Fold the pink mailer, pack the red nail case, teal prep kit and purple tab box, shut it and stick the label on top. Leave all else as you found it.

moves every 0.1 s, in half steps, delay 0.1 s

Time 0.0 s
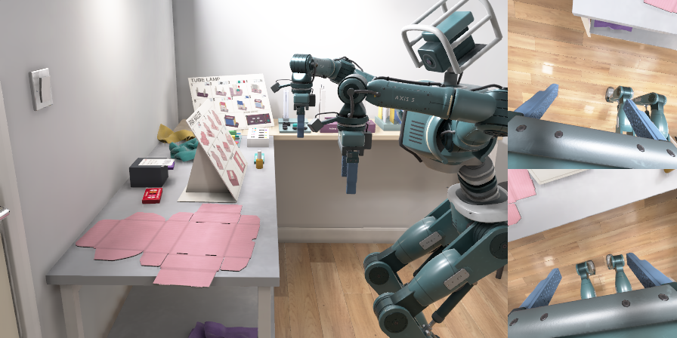C518 R537592637500600501508499600110e578550698 L555595517500600500507500600110e627549499

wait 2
B501503500
B502506499
B503509499
B504511499
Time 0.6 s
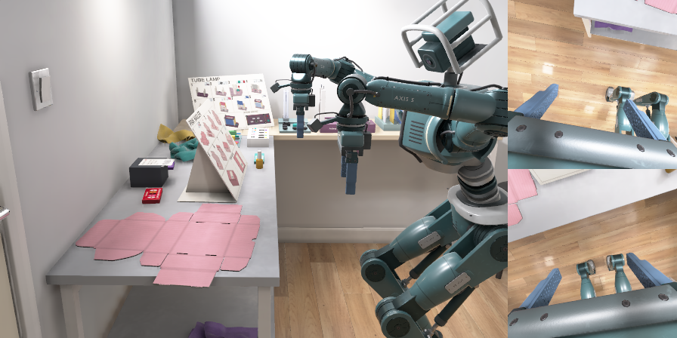C518 R536592635500600501508499600110e577550696 L553595515500600500507500600110e626549497

B505514499
B506517499
B507520498
B508522498
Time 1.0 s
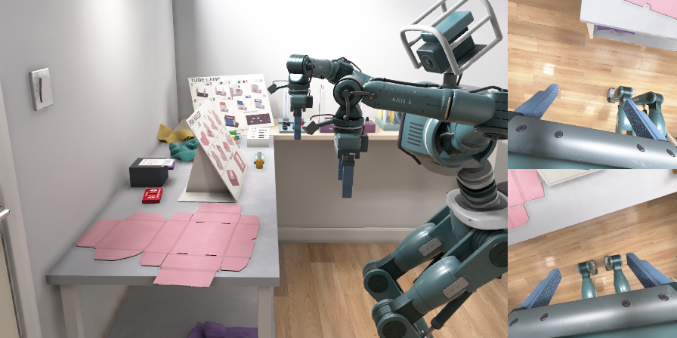C518 R533592629500600501508499600110e574550690 L550595508500600500508500600110e622549490

B509525498
B510527498
B510529497
B511531497
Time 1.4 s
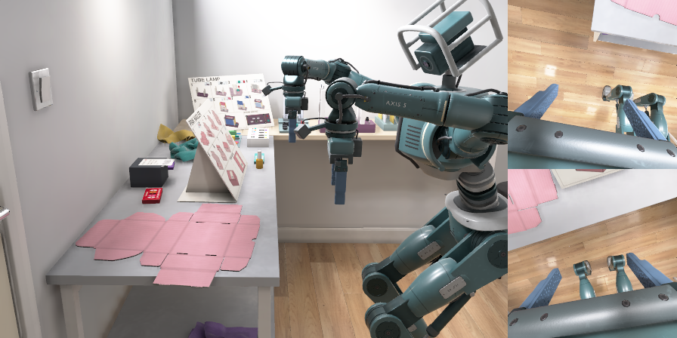C518 R528592617500600501509499600110e570550680 L544595497500600500509500600110e616549480

B512533497
B512534497
B513535497
B513537497
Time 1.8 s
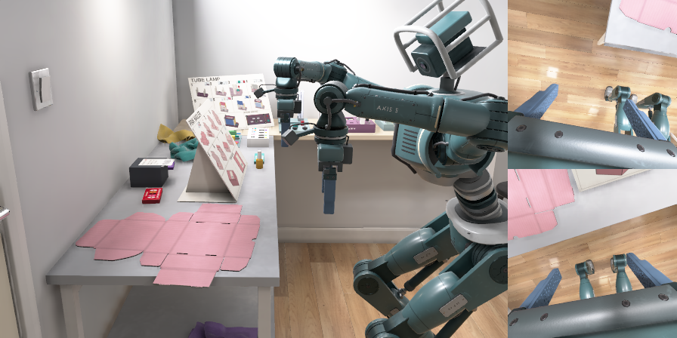C518 R522592606500600501510499600110e564550666 L537595485500600500509500600110e609549466

B514539497
B514540497
B514540497
B514540496
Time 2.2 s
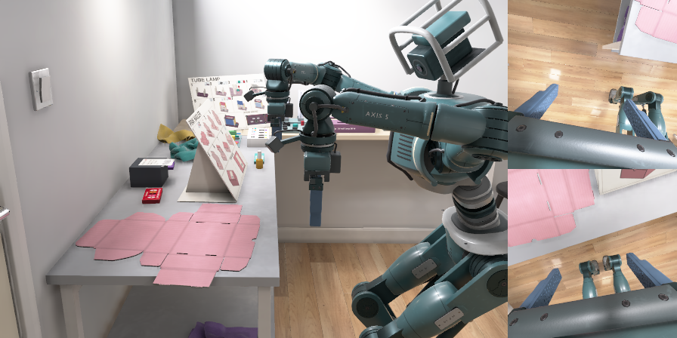C518 R514592589500600501511499599110e557550651 L527595468500600500510500599110e600549450

B515540496
B515541496
B515541497
B514541497
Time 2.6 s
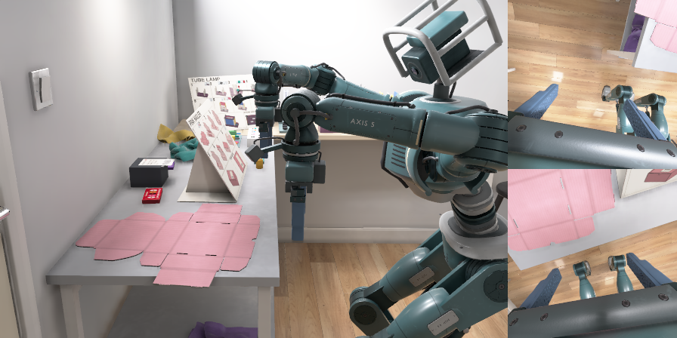C518 R506592574500600501512499599110e550550636 L518595453500600500511500599110e591549434

B514540497
B514539496
B514538496
B513537497
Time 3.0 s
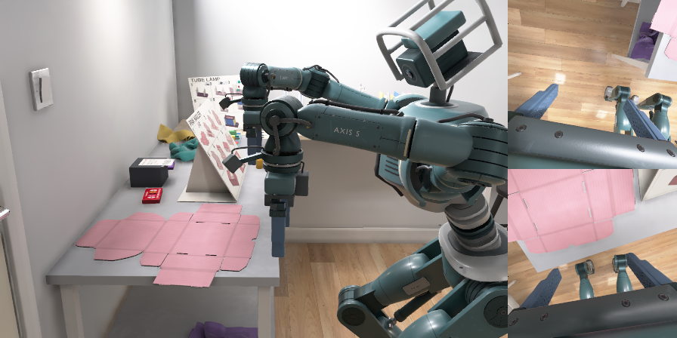C518 R499592561500600501513499599110e543550620 L510595440500600500512500599110e581549419

B513536497
B513535497
B512533497
B511531497
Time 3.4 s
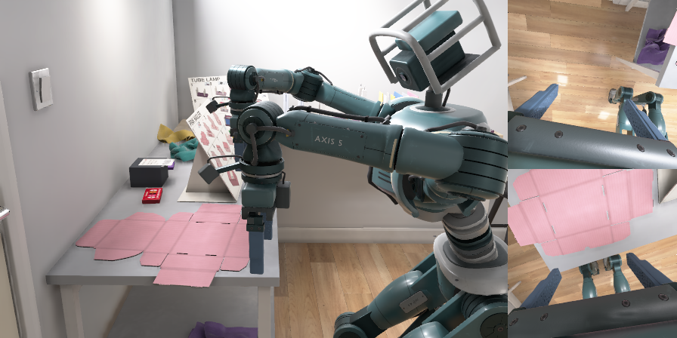C518 R492592548501600501514499599110e536550607 L502595427500600500513500599110e573549405

B510529497
B510527498
B509525498
B508523498
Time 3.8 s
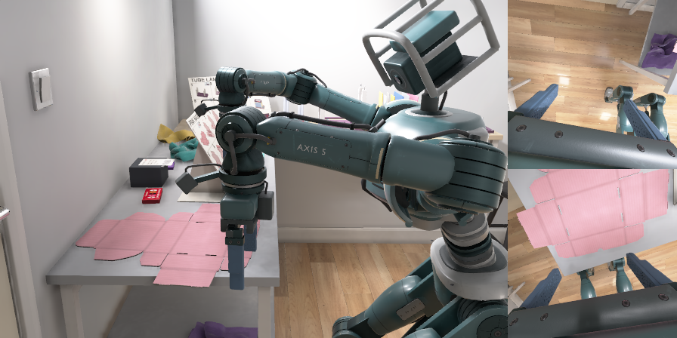C518 R486592537500600501514499599110e531550597 L495595416500600500514500599110e566549394

B507520498
B506517499
B505514499
B504512499
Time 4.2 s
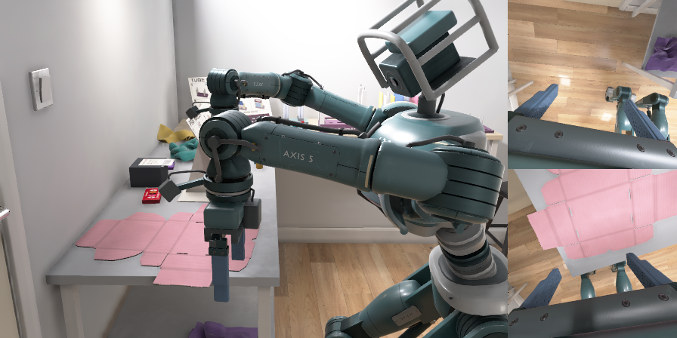C518 R482592531500600501515499599110e527550590 L491595410500600500514500599110e562549387

B503509499
B502506499
B501503500
hold
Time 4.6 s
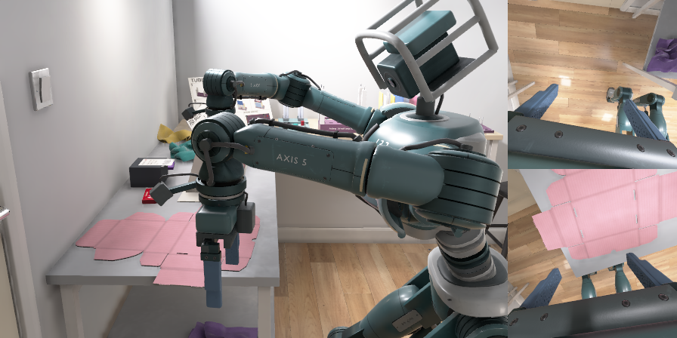C518 R481592529500600501515499599110e526550587 L490595408500600500514500599110e560549385

hold
hold
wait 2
L498502501501502502500
L495506503505504505500
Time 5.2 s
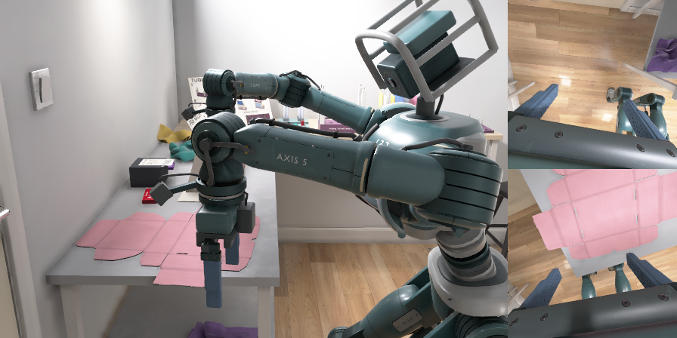C518 R481592529500600501515499599110e526550587 L490595408500600500515500599110e561550385

L491508504506508508500
L488510505508510510500e508516492
L485510508509512513500e506520491
L482512512512514516500e509530488
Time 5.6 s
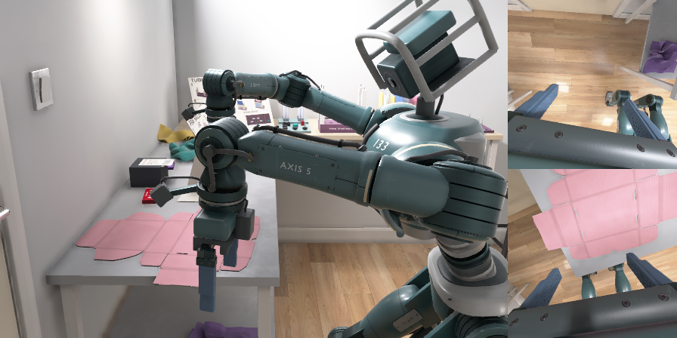C518 R481592529500600501515499599110e526550587 L487597409491599507523495597110e562553383

L477514515514516518500e510538486
L472514519515520523500e510542486
L468514527516522525500e506548487
L466512532517526529500e503554488
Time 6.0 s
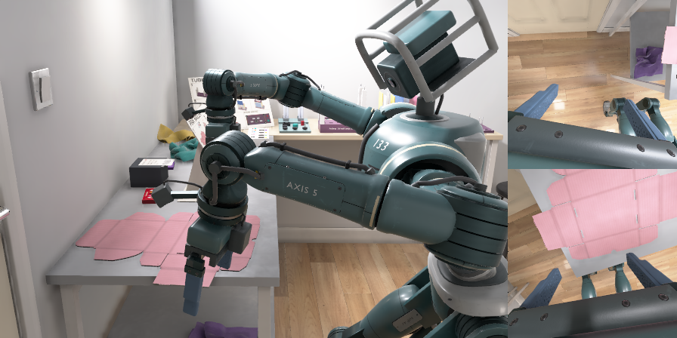C518 R481592529500600501515499599110e526550587 L482600413479596518536490593110e563562380

L462508541518528534500e501562490
L457502553517530538500e493566494
L452496562518532542500e488568499
L450488569517534546500e483572502
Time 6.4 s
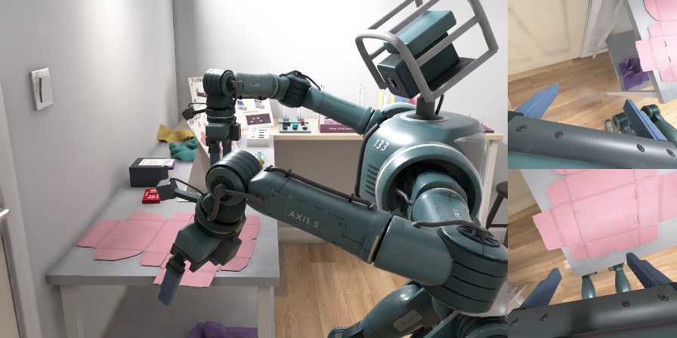C518 R481592529500600501515499599110e526550587 L473601423460584536558492581110e562575379

L447478581515534552500
L444466593513534559500
L442462600507534566500e459576522
L436460605499532574500e451568528
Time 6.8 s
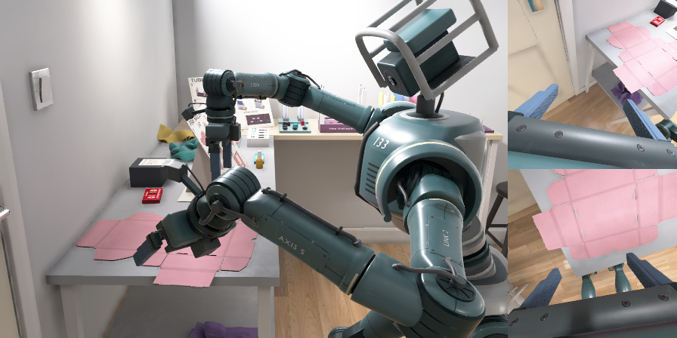C518 R481593529500600501515499599110e526549587 L459594445439556556576521561110e555591382

L435468601485528577500e448556531
L442482584476518572500e454540531
L451496566470512564500e464526526
L458508555465508559500e472516519
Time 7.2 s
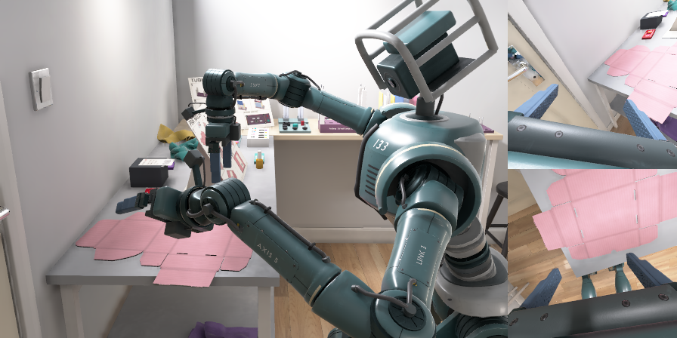C518 R481592529500600501515499599110e526550587 L448591461426534558564562545110e545600388

L466514549464508557500e477510517
L476512550462508558500e479508515
L485502554463510560500e480504513
L494488561466516563500e477498515
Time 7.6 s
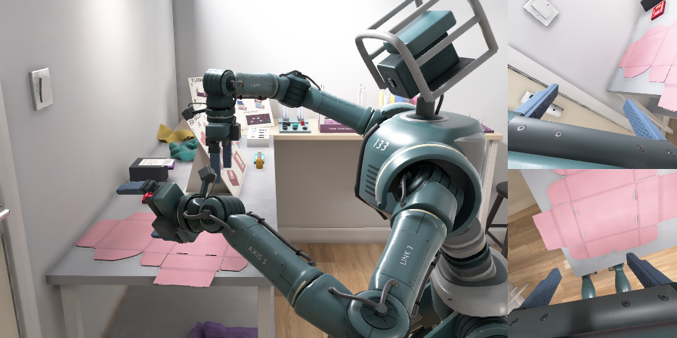C518 R481592529500600501515499599110e526550587 L442592474419514557528595516110e540602392

L505468568470522566500e478494513
L518446573476528572500e476488512
L533428571484534574500e475480510
L549422563488540567500
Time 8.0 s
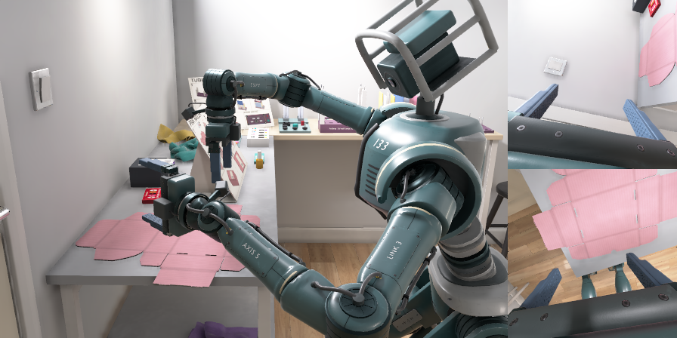C518 R481593529500600501515499599110e526550587 L446580489434486573478597499110e535600394

L561424552490544559500
L568430539490548553500
L573446528487550546500e487466501
L576462518483550541500e489468501
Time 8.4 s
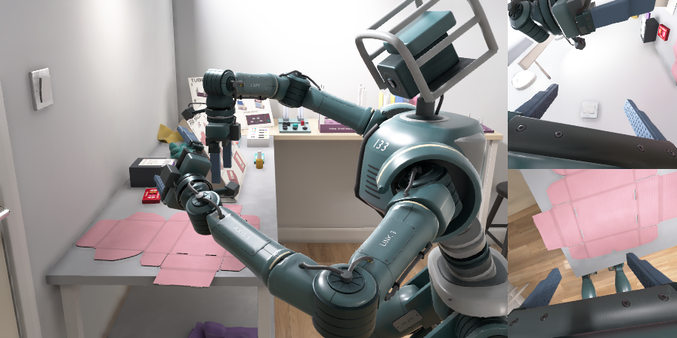C518 R481592529500600501515499599110e526550587 L459567496465475590447585503110e531592395

L578482509476550535500e492466500
L576498496469548531500e492460500
L571516484462546527500e494466500
L563530474457544521500e496464499
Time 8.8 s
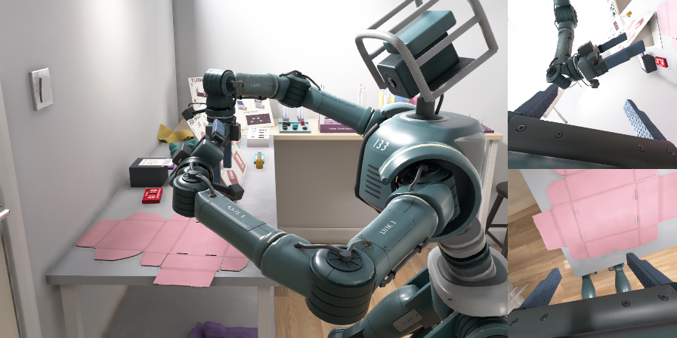C518 R481592529500600501515499599110e526550587 L476567496507496600430571508110e530585395

L556542463451542520500
L548552453445538520500
L542562445439538525500e492460508
L534574443434542536500e483454516
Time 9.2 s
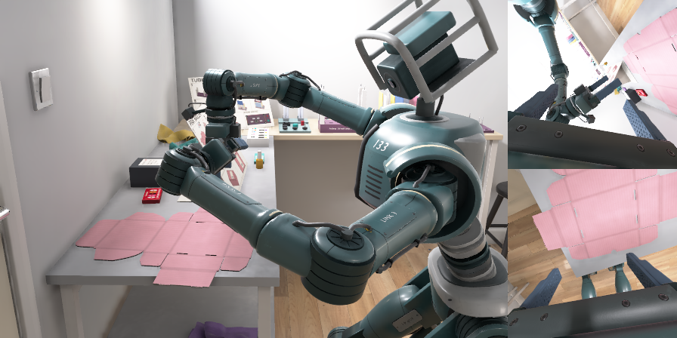C518 R481592529500600501515499599110e526550587 L486578486531539587420560501110e528577395

L525584455436552553500e477450525
L513582481447564564500e467454537
L505568503464570565500e463458544
L499556518476568558500e468464543
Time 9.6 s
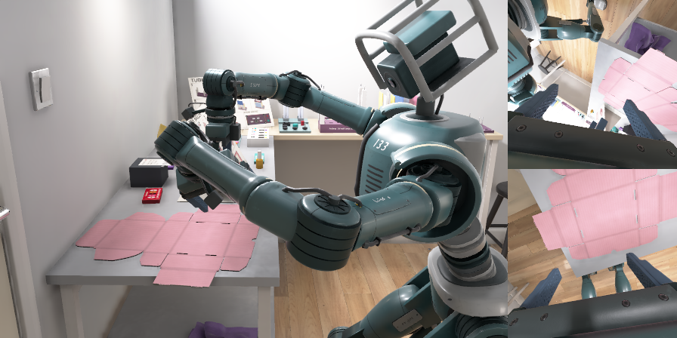C518 R481592529500600501515499599110e526550587 L488593482535576554407529521110e522568402

L498548524484566550500e473468540
L498544529489566542500e474472541
L498538529491564539500e477476539
L498534529494562536500e482476535
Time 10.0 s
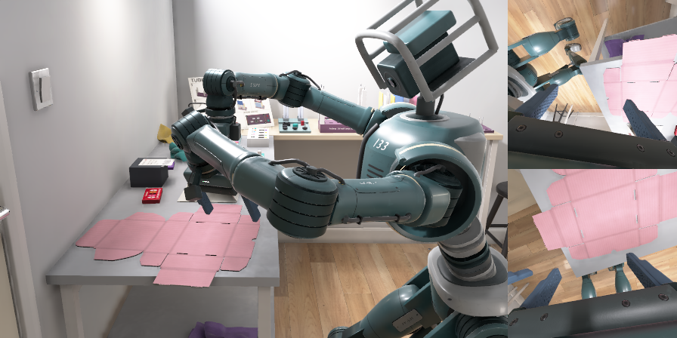C518 R481592529501600501515499599110e526550587 L488603489526593528425501566110e517562411

L500532525494560531500e485478533
L498528522493558527500e485480533
L499526520493554525500e487482532
L499522518494550523500e490482528
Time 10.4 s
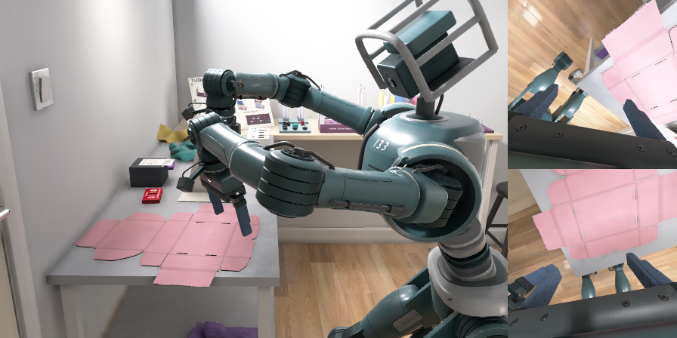C518 R481592529500600501515499599110e526549587 L488608493517597515455494589110e513557418

L500520516493548519500e491486527
L498518514493544517500e491488525
L499516512494538515500e494486521
L499512510494534513500e497486520
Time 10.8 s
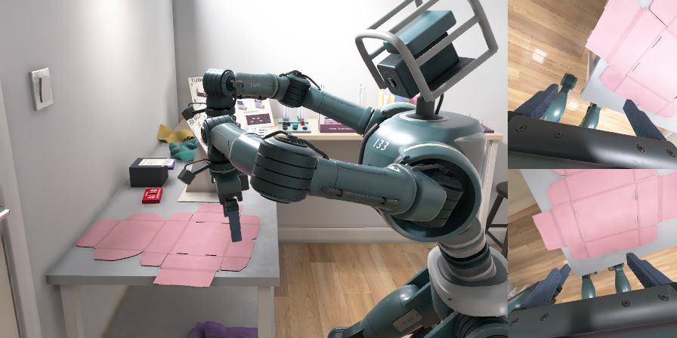C518 R481592529500600501515499599110e526550587 L487612496507600506487495599110e512554423

L498510508494530509500e495490517
L498510506494526507500e496492514
L498508506496520507500e497494512
L499504504497516505500e500494508
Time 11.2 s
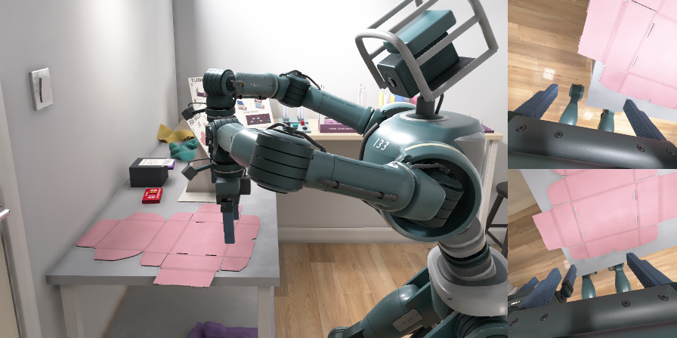C518 R481592529500600501515499599110e526550587 L487614498501600501508499600110e511552426

L499502502499510504500
L499502502499504502500
hold
hold
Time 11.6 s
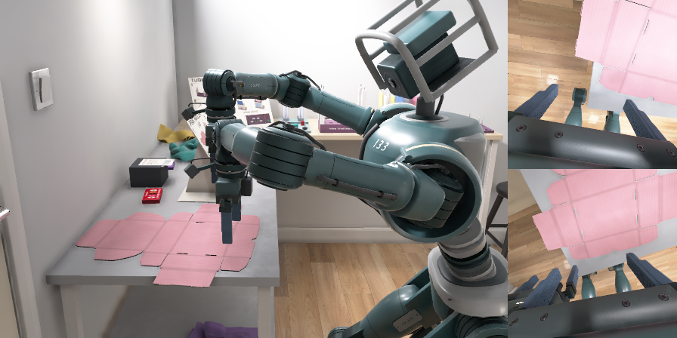C518 R481592529500600501515499599110e526550587 L487615498500600500511500599110e511552427

R510524538500500500460 L499546498500500500460
R521546574500498500460 L499592498500502500460
R524558596500498500460 L500616500501502498460
R525558592500498500460 L500606500500500500460e485542508
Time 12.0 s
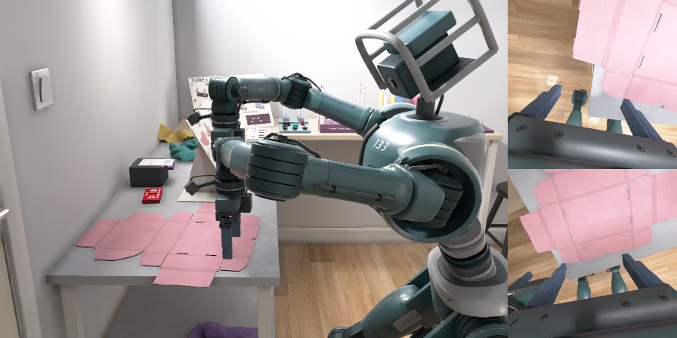C518 R485602544500600501514499599084e530554600 L487633498501600500512500599087e508559427

R525558590500500500460 L501566498500500500460
R527556592500500500460 L500524500500500500460
R524556594500498500460e549528573 L500502500500500500460
R525558592500498500460e551526566 L500498500500500500460
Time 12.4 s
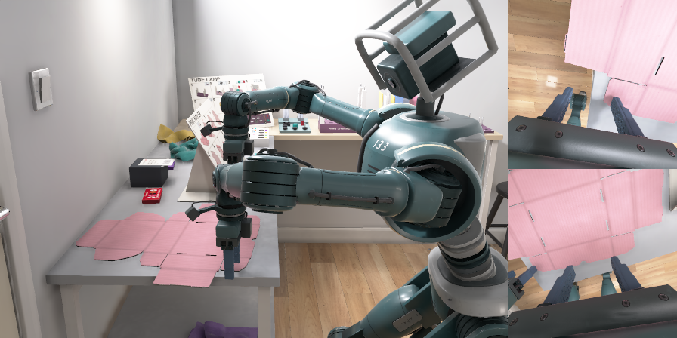C518 R490612561500600500513500599052e539561618 L487639497500600500512500599055e507562428

R525556592500498500460 L500498500500500500460
R525556592500500500460 L500500500500500500460
R525558590500500500466 L500500500500500500463
R525564585
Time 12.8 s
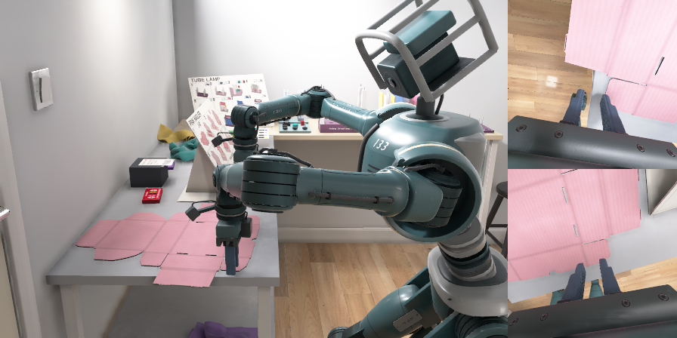C518 R495624580500600500512500599016e551568630 L487639497500600500512500599019e507562428

R519576567
R511584542
R505566520 L500508500
R500538506 L500516500
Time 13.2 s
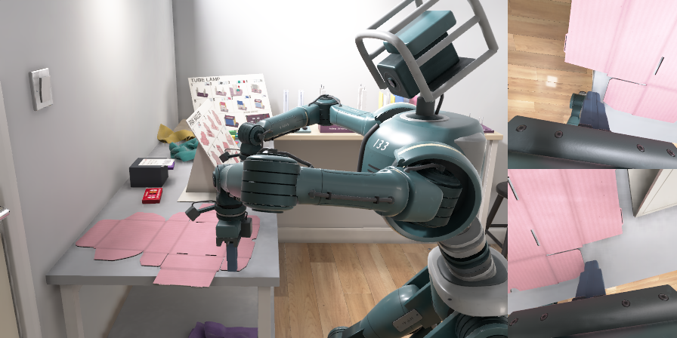C518 R498641590500600500512500599000e557575635 L487640498500600500512500599000e507563428

R500522500 L500522500
R501518498 L500520500
R500512500 L500512500
hold
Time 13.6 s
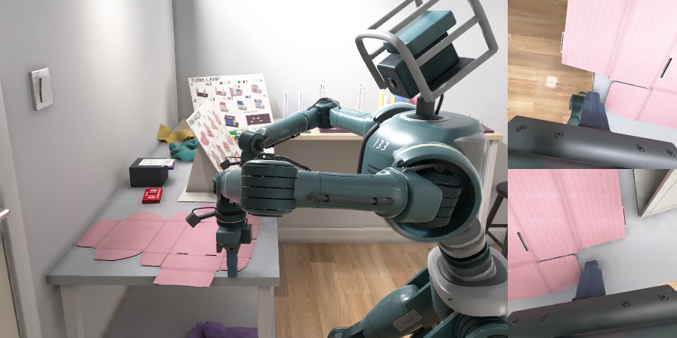C518 R498643590500600500512500599000e557576635 L487643498500600500512500599000e507564429

hold
E498501
E481504
E452511
E419518
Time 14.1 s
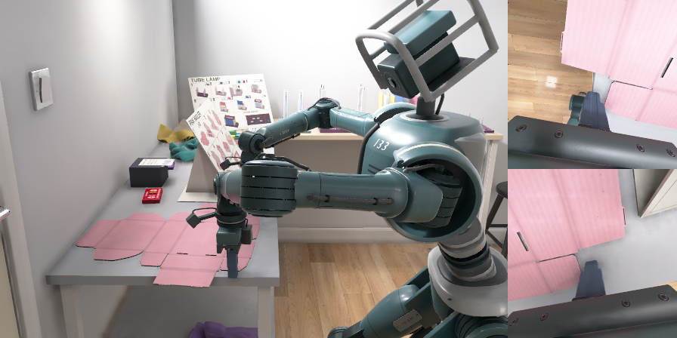C518 R498643590500600500512500599000e557576635 L487643498500600500512500599000e507564429

E396524
E392525
E408521
E441513
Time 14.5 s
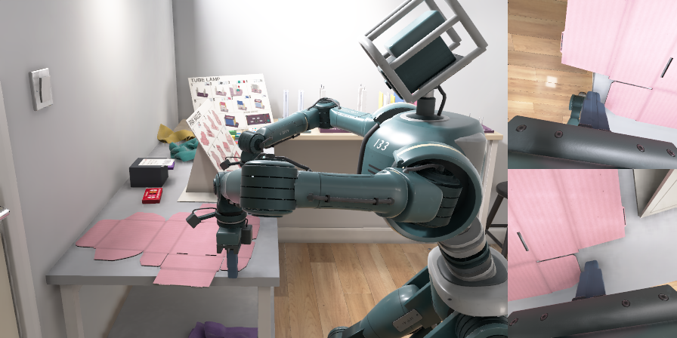C518 R498643590500600500512500599000e557576635 L487643498500600500512500599000e507564429

hold
hold
hold
hold
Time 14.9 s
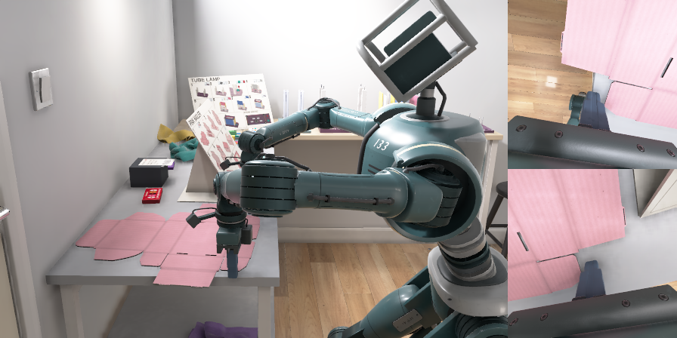C518 R498643590500600500512500599000e557576635 L487643498500600500512500599000e507564429

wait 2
L491506505
L482508510
L482510510
L487510506
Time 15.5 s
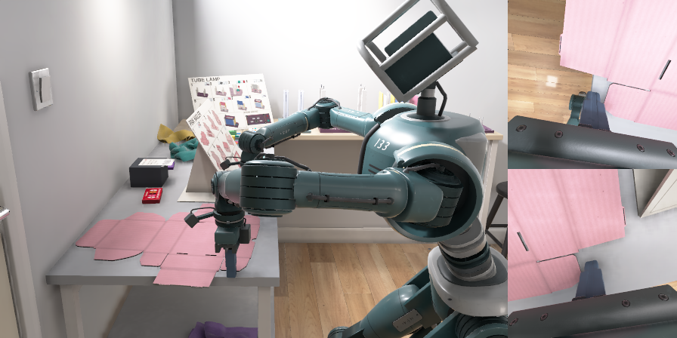C518 R498643590500600500512500599000e557576635 L486643498501600499512501599000e506565430

hold
hold
R495504493e492492494 L491506510
R491504486 L491504516
R491504480 L492504520
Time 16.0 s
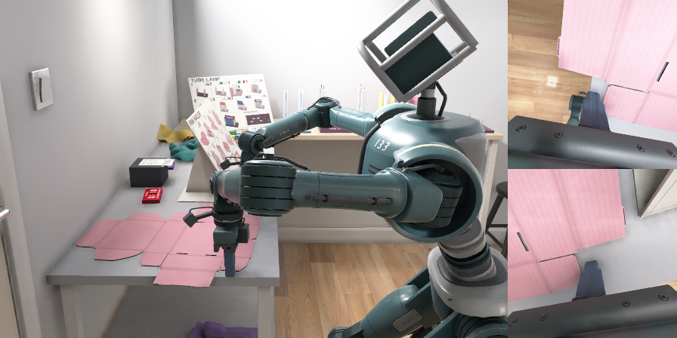C518 R498643590500600500512500599000e556575634 L485643499501600499512501599000e506565431

R493502479 L496502518
R495492485 L498492513
R497482491 L501482508
R499468490 L501468508
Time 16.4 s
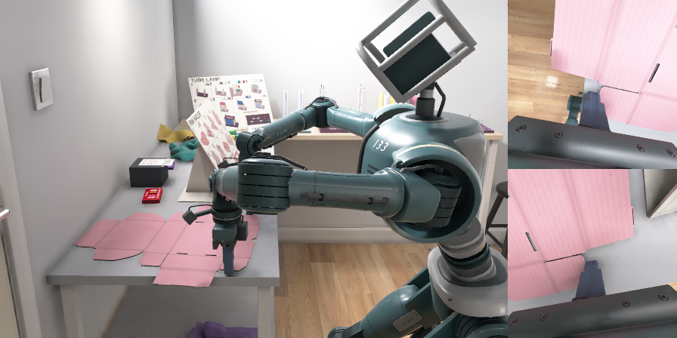C518 R497641587500600501512499599000e554574633 L485641501500600499512501599000e505564433

R499462485498498501500 L503462514
R497460480 L503462520
R497464478 L502464523
R499482498 L500482500
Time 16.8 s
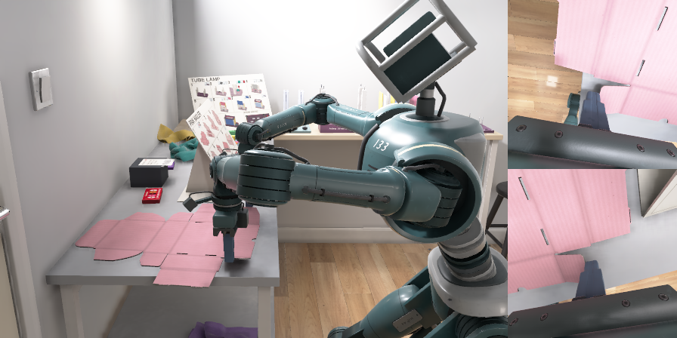C518 R496634585500600501512499599000e553571633 L485634504501600499512501599000e506561434

R502504525 L496506476
R504536530 L496536470
R501556516 L499556484e497520492
R498548494 L502548506
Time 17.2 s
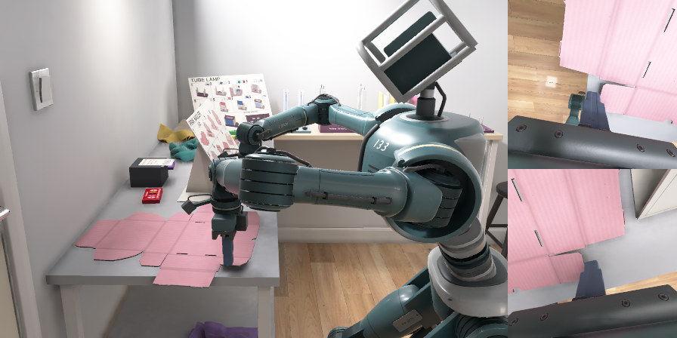C518 R497640589500600500512500599000e556574634 L484640500500600500512500599000e506564431

R497518478498500501500 L502518523503500501500
R498488475486500503500 L503488527516500499500
R498470477470500504500 L502468523530500496500
R497462467461500505500 L505462532539500495500
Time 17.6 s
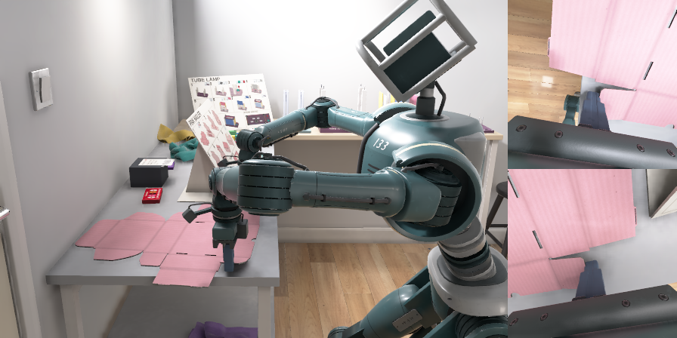C518 R496638585498599487512513598000e557575635 L485638504502599513512487598000e506565429

R496464457460500506500 L506464542540500494500
R492468441460500506500 L510466558540500494500
R490474434463500504500 L508474567537500496500
R491494425477500502500e479504488 L509494575525500498500
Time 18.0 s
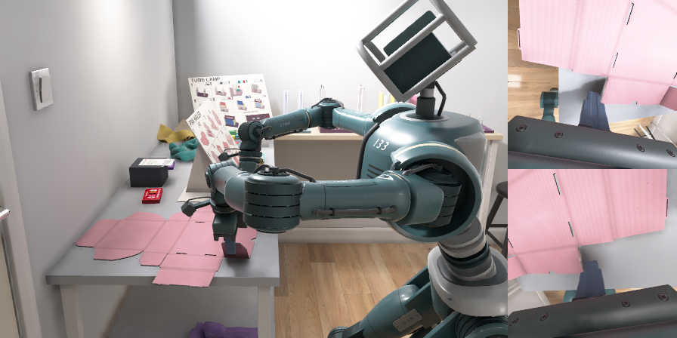C518 R495633575496593463511537592000e560577637 L486632514505593537511463592000e508569424

R490518423490500501500 L510518577
R492534433 L508534567e479508560
R493538449 L505538551
R498532469 L504532530
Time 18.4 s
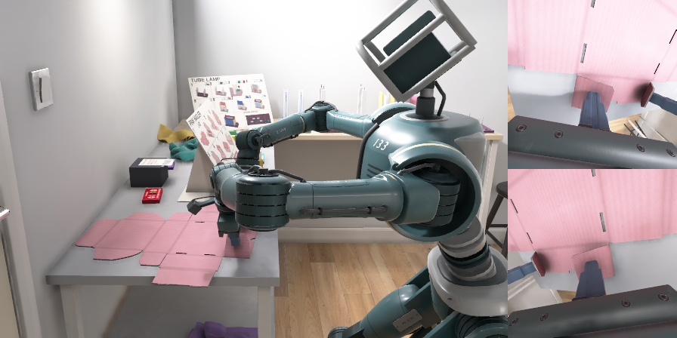C518 R493639560495591459511541591000e552579632 L488639529505591540511459591000e504572435

R499526485 L504526511
R504514492 L504514501
R510508492 L511508494
R523508486 L523508488
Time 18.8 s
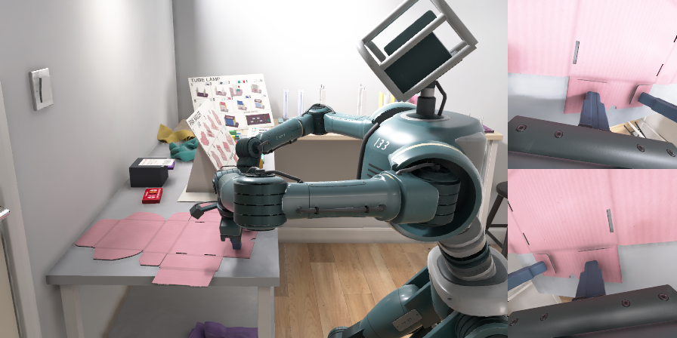C518 R494640559494591460511541591000e551580632 L488640529504591541511459591000e503573436

R533508480 L534508482
R536508477 L537508479
R534504482 L535502477
R525482498 L521482476
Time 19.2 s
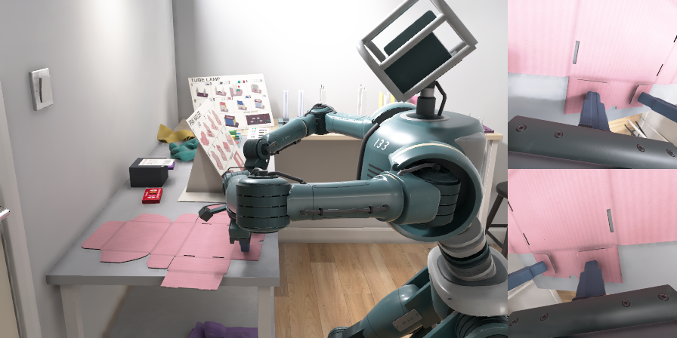C518 R500640555494591460511541591000e553580633 L495640526504591541511459590000e505572431

R513458519501498497500 L507460470497500499500
R506452536508500497500 L498452463492500501500
R506462547514500497500e515470507 L494460453484500501500
R507470551518500498500 L493470449481500500500
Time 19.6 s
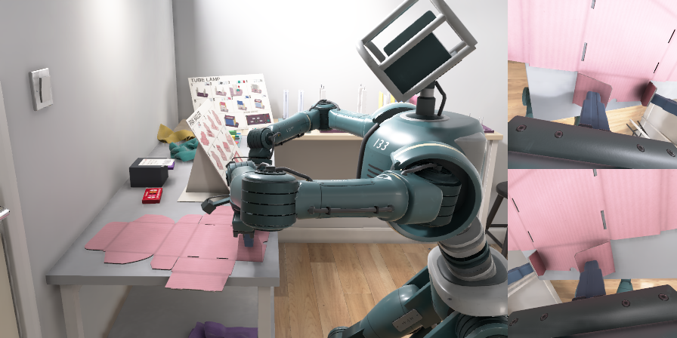C518 R503632562496594466511534593000e557576635 L495631517504594534511466593000e507567426

R501472552520500497500 L487474450482500502500
R473482562520500497500 L459482449482500502500
R439490570518500498500 L425490448482500502500e503484503
R417500567518500498500 L403500457482500502500
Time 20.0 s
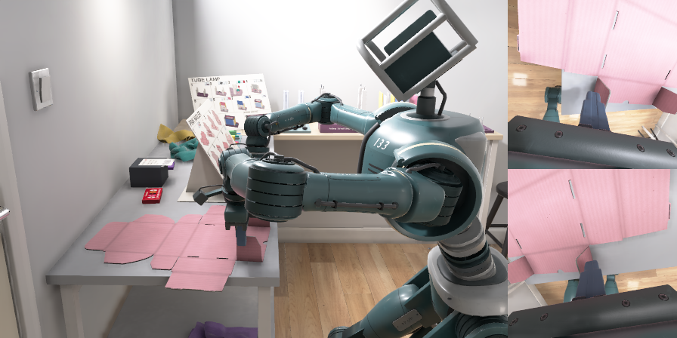C518 R495628576498598479512521597000e556572634 L484628505503598521511479597000e509563424

R408504557518500498500e445490462 L396504468482500502500
R402510547518500498500e434488451 L394510480482500502500
R400512541518500498500 L392514487482500502500
R399516537519500500500 L391514491482500504500
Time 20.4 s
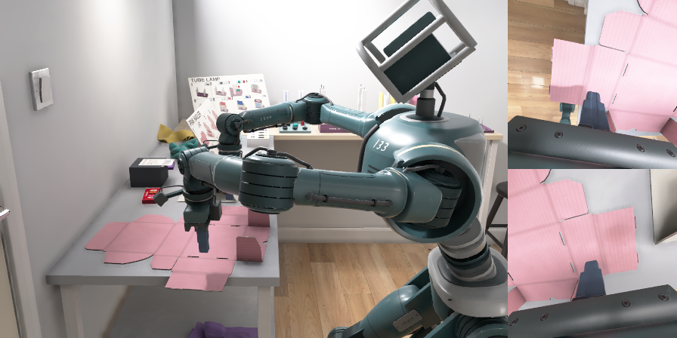C518 R477630584500599490512510599000e544571625 L465630501502599510512490599000e505564434

R402522536519500500500 L396520492482500504500
R419542528513500500500 L413542494487500505500
R440560521508500499500 L435562497492500503500
R466556512 L465554497
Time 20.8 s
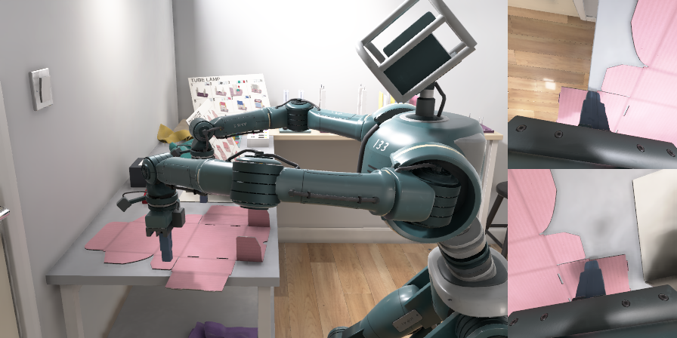C518 R459639591501600500512500599000e531575611 L446639499501600500512500599000e501571449

R487536505 L487534500
R498522501 L498522501
R501520497 L501520502
R499514498 L500514500
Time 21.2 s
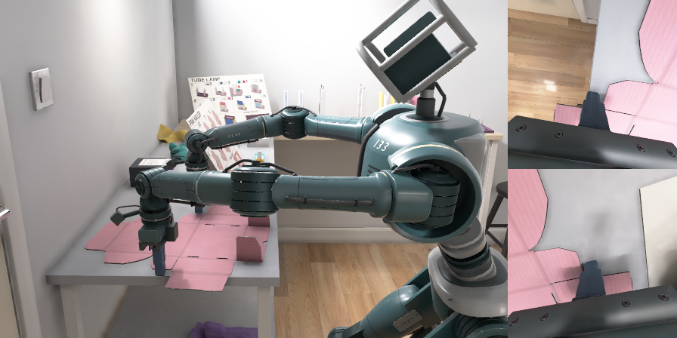C518 R458643591500600500512500599000e530578609 L445643499500600500512500599000e501574451

hold
hold
R492506496 L497506510
R486504490 L493504517
R487504486 L495504521
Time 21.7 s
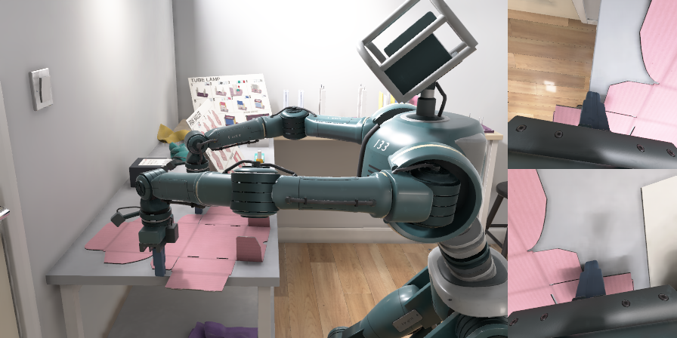C518 R458643591501600500512500599000e529578608 L445643500500600500511500599000e501575453

R492502484 L498502518
R495492487 L500492513
R498480494 L501482508
R499468492 L503468509
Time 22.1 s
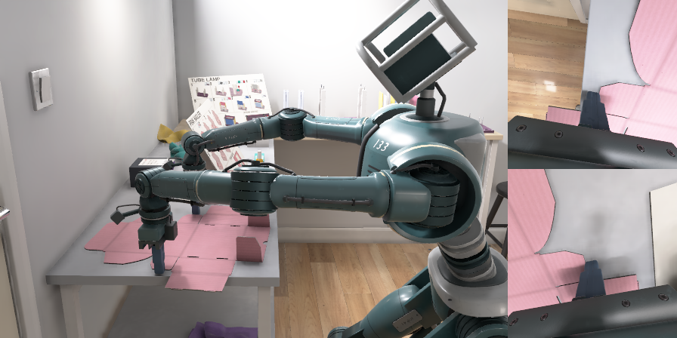C518 R456642589501600501512499599000e528578606 L444642502500600499512501599000e501574455

R497462486 L503462514
R497460478 L503460520
R497464478 L503464520
R500482500 L502482499
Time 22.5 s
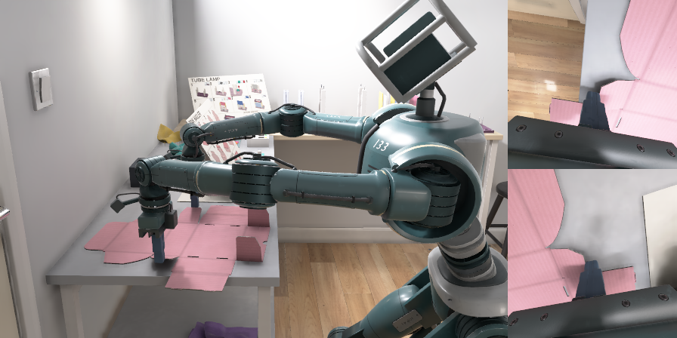C518 R456635587500600501512499599000e528574605 L445635505500600499511501599000e501571456

R502506525 L498504475
R504536530 L496536470e498508477
R502558518 L499556484
R499548496 L500546506
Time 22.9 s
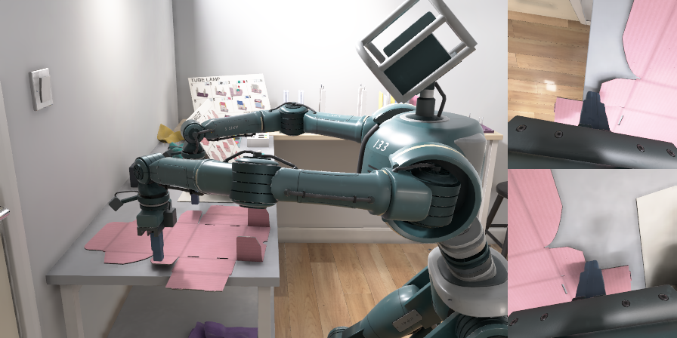C518 R456638590500600500512500599000e529577607 L444638501500600500512500599000e501572453

R497520478496500501500 L501520521502500499500
R497486473484498503500 L502488525515500499500
R498470477472500503500 L503470522530500496500
R497462467463500504500 L507460533539500495500
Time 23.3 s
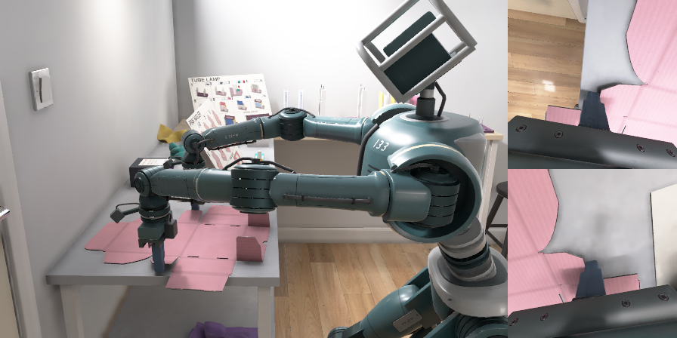C518 R456640588499600493512507599000e530578608 L444641504501600506511494599000e501574451

R496464457460500506500 L509462544540500494500
R492468441460498506500 L510466560540502494500
R491476431463498504500 L509476569537502496500
R491494425476500504500 L509494575523500498500
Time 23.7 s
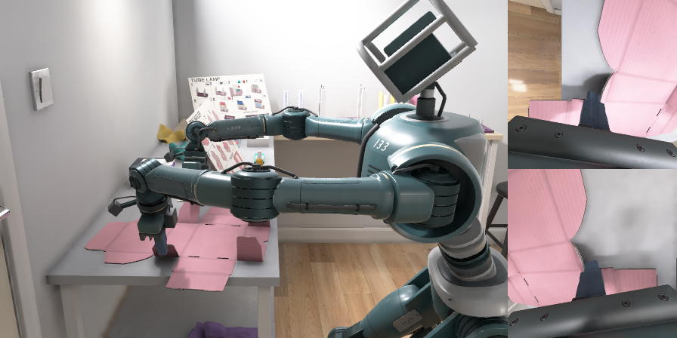C518 R455633578496594466511534593000e531580610 L446633513504594534511466593000e501575447

R490518423e486508477 L510518577
R492534433 L509534569502500499500
R492538448 L505538551
R498532469 L504530530
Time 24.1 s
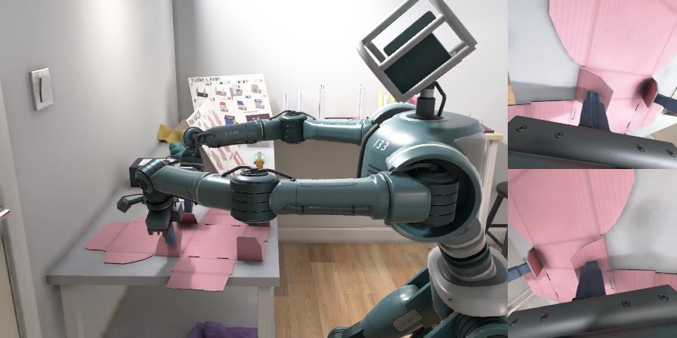C518 R453638562495591460510541591000e528582605 L448638529505591540511459591000e501580457

R498522488 L500520513
R499510496 L499512503
R500500500 L499502498
R501480510 L498480488
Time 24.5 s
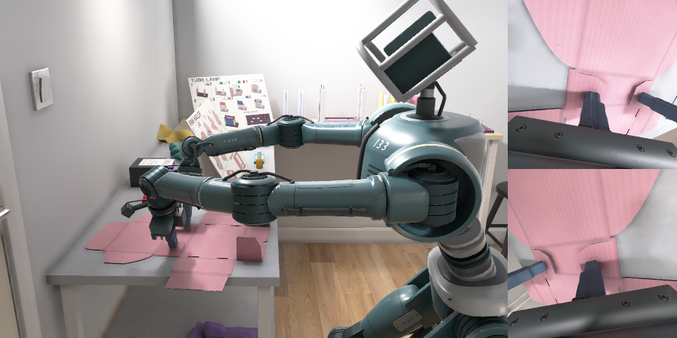C518 R453640561495591460510541591000e527584604 L448640531505591540511459591000e501581459

R502460525502500499500 L496458476
R505454539508500499500 L495454461492500501500
R506464547514500497500 L494464453484500501500
R507470551518500496500 L494470451482500502500
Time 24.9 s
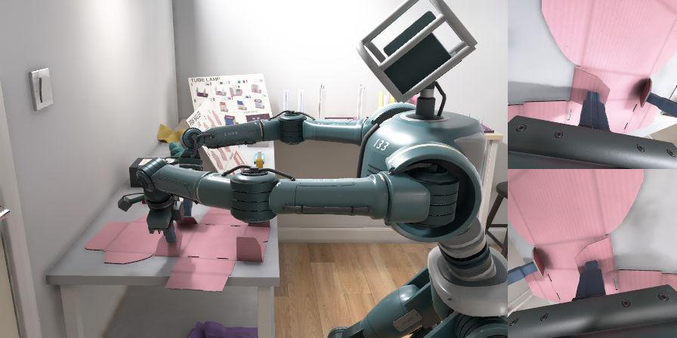C518 R454633566495593463511537592000e529579607 L447633525504593537511463592000e501575455

R510466547518500498500 L499470449482500502500
R524452532518500498500 L529468443484500501500
R542440511516500499540 L561466439485500501500e512448420
R552454472516500497540 L586472449488500502500e517450416
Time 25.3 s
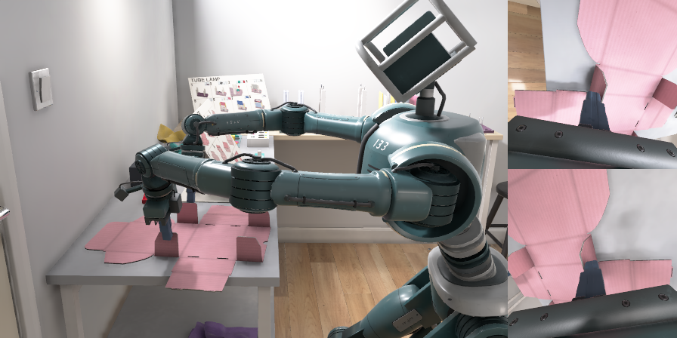C518 R459623574497597477511523597003e532572611 L452626512503597524511476596000e502567444

R554480437514500497540 L599484468487500500500
R552500418514500497540 L606496482487500500500
R548508420514500497540 L607498486485500501500
R538532434516500497540 L610498487485500501500
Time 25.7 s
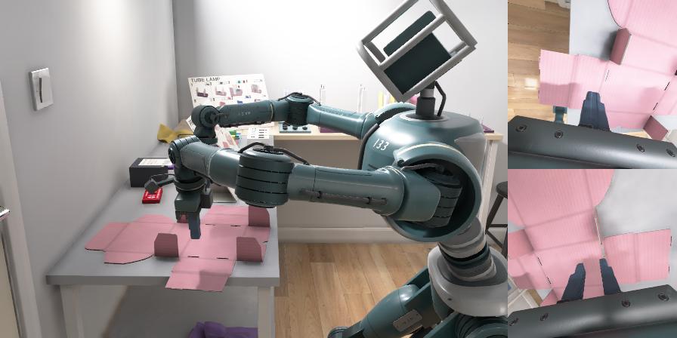C518 R469621562498599486512514598035e532567610 L471623508502599516512484598000e506560432

R528564452516500497537 L609500490487500500500e513472483
R513588476514500497500 L606504495487500500500e511470494
R504590494512500498500e485526480 L605510504487500500500e504474511
R500572500508500499500 L591528526487500500500
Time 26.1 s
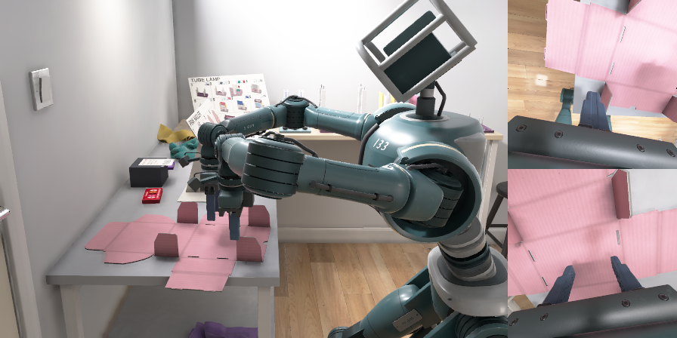C518 R473634553500600497512503599071e528572605 L494623506500600507511493599000e509554431

R500548500 L569542542487500500500
R500536500 L539534533
R501534502 L513514514
R501534502
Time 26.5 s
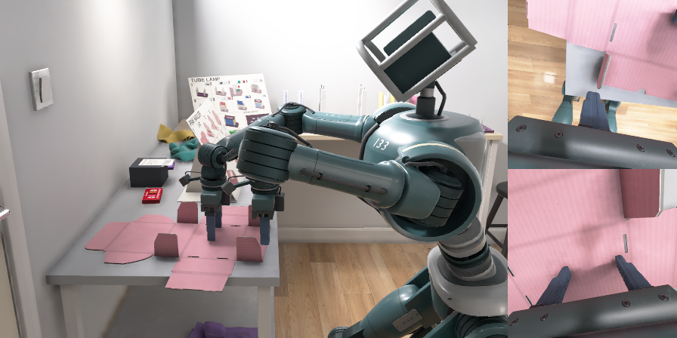C518 R474642553499600500512500599076e527574604 L506630513500600500512500599000e506555440

hold
hold
hold
hold
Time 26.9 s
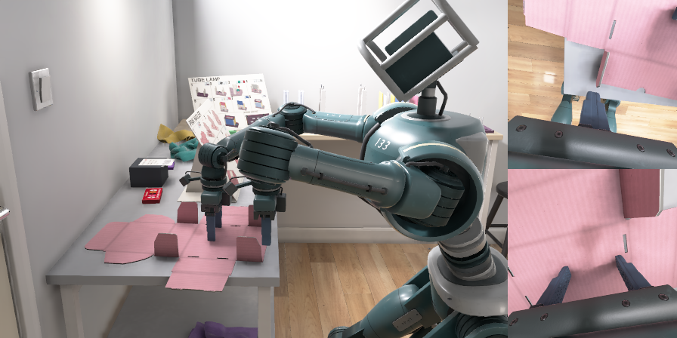C518 R474642553500600500512500599076e527574604 L506630513500600500512500599000e506555440

hold
L494500502
L492500503
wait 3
L485508501
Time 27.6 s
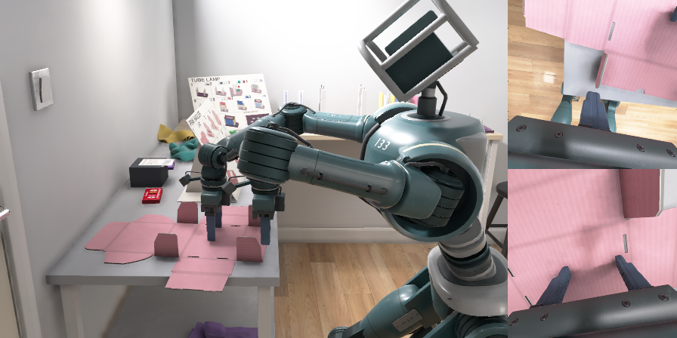C518 R474642553500600500512500599076e527574604 L506630513500600500511500599000e506555440

L475510502
L472502503
L472490503
L461486505
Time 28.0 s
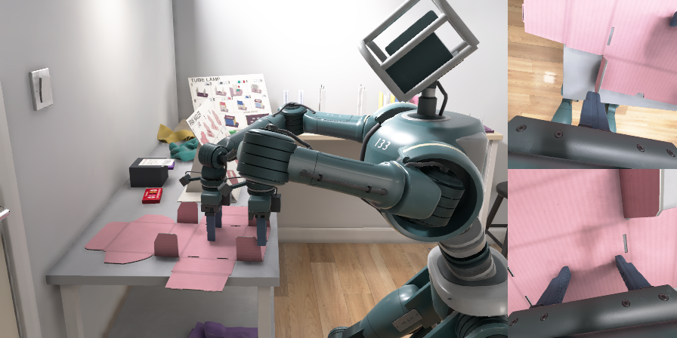C518 R473642553499600501512500599076e527574604 L503629513501600500512500599000e506555440

L451484506
L444488509
L439494508
L439504508
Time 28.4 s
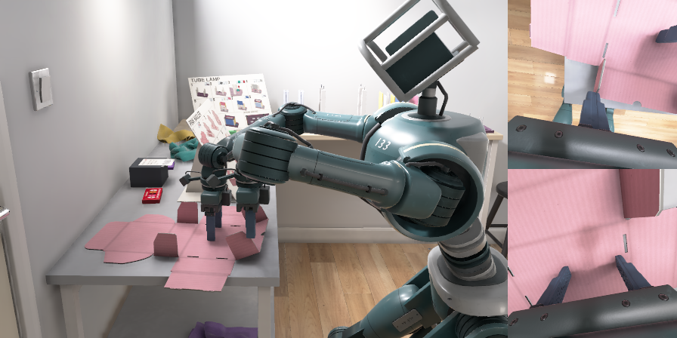C518 R473642553499600501512500599076e527574604 L493624514501600500512500599000e505555442

L439512508e496506518
L443520507
L447526506
L453530506
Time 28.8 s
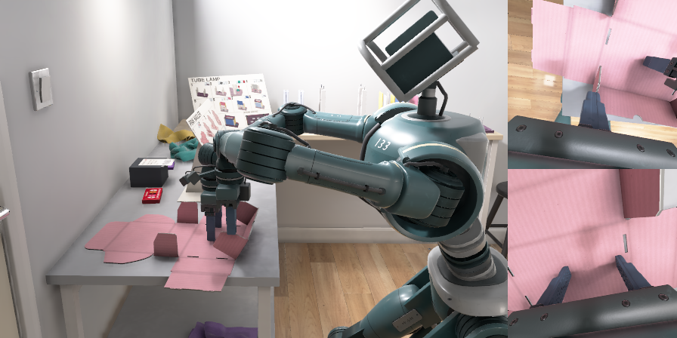C518 R473642553499600501512500599076e527574604 L483625516500600501512499599000e504557445

L460524506
L470488504499500503500
L470452504500500506500
L445448506501500510500
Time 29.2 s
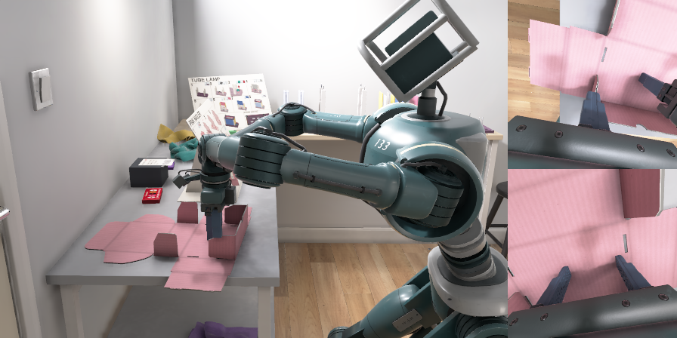C518 R473642553499600501512500599076e527574604 L476624516499600500511500599000e504557447

L419474511501500510500
L403494512501500510500
L401502513501500510500
L401504513501502510500
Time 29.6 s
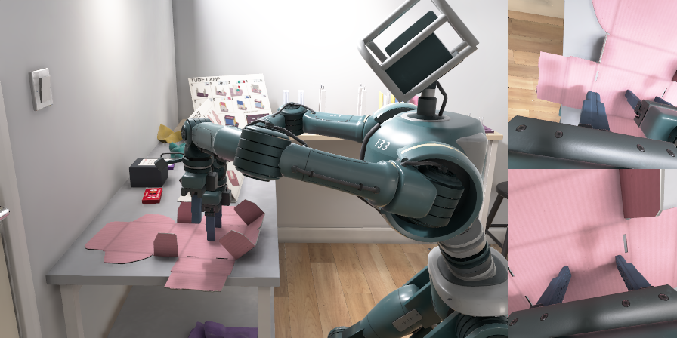C518 R473642553499600501512500599076e527574604 L460618518491600501511500599000e503558455

L402506515501502508500
L405510514501500508500
L412516514501500510500
L436542510501500510500
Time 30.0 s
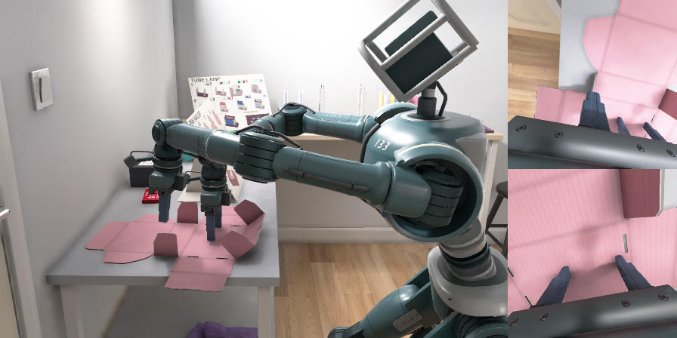C518 R473642553499600501512500599076e527574604 L440619520485599502512500599000e504565470

L466574505501500510500
L492570501
L512540498501500504500
L518510498
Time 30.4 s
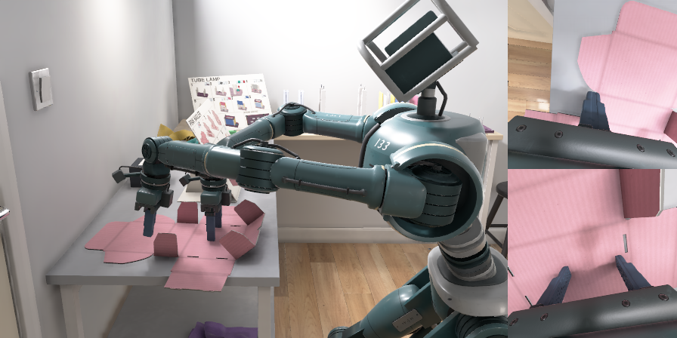C518 R473642553499600500512500599076e527574604 L436630520480598502512500599000e503571469

L516498497
L521492499e498478482
L529490498
L540488499
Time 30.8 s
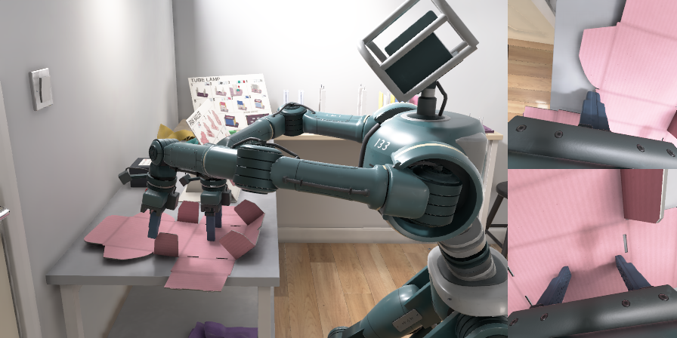C518 R473642553499600500512500599076e527574604 L439627520478597503512500599000e502566463

L547492496
L554500496
L556508496
L555516494
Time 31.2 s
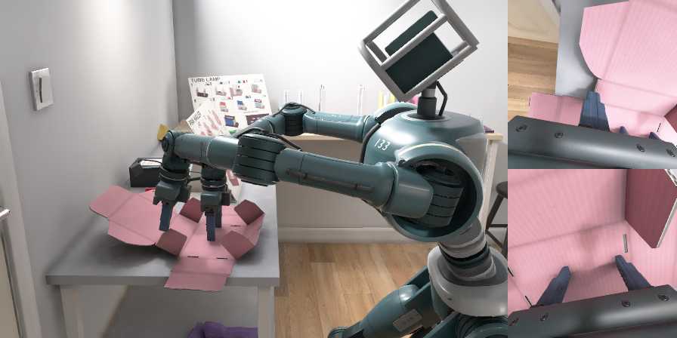C518 R473642553499600500512500599076e527574604 L447623519477597503512499599000e503560455

L553524494
L549532494
L542536494
L534538495497500497500
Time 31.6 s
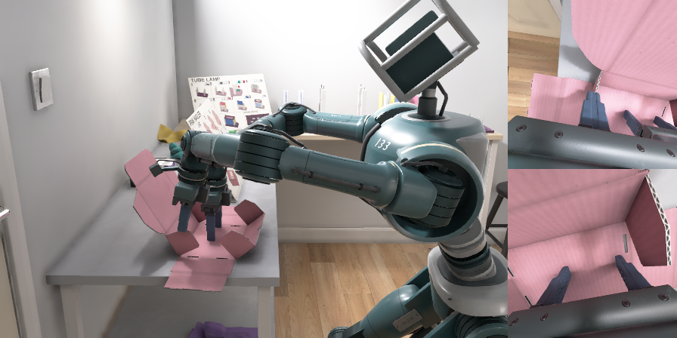C518 R473642553499600501512500599076e527574604 L459625518478598504512499599000e504558450

L528536495
L520532495
hold
hold
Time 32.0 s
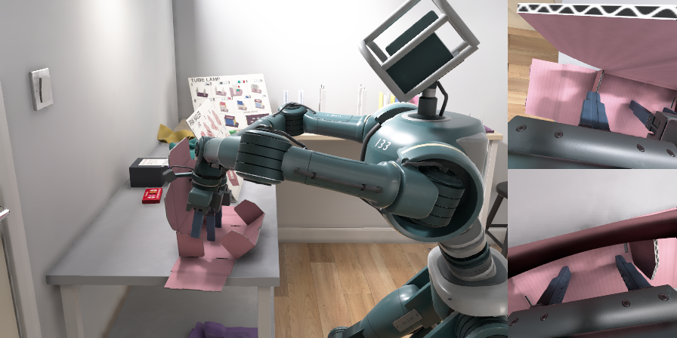C518 R473642553499600501512500599076e527574604 L464628517478598503512500599000e504558448

R503508501 L496516501
R506482500497502499477
R511456501495518504500
R511438502493538509500
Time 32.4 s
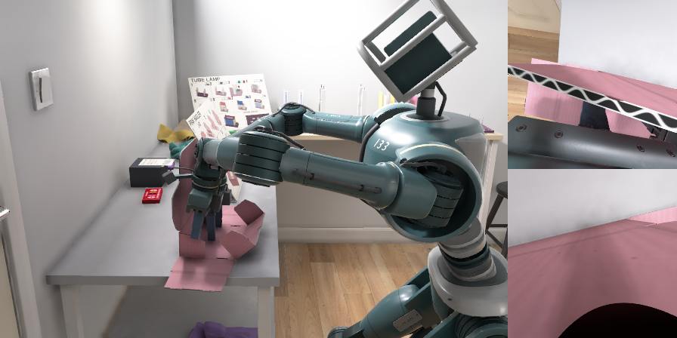C518 R475638553499600499518501598065e528572606 L464628517479598503512500599000e504558448

R515438507489552512500
R520442510487560513500
R527446512488562515500
R530448513488562515500
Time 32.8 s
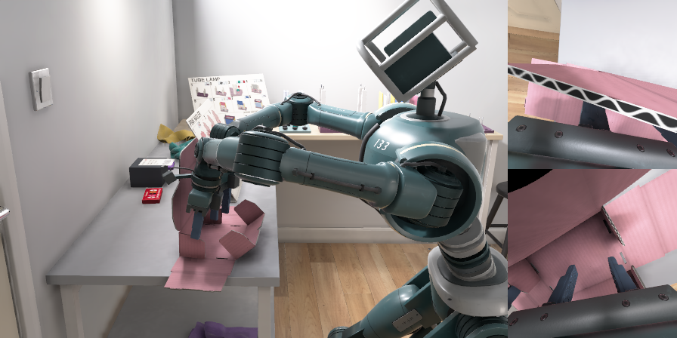C518 R478627555489599495550510586053e535566615 L464628517479598503512500599000e504558448

R531450515487562513500e541468539
R533452516487562513500
R539458520489564512500
R541468526487564513500
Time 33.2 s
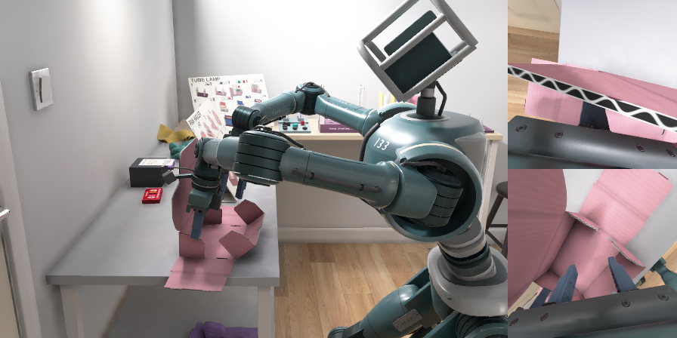C518 R486616558475597494581524554053e544560623 L464628517479598503512500599000e504558448

R545488531487562513500
R543508534487562513500
R526532527489562512500
R507546519489558512500e504514505
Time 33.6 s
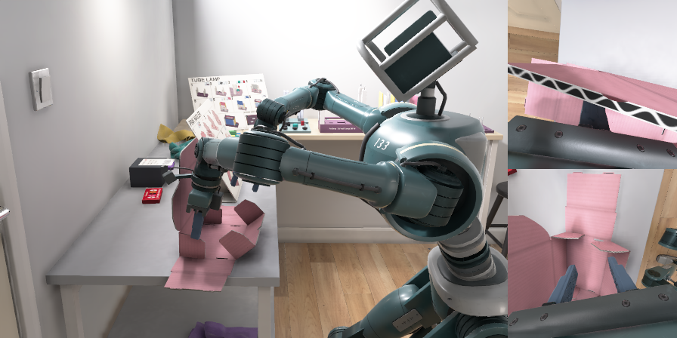C518 R495615565463593501593537505053e552561630 L464628517479598503512500599000e504558448

R499536509492538507500e497506499
Re497504499
hold
hold
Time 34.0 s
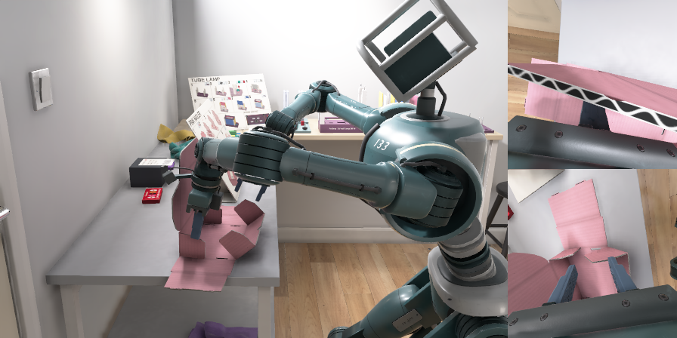C518 R495620566460592505591540489053e552562630 L464628517479598503512500599000e504558448

hold
hold
R496502501
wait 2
R498504501
hold
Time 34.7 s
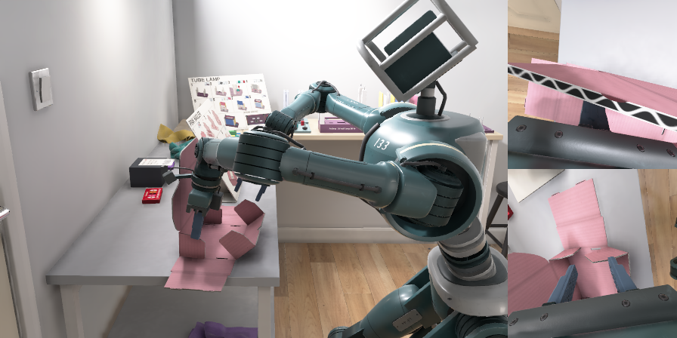C518 R495620566460592504591540489053e552562630 L464628517479598503512500599000e504558448

R498502501
R496510499
R490526501
R485530501501500497500
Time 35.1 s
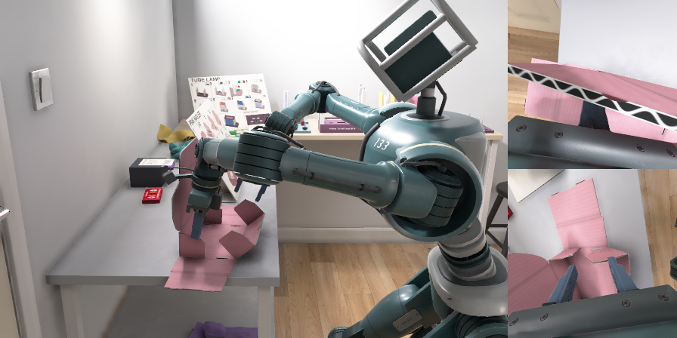C518 R495621566460592505591540489053e551563630 L464628517479598503512500599000e504558448

R485518501500500494500
R476518504497502486500
R463520509496502476500
R454524507498500469500
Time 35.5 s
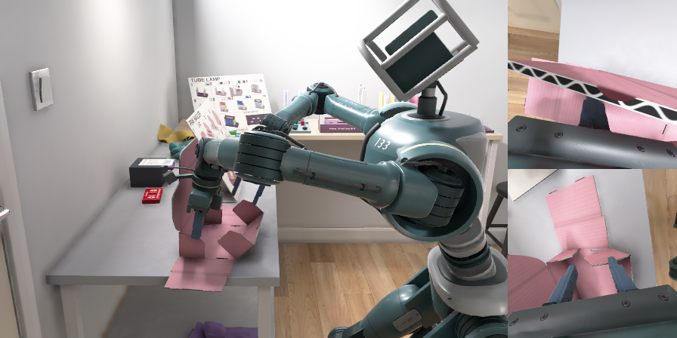C518 R491622567467594504593533488052e548563627 L464628517478598503512500599000e504558448

R454530507497500467500
R458536506496500465500
R460540507495500466500
R470540504495500474500
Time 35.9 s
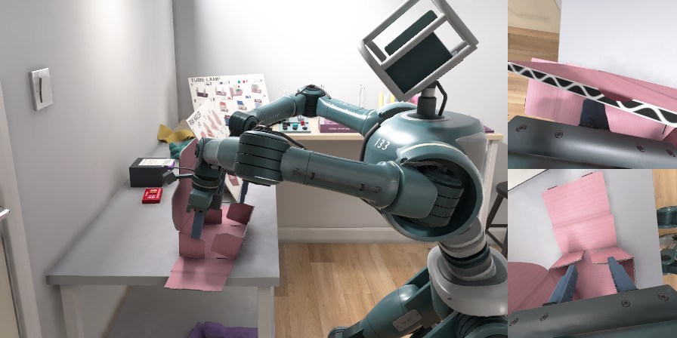C518 R481626568494600501599506487052e538565619 L464628517478598503512500599000e504558448

R486536503
R498530501 L499504498
L502484499
L505470479499500496500
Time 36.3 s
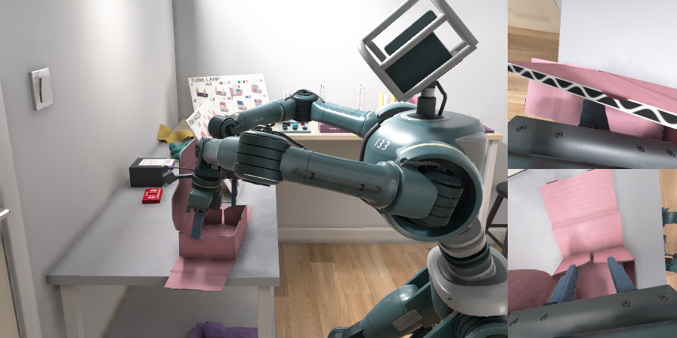C518 R478628568498600499599501487051e536567617 L464627517479598503512500599000e504557448

L509466446499500492500e513476453
R506524500e499500498 L506480420498500488500e515486433
Re499500498 L497498412497500486500e513504432
L486514412499500485500e511516439
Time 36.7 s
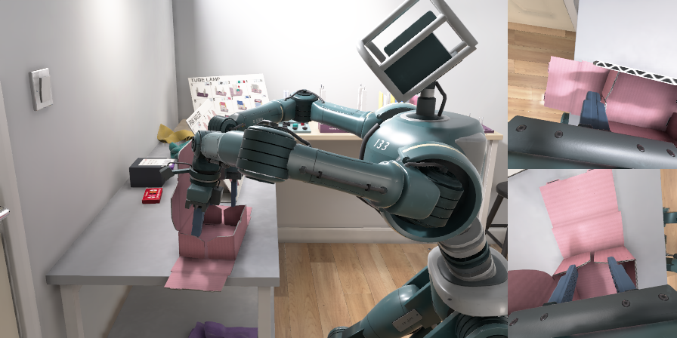C518 R478627568498600500599502487052e536566616 L465622505485599502512500599000e507555436

L479524414497500486500
L476530417498500488500
L474538420498502488500
L479554433498500488500
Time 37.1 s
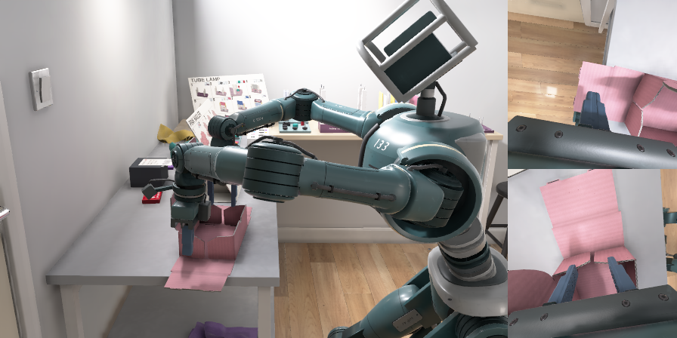C518 R478627568498600500599502487052e536566616 L461628484495600501513500599000e509560425

L486572458499500490500
L493570481
L496546495499500498500
L498526501
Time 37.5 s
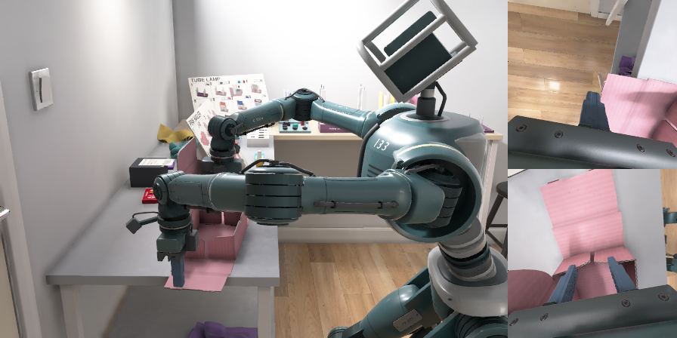C518 R478627568498600500599502487052e536566616 L459641478500600500513500599000e508567424

L499522503
L498518501
hold
hold
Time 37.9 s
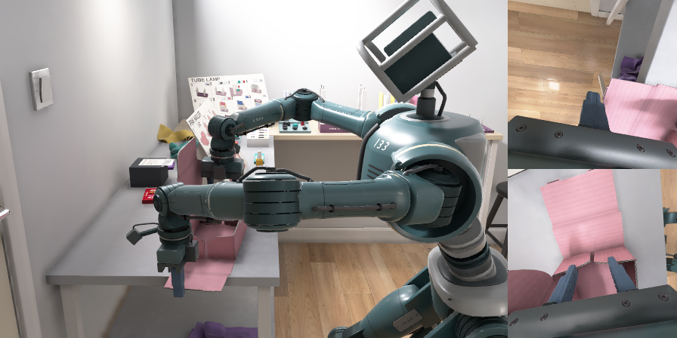C518 R478627568498600500599502487052e536566616 L459644478500600500512500599000e508569425

hold
hold
hold
L503500501
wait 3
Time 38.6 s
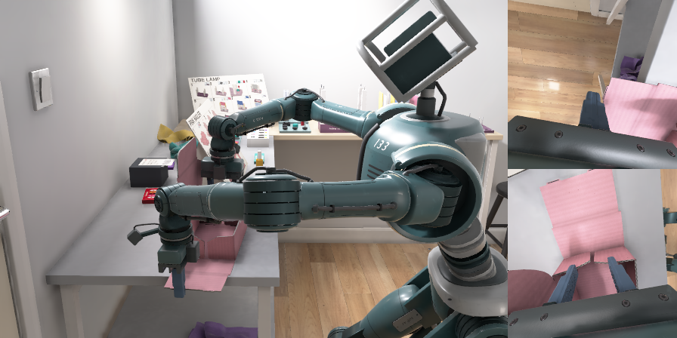C518 R478627568498600500599502487052e536566616 L459644479500600500512500599000e508569424

L500502506
L500500513
L501500516
L501498515
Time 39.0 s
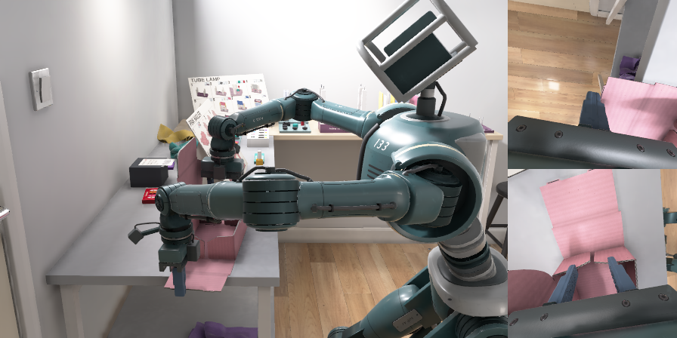C518 R478627568498600500599502487052e536566616 L460644480500600500512500599000e507569426

L502488512e497490510
L502476512e500480506
L501464516e500480506
L503458522500502500500
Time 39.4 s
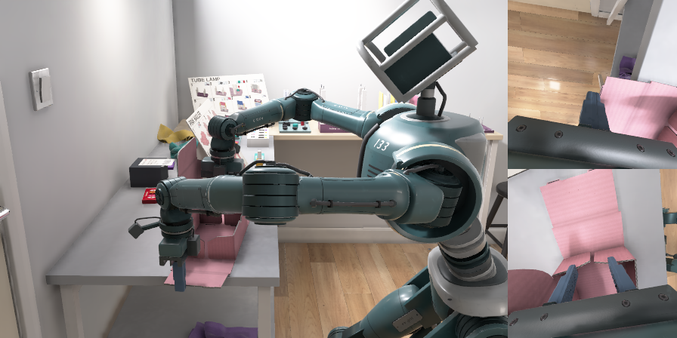C518 R478627568498600500599502487052e536566616 L460638481500600499512501599000e507565426

L504454530486502503500
L505456539472502503500
L507462546465500504500
L506472542469500502500
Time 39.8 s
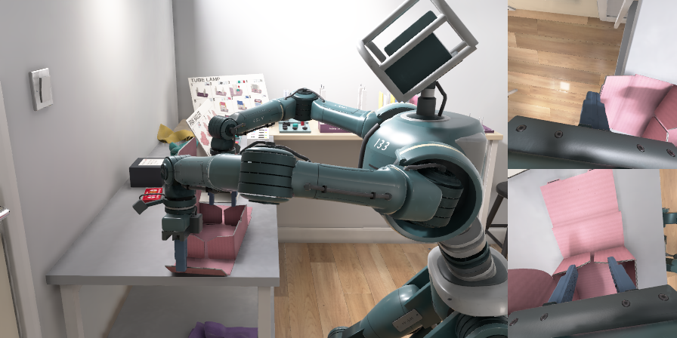C518 R478627568498600500599502487052e536566616 L460629488497598479511521597000e505559438

L500494500494502500500
L495518455520502497500
L492540446530500496500
L496550470526500495500
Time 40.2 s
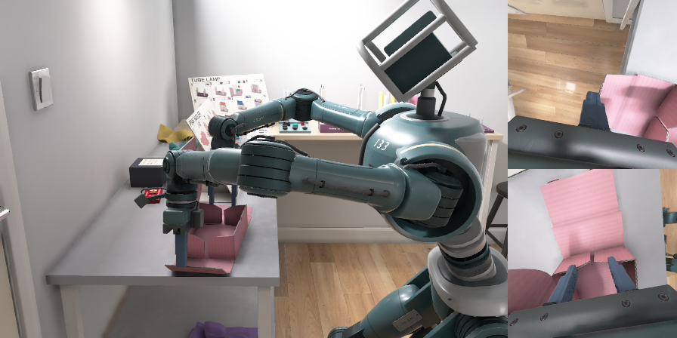C518 R478627568498600500599502487052e536566616 L460633481498599490512510599000e507561431

L497556484520500495500
L497554486518500496500
L499538503512500498500
L502518523506500500500e496506508
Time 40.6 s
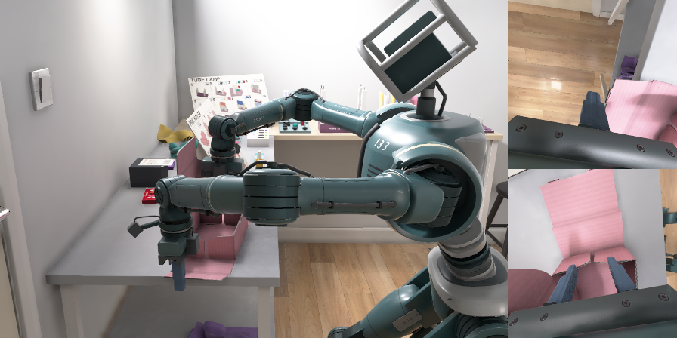C518 R478627568498600500599502487052e536566616 L460642479501600500512500599000e508568425

L502488531515500499500e501498497
L500464525528500497500e514494472
L503448528539500495500e514500466
L504442535539500495500
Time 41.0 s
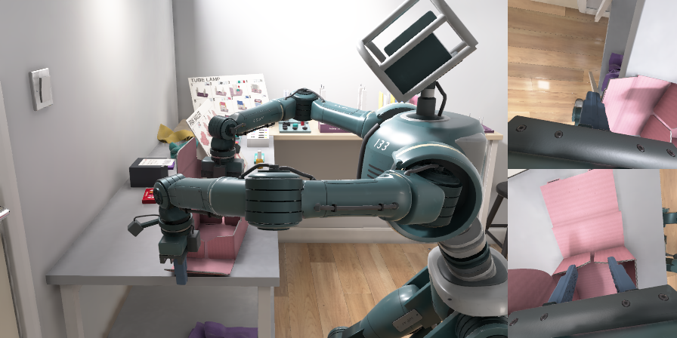C518 R478627568498600500599502487052e536566616 L460636485502598518512482598000e509567421

L505440545538500493500
L504442549537500496515
L506448547529496509500
L506456540518490521529
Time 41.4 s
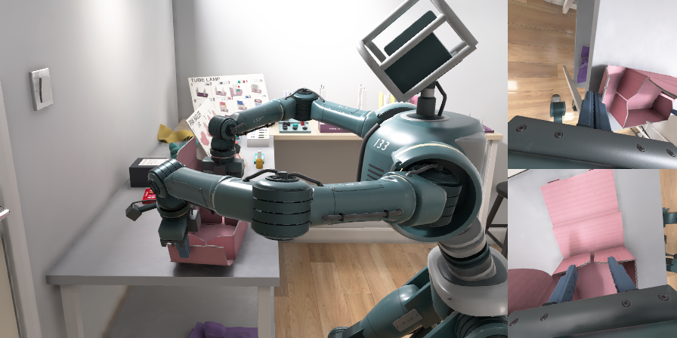C518 R478627568498600500599502487052e536566616 L461624495501591541512459590010e512568417

L506464540507486527500
L504472541502484529526
R506524498501500497500 L505482545500486530500e503468508
L506490549500486530523e498468518
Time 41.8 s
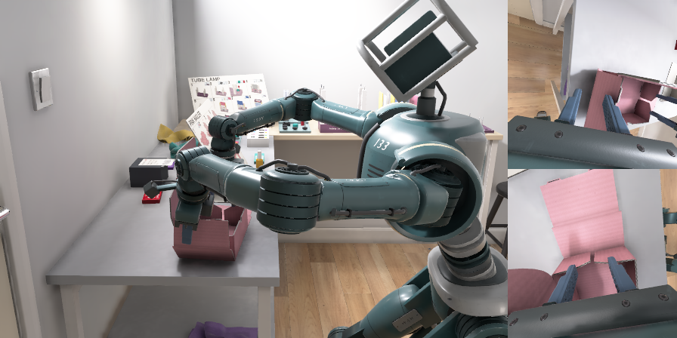C518 R478627568499600500599502487052e536566616 L463617505475587543511459590049e513562415

L507502551500486532500e493474523
L506510549503486533521e490482527
L505520534505486532500e491494522
L502526518505486528511
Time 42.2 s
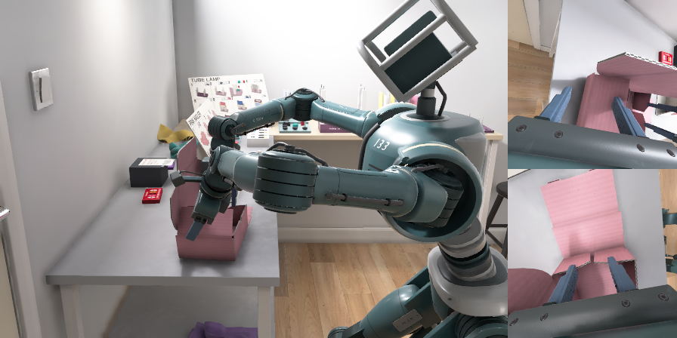C518 R478627568499600500599502487052e536566616 L464619513451577540512460591078e512558420

L500534513504492518500
L499536511
L499528504
hold
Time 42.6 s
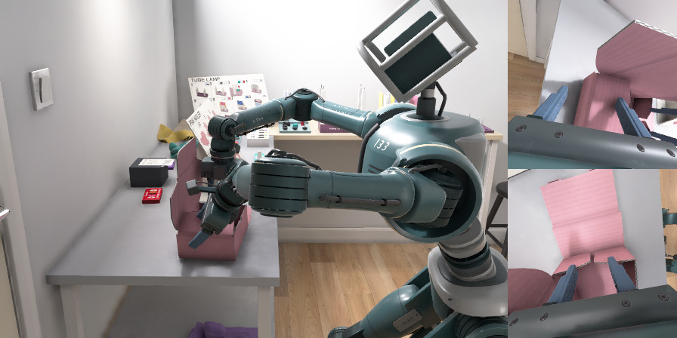C518 R478627568499600500599501487052e536566616 L465624515446573541512459590080e510562422

L497506499
hold
L498504501497500499490
L500504517
L502504535499502498485
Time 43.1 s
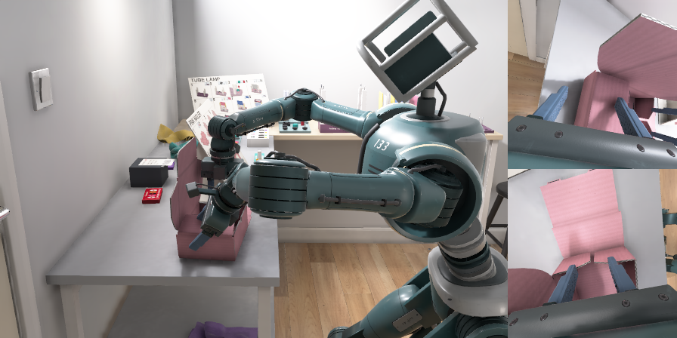C518 R478627568499600501599502487052e536566616 L465624516446574540512459590070e509562424

L502506544
L502508537497500499500
L500514525488500502500
L498520513480500503500
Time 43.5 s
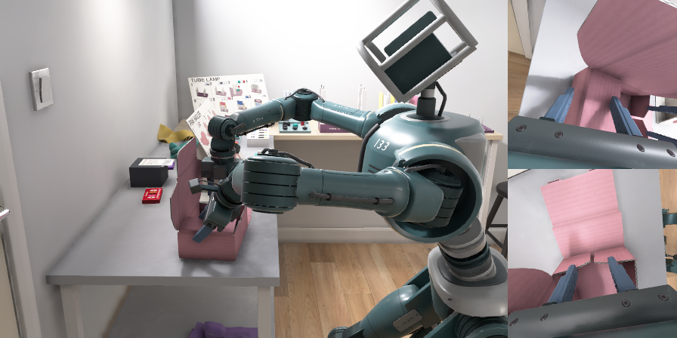C518 R478627568499600500599502487052e536566616 L466625524446575539513462592060e506562432

L498524505476500504500e491484548
L497528499475500502490
L499530496475500502500
R504524501 L497530492475500502479
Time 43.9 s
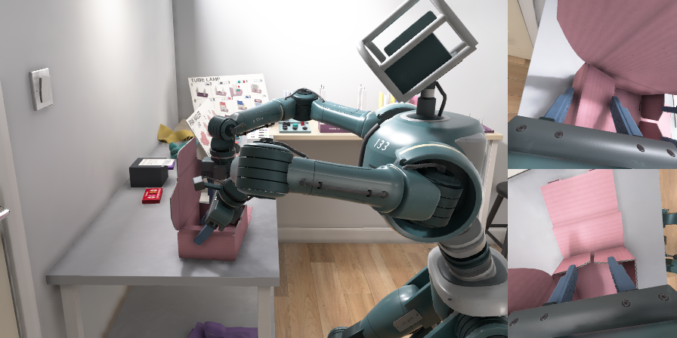C518 R478627568499600500599501487052e536566616 L466629524444579527513476596055e504560440

L497530492478500503500
L497530492479500501490
L497524491479500501488
L496520489481500500483
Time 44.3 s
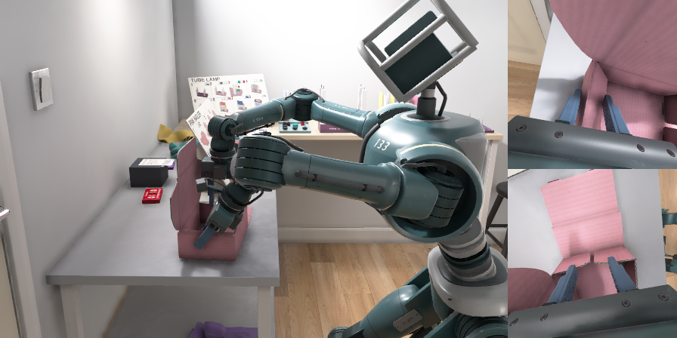C518 R478627568499600500599501487052e536566616 L465634522442581513513493599031e504559447

L496516489484502501500
R504524501 L497516484485500501500
L495518479485500501492
L496520476485498501500
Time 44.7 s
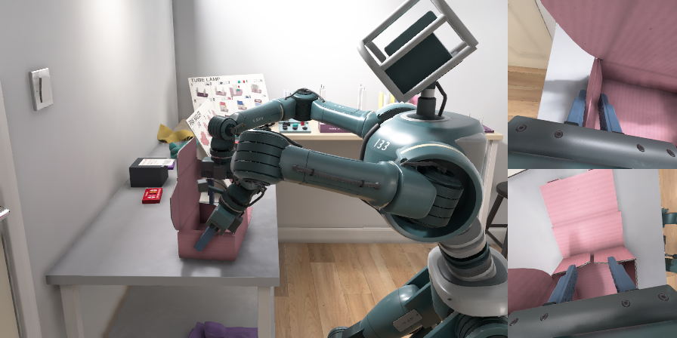C518 R478627568499600500599501487052e536566616 L465636520441580505514504599019e504558450

L495524479487498500500
L497528484
hold
hold
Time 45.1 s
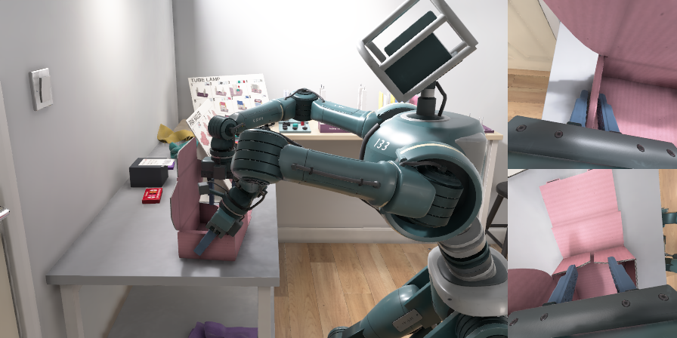C518 R478627568499600500599501487052e536566616 L465638519440580501514509599016e503559452

R498502501500500500500 L498502501500500500500
hold
hold
hold
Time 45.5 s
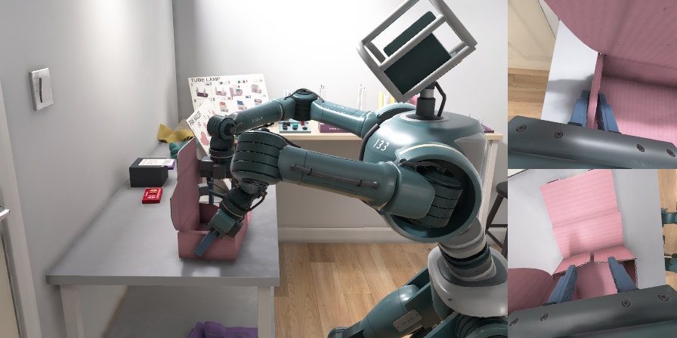C518 R478627568499600500599501487052e536566616 L465638519440580501514509599015e503559452

hold
R500510500 L496504489498498501500
R500516500 L494504483496496499500
R500518500 L495510485
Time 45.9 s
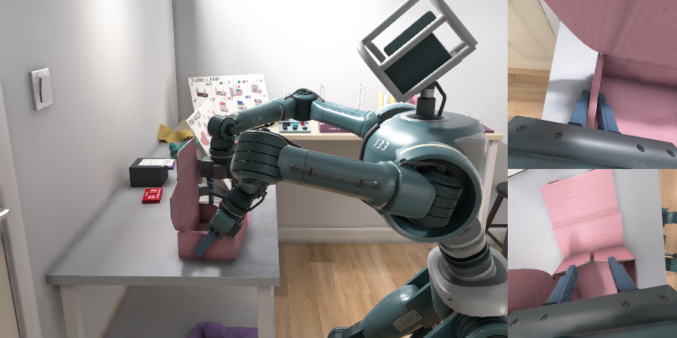C518 R478627568499600499599501487052e536566616 L465638518441581500513510599016e503559451

L495516491
L495526493
L495534493
L495534493
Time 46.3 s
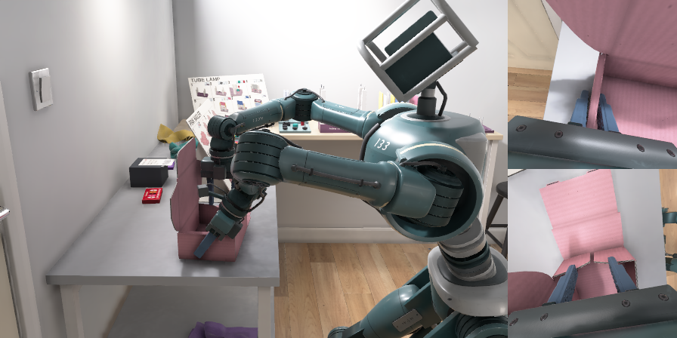C518 R478627568499600500599501487052e536566616 L465639518441581500513510599015e503560451

hold
hold
L495528491
R500512500 L495526491498498505503
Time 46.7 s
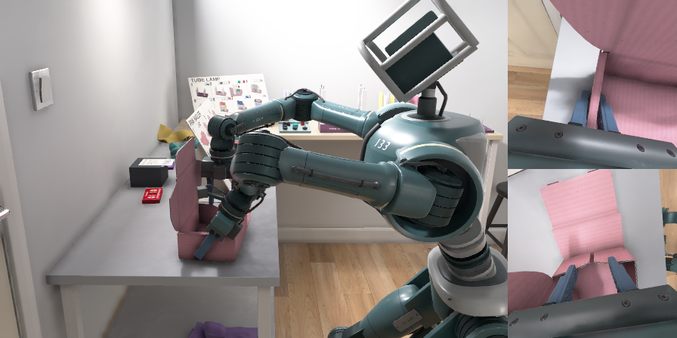C518 R478627568499600500599501487053e536566616 L465640518442582500513510599015e503560451

R500496500 L496518495
R503476501500500500460 L497508497
R511466509500500500460 L495506493499500504500
R521470518500500500460 L495508485
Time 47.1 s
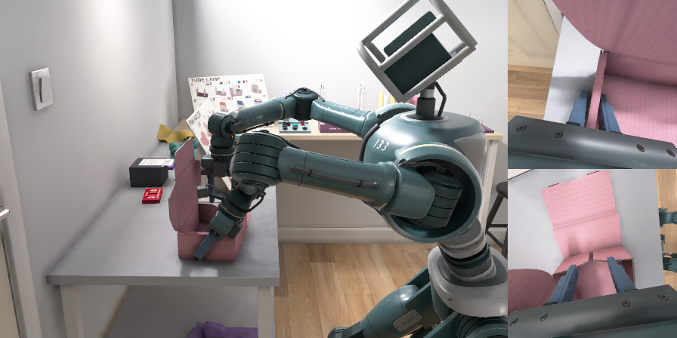C518 R479623569499600500599501487041e537564617 L465639517442582499513510599018e503560451

R527478522500500500460 L493508467
R526482527500496500500 L493510454
R523488530500474500500 L491510448499502504497
R521496535502452499500 L491510450
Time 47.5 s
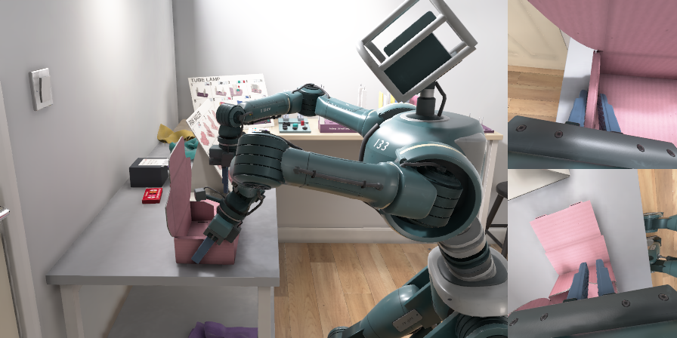C518 R485619574499600499600501494005e543563623 L464639510441581499513510599018e504559444

R513504538502440499500 L493512460499500503500
R505508539502438499500 L495512472
R496516537502438499500 L497512484
R489520536502438499500e510508509
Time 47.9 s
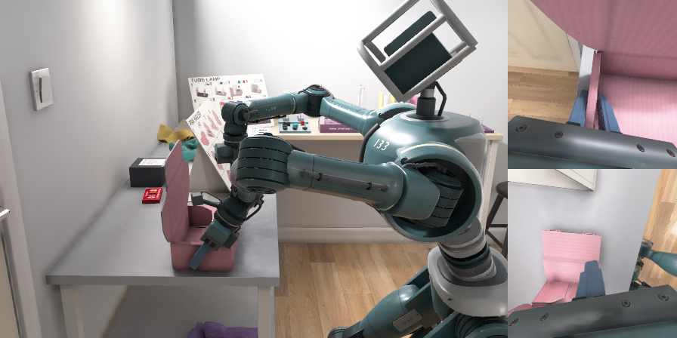C518 R486621583499600500590501543000e547565627 L463639504441581499512510599018e505558439

R484524533500438500500e504508505
R481524530500438500500
R480526528502438499500
R479528526502438499500
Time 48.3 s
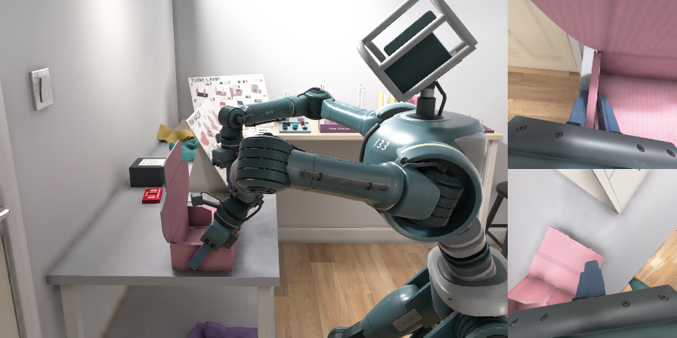C518 R482626590500600500562500578000e547568628 L463639504441581499512510599018e505558439

R480530522502438499500
R481534519502438499500
R486538513502438499500
R493540509500442500500
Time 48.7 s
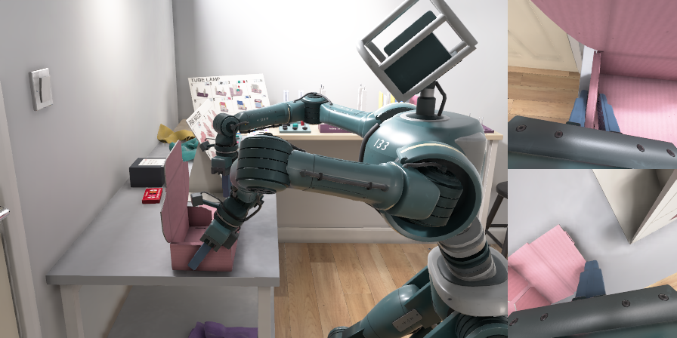C518 R479634593500600500522500597000e546572627 L463639504441581499512510599018e505558439

R497542503500464500500
R499540503
R498534501
R498526501500500500500
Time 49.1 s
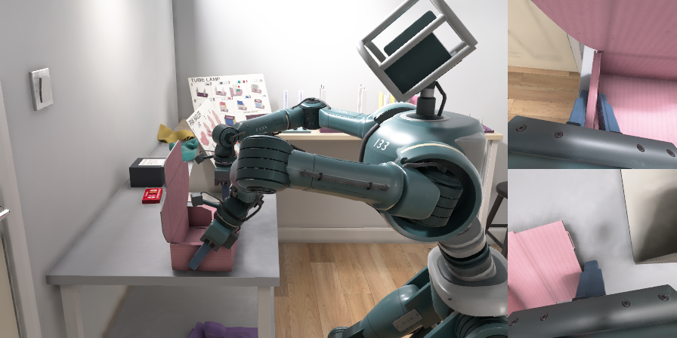C518 R479641594500600500512500599000e545575627 L463639504441581499512510599018e505558439

R499522498
R499520498
R500514500
hold
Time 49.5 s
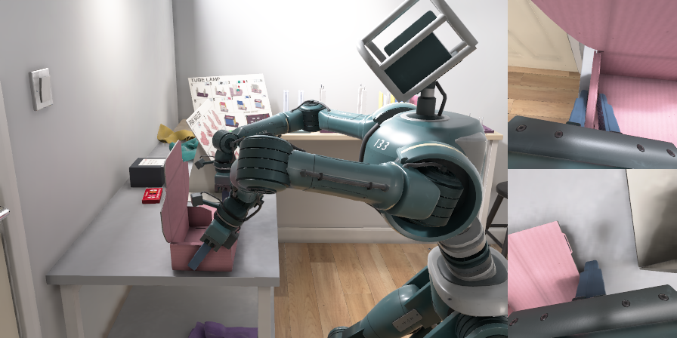C518 R479643594500600500512500599000e545576627 L463639504441581499512510599018e505558439

hold
R496504506500492500500 L498512501
R491500510500486500500 L499512503
R491504510 L499512504
R494510502500496500500 L499512504
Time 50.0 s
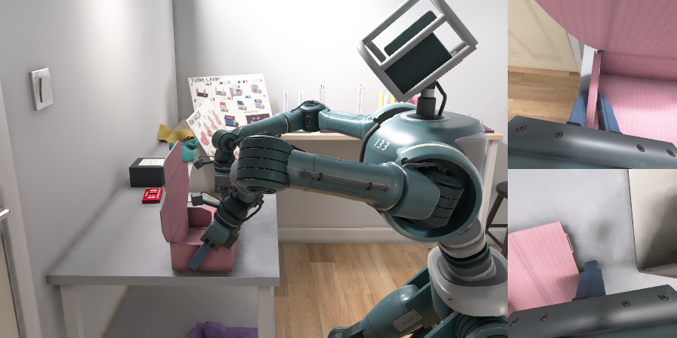C518 R478643595500600500506500600000e545577626 L463639505441581498512511599018e505558440

L499514503
R498512501
hold
hold
R497508492e499496498 L497516499
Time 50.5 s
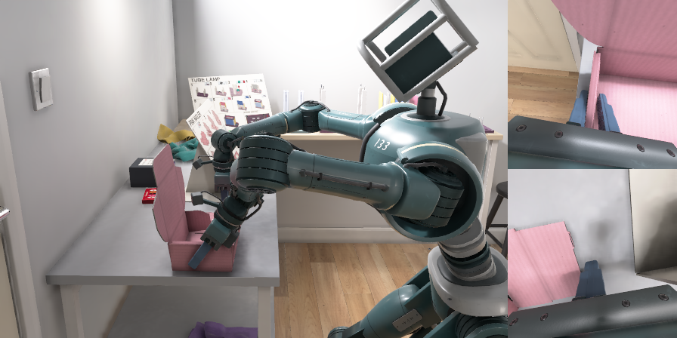C518 R478643595500600500505500600000e545577626 L463639505441581499512510599018e505558440

R499506484e494496496 L497518499
R498506477e494496494 L497520497
R498504477
R499494485
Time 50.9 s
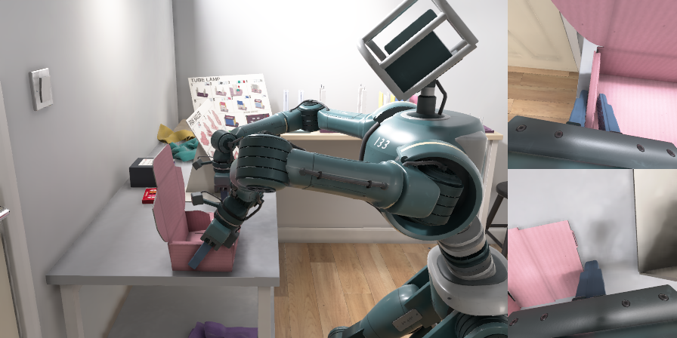C518 R478643593500600501505499600000e544576625 L463639505441581498512511599018e505558440

R499482490 L497518499
R498466488
R496458482500498500500
R497454472515498499500
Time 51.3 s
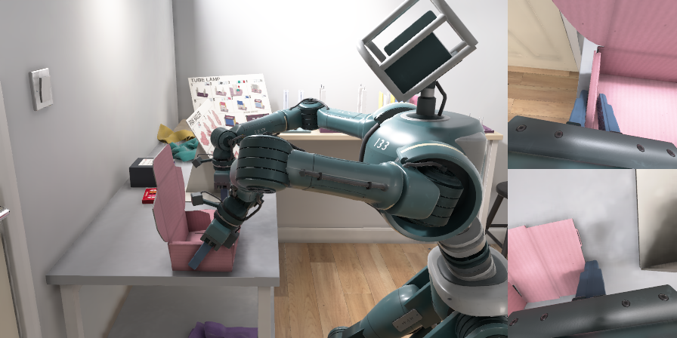C518 R478639591500600501505499600000e543573625 L463639505442581498512511599018e505558440

R496454463529500498500
R496460453535500498500
R496470459531500498500
R498492501504500501500
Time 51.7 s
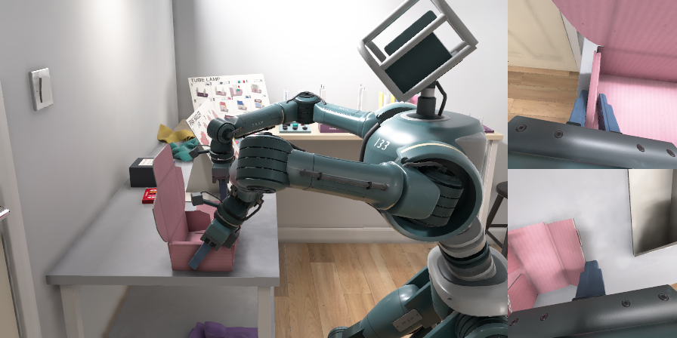C518 R478629585501598522504478597000e536566616 L463639505442581498512511599018e505558440

R501516544479500501500
R502538554471500502500
R498550532475500502500
R498556520479500501500
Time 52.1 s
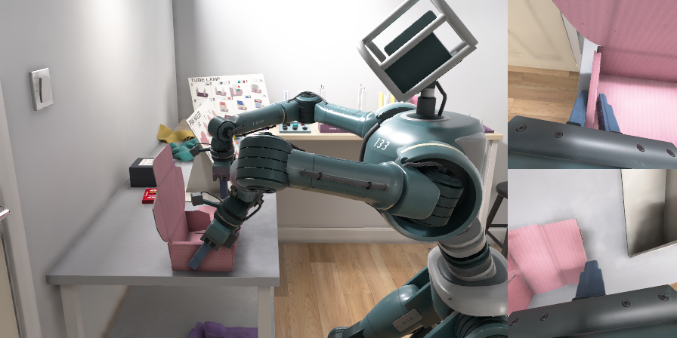C518 R478633592500599511504489599000e542571624 L463639505442581498512511599018e505558440

R500554517481500500500
R499538498
R497518478494500500500
R496488470484500501500
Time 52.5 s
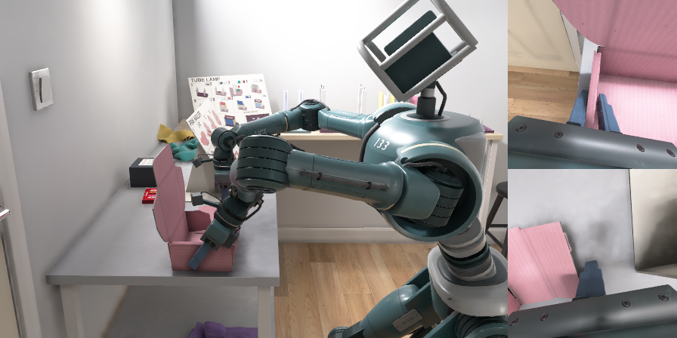C518 R478642592500600499504501600000e544576625 L463639505442581498512511599018e505558440

R497464473471500502500
R493448473465500502500
R486444467463500502500
R481442458461500503500e503494501
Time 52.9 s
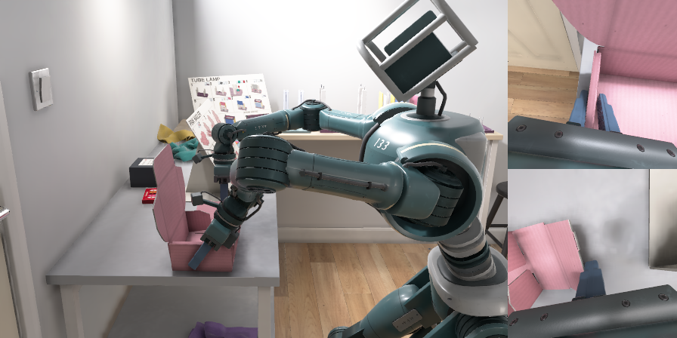C518 R477634587499598479504521598000e546576628 L463639505442581498512511599018e505558440

R481442452463500504515
R480448454475504513500
R480456460487510524528
R482464462495514529500
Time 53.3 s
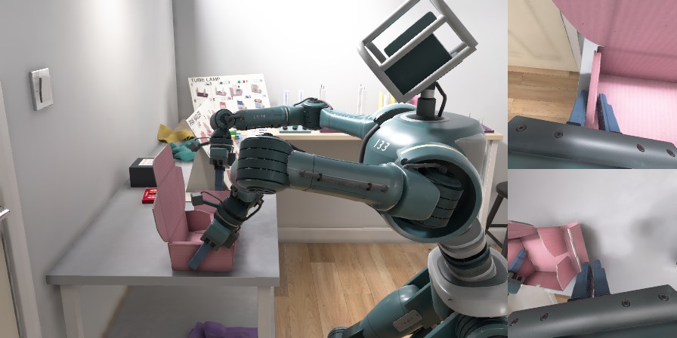C518 R474623577492591459504542591015e548575629 L463639505442581498512511599018e505559440

R483470457502514531525
R482482455506514530500
R481490452506516530522
R482502449504516530500
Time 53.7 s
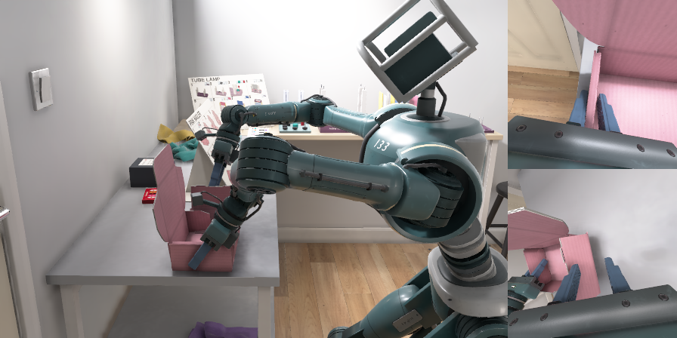C518 R470617569468587462504541591049e550573631 L463639505442581498512511599018e505559440

R483510451503514533521
R490520465501514534500
R495528480500514530512
R499536490500508517500
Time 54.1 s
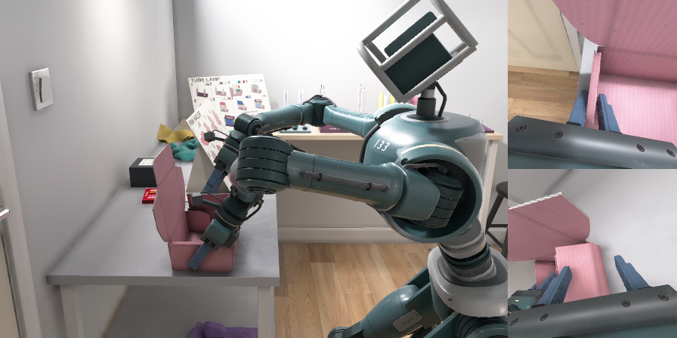C518 R468620559442575469504541591081e551575631 L463639505442581498512511599018e505559440

R499538492e494510496
R499528496
hold
R499508503
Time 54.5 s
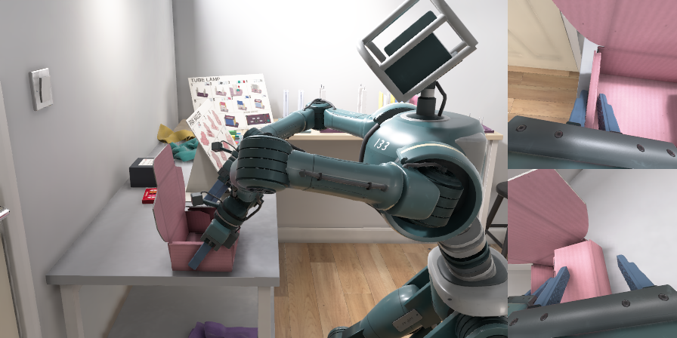C518 R468624558439573469504542591081e551576631 L463639505442581498512511599018e505559440

hold
R498508501503500497489
R497508486
R494510470502500499483
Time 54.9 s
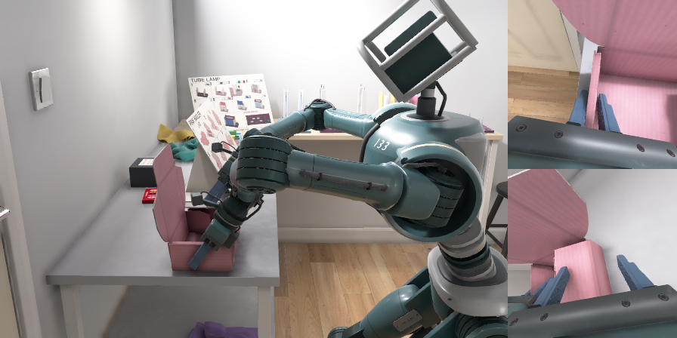C518 R468624557440573469504541591073e550576630 L463639505442581498512511599018e505559440

R495510461502500499500
R496512463
R495514474512500498503
R495520487520500497500
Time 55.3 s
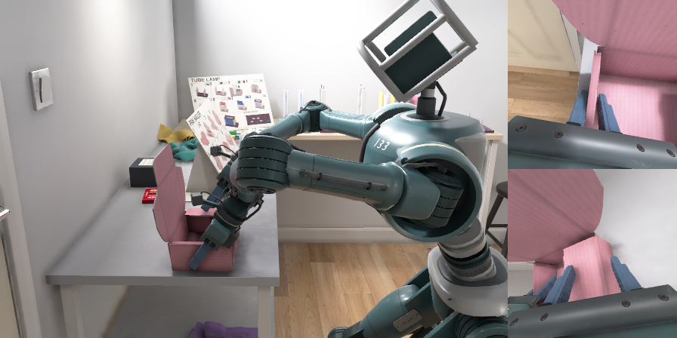C518 R468626550439574470504540591060e544577626 L463639505442581498512511599018e505559440

R496524495525500498500
R498530501525500498487
R498530505525500498500
R499530509525500498478
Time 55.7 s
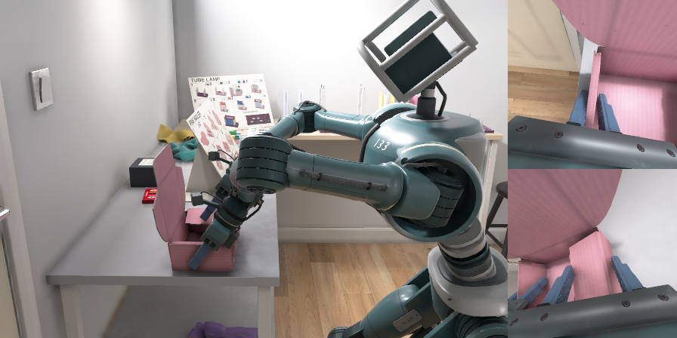C518 R467630549440578483504524597056e539576621 L463639505442581498512511599018e505559440

R500532506522500497500
R500530506522500497490
R498526507520500497488
R499520511518500498482
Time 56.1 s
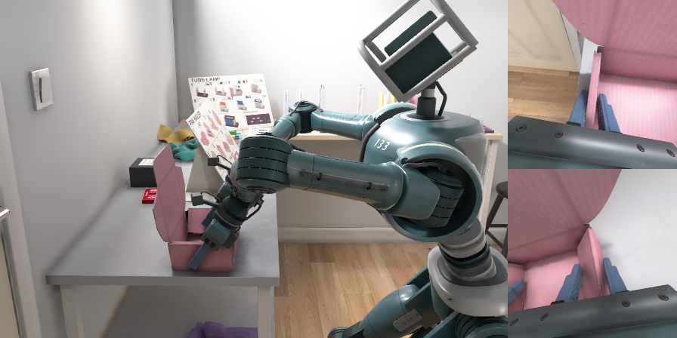C518 R468635552440580498505506600032e535575617 L463639505441581498512511599018e505559440

R499516511516498497500
R501518515514498497500
R500520519514500497500
R499520522513502495500
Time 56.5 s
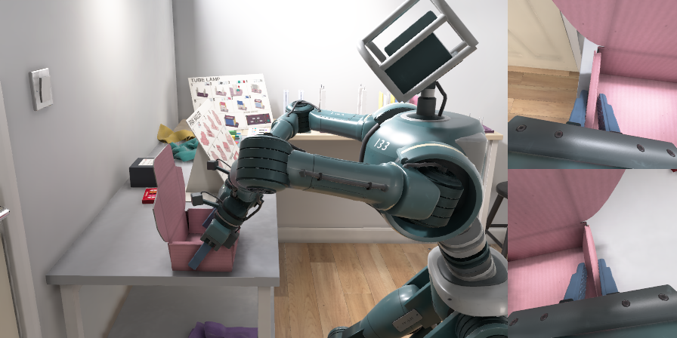C518 R468637554440580507504494600018e534574615 L463639505441581498512511599018e505559440

R498520518509502497500
R498524513
R499530511
R499538509
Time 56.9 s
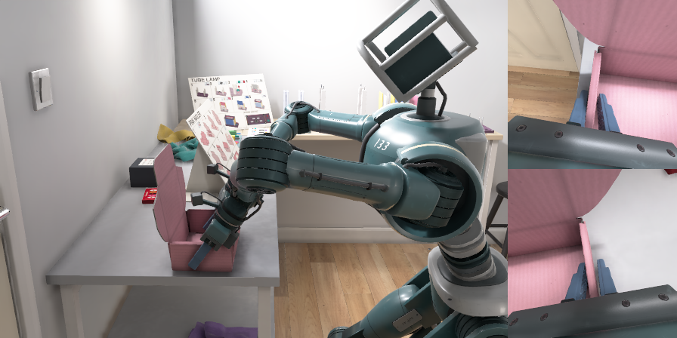C518 R468639555441580510504491599017e533575614 L463639505441581498512511599018e505559440

R499536509
R496502501500500500500 L496504501500500500500
R496500501
L496502501
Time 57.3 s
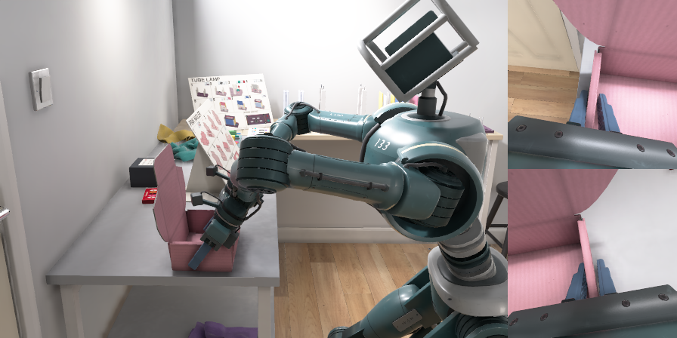C518 R468639555443581510504490599017e533575614 L463639505443582497511511599017e505558440

hold
hold
R498506507 L499510503
R498506511501502502500 L499516503
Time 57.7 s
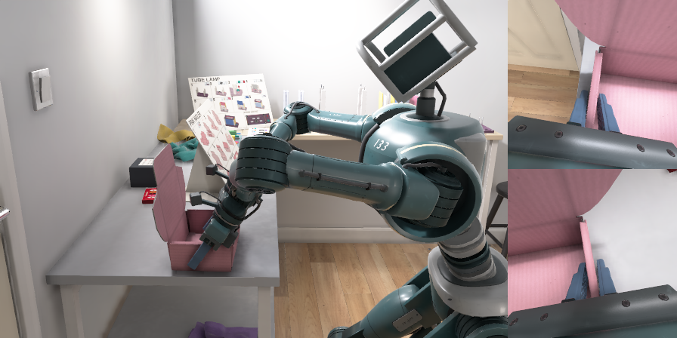C518 R468639555442581510504490599017e533575614 L463639505442581498511511599017e505559440

R498510513 L500518500
R498516511
R499528509501500502500
R499536509
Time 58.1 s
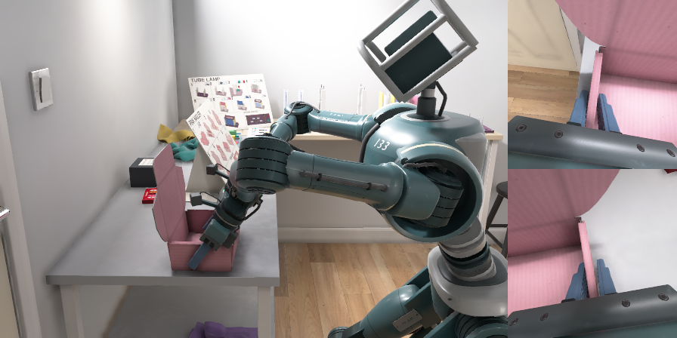C518 R468639556441580511505490599017e533575614 L463639505442582498511510599017e505559440

R499538509
hold
hold
hold
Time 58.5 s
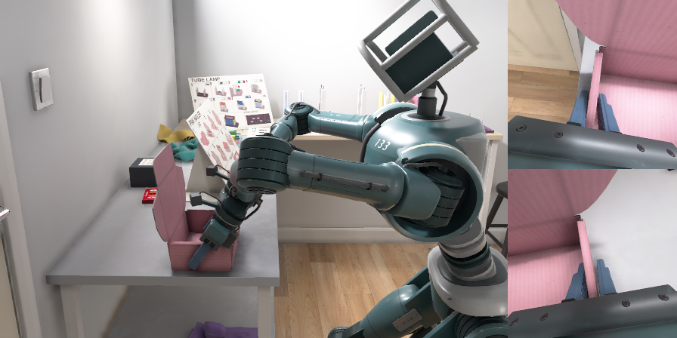C518 R468640555442581511505490599017e533576614 L463639505442582498511510599017e505559440

hold
hold
hold
hold
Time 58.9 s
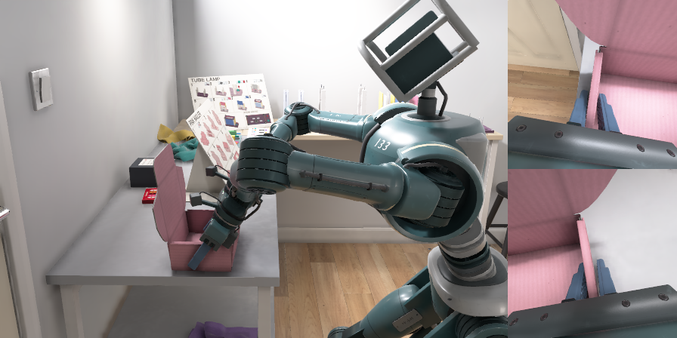C518 R468640555443581511505490599017e533576614 L463639505442582498511510599017e505559440

hold
hold
hold
hold
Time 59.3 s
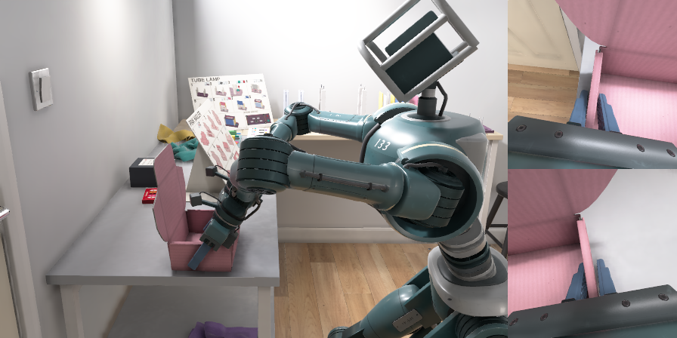C518 R468640555443581511505490599017e533576614 L463639505442582498511510599017e505559440

hold
hold
R497530510
hold
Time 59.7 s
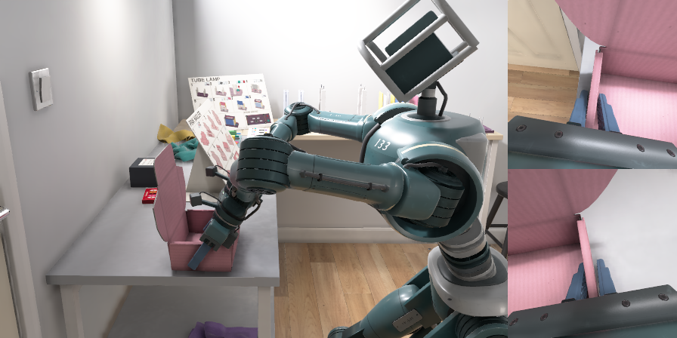C518 R468640555443581511505490599017e533576614 L463639505442582498511510599017e505559440

hold
R498522505 L502502499511494502505
R497514503 L503486497521488505500
R497512503 L513462495517492505500
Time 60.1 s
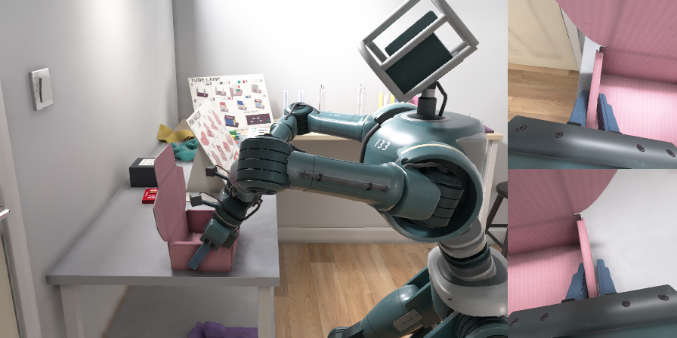C518 R468640555443582511505490599017e533575614 L464638504442582501506503600022e505559437

R497512503502500506500 L523438498508498504500
L532422500
L535424498
L523452498
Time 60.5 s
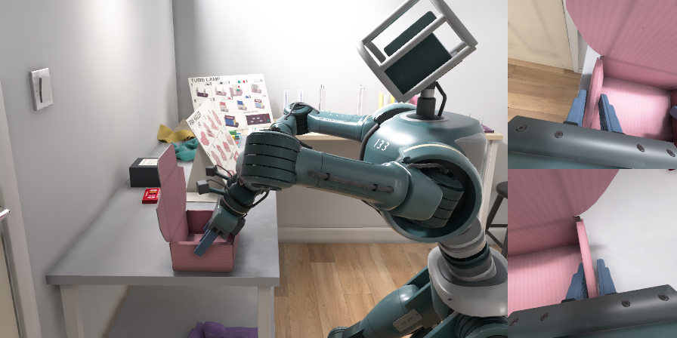C518 R468640555442581511504490599018e533575613 L469625504441580503505500600022e509551432

L509484501
hold
L498502501
hold
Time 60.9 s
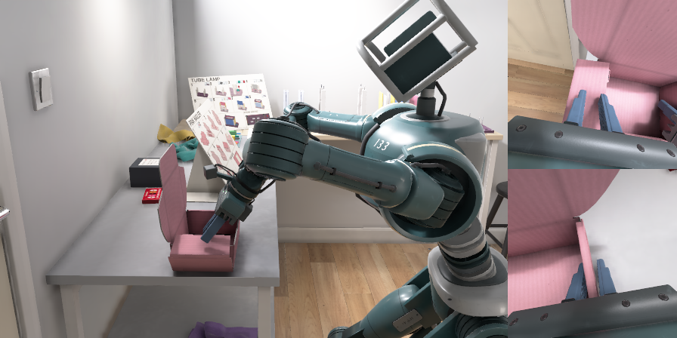C518 R468640555442581511504490599017e533575613 L471621504441580503505500600022e510550432

L498500501503500501540
L497486499517498500540
L496474495531498498540
L489476487541500496540
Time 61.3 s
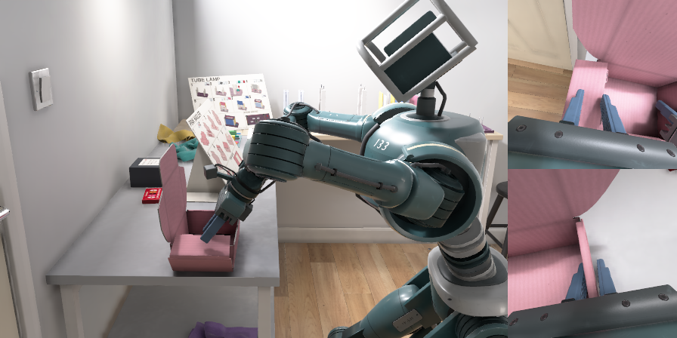C518 R468640555442581511504490599017e533575613 L471619504440580509505492600038e512551426

L483488481542500498537e532530415
L478502478542498498500e533540419
L476512479542498498500e534548427
L475518477542500498500e536554433
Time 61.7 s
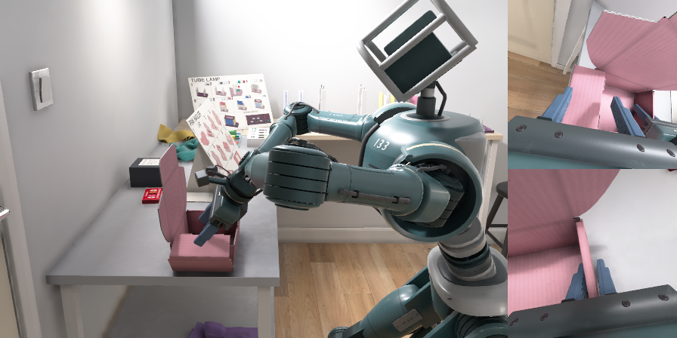C518 R468640555442581511504490599017e533575613 L468617499441574532504463593074e519559409

L478516478539500497500
L485510486525500498500
hold
hold
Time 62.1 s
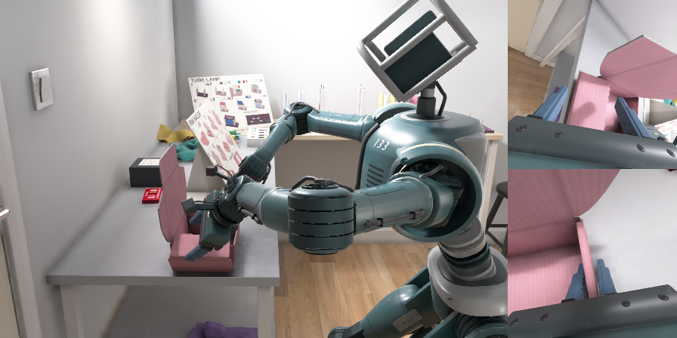C518 R468640555442581511504490599017e533575613 L464619495442566548503443582079e524566401

hold
hold
hold
L498528501
L498550505500500500493
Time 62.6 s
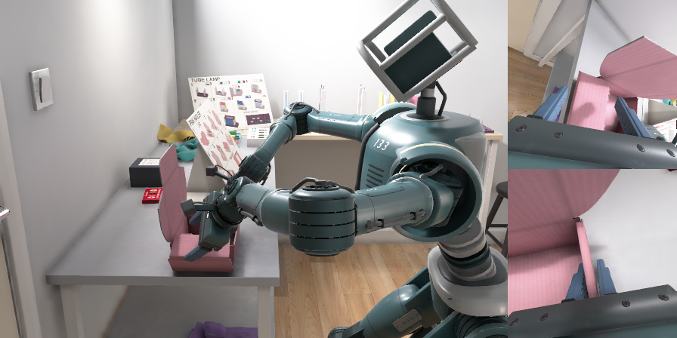C518 R468640555442581511504490599017e533575613 L464621495442566548503443582079e523567401

L498542520
L499514539500500500488
L501498546494500500500
L500496544484500501497
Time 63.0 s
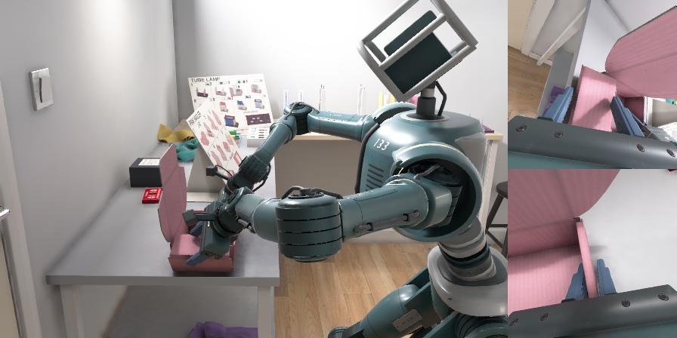C518 R468640555442581511505490599017e533575613 L464626503442567546503446584061e518569407

L500494542475500500500e460464569
L500496536470500500500e465458569
L500504523471500502500e473466562
L499514511473500503500
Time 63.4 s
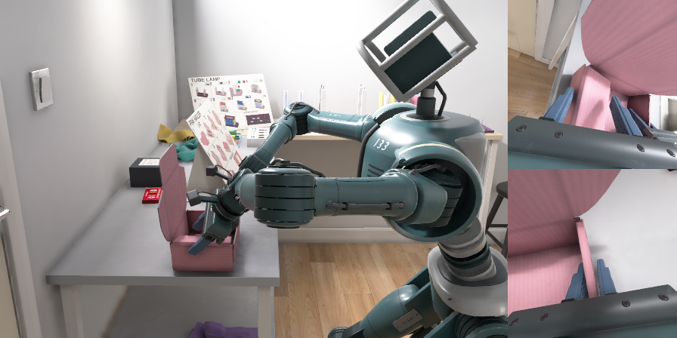C518 R468640555442581511504490599017e533575614 L464626509441574533504462592061e511562420

L499524503475500502500
L498528501477500500490
L499530496477500500500
L500530494477500500478
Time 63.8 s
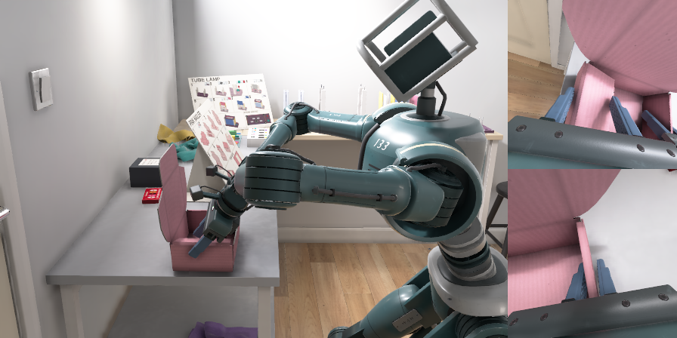C518 R468640555442581511505490599017e533575613 L464631509441579517504481598048e507560429

L499528490477500500500
L499526490478500499484
L498522488479500501500
L499516490481500500490
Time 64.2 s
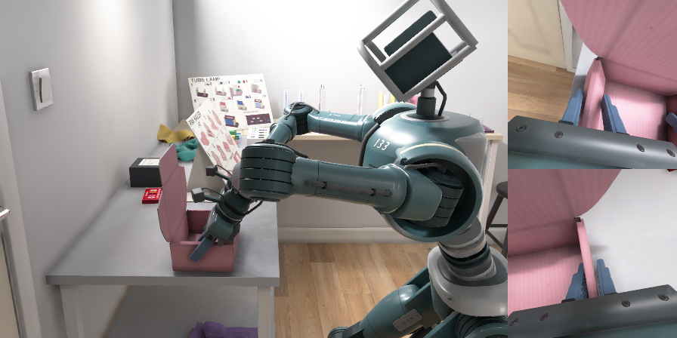C518 R468640555442581511505490599017e533575613 L464635506440580504504497600024e506560435

L497514486483500500490
L497512486485500499494
L498510482487500500500
L497510480487500500500
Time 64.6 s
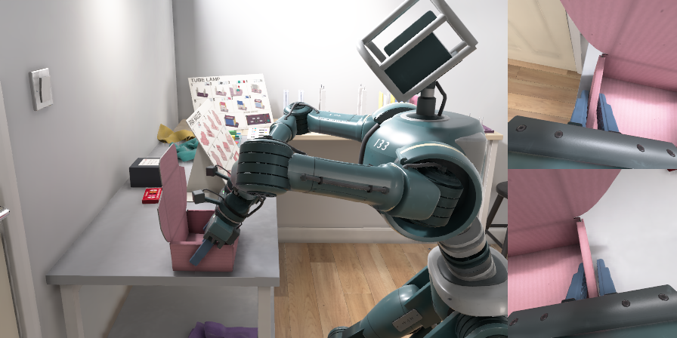C518 R468640555442581511505490599017e533575613 L464637504440580497504506600016e505559438

L499508484
L497508486494498500500
hold
hold
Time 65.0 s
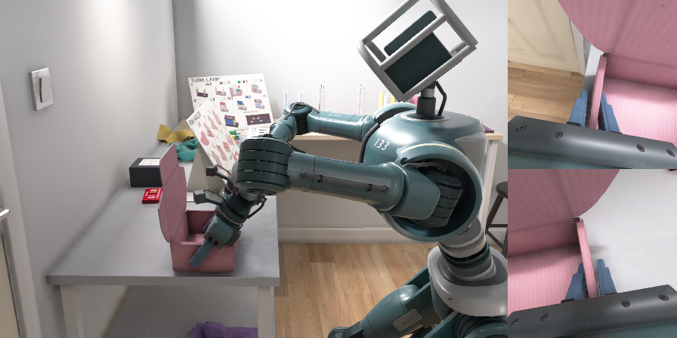C518 R468640555442581511504490599018e533575613 L464637503440580495505509599017e505559439

L496508489
L496512489
L496518489
L496526489
L496534489
L496540489
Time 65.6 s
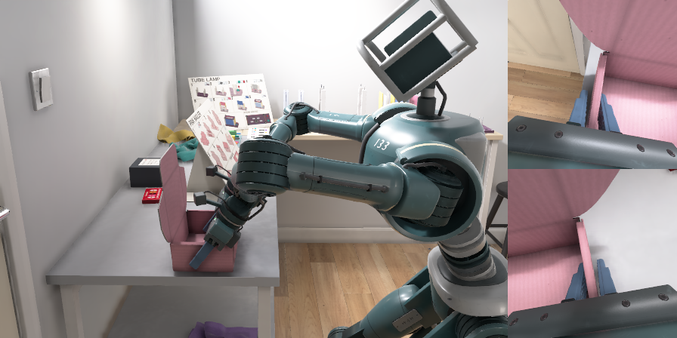C518 R468640555442581511504490599018e533575613 L464638503439579496505509599017e505560439

L495538487
L495534487
L495532487
L495532487496498501500
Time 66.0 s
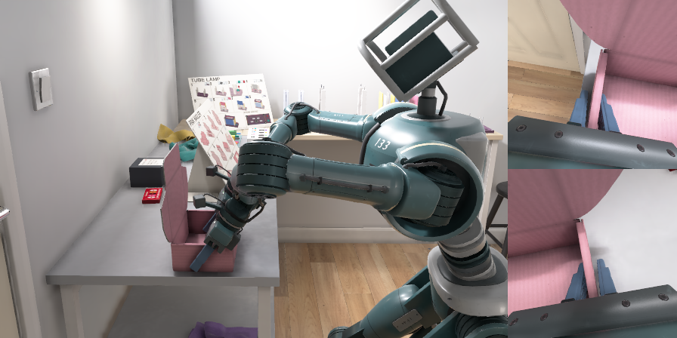C518 R468640555442581511504490599018e533575613 L464640503441581495505509599016e504561439

hold
hold
R499516509501498504500 L494524487
R497520510 L494518487
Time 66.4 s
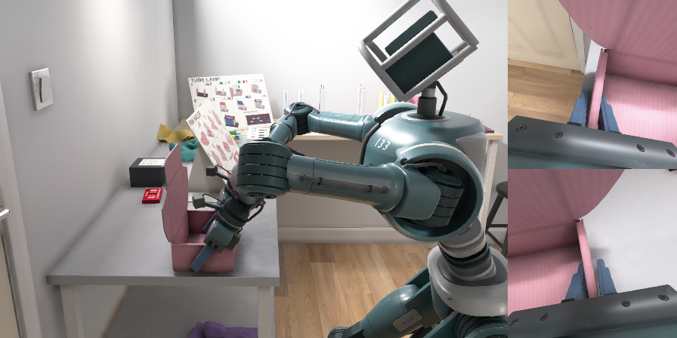C518 R468640555442581510504490599017e533576613 L465640503442581495505509599017e504561439

R498528511 L494516487
R498536513
R498536513
R498536513
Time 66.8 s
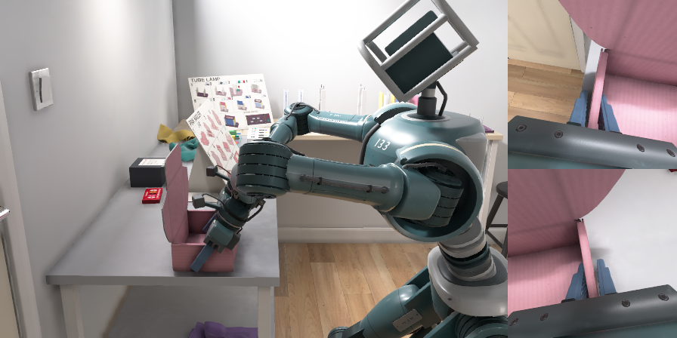C518 R468640555441580510504490599017e533576613 L465640503442581495505509599017e504561439

hold
hold
hold
R496524508 L494500496508498506505
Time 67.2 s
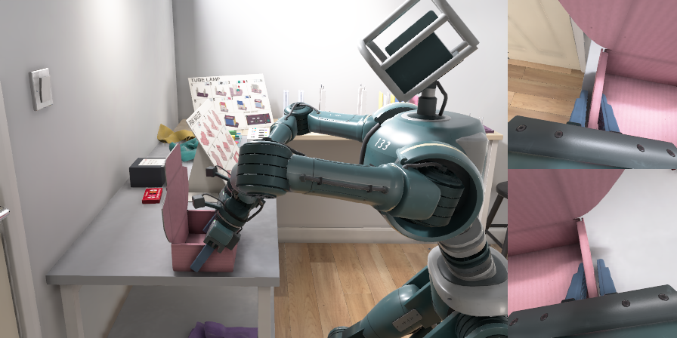C518 R468640555442581510504490599017e533576613 L465640503442581495505509599017e504561439

R497516503 L496482501518498504500
R497514503 L505456502516500505500
R497514503 L518434504e516460480
L532422502e519448489
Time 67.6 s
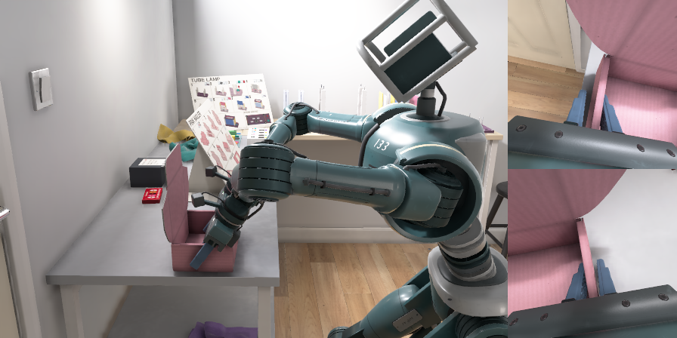C518 R468640555442581510504490599017e533576613 L466634503441581502504500600022e507557433

L535426498
L523454498
L506484500
R499518503501500502500
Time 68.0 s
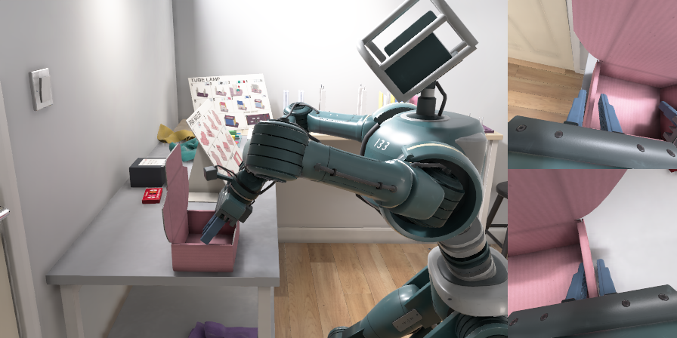C518 R468640555442581510504490599017e533576613 L472621503440580503504500600022e510550431

hold
hold
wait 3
L498504501
hold
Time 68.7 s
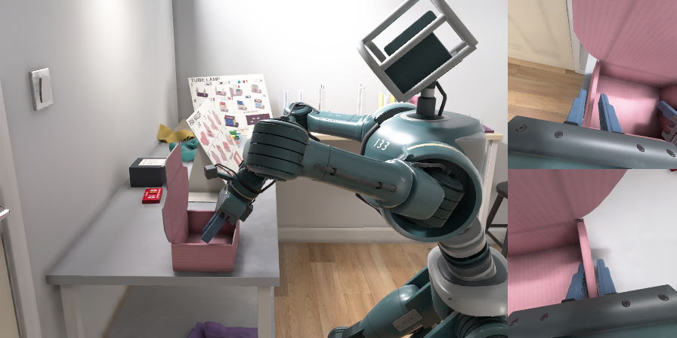C518 R468640555442581510503490599017e533575613 L471621503440580503504500600022e510550431

hold
hold
R498504501489500504505
R499488498479500505500
R510462499483500506500
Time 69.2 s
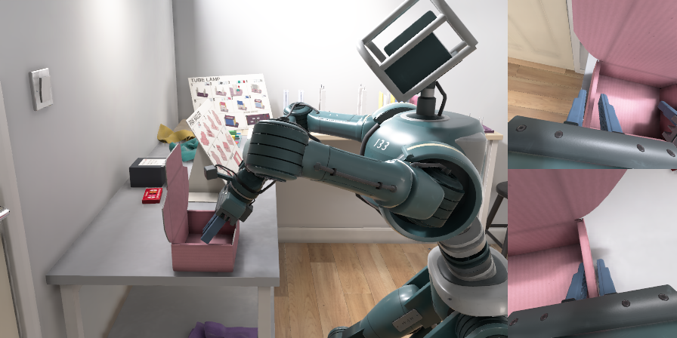C518 R468639555442581505504497600022e535576616 L471622503441580503504500600022e510550431

R522436497
R533422497
R535420498
R525430500
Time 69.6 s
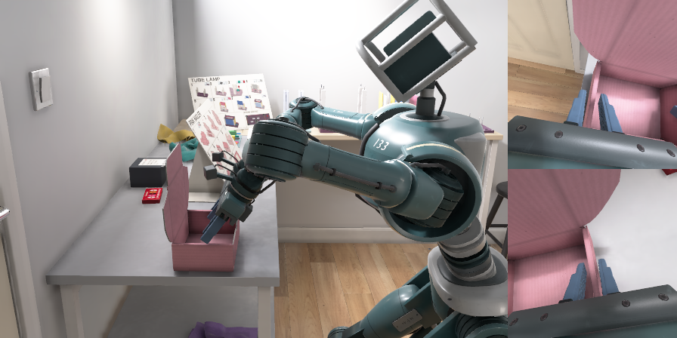C518 R473626554440580502504500600022e539569620 L471621503441580503504500600022e510550431

R511442501
R513456500
R522466503499504496500
R529478515492522490500
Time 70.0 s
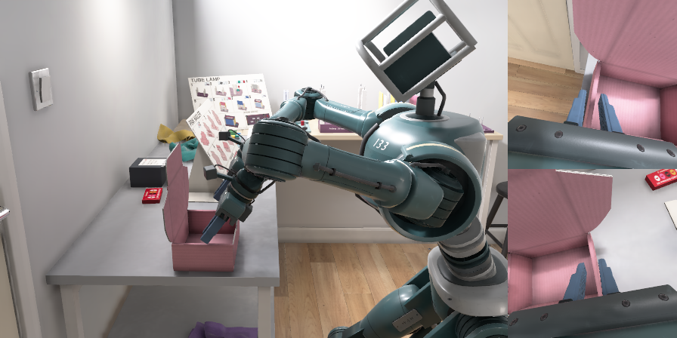C518 R477615554441580502504500600022e541564621 L471621503441580503504500600022e510550431

R531490529485542482540
R530496538481554477540e508488506
R527496541481556475540
R526498544481556475540 L500500500
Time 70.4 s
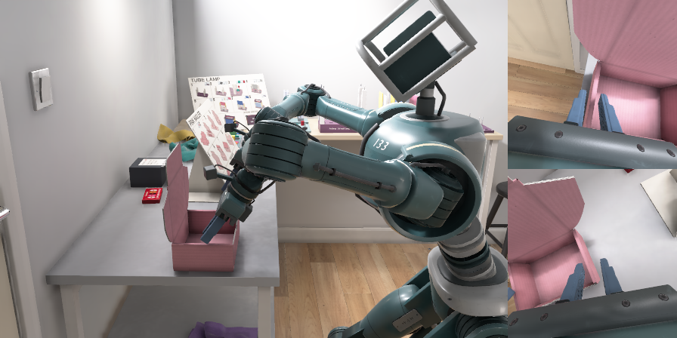C518 R483612561454588510534508594037e543562622 L471621503441580503504500600022e510550431

R524498545481554475536
R524498545481554475500
R524496545481554477500
R524498545481556477500
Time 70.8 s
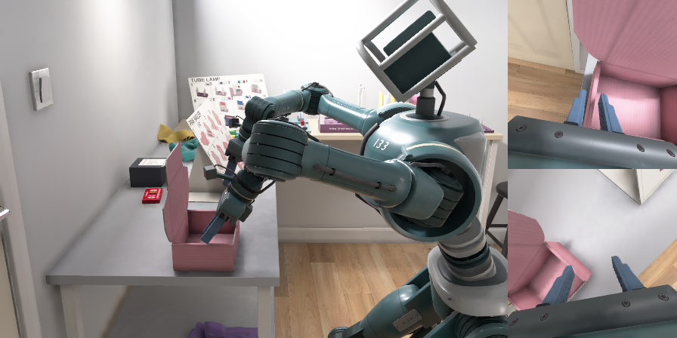C518 R488611570475596511570510571073e546563625 L471621503441580503504500600022e510550431

R524496545481556477500
R524498545481554475500
R521498542481550477500
R513498525488532485500
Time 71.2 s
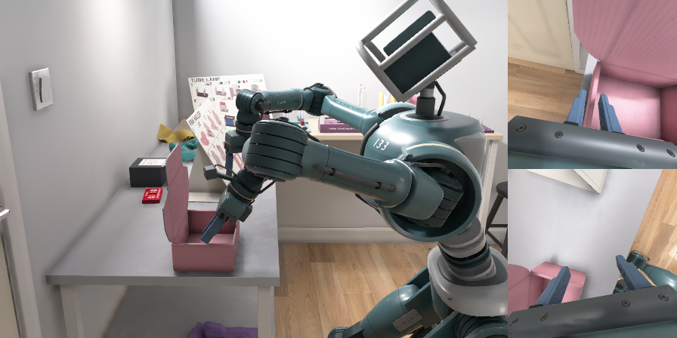C518 R494611580498600502595501533077e550565629 L471621503441580503504500600022e510550431

R505498509
hold
hold
hold
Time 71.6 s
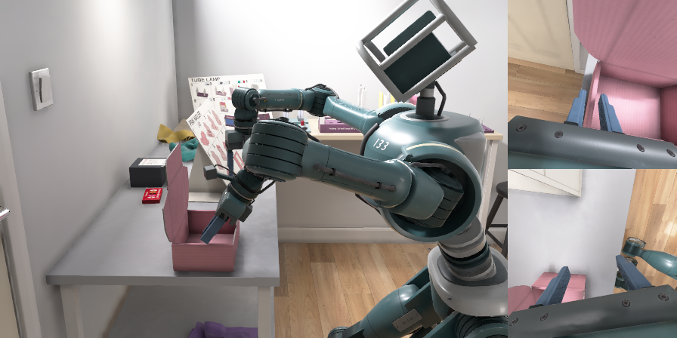C518 R495610582500600501596500528077e551565630 L471621503441580503504500600022e510550431

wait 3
R502500499
hold
R500498500
hold
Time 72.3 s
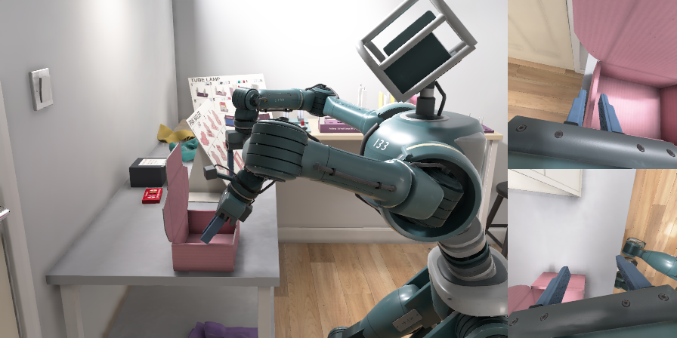C518 R495610581500600501596500528077e551565630 L471621503441580503504500600022e510550431

R500498500e502490499 L500498500
R500492500e502484499 L500490500e499490503
R500480500e500476500 L500480500e499480503
R500470500e500470500 L500470500e499470503
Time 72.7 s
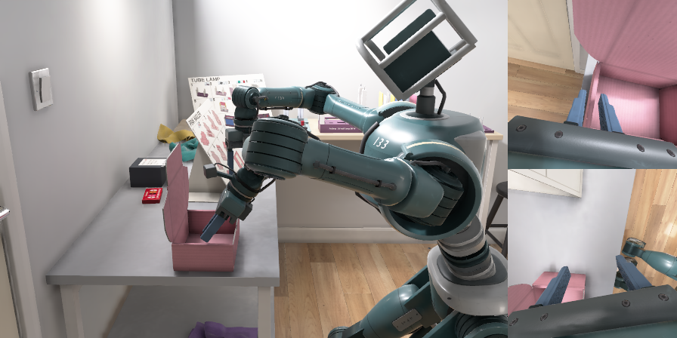C518 R495608581500600501596500528077e551562630 L471619503441580502504500600022e510548431

R500462500e500460500 L500462500e501462502
R500454500e500456500 L500452500e503454501
R499446498e499452498 L500444500e502452499
R499446498e499452498 L500446500e502452499
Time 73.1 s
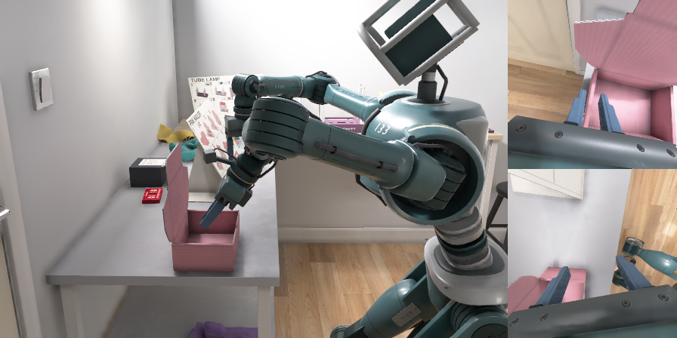C518 R495597581500600501596500528077e551553630 L471608503441580503504500600022e510539431

R500452500e500454500 L500454500e500456500
R501458502e501458502 L500460500e499458503
R501456502e500456500 L500456500e501454502
R500458500e500456500 L500456500e501456502
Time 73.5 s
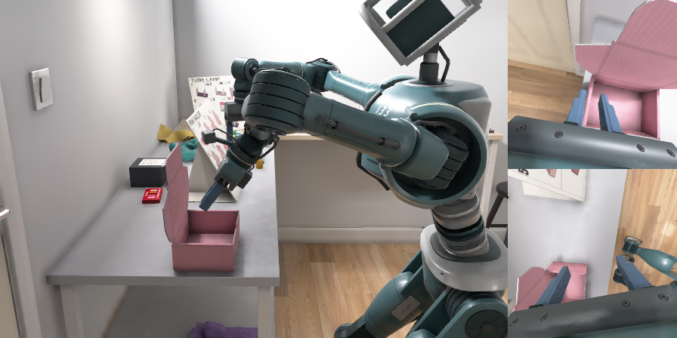C518 R495588581500600501596500528077e551543630 L471599503441580502504500600022e510529431

R500460500e500458500 L500460500e499460503
R500458500e500458500 L500460500e498460501
R500456500e500456500 L500456500e500456500
R500456500e500456500 L500454500e500456500
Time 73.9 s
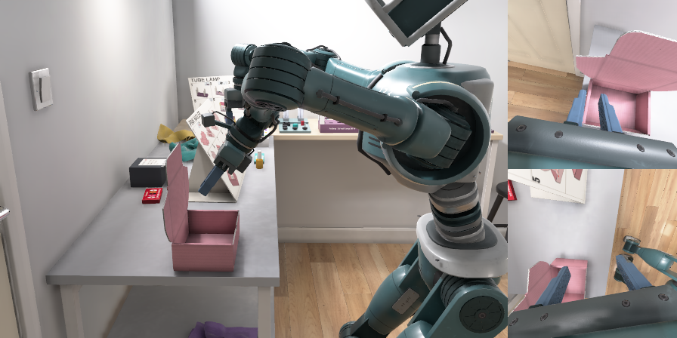C518 R495579581500600501596500528077e551534630 L471590503441580502504500600022e510520431

R500456500e500456500 L500456500e501456502
R500460500e500458500 L500460500e499458503
R500458500e500456500 L500458500e499456503
R500454500e500454500 L500454500e500456500
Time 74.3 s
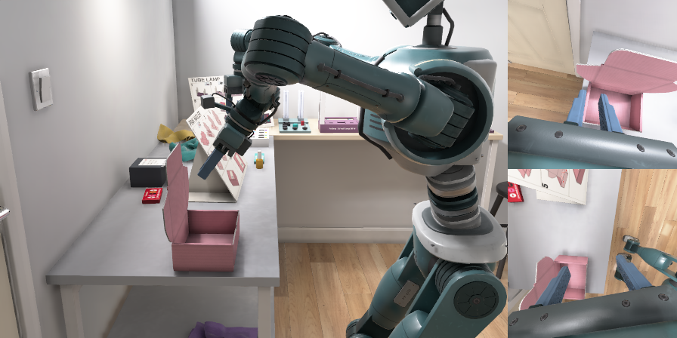C518 R495570581500600501596500528077e551525630 L471581503441580502504500600022e510511431

R500454500e500456500 L500454500e500456500
R500456500e500456500 L500456500e500456500
R500456500e500456500 L500456500e501456502
R500458500e500458500 L500458500e501458502
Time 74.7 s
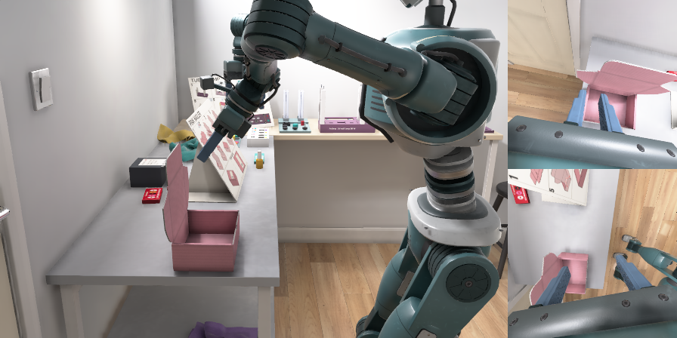C518 R495560581500600501596500528077e551515630 L471571503441580502504500600022e510501431

R500462500e500460500 L500462500e499460503
R500470500e501462502 L500472500e495464504
R500482500e501474502 L500482500e497476503
hold
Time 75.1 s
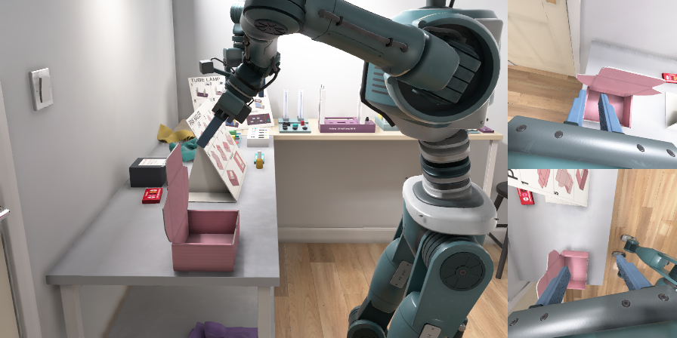C518 R495554581500600501596500528077e551508630 L471565503441580502504500600022e510494432

hold
hold
hold
hold
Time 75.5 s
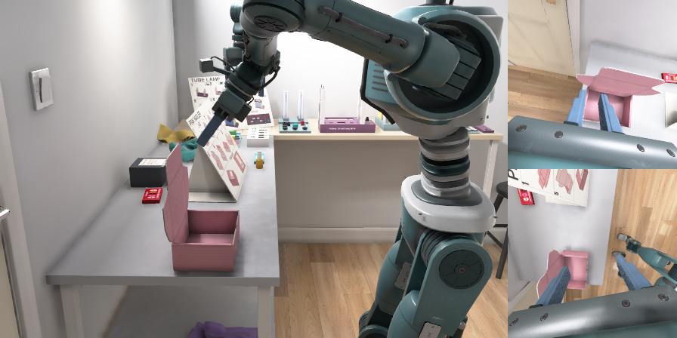C518 R495554581500600501596500528077e551508630 L471565503441580502504500600022e510494432

R500498500
Re503478497
Re509458495
Re510448492
Re511446490
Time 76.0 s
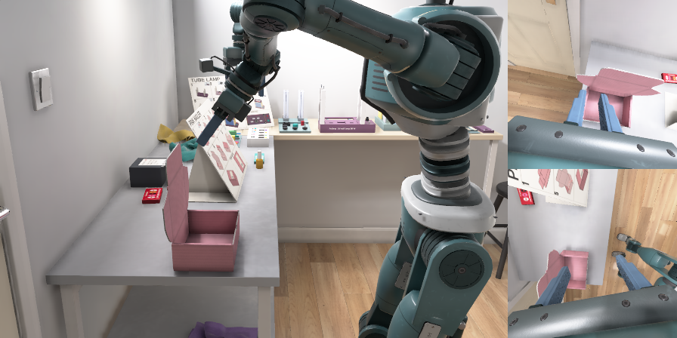C518 R495554581500600501596500528077e552501629 L471565503441580503504500600022e510494432

Re510446486
Re509448482
R499498498e510446480
Re508444474
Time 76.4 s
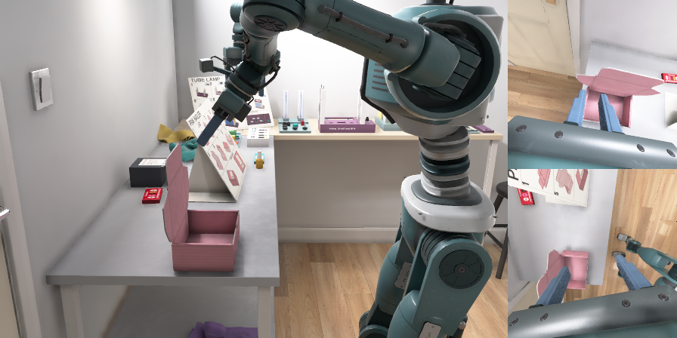C518 R495554581500600501596500528077e554489625 L471565503441580502504500600022e510494432

Re509446471
Re509446470
Re507448466
Re505454466
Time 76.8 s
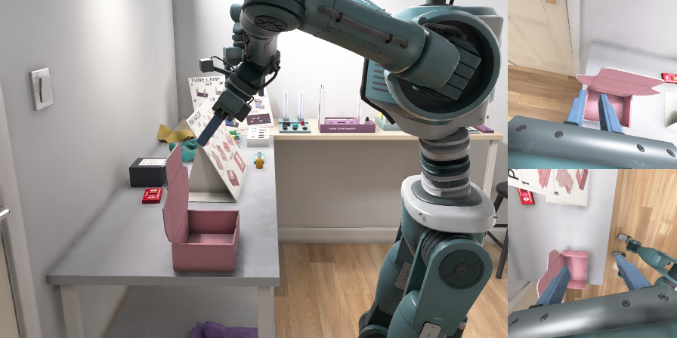C518 R495554581500600500596500528077e556478619 L471565503441580502504500600022e510494432

R500500500
hold
hold
hold
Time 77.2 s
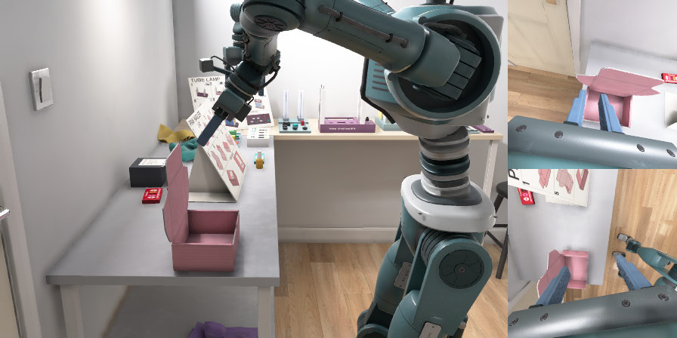C518 R495554581500600500596500528077e557475616 L471565503441580503504500600022e510494432

B499498503
B498496508
B497492515
B496488522
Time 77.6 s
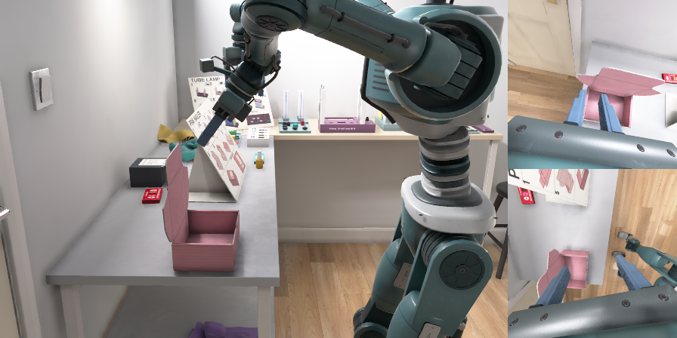C518 R494554580500600501595500530077e555475617 L472565502441580501502500600022e512494431

B494484529
B493481536
B491477542
B491474547
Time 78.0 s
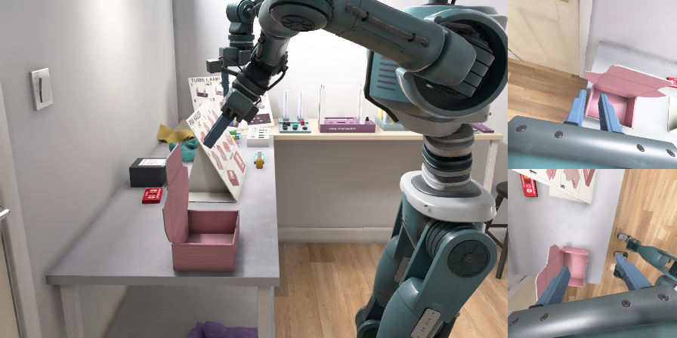C518 R492554577500600501593500538077e548475619 L477565497441580496493500600022e525494430

B490472551
B489469556
B488467561
B488464565
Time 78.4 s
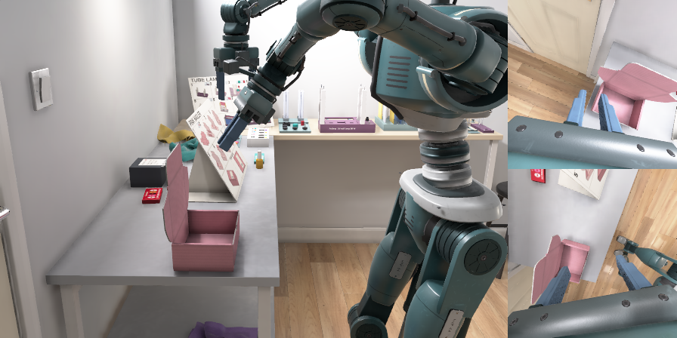C518 R488554570500600501584500554077e537475622 L487565489442580486476500597022e545494431

B488463568
B487461570
B487460572
B486459574
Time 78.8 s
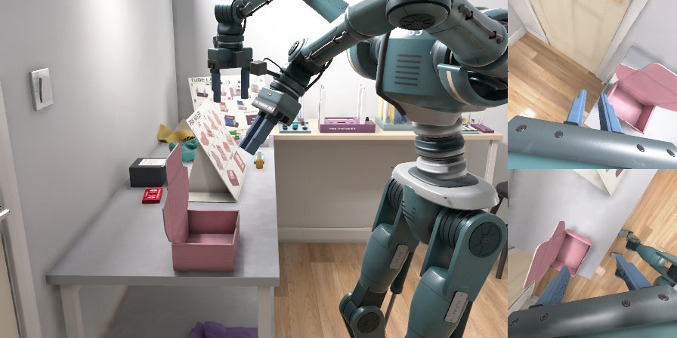C518 R485554562500600501572499570077e523475622 L501565482446580474456500590022e569494437

B486459575
B486459575
B487460574
B487460573
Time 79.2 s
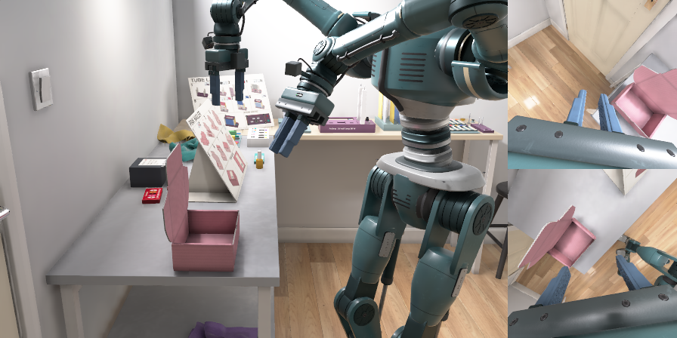C518 R484554553500600501557500582077e508475619 L515565478452580464440500580022e593494449

B487461571
B487462569
B488464566
B488466562
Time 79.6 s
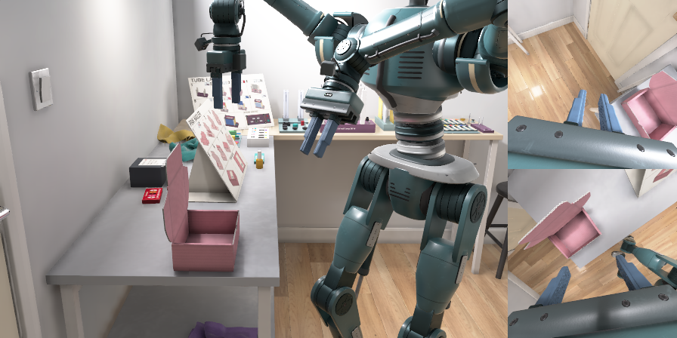C518 R485554544500600501539500592077e494475614 L531565477461580455425500566022e613494464

B489468558
B490471553
B491474548
B491477543
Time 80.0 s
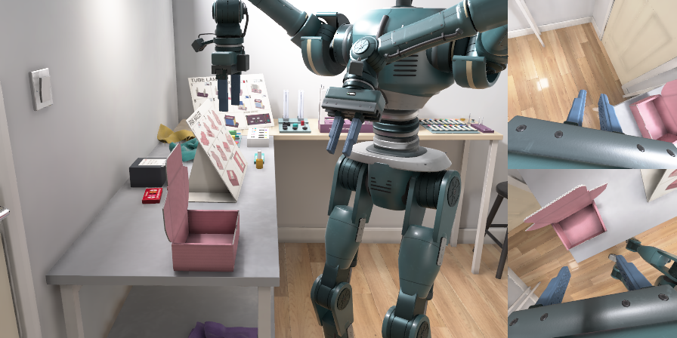C518 R486554537500600500523500597077e485475607 L543565479469580449415500552022e626494479

B492480538
B494483531
B495486524
B496490518
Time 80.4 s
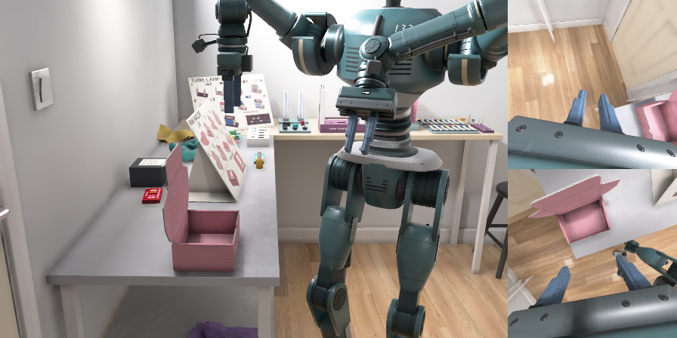C518 R488554533500600500512500599077e480475603 L551565480474580446410500543022e632494489

B498494512
hold
hold
hold
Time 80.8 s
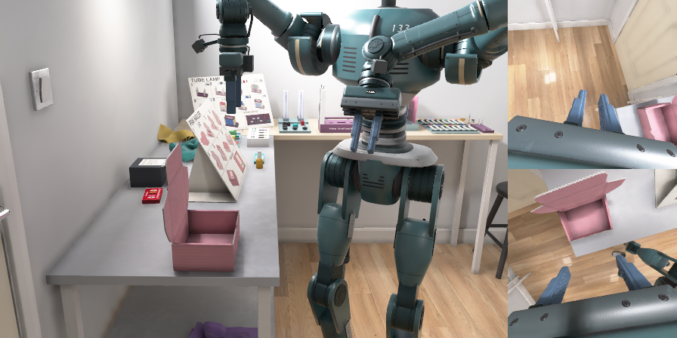C518 R489554531500600500509500600077e479475602 L553565481476580446408500540022e634494491

hold
hold
E491501
E467504
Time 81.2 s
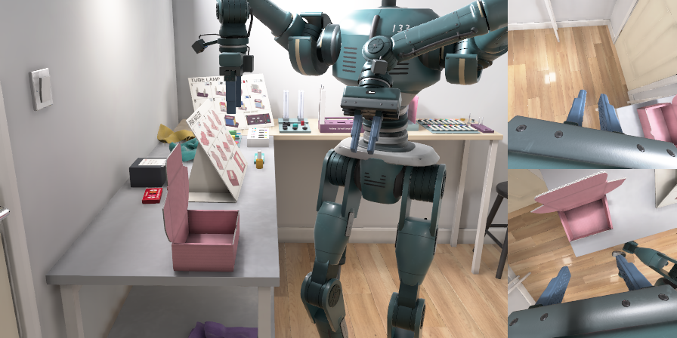C518 R489554531500600500509500600077e479475602 L553565481476580446408500540022e634494491

E434507
E402510
E383512
E383512
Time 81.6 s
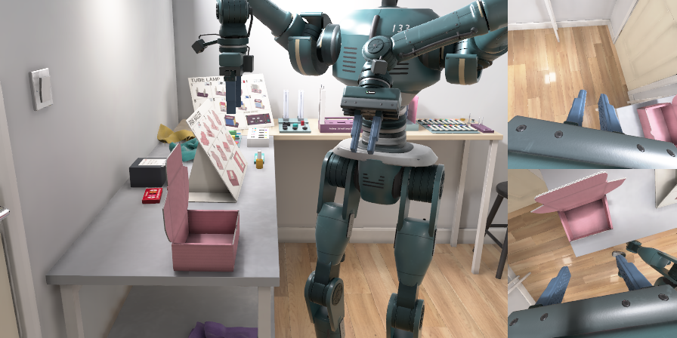C518 R489554531500600500509500600077e479475602 L553565481476580446408500540022e634494491

E402510
E436506
hold
hold
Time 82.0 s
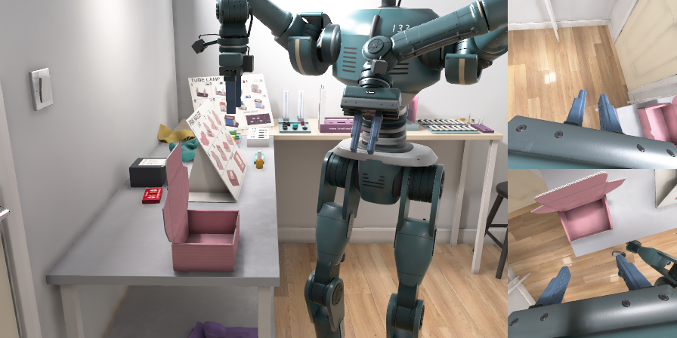C518 R489554531500600500509500600077e479475602 L553565481476580446408500540022e634494491

hold
hold
hold
hold
R496532534500522500500e475524526
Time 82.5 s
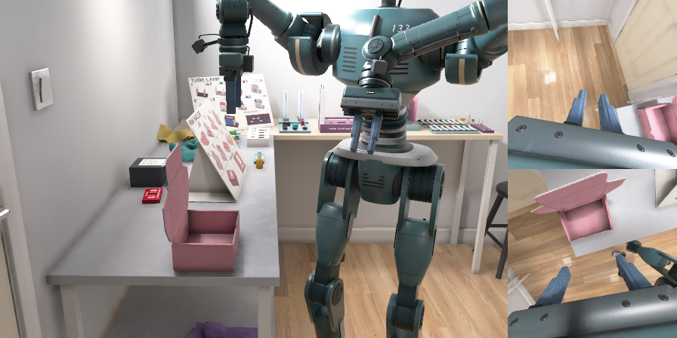C518 R489554531500600500509500600077e479475602 L553565481476580446408500540022e634494491

R491566565500544500500e453552553
R489582581500552498500e444570568
R489580581500554500500e450578571
R491578580500554500500e455586574
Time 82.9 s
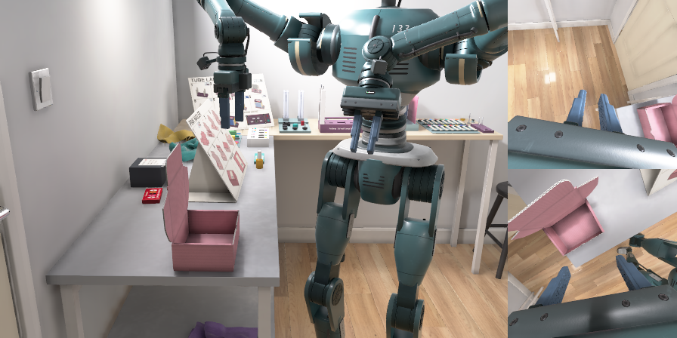C518 R487569547500600501543500590077e468488614 L553565481476580446409500540022e634494491

R491578578500554500500e465590575
R489578579500554500500e474596583
R489580579500554500500e486596585
R489580581500554500500e500586585
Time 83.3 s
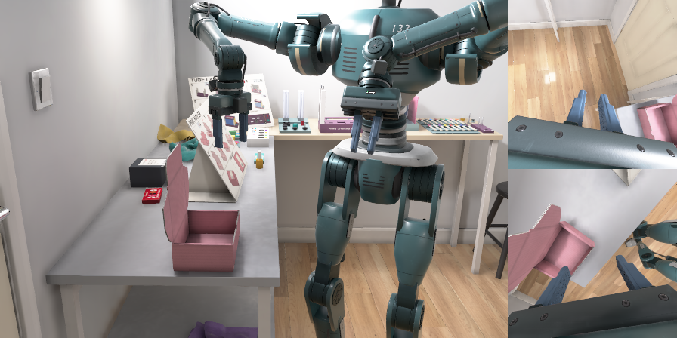C518 R485585563500600500574500567077e462508631 L553565481476580446409500540022e634493491

R491580582500554500500e510576585
R491578580500552500500e517562582
R491578580500552500500e526544577
R489578579500554500500e529528568
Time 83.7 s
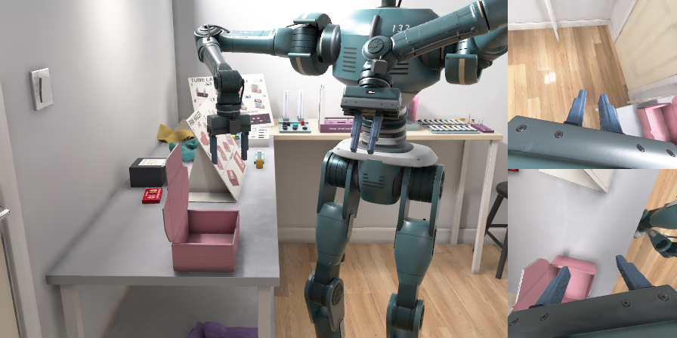C518 R482602580500600500594500534077e466522649 L553565481476580446409500540022e634494491

R484572572500550500500
R451544539500530500500
R415514502
R396498481500502500500
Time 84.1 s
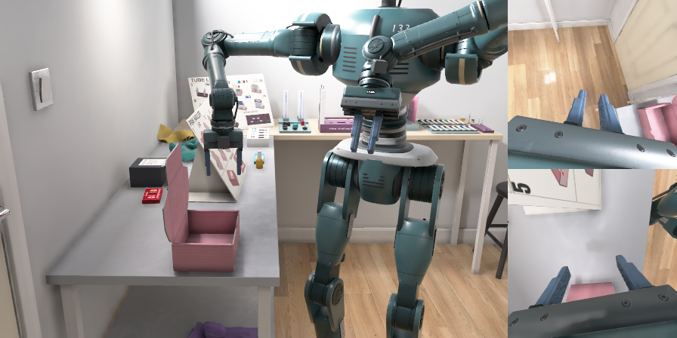C518 R470612588500600500599500511077e469524656 L553565481476580446408500540022e634494491

R394496476
R396496479
R396496481e484500465 Le500498500
R395496483
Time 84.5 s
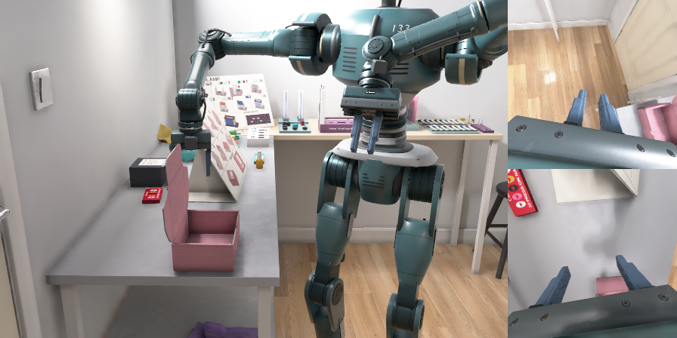C518 R450611584500600500599500510077e466523650 L553565481476580446408500540022e634494491

R396498489
R402498514
R415502547
R437504577
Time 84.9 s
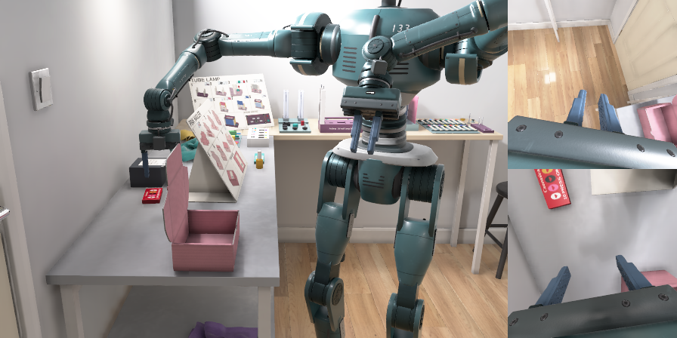C518 R430611587501600500599499510077e465523645 L553565481476580446409500540022e633493491

R456504594
R467506602
R467506602
R467510602
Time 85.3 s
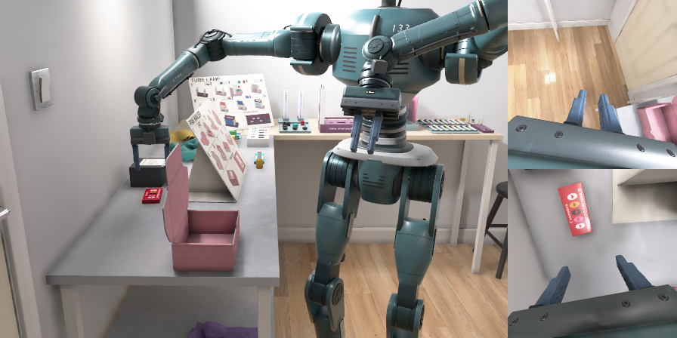C518 R421612610500600500599500510077e469523655 L553565481476580446409500540022e633493491

R470518598
R477544575
R486566546
R493550519
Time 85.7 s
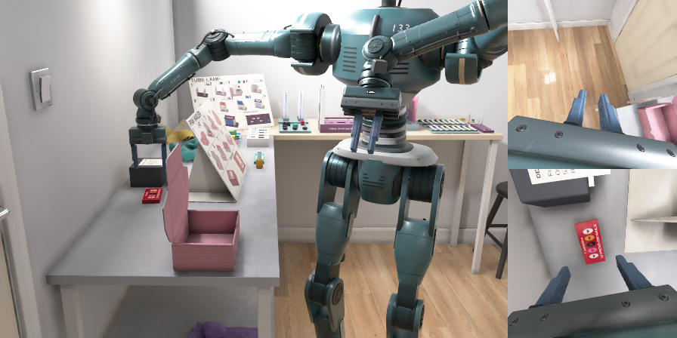C518 R416622624501600500599500510077e469524656 L553565481476580446408500540022e633493491

R497518508
R500500502
hold
hold
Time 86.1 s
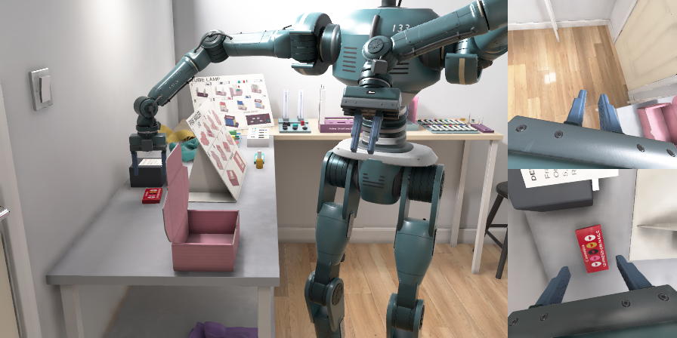C518 R416623624500600500599500510077e469524655 L553565481476580446408500540022e633493491

hold
R500500498
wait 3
R502532500
R504564501
R504580501
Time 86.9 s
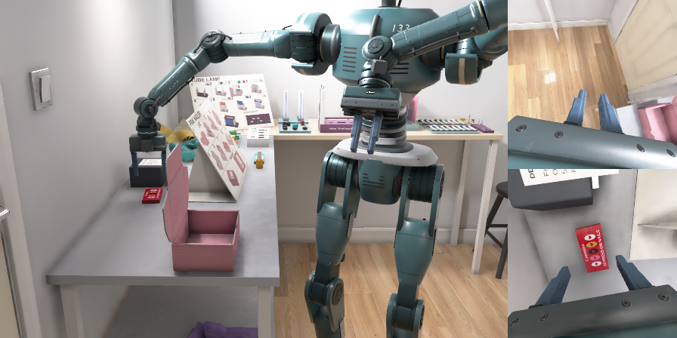C518 R417630624500600500599500510077e467526651 L553565481476580446408500540022e633493491

R502576500502502500496
R502558502
R500536500500500502496
R500516500498500502496
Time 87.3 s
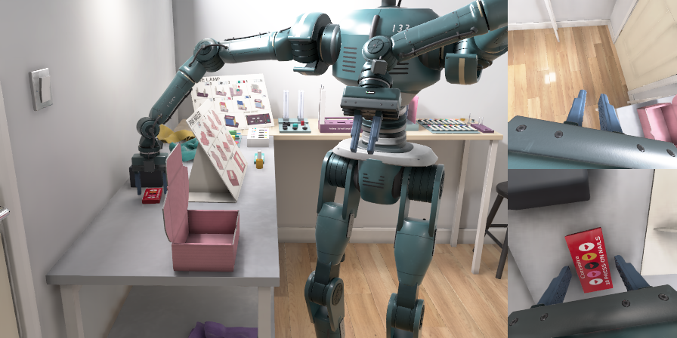C518 R417641624500600501600500509073e465532643 L553565481476580446409500540022e633493491

R500506500
R500500500500500500496
hold
R500500500500500500496
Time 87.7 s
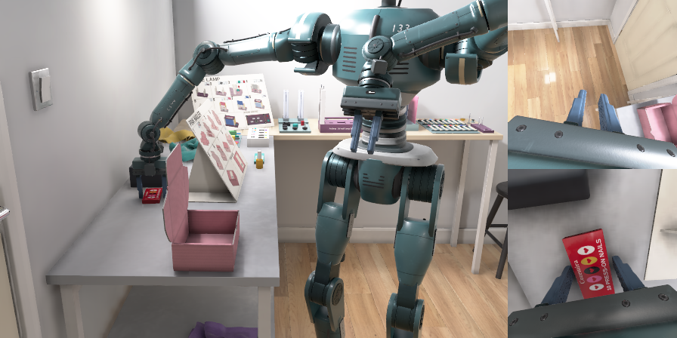C518 R417643624500600500600500509065e465532642 L553565481476580446408500540022e633493491

hold
R500500500500500500496
hold
R500500500500500500496
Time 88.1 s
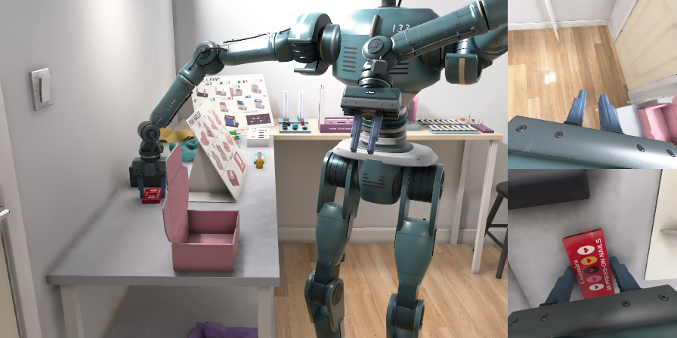C518 R417643624500600500600500509057e465532642 L553565481476580446408500540022e633493491

hold
R500500500500500500496
hold
R500498502500500500496
hold
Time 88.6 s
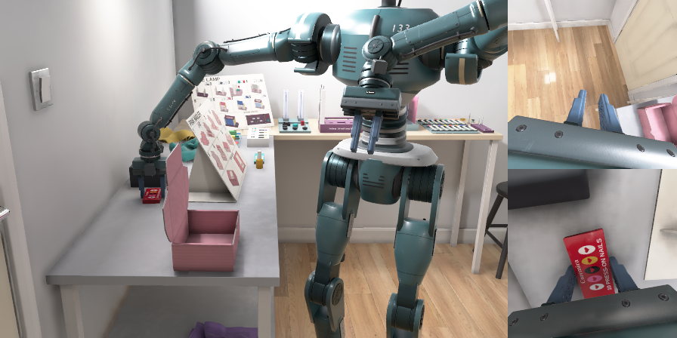C518 R417643624500600500600500509054e465532643 L553565481476580446408500540022e633493491

R500500500500500500505
hold
hold
R500478502
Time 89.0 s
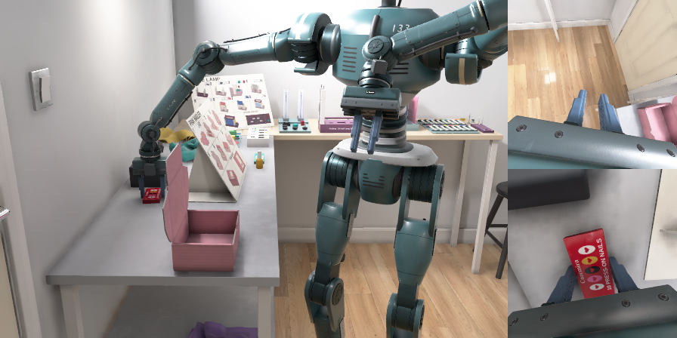C518 R417642624500600500600500509054e465532643 L553565481476580446408500540022e633493491

R500454502
R500422500
R500402498
R499394494
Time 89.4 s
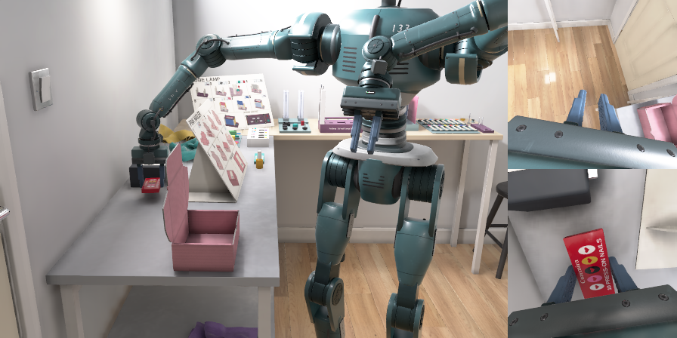C518 R417625624499600500600501509054e468525653 L553565481476580446408500540022e633493491

R499396484
R497408459
R495424432
R492442412
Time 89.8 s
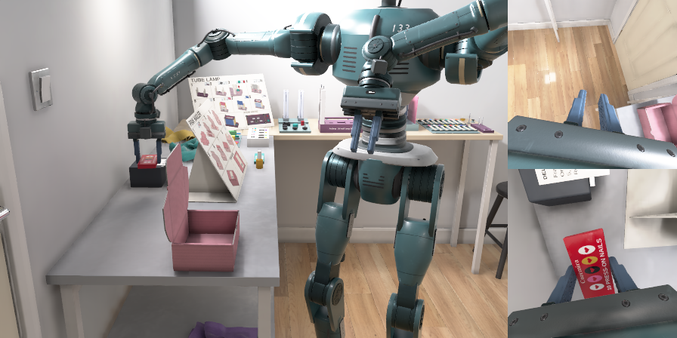C518 R416609616499600500600501509054e471523658 L553565481476580446408500540022e633493491

R492452403
R490458399
R492460399
R506460404500502500500
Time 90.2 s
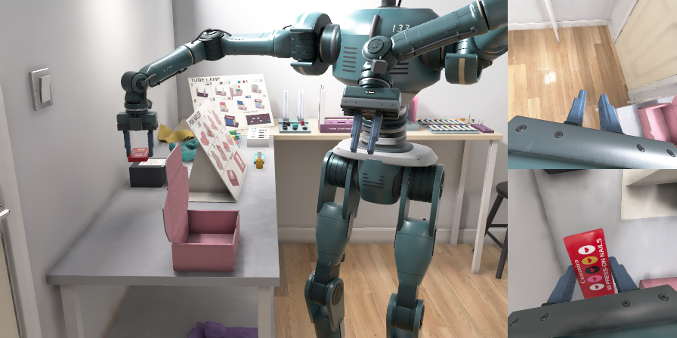C518 R414599596500600500600500509054e465523647 L553565481476580446408500540022e633493491

R525462413500504500500e485488457 Le500502500
R558474445500504500500
R589486478498504500500
R605496503498506498500
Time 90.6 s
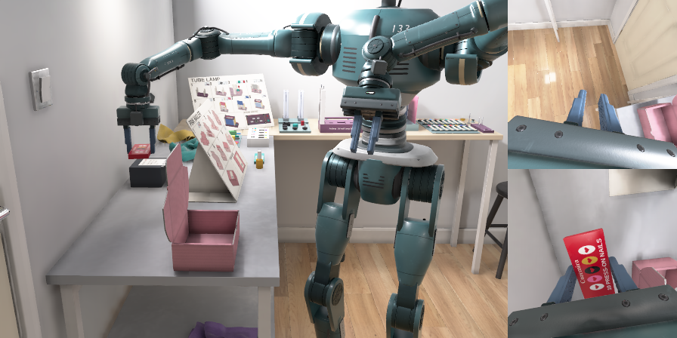C518 R428593583499600500600501506054e465522645 L553565481476580446408500540022e634494491

R608498512
R607500514500504498500
R609502514500504500500
R609502514500504498500
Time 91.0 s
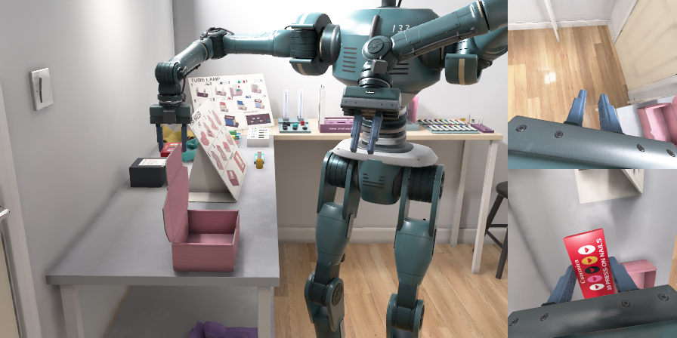C518 R448593586499600500600501503054e469522656 L553565481476580446408500540022e634494491

R609500516500504498500
R607500514500504498500
R605508513500504498500
R593530511500504498500
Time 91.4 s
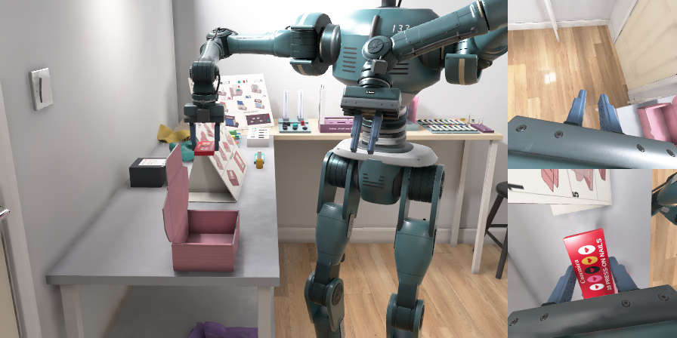C518 R471594589500600500600500500054e473523662 L553565481476580446408500540022e634494491

R575556510500504498500
R544582505500504500500
R517592493500504500500
R498562453
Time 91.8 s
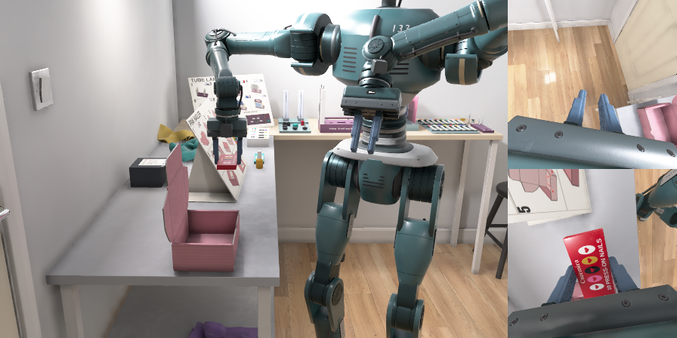C518 R481609590500600500600500497054e470523657 L553565481476580446408500540022e634494491

R491522409e454508397
R489498385e457498381
R487494382e469498379
R489496385
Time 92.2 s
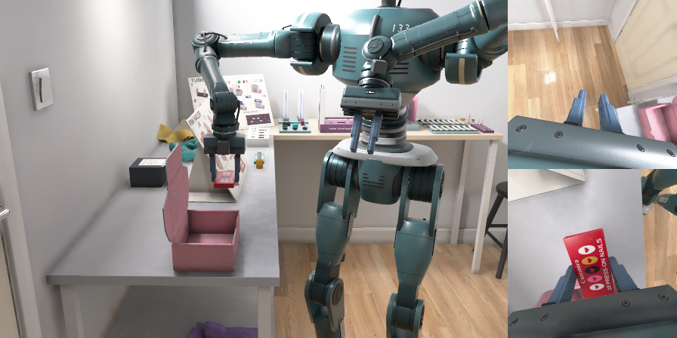C518 R479612566500600501600500497054e462524634 L553565481476580446408500540022e633494491

R491496385
R489496385498500500500
R489498385
R486508388
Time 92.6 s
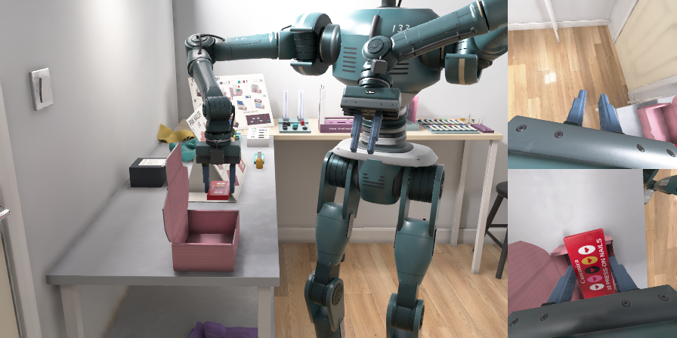C518 R477611544500600500600500497054e461526611 L553565481476580446408500540022e633494491

R484524398
R482560434e522532429
R482594473e520544453
R487614496e519554469
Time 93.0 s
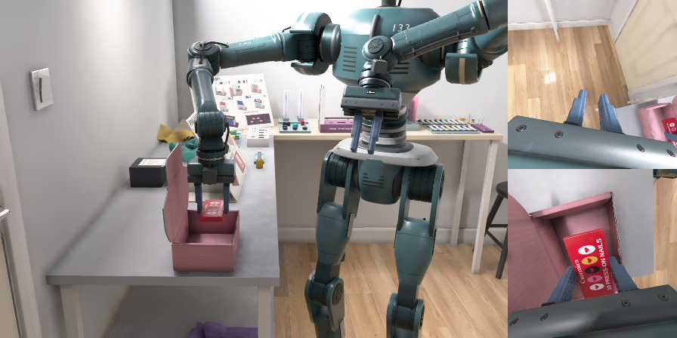C518 R474626529500600500600500497054e466532595 L553565481476580446408500540022e633493490

R493612503
R497584504
R499552504
R500524502
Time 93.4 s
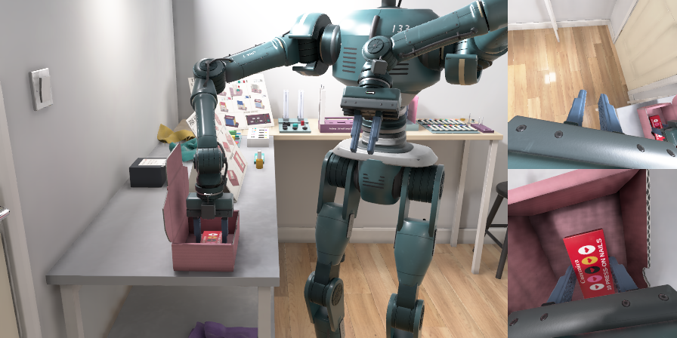C518 R473641530500600500600500497054e470542591 L553565481476580446408500540022e634494491

hold
hold
hold
R500500500500502500515 L508488511517486497500
R500492500 L516476525536470494500
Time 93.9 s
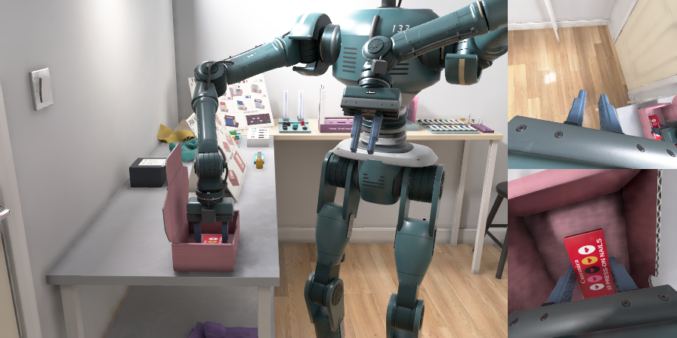C518 R473642530500600500600500497054e470543591 L553565481477581446408500539022e634493491

R500456500500500500500 L517468531544462493500
R500414500 L517470531544462493500
R500392500 L517470531544464493500
R504392501500502500500 L519470532544464493500
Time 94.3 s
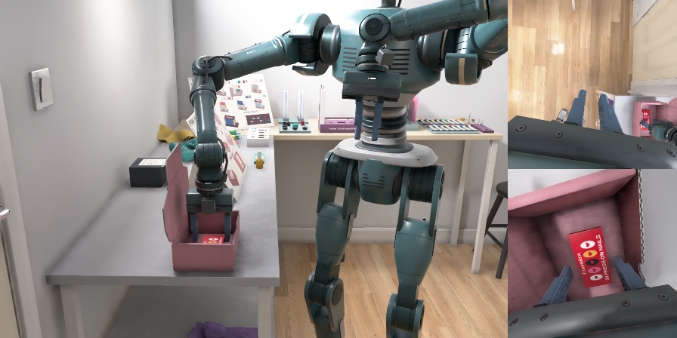C518 R473627530500600499600500496069e466535595 L557558488493596474401495509022e634492491

R520398501502514498500 L519470532544464493500
R536404506502528498493e489448518 L518472527539466494500
R533404511500536500500 L512484516525478496500
R517400519500536500500 L505494507
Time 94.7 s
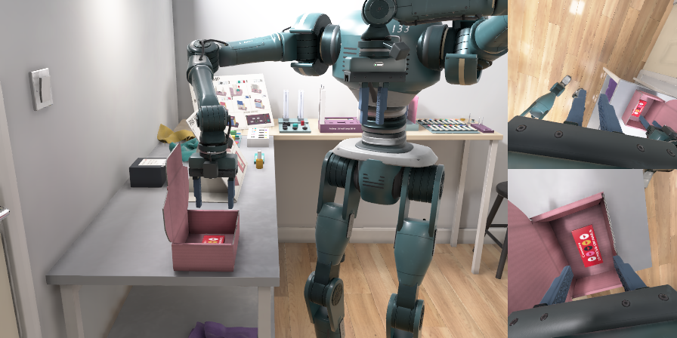C518 R479606531500600500598500480062e464524600 L560552494500600499401499486022e636493491

R508394524500536498500
R504394525500536498500 L498500502500500500500
R504396525502536498500
R504396523502536498500e500456526
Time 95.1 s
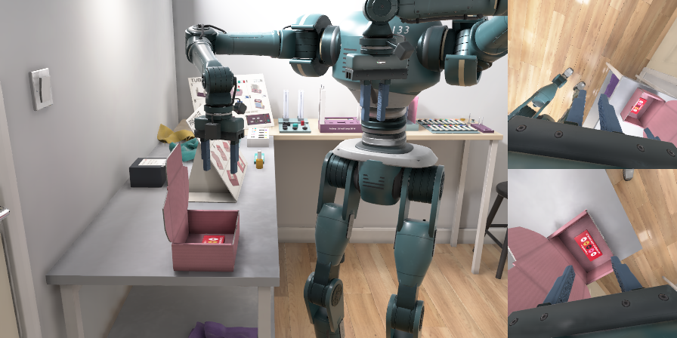C518 R480586535500600499591500458062e462516608 L560552494500600500401500485022e636493491

R502394523502536500500
R502394523500536500500
R504396525500536500500
R504402523500532498500
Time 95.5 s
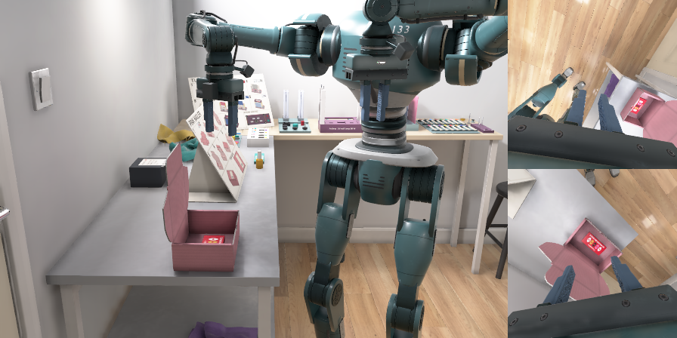C518 R481561541500600499574500433062e462508614 L560552494500600500401500486022e636493491

R502438514502520498500
hold
R500500498 L500500498
R500502498500500500500
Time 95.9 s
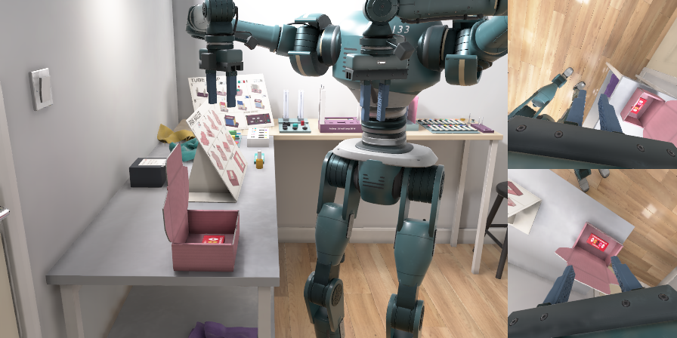C518 R481553543500600500568500426062e463505615 L560552494500600500401500486022e636493491

hold
hold
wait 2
L502500500
hold
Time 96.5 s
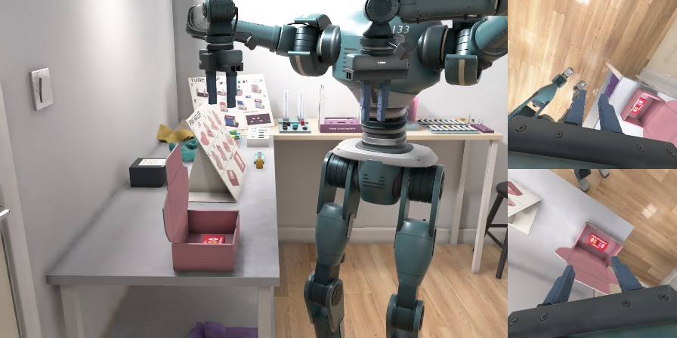C518 R481553543500600500567500426062e463505615 L561552494500600500401500486022e636493491

hold
hold
Le497486504
L500500502e496468512
Le495460517
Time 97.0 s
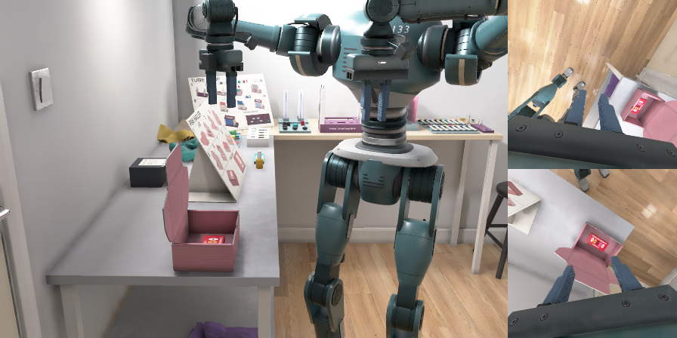C518 R481553542500600500567500426062e463505615 L561552494500600500401500486022e636490492

Le495462519
hold
hold
hold
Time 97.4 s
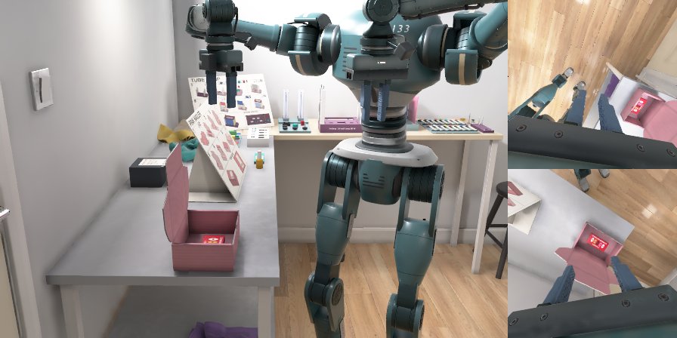C518 R481553543500600500567500426062e463505615 L560552494500600500401500486022e635485494

hold
Re504482503
Re508466503
Re510462504
Re512460504
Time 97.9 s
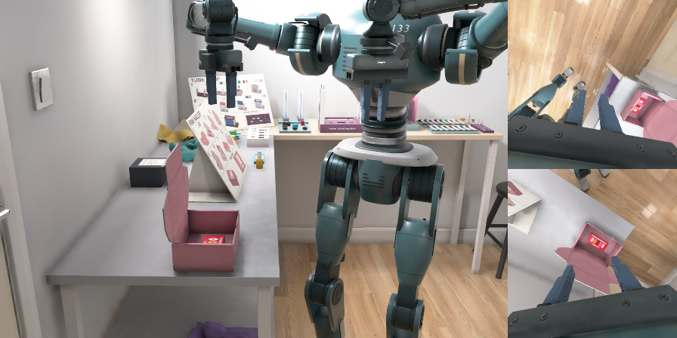C518 R481553542500600500567500426062e464500616 L560552494500600500401500486022e635485494

Re514458502
Re516456503
Re514462500
hold
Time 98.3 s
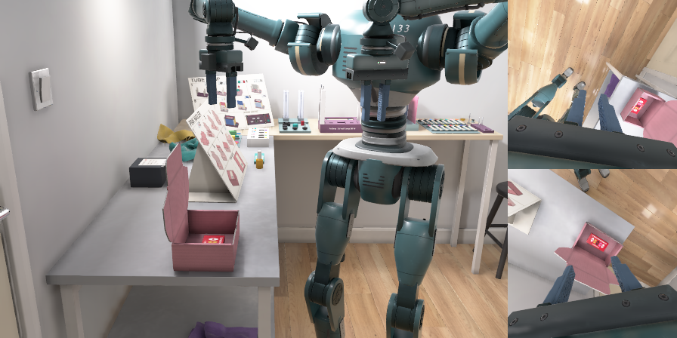C518 R481553543500600500567500426062e467491616 L561552494500600500401500486022e635485494

hold
hold
B500501498
B501502492
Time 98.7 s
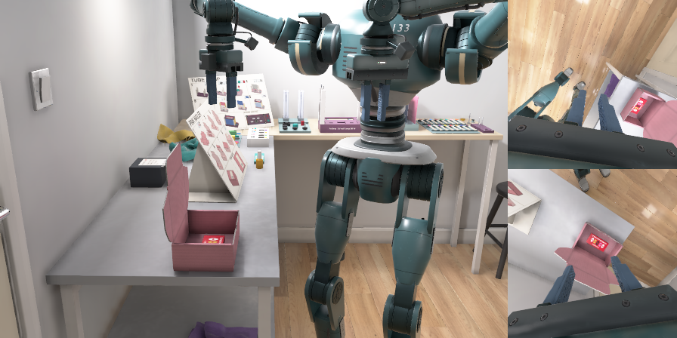C518 R481553543500600500567500426062e467491616 L560552494500600500401500486022e635485494

B503505483
B504507473
B505510464
B506512455
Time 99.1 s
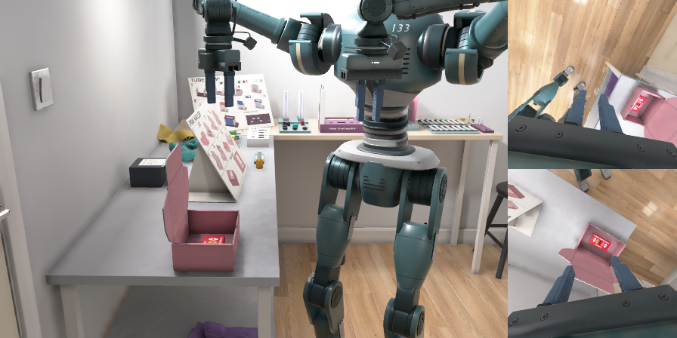C518 R479553548500600500562500421062e470491623 L554552494500600500400500493022e629485489

B508514447
B509515440
B510517434
B510519429
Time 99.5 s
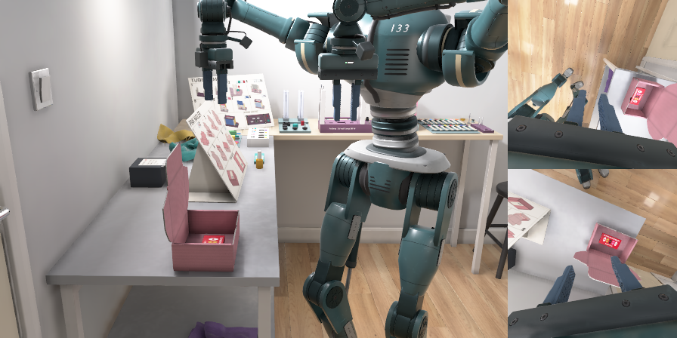C518 R474553562500600500547500412062e479491637 L540552496500600500401500510022e612485478

B511520424
B512520421
B513521418
B513522416
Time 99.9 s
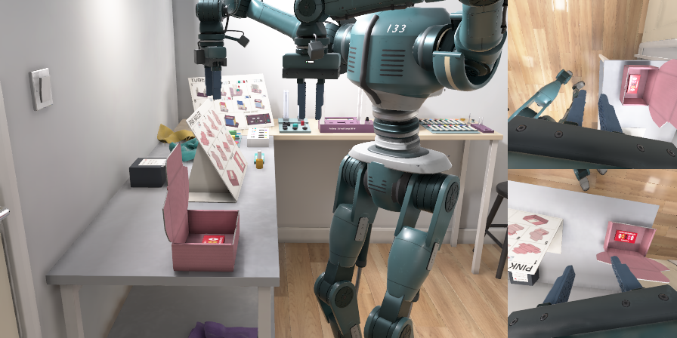C518 R473553579500600500529500404062e494491654 L524552501500600500405500530022e588485468

B513522416
B512521417
B512521418
B512520421
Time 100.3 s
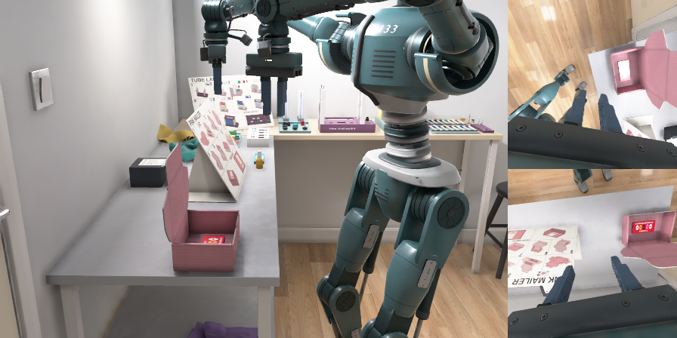C518 R476553600500600500505500400062e515491667 L506552512500600500415500552022e560485465

B511520425
B510518430
B510517436
B509515442
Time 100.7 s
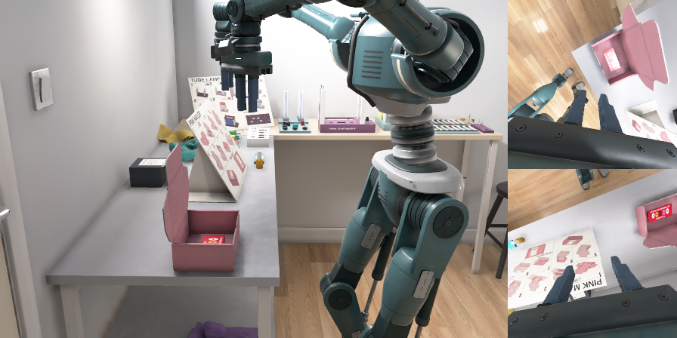C518 R483553618500600500483500401062e534491674 L493552525500600500428500569022e536485467

B507513450
B506511458
B505509466
B503507475
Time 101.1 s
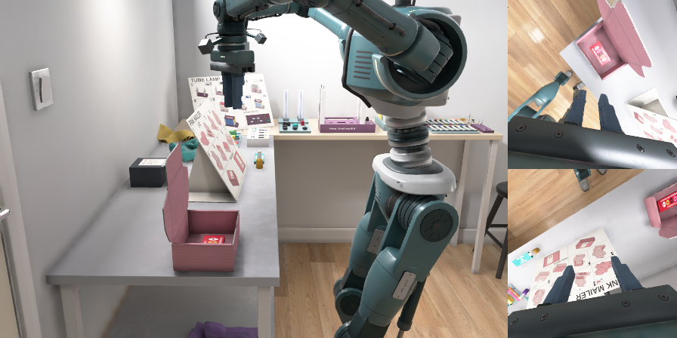C518 R489553629500600500468500405062e547491677 L485552536500600500439500580022e522485471

B502504484
hold
hold
hold
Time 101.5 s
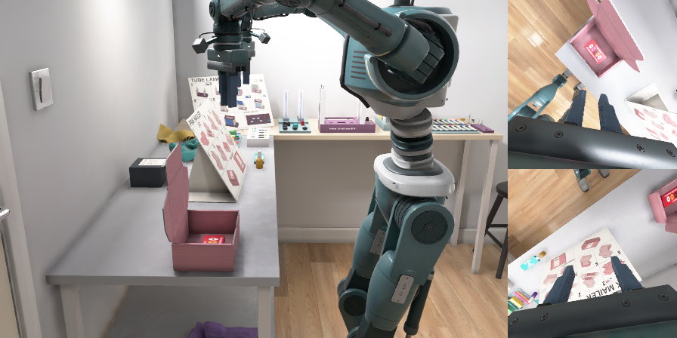C518 R491553631500600500465500406062e549491677 L484552538500600500442500581022e519485472

hold
hold
R500506500 L500506500
R500514500e500514500 L500514500e500514500
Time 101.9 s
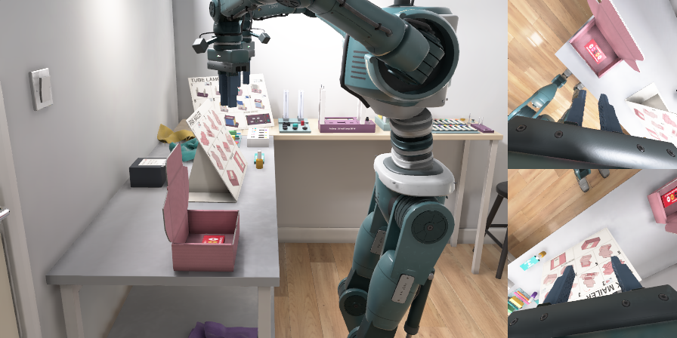C518 R491553631500600500465500406062e549491677 L484552538500600500442500581022e519485472

R500526500e500528500 L500526500e500526500
R500534500e500538500 L500534500e500536500
R500542500e500540500 L500542500e500540500
R500552500e500544500 L500552500e497546500
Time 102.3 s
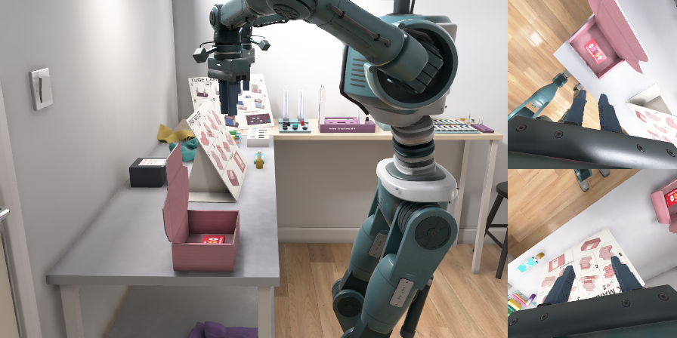C518 R491562631500600500465500406062e549498677 L484561538500600500442500581022e518492472

R500552500e500546500 L500552500e497546500
R500544500e500544500 L500544500e500544500
R500544500e500544500 L500542500e500544500
R500544500e500544500 L500544500e500544500
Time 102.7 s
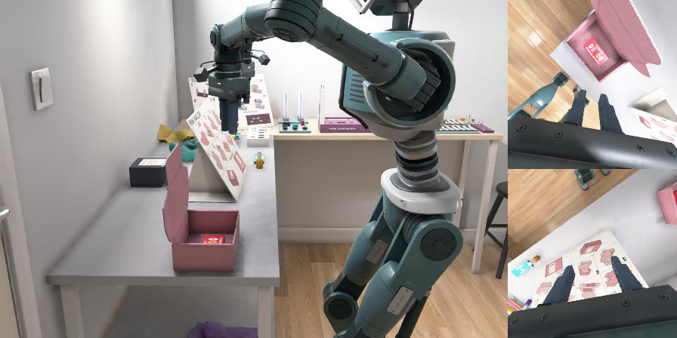C518 R491571631500600500465500406062e549507677 L484570538500600500442500581022e518502472

R500544500e500544500 L500546500e500544500
R500540500e500542500 L500542500e500542500
R500538500e500540500 L500538500e500540500
R500540500e500540500 L500540500e500540500
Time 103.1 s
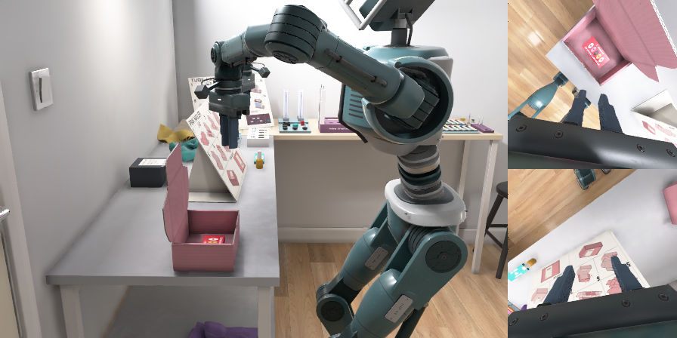C518 R491580631500600500465500406062e549516677 L484579538500600500442500581022e518511472

R500542500e500542500 L500540500e500542500
R500542500e500542500 L500542500e500542500
R500540500e500542500 L500540500e500542500
R500540500e500542500 L500540500e500542500
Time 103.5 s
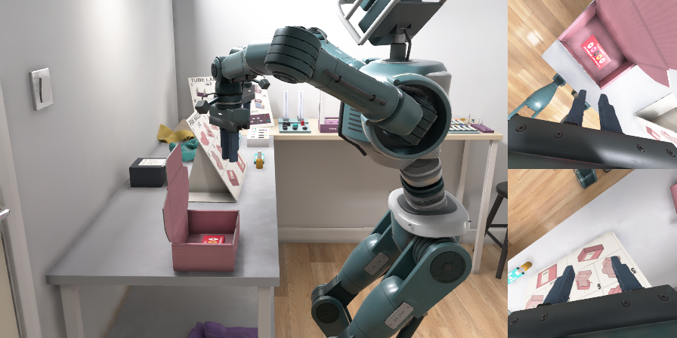C518 R491589631500600500465500406062e549525677 L484588538500600500442500581022e518520472

R500540500e500542500 L500540500e500542500
R500544500e500542500 L500544500e500542500
R500542500e500542500 L500542500e500542500
R500542500e500542500 L500542500e500542500
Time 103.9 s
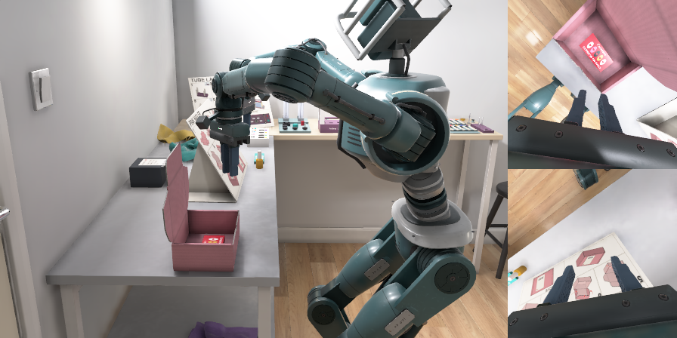C518 R491599631500600500465500406062e549534677 L484598538500600500442500581022e518529472

R500542500e500542500 L500542500e500542500
R500542500e500542500 L500542500e500542500
R500538500e500540500 L500538500e502540501
R500530500e503538500 L500530500e503536500
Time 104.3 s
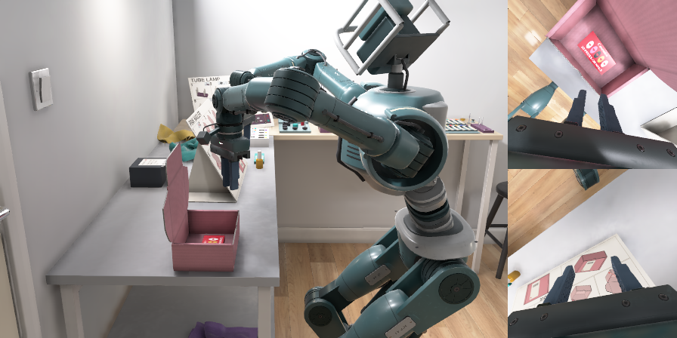C518 R491606631500600500465500406062e549543677 L484605538500600500442500581022e518537472

R500520500e503528500 L500520500e503528500
R500510500 L500510500
hold
hold
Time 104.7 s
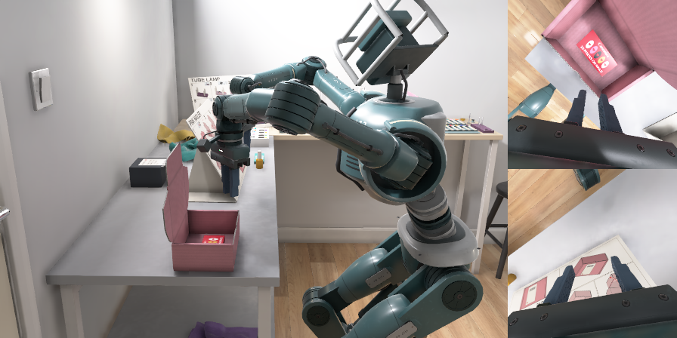C518 R491609631500600500465500406062e549546677 L484608538500600500442500581022e519541472

L500502500
hold
hold
R505502534500510500500e517524520
R511504578500526500500e541540538
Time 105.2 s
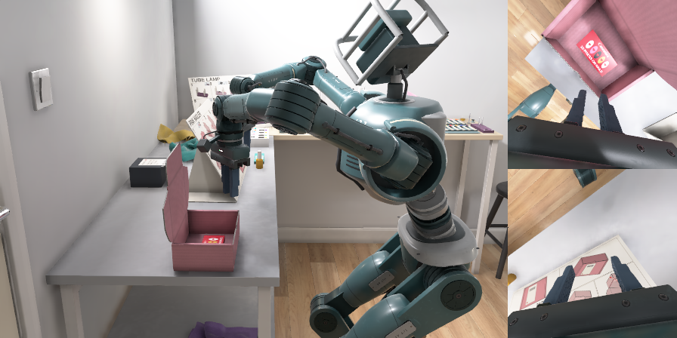C518 R491609635500600500461500408062e550548679 L484608538500600500442500581022e519541472

R516506609500536500500
R515504614500538500500
R515506611500538500500
R515506614500538500500e547546528
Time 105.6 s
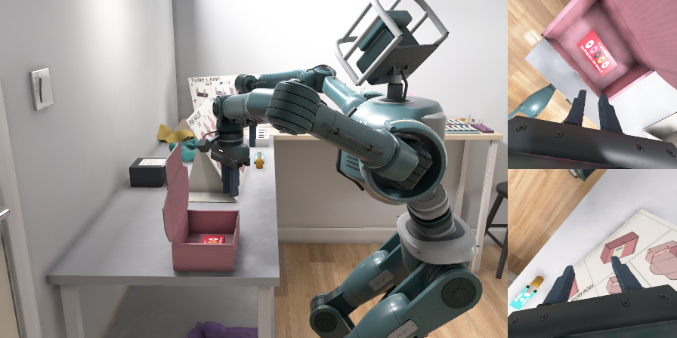C518 R494610659500600499437499422062e562557687 L484608538500600500442500581022e519541472

R517506615501538498500
R517506615501538498500
R515504611502536501500
R515504611502536501500
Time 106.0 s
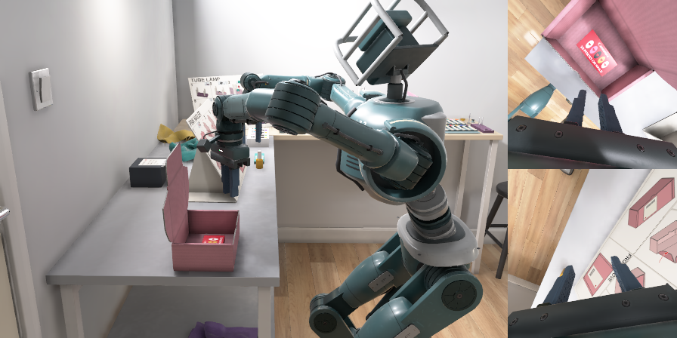C518 R497611683500600499418499442062e571565691 L484608538500600500442500581022e519541472

R515504614501536498500
R515506614501538498500
R516506612502538501500
R516506612502538501500e498494499
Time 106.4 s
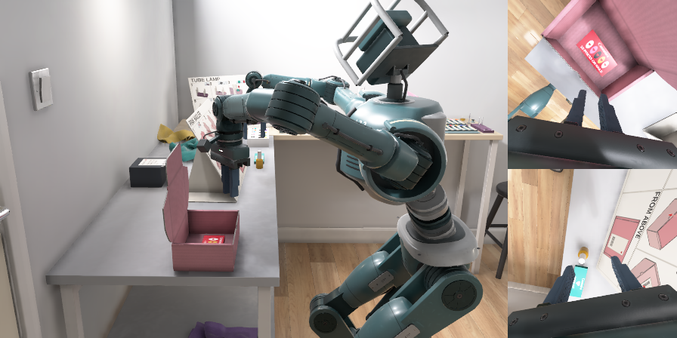C518 R501612707500600499406500467062e573567692 L484608538500600500442500581022e519541472

R513506612502536501500
R512506611503536500500
R512534591501538498500
R506564562500536500500
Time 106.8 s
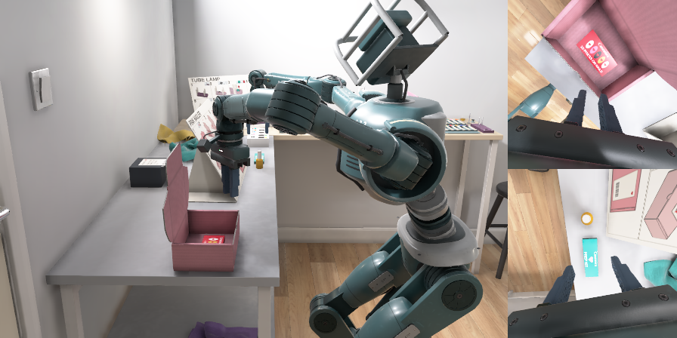C518 R503617728500600499400500494062e569566691 L484608538500600500442500581022e519541472

R502560534502526501500
R499528514
hold
hold
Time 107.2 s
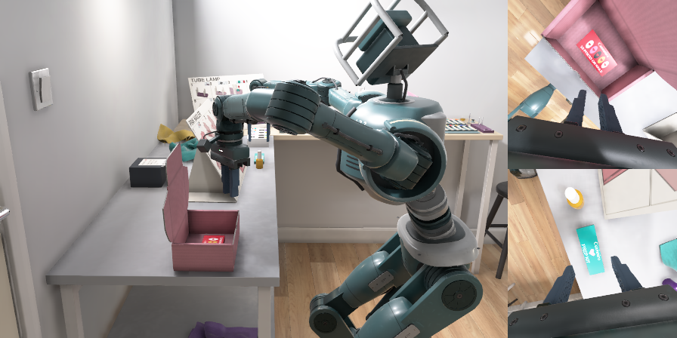C518 R504623731500600500400500502062e567567690 L484608538500600500442500581022e519541472

R500534500
R504566501500498500500
R504582501
R502576501500498500496
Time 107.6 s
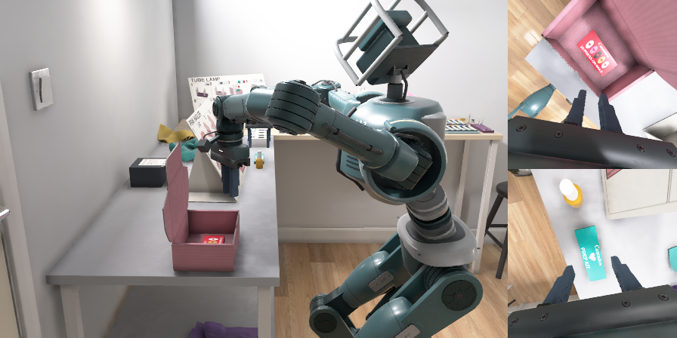C518 R504636731500600500400500501062e567570691 L484608538500600500442500581022e519541472

R500558500
R500536500500498500496
R500516500500500500496
hold
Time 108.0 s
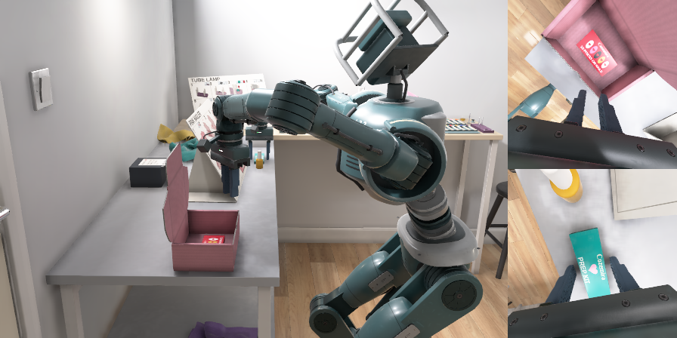C518 R504643731500600500400500500054e565573691 L484608538500600500442500581022e519541472

R500500500500500500496
hold
R500500500500500500496
hold
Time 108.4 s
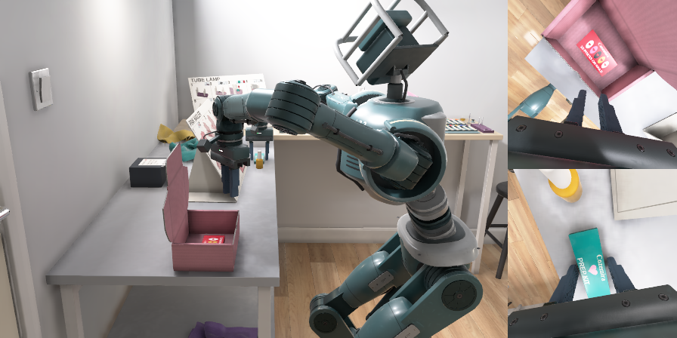C518 R504643731500600500400500500046e565573691 L484608538500600500442500581022e519541472

R500500500500500500496
hold
R500500500500500500496
hold
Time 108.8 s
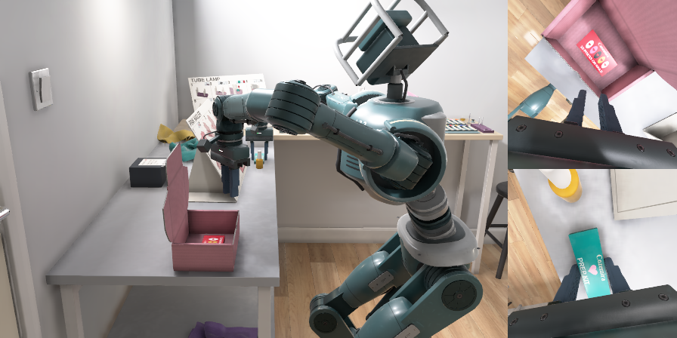C518 R504643731500600500400500500040e565573691 L484608538500600500442500581022e519541472

R500500500500500500496 L500498493
L495486456
R500496500500500500496 L489472417
R500478500 L486464395
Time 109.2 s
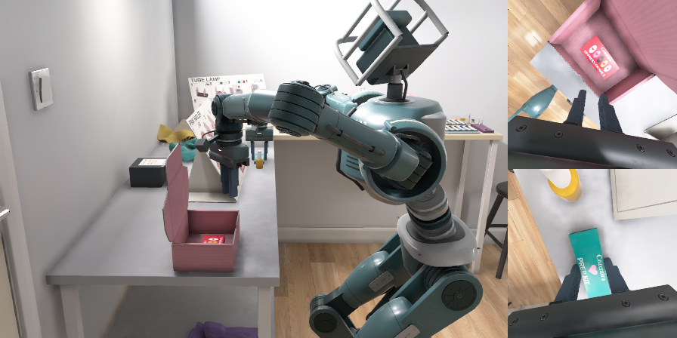C518 R504642731500600500400500500039e565573691 L483604526500600500442499581022e522542465

R500454500 L487464393e547504430
R500422500 L486464395e548504439
R500398497500500500505 L486464395e546510445
R498390486 L486464392e543514450
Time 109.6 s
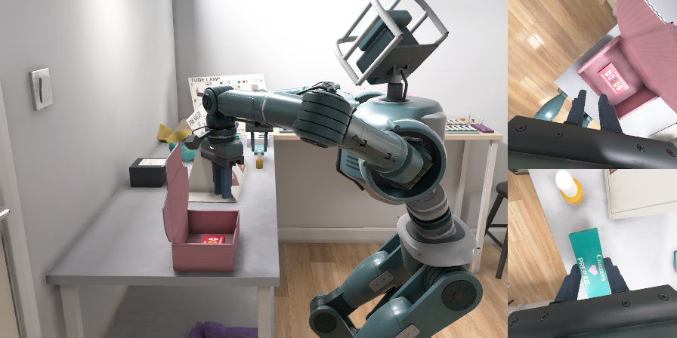C518 R504628731500600500400500501039e567569691 L481597506500600501442499581022e532544451

R496396469 L487464393e541512456
R491428436 L486464395e538512463
R486462405 L486466395e533512470
R484488388 L486464395e529512474
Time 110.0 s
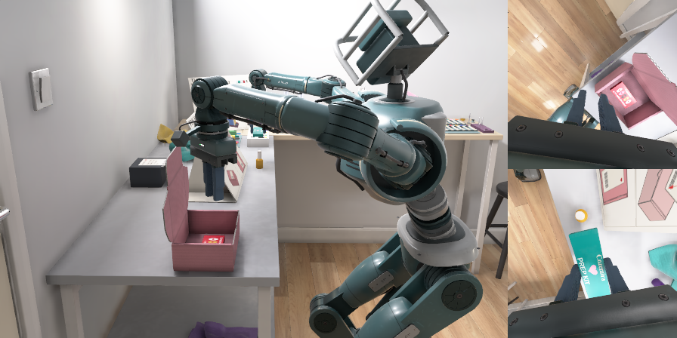C518 R502612718500600500400500501039e572566691 L478590484500600500442499581022e541546442

R482496384 L487466400e522508481
R483502382 L492480437
R483502382497502500500 L497494478
R483504382
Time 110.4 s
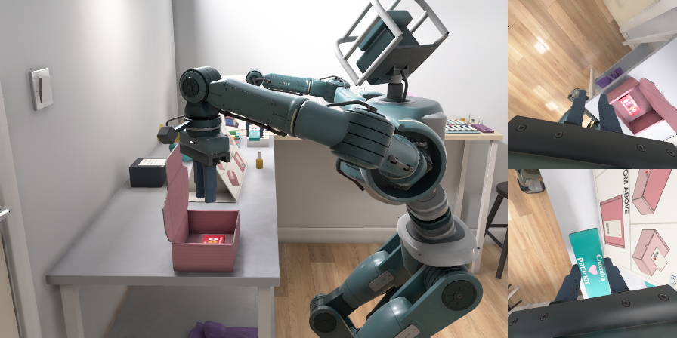C518 R499611691500600501400500501039e573567692 L477585470500600500442500581022e544548440

R481502381
R481502381
R481502381
R483502382
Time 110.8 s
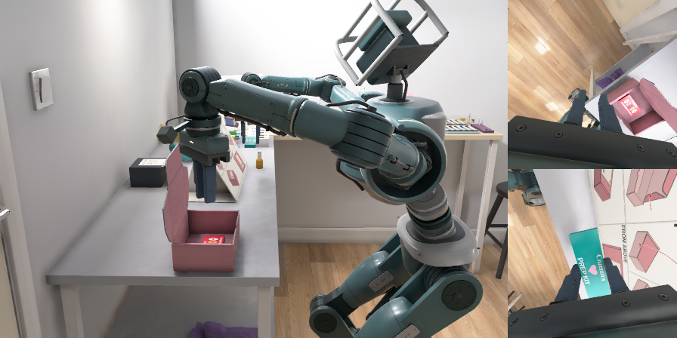C518 R495611667500600501400500501039e567564690 L477585470500600500442500581022e544548440

R483500382
R483500382
R483500382498502499500e441466468
R483500382e436466462
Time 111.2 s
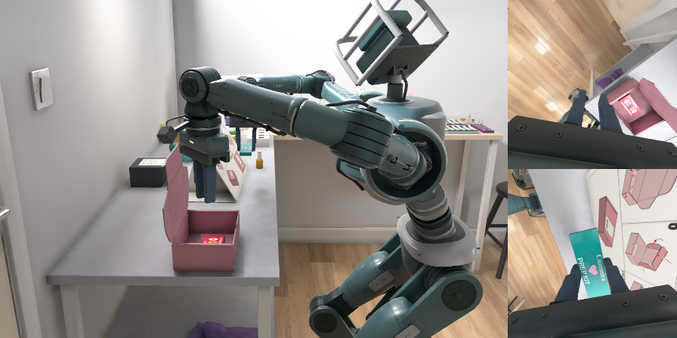C518 R492611642500600500400500502039e556558685 L476585470500600500442500581022e544548440

R483500385e435466457
R483500385
R483500385
R482500384
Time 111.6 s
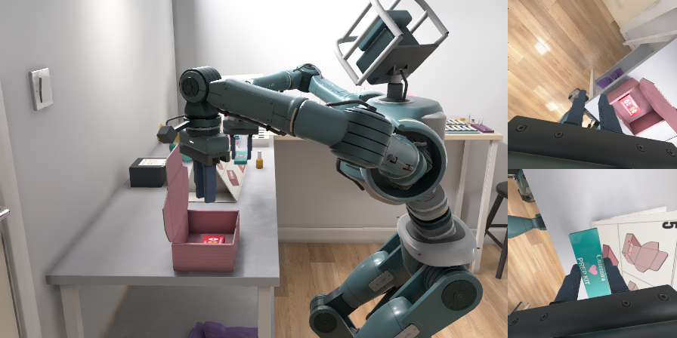C518 R489611621500600501400500502039e541552674 L477585470500600500442500581022e544548440

R482500384
R483500385e437480423
R485498384e442480417
R485500384e446484412
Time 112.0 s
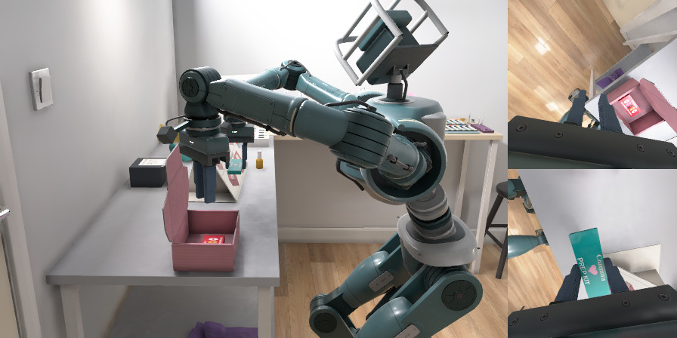C518 R485611593500600501400500502039e528547657 L477585470500600500442500581022e544548440

R483500385
R483500385 L500500500
R483498385
R483500385
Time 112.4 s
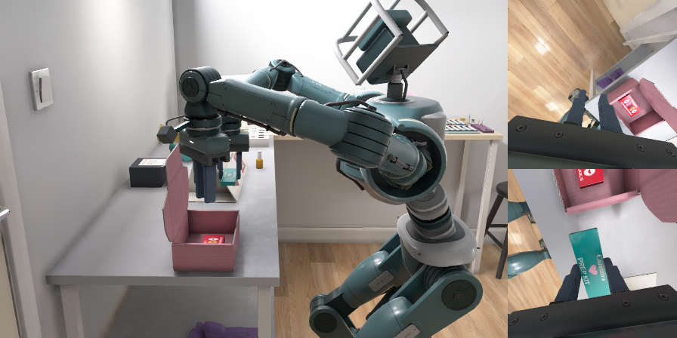C518 R482611569501600501400500502039e518546637 L477585470500600500442500581022e544547440

R483500385
R483500385
R483500385
R481502386
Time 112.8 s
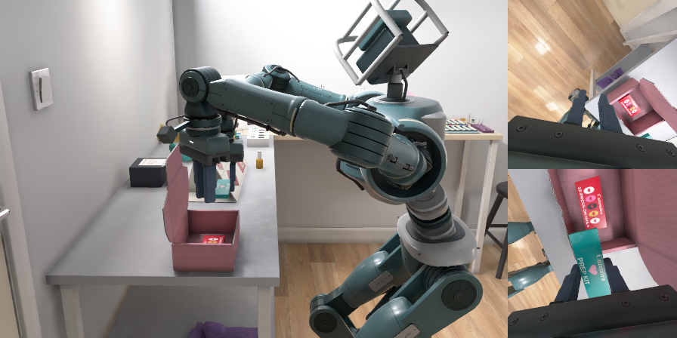C518 R479611547500600501400500503039e514549613 L476585470500600500442500581022e544547440

R480514393
R478546419499502502500
R476580452
R482604481499500502500
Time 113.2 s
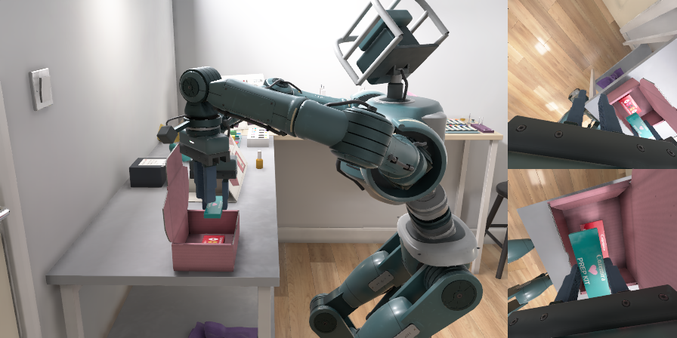C518 R475620529500600500400500503039e514559593 L477585470500600500442500581022e544547440

R491608496
R496584502
R498552503
R499524502
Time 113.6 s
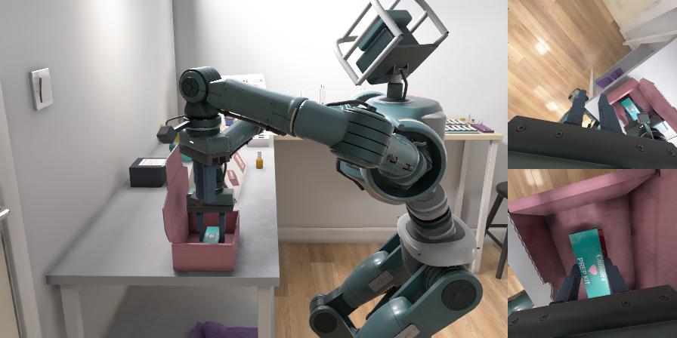C518 R474638529500600500400500503039e513568591 L476585470500600500442500581022e544547440

hold
hold
R500500500500500500515
hold
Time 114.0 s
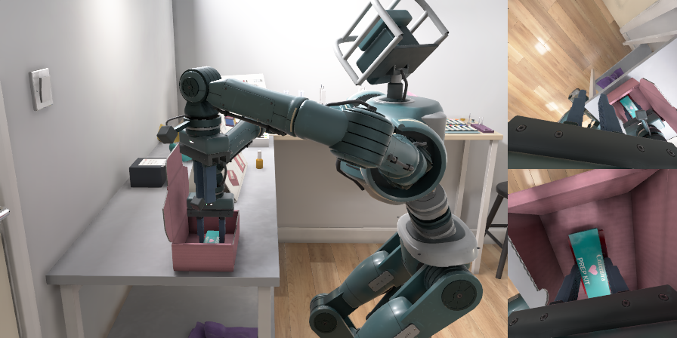C518 R474639529500600500400500503039e513569591 L477585470500600500442500581022e544547440

hold
hold
R500492500
R500456500
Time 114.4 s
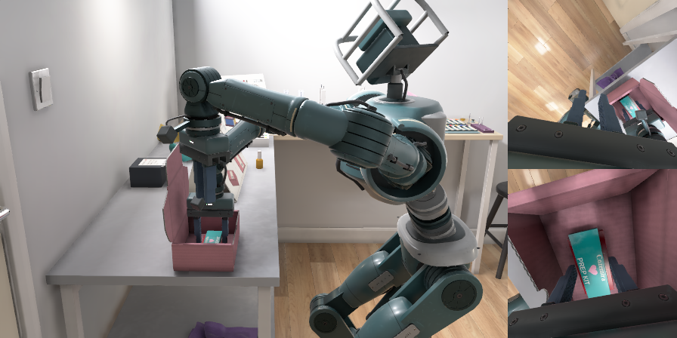C518 R474638529500600500400500503054e513568591 L476585470500600500442500581022e544547440

R500418500
R502398501
R508400503
R523422520500494500500
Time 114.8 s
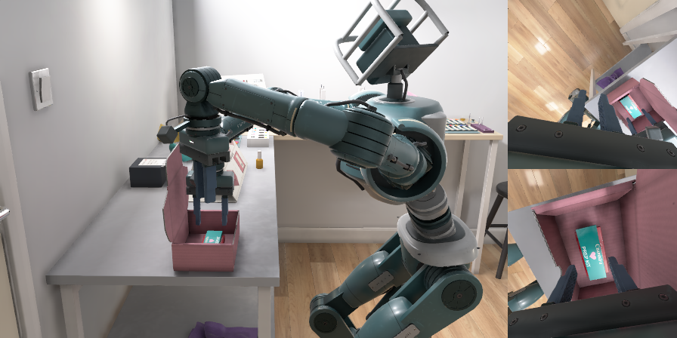C518 R474619529500600500400500503054e515558592 L476585470500600500442500581022e544547440

R533448542500486500518
R525472571500482500500
R506488592501482498500
R498496603501482498500
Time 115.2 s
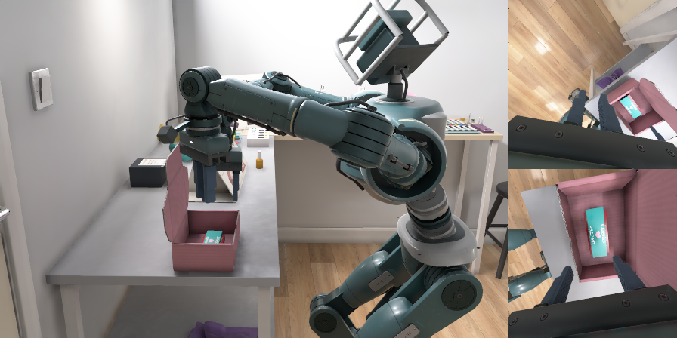C518 R478612545500600500401500490072e514550609 L477585470500600500442500581022e544547440

R497496605500482500500
R495496604500484500500
R495496604501484498500
R494496605501484498500
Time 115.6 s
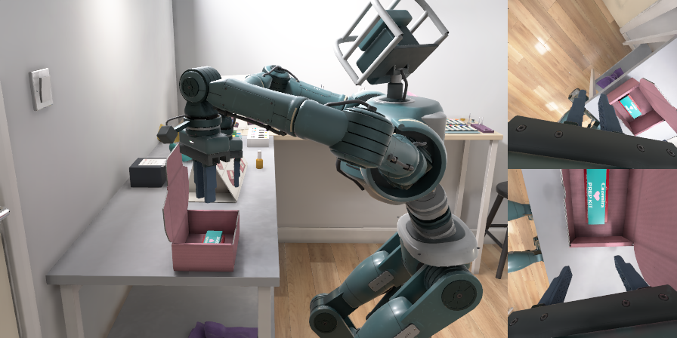C518 R477611567500600500403500478072e515549630 L476585470500600500442500581022e544547440

R494496605501482498500
R497496605500482500500
R497496598500484500500
R497498560
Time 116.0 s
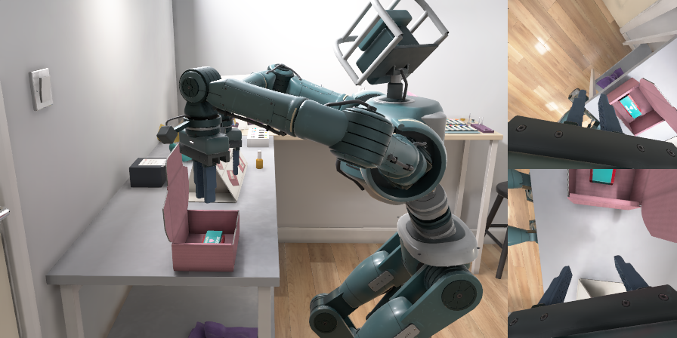C518 R476610588500600499406499466072e521550647 L477585470500600500442500581022e544547440

R499500522503496500500
hold
hold
hold
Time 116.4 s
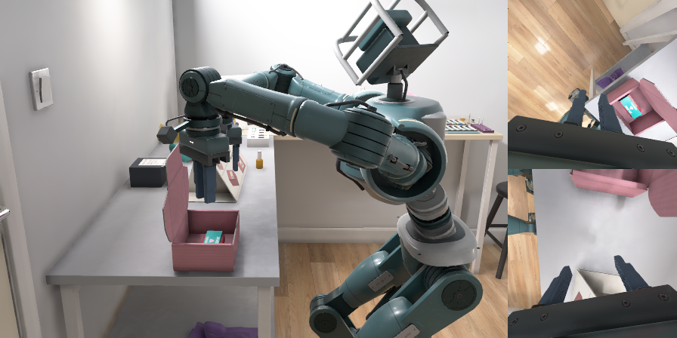C518 R476610589500600500406500465072e521550649 L477585470500600500442500581022e544547440

B499499501
B498497503
B497494505
B496491508
B495489510
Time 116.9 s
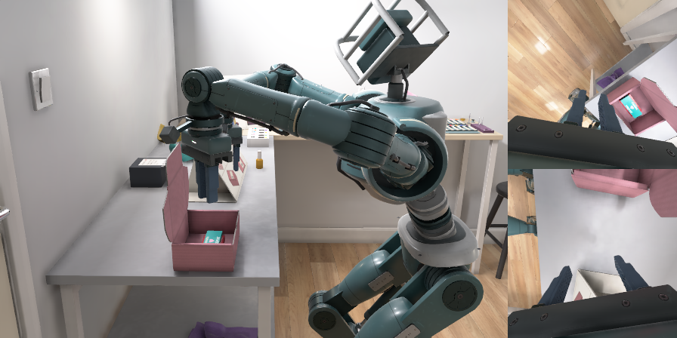C518 R477610589500600500407500464072e521550650 L478585470500600500441500581022e547547441

B494487512
B493484514
B491482517
B490480519
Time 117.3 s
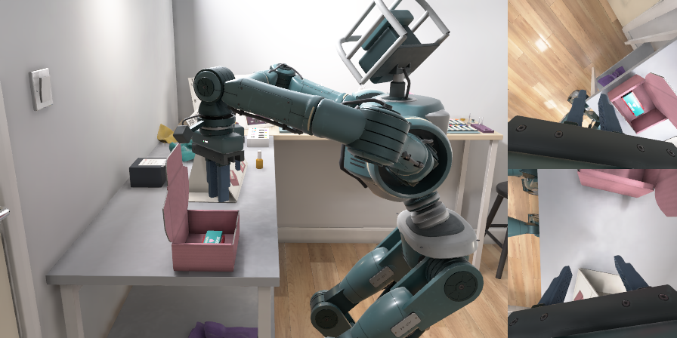C518 R479610590500600500408500461072e521550653 L485585472500600500438500578022e555547446

B489478521
B489475522
B488473524
B487471526
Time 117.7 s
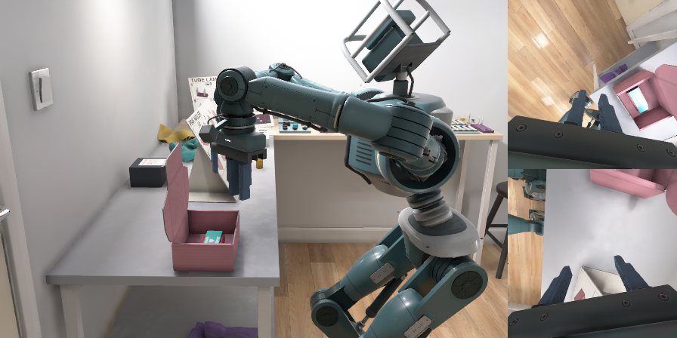C518 R482610593500600500411500454072e520550658 L497585475500600500432500574022e567547453

B485470528
B485468529
B484467530
B484465532
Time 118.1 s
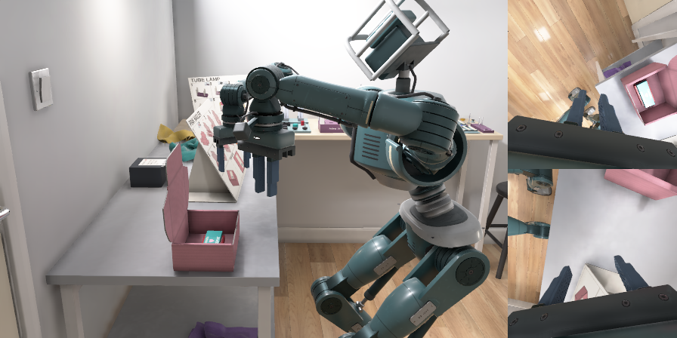C518 R486610596500600500415500448072e518550664 L509585479500600500427500568022e583547464

B483463533
B483462534
B482461535
B482461536
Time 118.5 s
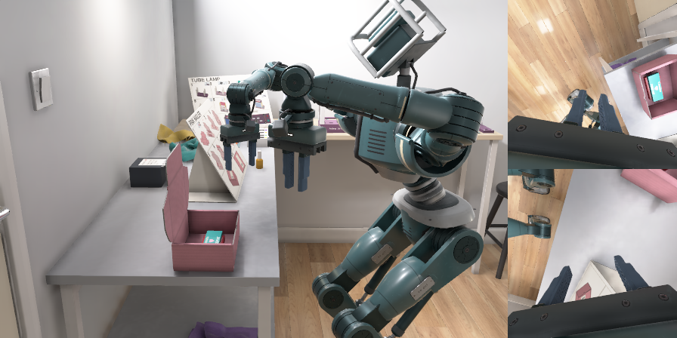C518 R491610601500600500420500440072e516550672 L525585487500600500421500561022e600547479

B482460537
B481459538
B481458538
B481458538
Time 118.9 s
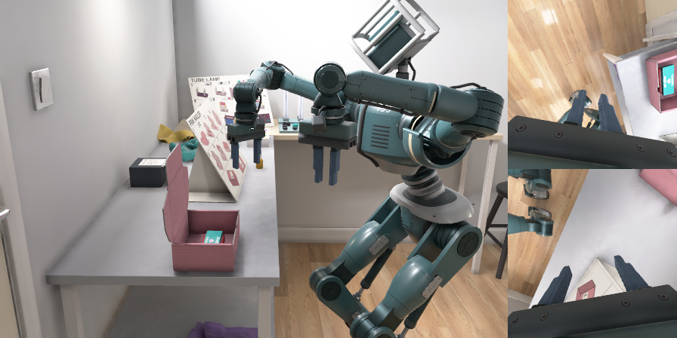C518 R496610606500600500428500430072e512550679 L544585497500600500414500551022e618548497

B481458538
B481458538
B481458538
B481458538
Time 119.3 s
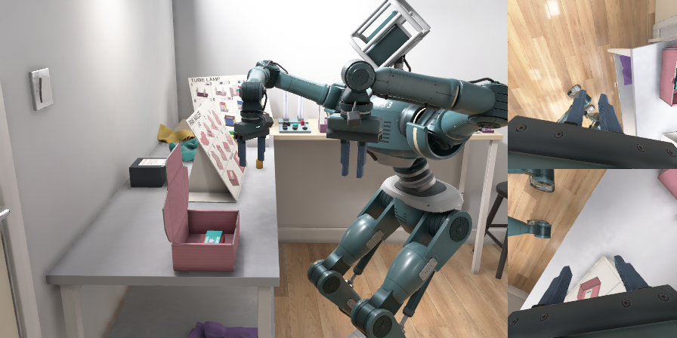C518 R499610612500600500436500423072e508550687 L560585510500600500409500541022e633547518

B481458538
B481459537
B481460536
B482461536
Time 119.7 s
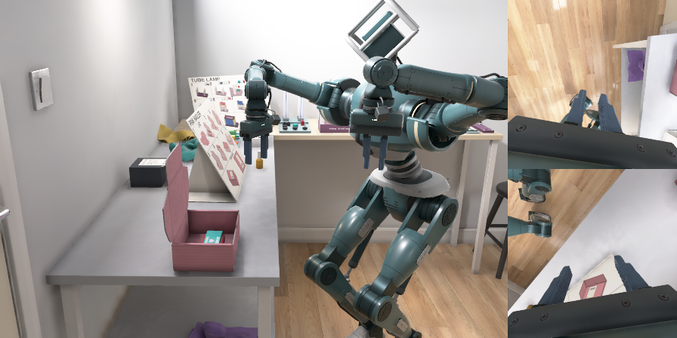C518 R502610618500600500444500417072e503550693 L572585521500600500405500531022e645547539

B483462535
B483463534
B483464532
B484466531
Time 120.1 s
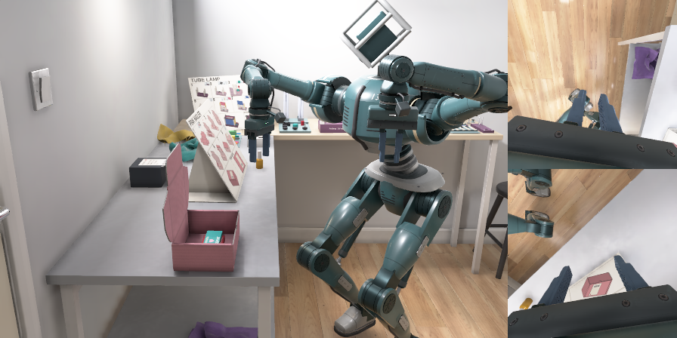C518 R504610624500600500453500412072e497550699 L584585535500600500402500522022e655547560

B485467530
B486469529
B486471527
B487473525
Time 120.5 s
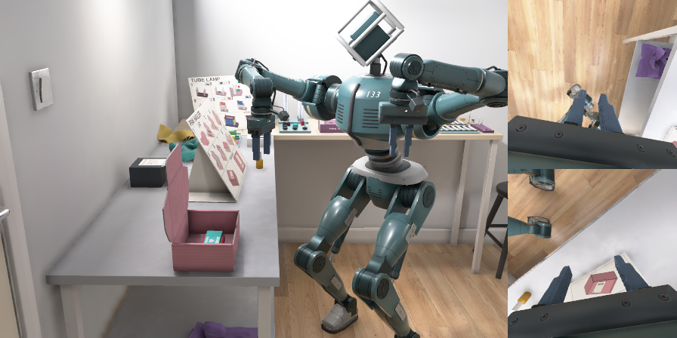C518 R506610630500600500462500408072e492550703 L594585549500600500401500512022e661547578

B488474523
B489476521
B490479519
B491481517
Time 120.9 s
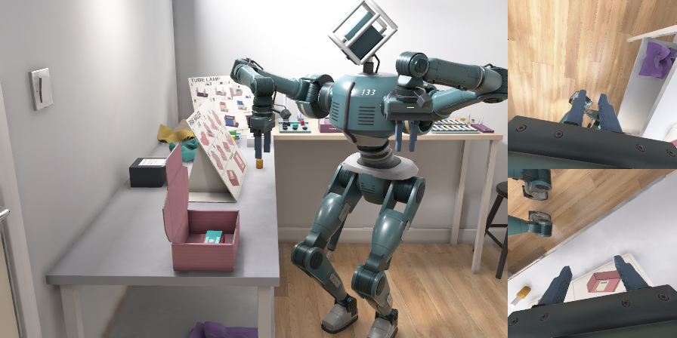C518 R506610633500600500467500406072e488550706 L598585558500600500400500506022e665547592

B492483516
B493486514
B494488511
B495491508
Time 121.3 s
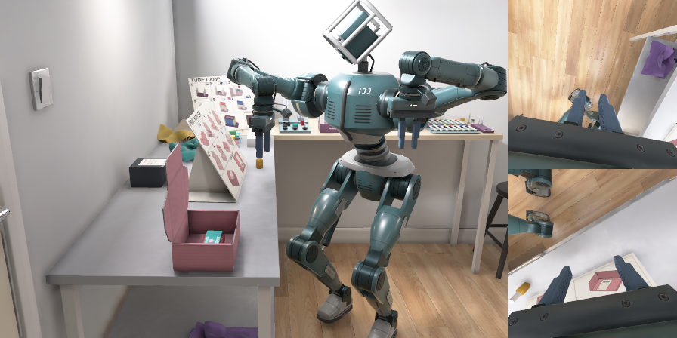C518 R507610636500600500471500404072e486550708 L602585564500600500400500502022e667547601

B497493506
B498495504
hold
hold
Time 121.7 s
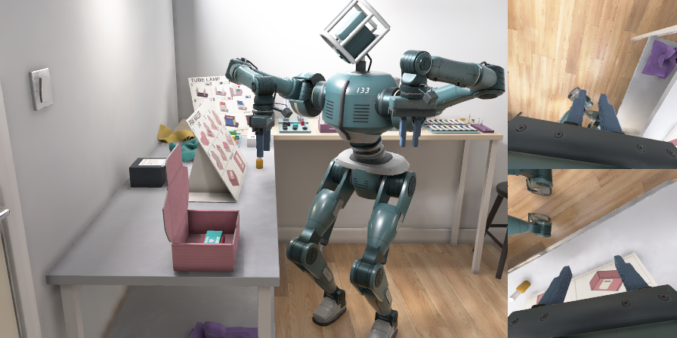C518 R507610637500600500473500404072e485550708 L603585567500600500400500500022e667547604

hold
R500452500500508500500
R500404500500516500500
R502380500500520500500
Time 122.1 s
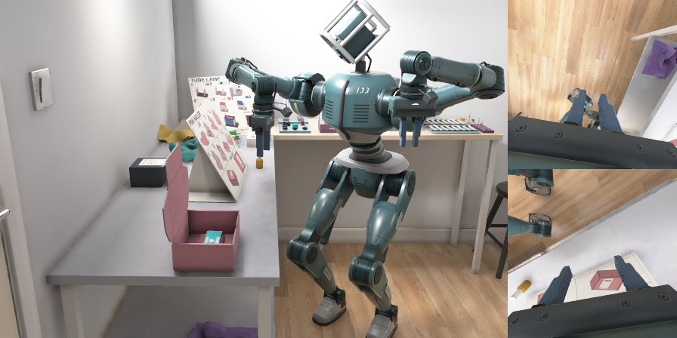C518 R507603637500600500469500405072e486546709 L603585567500600500400500500022e667547604

R502386500500520500500
R500386500500520500500
R496386502500520500500
R484392510500520500500
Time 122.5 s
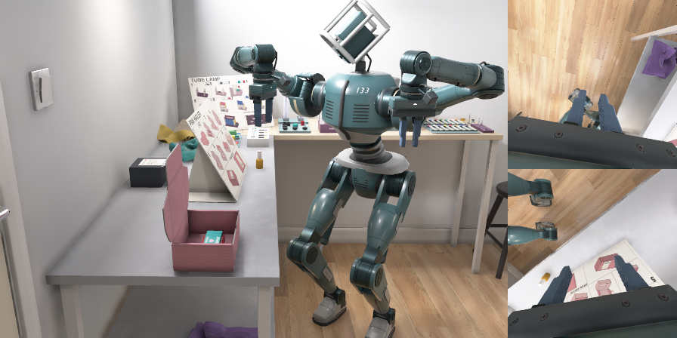C518 R507576637500600500454500411072e492537709 L603585567500600500400500500022e667547604

R466404520500520500500
R437436537500520500500e506470532
R413470551500520500500e491480550
R399490557500520500500e479496554
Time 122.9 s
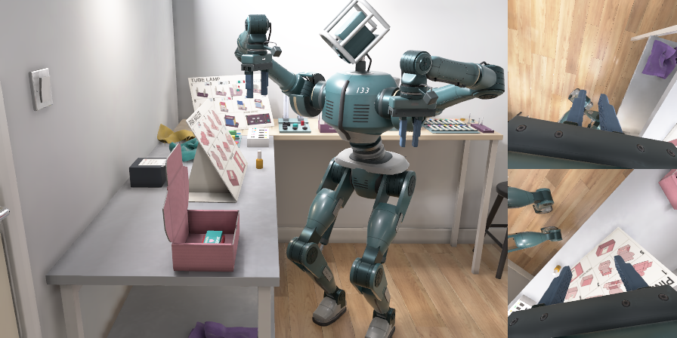C518 R497561642500600500443500418072e493530715 L603585567500600500400500500022e667548604

R399498557500520500500
R399500557500520500500
R399502559502522500500
R399502559502520500500
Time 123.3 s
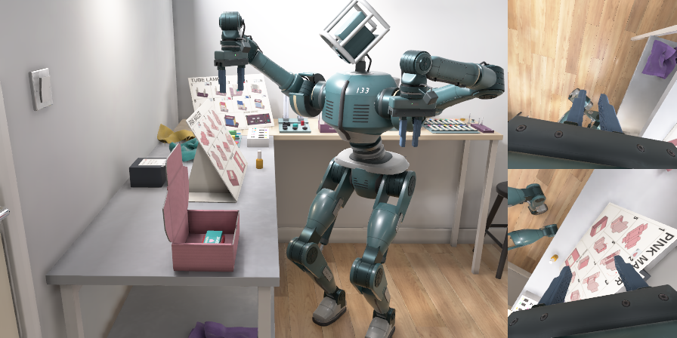C518 R476561654500600500431500427072e488533724 L603585567500600500400500500022e667548604

R399502559500520502500
R399500559500520502500
R401504559500520502500
R407518561500520500500
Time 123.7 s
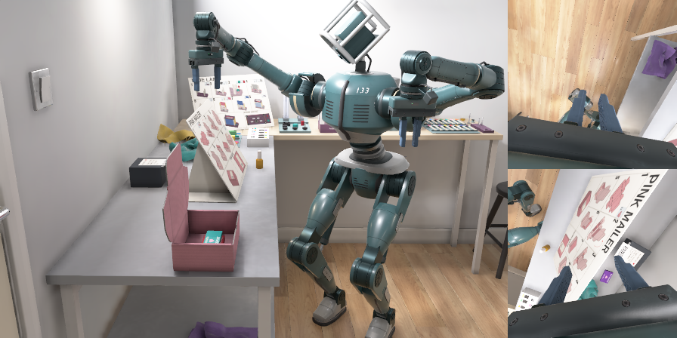C518 R452561668500600500420500440072e485536729 L603585567500600500400500500022e667548604

R413536563500520500500
R427558563502520500500
R441574561502520502500
R449584557500520502500
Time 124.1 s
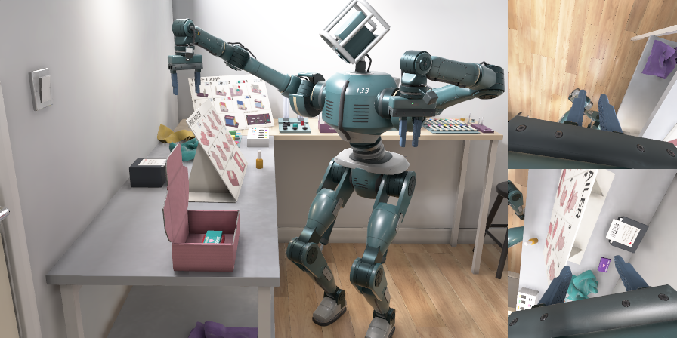C518 R436572681500600500412500452072e480543737 L603585567500600500400500500022e667548604

R451586559500520500500e483536554
R451586559500520500500e487534548
R451586557500520500500e487542542
R451588557500522500500
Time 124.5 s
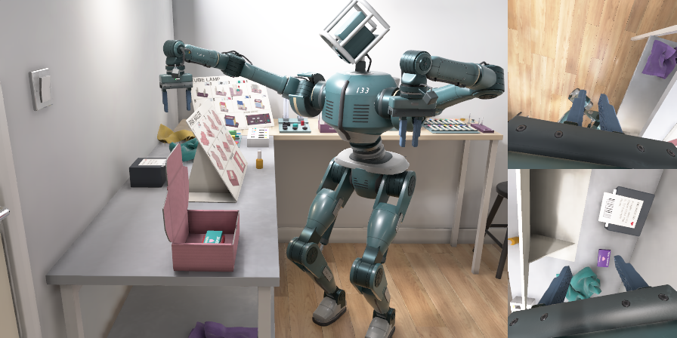C518 R427588692500600500407500464072e476551747 L603585567500600500400500500022e667548604

R451588559500522500500
R453588559500520502500
R455590553500520502500
R465598540500520500500
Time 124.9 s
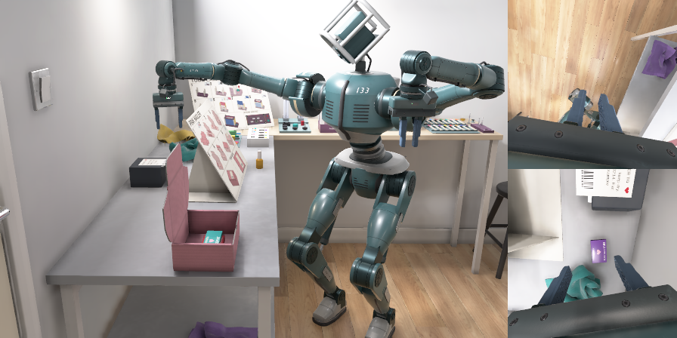C518 R416610706500600500402500481072e475560752 L603585567500600500400500500022e667547604

R480598524500518500500
R492564512500512500500
R498522502
hold
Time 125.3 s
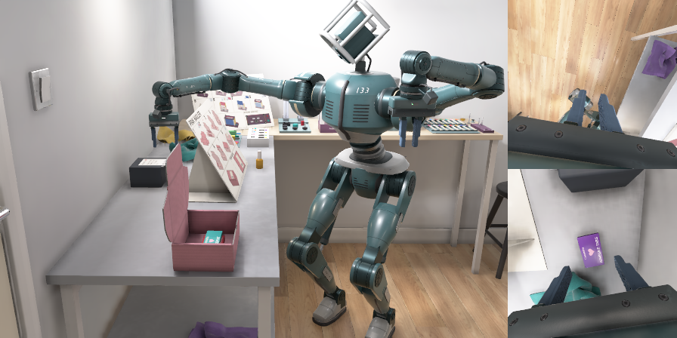C518 R413623709500600500401500490072e474565753 L603585567500600500400500500022e667547604

hold
R502532500
R504564500
R502580502500502500500
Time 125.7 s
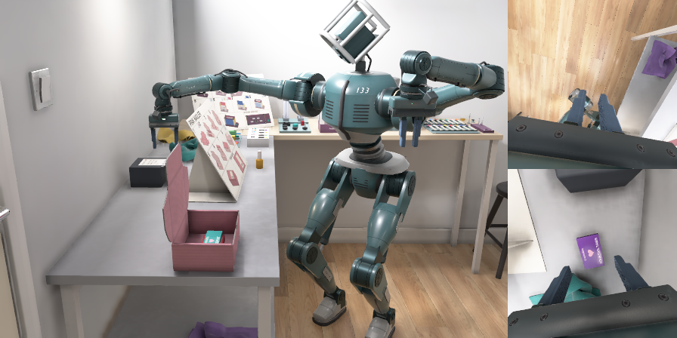C518 R413628709500600500401500490072e473567753 L603585567500600500400500500022e667547604

R500574500500502500496
R500556500
R500536498500500500496
R500516500
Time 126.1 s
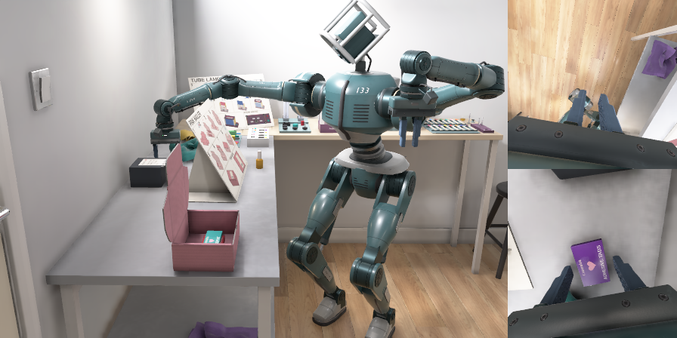C518 R414641709500600501400500491065e473572752 L603585567500600500400500500022e667547604

R500506500498500500496
hold
R500500500500500500496
hold
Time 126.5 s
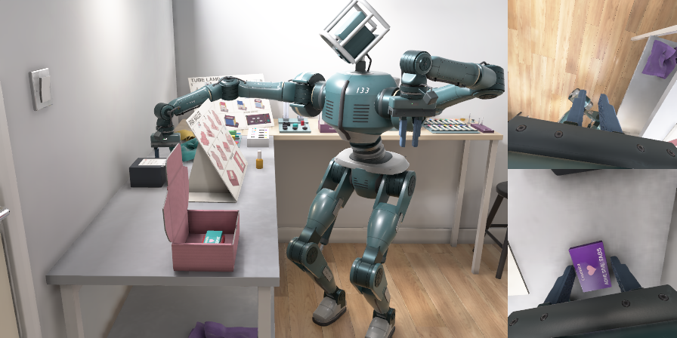C518 R414643709500600500400500491056e473572752 L603585567500600500400500500022e667547604

R500500500500500500496
hold
R500500500500500500496
hold
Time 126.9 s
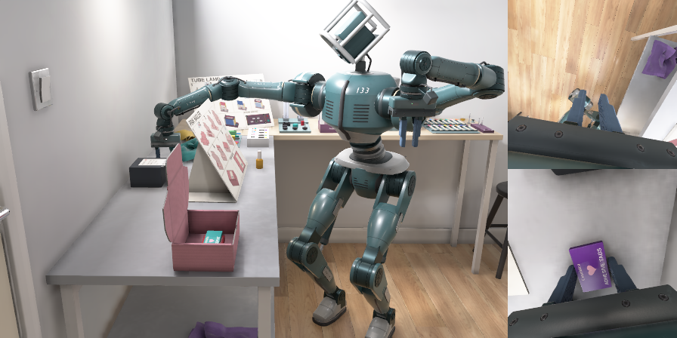C518 R414643709500600500400500491050e473572752 L603585567500600500400500500022e667547604

R500500500500500500496
hold
R500496500500500500496
R500480500
R500458500500500500505
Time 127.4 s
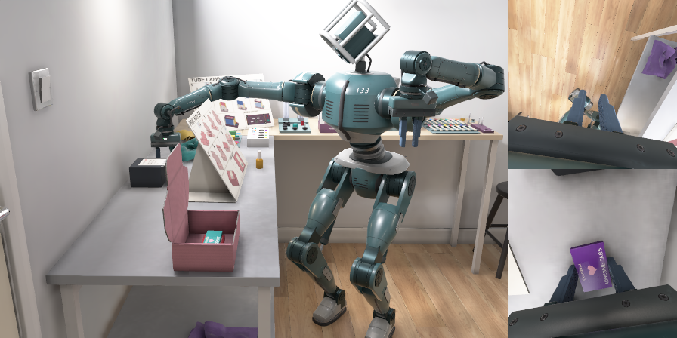C518 R414640709500600500400500491049e473571752 L603585567500600500400500500022e667547604

R500426500e506468508
R502402500
R506388496
R510390490
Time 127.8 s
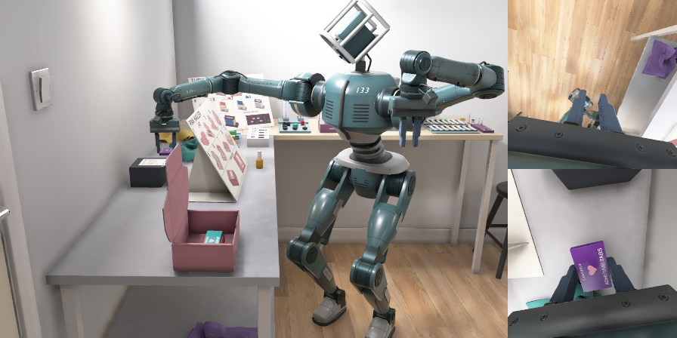C518 R414622709500600500400500491049e474564754 L603585567500600500400500500022e667547604

R520394476
R532400466
R543406457
R549412451500498500500
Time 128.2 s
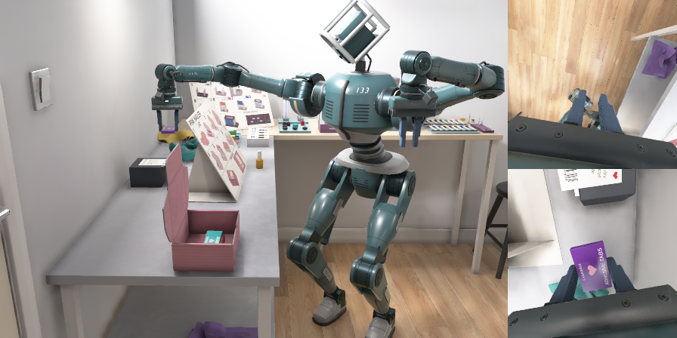C518 R420601702500600500400500491049e475557752 L603585567500600500400500500022e667547604

R551414449500494500500e510456478
R551414449500490500500
R549412449500486500500
R549412449500484498500
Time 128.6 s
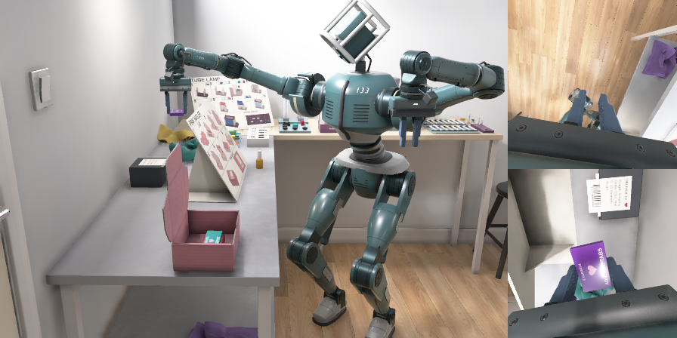C518 R431582692499600500401499484049e478548747 L603585567500600500400500500022e667547604

R551414449500482498500
R555418449500482500500
R563428447500482500500
R575444445500482500500e522462472
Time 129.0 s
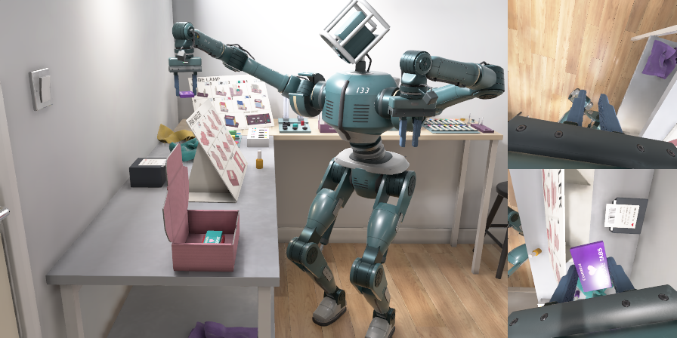C518 R445564679500600500405500470049e481540738 L603585567500600500400500500022e667547604

R589468447500482500500e522462488
R597486449500482500500e518472496
R601498451500482498500e512482494
R601500449500482498500e520474490
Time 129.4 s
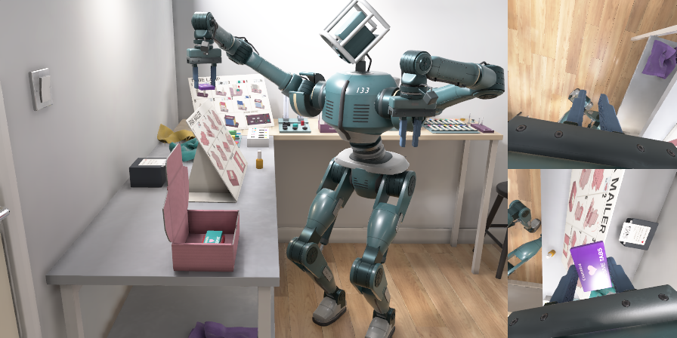C518 R465561669500600500410500457049e485533736 L603585567500600500400500500022e667547604

R603500449500482500500e522472484
R603500449500482500500e520476476
R601500449498482498500e518482470
R601500451498482498500
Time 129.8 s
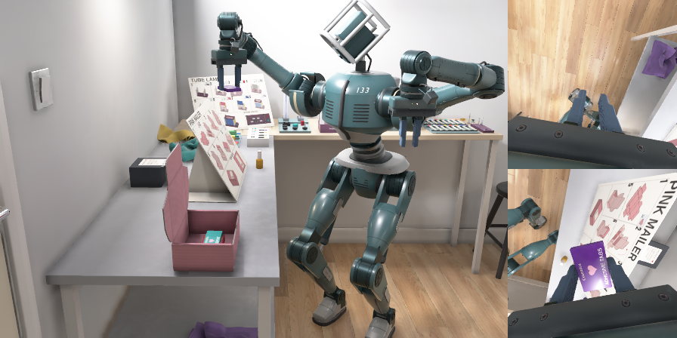C518 R484561659500600500415500447049e490528731 L603585567500600500400500500022e667547604

R601504451500482500500
R599514453500482500500
R579544461500482498500
R554574473500482498500
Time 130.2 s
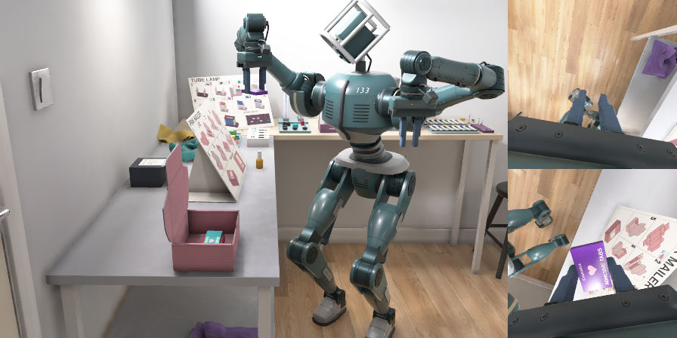C518 R504565650499600500423500436049e494526723 L603585567500600500400500500022e667547604

R526600486500484498500
R508608494498484500500
R498612500500482500500
R498612500500482500500e476536496
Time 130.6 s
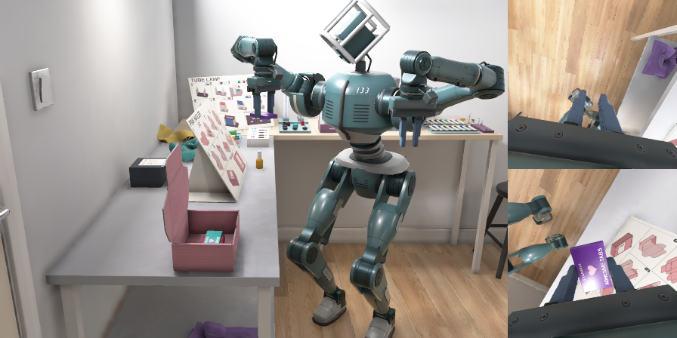C518 R507587648500600500431500427049e489533721 L603585567500600500400500500022e667547604

R500612500500482500500e478536492
R500606500500482500500e480538490
R500570500
R500528500500496500500
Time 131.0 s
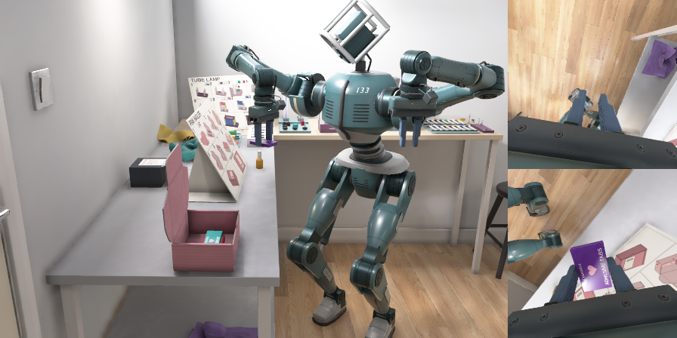C518 R507608648500600500440500420049e485540719 L603585567500600500400500500022e667548604

hold
hold
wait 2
B501502498
B502505496
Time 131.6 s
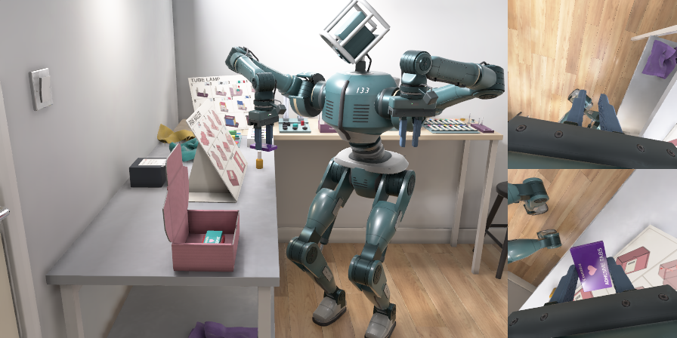C518 R507608648500600500440500420049e485541719 L603585567500600500400500500022e667547604

B503507495
B504509494
B506511492
B507513490
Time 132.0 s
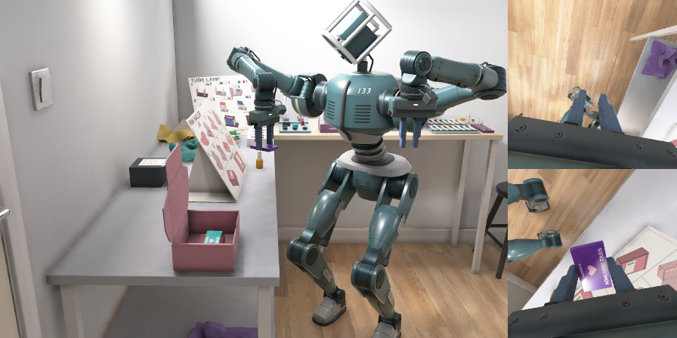C518 R508608646500600500439500421049e487541717 L602585563500600500400500503022e667547599

B507515489
B507517488
B508519487
B510520485
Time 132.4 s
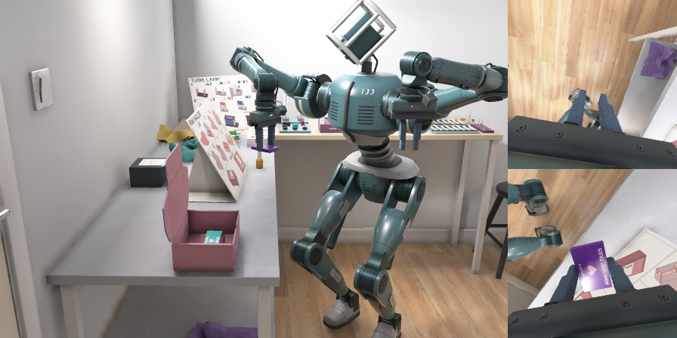C518 R509608643500600500436500423049e490541714 L600585557500600500400500506022e666547590

B511522484
B512524482
B512525481
B513527480
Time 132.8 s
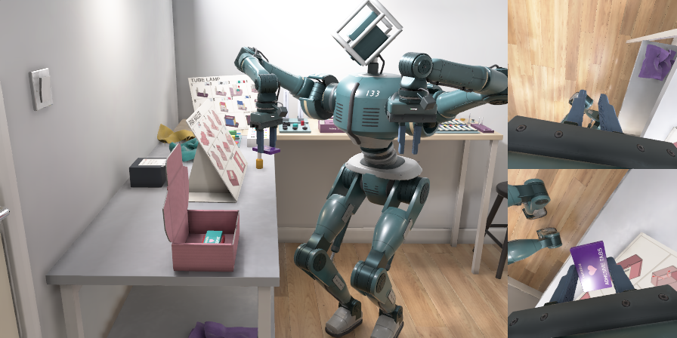C518 R510608638500600500432500426049e495541710 L597585547500600500401500511022e664547576

B514529479
B515530478
B515531477
B516532476
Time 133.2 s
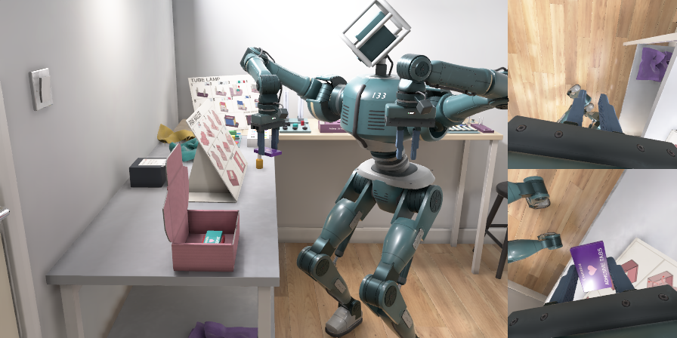C518 R511608631500600500428500431049e501541704 L592585535500600500402500517022e661547560

B517534475
B517535474
B517536474
B518537473
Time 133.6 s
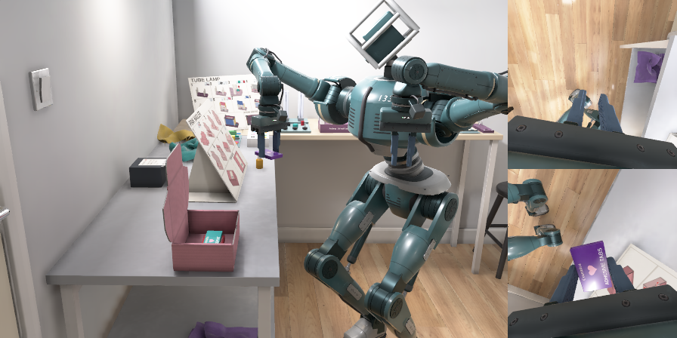C518 R511608623500600500423500437049e507541697 L585585521500600500403500525022e655547541

B519538472
B519539471
B519540471
B520540471
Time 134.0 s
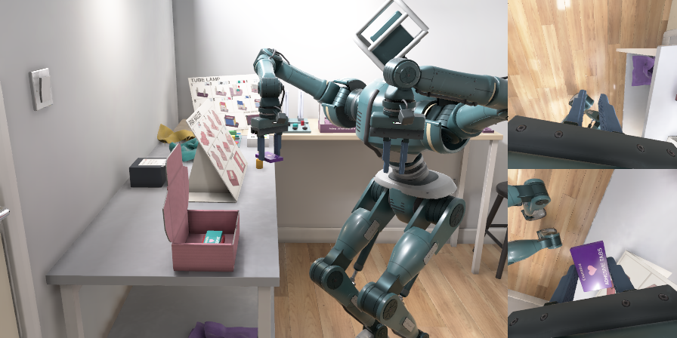C518 R512608614500600500417500444049e513541689 L575585505500600500406500534022e648547521

B520540470
B521541470
B521541469
B521541469
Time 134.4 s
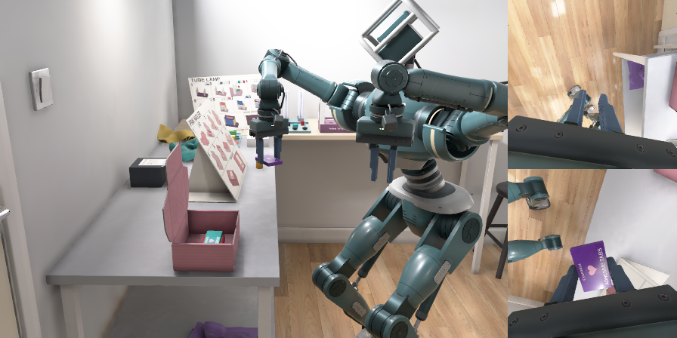C518 R511608605500600500413500451049e519541679 L565585492500600500409500541022e638547500

B520541469
B520542470
B520542470
B520541470
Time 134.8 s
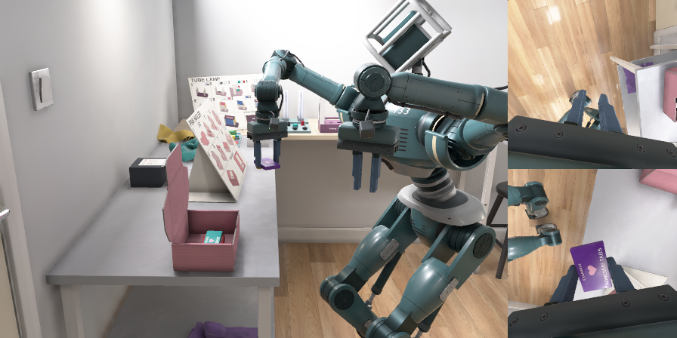C518 R509608596500600500409500459049e524541669 L553585478500600500413500549022e627547479

B520540470
B520540470
B520540470
B520540471
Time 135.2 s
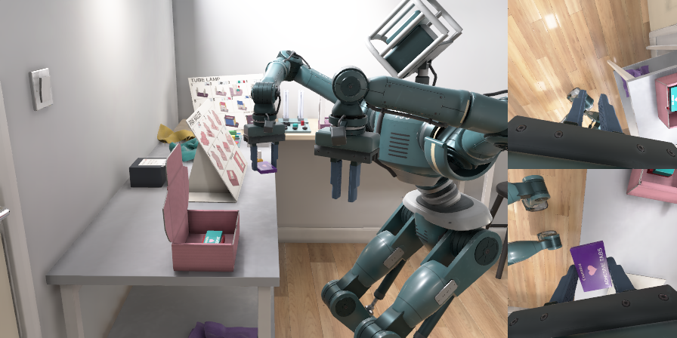C518 R506608586500600500405500468049e528541658 L538585465500600500418500558022e613547461

B519539472
B519538472
B518536472
B518536473
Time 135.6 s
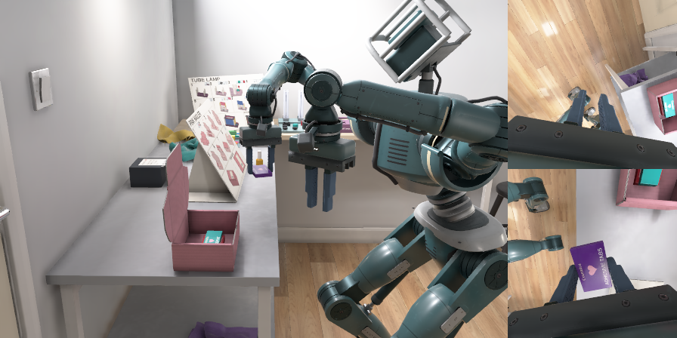C518 R503608579500600500403500475049e530541648 L527585456500600500423500563022e599547444

B517535475
B516534476
B516532476
B515531476
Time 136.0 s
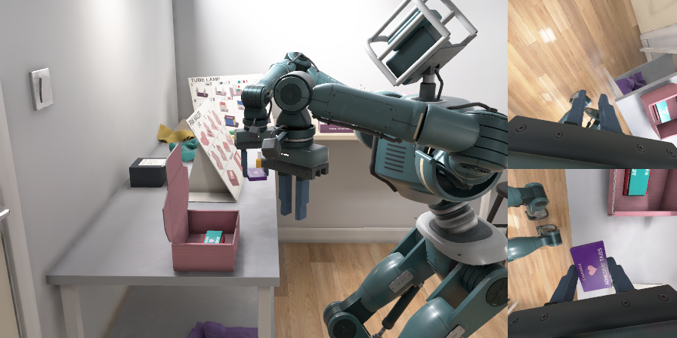C518 R500608572500600500401500483049e532541639 L513585447500600500428500570022e586547430

B515530478
B514528479
B513527481
B512525482
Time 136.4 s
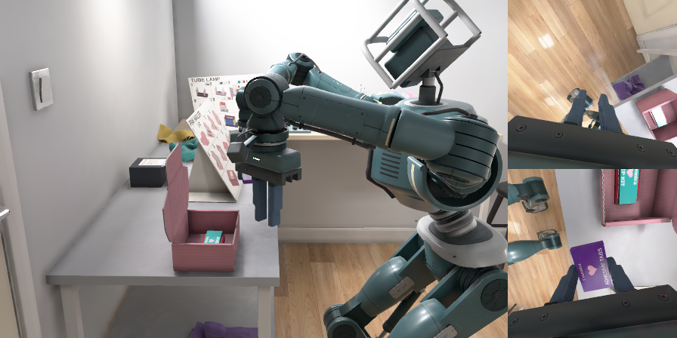C518 R497608566500600500401500489049e533541631 L502585441500600500432500574022e574547420

B511524483
B510522483
B509520485
B509518487
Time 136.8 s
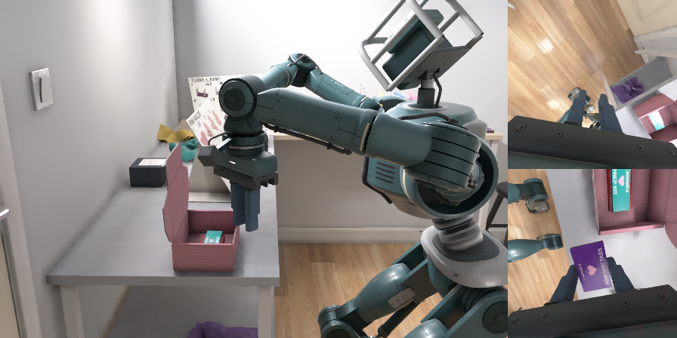C518 R494608562500600500400500494049e534541625 L494585436500600500436500577022e564547412

B508516488
B507514489
B506513491
B505511492
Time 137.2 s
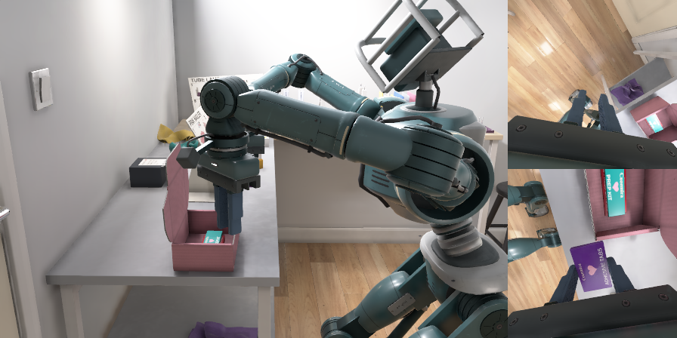C518 R493608560500600500400500497049e534541621 L488585434500600500438500579022e557547407

B504509494
B503506495
B502504497
hold
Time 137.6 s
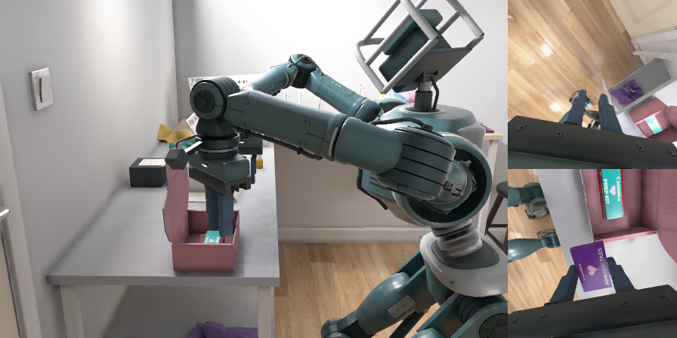C518 R492608559500600500400500498049e534541619 L486585433500600500439500579022e554547405

hold
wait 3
E502500
E518500
E547500
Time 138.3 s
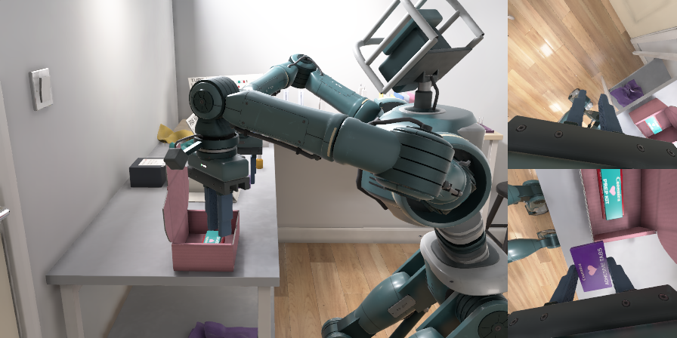C518 R492608559500600500400500498049e534541619 L486585433500600500439500579022e554547405

E582500
E612500
E629500
E631500
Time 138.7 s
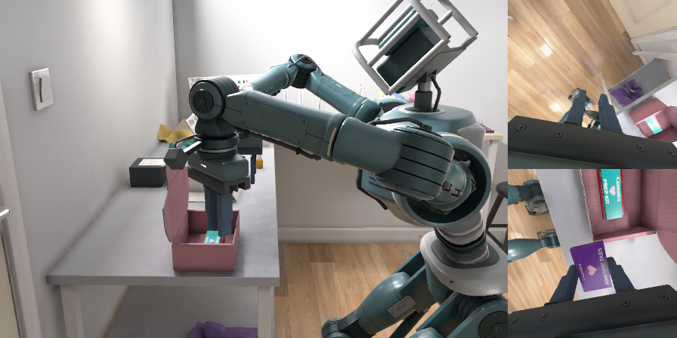C518 R492608559500600500400500498049e534541619 L486585433500600500439500579022e554547405

E615500
E585500
hold
hold
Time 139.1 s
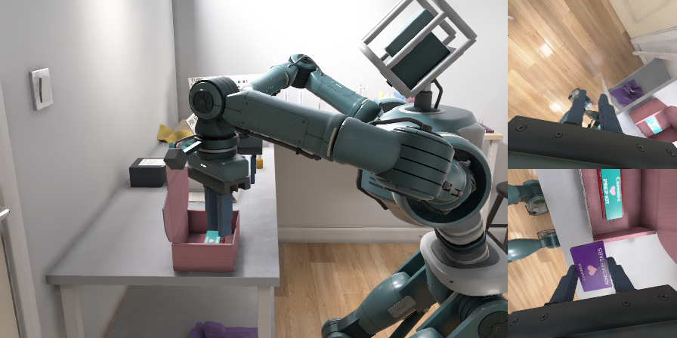C518 R492608559500600500400500498049e534541619 L486585433500600500439500579022e554547405

hold
hold
hold
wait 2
R480504465500502500500
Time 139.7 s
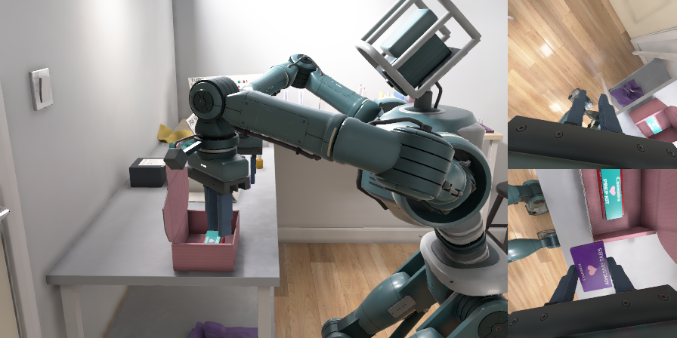C518 R492608559500600500400500498049e534541619 L486585433500600500439500579022e554547405

R461506430500504500500
R454510410500504500500
R454510412
R452514416498504502500
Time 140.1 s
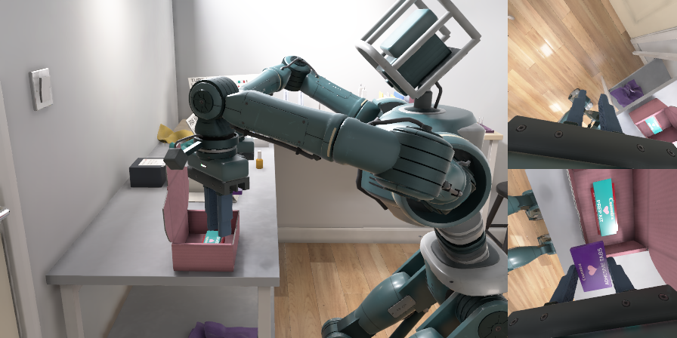C518 R484609544501600501400501501049e525542603 L486585433500600500439500579022e554547405

R452522420
R459546440500504500500
R468572465
R479590487
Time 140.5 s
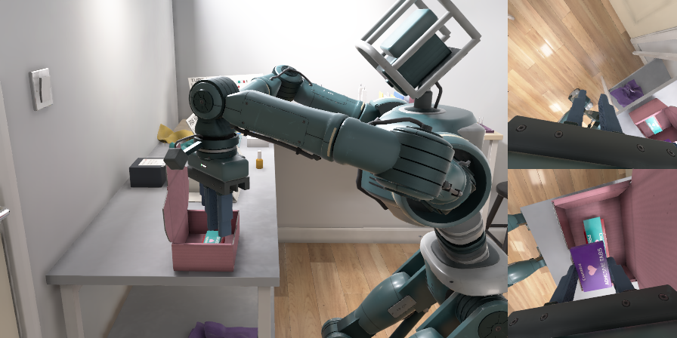C518 R475619529501600501400501503049e519550588 L486585433500600500439500579022e554547405

R490592498498500502500
R496574500
R500550502
R500522500
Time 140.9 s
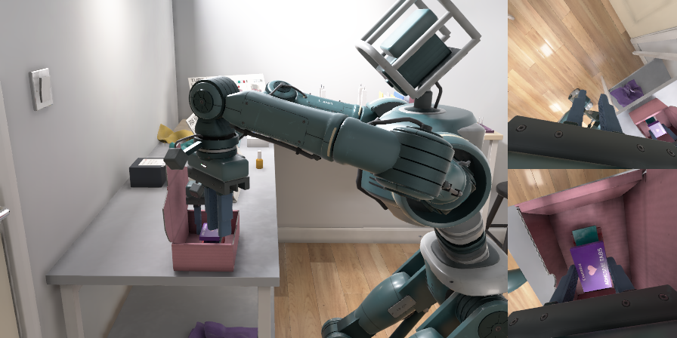C518 R473634529500600500400500503049e516558587 L486585433500600500439500579022e554547405

hold
R500500500
hold
R500500500500500500515
hold
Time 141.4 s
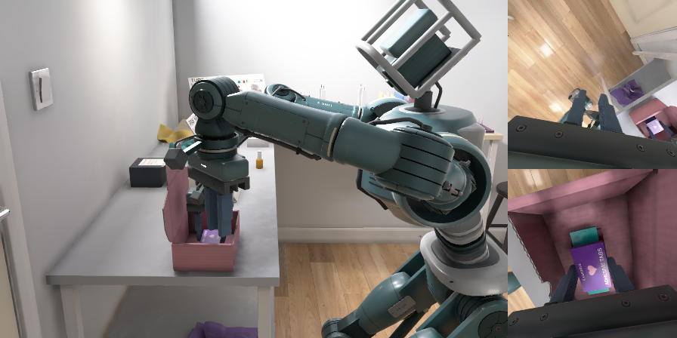C518 R474635529500600500400500503052e516558587 L486585433500600500439500579022e554547405

hold
hold
R500496500 L498500508500498500500
R500480500 L490504542500484500500
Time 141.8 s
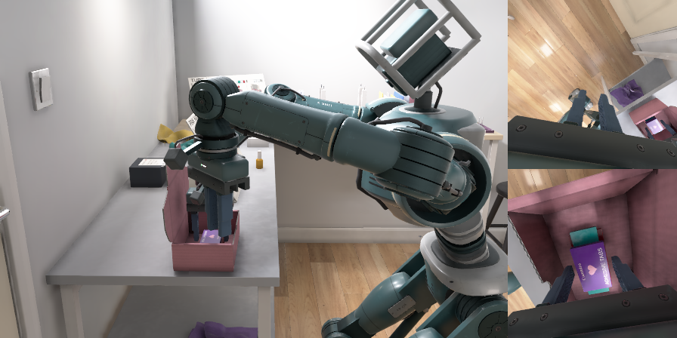C518 R474635529500600500400500503064e516558587 L486585433500600500439500579022e554547405

R500462500 L482508583500470498500
R500454502 L478510603498462498500
R500454502 L479510605498462500508e452470554
R500454504 L479510605500462500500e454472558
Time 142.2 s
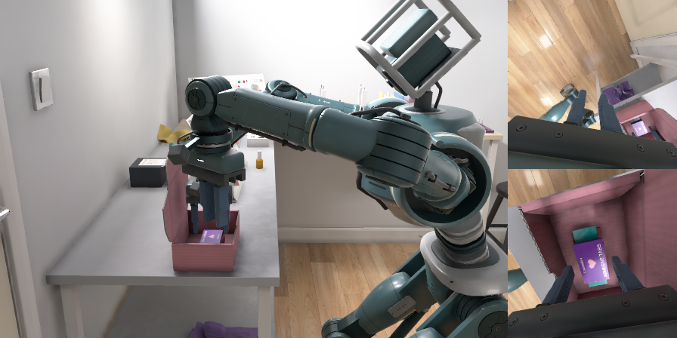C518 R473628529500600500400500503064e518554588 L482587450501600499424501565022e544543414

R500454506 L477510605500462500500e453476564
R503456514 L475512605500460498500e451482570
R503460520 L472510603500460498500e453484574
R503462526 L464510600500462500500e452490582
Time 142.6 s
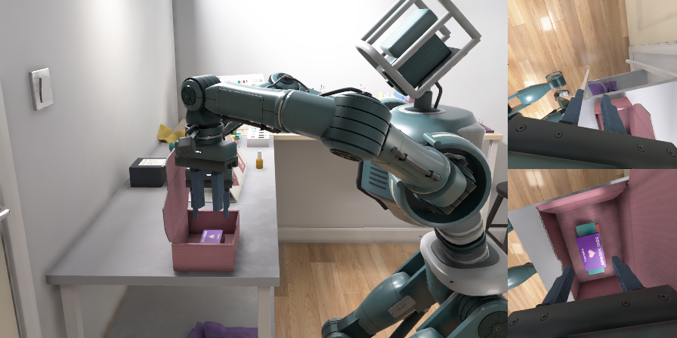C518 R474617532500600500400500503064e519549591 L476589475502600499407503537030e534538429

R503466530500494500500 L452508592500462500500e452498590
R503470534500468500500 L433506579500462500500
R504474536500444500467 L421502566500464500500
R503478532500438500500 L424500549500474500500
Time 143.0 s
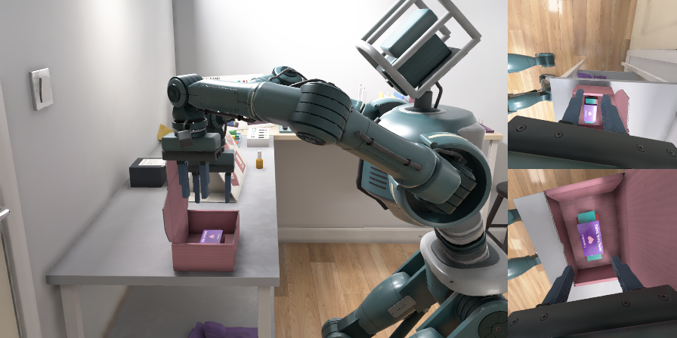C518 R474611539500600499402500482063e521547597 L463591492503600499401503511030e523540450

R503482526500444500500 L433500535500486500500
R503486522500450500500 L439500527500492502500
R503484528500442500500 L457502520
R504480536500428500500 L480500509
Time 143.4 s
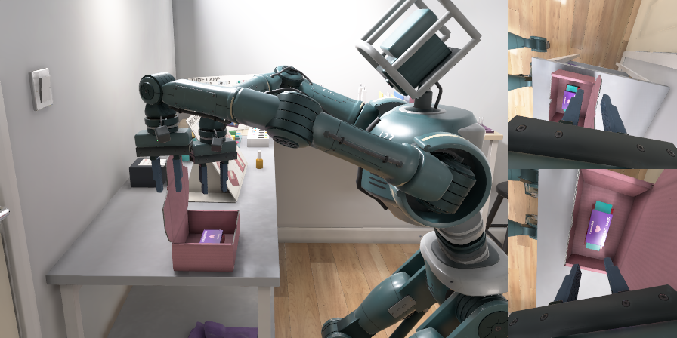C518 R475608544500600499414500450031e523547603 L451591498503600500400503503030e517548469

R506476540500418500500e513498533 L494498500
R506476538500416500500
R506476540500416500500 L500500500500500500500
R504476540498416500500
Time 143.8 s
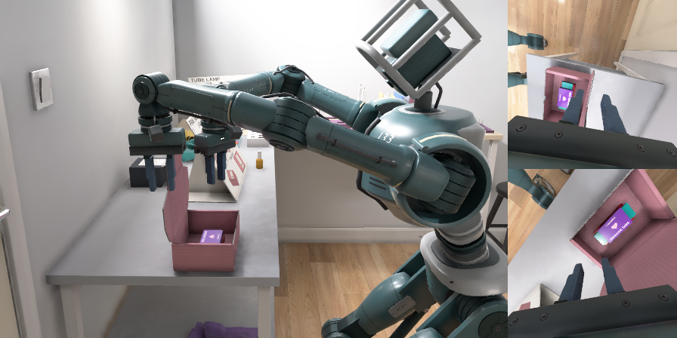C518 R476603552501600499456499410031e525548610 L450591499503600500400503503030e517549470

R504476540498416500500
R504476540500416500500
R502476540500416502500
R498476538498414502500
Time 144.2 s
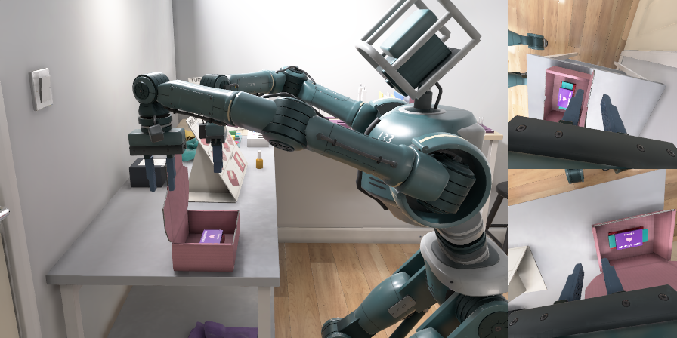C518 R477597560502600499516498401031e527549616 L450591499503600500400503503030e517548470

R487478533500414500500
R475478527500416500500e496498492
R467482513500416500500
R460488502500416500500
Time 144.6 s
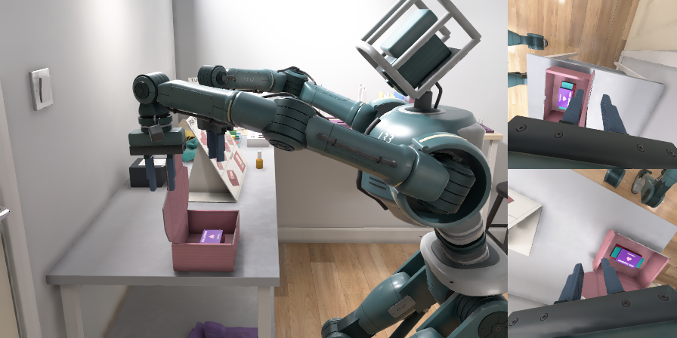C518 R473592567503600499570497428031e527550616 L450591499503600500400503503030e517548470

R456496490500414500500
R455498486500414500500
R457500484500430502500
R457500482498454502500
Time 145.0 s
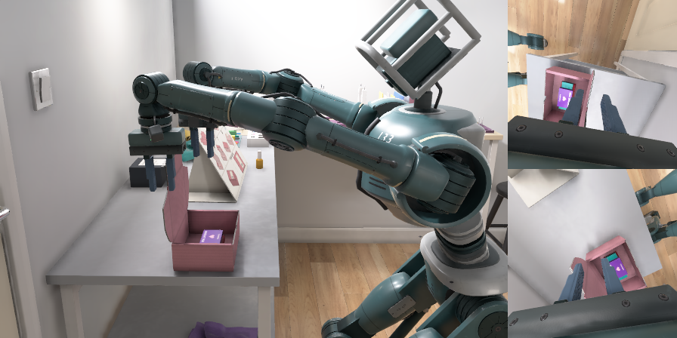C518 R463591564503600500599497486031e522552606 L450591499503600500400503503030e517548470

R457502482500476500500
R455502482500490500500
R467500487
R486500495
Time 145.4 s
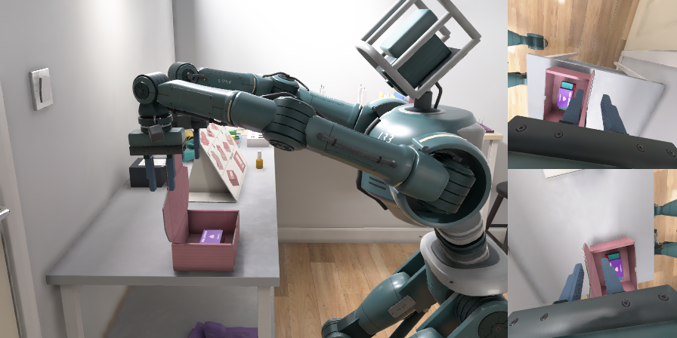C518 R455592561504600500600496497031e518553593 L450591499503600500400503503030e517548470

L500500500
hold
hold
R500510500 L502512498
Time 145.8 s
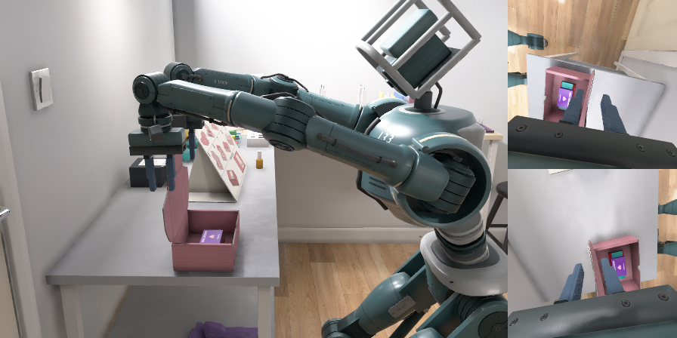C518 R454592560503600500600497497031e518553593 L450591499503600500400503503030e517548470

R504526502500502500476 L506528496500500500477
R504548502 L508548494
R504560502 L506562496
R502550500 L502552500
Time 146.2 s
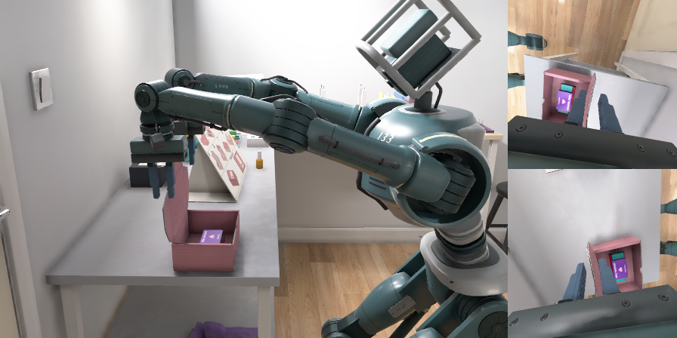C518 R455600561503600500600497497010e518557597 L451600498503600500400503503008e517550464

R500524500
R500506500 L500504500
hold
R500500500500500500495 L500500500500500500495
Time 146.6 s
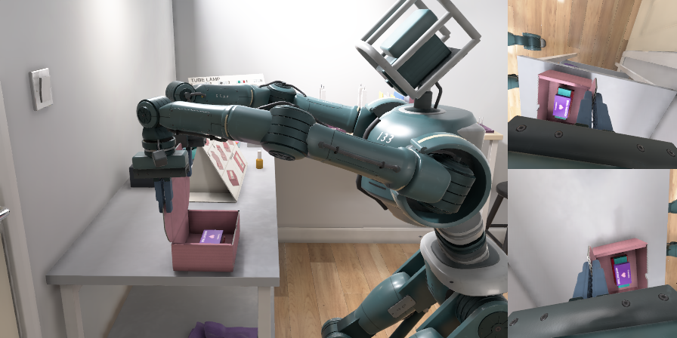C518 R455603561503600500600497496004e518558598 L451603498503600500400503503004e516551463

hold
hold
R504498500500512502500 L504498500500488500500
R508498498500530502500 L510498500500470500500
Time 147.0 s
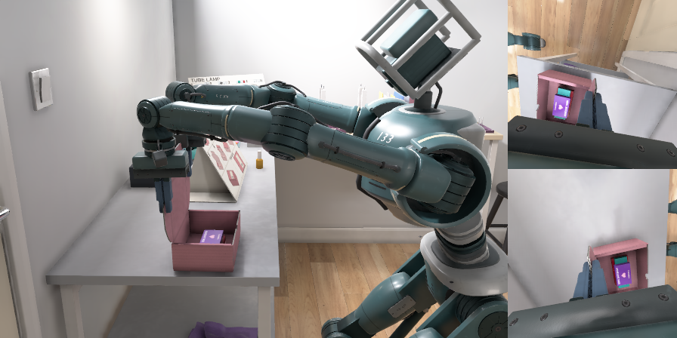C518 R455603561503600500600497496003e518558599 L451603498503600500400503502002e516550462

R512498497502546500500 L514498501498454500500e508482490
R514500495502554500500 L516500503498446498500e508482494
R514500495502556500500 L514500505498444498500
R514500493502556500500 L514500505498442500500
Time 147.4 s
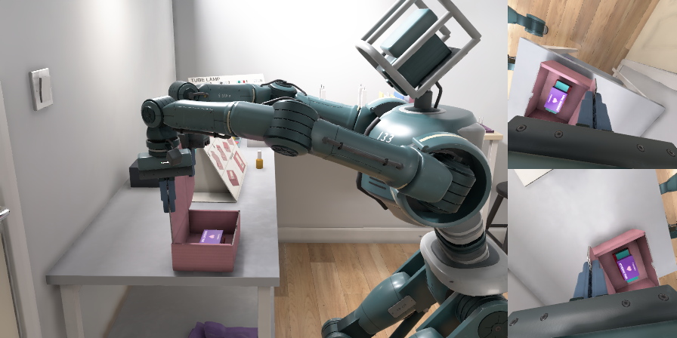C518 R458603560503600500591497458002e519557601 L454603499503600500407502465002e518547460

R512498491502558500500 L514500505498442500500
R512498489502558500500 L514500507498442498500
R510498490502558500500 L512500509498442498500
R510500490500558500500e504488502 L511500512498442500500
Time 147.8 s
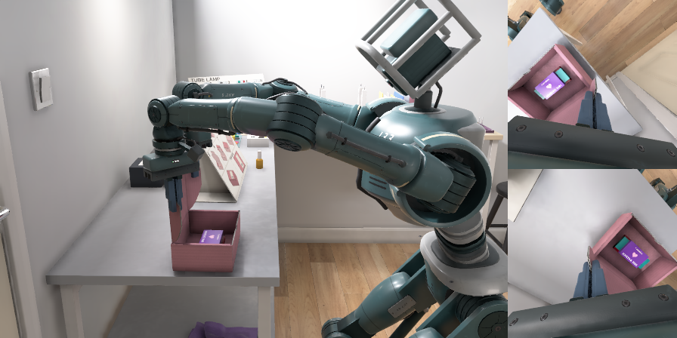C518 R461603558503600500566498425002e519556602 L457603500503600500429502430002e519545459

R507500488500558502500 L511500512498442500500
R507500488502558500500 L509500512498442498500
R507500486502560502500 L509500512498442500500
R507500486500560506500 L511502512498442506500
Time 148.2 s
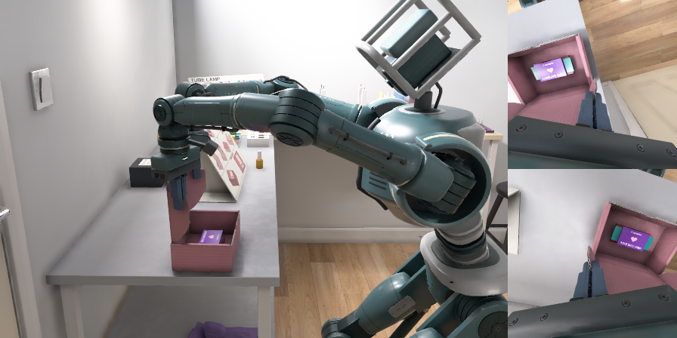C518 R463603555503600500530499405002e520554601 L459603503502600500463501407002e520543461

R511502487499556514500 L515504511501444512500e511480481
R516504489499552520500 L519506511503446518500
R522510491497542530500 L524512505503456528500e526466457
R528516495498530542500 L530518501504470542500e536460446
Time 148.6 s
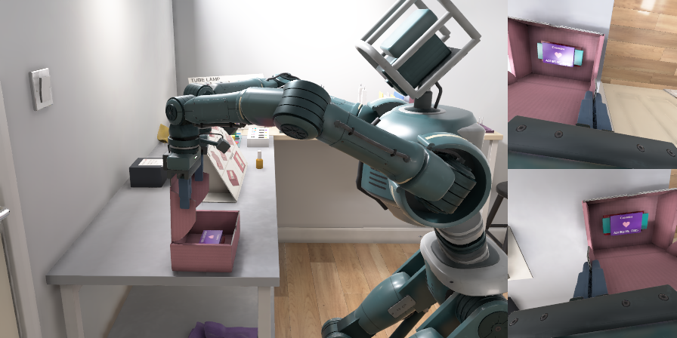C518 R465604552492600500498500400002e523551607 L462604506491600501496500400002e524537455

R534522499498518550500 L534524497504482550500e540460446
R534526501500510554500 L534528495504490552500e534472454
R532530503500504552500 L532532493502496552500e522486463
R530534503502502552500 L530536491502498552500e507504472
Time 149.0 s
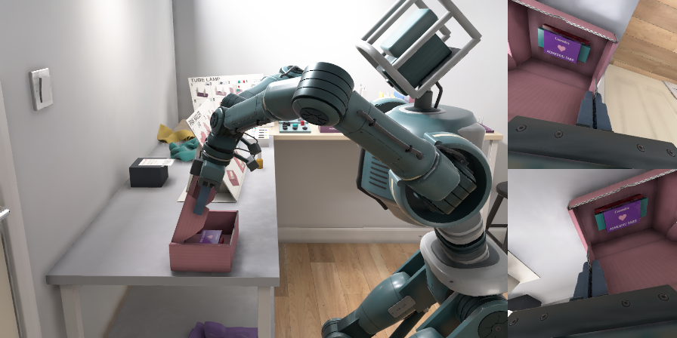C518 R472609551457590502488496401003e529548618 L469608506456590502506505400002e531531446

R526536505502502550500 L526538493502498550500e489526478
R522536505500502550500 L520536493502498550500e473546485
R518536505502500546500 L514534493500500546500e468548499
R514532507508496540500 L510530492498502540500e471538513
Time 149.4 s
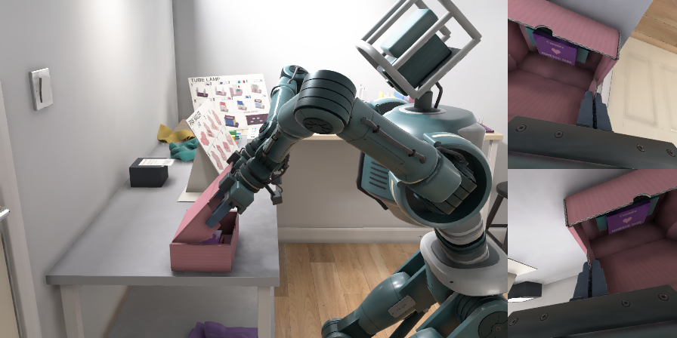C518 R477616551427569503490493401003e528551618 L474616506427569503503507400002e526538443

R510524508511492528500 L506522492493506528500e478532511
R504514508513490515500 L504512492489508517500e486530497
R502508508510492508500 L500504492488506507500e493524488
hold
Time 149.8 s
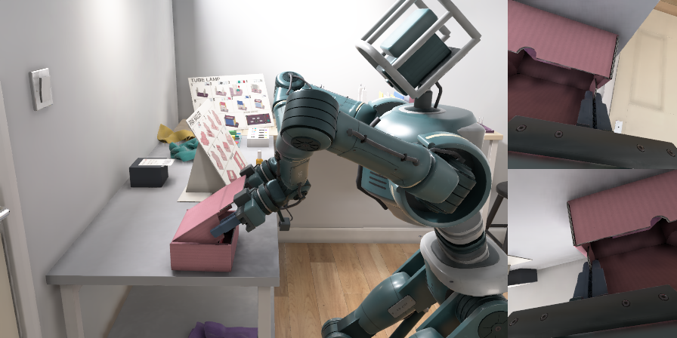C518 R479620552416555503497500400003e526553616 L476620505416555503496500400002e523543444

L498500496498500500500
hold
hold
L498500494500498500520
hold
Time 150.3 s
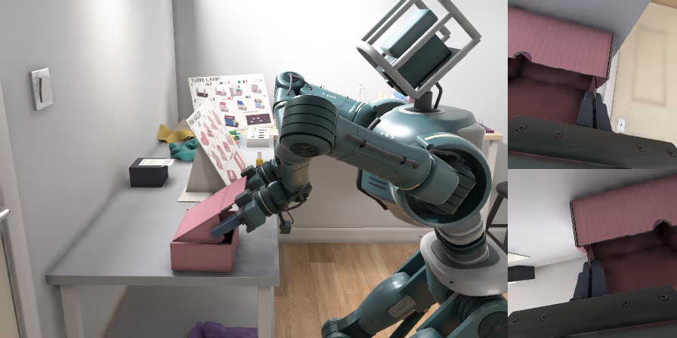C518 R479620552416554503498501400002e526553616 L476620505416554503495498400002e523544444

hold
hold
hold
hold
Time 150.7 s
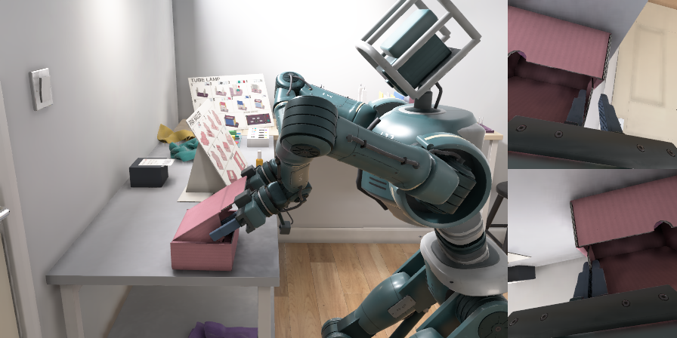C518 R479620553416554503498501400002e526553616 L475620505416554502496498400022e523544443

L508494502
L526482499500502500500
L540472496
L544468496500502500500
L531476479500502490500
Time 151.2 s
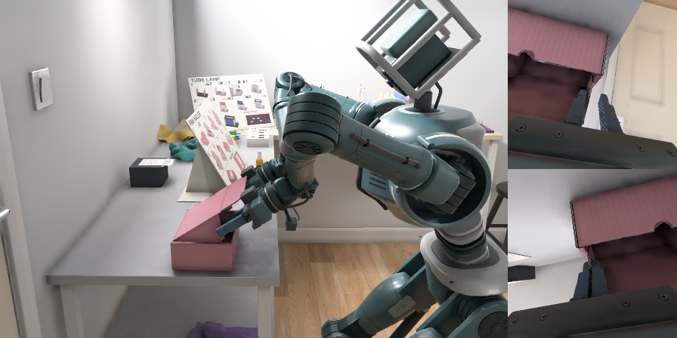C518 R479620553416554503498502400002e526553616 L481616504416554503495499400022e526540441

L510490448497502470500
L495498422496500456500e559510389
L490500416498500452500e559530389
L477486435502506458500e553522420
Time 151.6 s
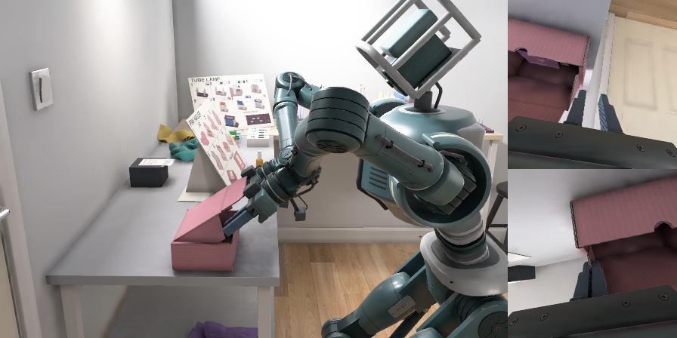C518 R479620553416554503498502400002e526553616 L483613492430572503494498400022e537542422

L453456472507518468500e536504458
L432438509511526474540
L425440533515530475540
L434462557515530477540
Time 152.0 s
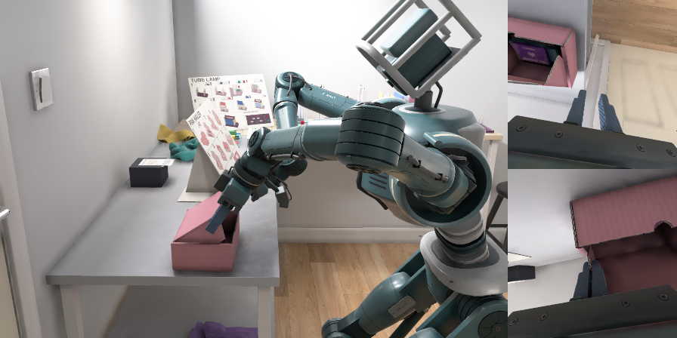C518 R479620553416554503498502400002e526553616 L472604488450585515482507402029e540543418

L447488578515528477540
L460510594513528477540
L466520600515528477540
L470524597515528477538
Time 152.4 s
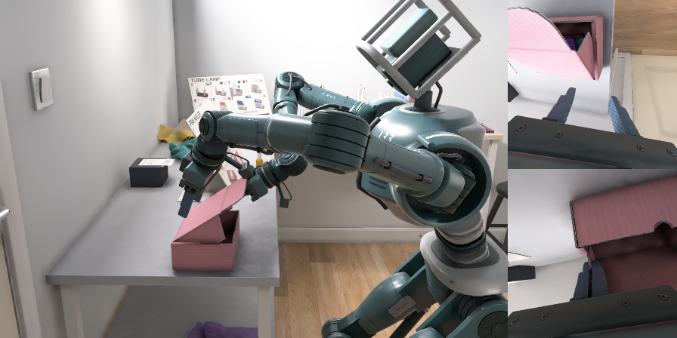C518 R479620553416554503498502400002e526553616 L462602505470589533464522409065e526549432

L470524597515528477500
L470524595515528479500
L470522593513526479500
L477534575511522483500
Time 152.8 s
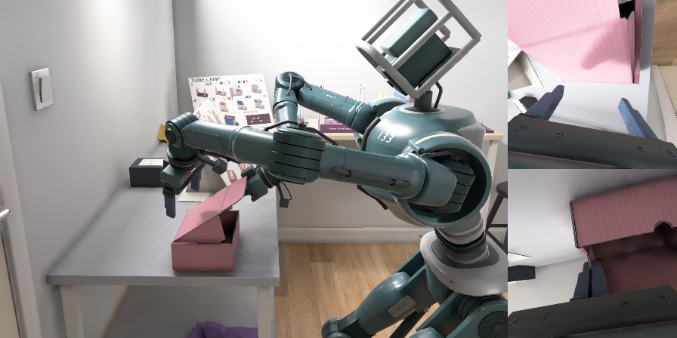C518 R479620553416555503498502400002e526553616 L455607525494588547452539421099e515560453

L492562542508512492500
L502574508
L504546496
hold
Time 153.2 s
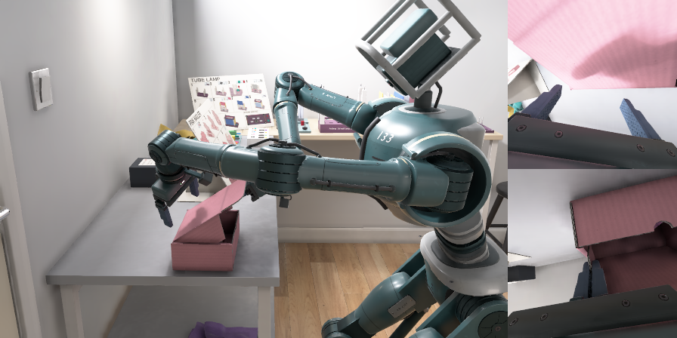C518 R479620552416554503498502400002e526553616 L454620533503586551449545427099e512569459

hold
hold
hold
L506510500500498500500
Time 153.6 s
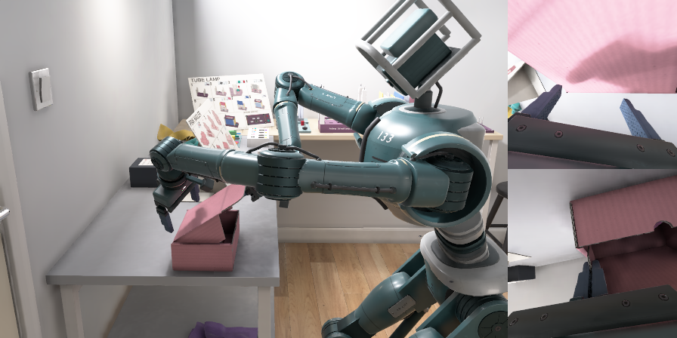C518 R479620553416554503498502400002e526553616 L454620533502586551449545427099e512568459

R500500500500500500520 L514520499500496500500
L512518499
hold
hold
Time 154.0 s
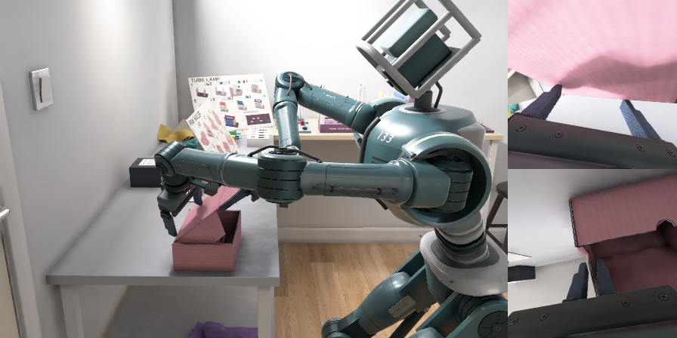C518 R479620553416555503498502400022e526553616 L456623533501586551450545426099e513569456

R502498500
R518488499
R534476499
R542470498
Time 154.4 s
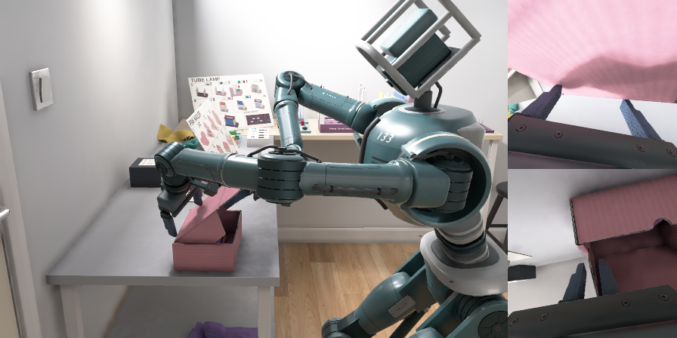C518 R483617552416554503498502400022e527552617 L456623533502586551450545426099e513569456

R544470492500500500478
R553462466500500498500
R563454439498502496500e485464437
R565448423498502496500e484456417
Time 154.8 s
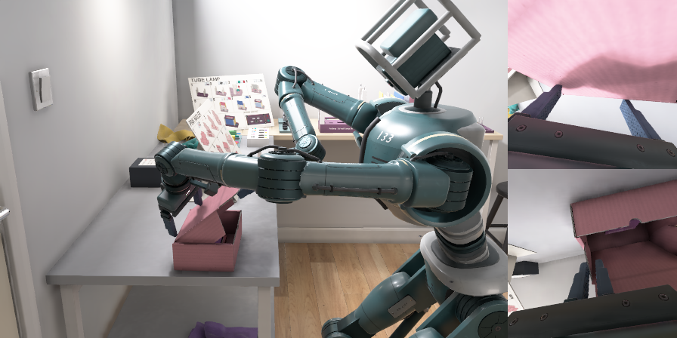C518 R493610546417555503497501400004e526547611 L456623533502586551450545426099e513569456

R557446419500502494500e488460414
R522446413500500494500e493468420
R492450414498500496500e497478432
R483468443
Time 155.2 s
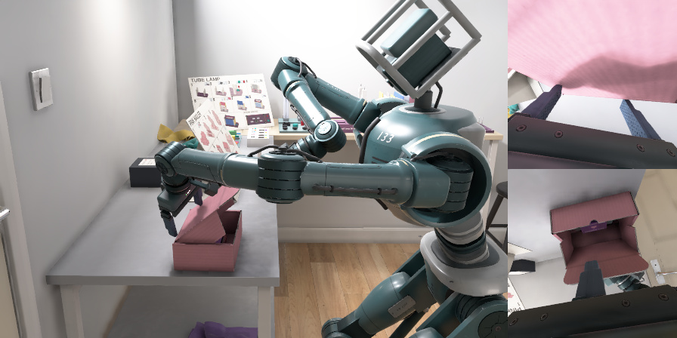C518 R499598528419558503497500400000e524540594 L456623533502586551450545426099e513569456

hold
hold
R500500502500500500500
hold
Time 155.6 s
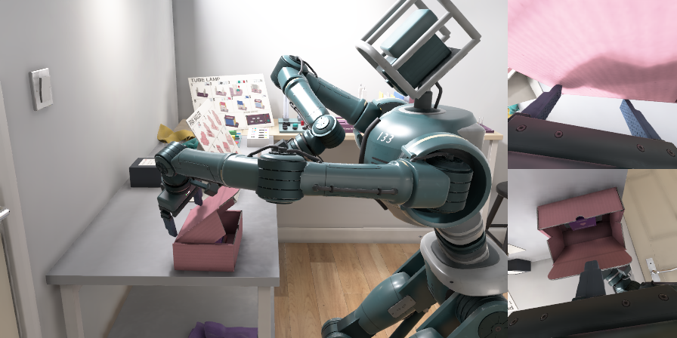C518 R499597526419559503496500400000e524539592 L456623533502586551450545426099e513569456

hold
R486486499500502500500
R472476497500506500500
R472486499
R482510501
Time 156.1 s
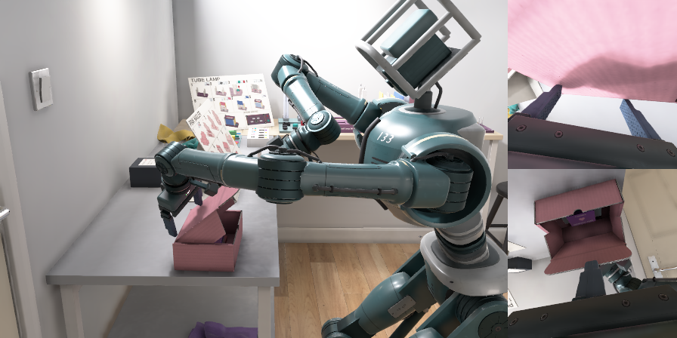C518 R494594525419559505494500400000e525539592 L456623533501586551450545426099e513569456

R502542502500498500500
R522568501
R522576501500496500500
R510570502e483528485
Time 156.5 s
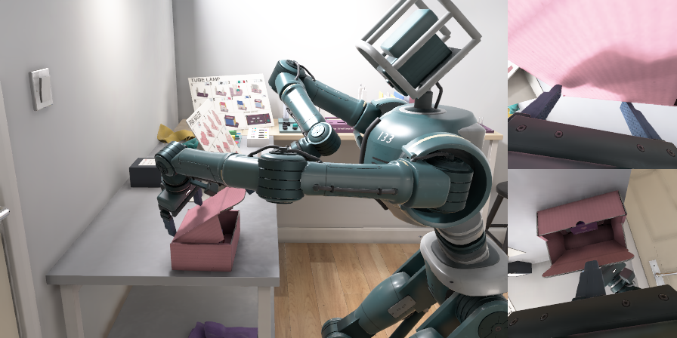C518 R498605525419558504496500400000e522544590 L456622532501586551449544426100e513569456

R498572504500498498500e485532485
R488574503e483538487
R474556501
R466530501
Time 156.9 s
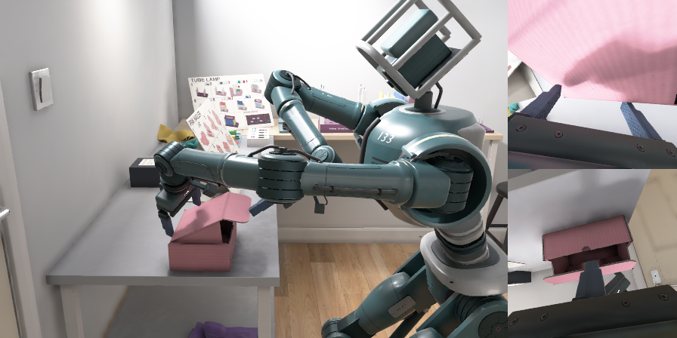C518 R496618526419559503496500400000e519550587 L455623532500586551449543426099e513569456

R466512503
R466508501
R466506501500500494500
R468506501499500484500
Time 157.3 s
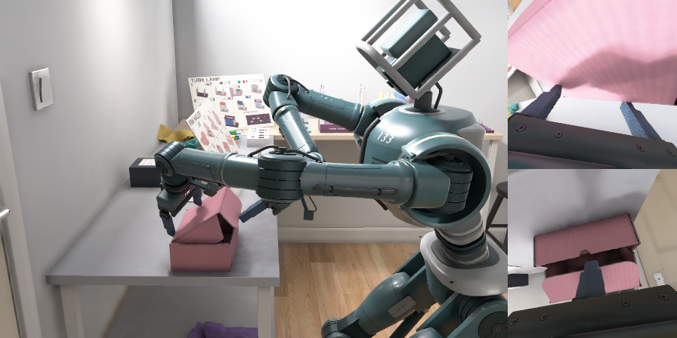C518 R490620526420560503496500400000e518552589 L456622532501586551449544426099e513569456

R470504501499500474500
R472504501499500470500
R482504501497500478500e503498522
Re502496508
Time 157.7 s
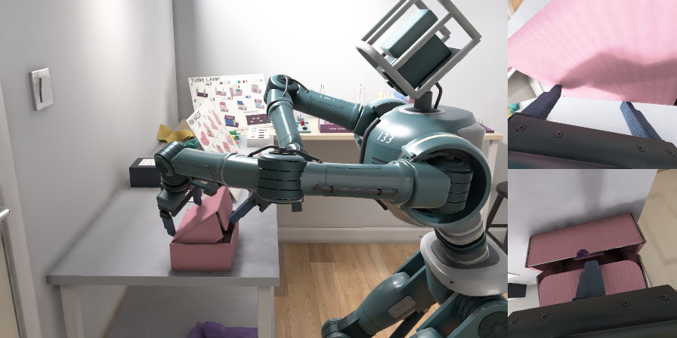C518 R486621526433574502496500400000e519552594 L456622532501586551450544426099e513569456

hold
hold
R498502500499500488500 L502512504
R498506498499502478500 L500520504500502498500
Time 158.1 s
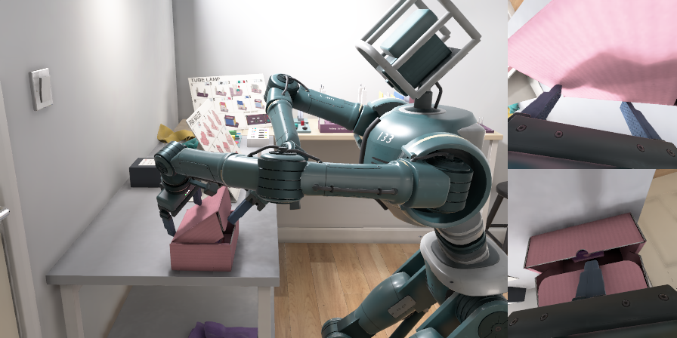C518 R486621526435576502496500400000e519552595 L456623533501586551450544426099e513569456

R496508498499502484500 L500526504
R494510500500500494500 L500528502498502498500
R494508500 L502526502
R496506502 L504526502
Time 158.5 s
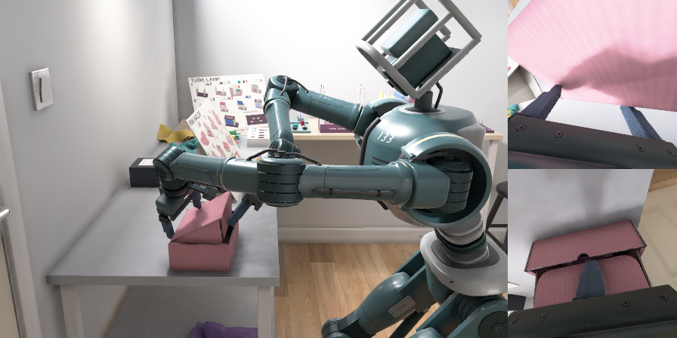C518 R486623526442581503496500400000e519554595 L455625533502586551449545427099e512571457

L504526500
L504526500
L504524500
R496500500 Le500500504
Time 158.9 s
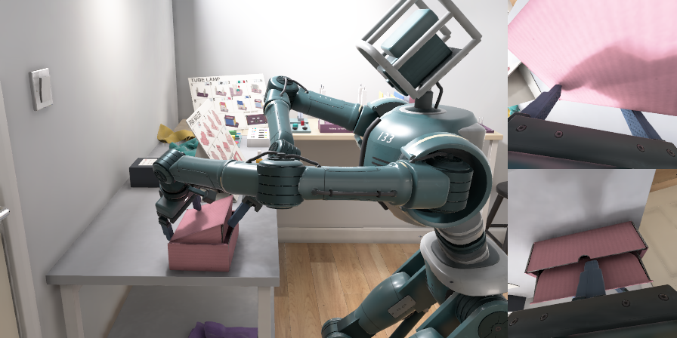C518 R486624526442581502496500400000e519554595 L455627533502585552448545427100e512572457

hold
hold
R514492499
R530482497500500500500
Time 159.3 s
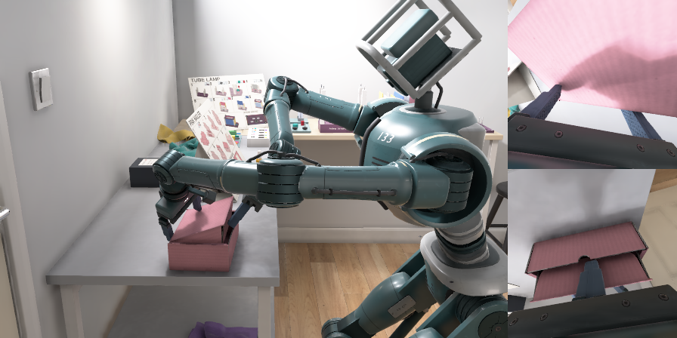C518 R488623526442581502496500400000e519553595 L455627533502585552448545427100e512572458

R522472497500502492500 L504520500496500498500
R504466498499502482500 L502520502
R492464500499504476500 L500518502496502498500
R486468499499502476500 L498516502
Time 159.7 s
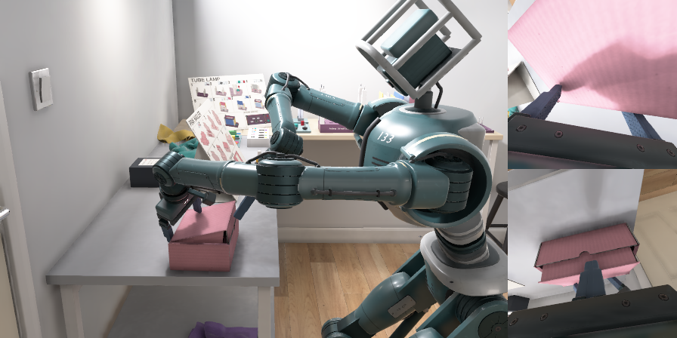C518 R489616525453588503494500400000e520551597 L455629533503586551448545428099e512573459

R464484502499502486500 L498512500498502500500
R446508504
R460540504e492520494
R484560501e490528494
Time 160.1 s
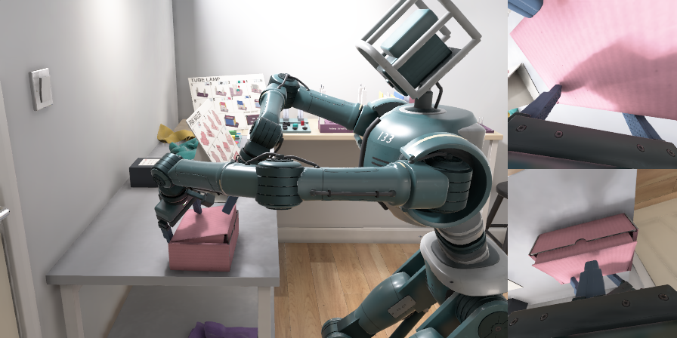C518 R481618526456590503493500400000e519553596 L455629533504585552447546428099e512573459

R498556498e492524494
R500542500
R500520500
R500508500
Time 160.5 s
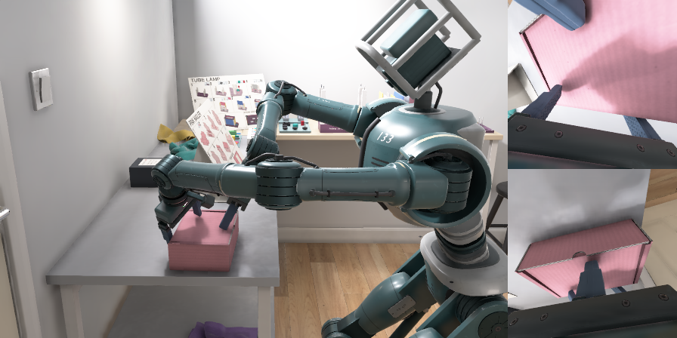C518 R481626526456590503493500400000e518557595 L455630533503586551447545428099e512573459

hold
hold
R500488500 L498488500
R500470504500498496540 L496472502
R501444518502486492540 L490454502
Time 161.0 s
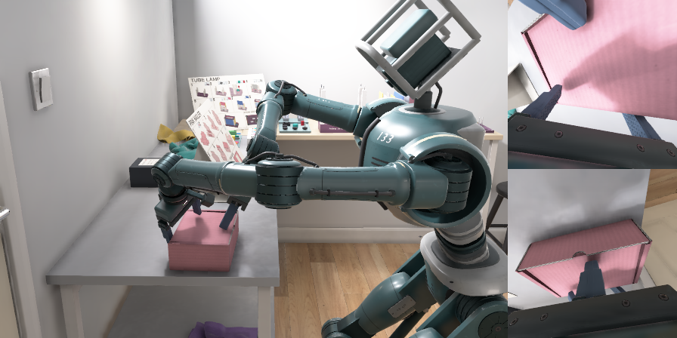C518 R481623526457590503494500400002e518556596 L455627533503586551447545428099e512572460

R502434538505472484540 L488444499498500500460
R503446566507458476540 L493432484498502500460
R504466588509450470540 L509432466496508502460
R504478598511444468500 L523452437488526509460
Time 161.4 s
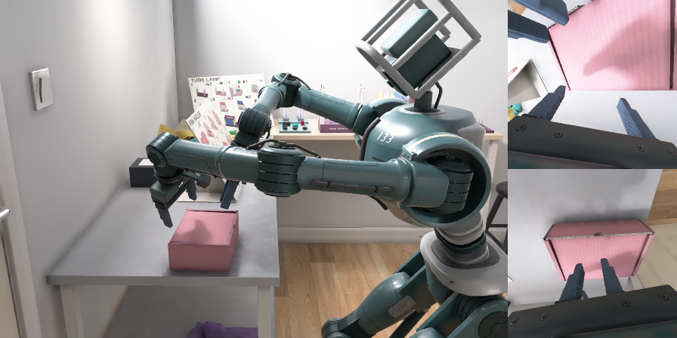C518 R482612539472596498521504402038e523553610 L454614530504587549445543428078e513566459

R504482596512444465500 L532478415481544515460
R502484596512444465500 L536494404477554517460
R504486590511446470500 L538498402477556515468e520472445
R503490558505466480500 L538498402477556515500
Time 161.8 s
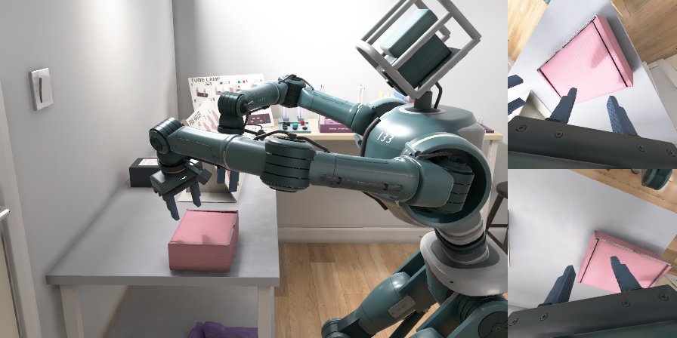C518 R482608560499600499561500421060e527556621 L462611509509595530416523451038e516560447

R501496522502486492500 L538498402475556515500
L538498402475556517500
L538498404475556517500
L538498404475556517500
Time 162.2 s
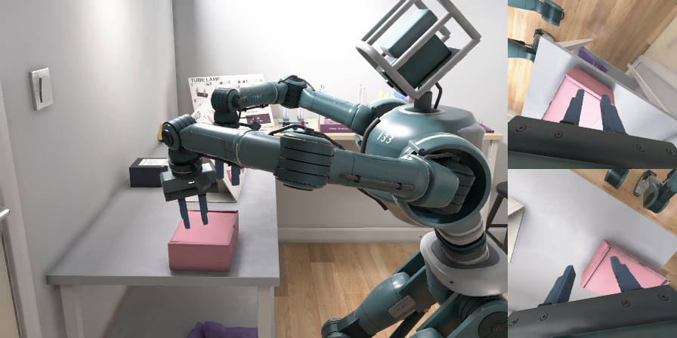C518 R482608561501600499563499423060e528557621 L470610491505599512402507482028e523555434

L536498410477552515500
L524498443486534509500
hold
L500502498
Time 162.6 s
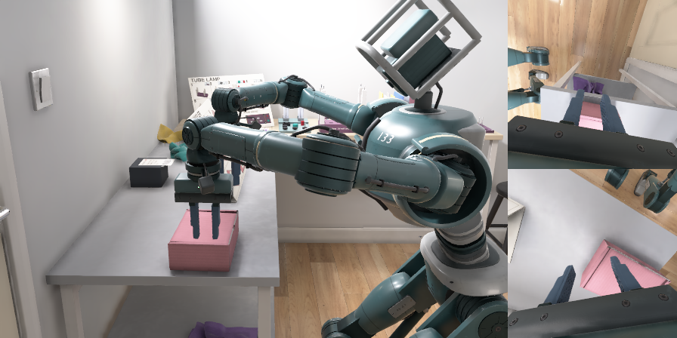C518 R482608561500600499563499423060e528557621 L475610479500600501400499507028e528554425

hold
L500500500
R500496500e502488500 L500496502e498488504
R500486500e502478500 L500486502e500478504
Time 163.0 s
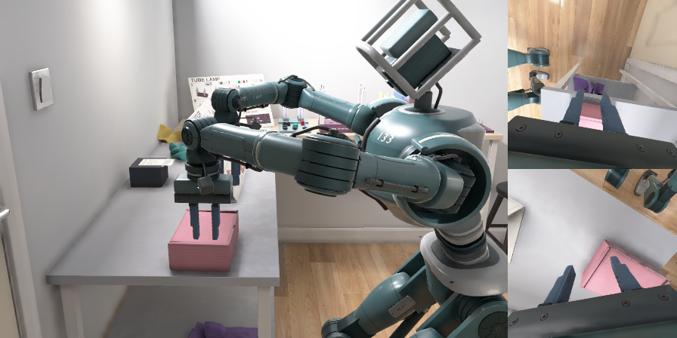C518 R482608561500600500563499423060e528556621 L475610479500600500400500506028e528553425

R500474500e500472500 L500474500e500472502
R500466500e500466500 L500464500e500466500
R500456500e500460500 L500456500e500460502
R500452500e500458498 L500452500e500458502
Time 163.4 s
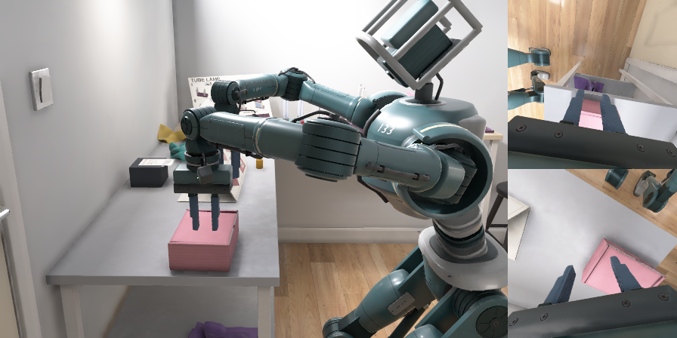C518 R482601561500600500563499423060e528549621 L475602479500600500400500506028e528546426

R500454498e500460498 L500456500e500460502
R500460498e500462500 L500460500e498462502
R500462500e500462500 L500462500e498462500
R502460502e500458500 L500460500e498460500
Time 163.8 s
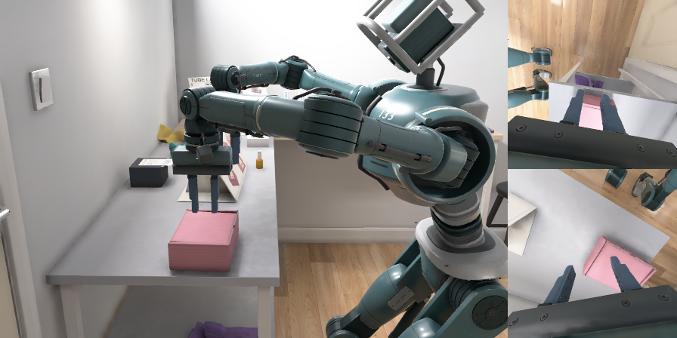C518 R482591561500600499563499423060e528540621 L475593479500600500400500506028e529537426

R502460500e500458500 L500460500e498460500
R500458500e500458500 L500458500e498458500
R498458500e500458500 L500458500e500456502
R500458500e500460500 L500458500e500458502
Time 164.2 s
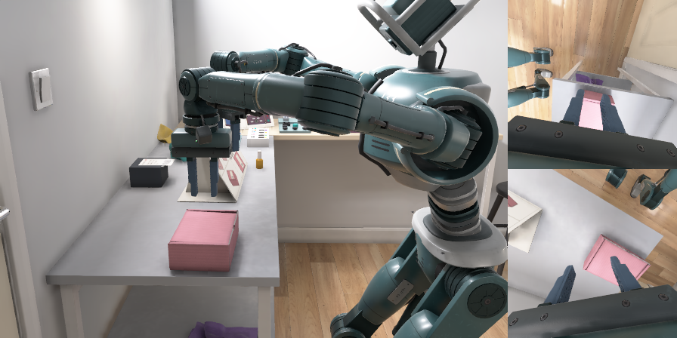C518 R482582561500600499563499423060e528531621 L475584479500600500400500506028e529528426

R500462500e500462500 L500460500e498462502
R500462500e500460500 L500462500e498462500
R500460500e500458500 L500462500e498458500
R500458500e500456500 L500458500e500456500
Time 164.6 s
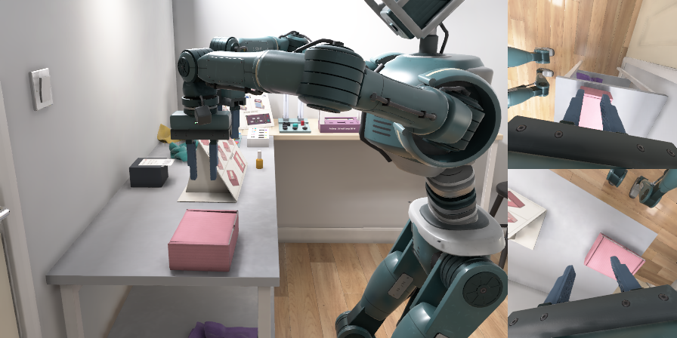C518 R482574561500600500563499423060e528522621 L475576479500600500400500506028e528520426

R500458500e500458500 L500456500e500456502
R500460500e500460500 L500460500e500460502
R500460500e500462500 L500462500e498462500
R500460500e500460500 L500460500e498460500
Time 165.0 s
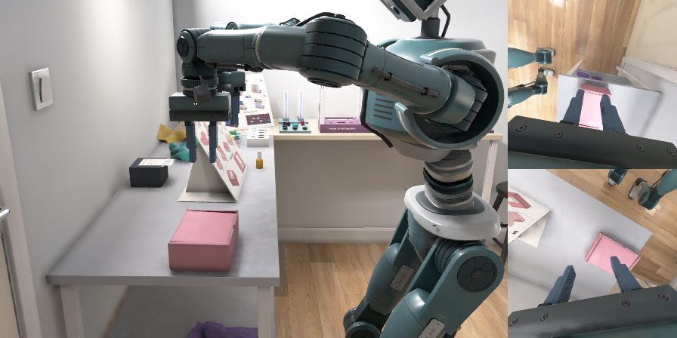C518 R482565561500600499563499423060e528514621 L475567479500600500400500506028e528511426

R500460500e500458500 L500458498e500458500
R500460500e500458500 L500460500e500458500
R500458500e500458500 L500458500e498458500
R500460500e500458500 L500460500e498458500
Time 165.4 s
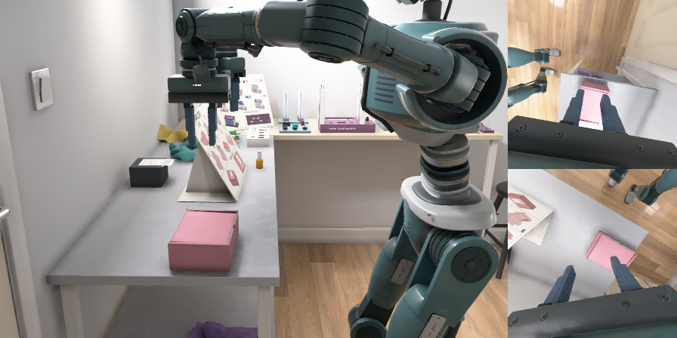C518 R482555561500600500563499423060e528505621 L475557479500600500400500506028e528502426

R500468500e500462500 L500468500e498460500
R500478500e500472500 L500480500e498472500
R500490500 L500490500
hold
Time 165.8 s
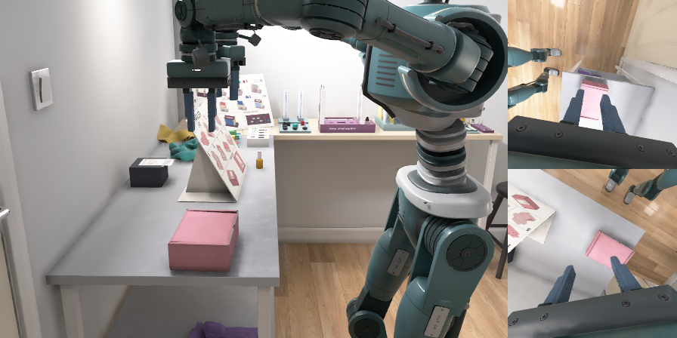C518 R483552561500600500563499423060e528499621 L475553479500600500400500506028e528496425

hold
hold
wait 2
B500499501
B499497502
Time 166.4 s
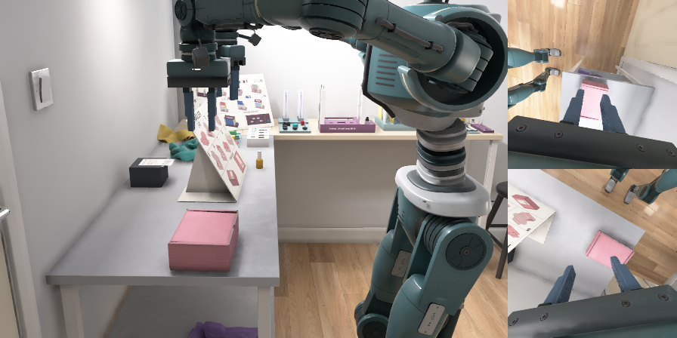C518 R482551561500600500563499423060e528499621 L475553479500600501400500506028e528497426

B498495505
B496492507
B495489509
B495486511
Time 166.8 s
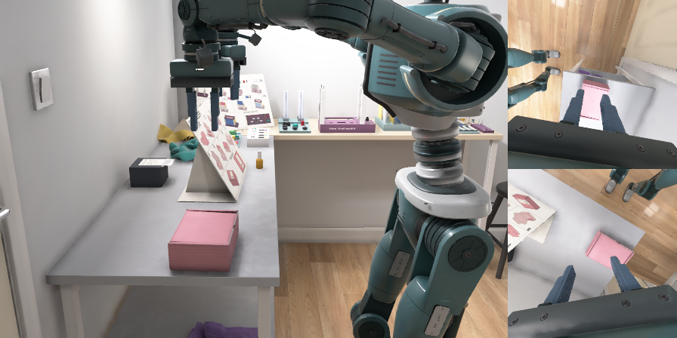C518 R483551562500600500565499424060e528499623 L477553479500600501400500504028e532497427

B494484514
B493482516
B492480518
B491477520
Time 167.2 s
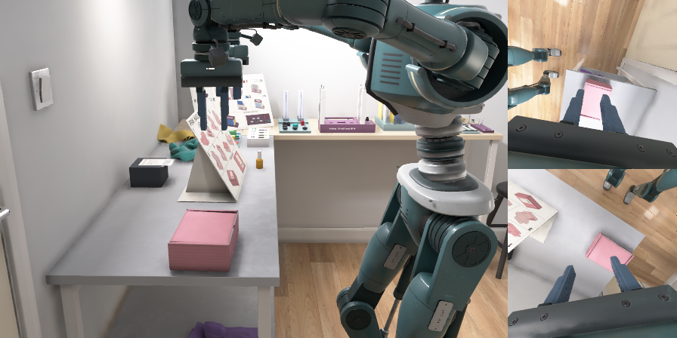C518 R485551564500600500569499427060e526499627 L483553481500600501400500499028e539497432

B491475522
B490473523
B489471525
B488469527
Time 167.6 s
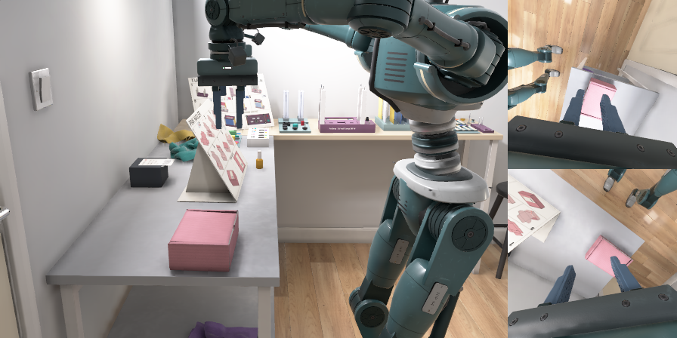C518 R486552567500600500573499432060e524499633 L490553484500600501400500493028e550497439

B488467529
B487466530
B487464531
B486463532
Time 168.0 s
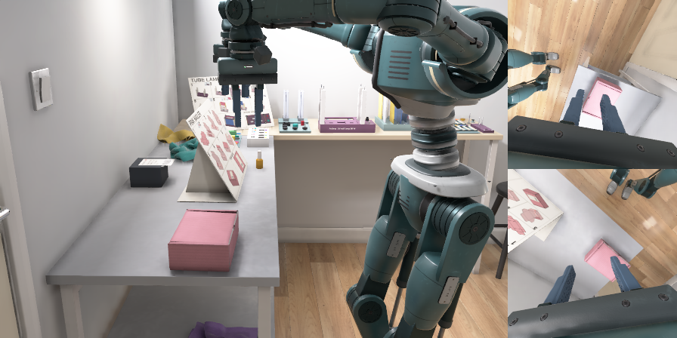C518 R489551571500600500579499438060e520499640 L499553489500600501401500484028e563497449

B486462533
B485461534
B485460534
B485459535
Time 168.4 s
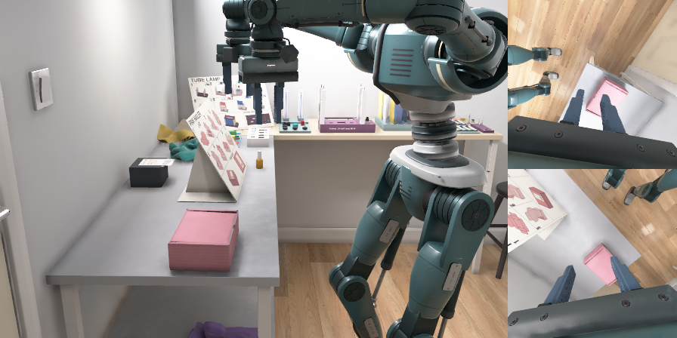C518 R491551576500600500584499446060e515499647 L509553495500600501403500474028e577497462

B485459536
B485458536
B485458536
B485458536
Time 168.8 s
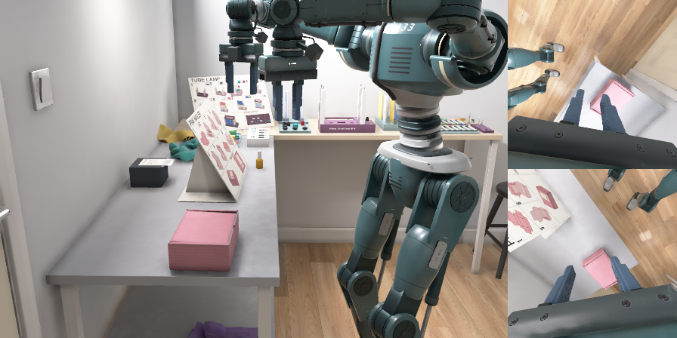C518 R493551582500600500590499457060e509499655 L521553504500600500407500463028e590497477

B484459536
B484459536
B485459536
B486460535
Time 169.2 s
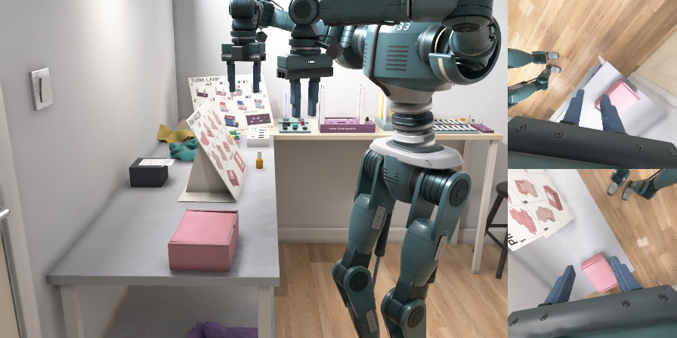C518 R494551588500600500594500467060e502499662 L530553513500600500411500453028e602497493

B486461534
B486462533
B486463532
B486464531
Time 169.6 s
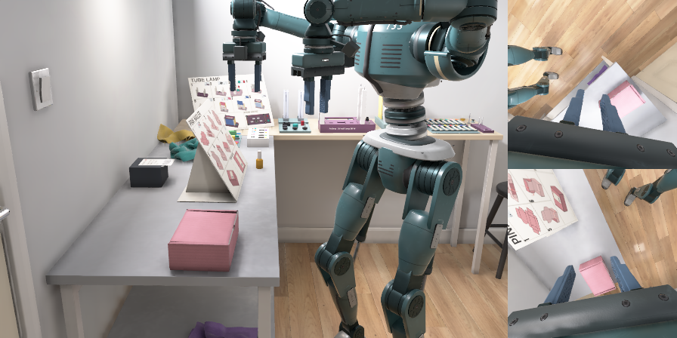C518 R494551593501600500597499476060e495499667 L537553522500600500416500445028e611497510

B487465530
B488467528
B488469527
B489471525
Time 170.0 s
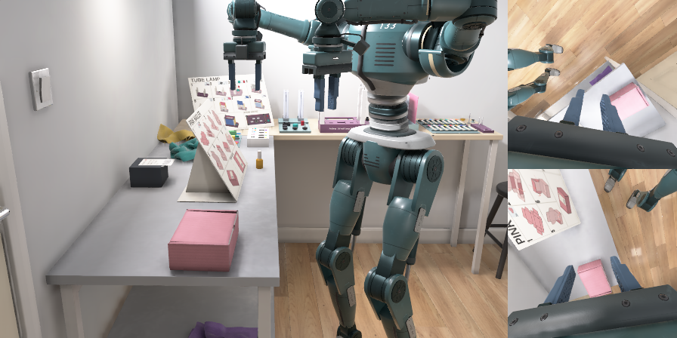C518 R494551597501600500599499483060e489499672 L542553530500600500421500439028e618497525

B490473524
B490475522
B491477520
B492480518
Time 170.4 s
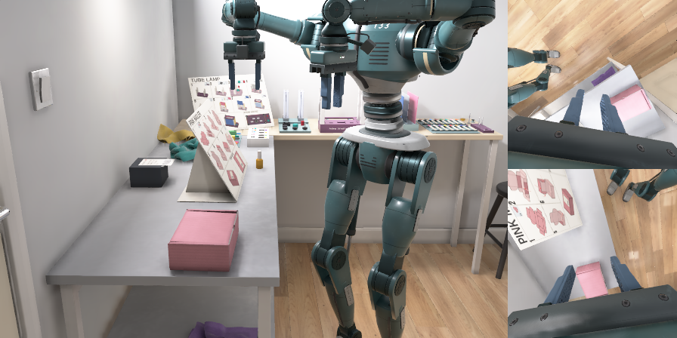C518 R494551600501600500599499490060e484499675 L546553536500600500425500434028e622497536

B493482516
B494484514
B495486511
B496489509
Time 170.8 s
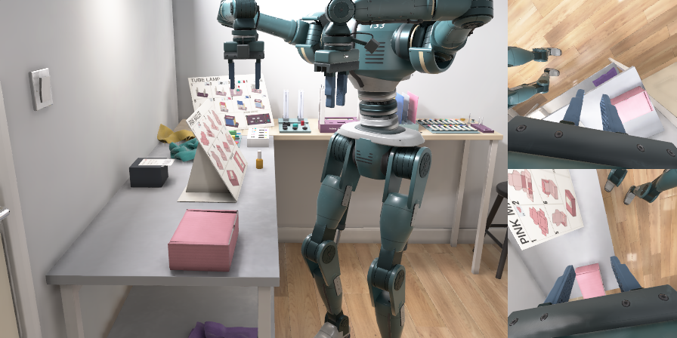C518 R493551603501600500600499494060e480499677 L549553541500600500428500431028e624497544

B496492507
B497495505
hold
hold
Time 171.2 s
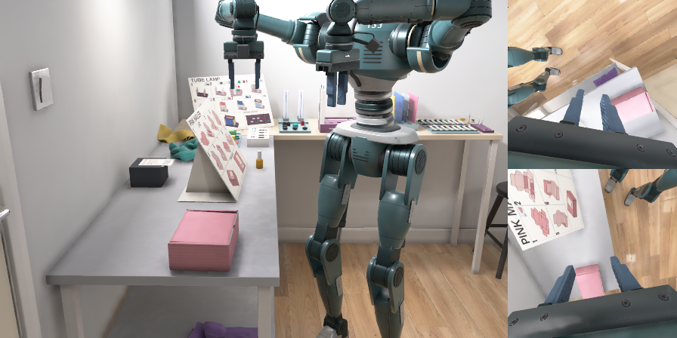C518 R493551604501600500600499495060e479499677 L550553543500600500429500430028e625497547

hold
R466506528501500504540
R431510559500500508540
R413512574498500510540
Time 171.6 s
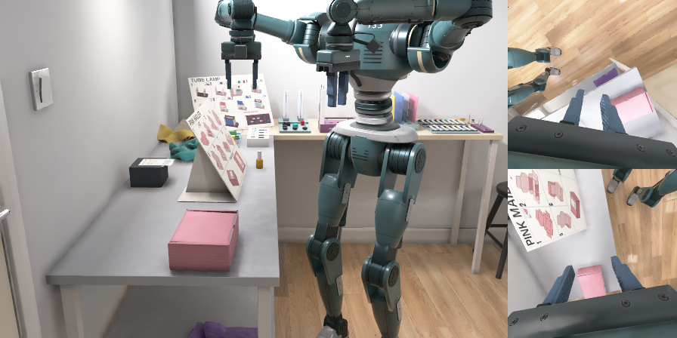C518 R487552609498600500600502495071e477500683 L550553542500600500429500430028e625497547

R413512574501498510537
R416512571501498510500
R417510570501500510500
R417512573501500510500e499510568
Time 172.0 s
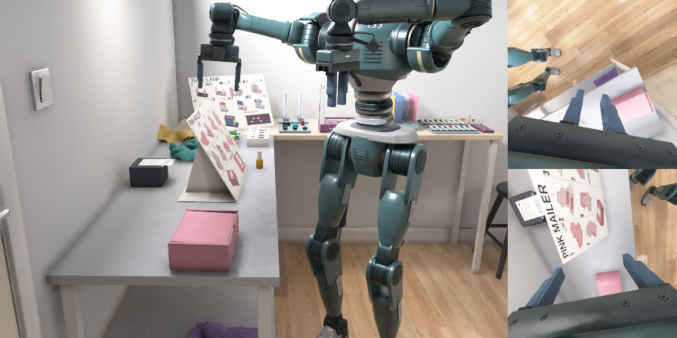C518 R468555624491600500599509496107e475504699 L550553542500600500429500430028e625497547

R416512574503500511500e504506567
R416512571501498513500
R417512570500498511500
R416512571501500510500
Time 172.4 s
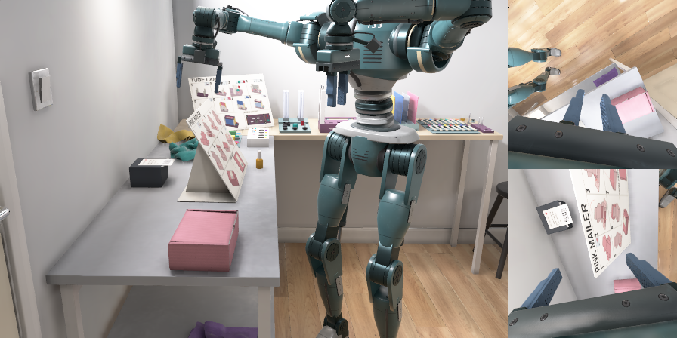C518 R451557639483599500599517497108e476506712 L550553542500600500429500430028e625497547

R416514571501500510500
R414522567501500510500
R416530563500500511500
R417544553500500508500
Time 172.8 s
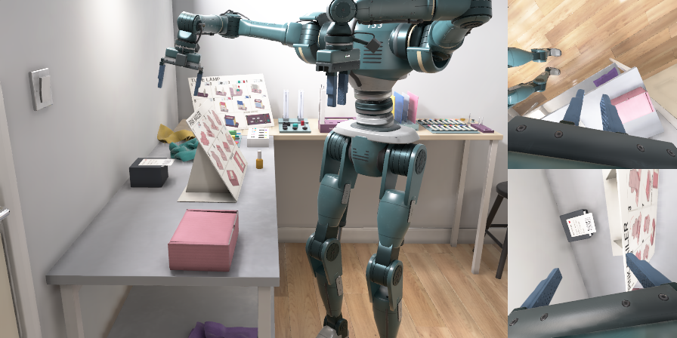C518 R431563655475597500597525497108e477511721 L550553542500600500429500430028e625497547

R420558544
R430574535501500501500e497518494
R446588525e493520484
R466598514e493522482
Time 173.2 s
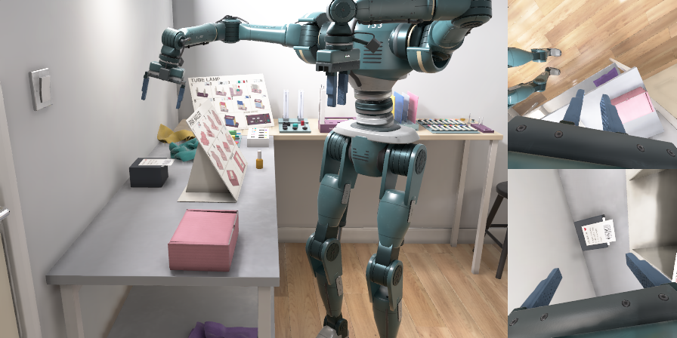C518 R418577661475597501597525497108e476515720 L550553542500600500429500430028e625497547

R483606505
R496610501
R503610500
R504610499
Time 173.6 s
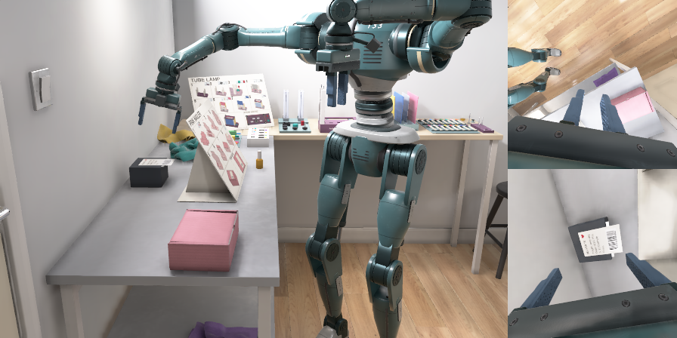C518 R416603662475597501597525497108e475522716 L550553542500600500429500430028e625497547

R503602500
R501564499
R501522499
R500500500
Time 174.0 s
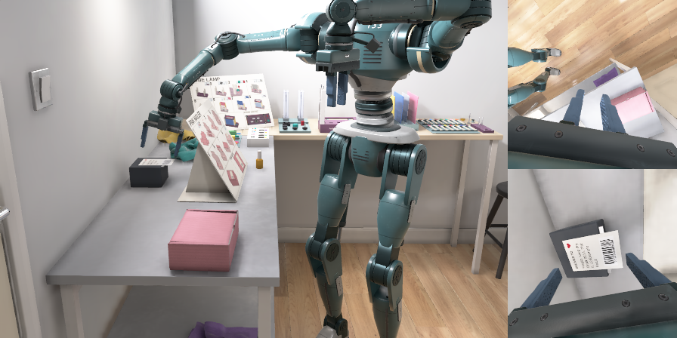C518 R416614662475597501597525498108e475527712 L549553542500600500429500430028e625497547

hold
hold
hold
R501528504
R500556508500498500500
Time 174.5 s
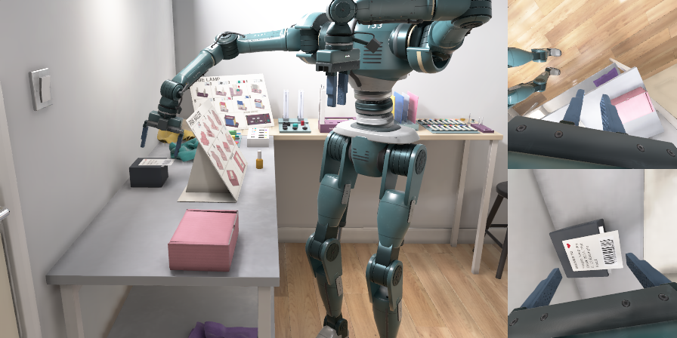C518 R416616662474597501597526497108e475528712 L550553542500600500429500430028e625497547

R496564507
R487548501
R489522500
R492500500
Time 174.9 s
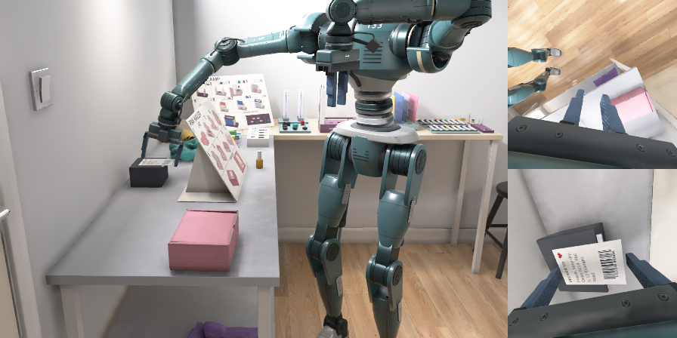C518 R415626663475597501597525498108e475533707 L549553542500600500429500430028e625497547

R494482500
R494474500
R494474500
R493480501
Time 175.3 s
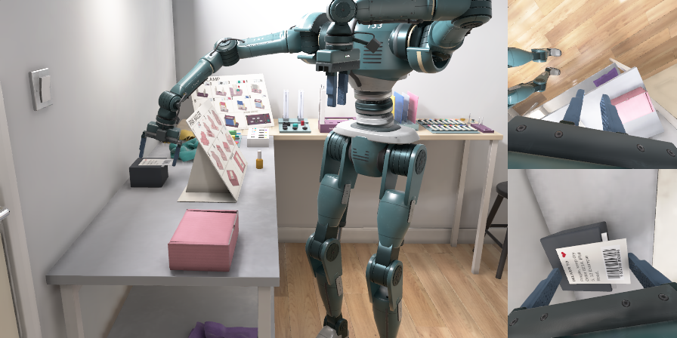C518 R414622663475597501597525498109e474532708 L550553542500600500429500430028e625497547

R494490500e500490500
R497496500e499492496
hold
hold
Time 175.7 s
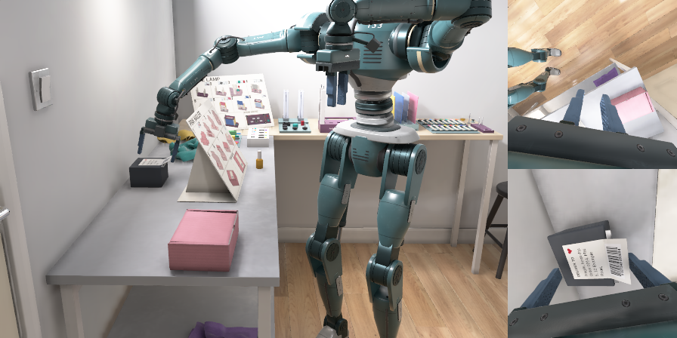C518 R413620663475597501597525498108e474530708 L549553542500600500429500430028e625496547

hold
hold
R506498500500500500487
R508494500500500500474
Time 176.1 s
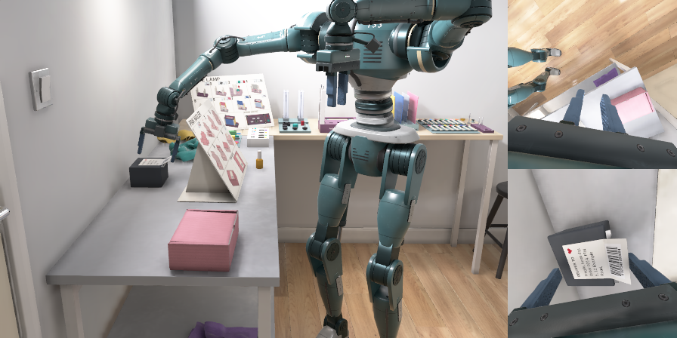C518 R413620663475597501597525498108e474530708 L550553542500600500429500430028e625496547

R508494500
R510494499500500500475
R508494500
R507494501500500500480
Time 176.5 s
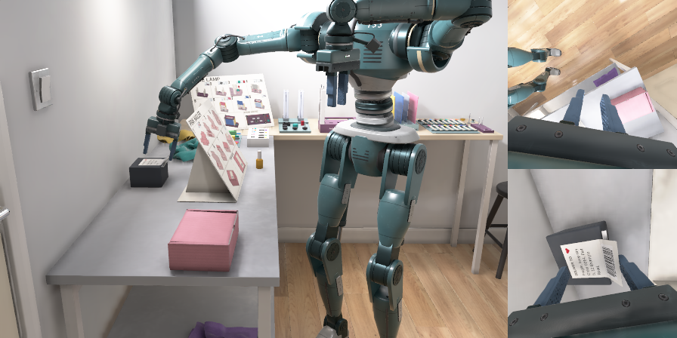C518 R415619663474597501597526498072e474529710 L550553542500600500429500430028e625496547

R507496501
R507498499500500500482
R507498499
R506496500500500500483
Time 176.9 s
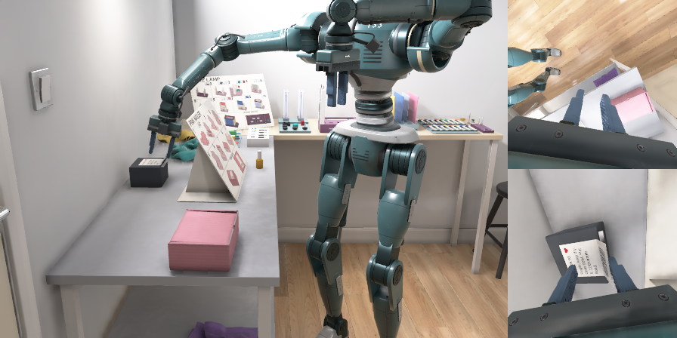C518 R417618663474597501597526498044e475528712 L550553542500600500429500430028e625496547

R506496500
R506498500500500500483
R506500500
R506500500500500500485
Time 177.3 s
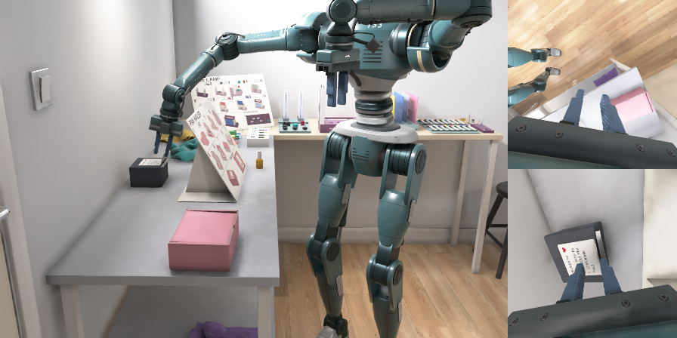C518 R418618663474597501597526498017e475528713 L550553542500600500429500430028e625496547

R508502500
R511502500
R508502500
hold
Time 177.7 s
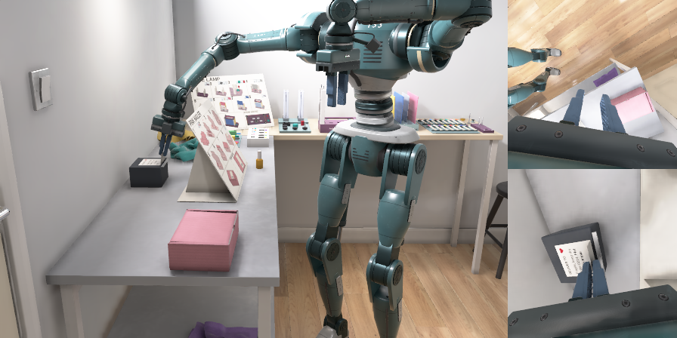C518 R420618663474597501597526498004e475527714 L550553542500600500429500430028e625496547

hold
R500500500500500500495
hold
R500498500
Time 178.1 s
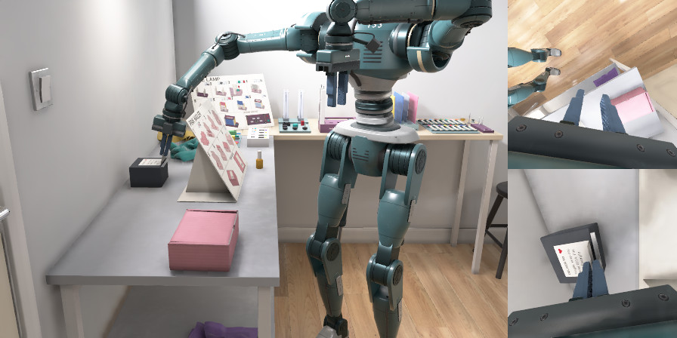C518 R420618663474597501597526498000e475527714 L550553542500600500429500430028e625496547

R499488499
R501476499500500500500
R501460499500500494500
R503444500500500489500
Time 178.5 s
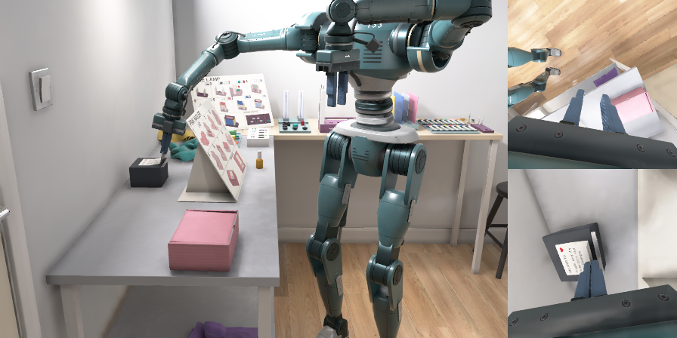C518 R420613663476597501597524498000e475526715 L549553543500600500429500430028e625496547

R496426501499500490500
R493416501499500493500
R492414500500500494500
R492418500
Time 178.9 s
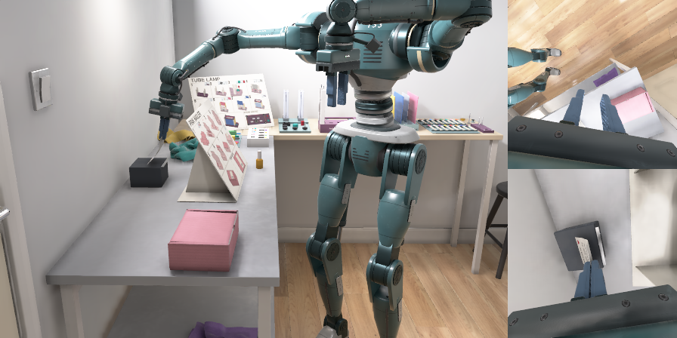C518 R419596663482598500598518498000e476521718 L550553543500600500429500430028e625496547

R494448500500500497500
hold
hold
hold
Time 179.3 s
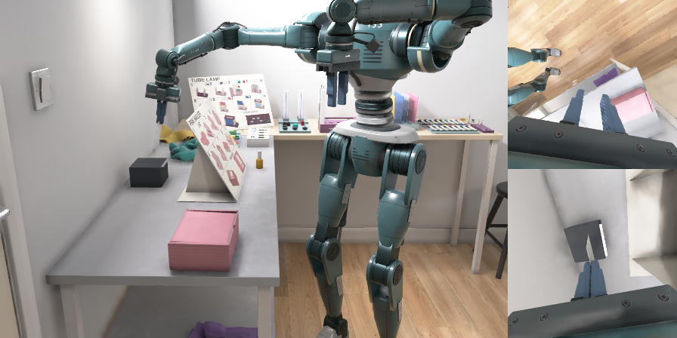C518 R418590663483599500599517498000e476519719 L550553542500600500429500430028e625496547

R500500500
hold
R500476497
R499434493
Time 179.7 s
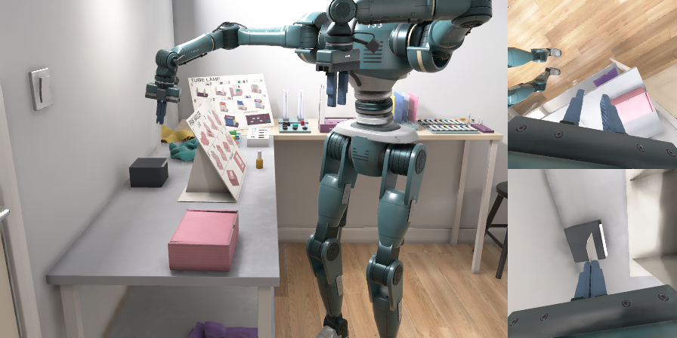C518 R418589663483599500599517498000e476518719 L550553542500600500429500430028e625496547

R499400490e501464499
R502392490
R503392489
R503394486
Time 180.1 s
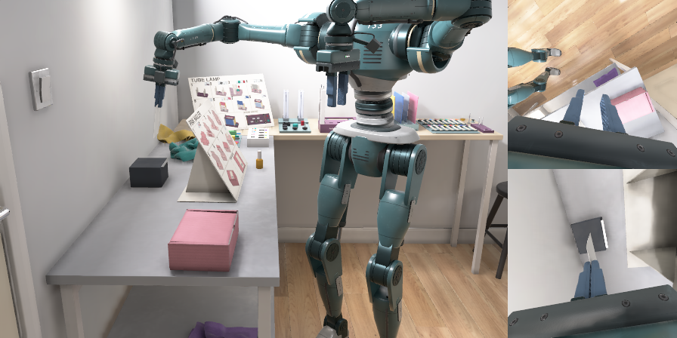C518 R418569661483598500598517498000e476511718 L550553542500600500429500430028e625497547

R512396480
R526402472
R546416464
R566436453
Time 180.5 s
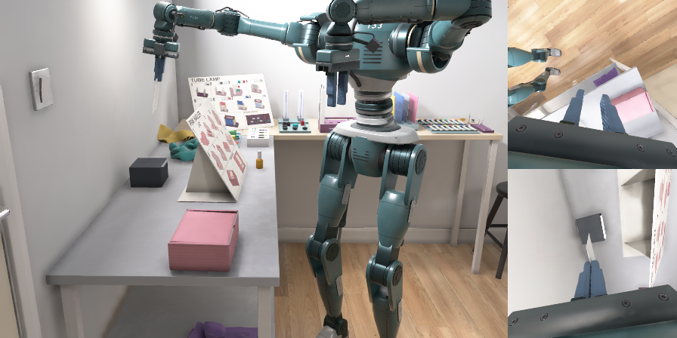C518 R424546655483598500598517498000e476505715 L550553542500600500429500430028e625497547

R578458446
R585478442e502480487
R590490443500496503500e503482492
R591496442496488510500
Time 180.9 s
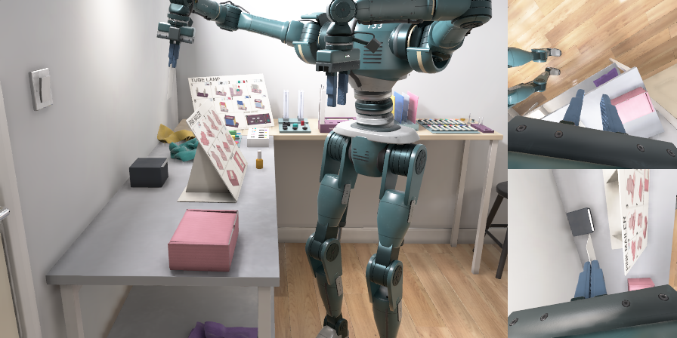C518 R439540645482598500598518499000e477501713 L549553542500600500429500430028e625496547

R591500442494482514500
R591498442493480515500
R593500440493482515500
R591504439493482515500
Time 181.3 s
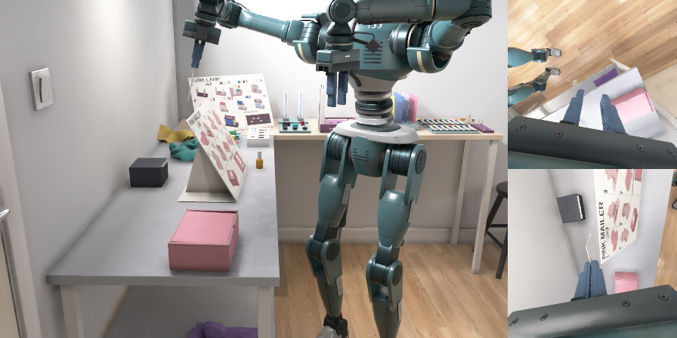C518 R461539632470595492595530511000e477499710 L550553543500600500429500430028e625497547

R588512439494482514500e500480458
R584520437494480514500
R580530436493480515500
R573542434493482515500
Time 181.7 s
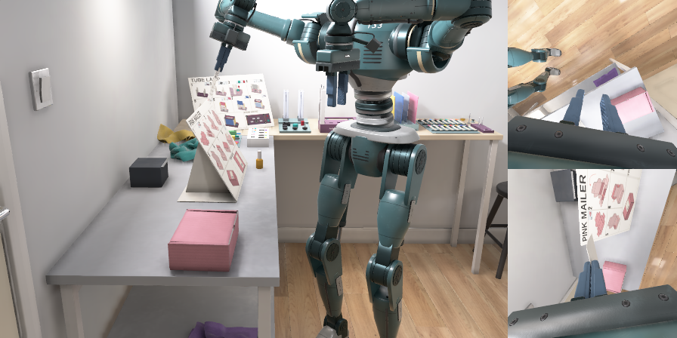C518 R479543618461591483588542522000e477496699 L550553542500600500429500430028e625497547

R567554434493482515500
R560562433493480515500
R554568436494480517500e509512418
R550572437494482517500e514516417
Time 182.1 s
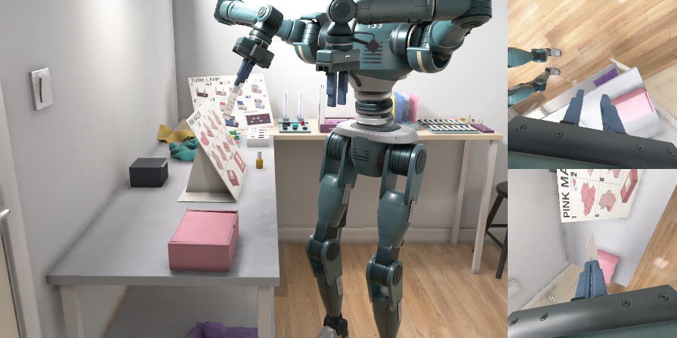C518 R492556605454584473579553531000e478498682 L550553542500600500429500430028e625497547

R549572435493482515500
R547572437493480515500
R547572437493480515500
R549574438493482515500
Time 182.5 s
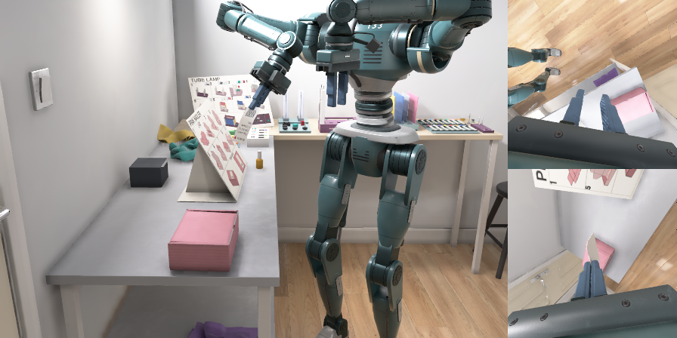C518 R502571591449577462567564539000e483505665 L549553542500600500429500430028e625497547

R550574437493482515500
R547572437494480517500
R547572437494480517500
R547572437493482515500e554550433 Le500498500
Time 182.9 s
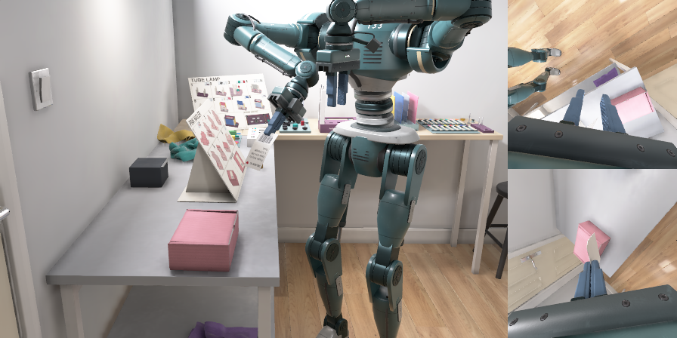C518 R513587578446569452553573544000e492516648 L550553542500600500429500430028e625497547

R539556451494486511500
R519526476497492506500
R501506496
hold
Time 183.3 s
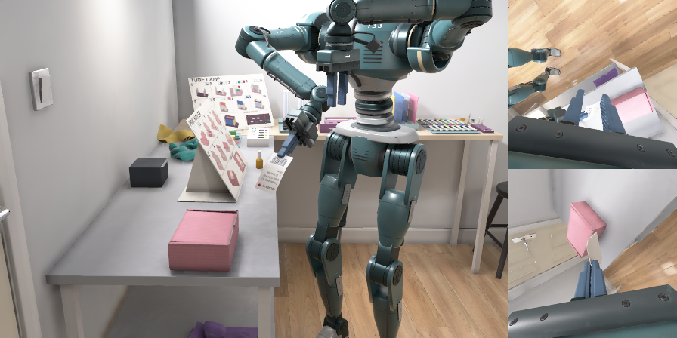C518 R518594572446564446546576545000e497521642 L550553542500600500429500430028e625496547

hold
hold
hold
B500501499
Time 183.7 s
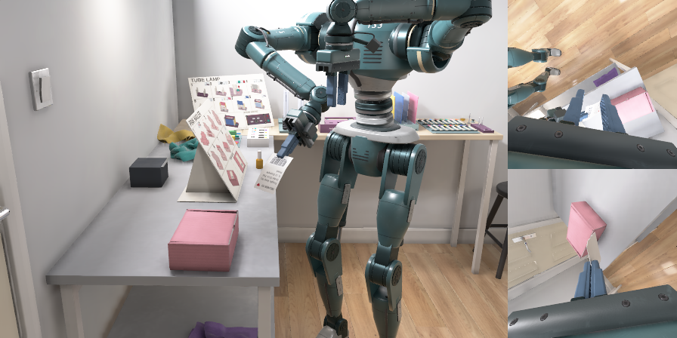C518 R518594572446565446546576545000e497521642 L550553542500600500429500430028e625496547

B502504497
B503507494
B504510491
B505512488
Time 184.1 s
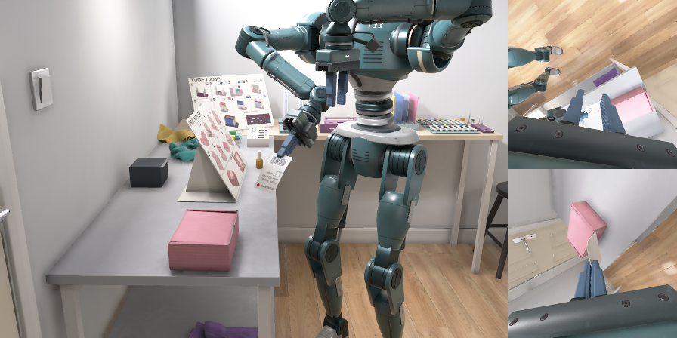C518 R517594571445565447547576545000e498521641 L549553541500600500428500431028e624496544

B507515485
B508517483
B510520481
B511522479
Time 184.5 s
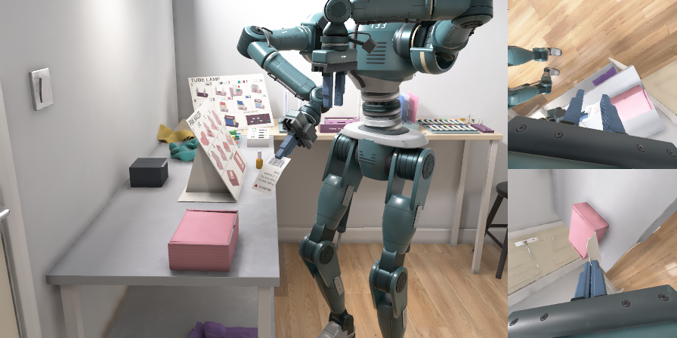C518 R515594567442565450549576542000e500521639 L545553536500600500424500435028e621496536

B512525476
B512527474
B513529472
B514531471
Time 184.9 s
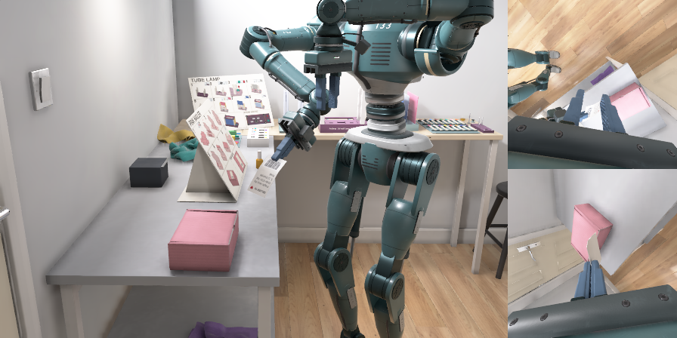C518 R513594563439565454552576538000e502521635 L540553529500600500420500440028e615496523

B515533469
B516534467
B517535465
B518537464
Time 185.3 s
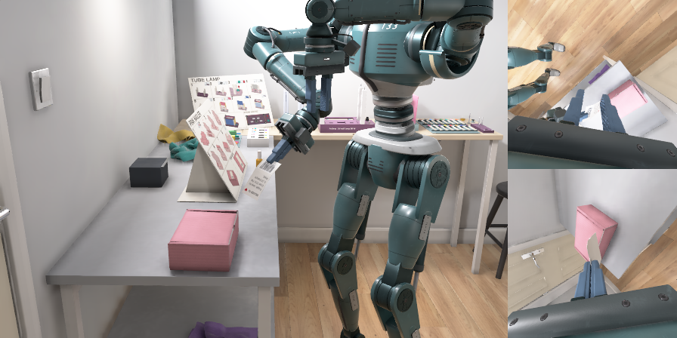C518 R509594557435565460555576534000e505521630 L534553522500600500415500447028e607496508

B518538464
B519539463
B519539462
R500500500 B519540461
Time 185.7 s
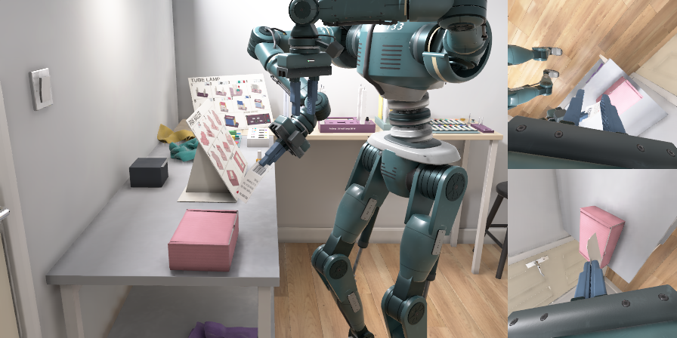C518 R503594550431565468559576527000e508521624 L523553512500600500409500458028e596496491

B519540461
B520540461
B520540461
B519540461
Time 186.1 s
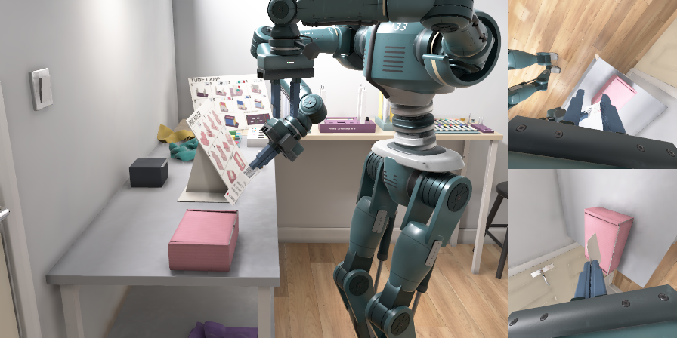C518 R497594545428565475561576521000e509521617 L513553505500600500405500468028e581496475

B519540462
B519539463
B518539463
B518537464
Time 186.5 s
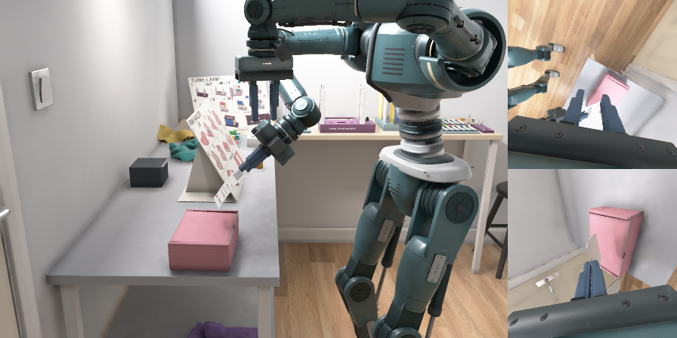C518 R490594540425565484563576513000e511521610 L501553498500600500402500480028e566496461

B517536465
B517535467
B516534468
B515531469
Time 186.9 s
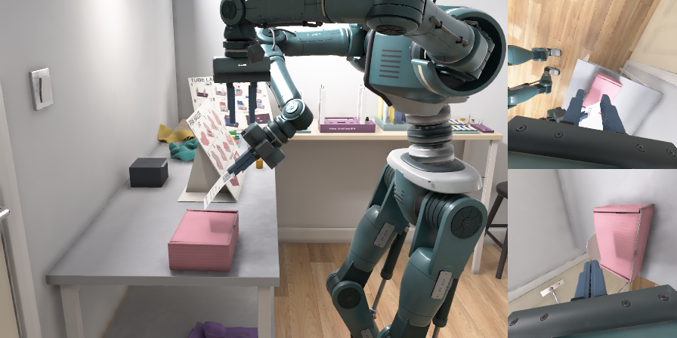C518 R484594536424565491564576507000e511521604 L491553494500600500401500488028e552496450

B514529471
B513528473
B512526476
B511523478
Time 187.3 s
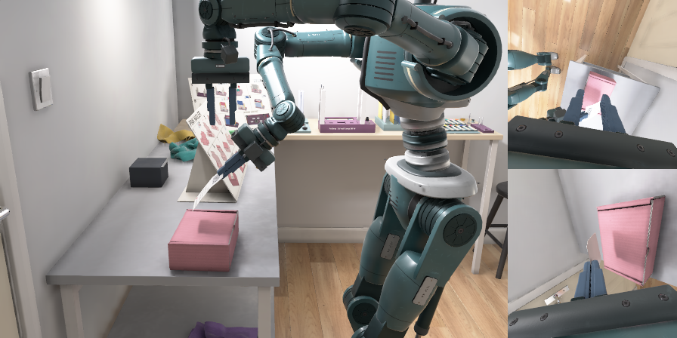C518 R477594534424565498565576501000e511521599 L481553491500600500400500498028e539496442

B509521480
B508519482
B507516484
B506513487
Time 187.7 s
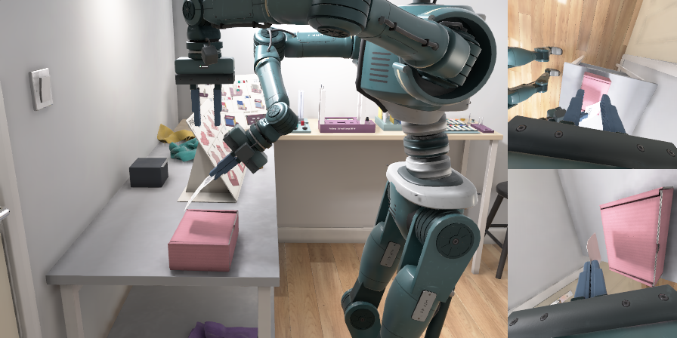C518 R474594532424565502565576498000e511521596 L475553489500600501400500503028e530496438

B505511490
B504508493
B503505495
hold
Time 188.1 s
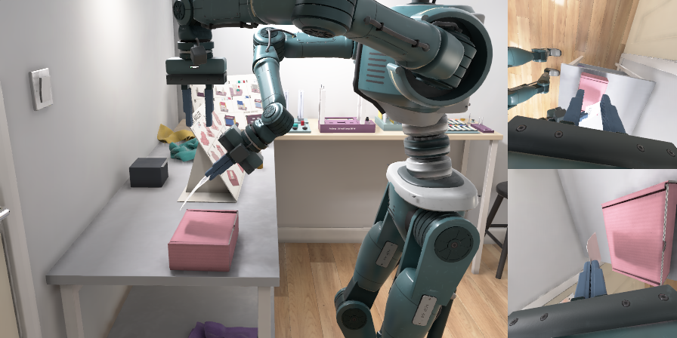C518 R472594532424565504564576496000e510521594 L472553488500600501400500505028e526496436

hold
hold
hold
hold
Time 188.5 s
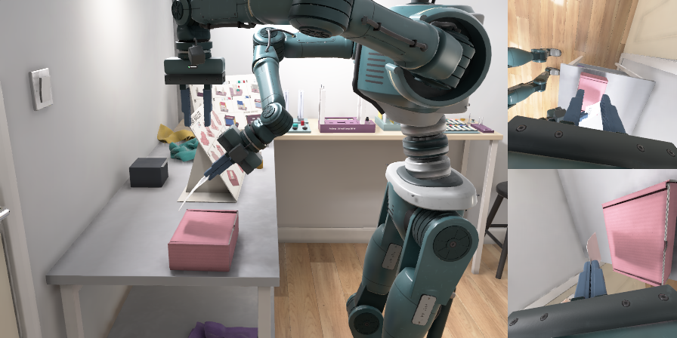C518 R472594532424565504564576496000e510521594 L472553489500600500400500506028e526496436

R502524506 L491540520
R506546510 L484580543
R507558514500502500500 L480600553
R508556512 L478598551
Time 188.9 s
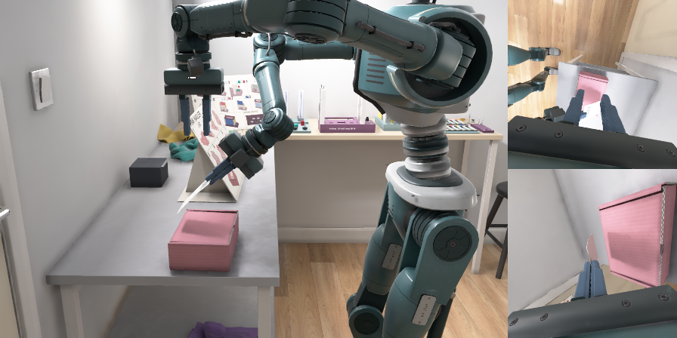C518 R473600533424565504564576496000e510526594 L469564494500600500400500506028e520502441

R520552505 L480598549
R530548501 L482596551
R530548499 L480596553e470546559
R526548499 L480596553
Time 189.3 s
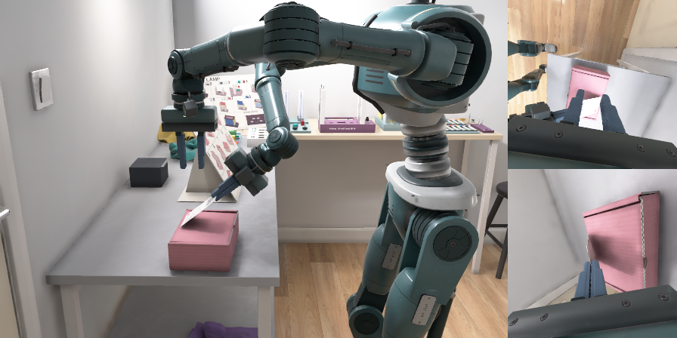C518 R478613534424564505564577496000e511534592 L465587506500600500400500506028e513512453

R520546499 L480596553
R514540499 L484594557
R506524500 L490588566500502500500
L497580574
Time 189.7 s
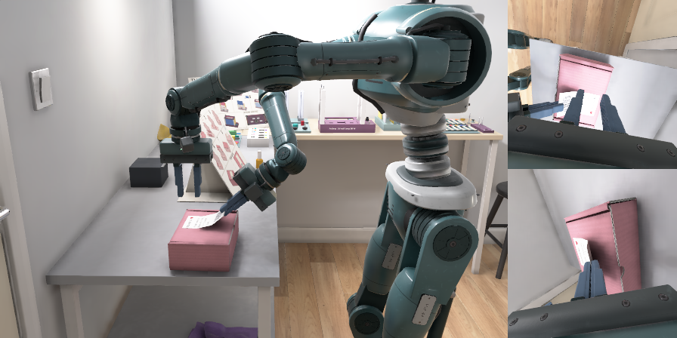C518 R481620534424564505564577496000e513539590 L461605517500600500400500506028e509525468

R502500500 L501574582
L503570578
L502560552
L501548518
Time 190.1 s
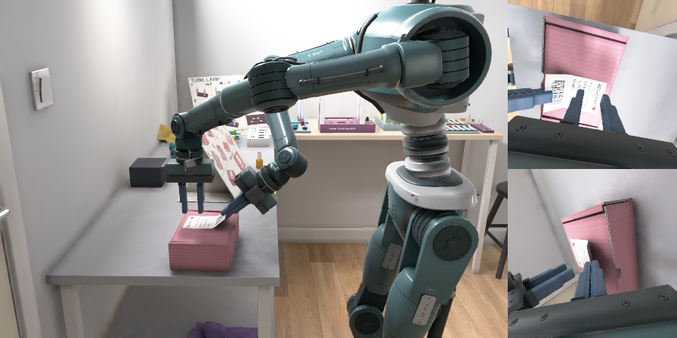C518 R481621534424564505564577496000e513540590 L462622534501600500400501507028e511537485

L500536500
L500528498
L500518500
hold
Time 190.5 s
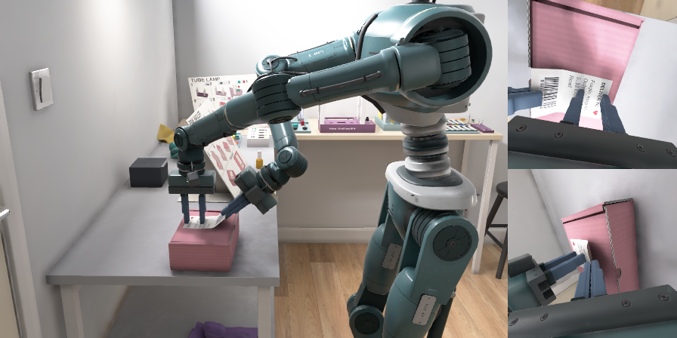C518 R481620534423564505564577496000e513539590 L462626533500600500400500506028e512540487

L500518500
hold
R500500500500500500515
R500498500
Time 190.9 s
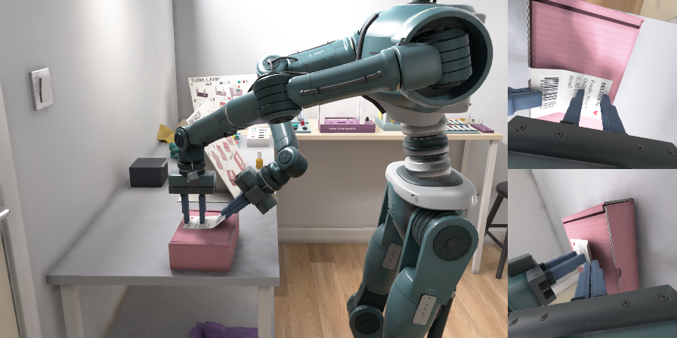C518 R481620534423564505564577496003e513540590 L462626533500600500400500506028e512540487

R500496500
hold
R504498500
R518494499
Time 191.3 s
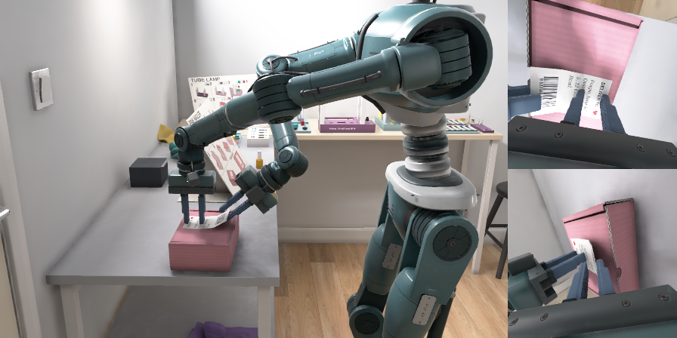C518 R481620534423564505564577496015e513539590 L461626533499600500400499506027e512540487

R540488497
R570482493e499496486
R586478499 L502516500
R559482534 L502502500
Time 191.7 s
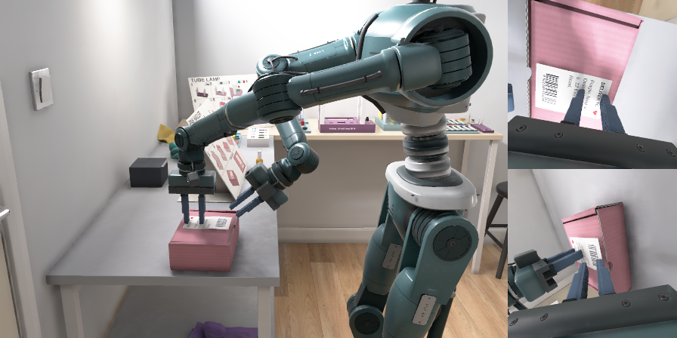C518 R493616533423564504564577496015e513539588 L461626533499600500400499506027e512540487

R521488573 L508486500
R499490592 L536474497
R503488590 L570468493
R503488588e503464570 L570488491
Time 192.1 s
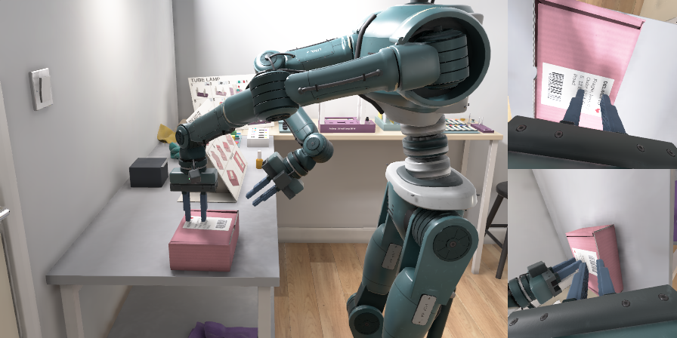C518 R498613548423564505564577496015e512534602 L466622534500600500400500507028e510534479

R501490590e502448550 L544514494
R500494564e499454524 L518526499
R501498526 L506524500e500508510
R500500504 L502520500
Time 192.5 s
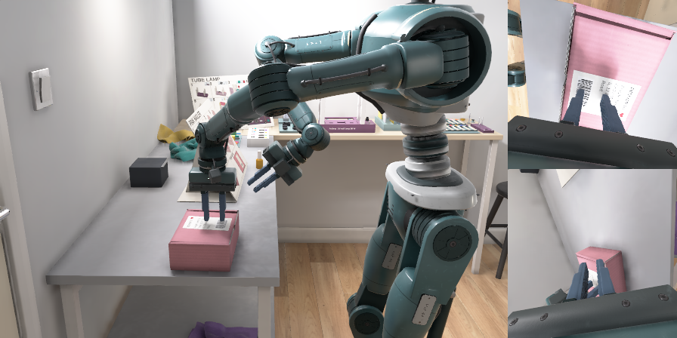C518 R498612563423564504564577496015e512526609 L474625533500600500400500507028e510534477

L500518500
L502514500
L502514500
hold
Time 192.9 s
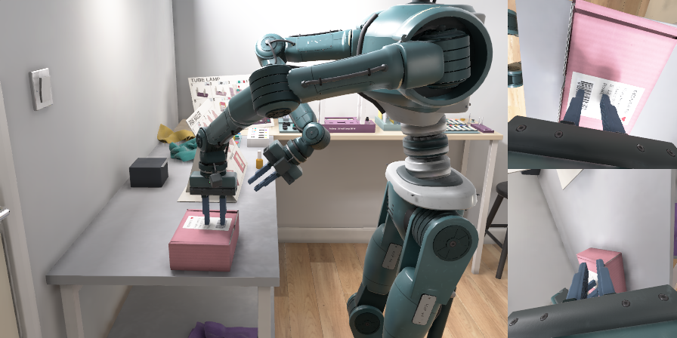C518 R499611563423564505564577496015e512526609 L474626533499600500400499507028e510534477

hold
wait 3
R496502500
hold
hold
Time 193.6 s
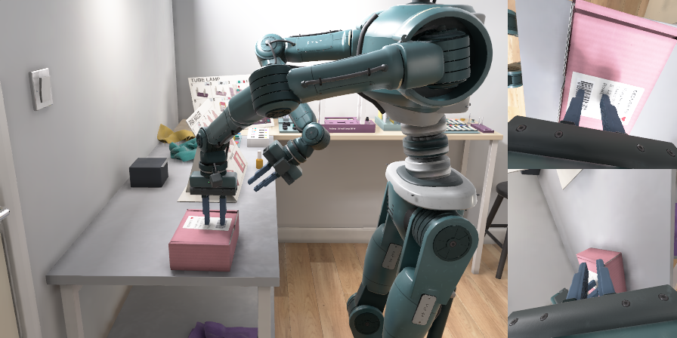C518 R498612563423564505564577496015e512526609 L474626533499600500400499507028e510534477

hold
R498502500500500500540 L502492500
R498502500500500500540 L502468498500500498540
R500500500500500500540 L502436490500500498540
R502498500500500500540 L505420474500500500539
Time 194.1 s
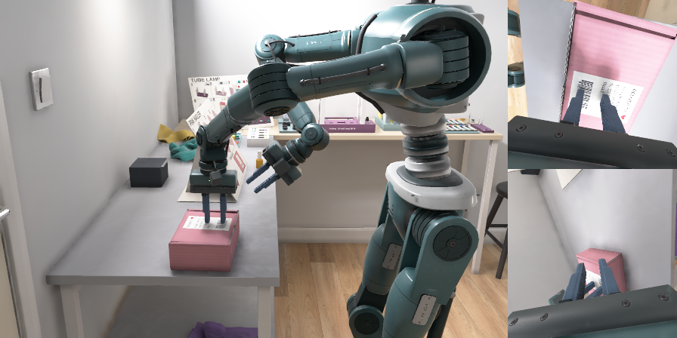C518 R498612563423564505564577496037e512527609 L475620532500600500400500507040e509530475

R500500500500500500533 L508432446
L511454422
L513468407
L514472403
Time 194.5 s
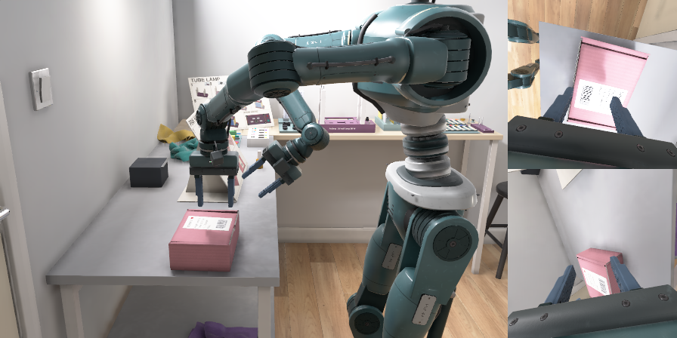C518 R498612563423564505564577496070e512526609 L477608517499600500400499506070e511521458

R502500500 L514474403
L515476405
L515476405
L515478411e541478428
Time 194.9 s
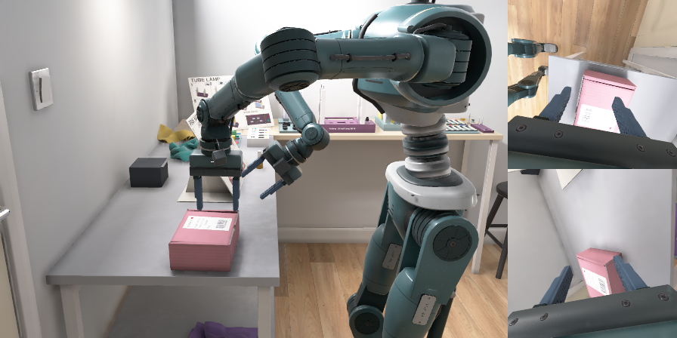C518 R498612563423564505564577496070e512526609 L480603497500600500400500507070e519516440

L508486444e527482459
L503494480
hold
hold
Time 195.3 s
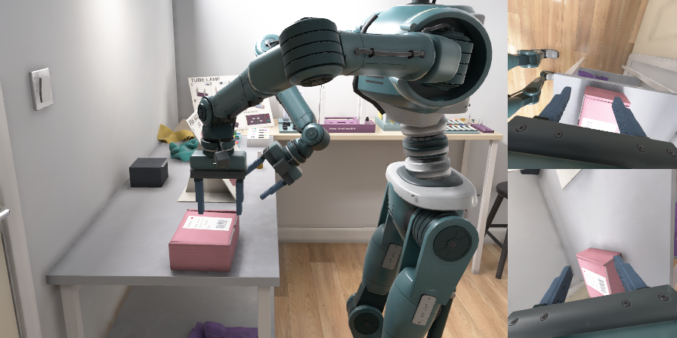C518 R498612563423564505564577496070e512527609 L481601490500600500400500507070e522514435

hold
R500500500
hold
R502500500
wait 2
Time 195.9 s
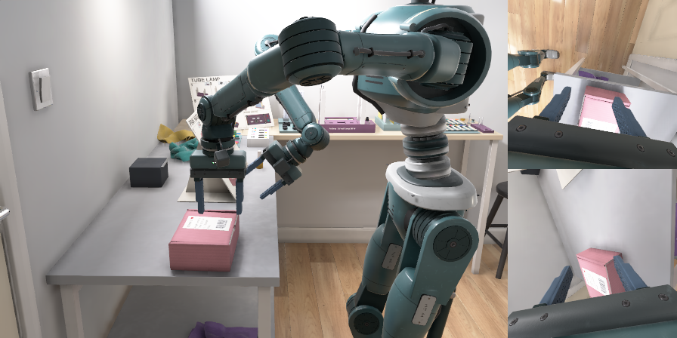C518 R498612563423564505564577496070e512527609 L481601490500600500400500506070e522514435

R500500500
hold
hold
hold
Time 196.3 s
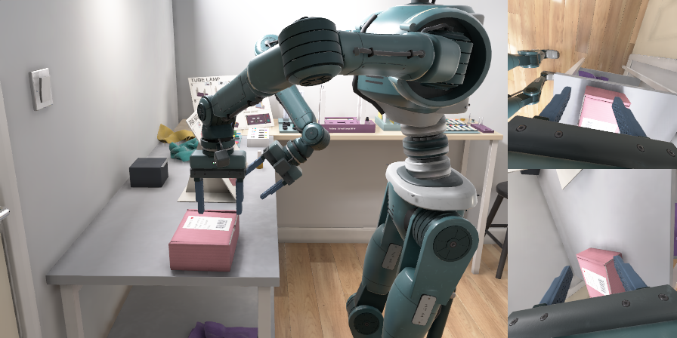C518 R498612563423564505564577496070e512527609 L481601490500600500400500506070e522514435

hold
hold
hold
hold
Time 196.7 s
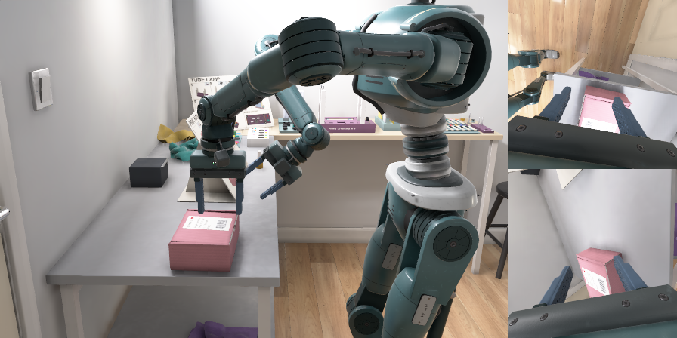C518 R498612563423564505564577496070e512527609 L481601490500600500400500507070e522514435

done
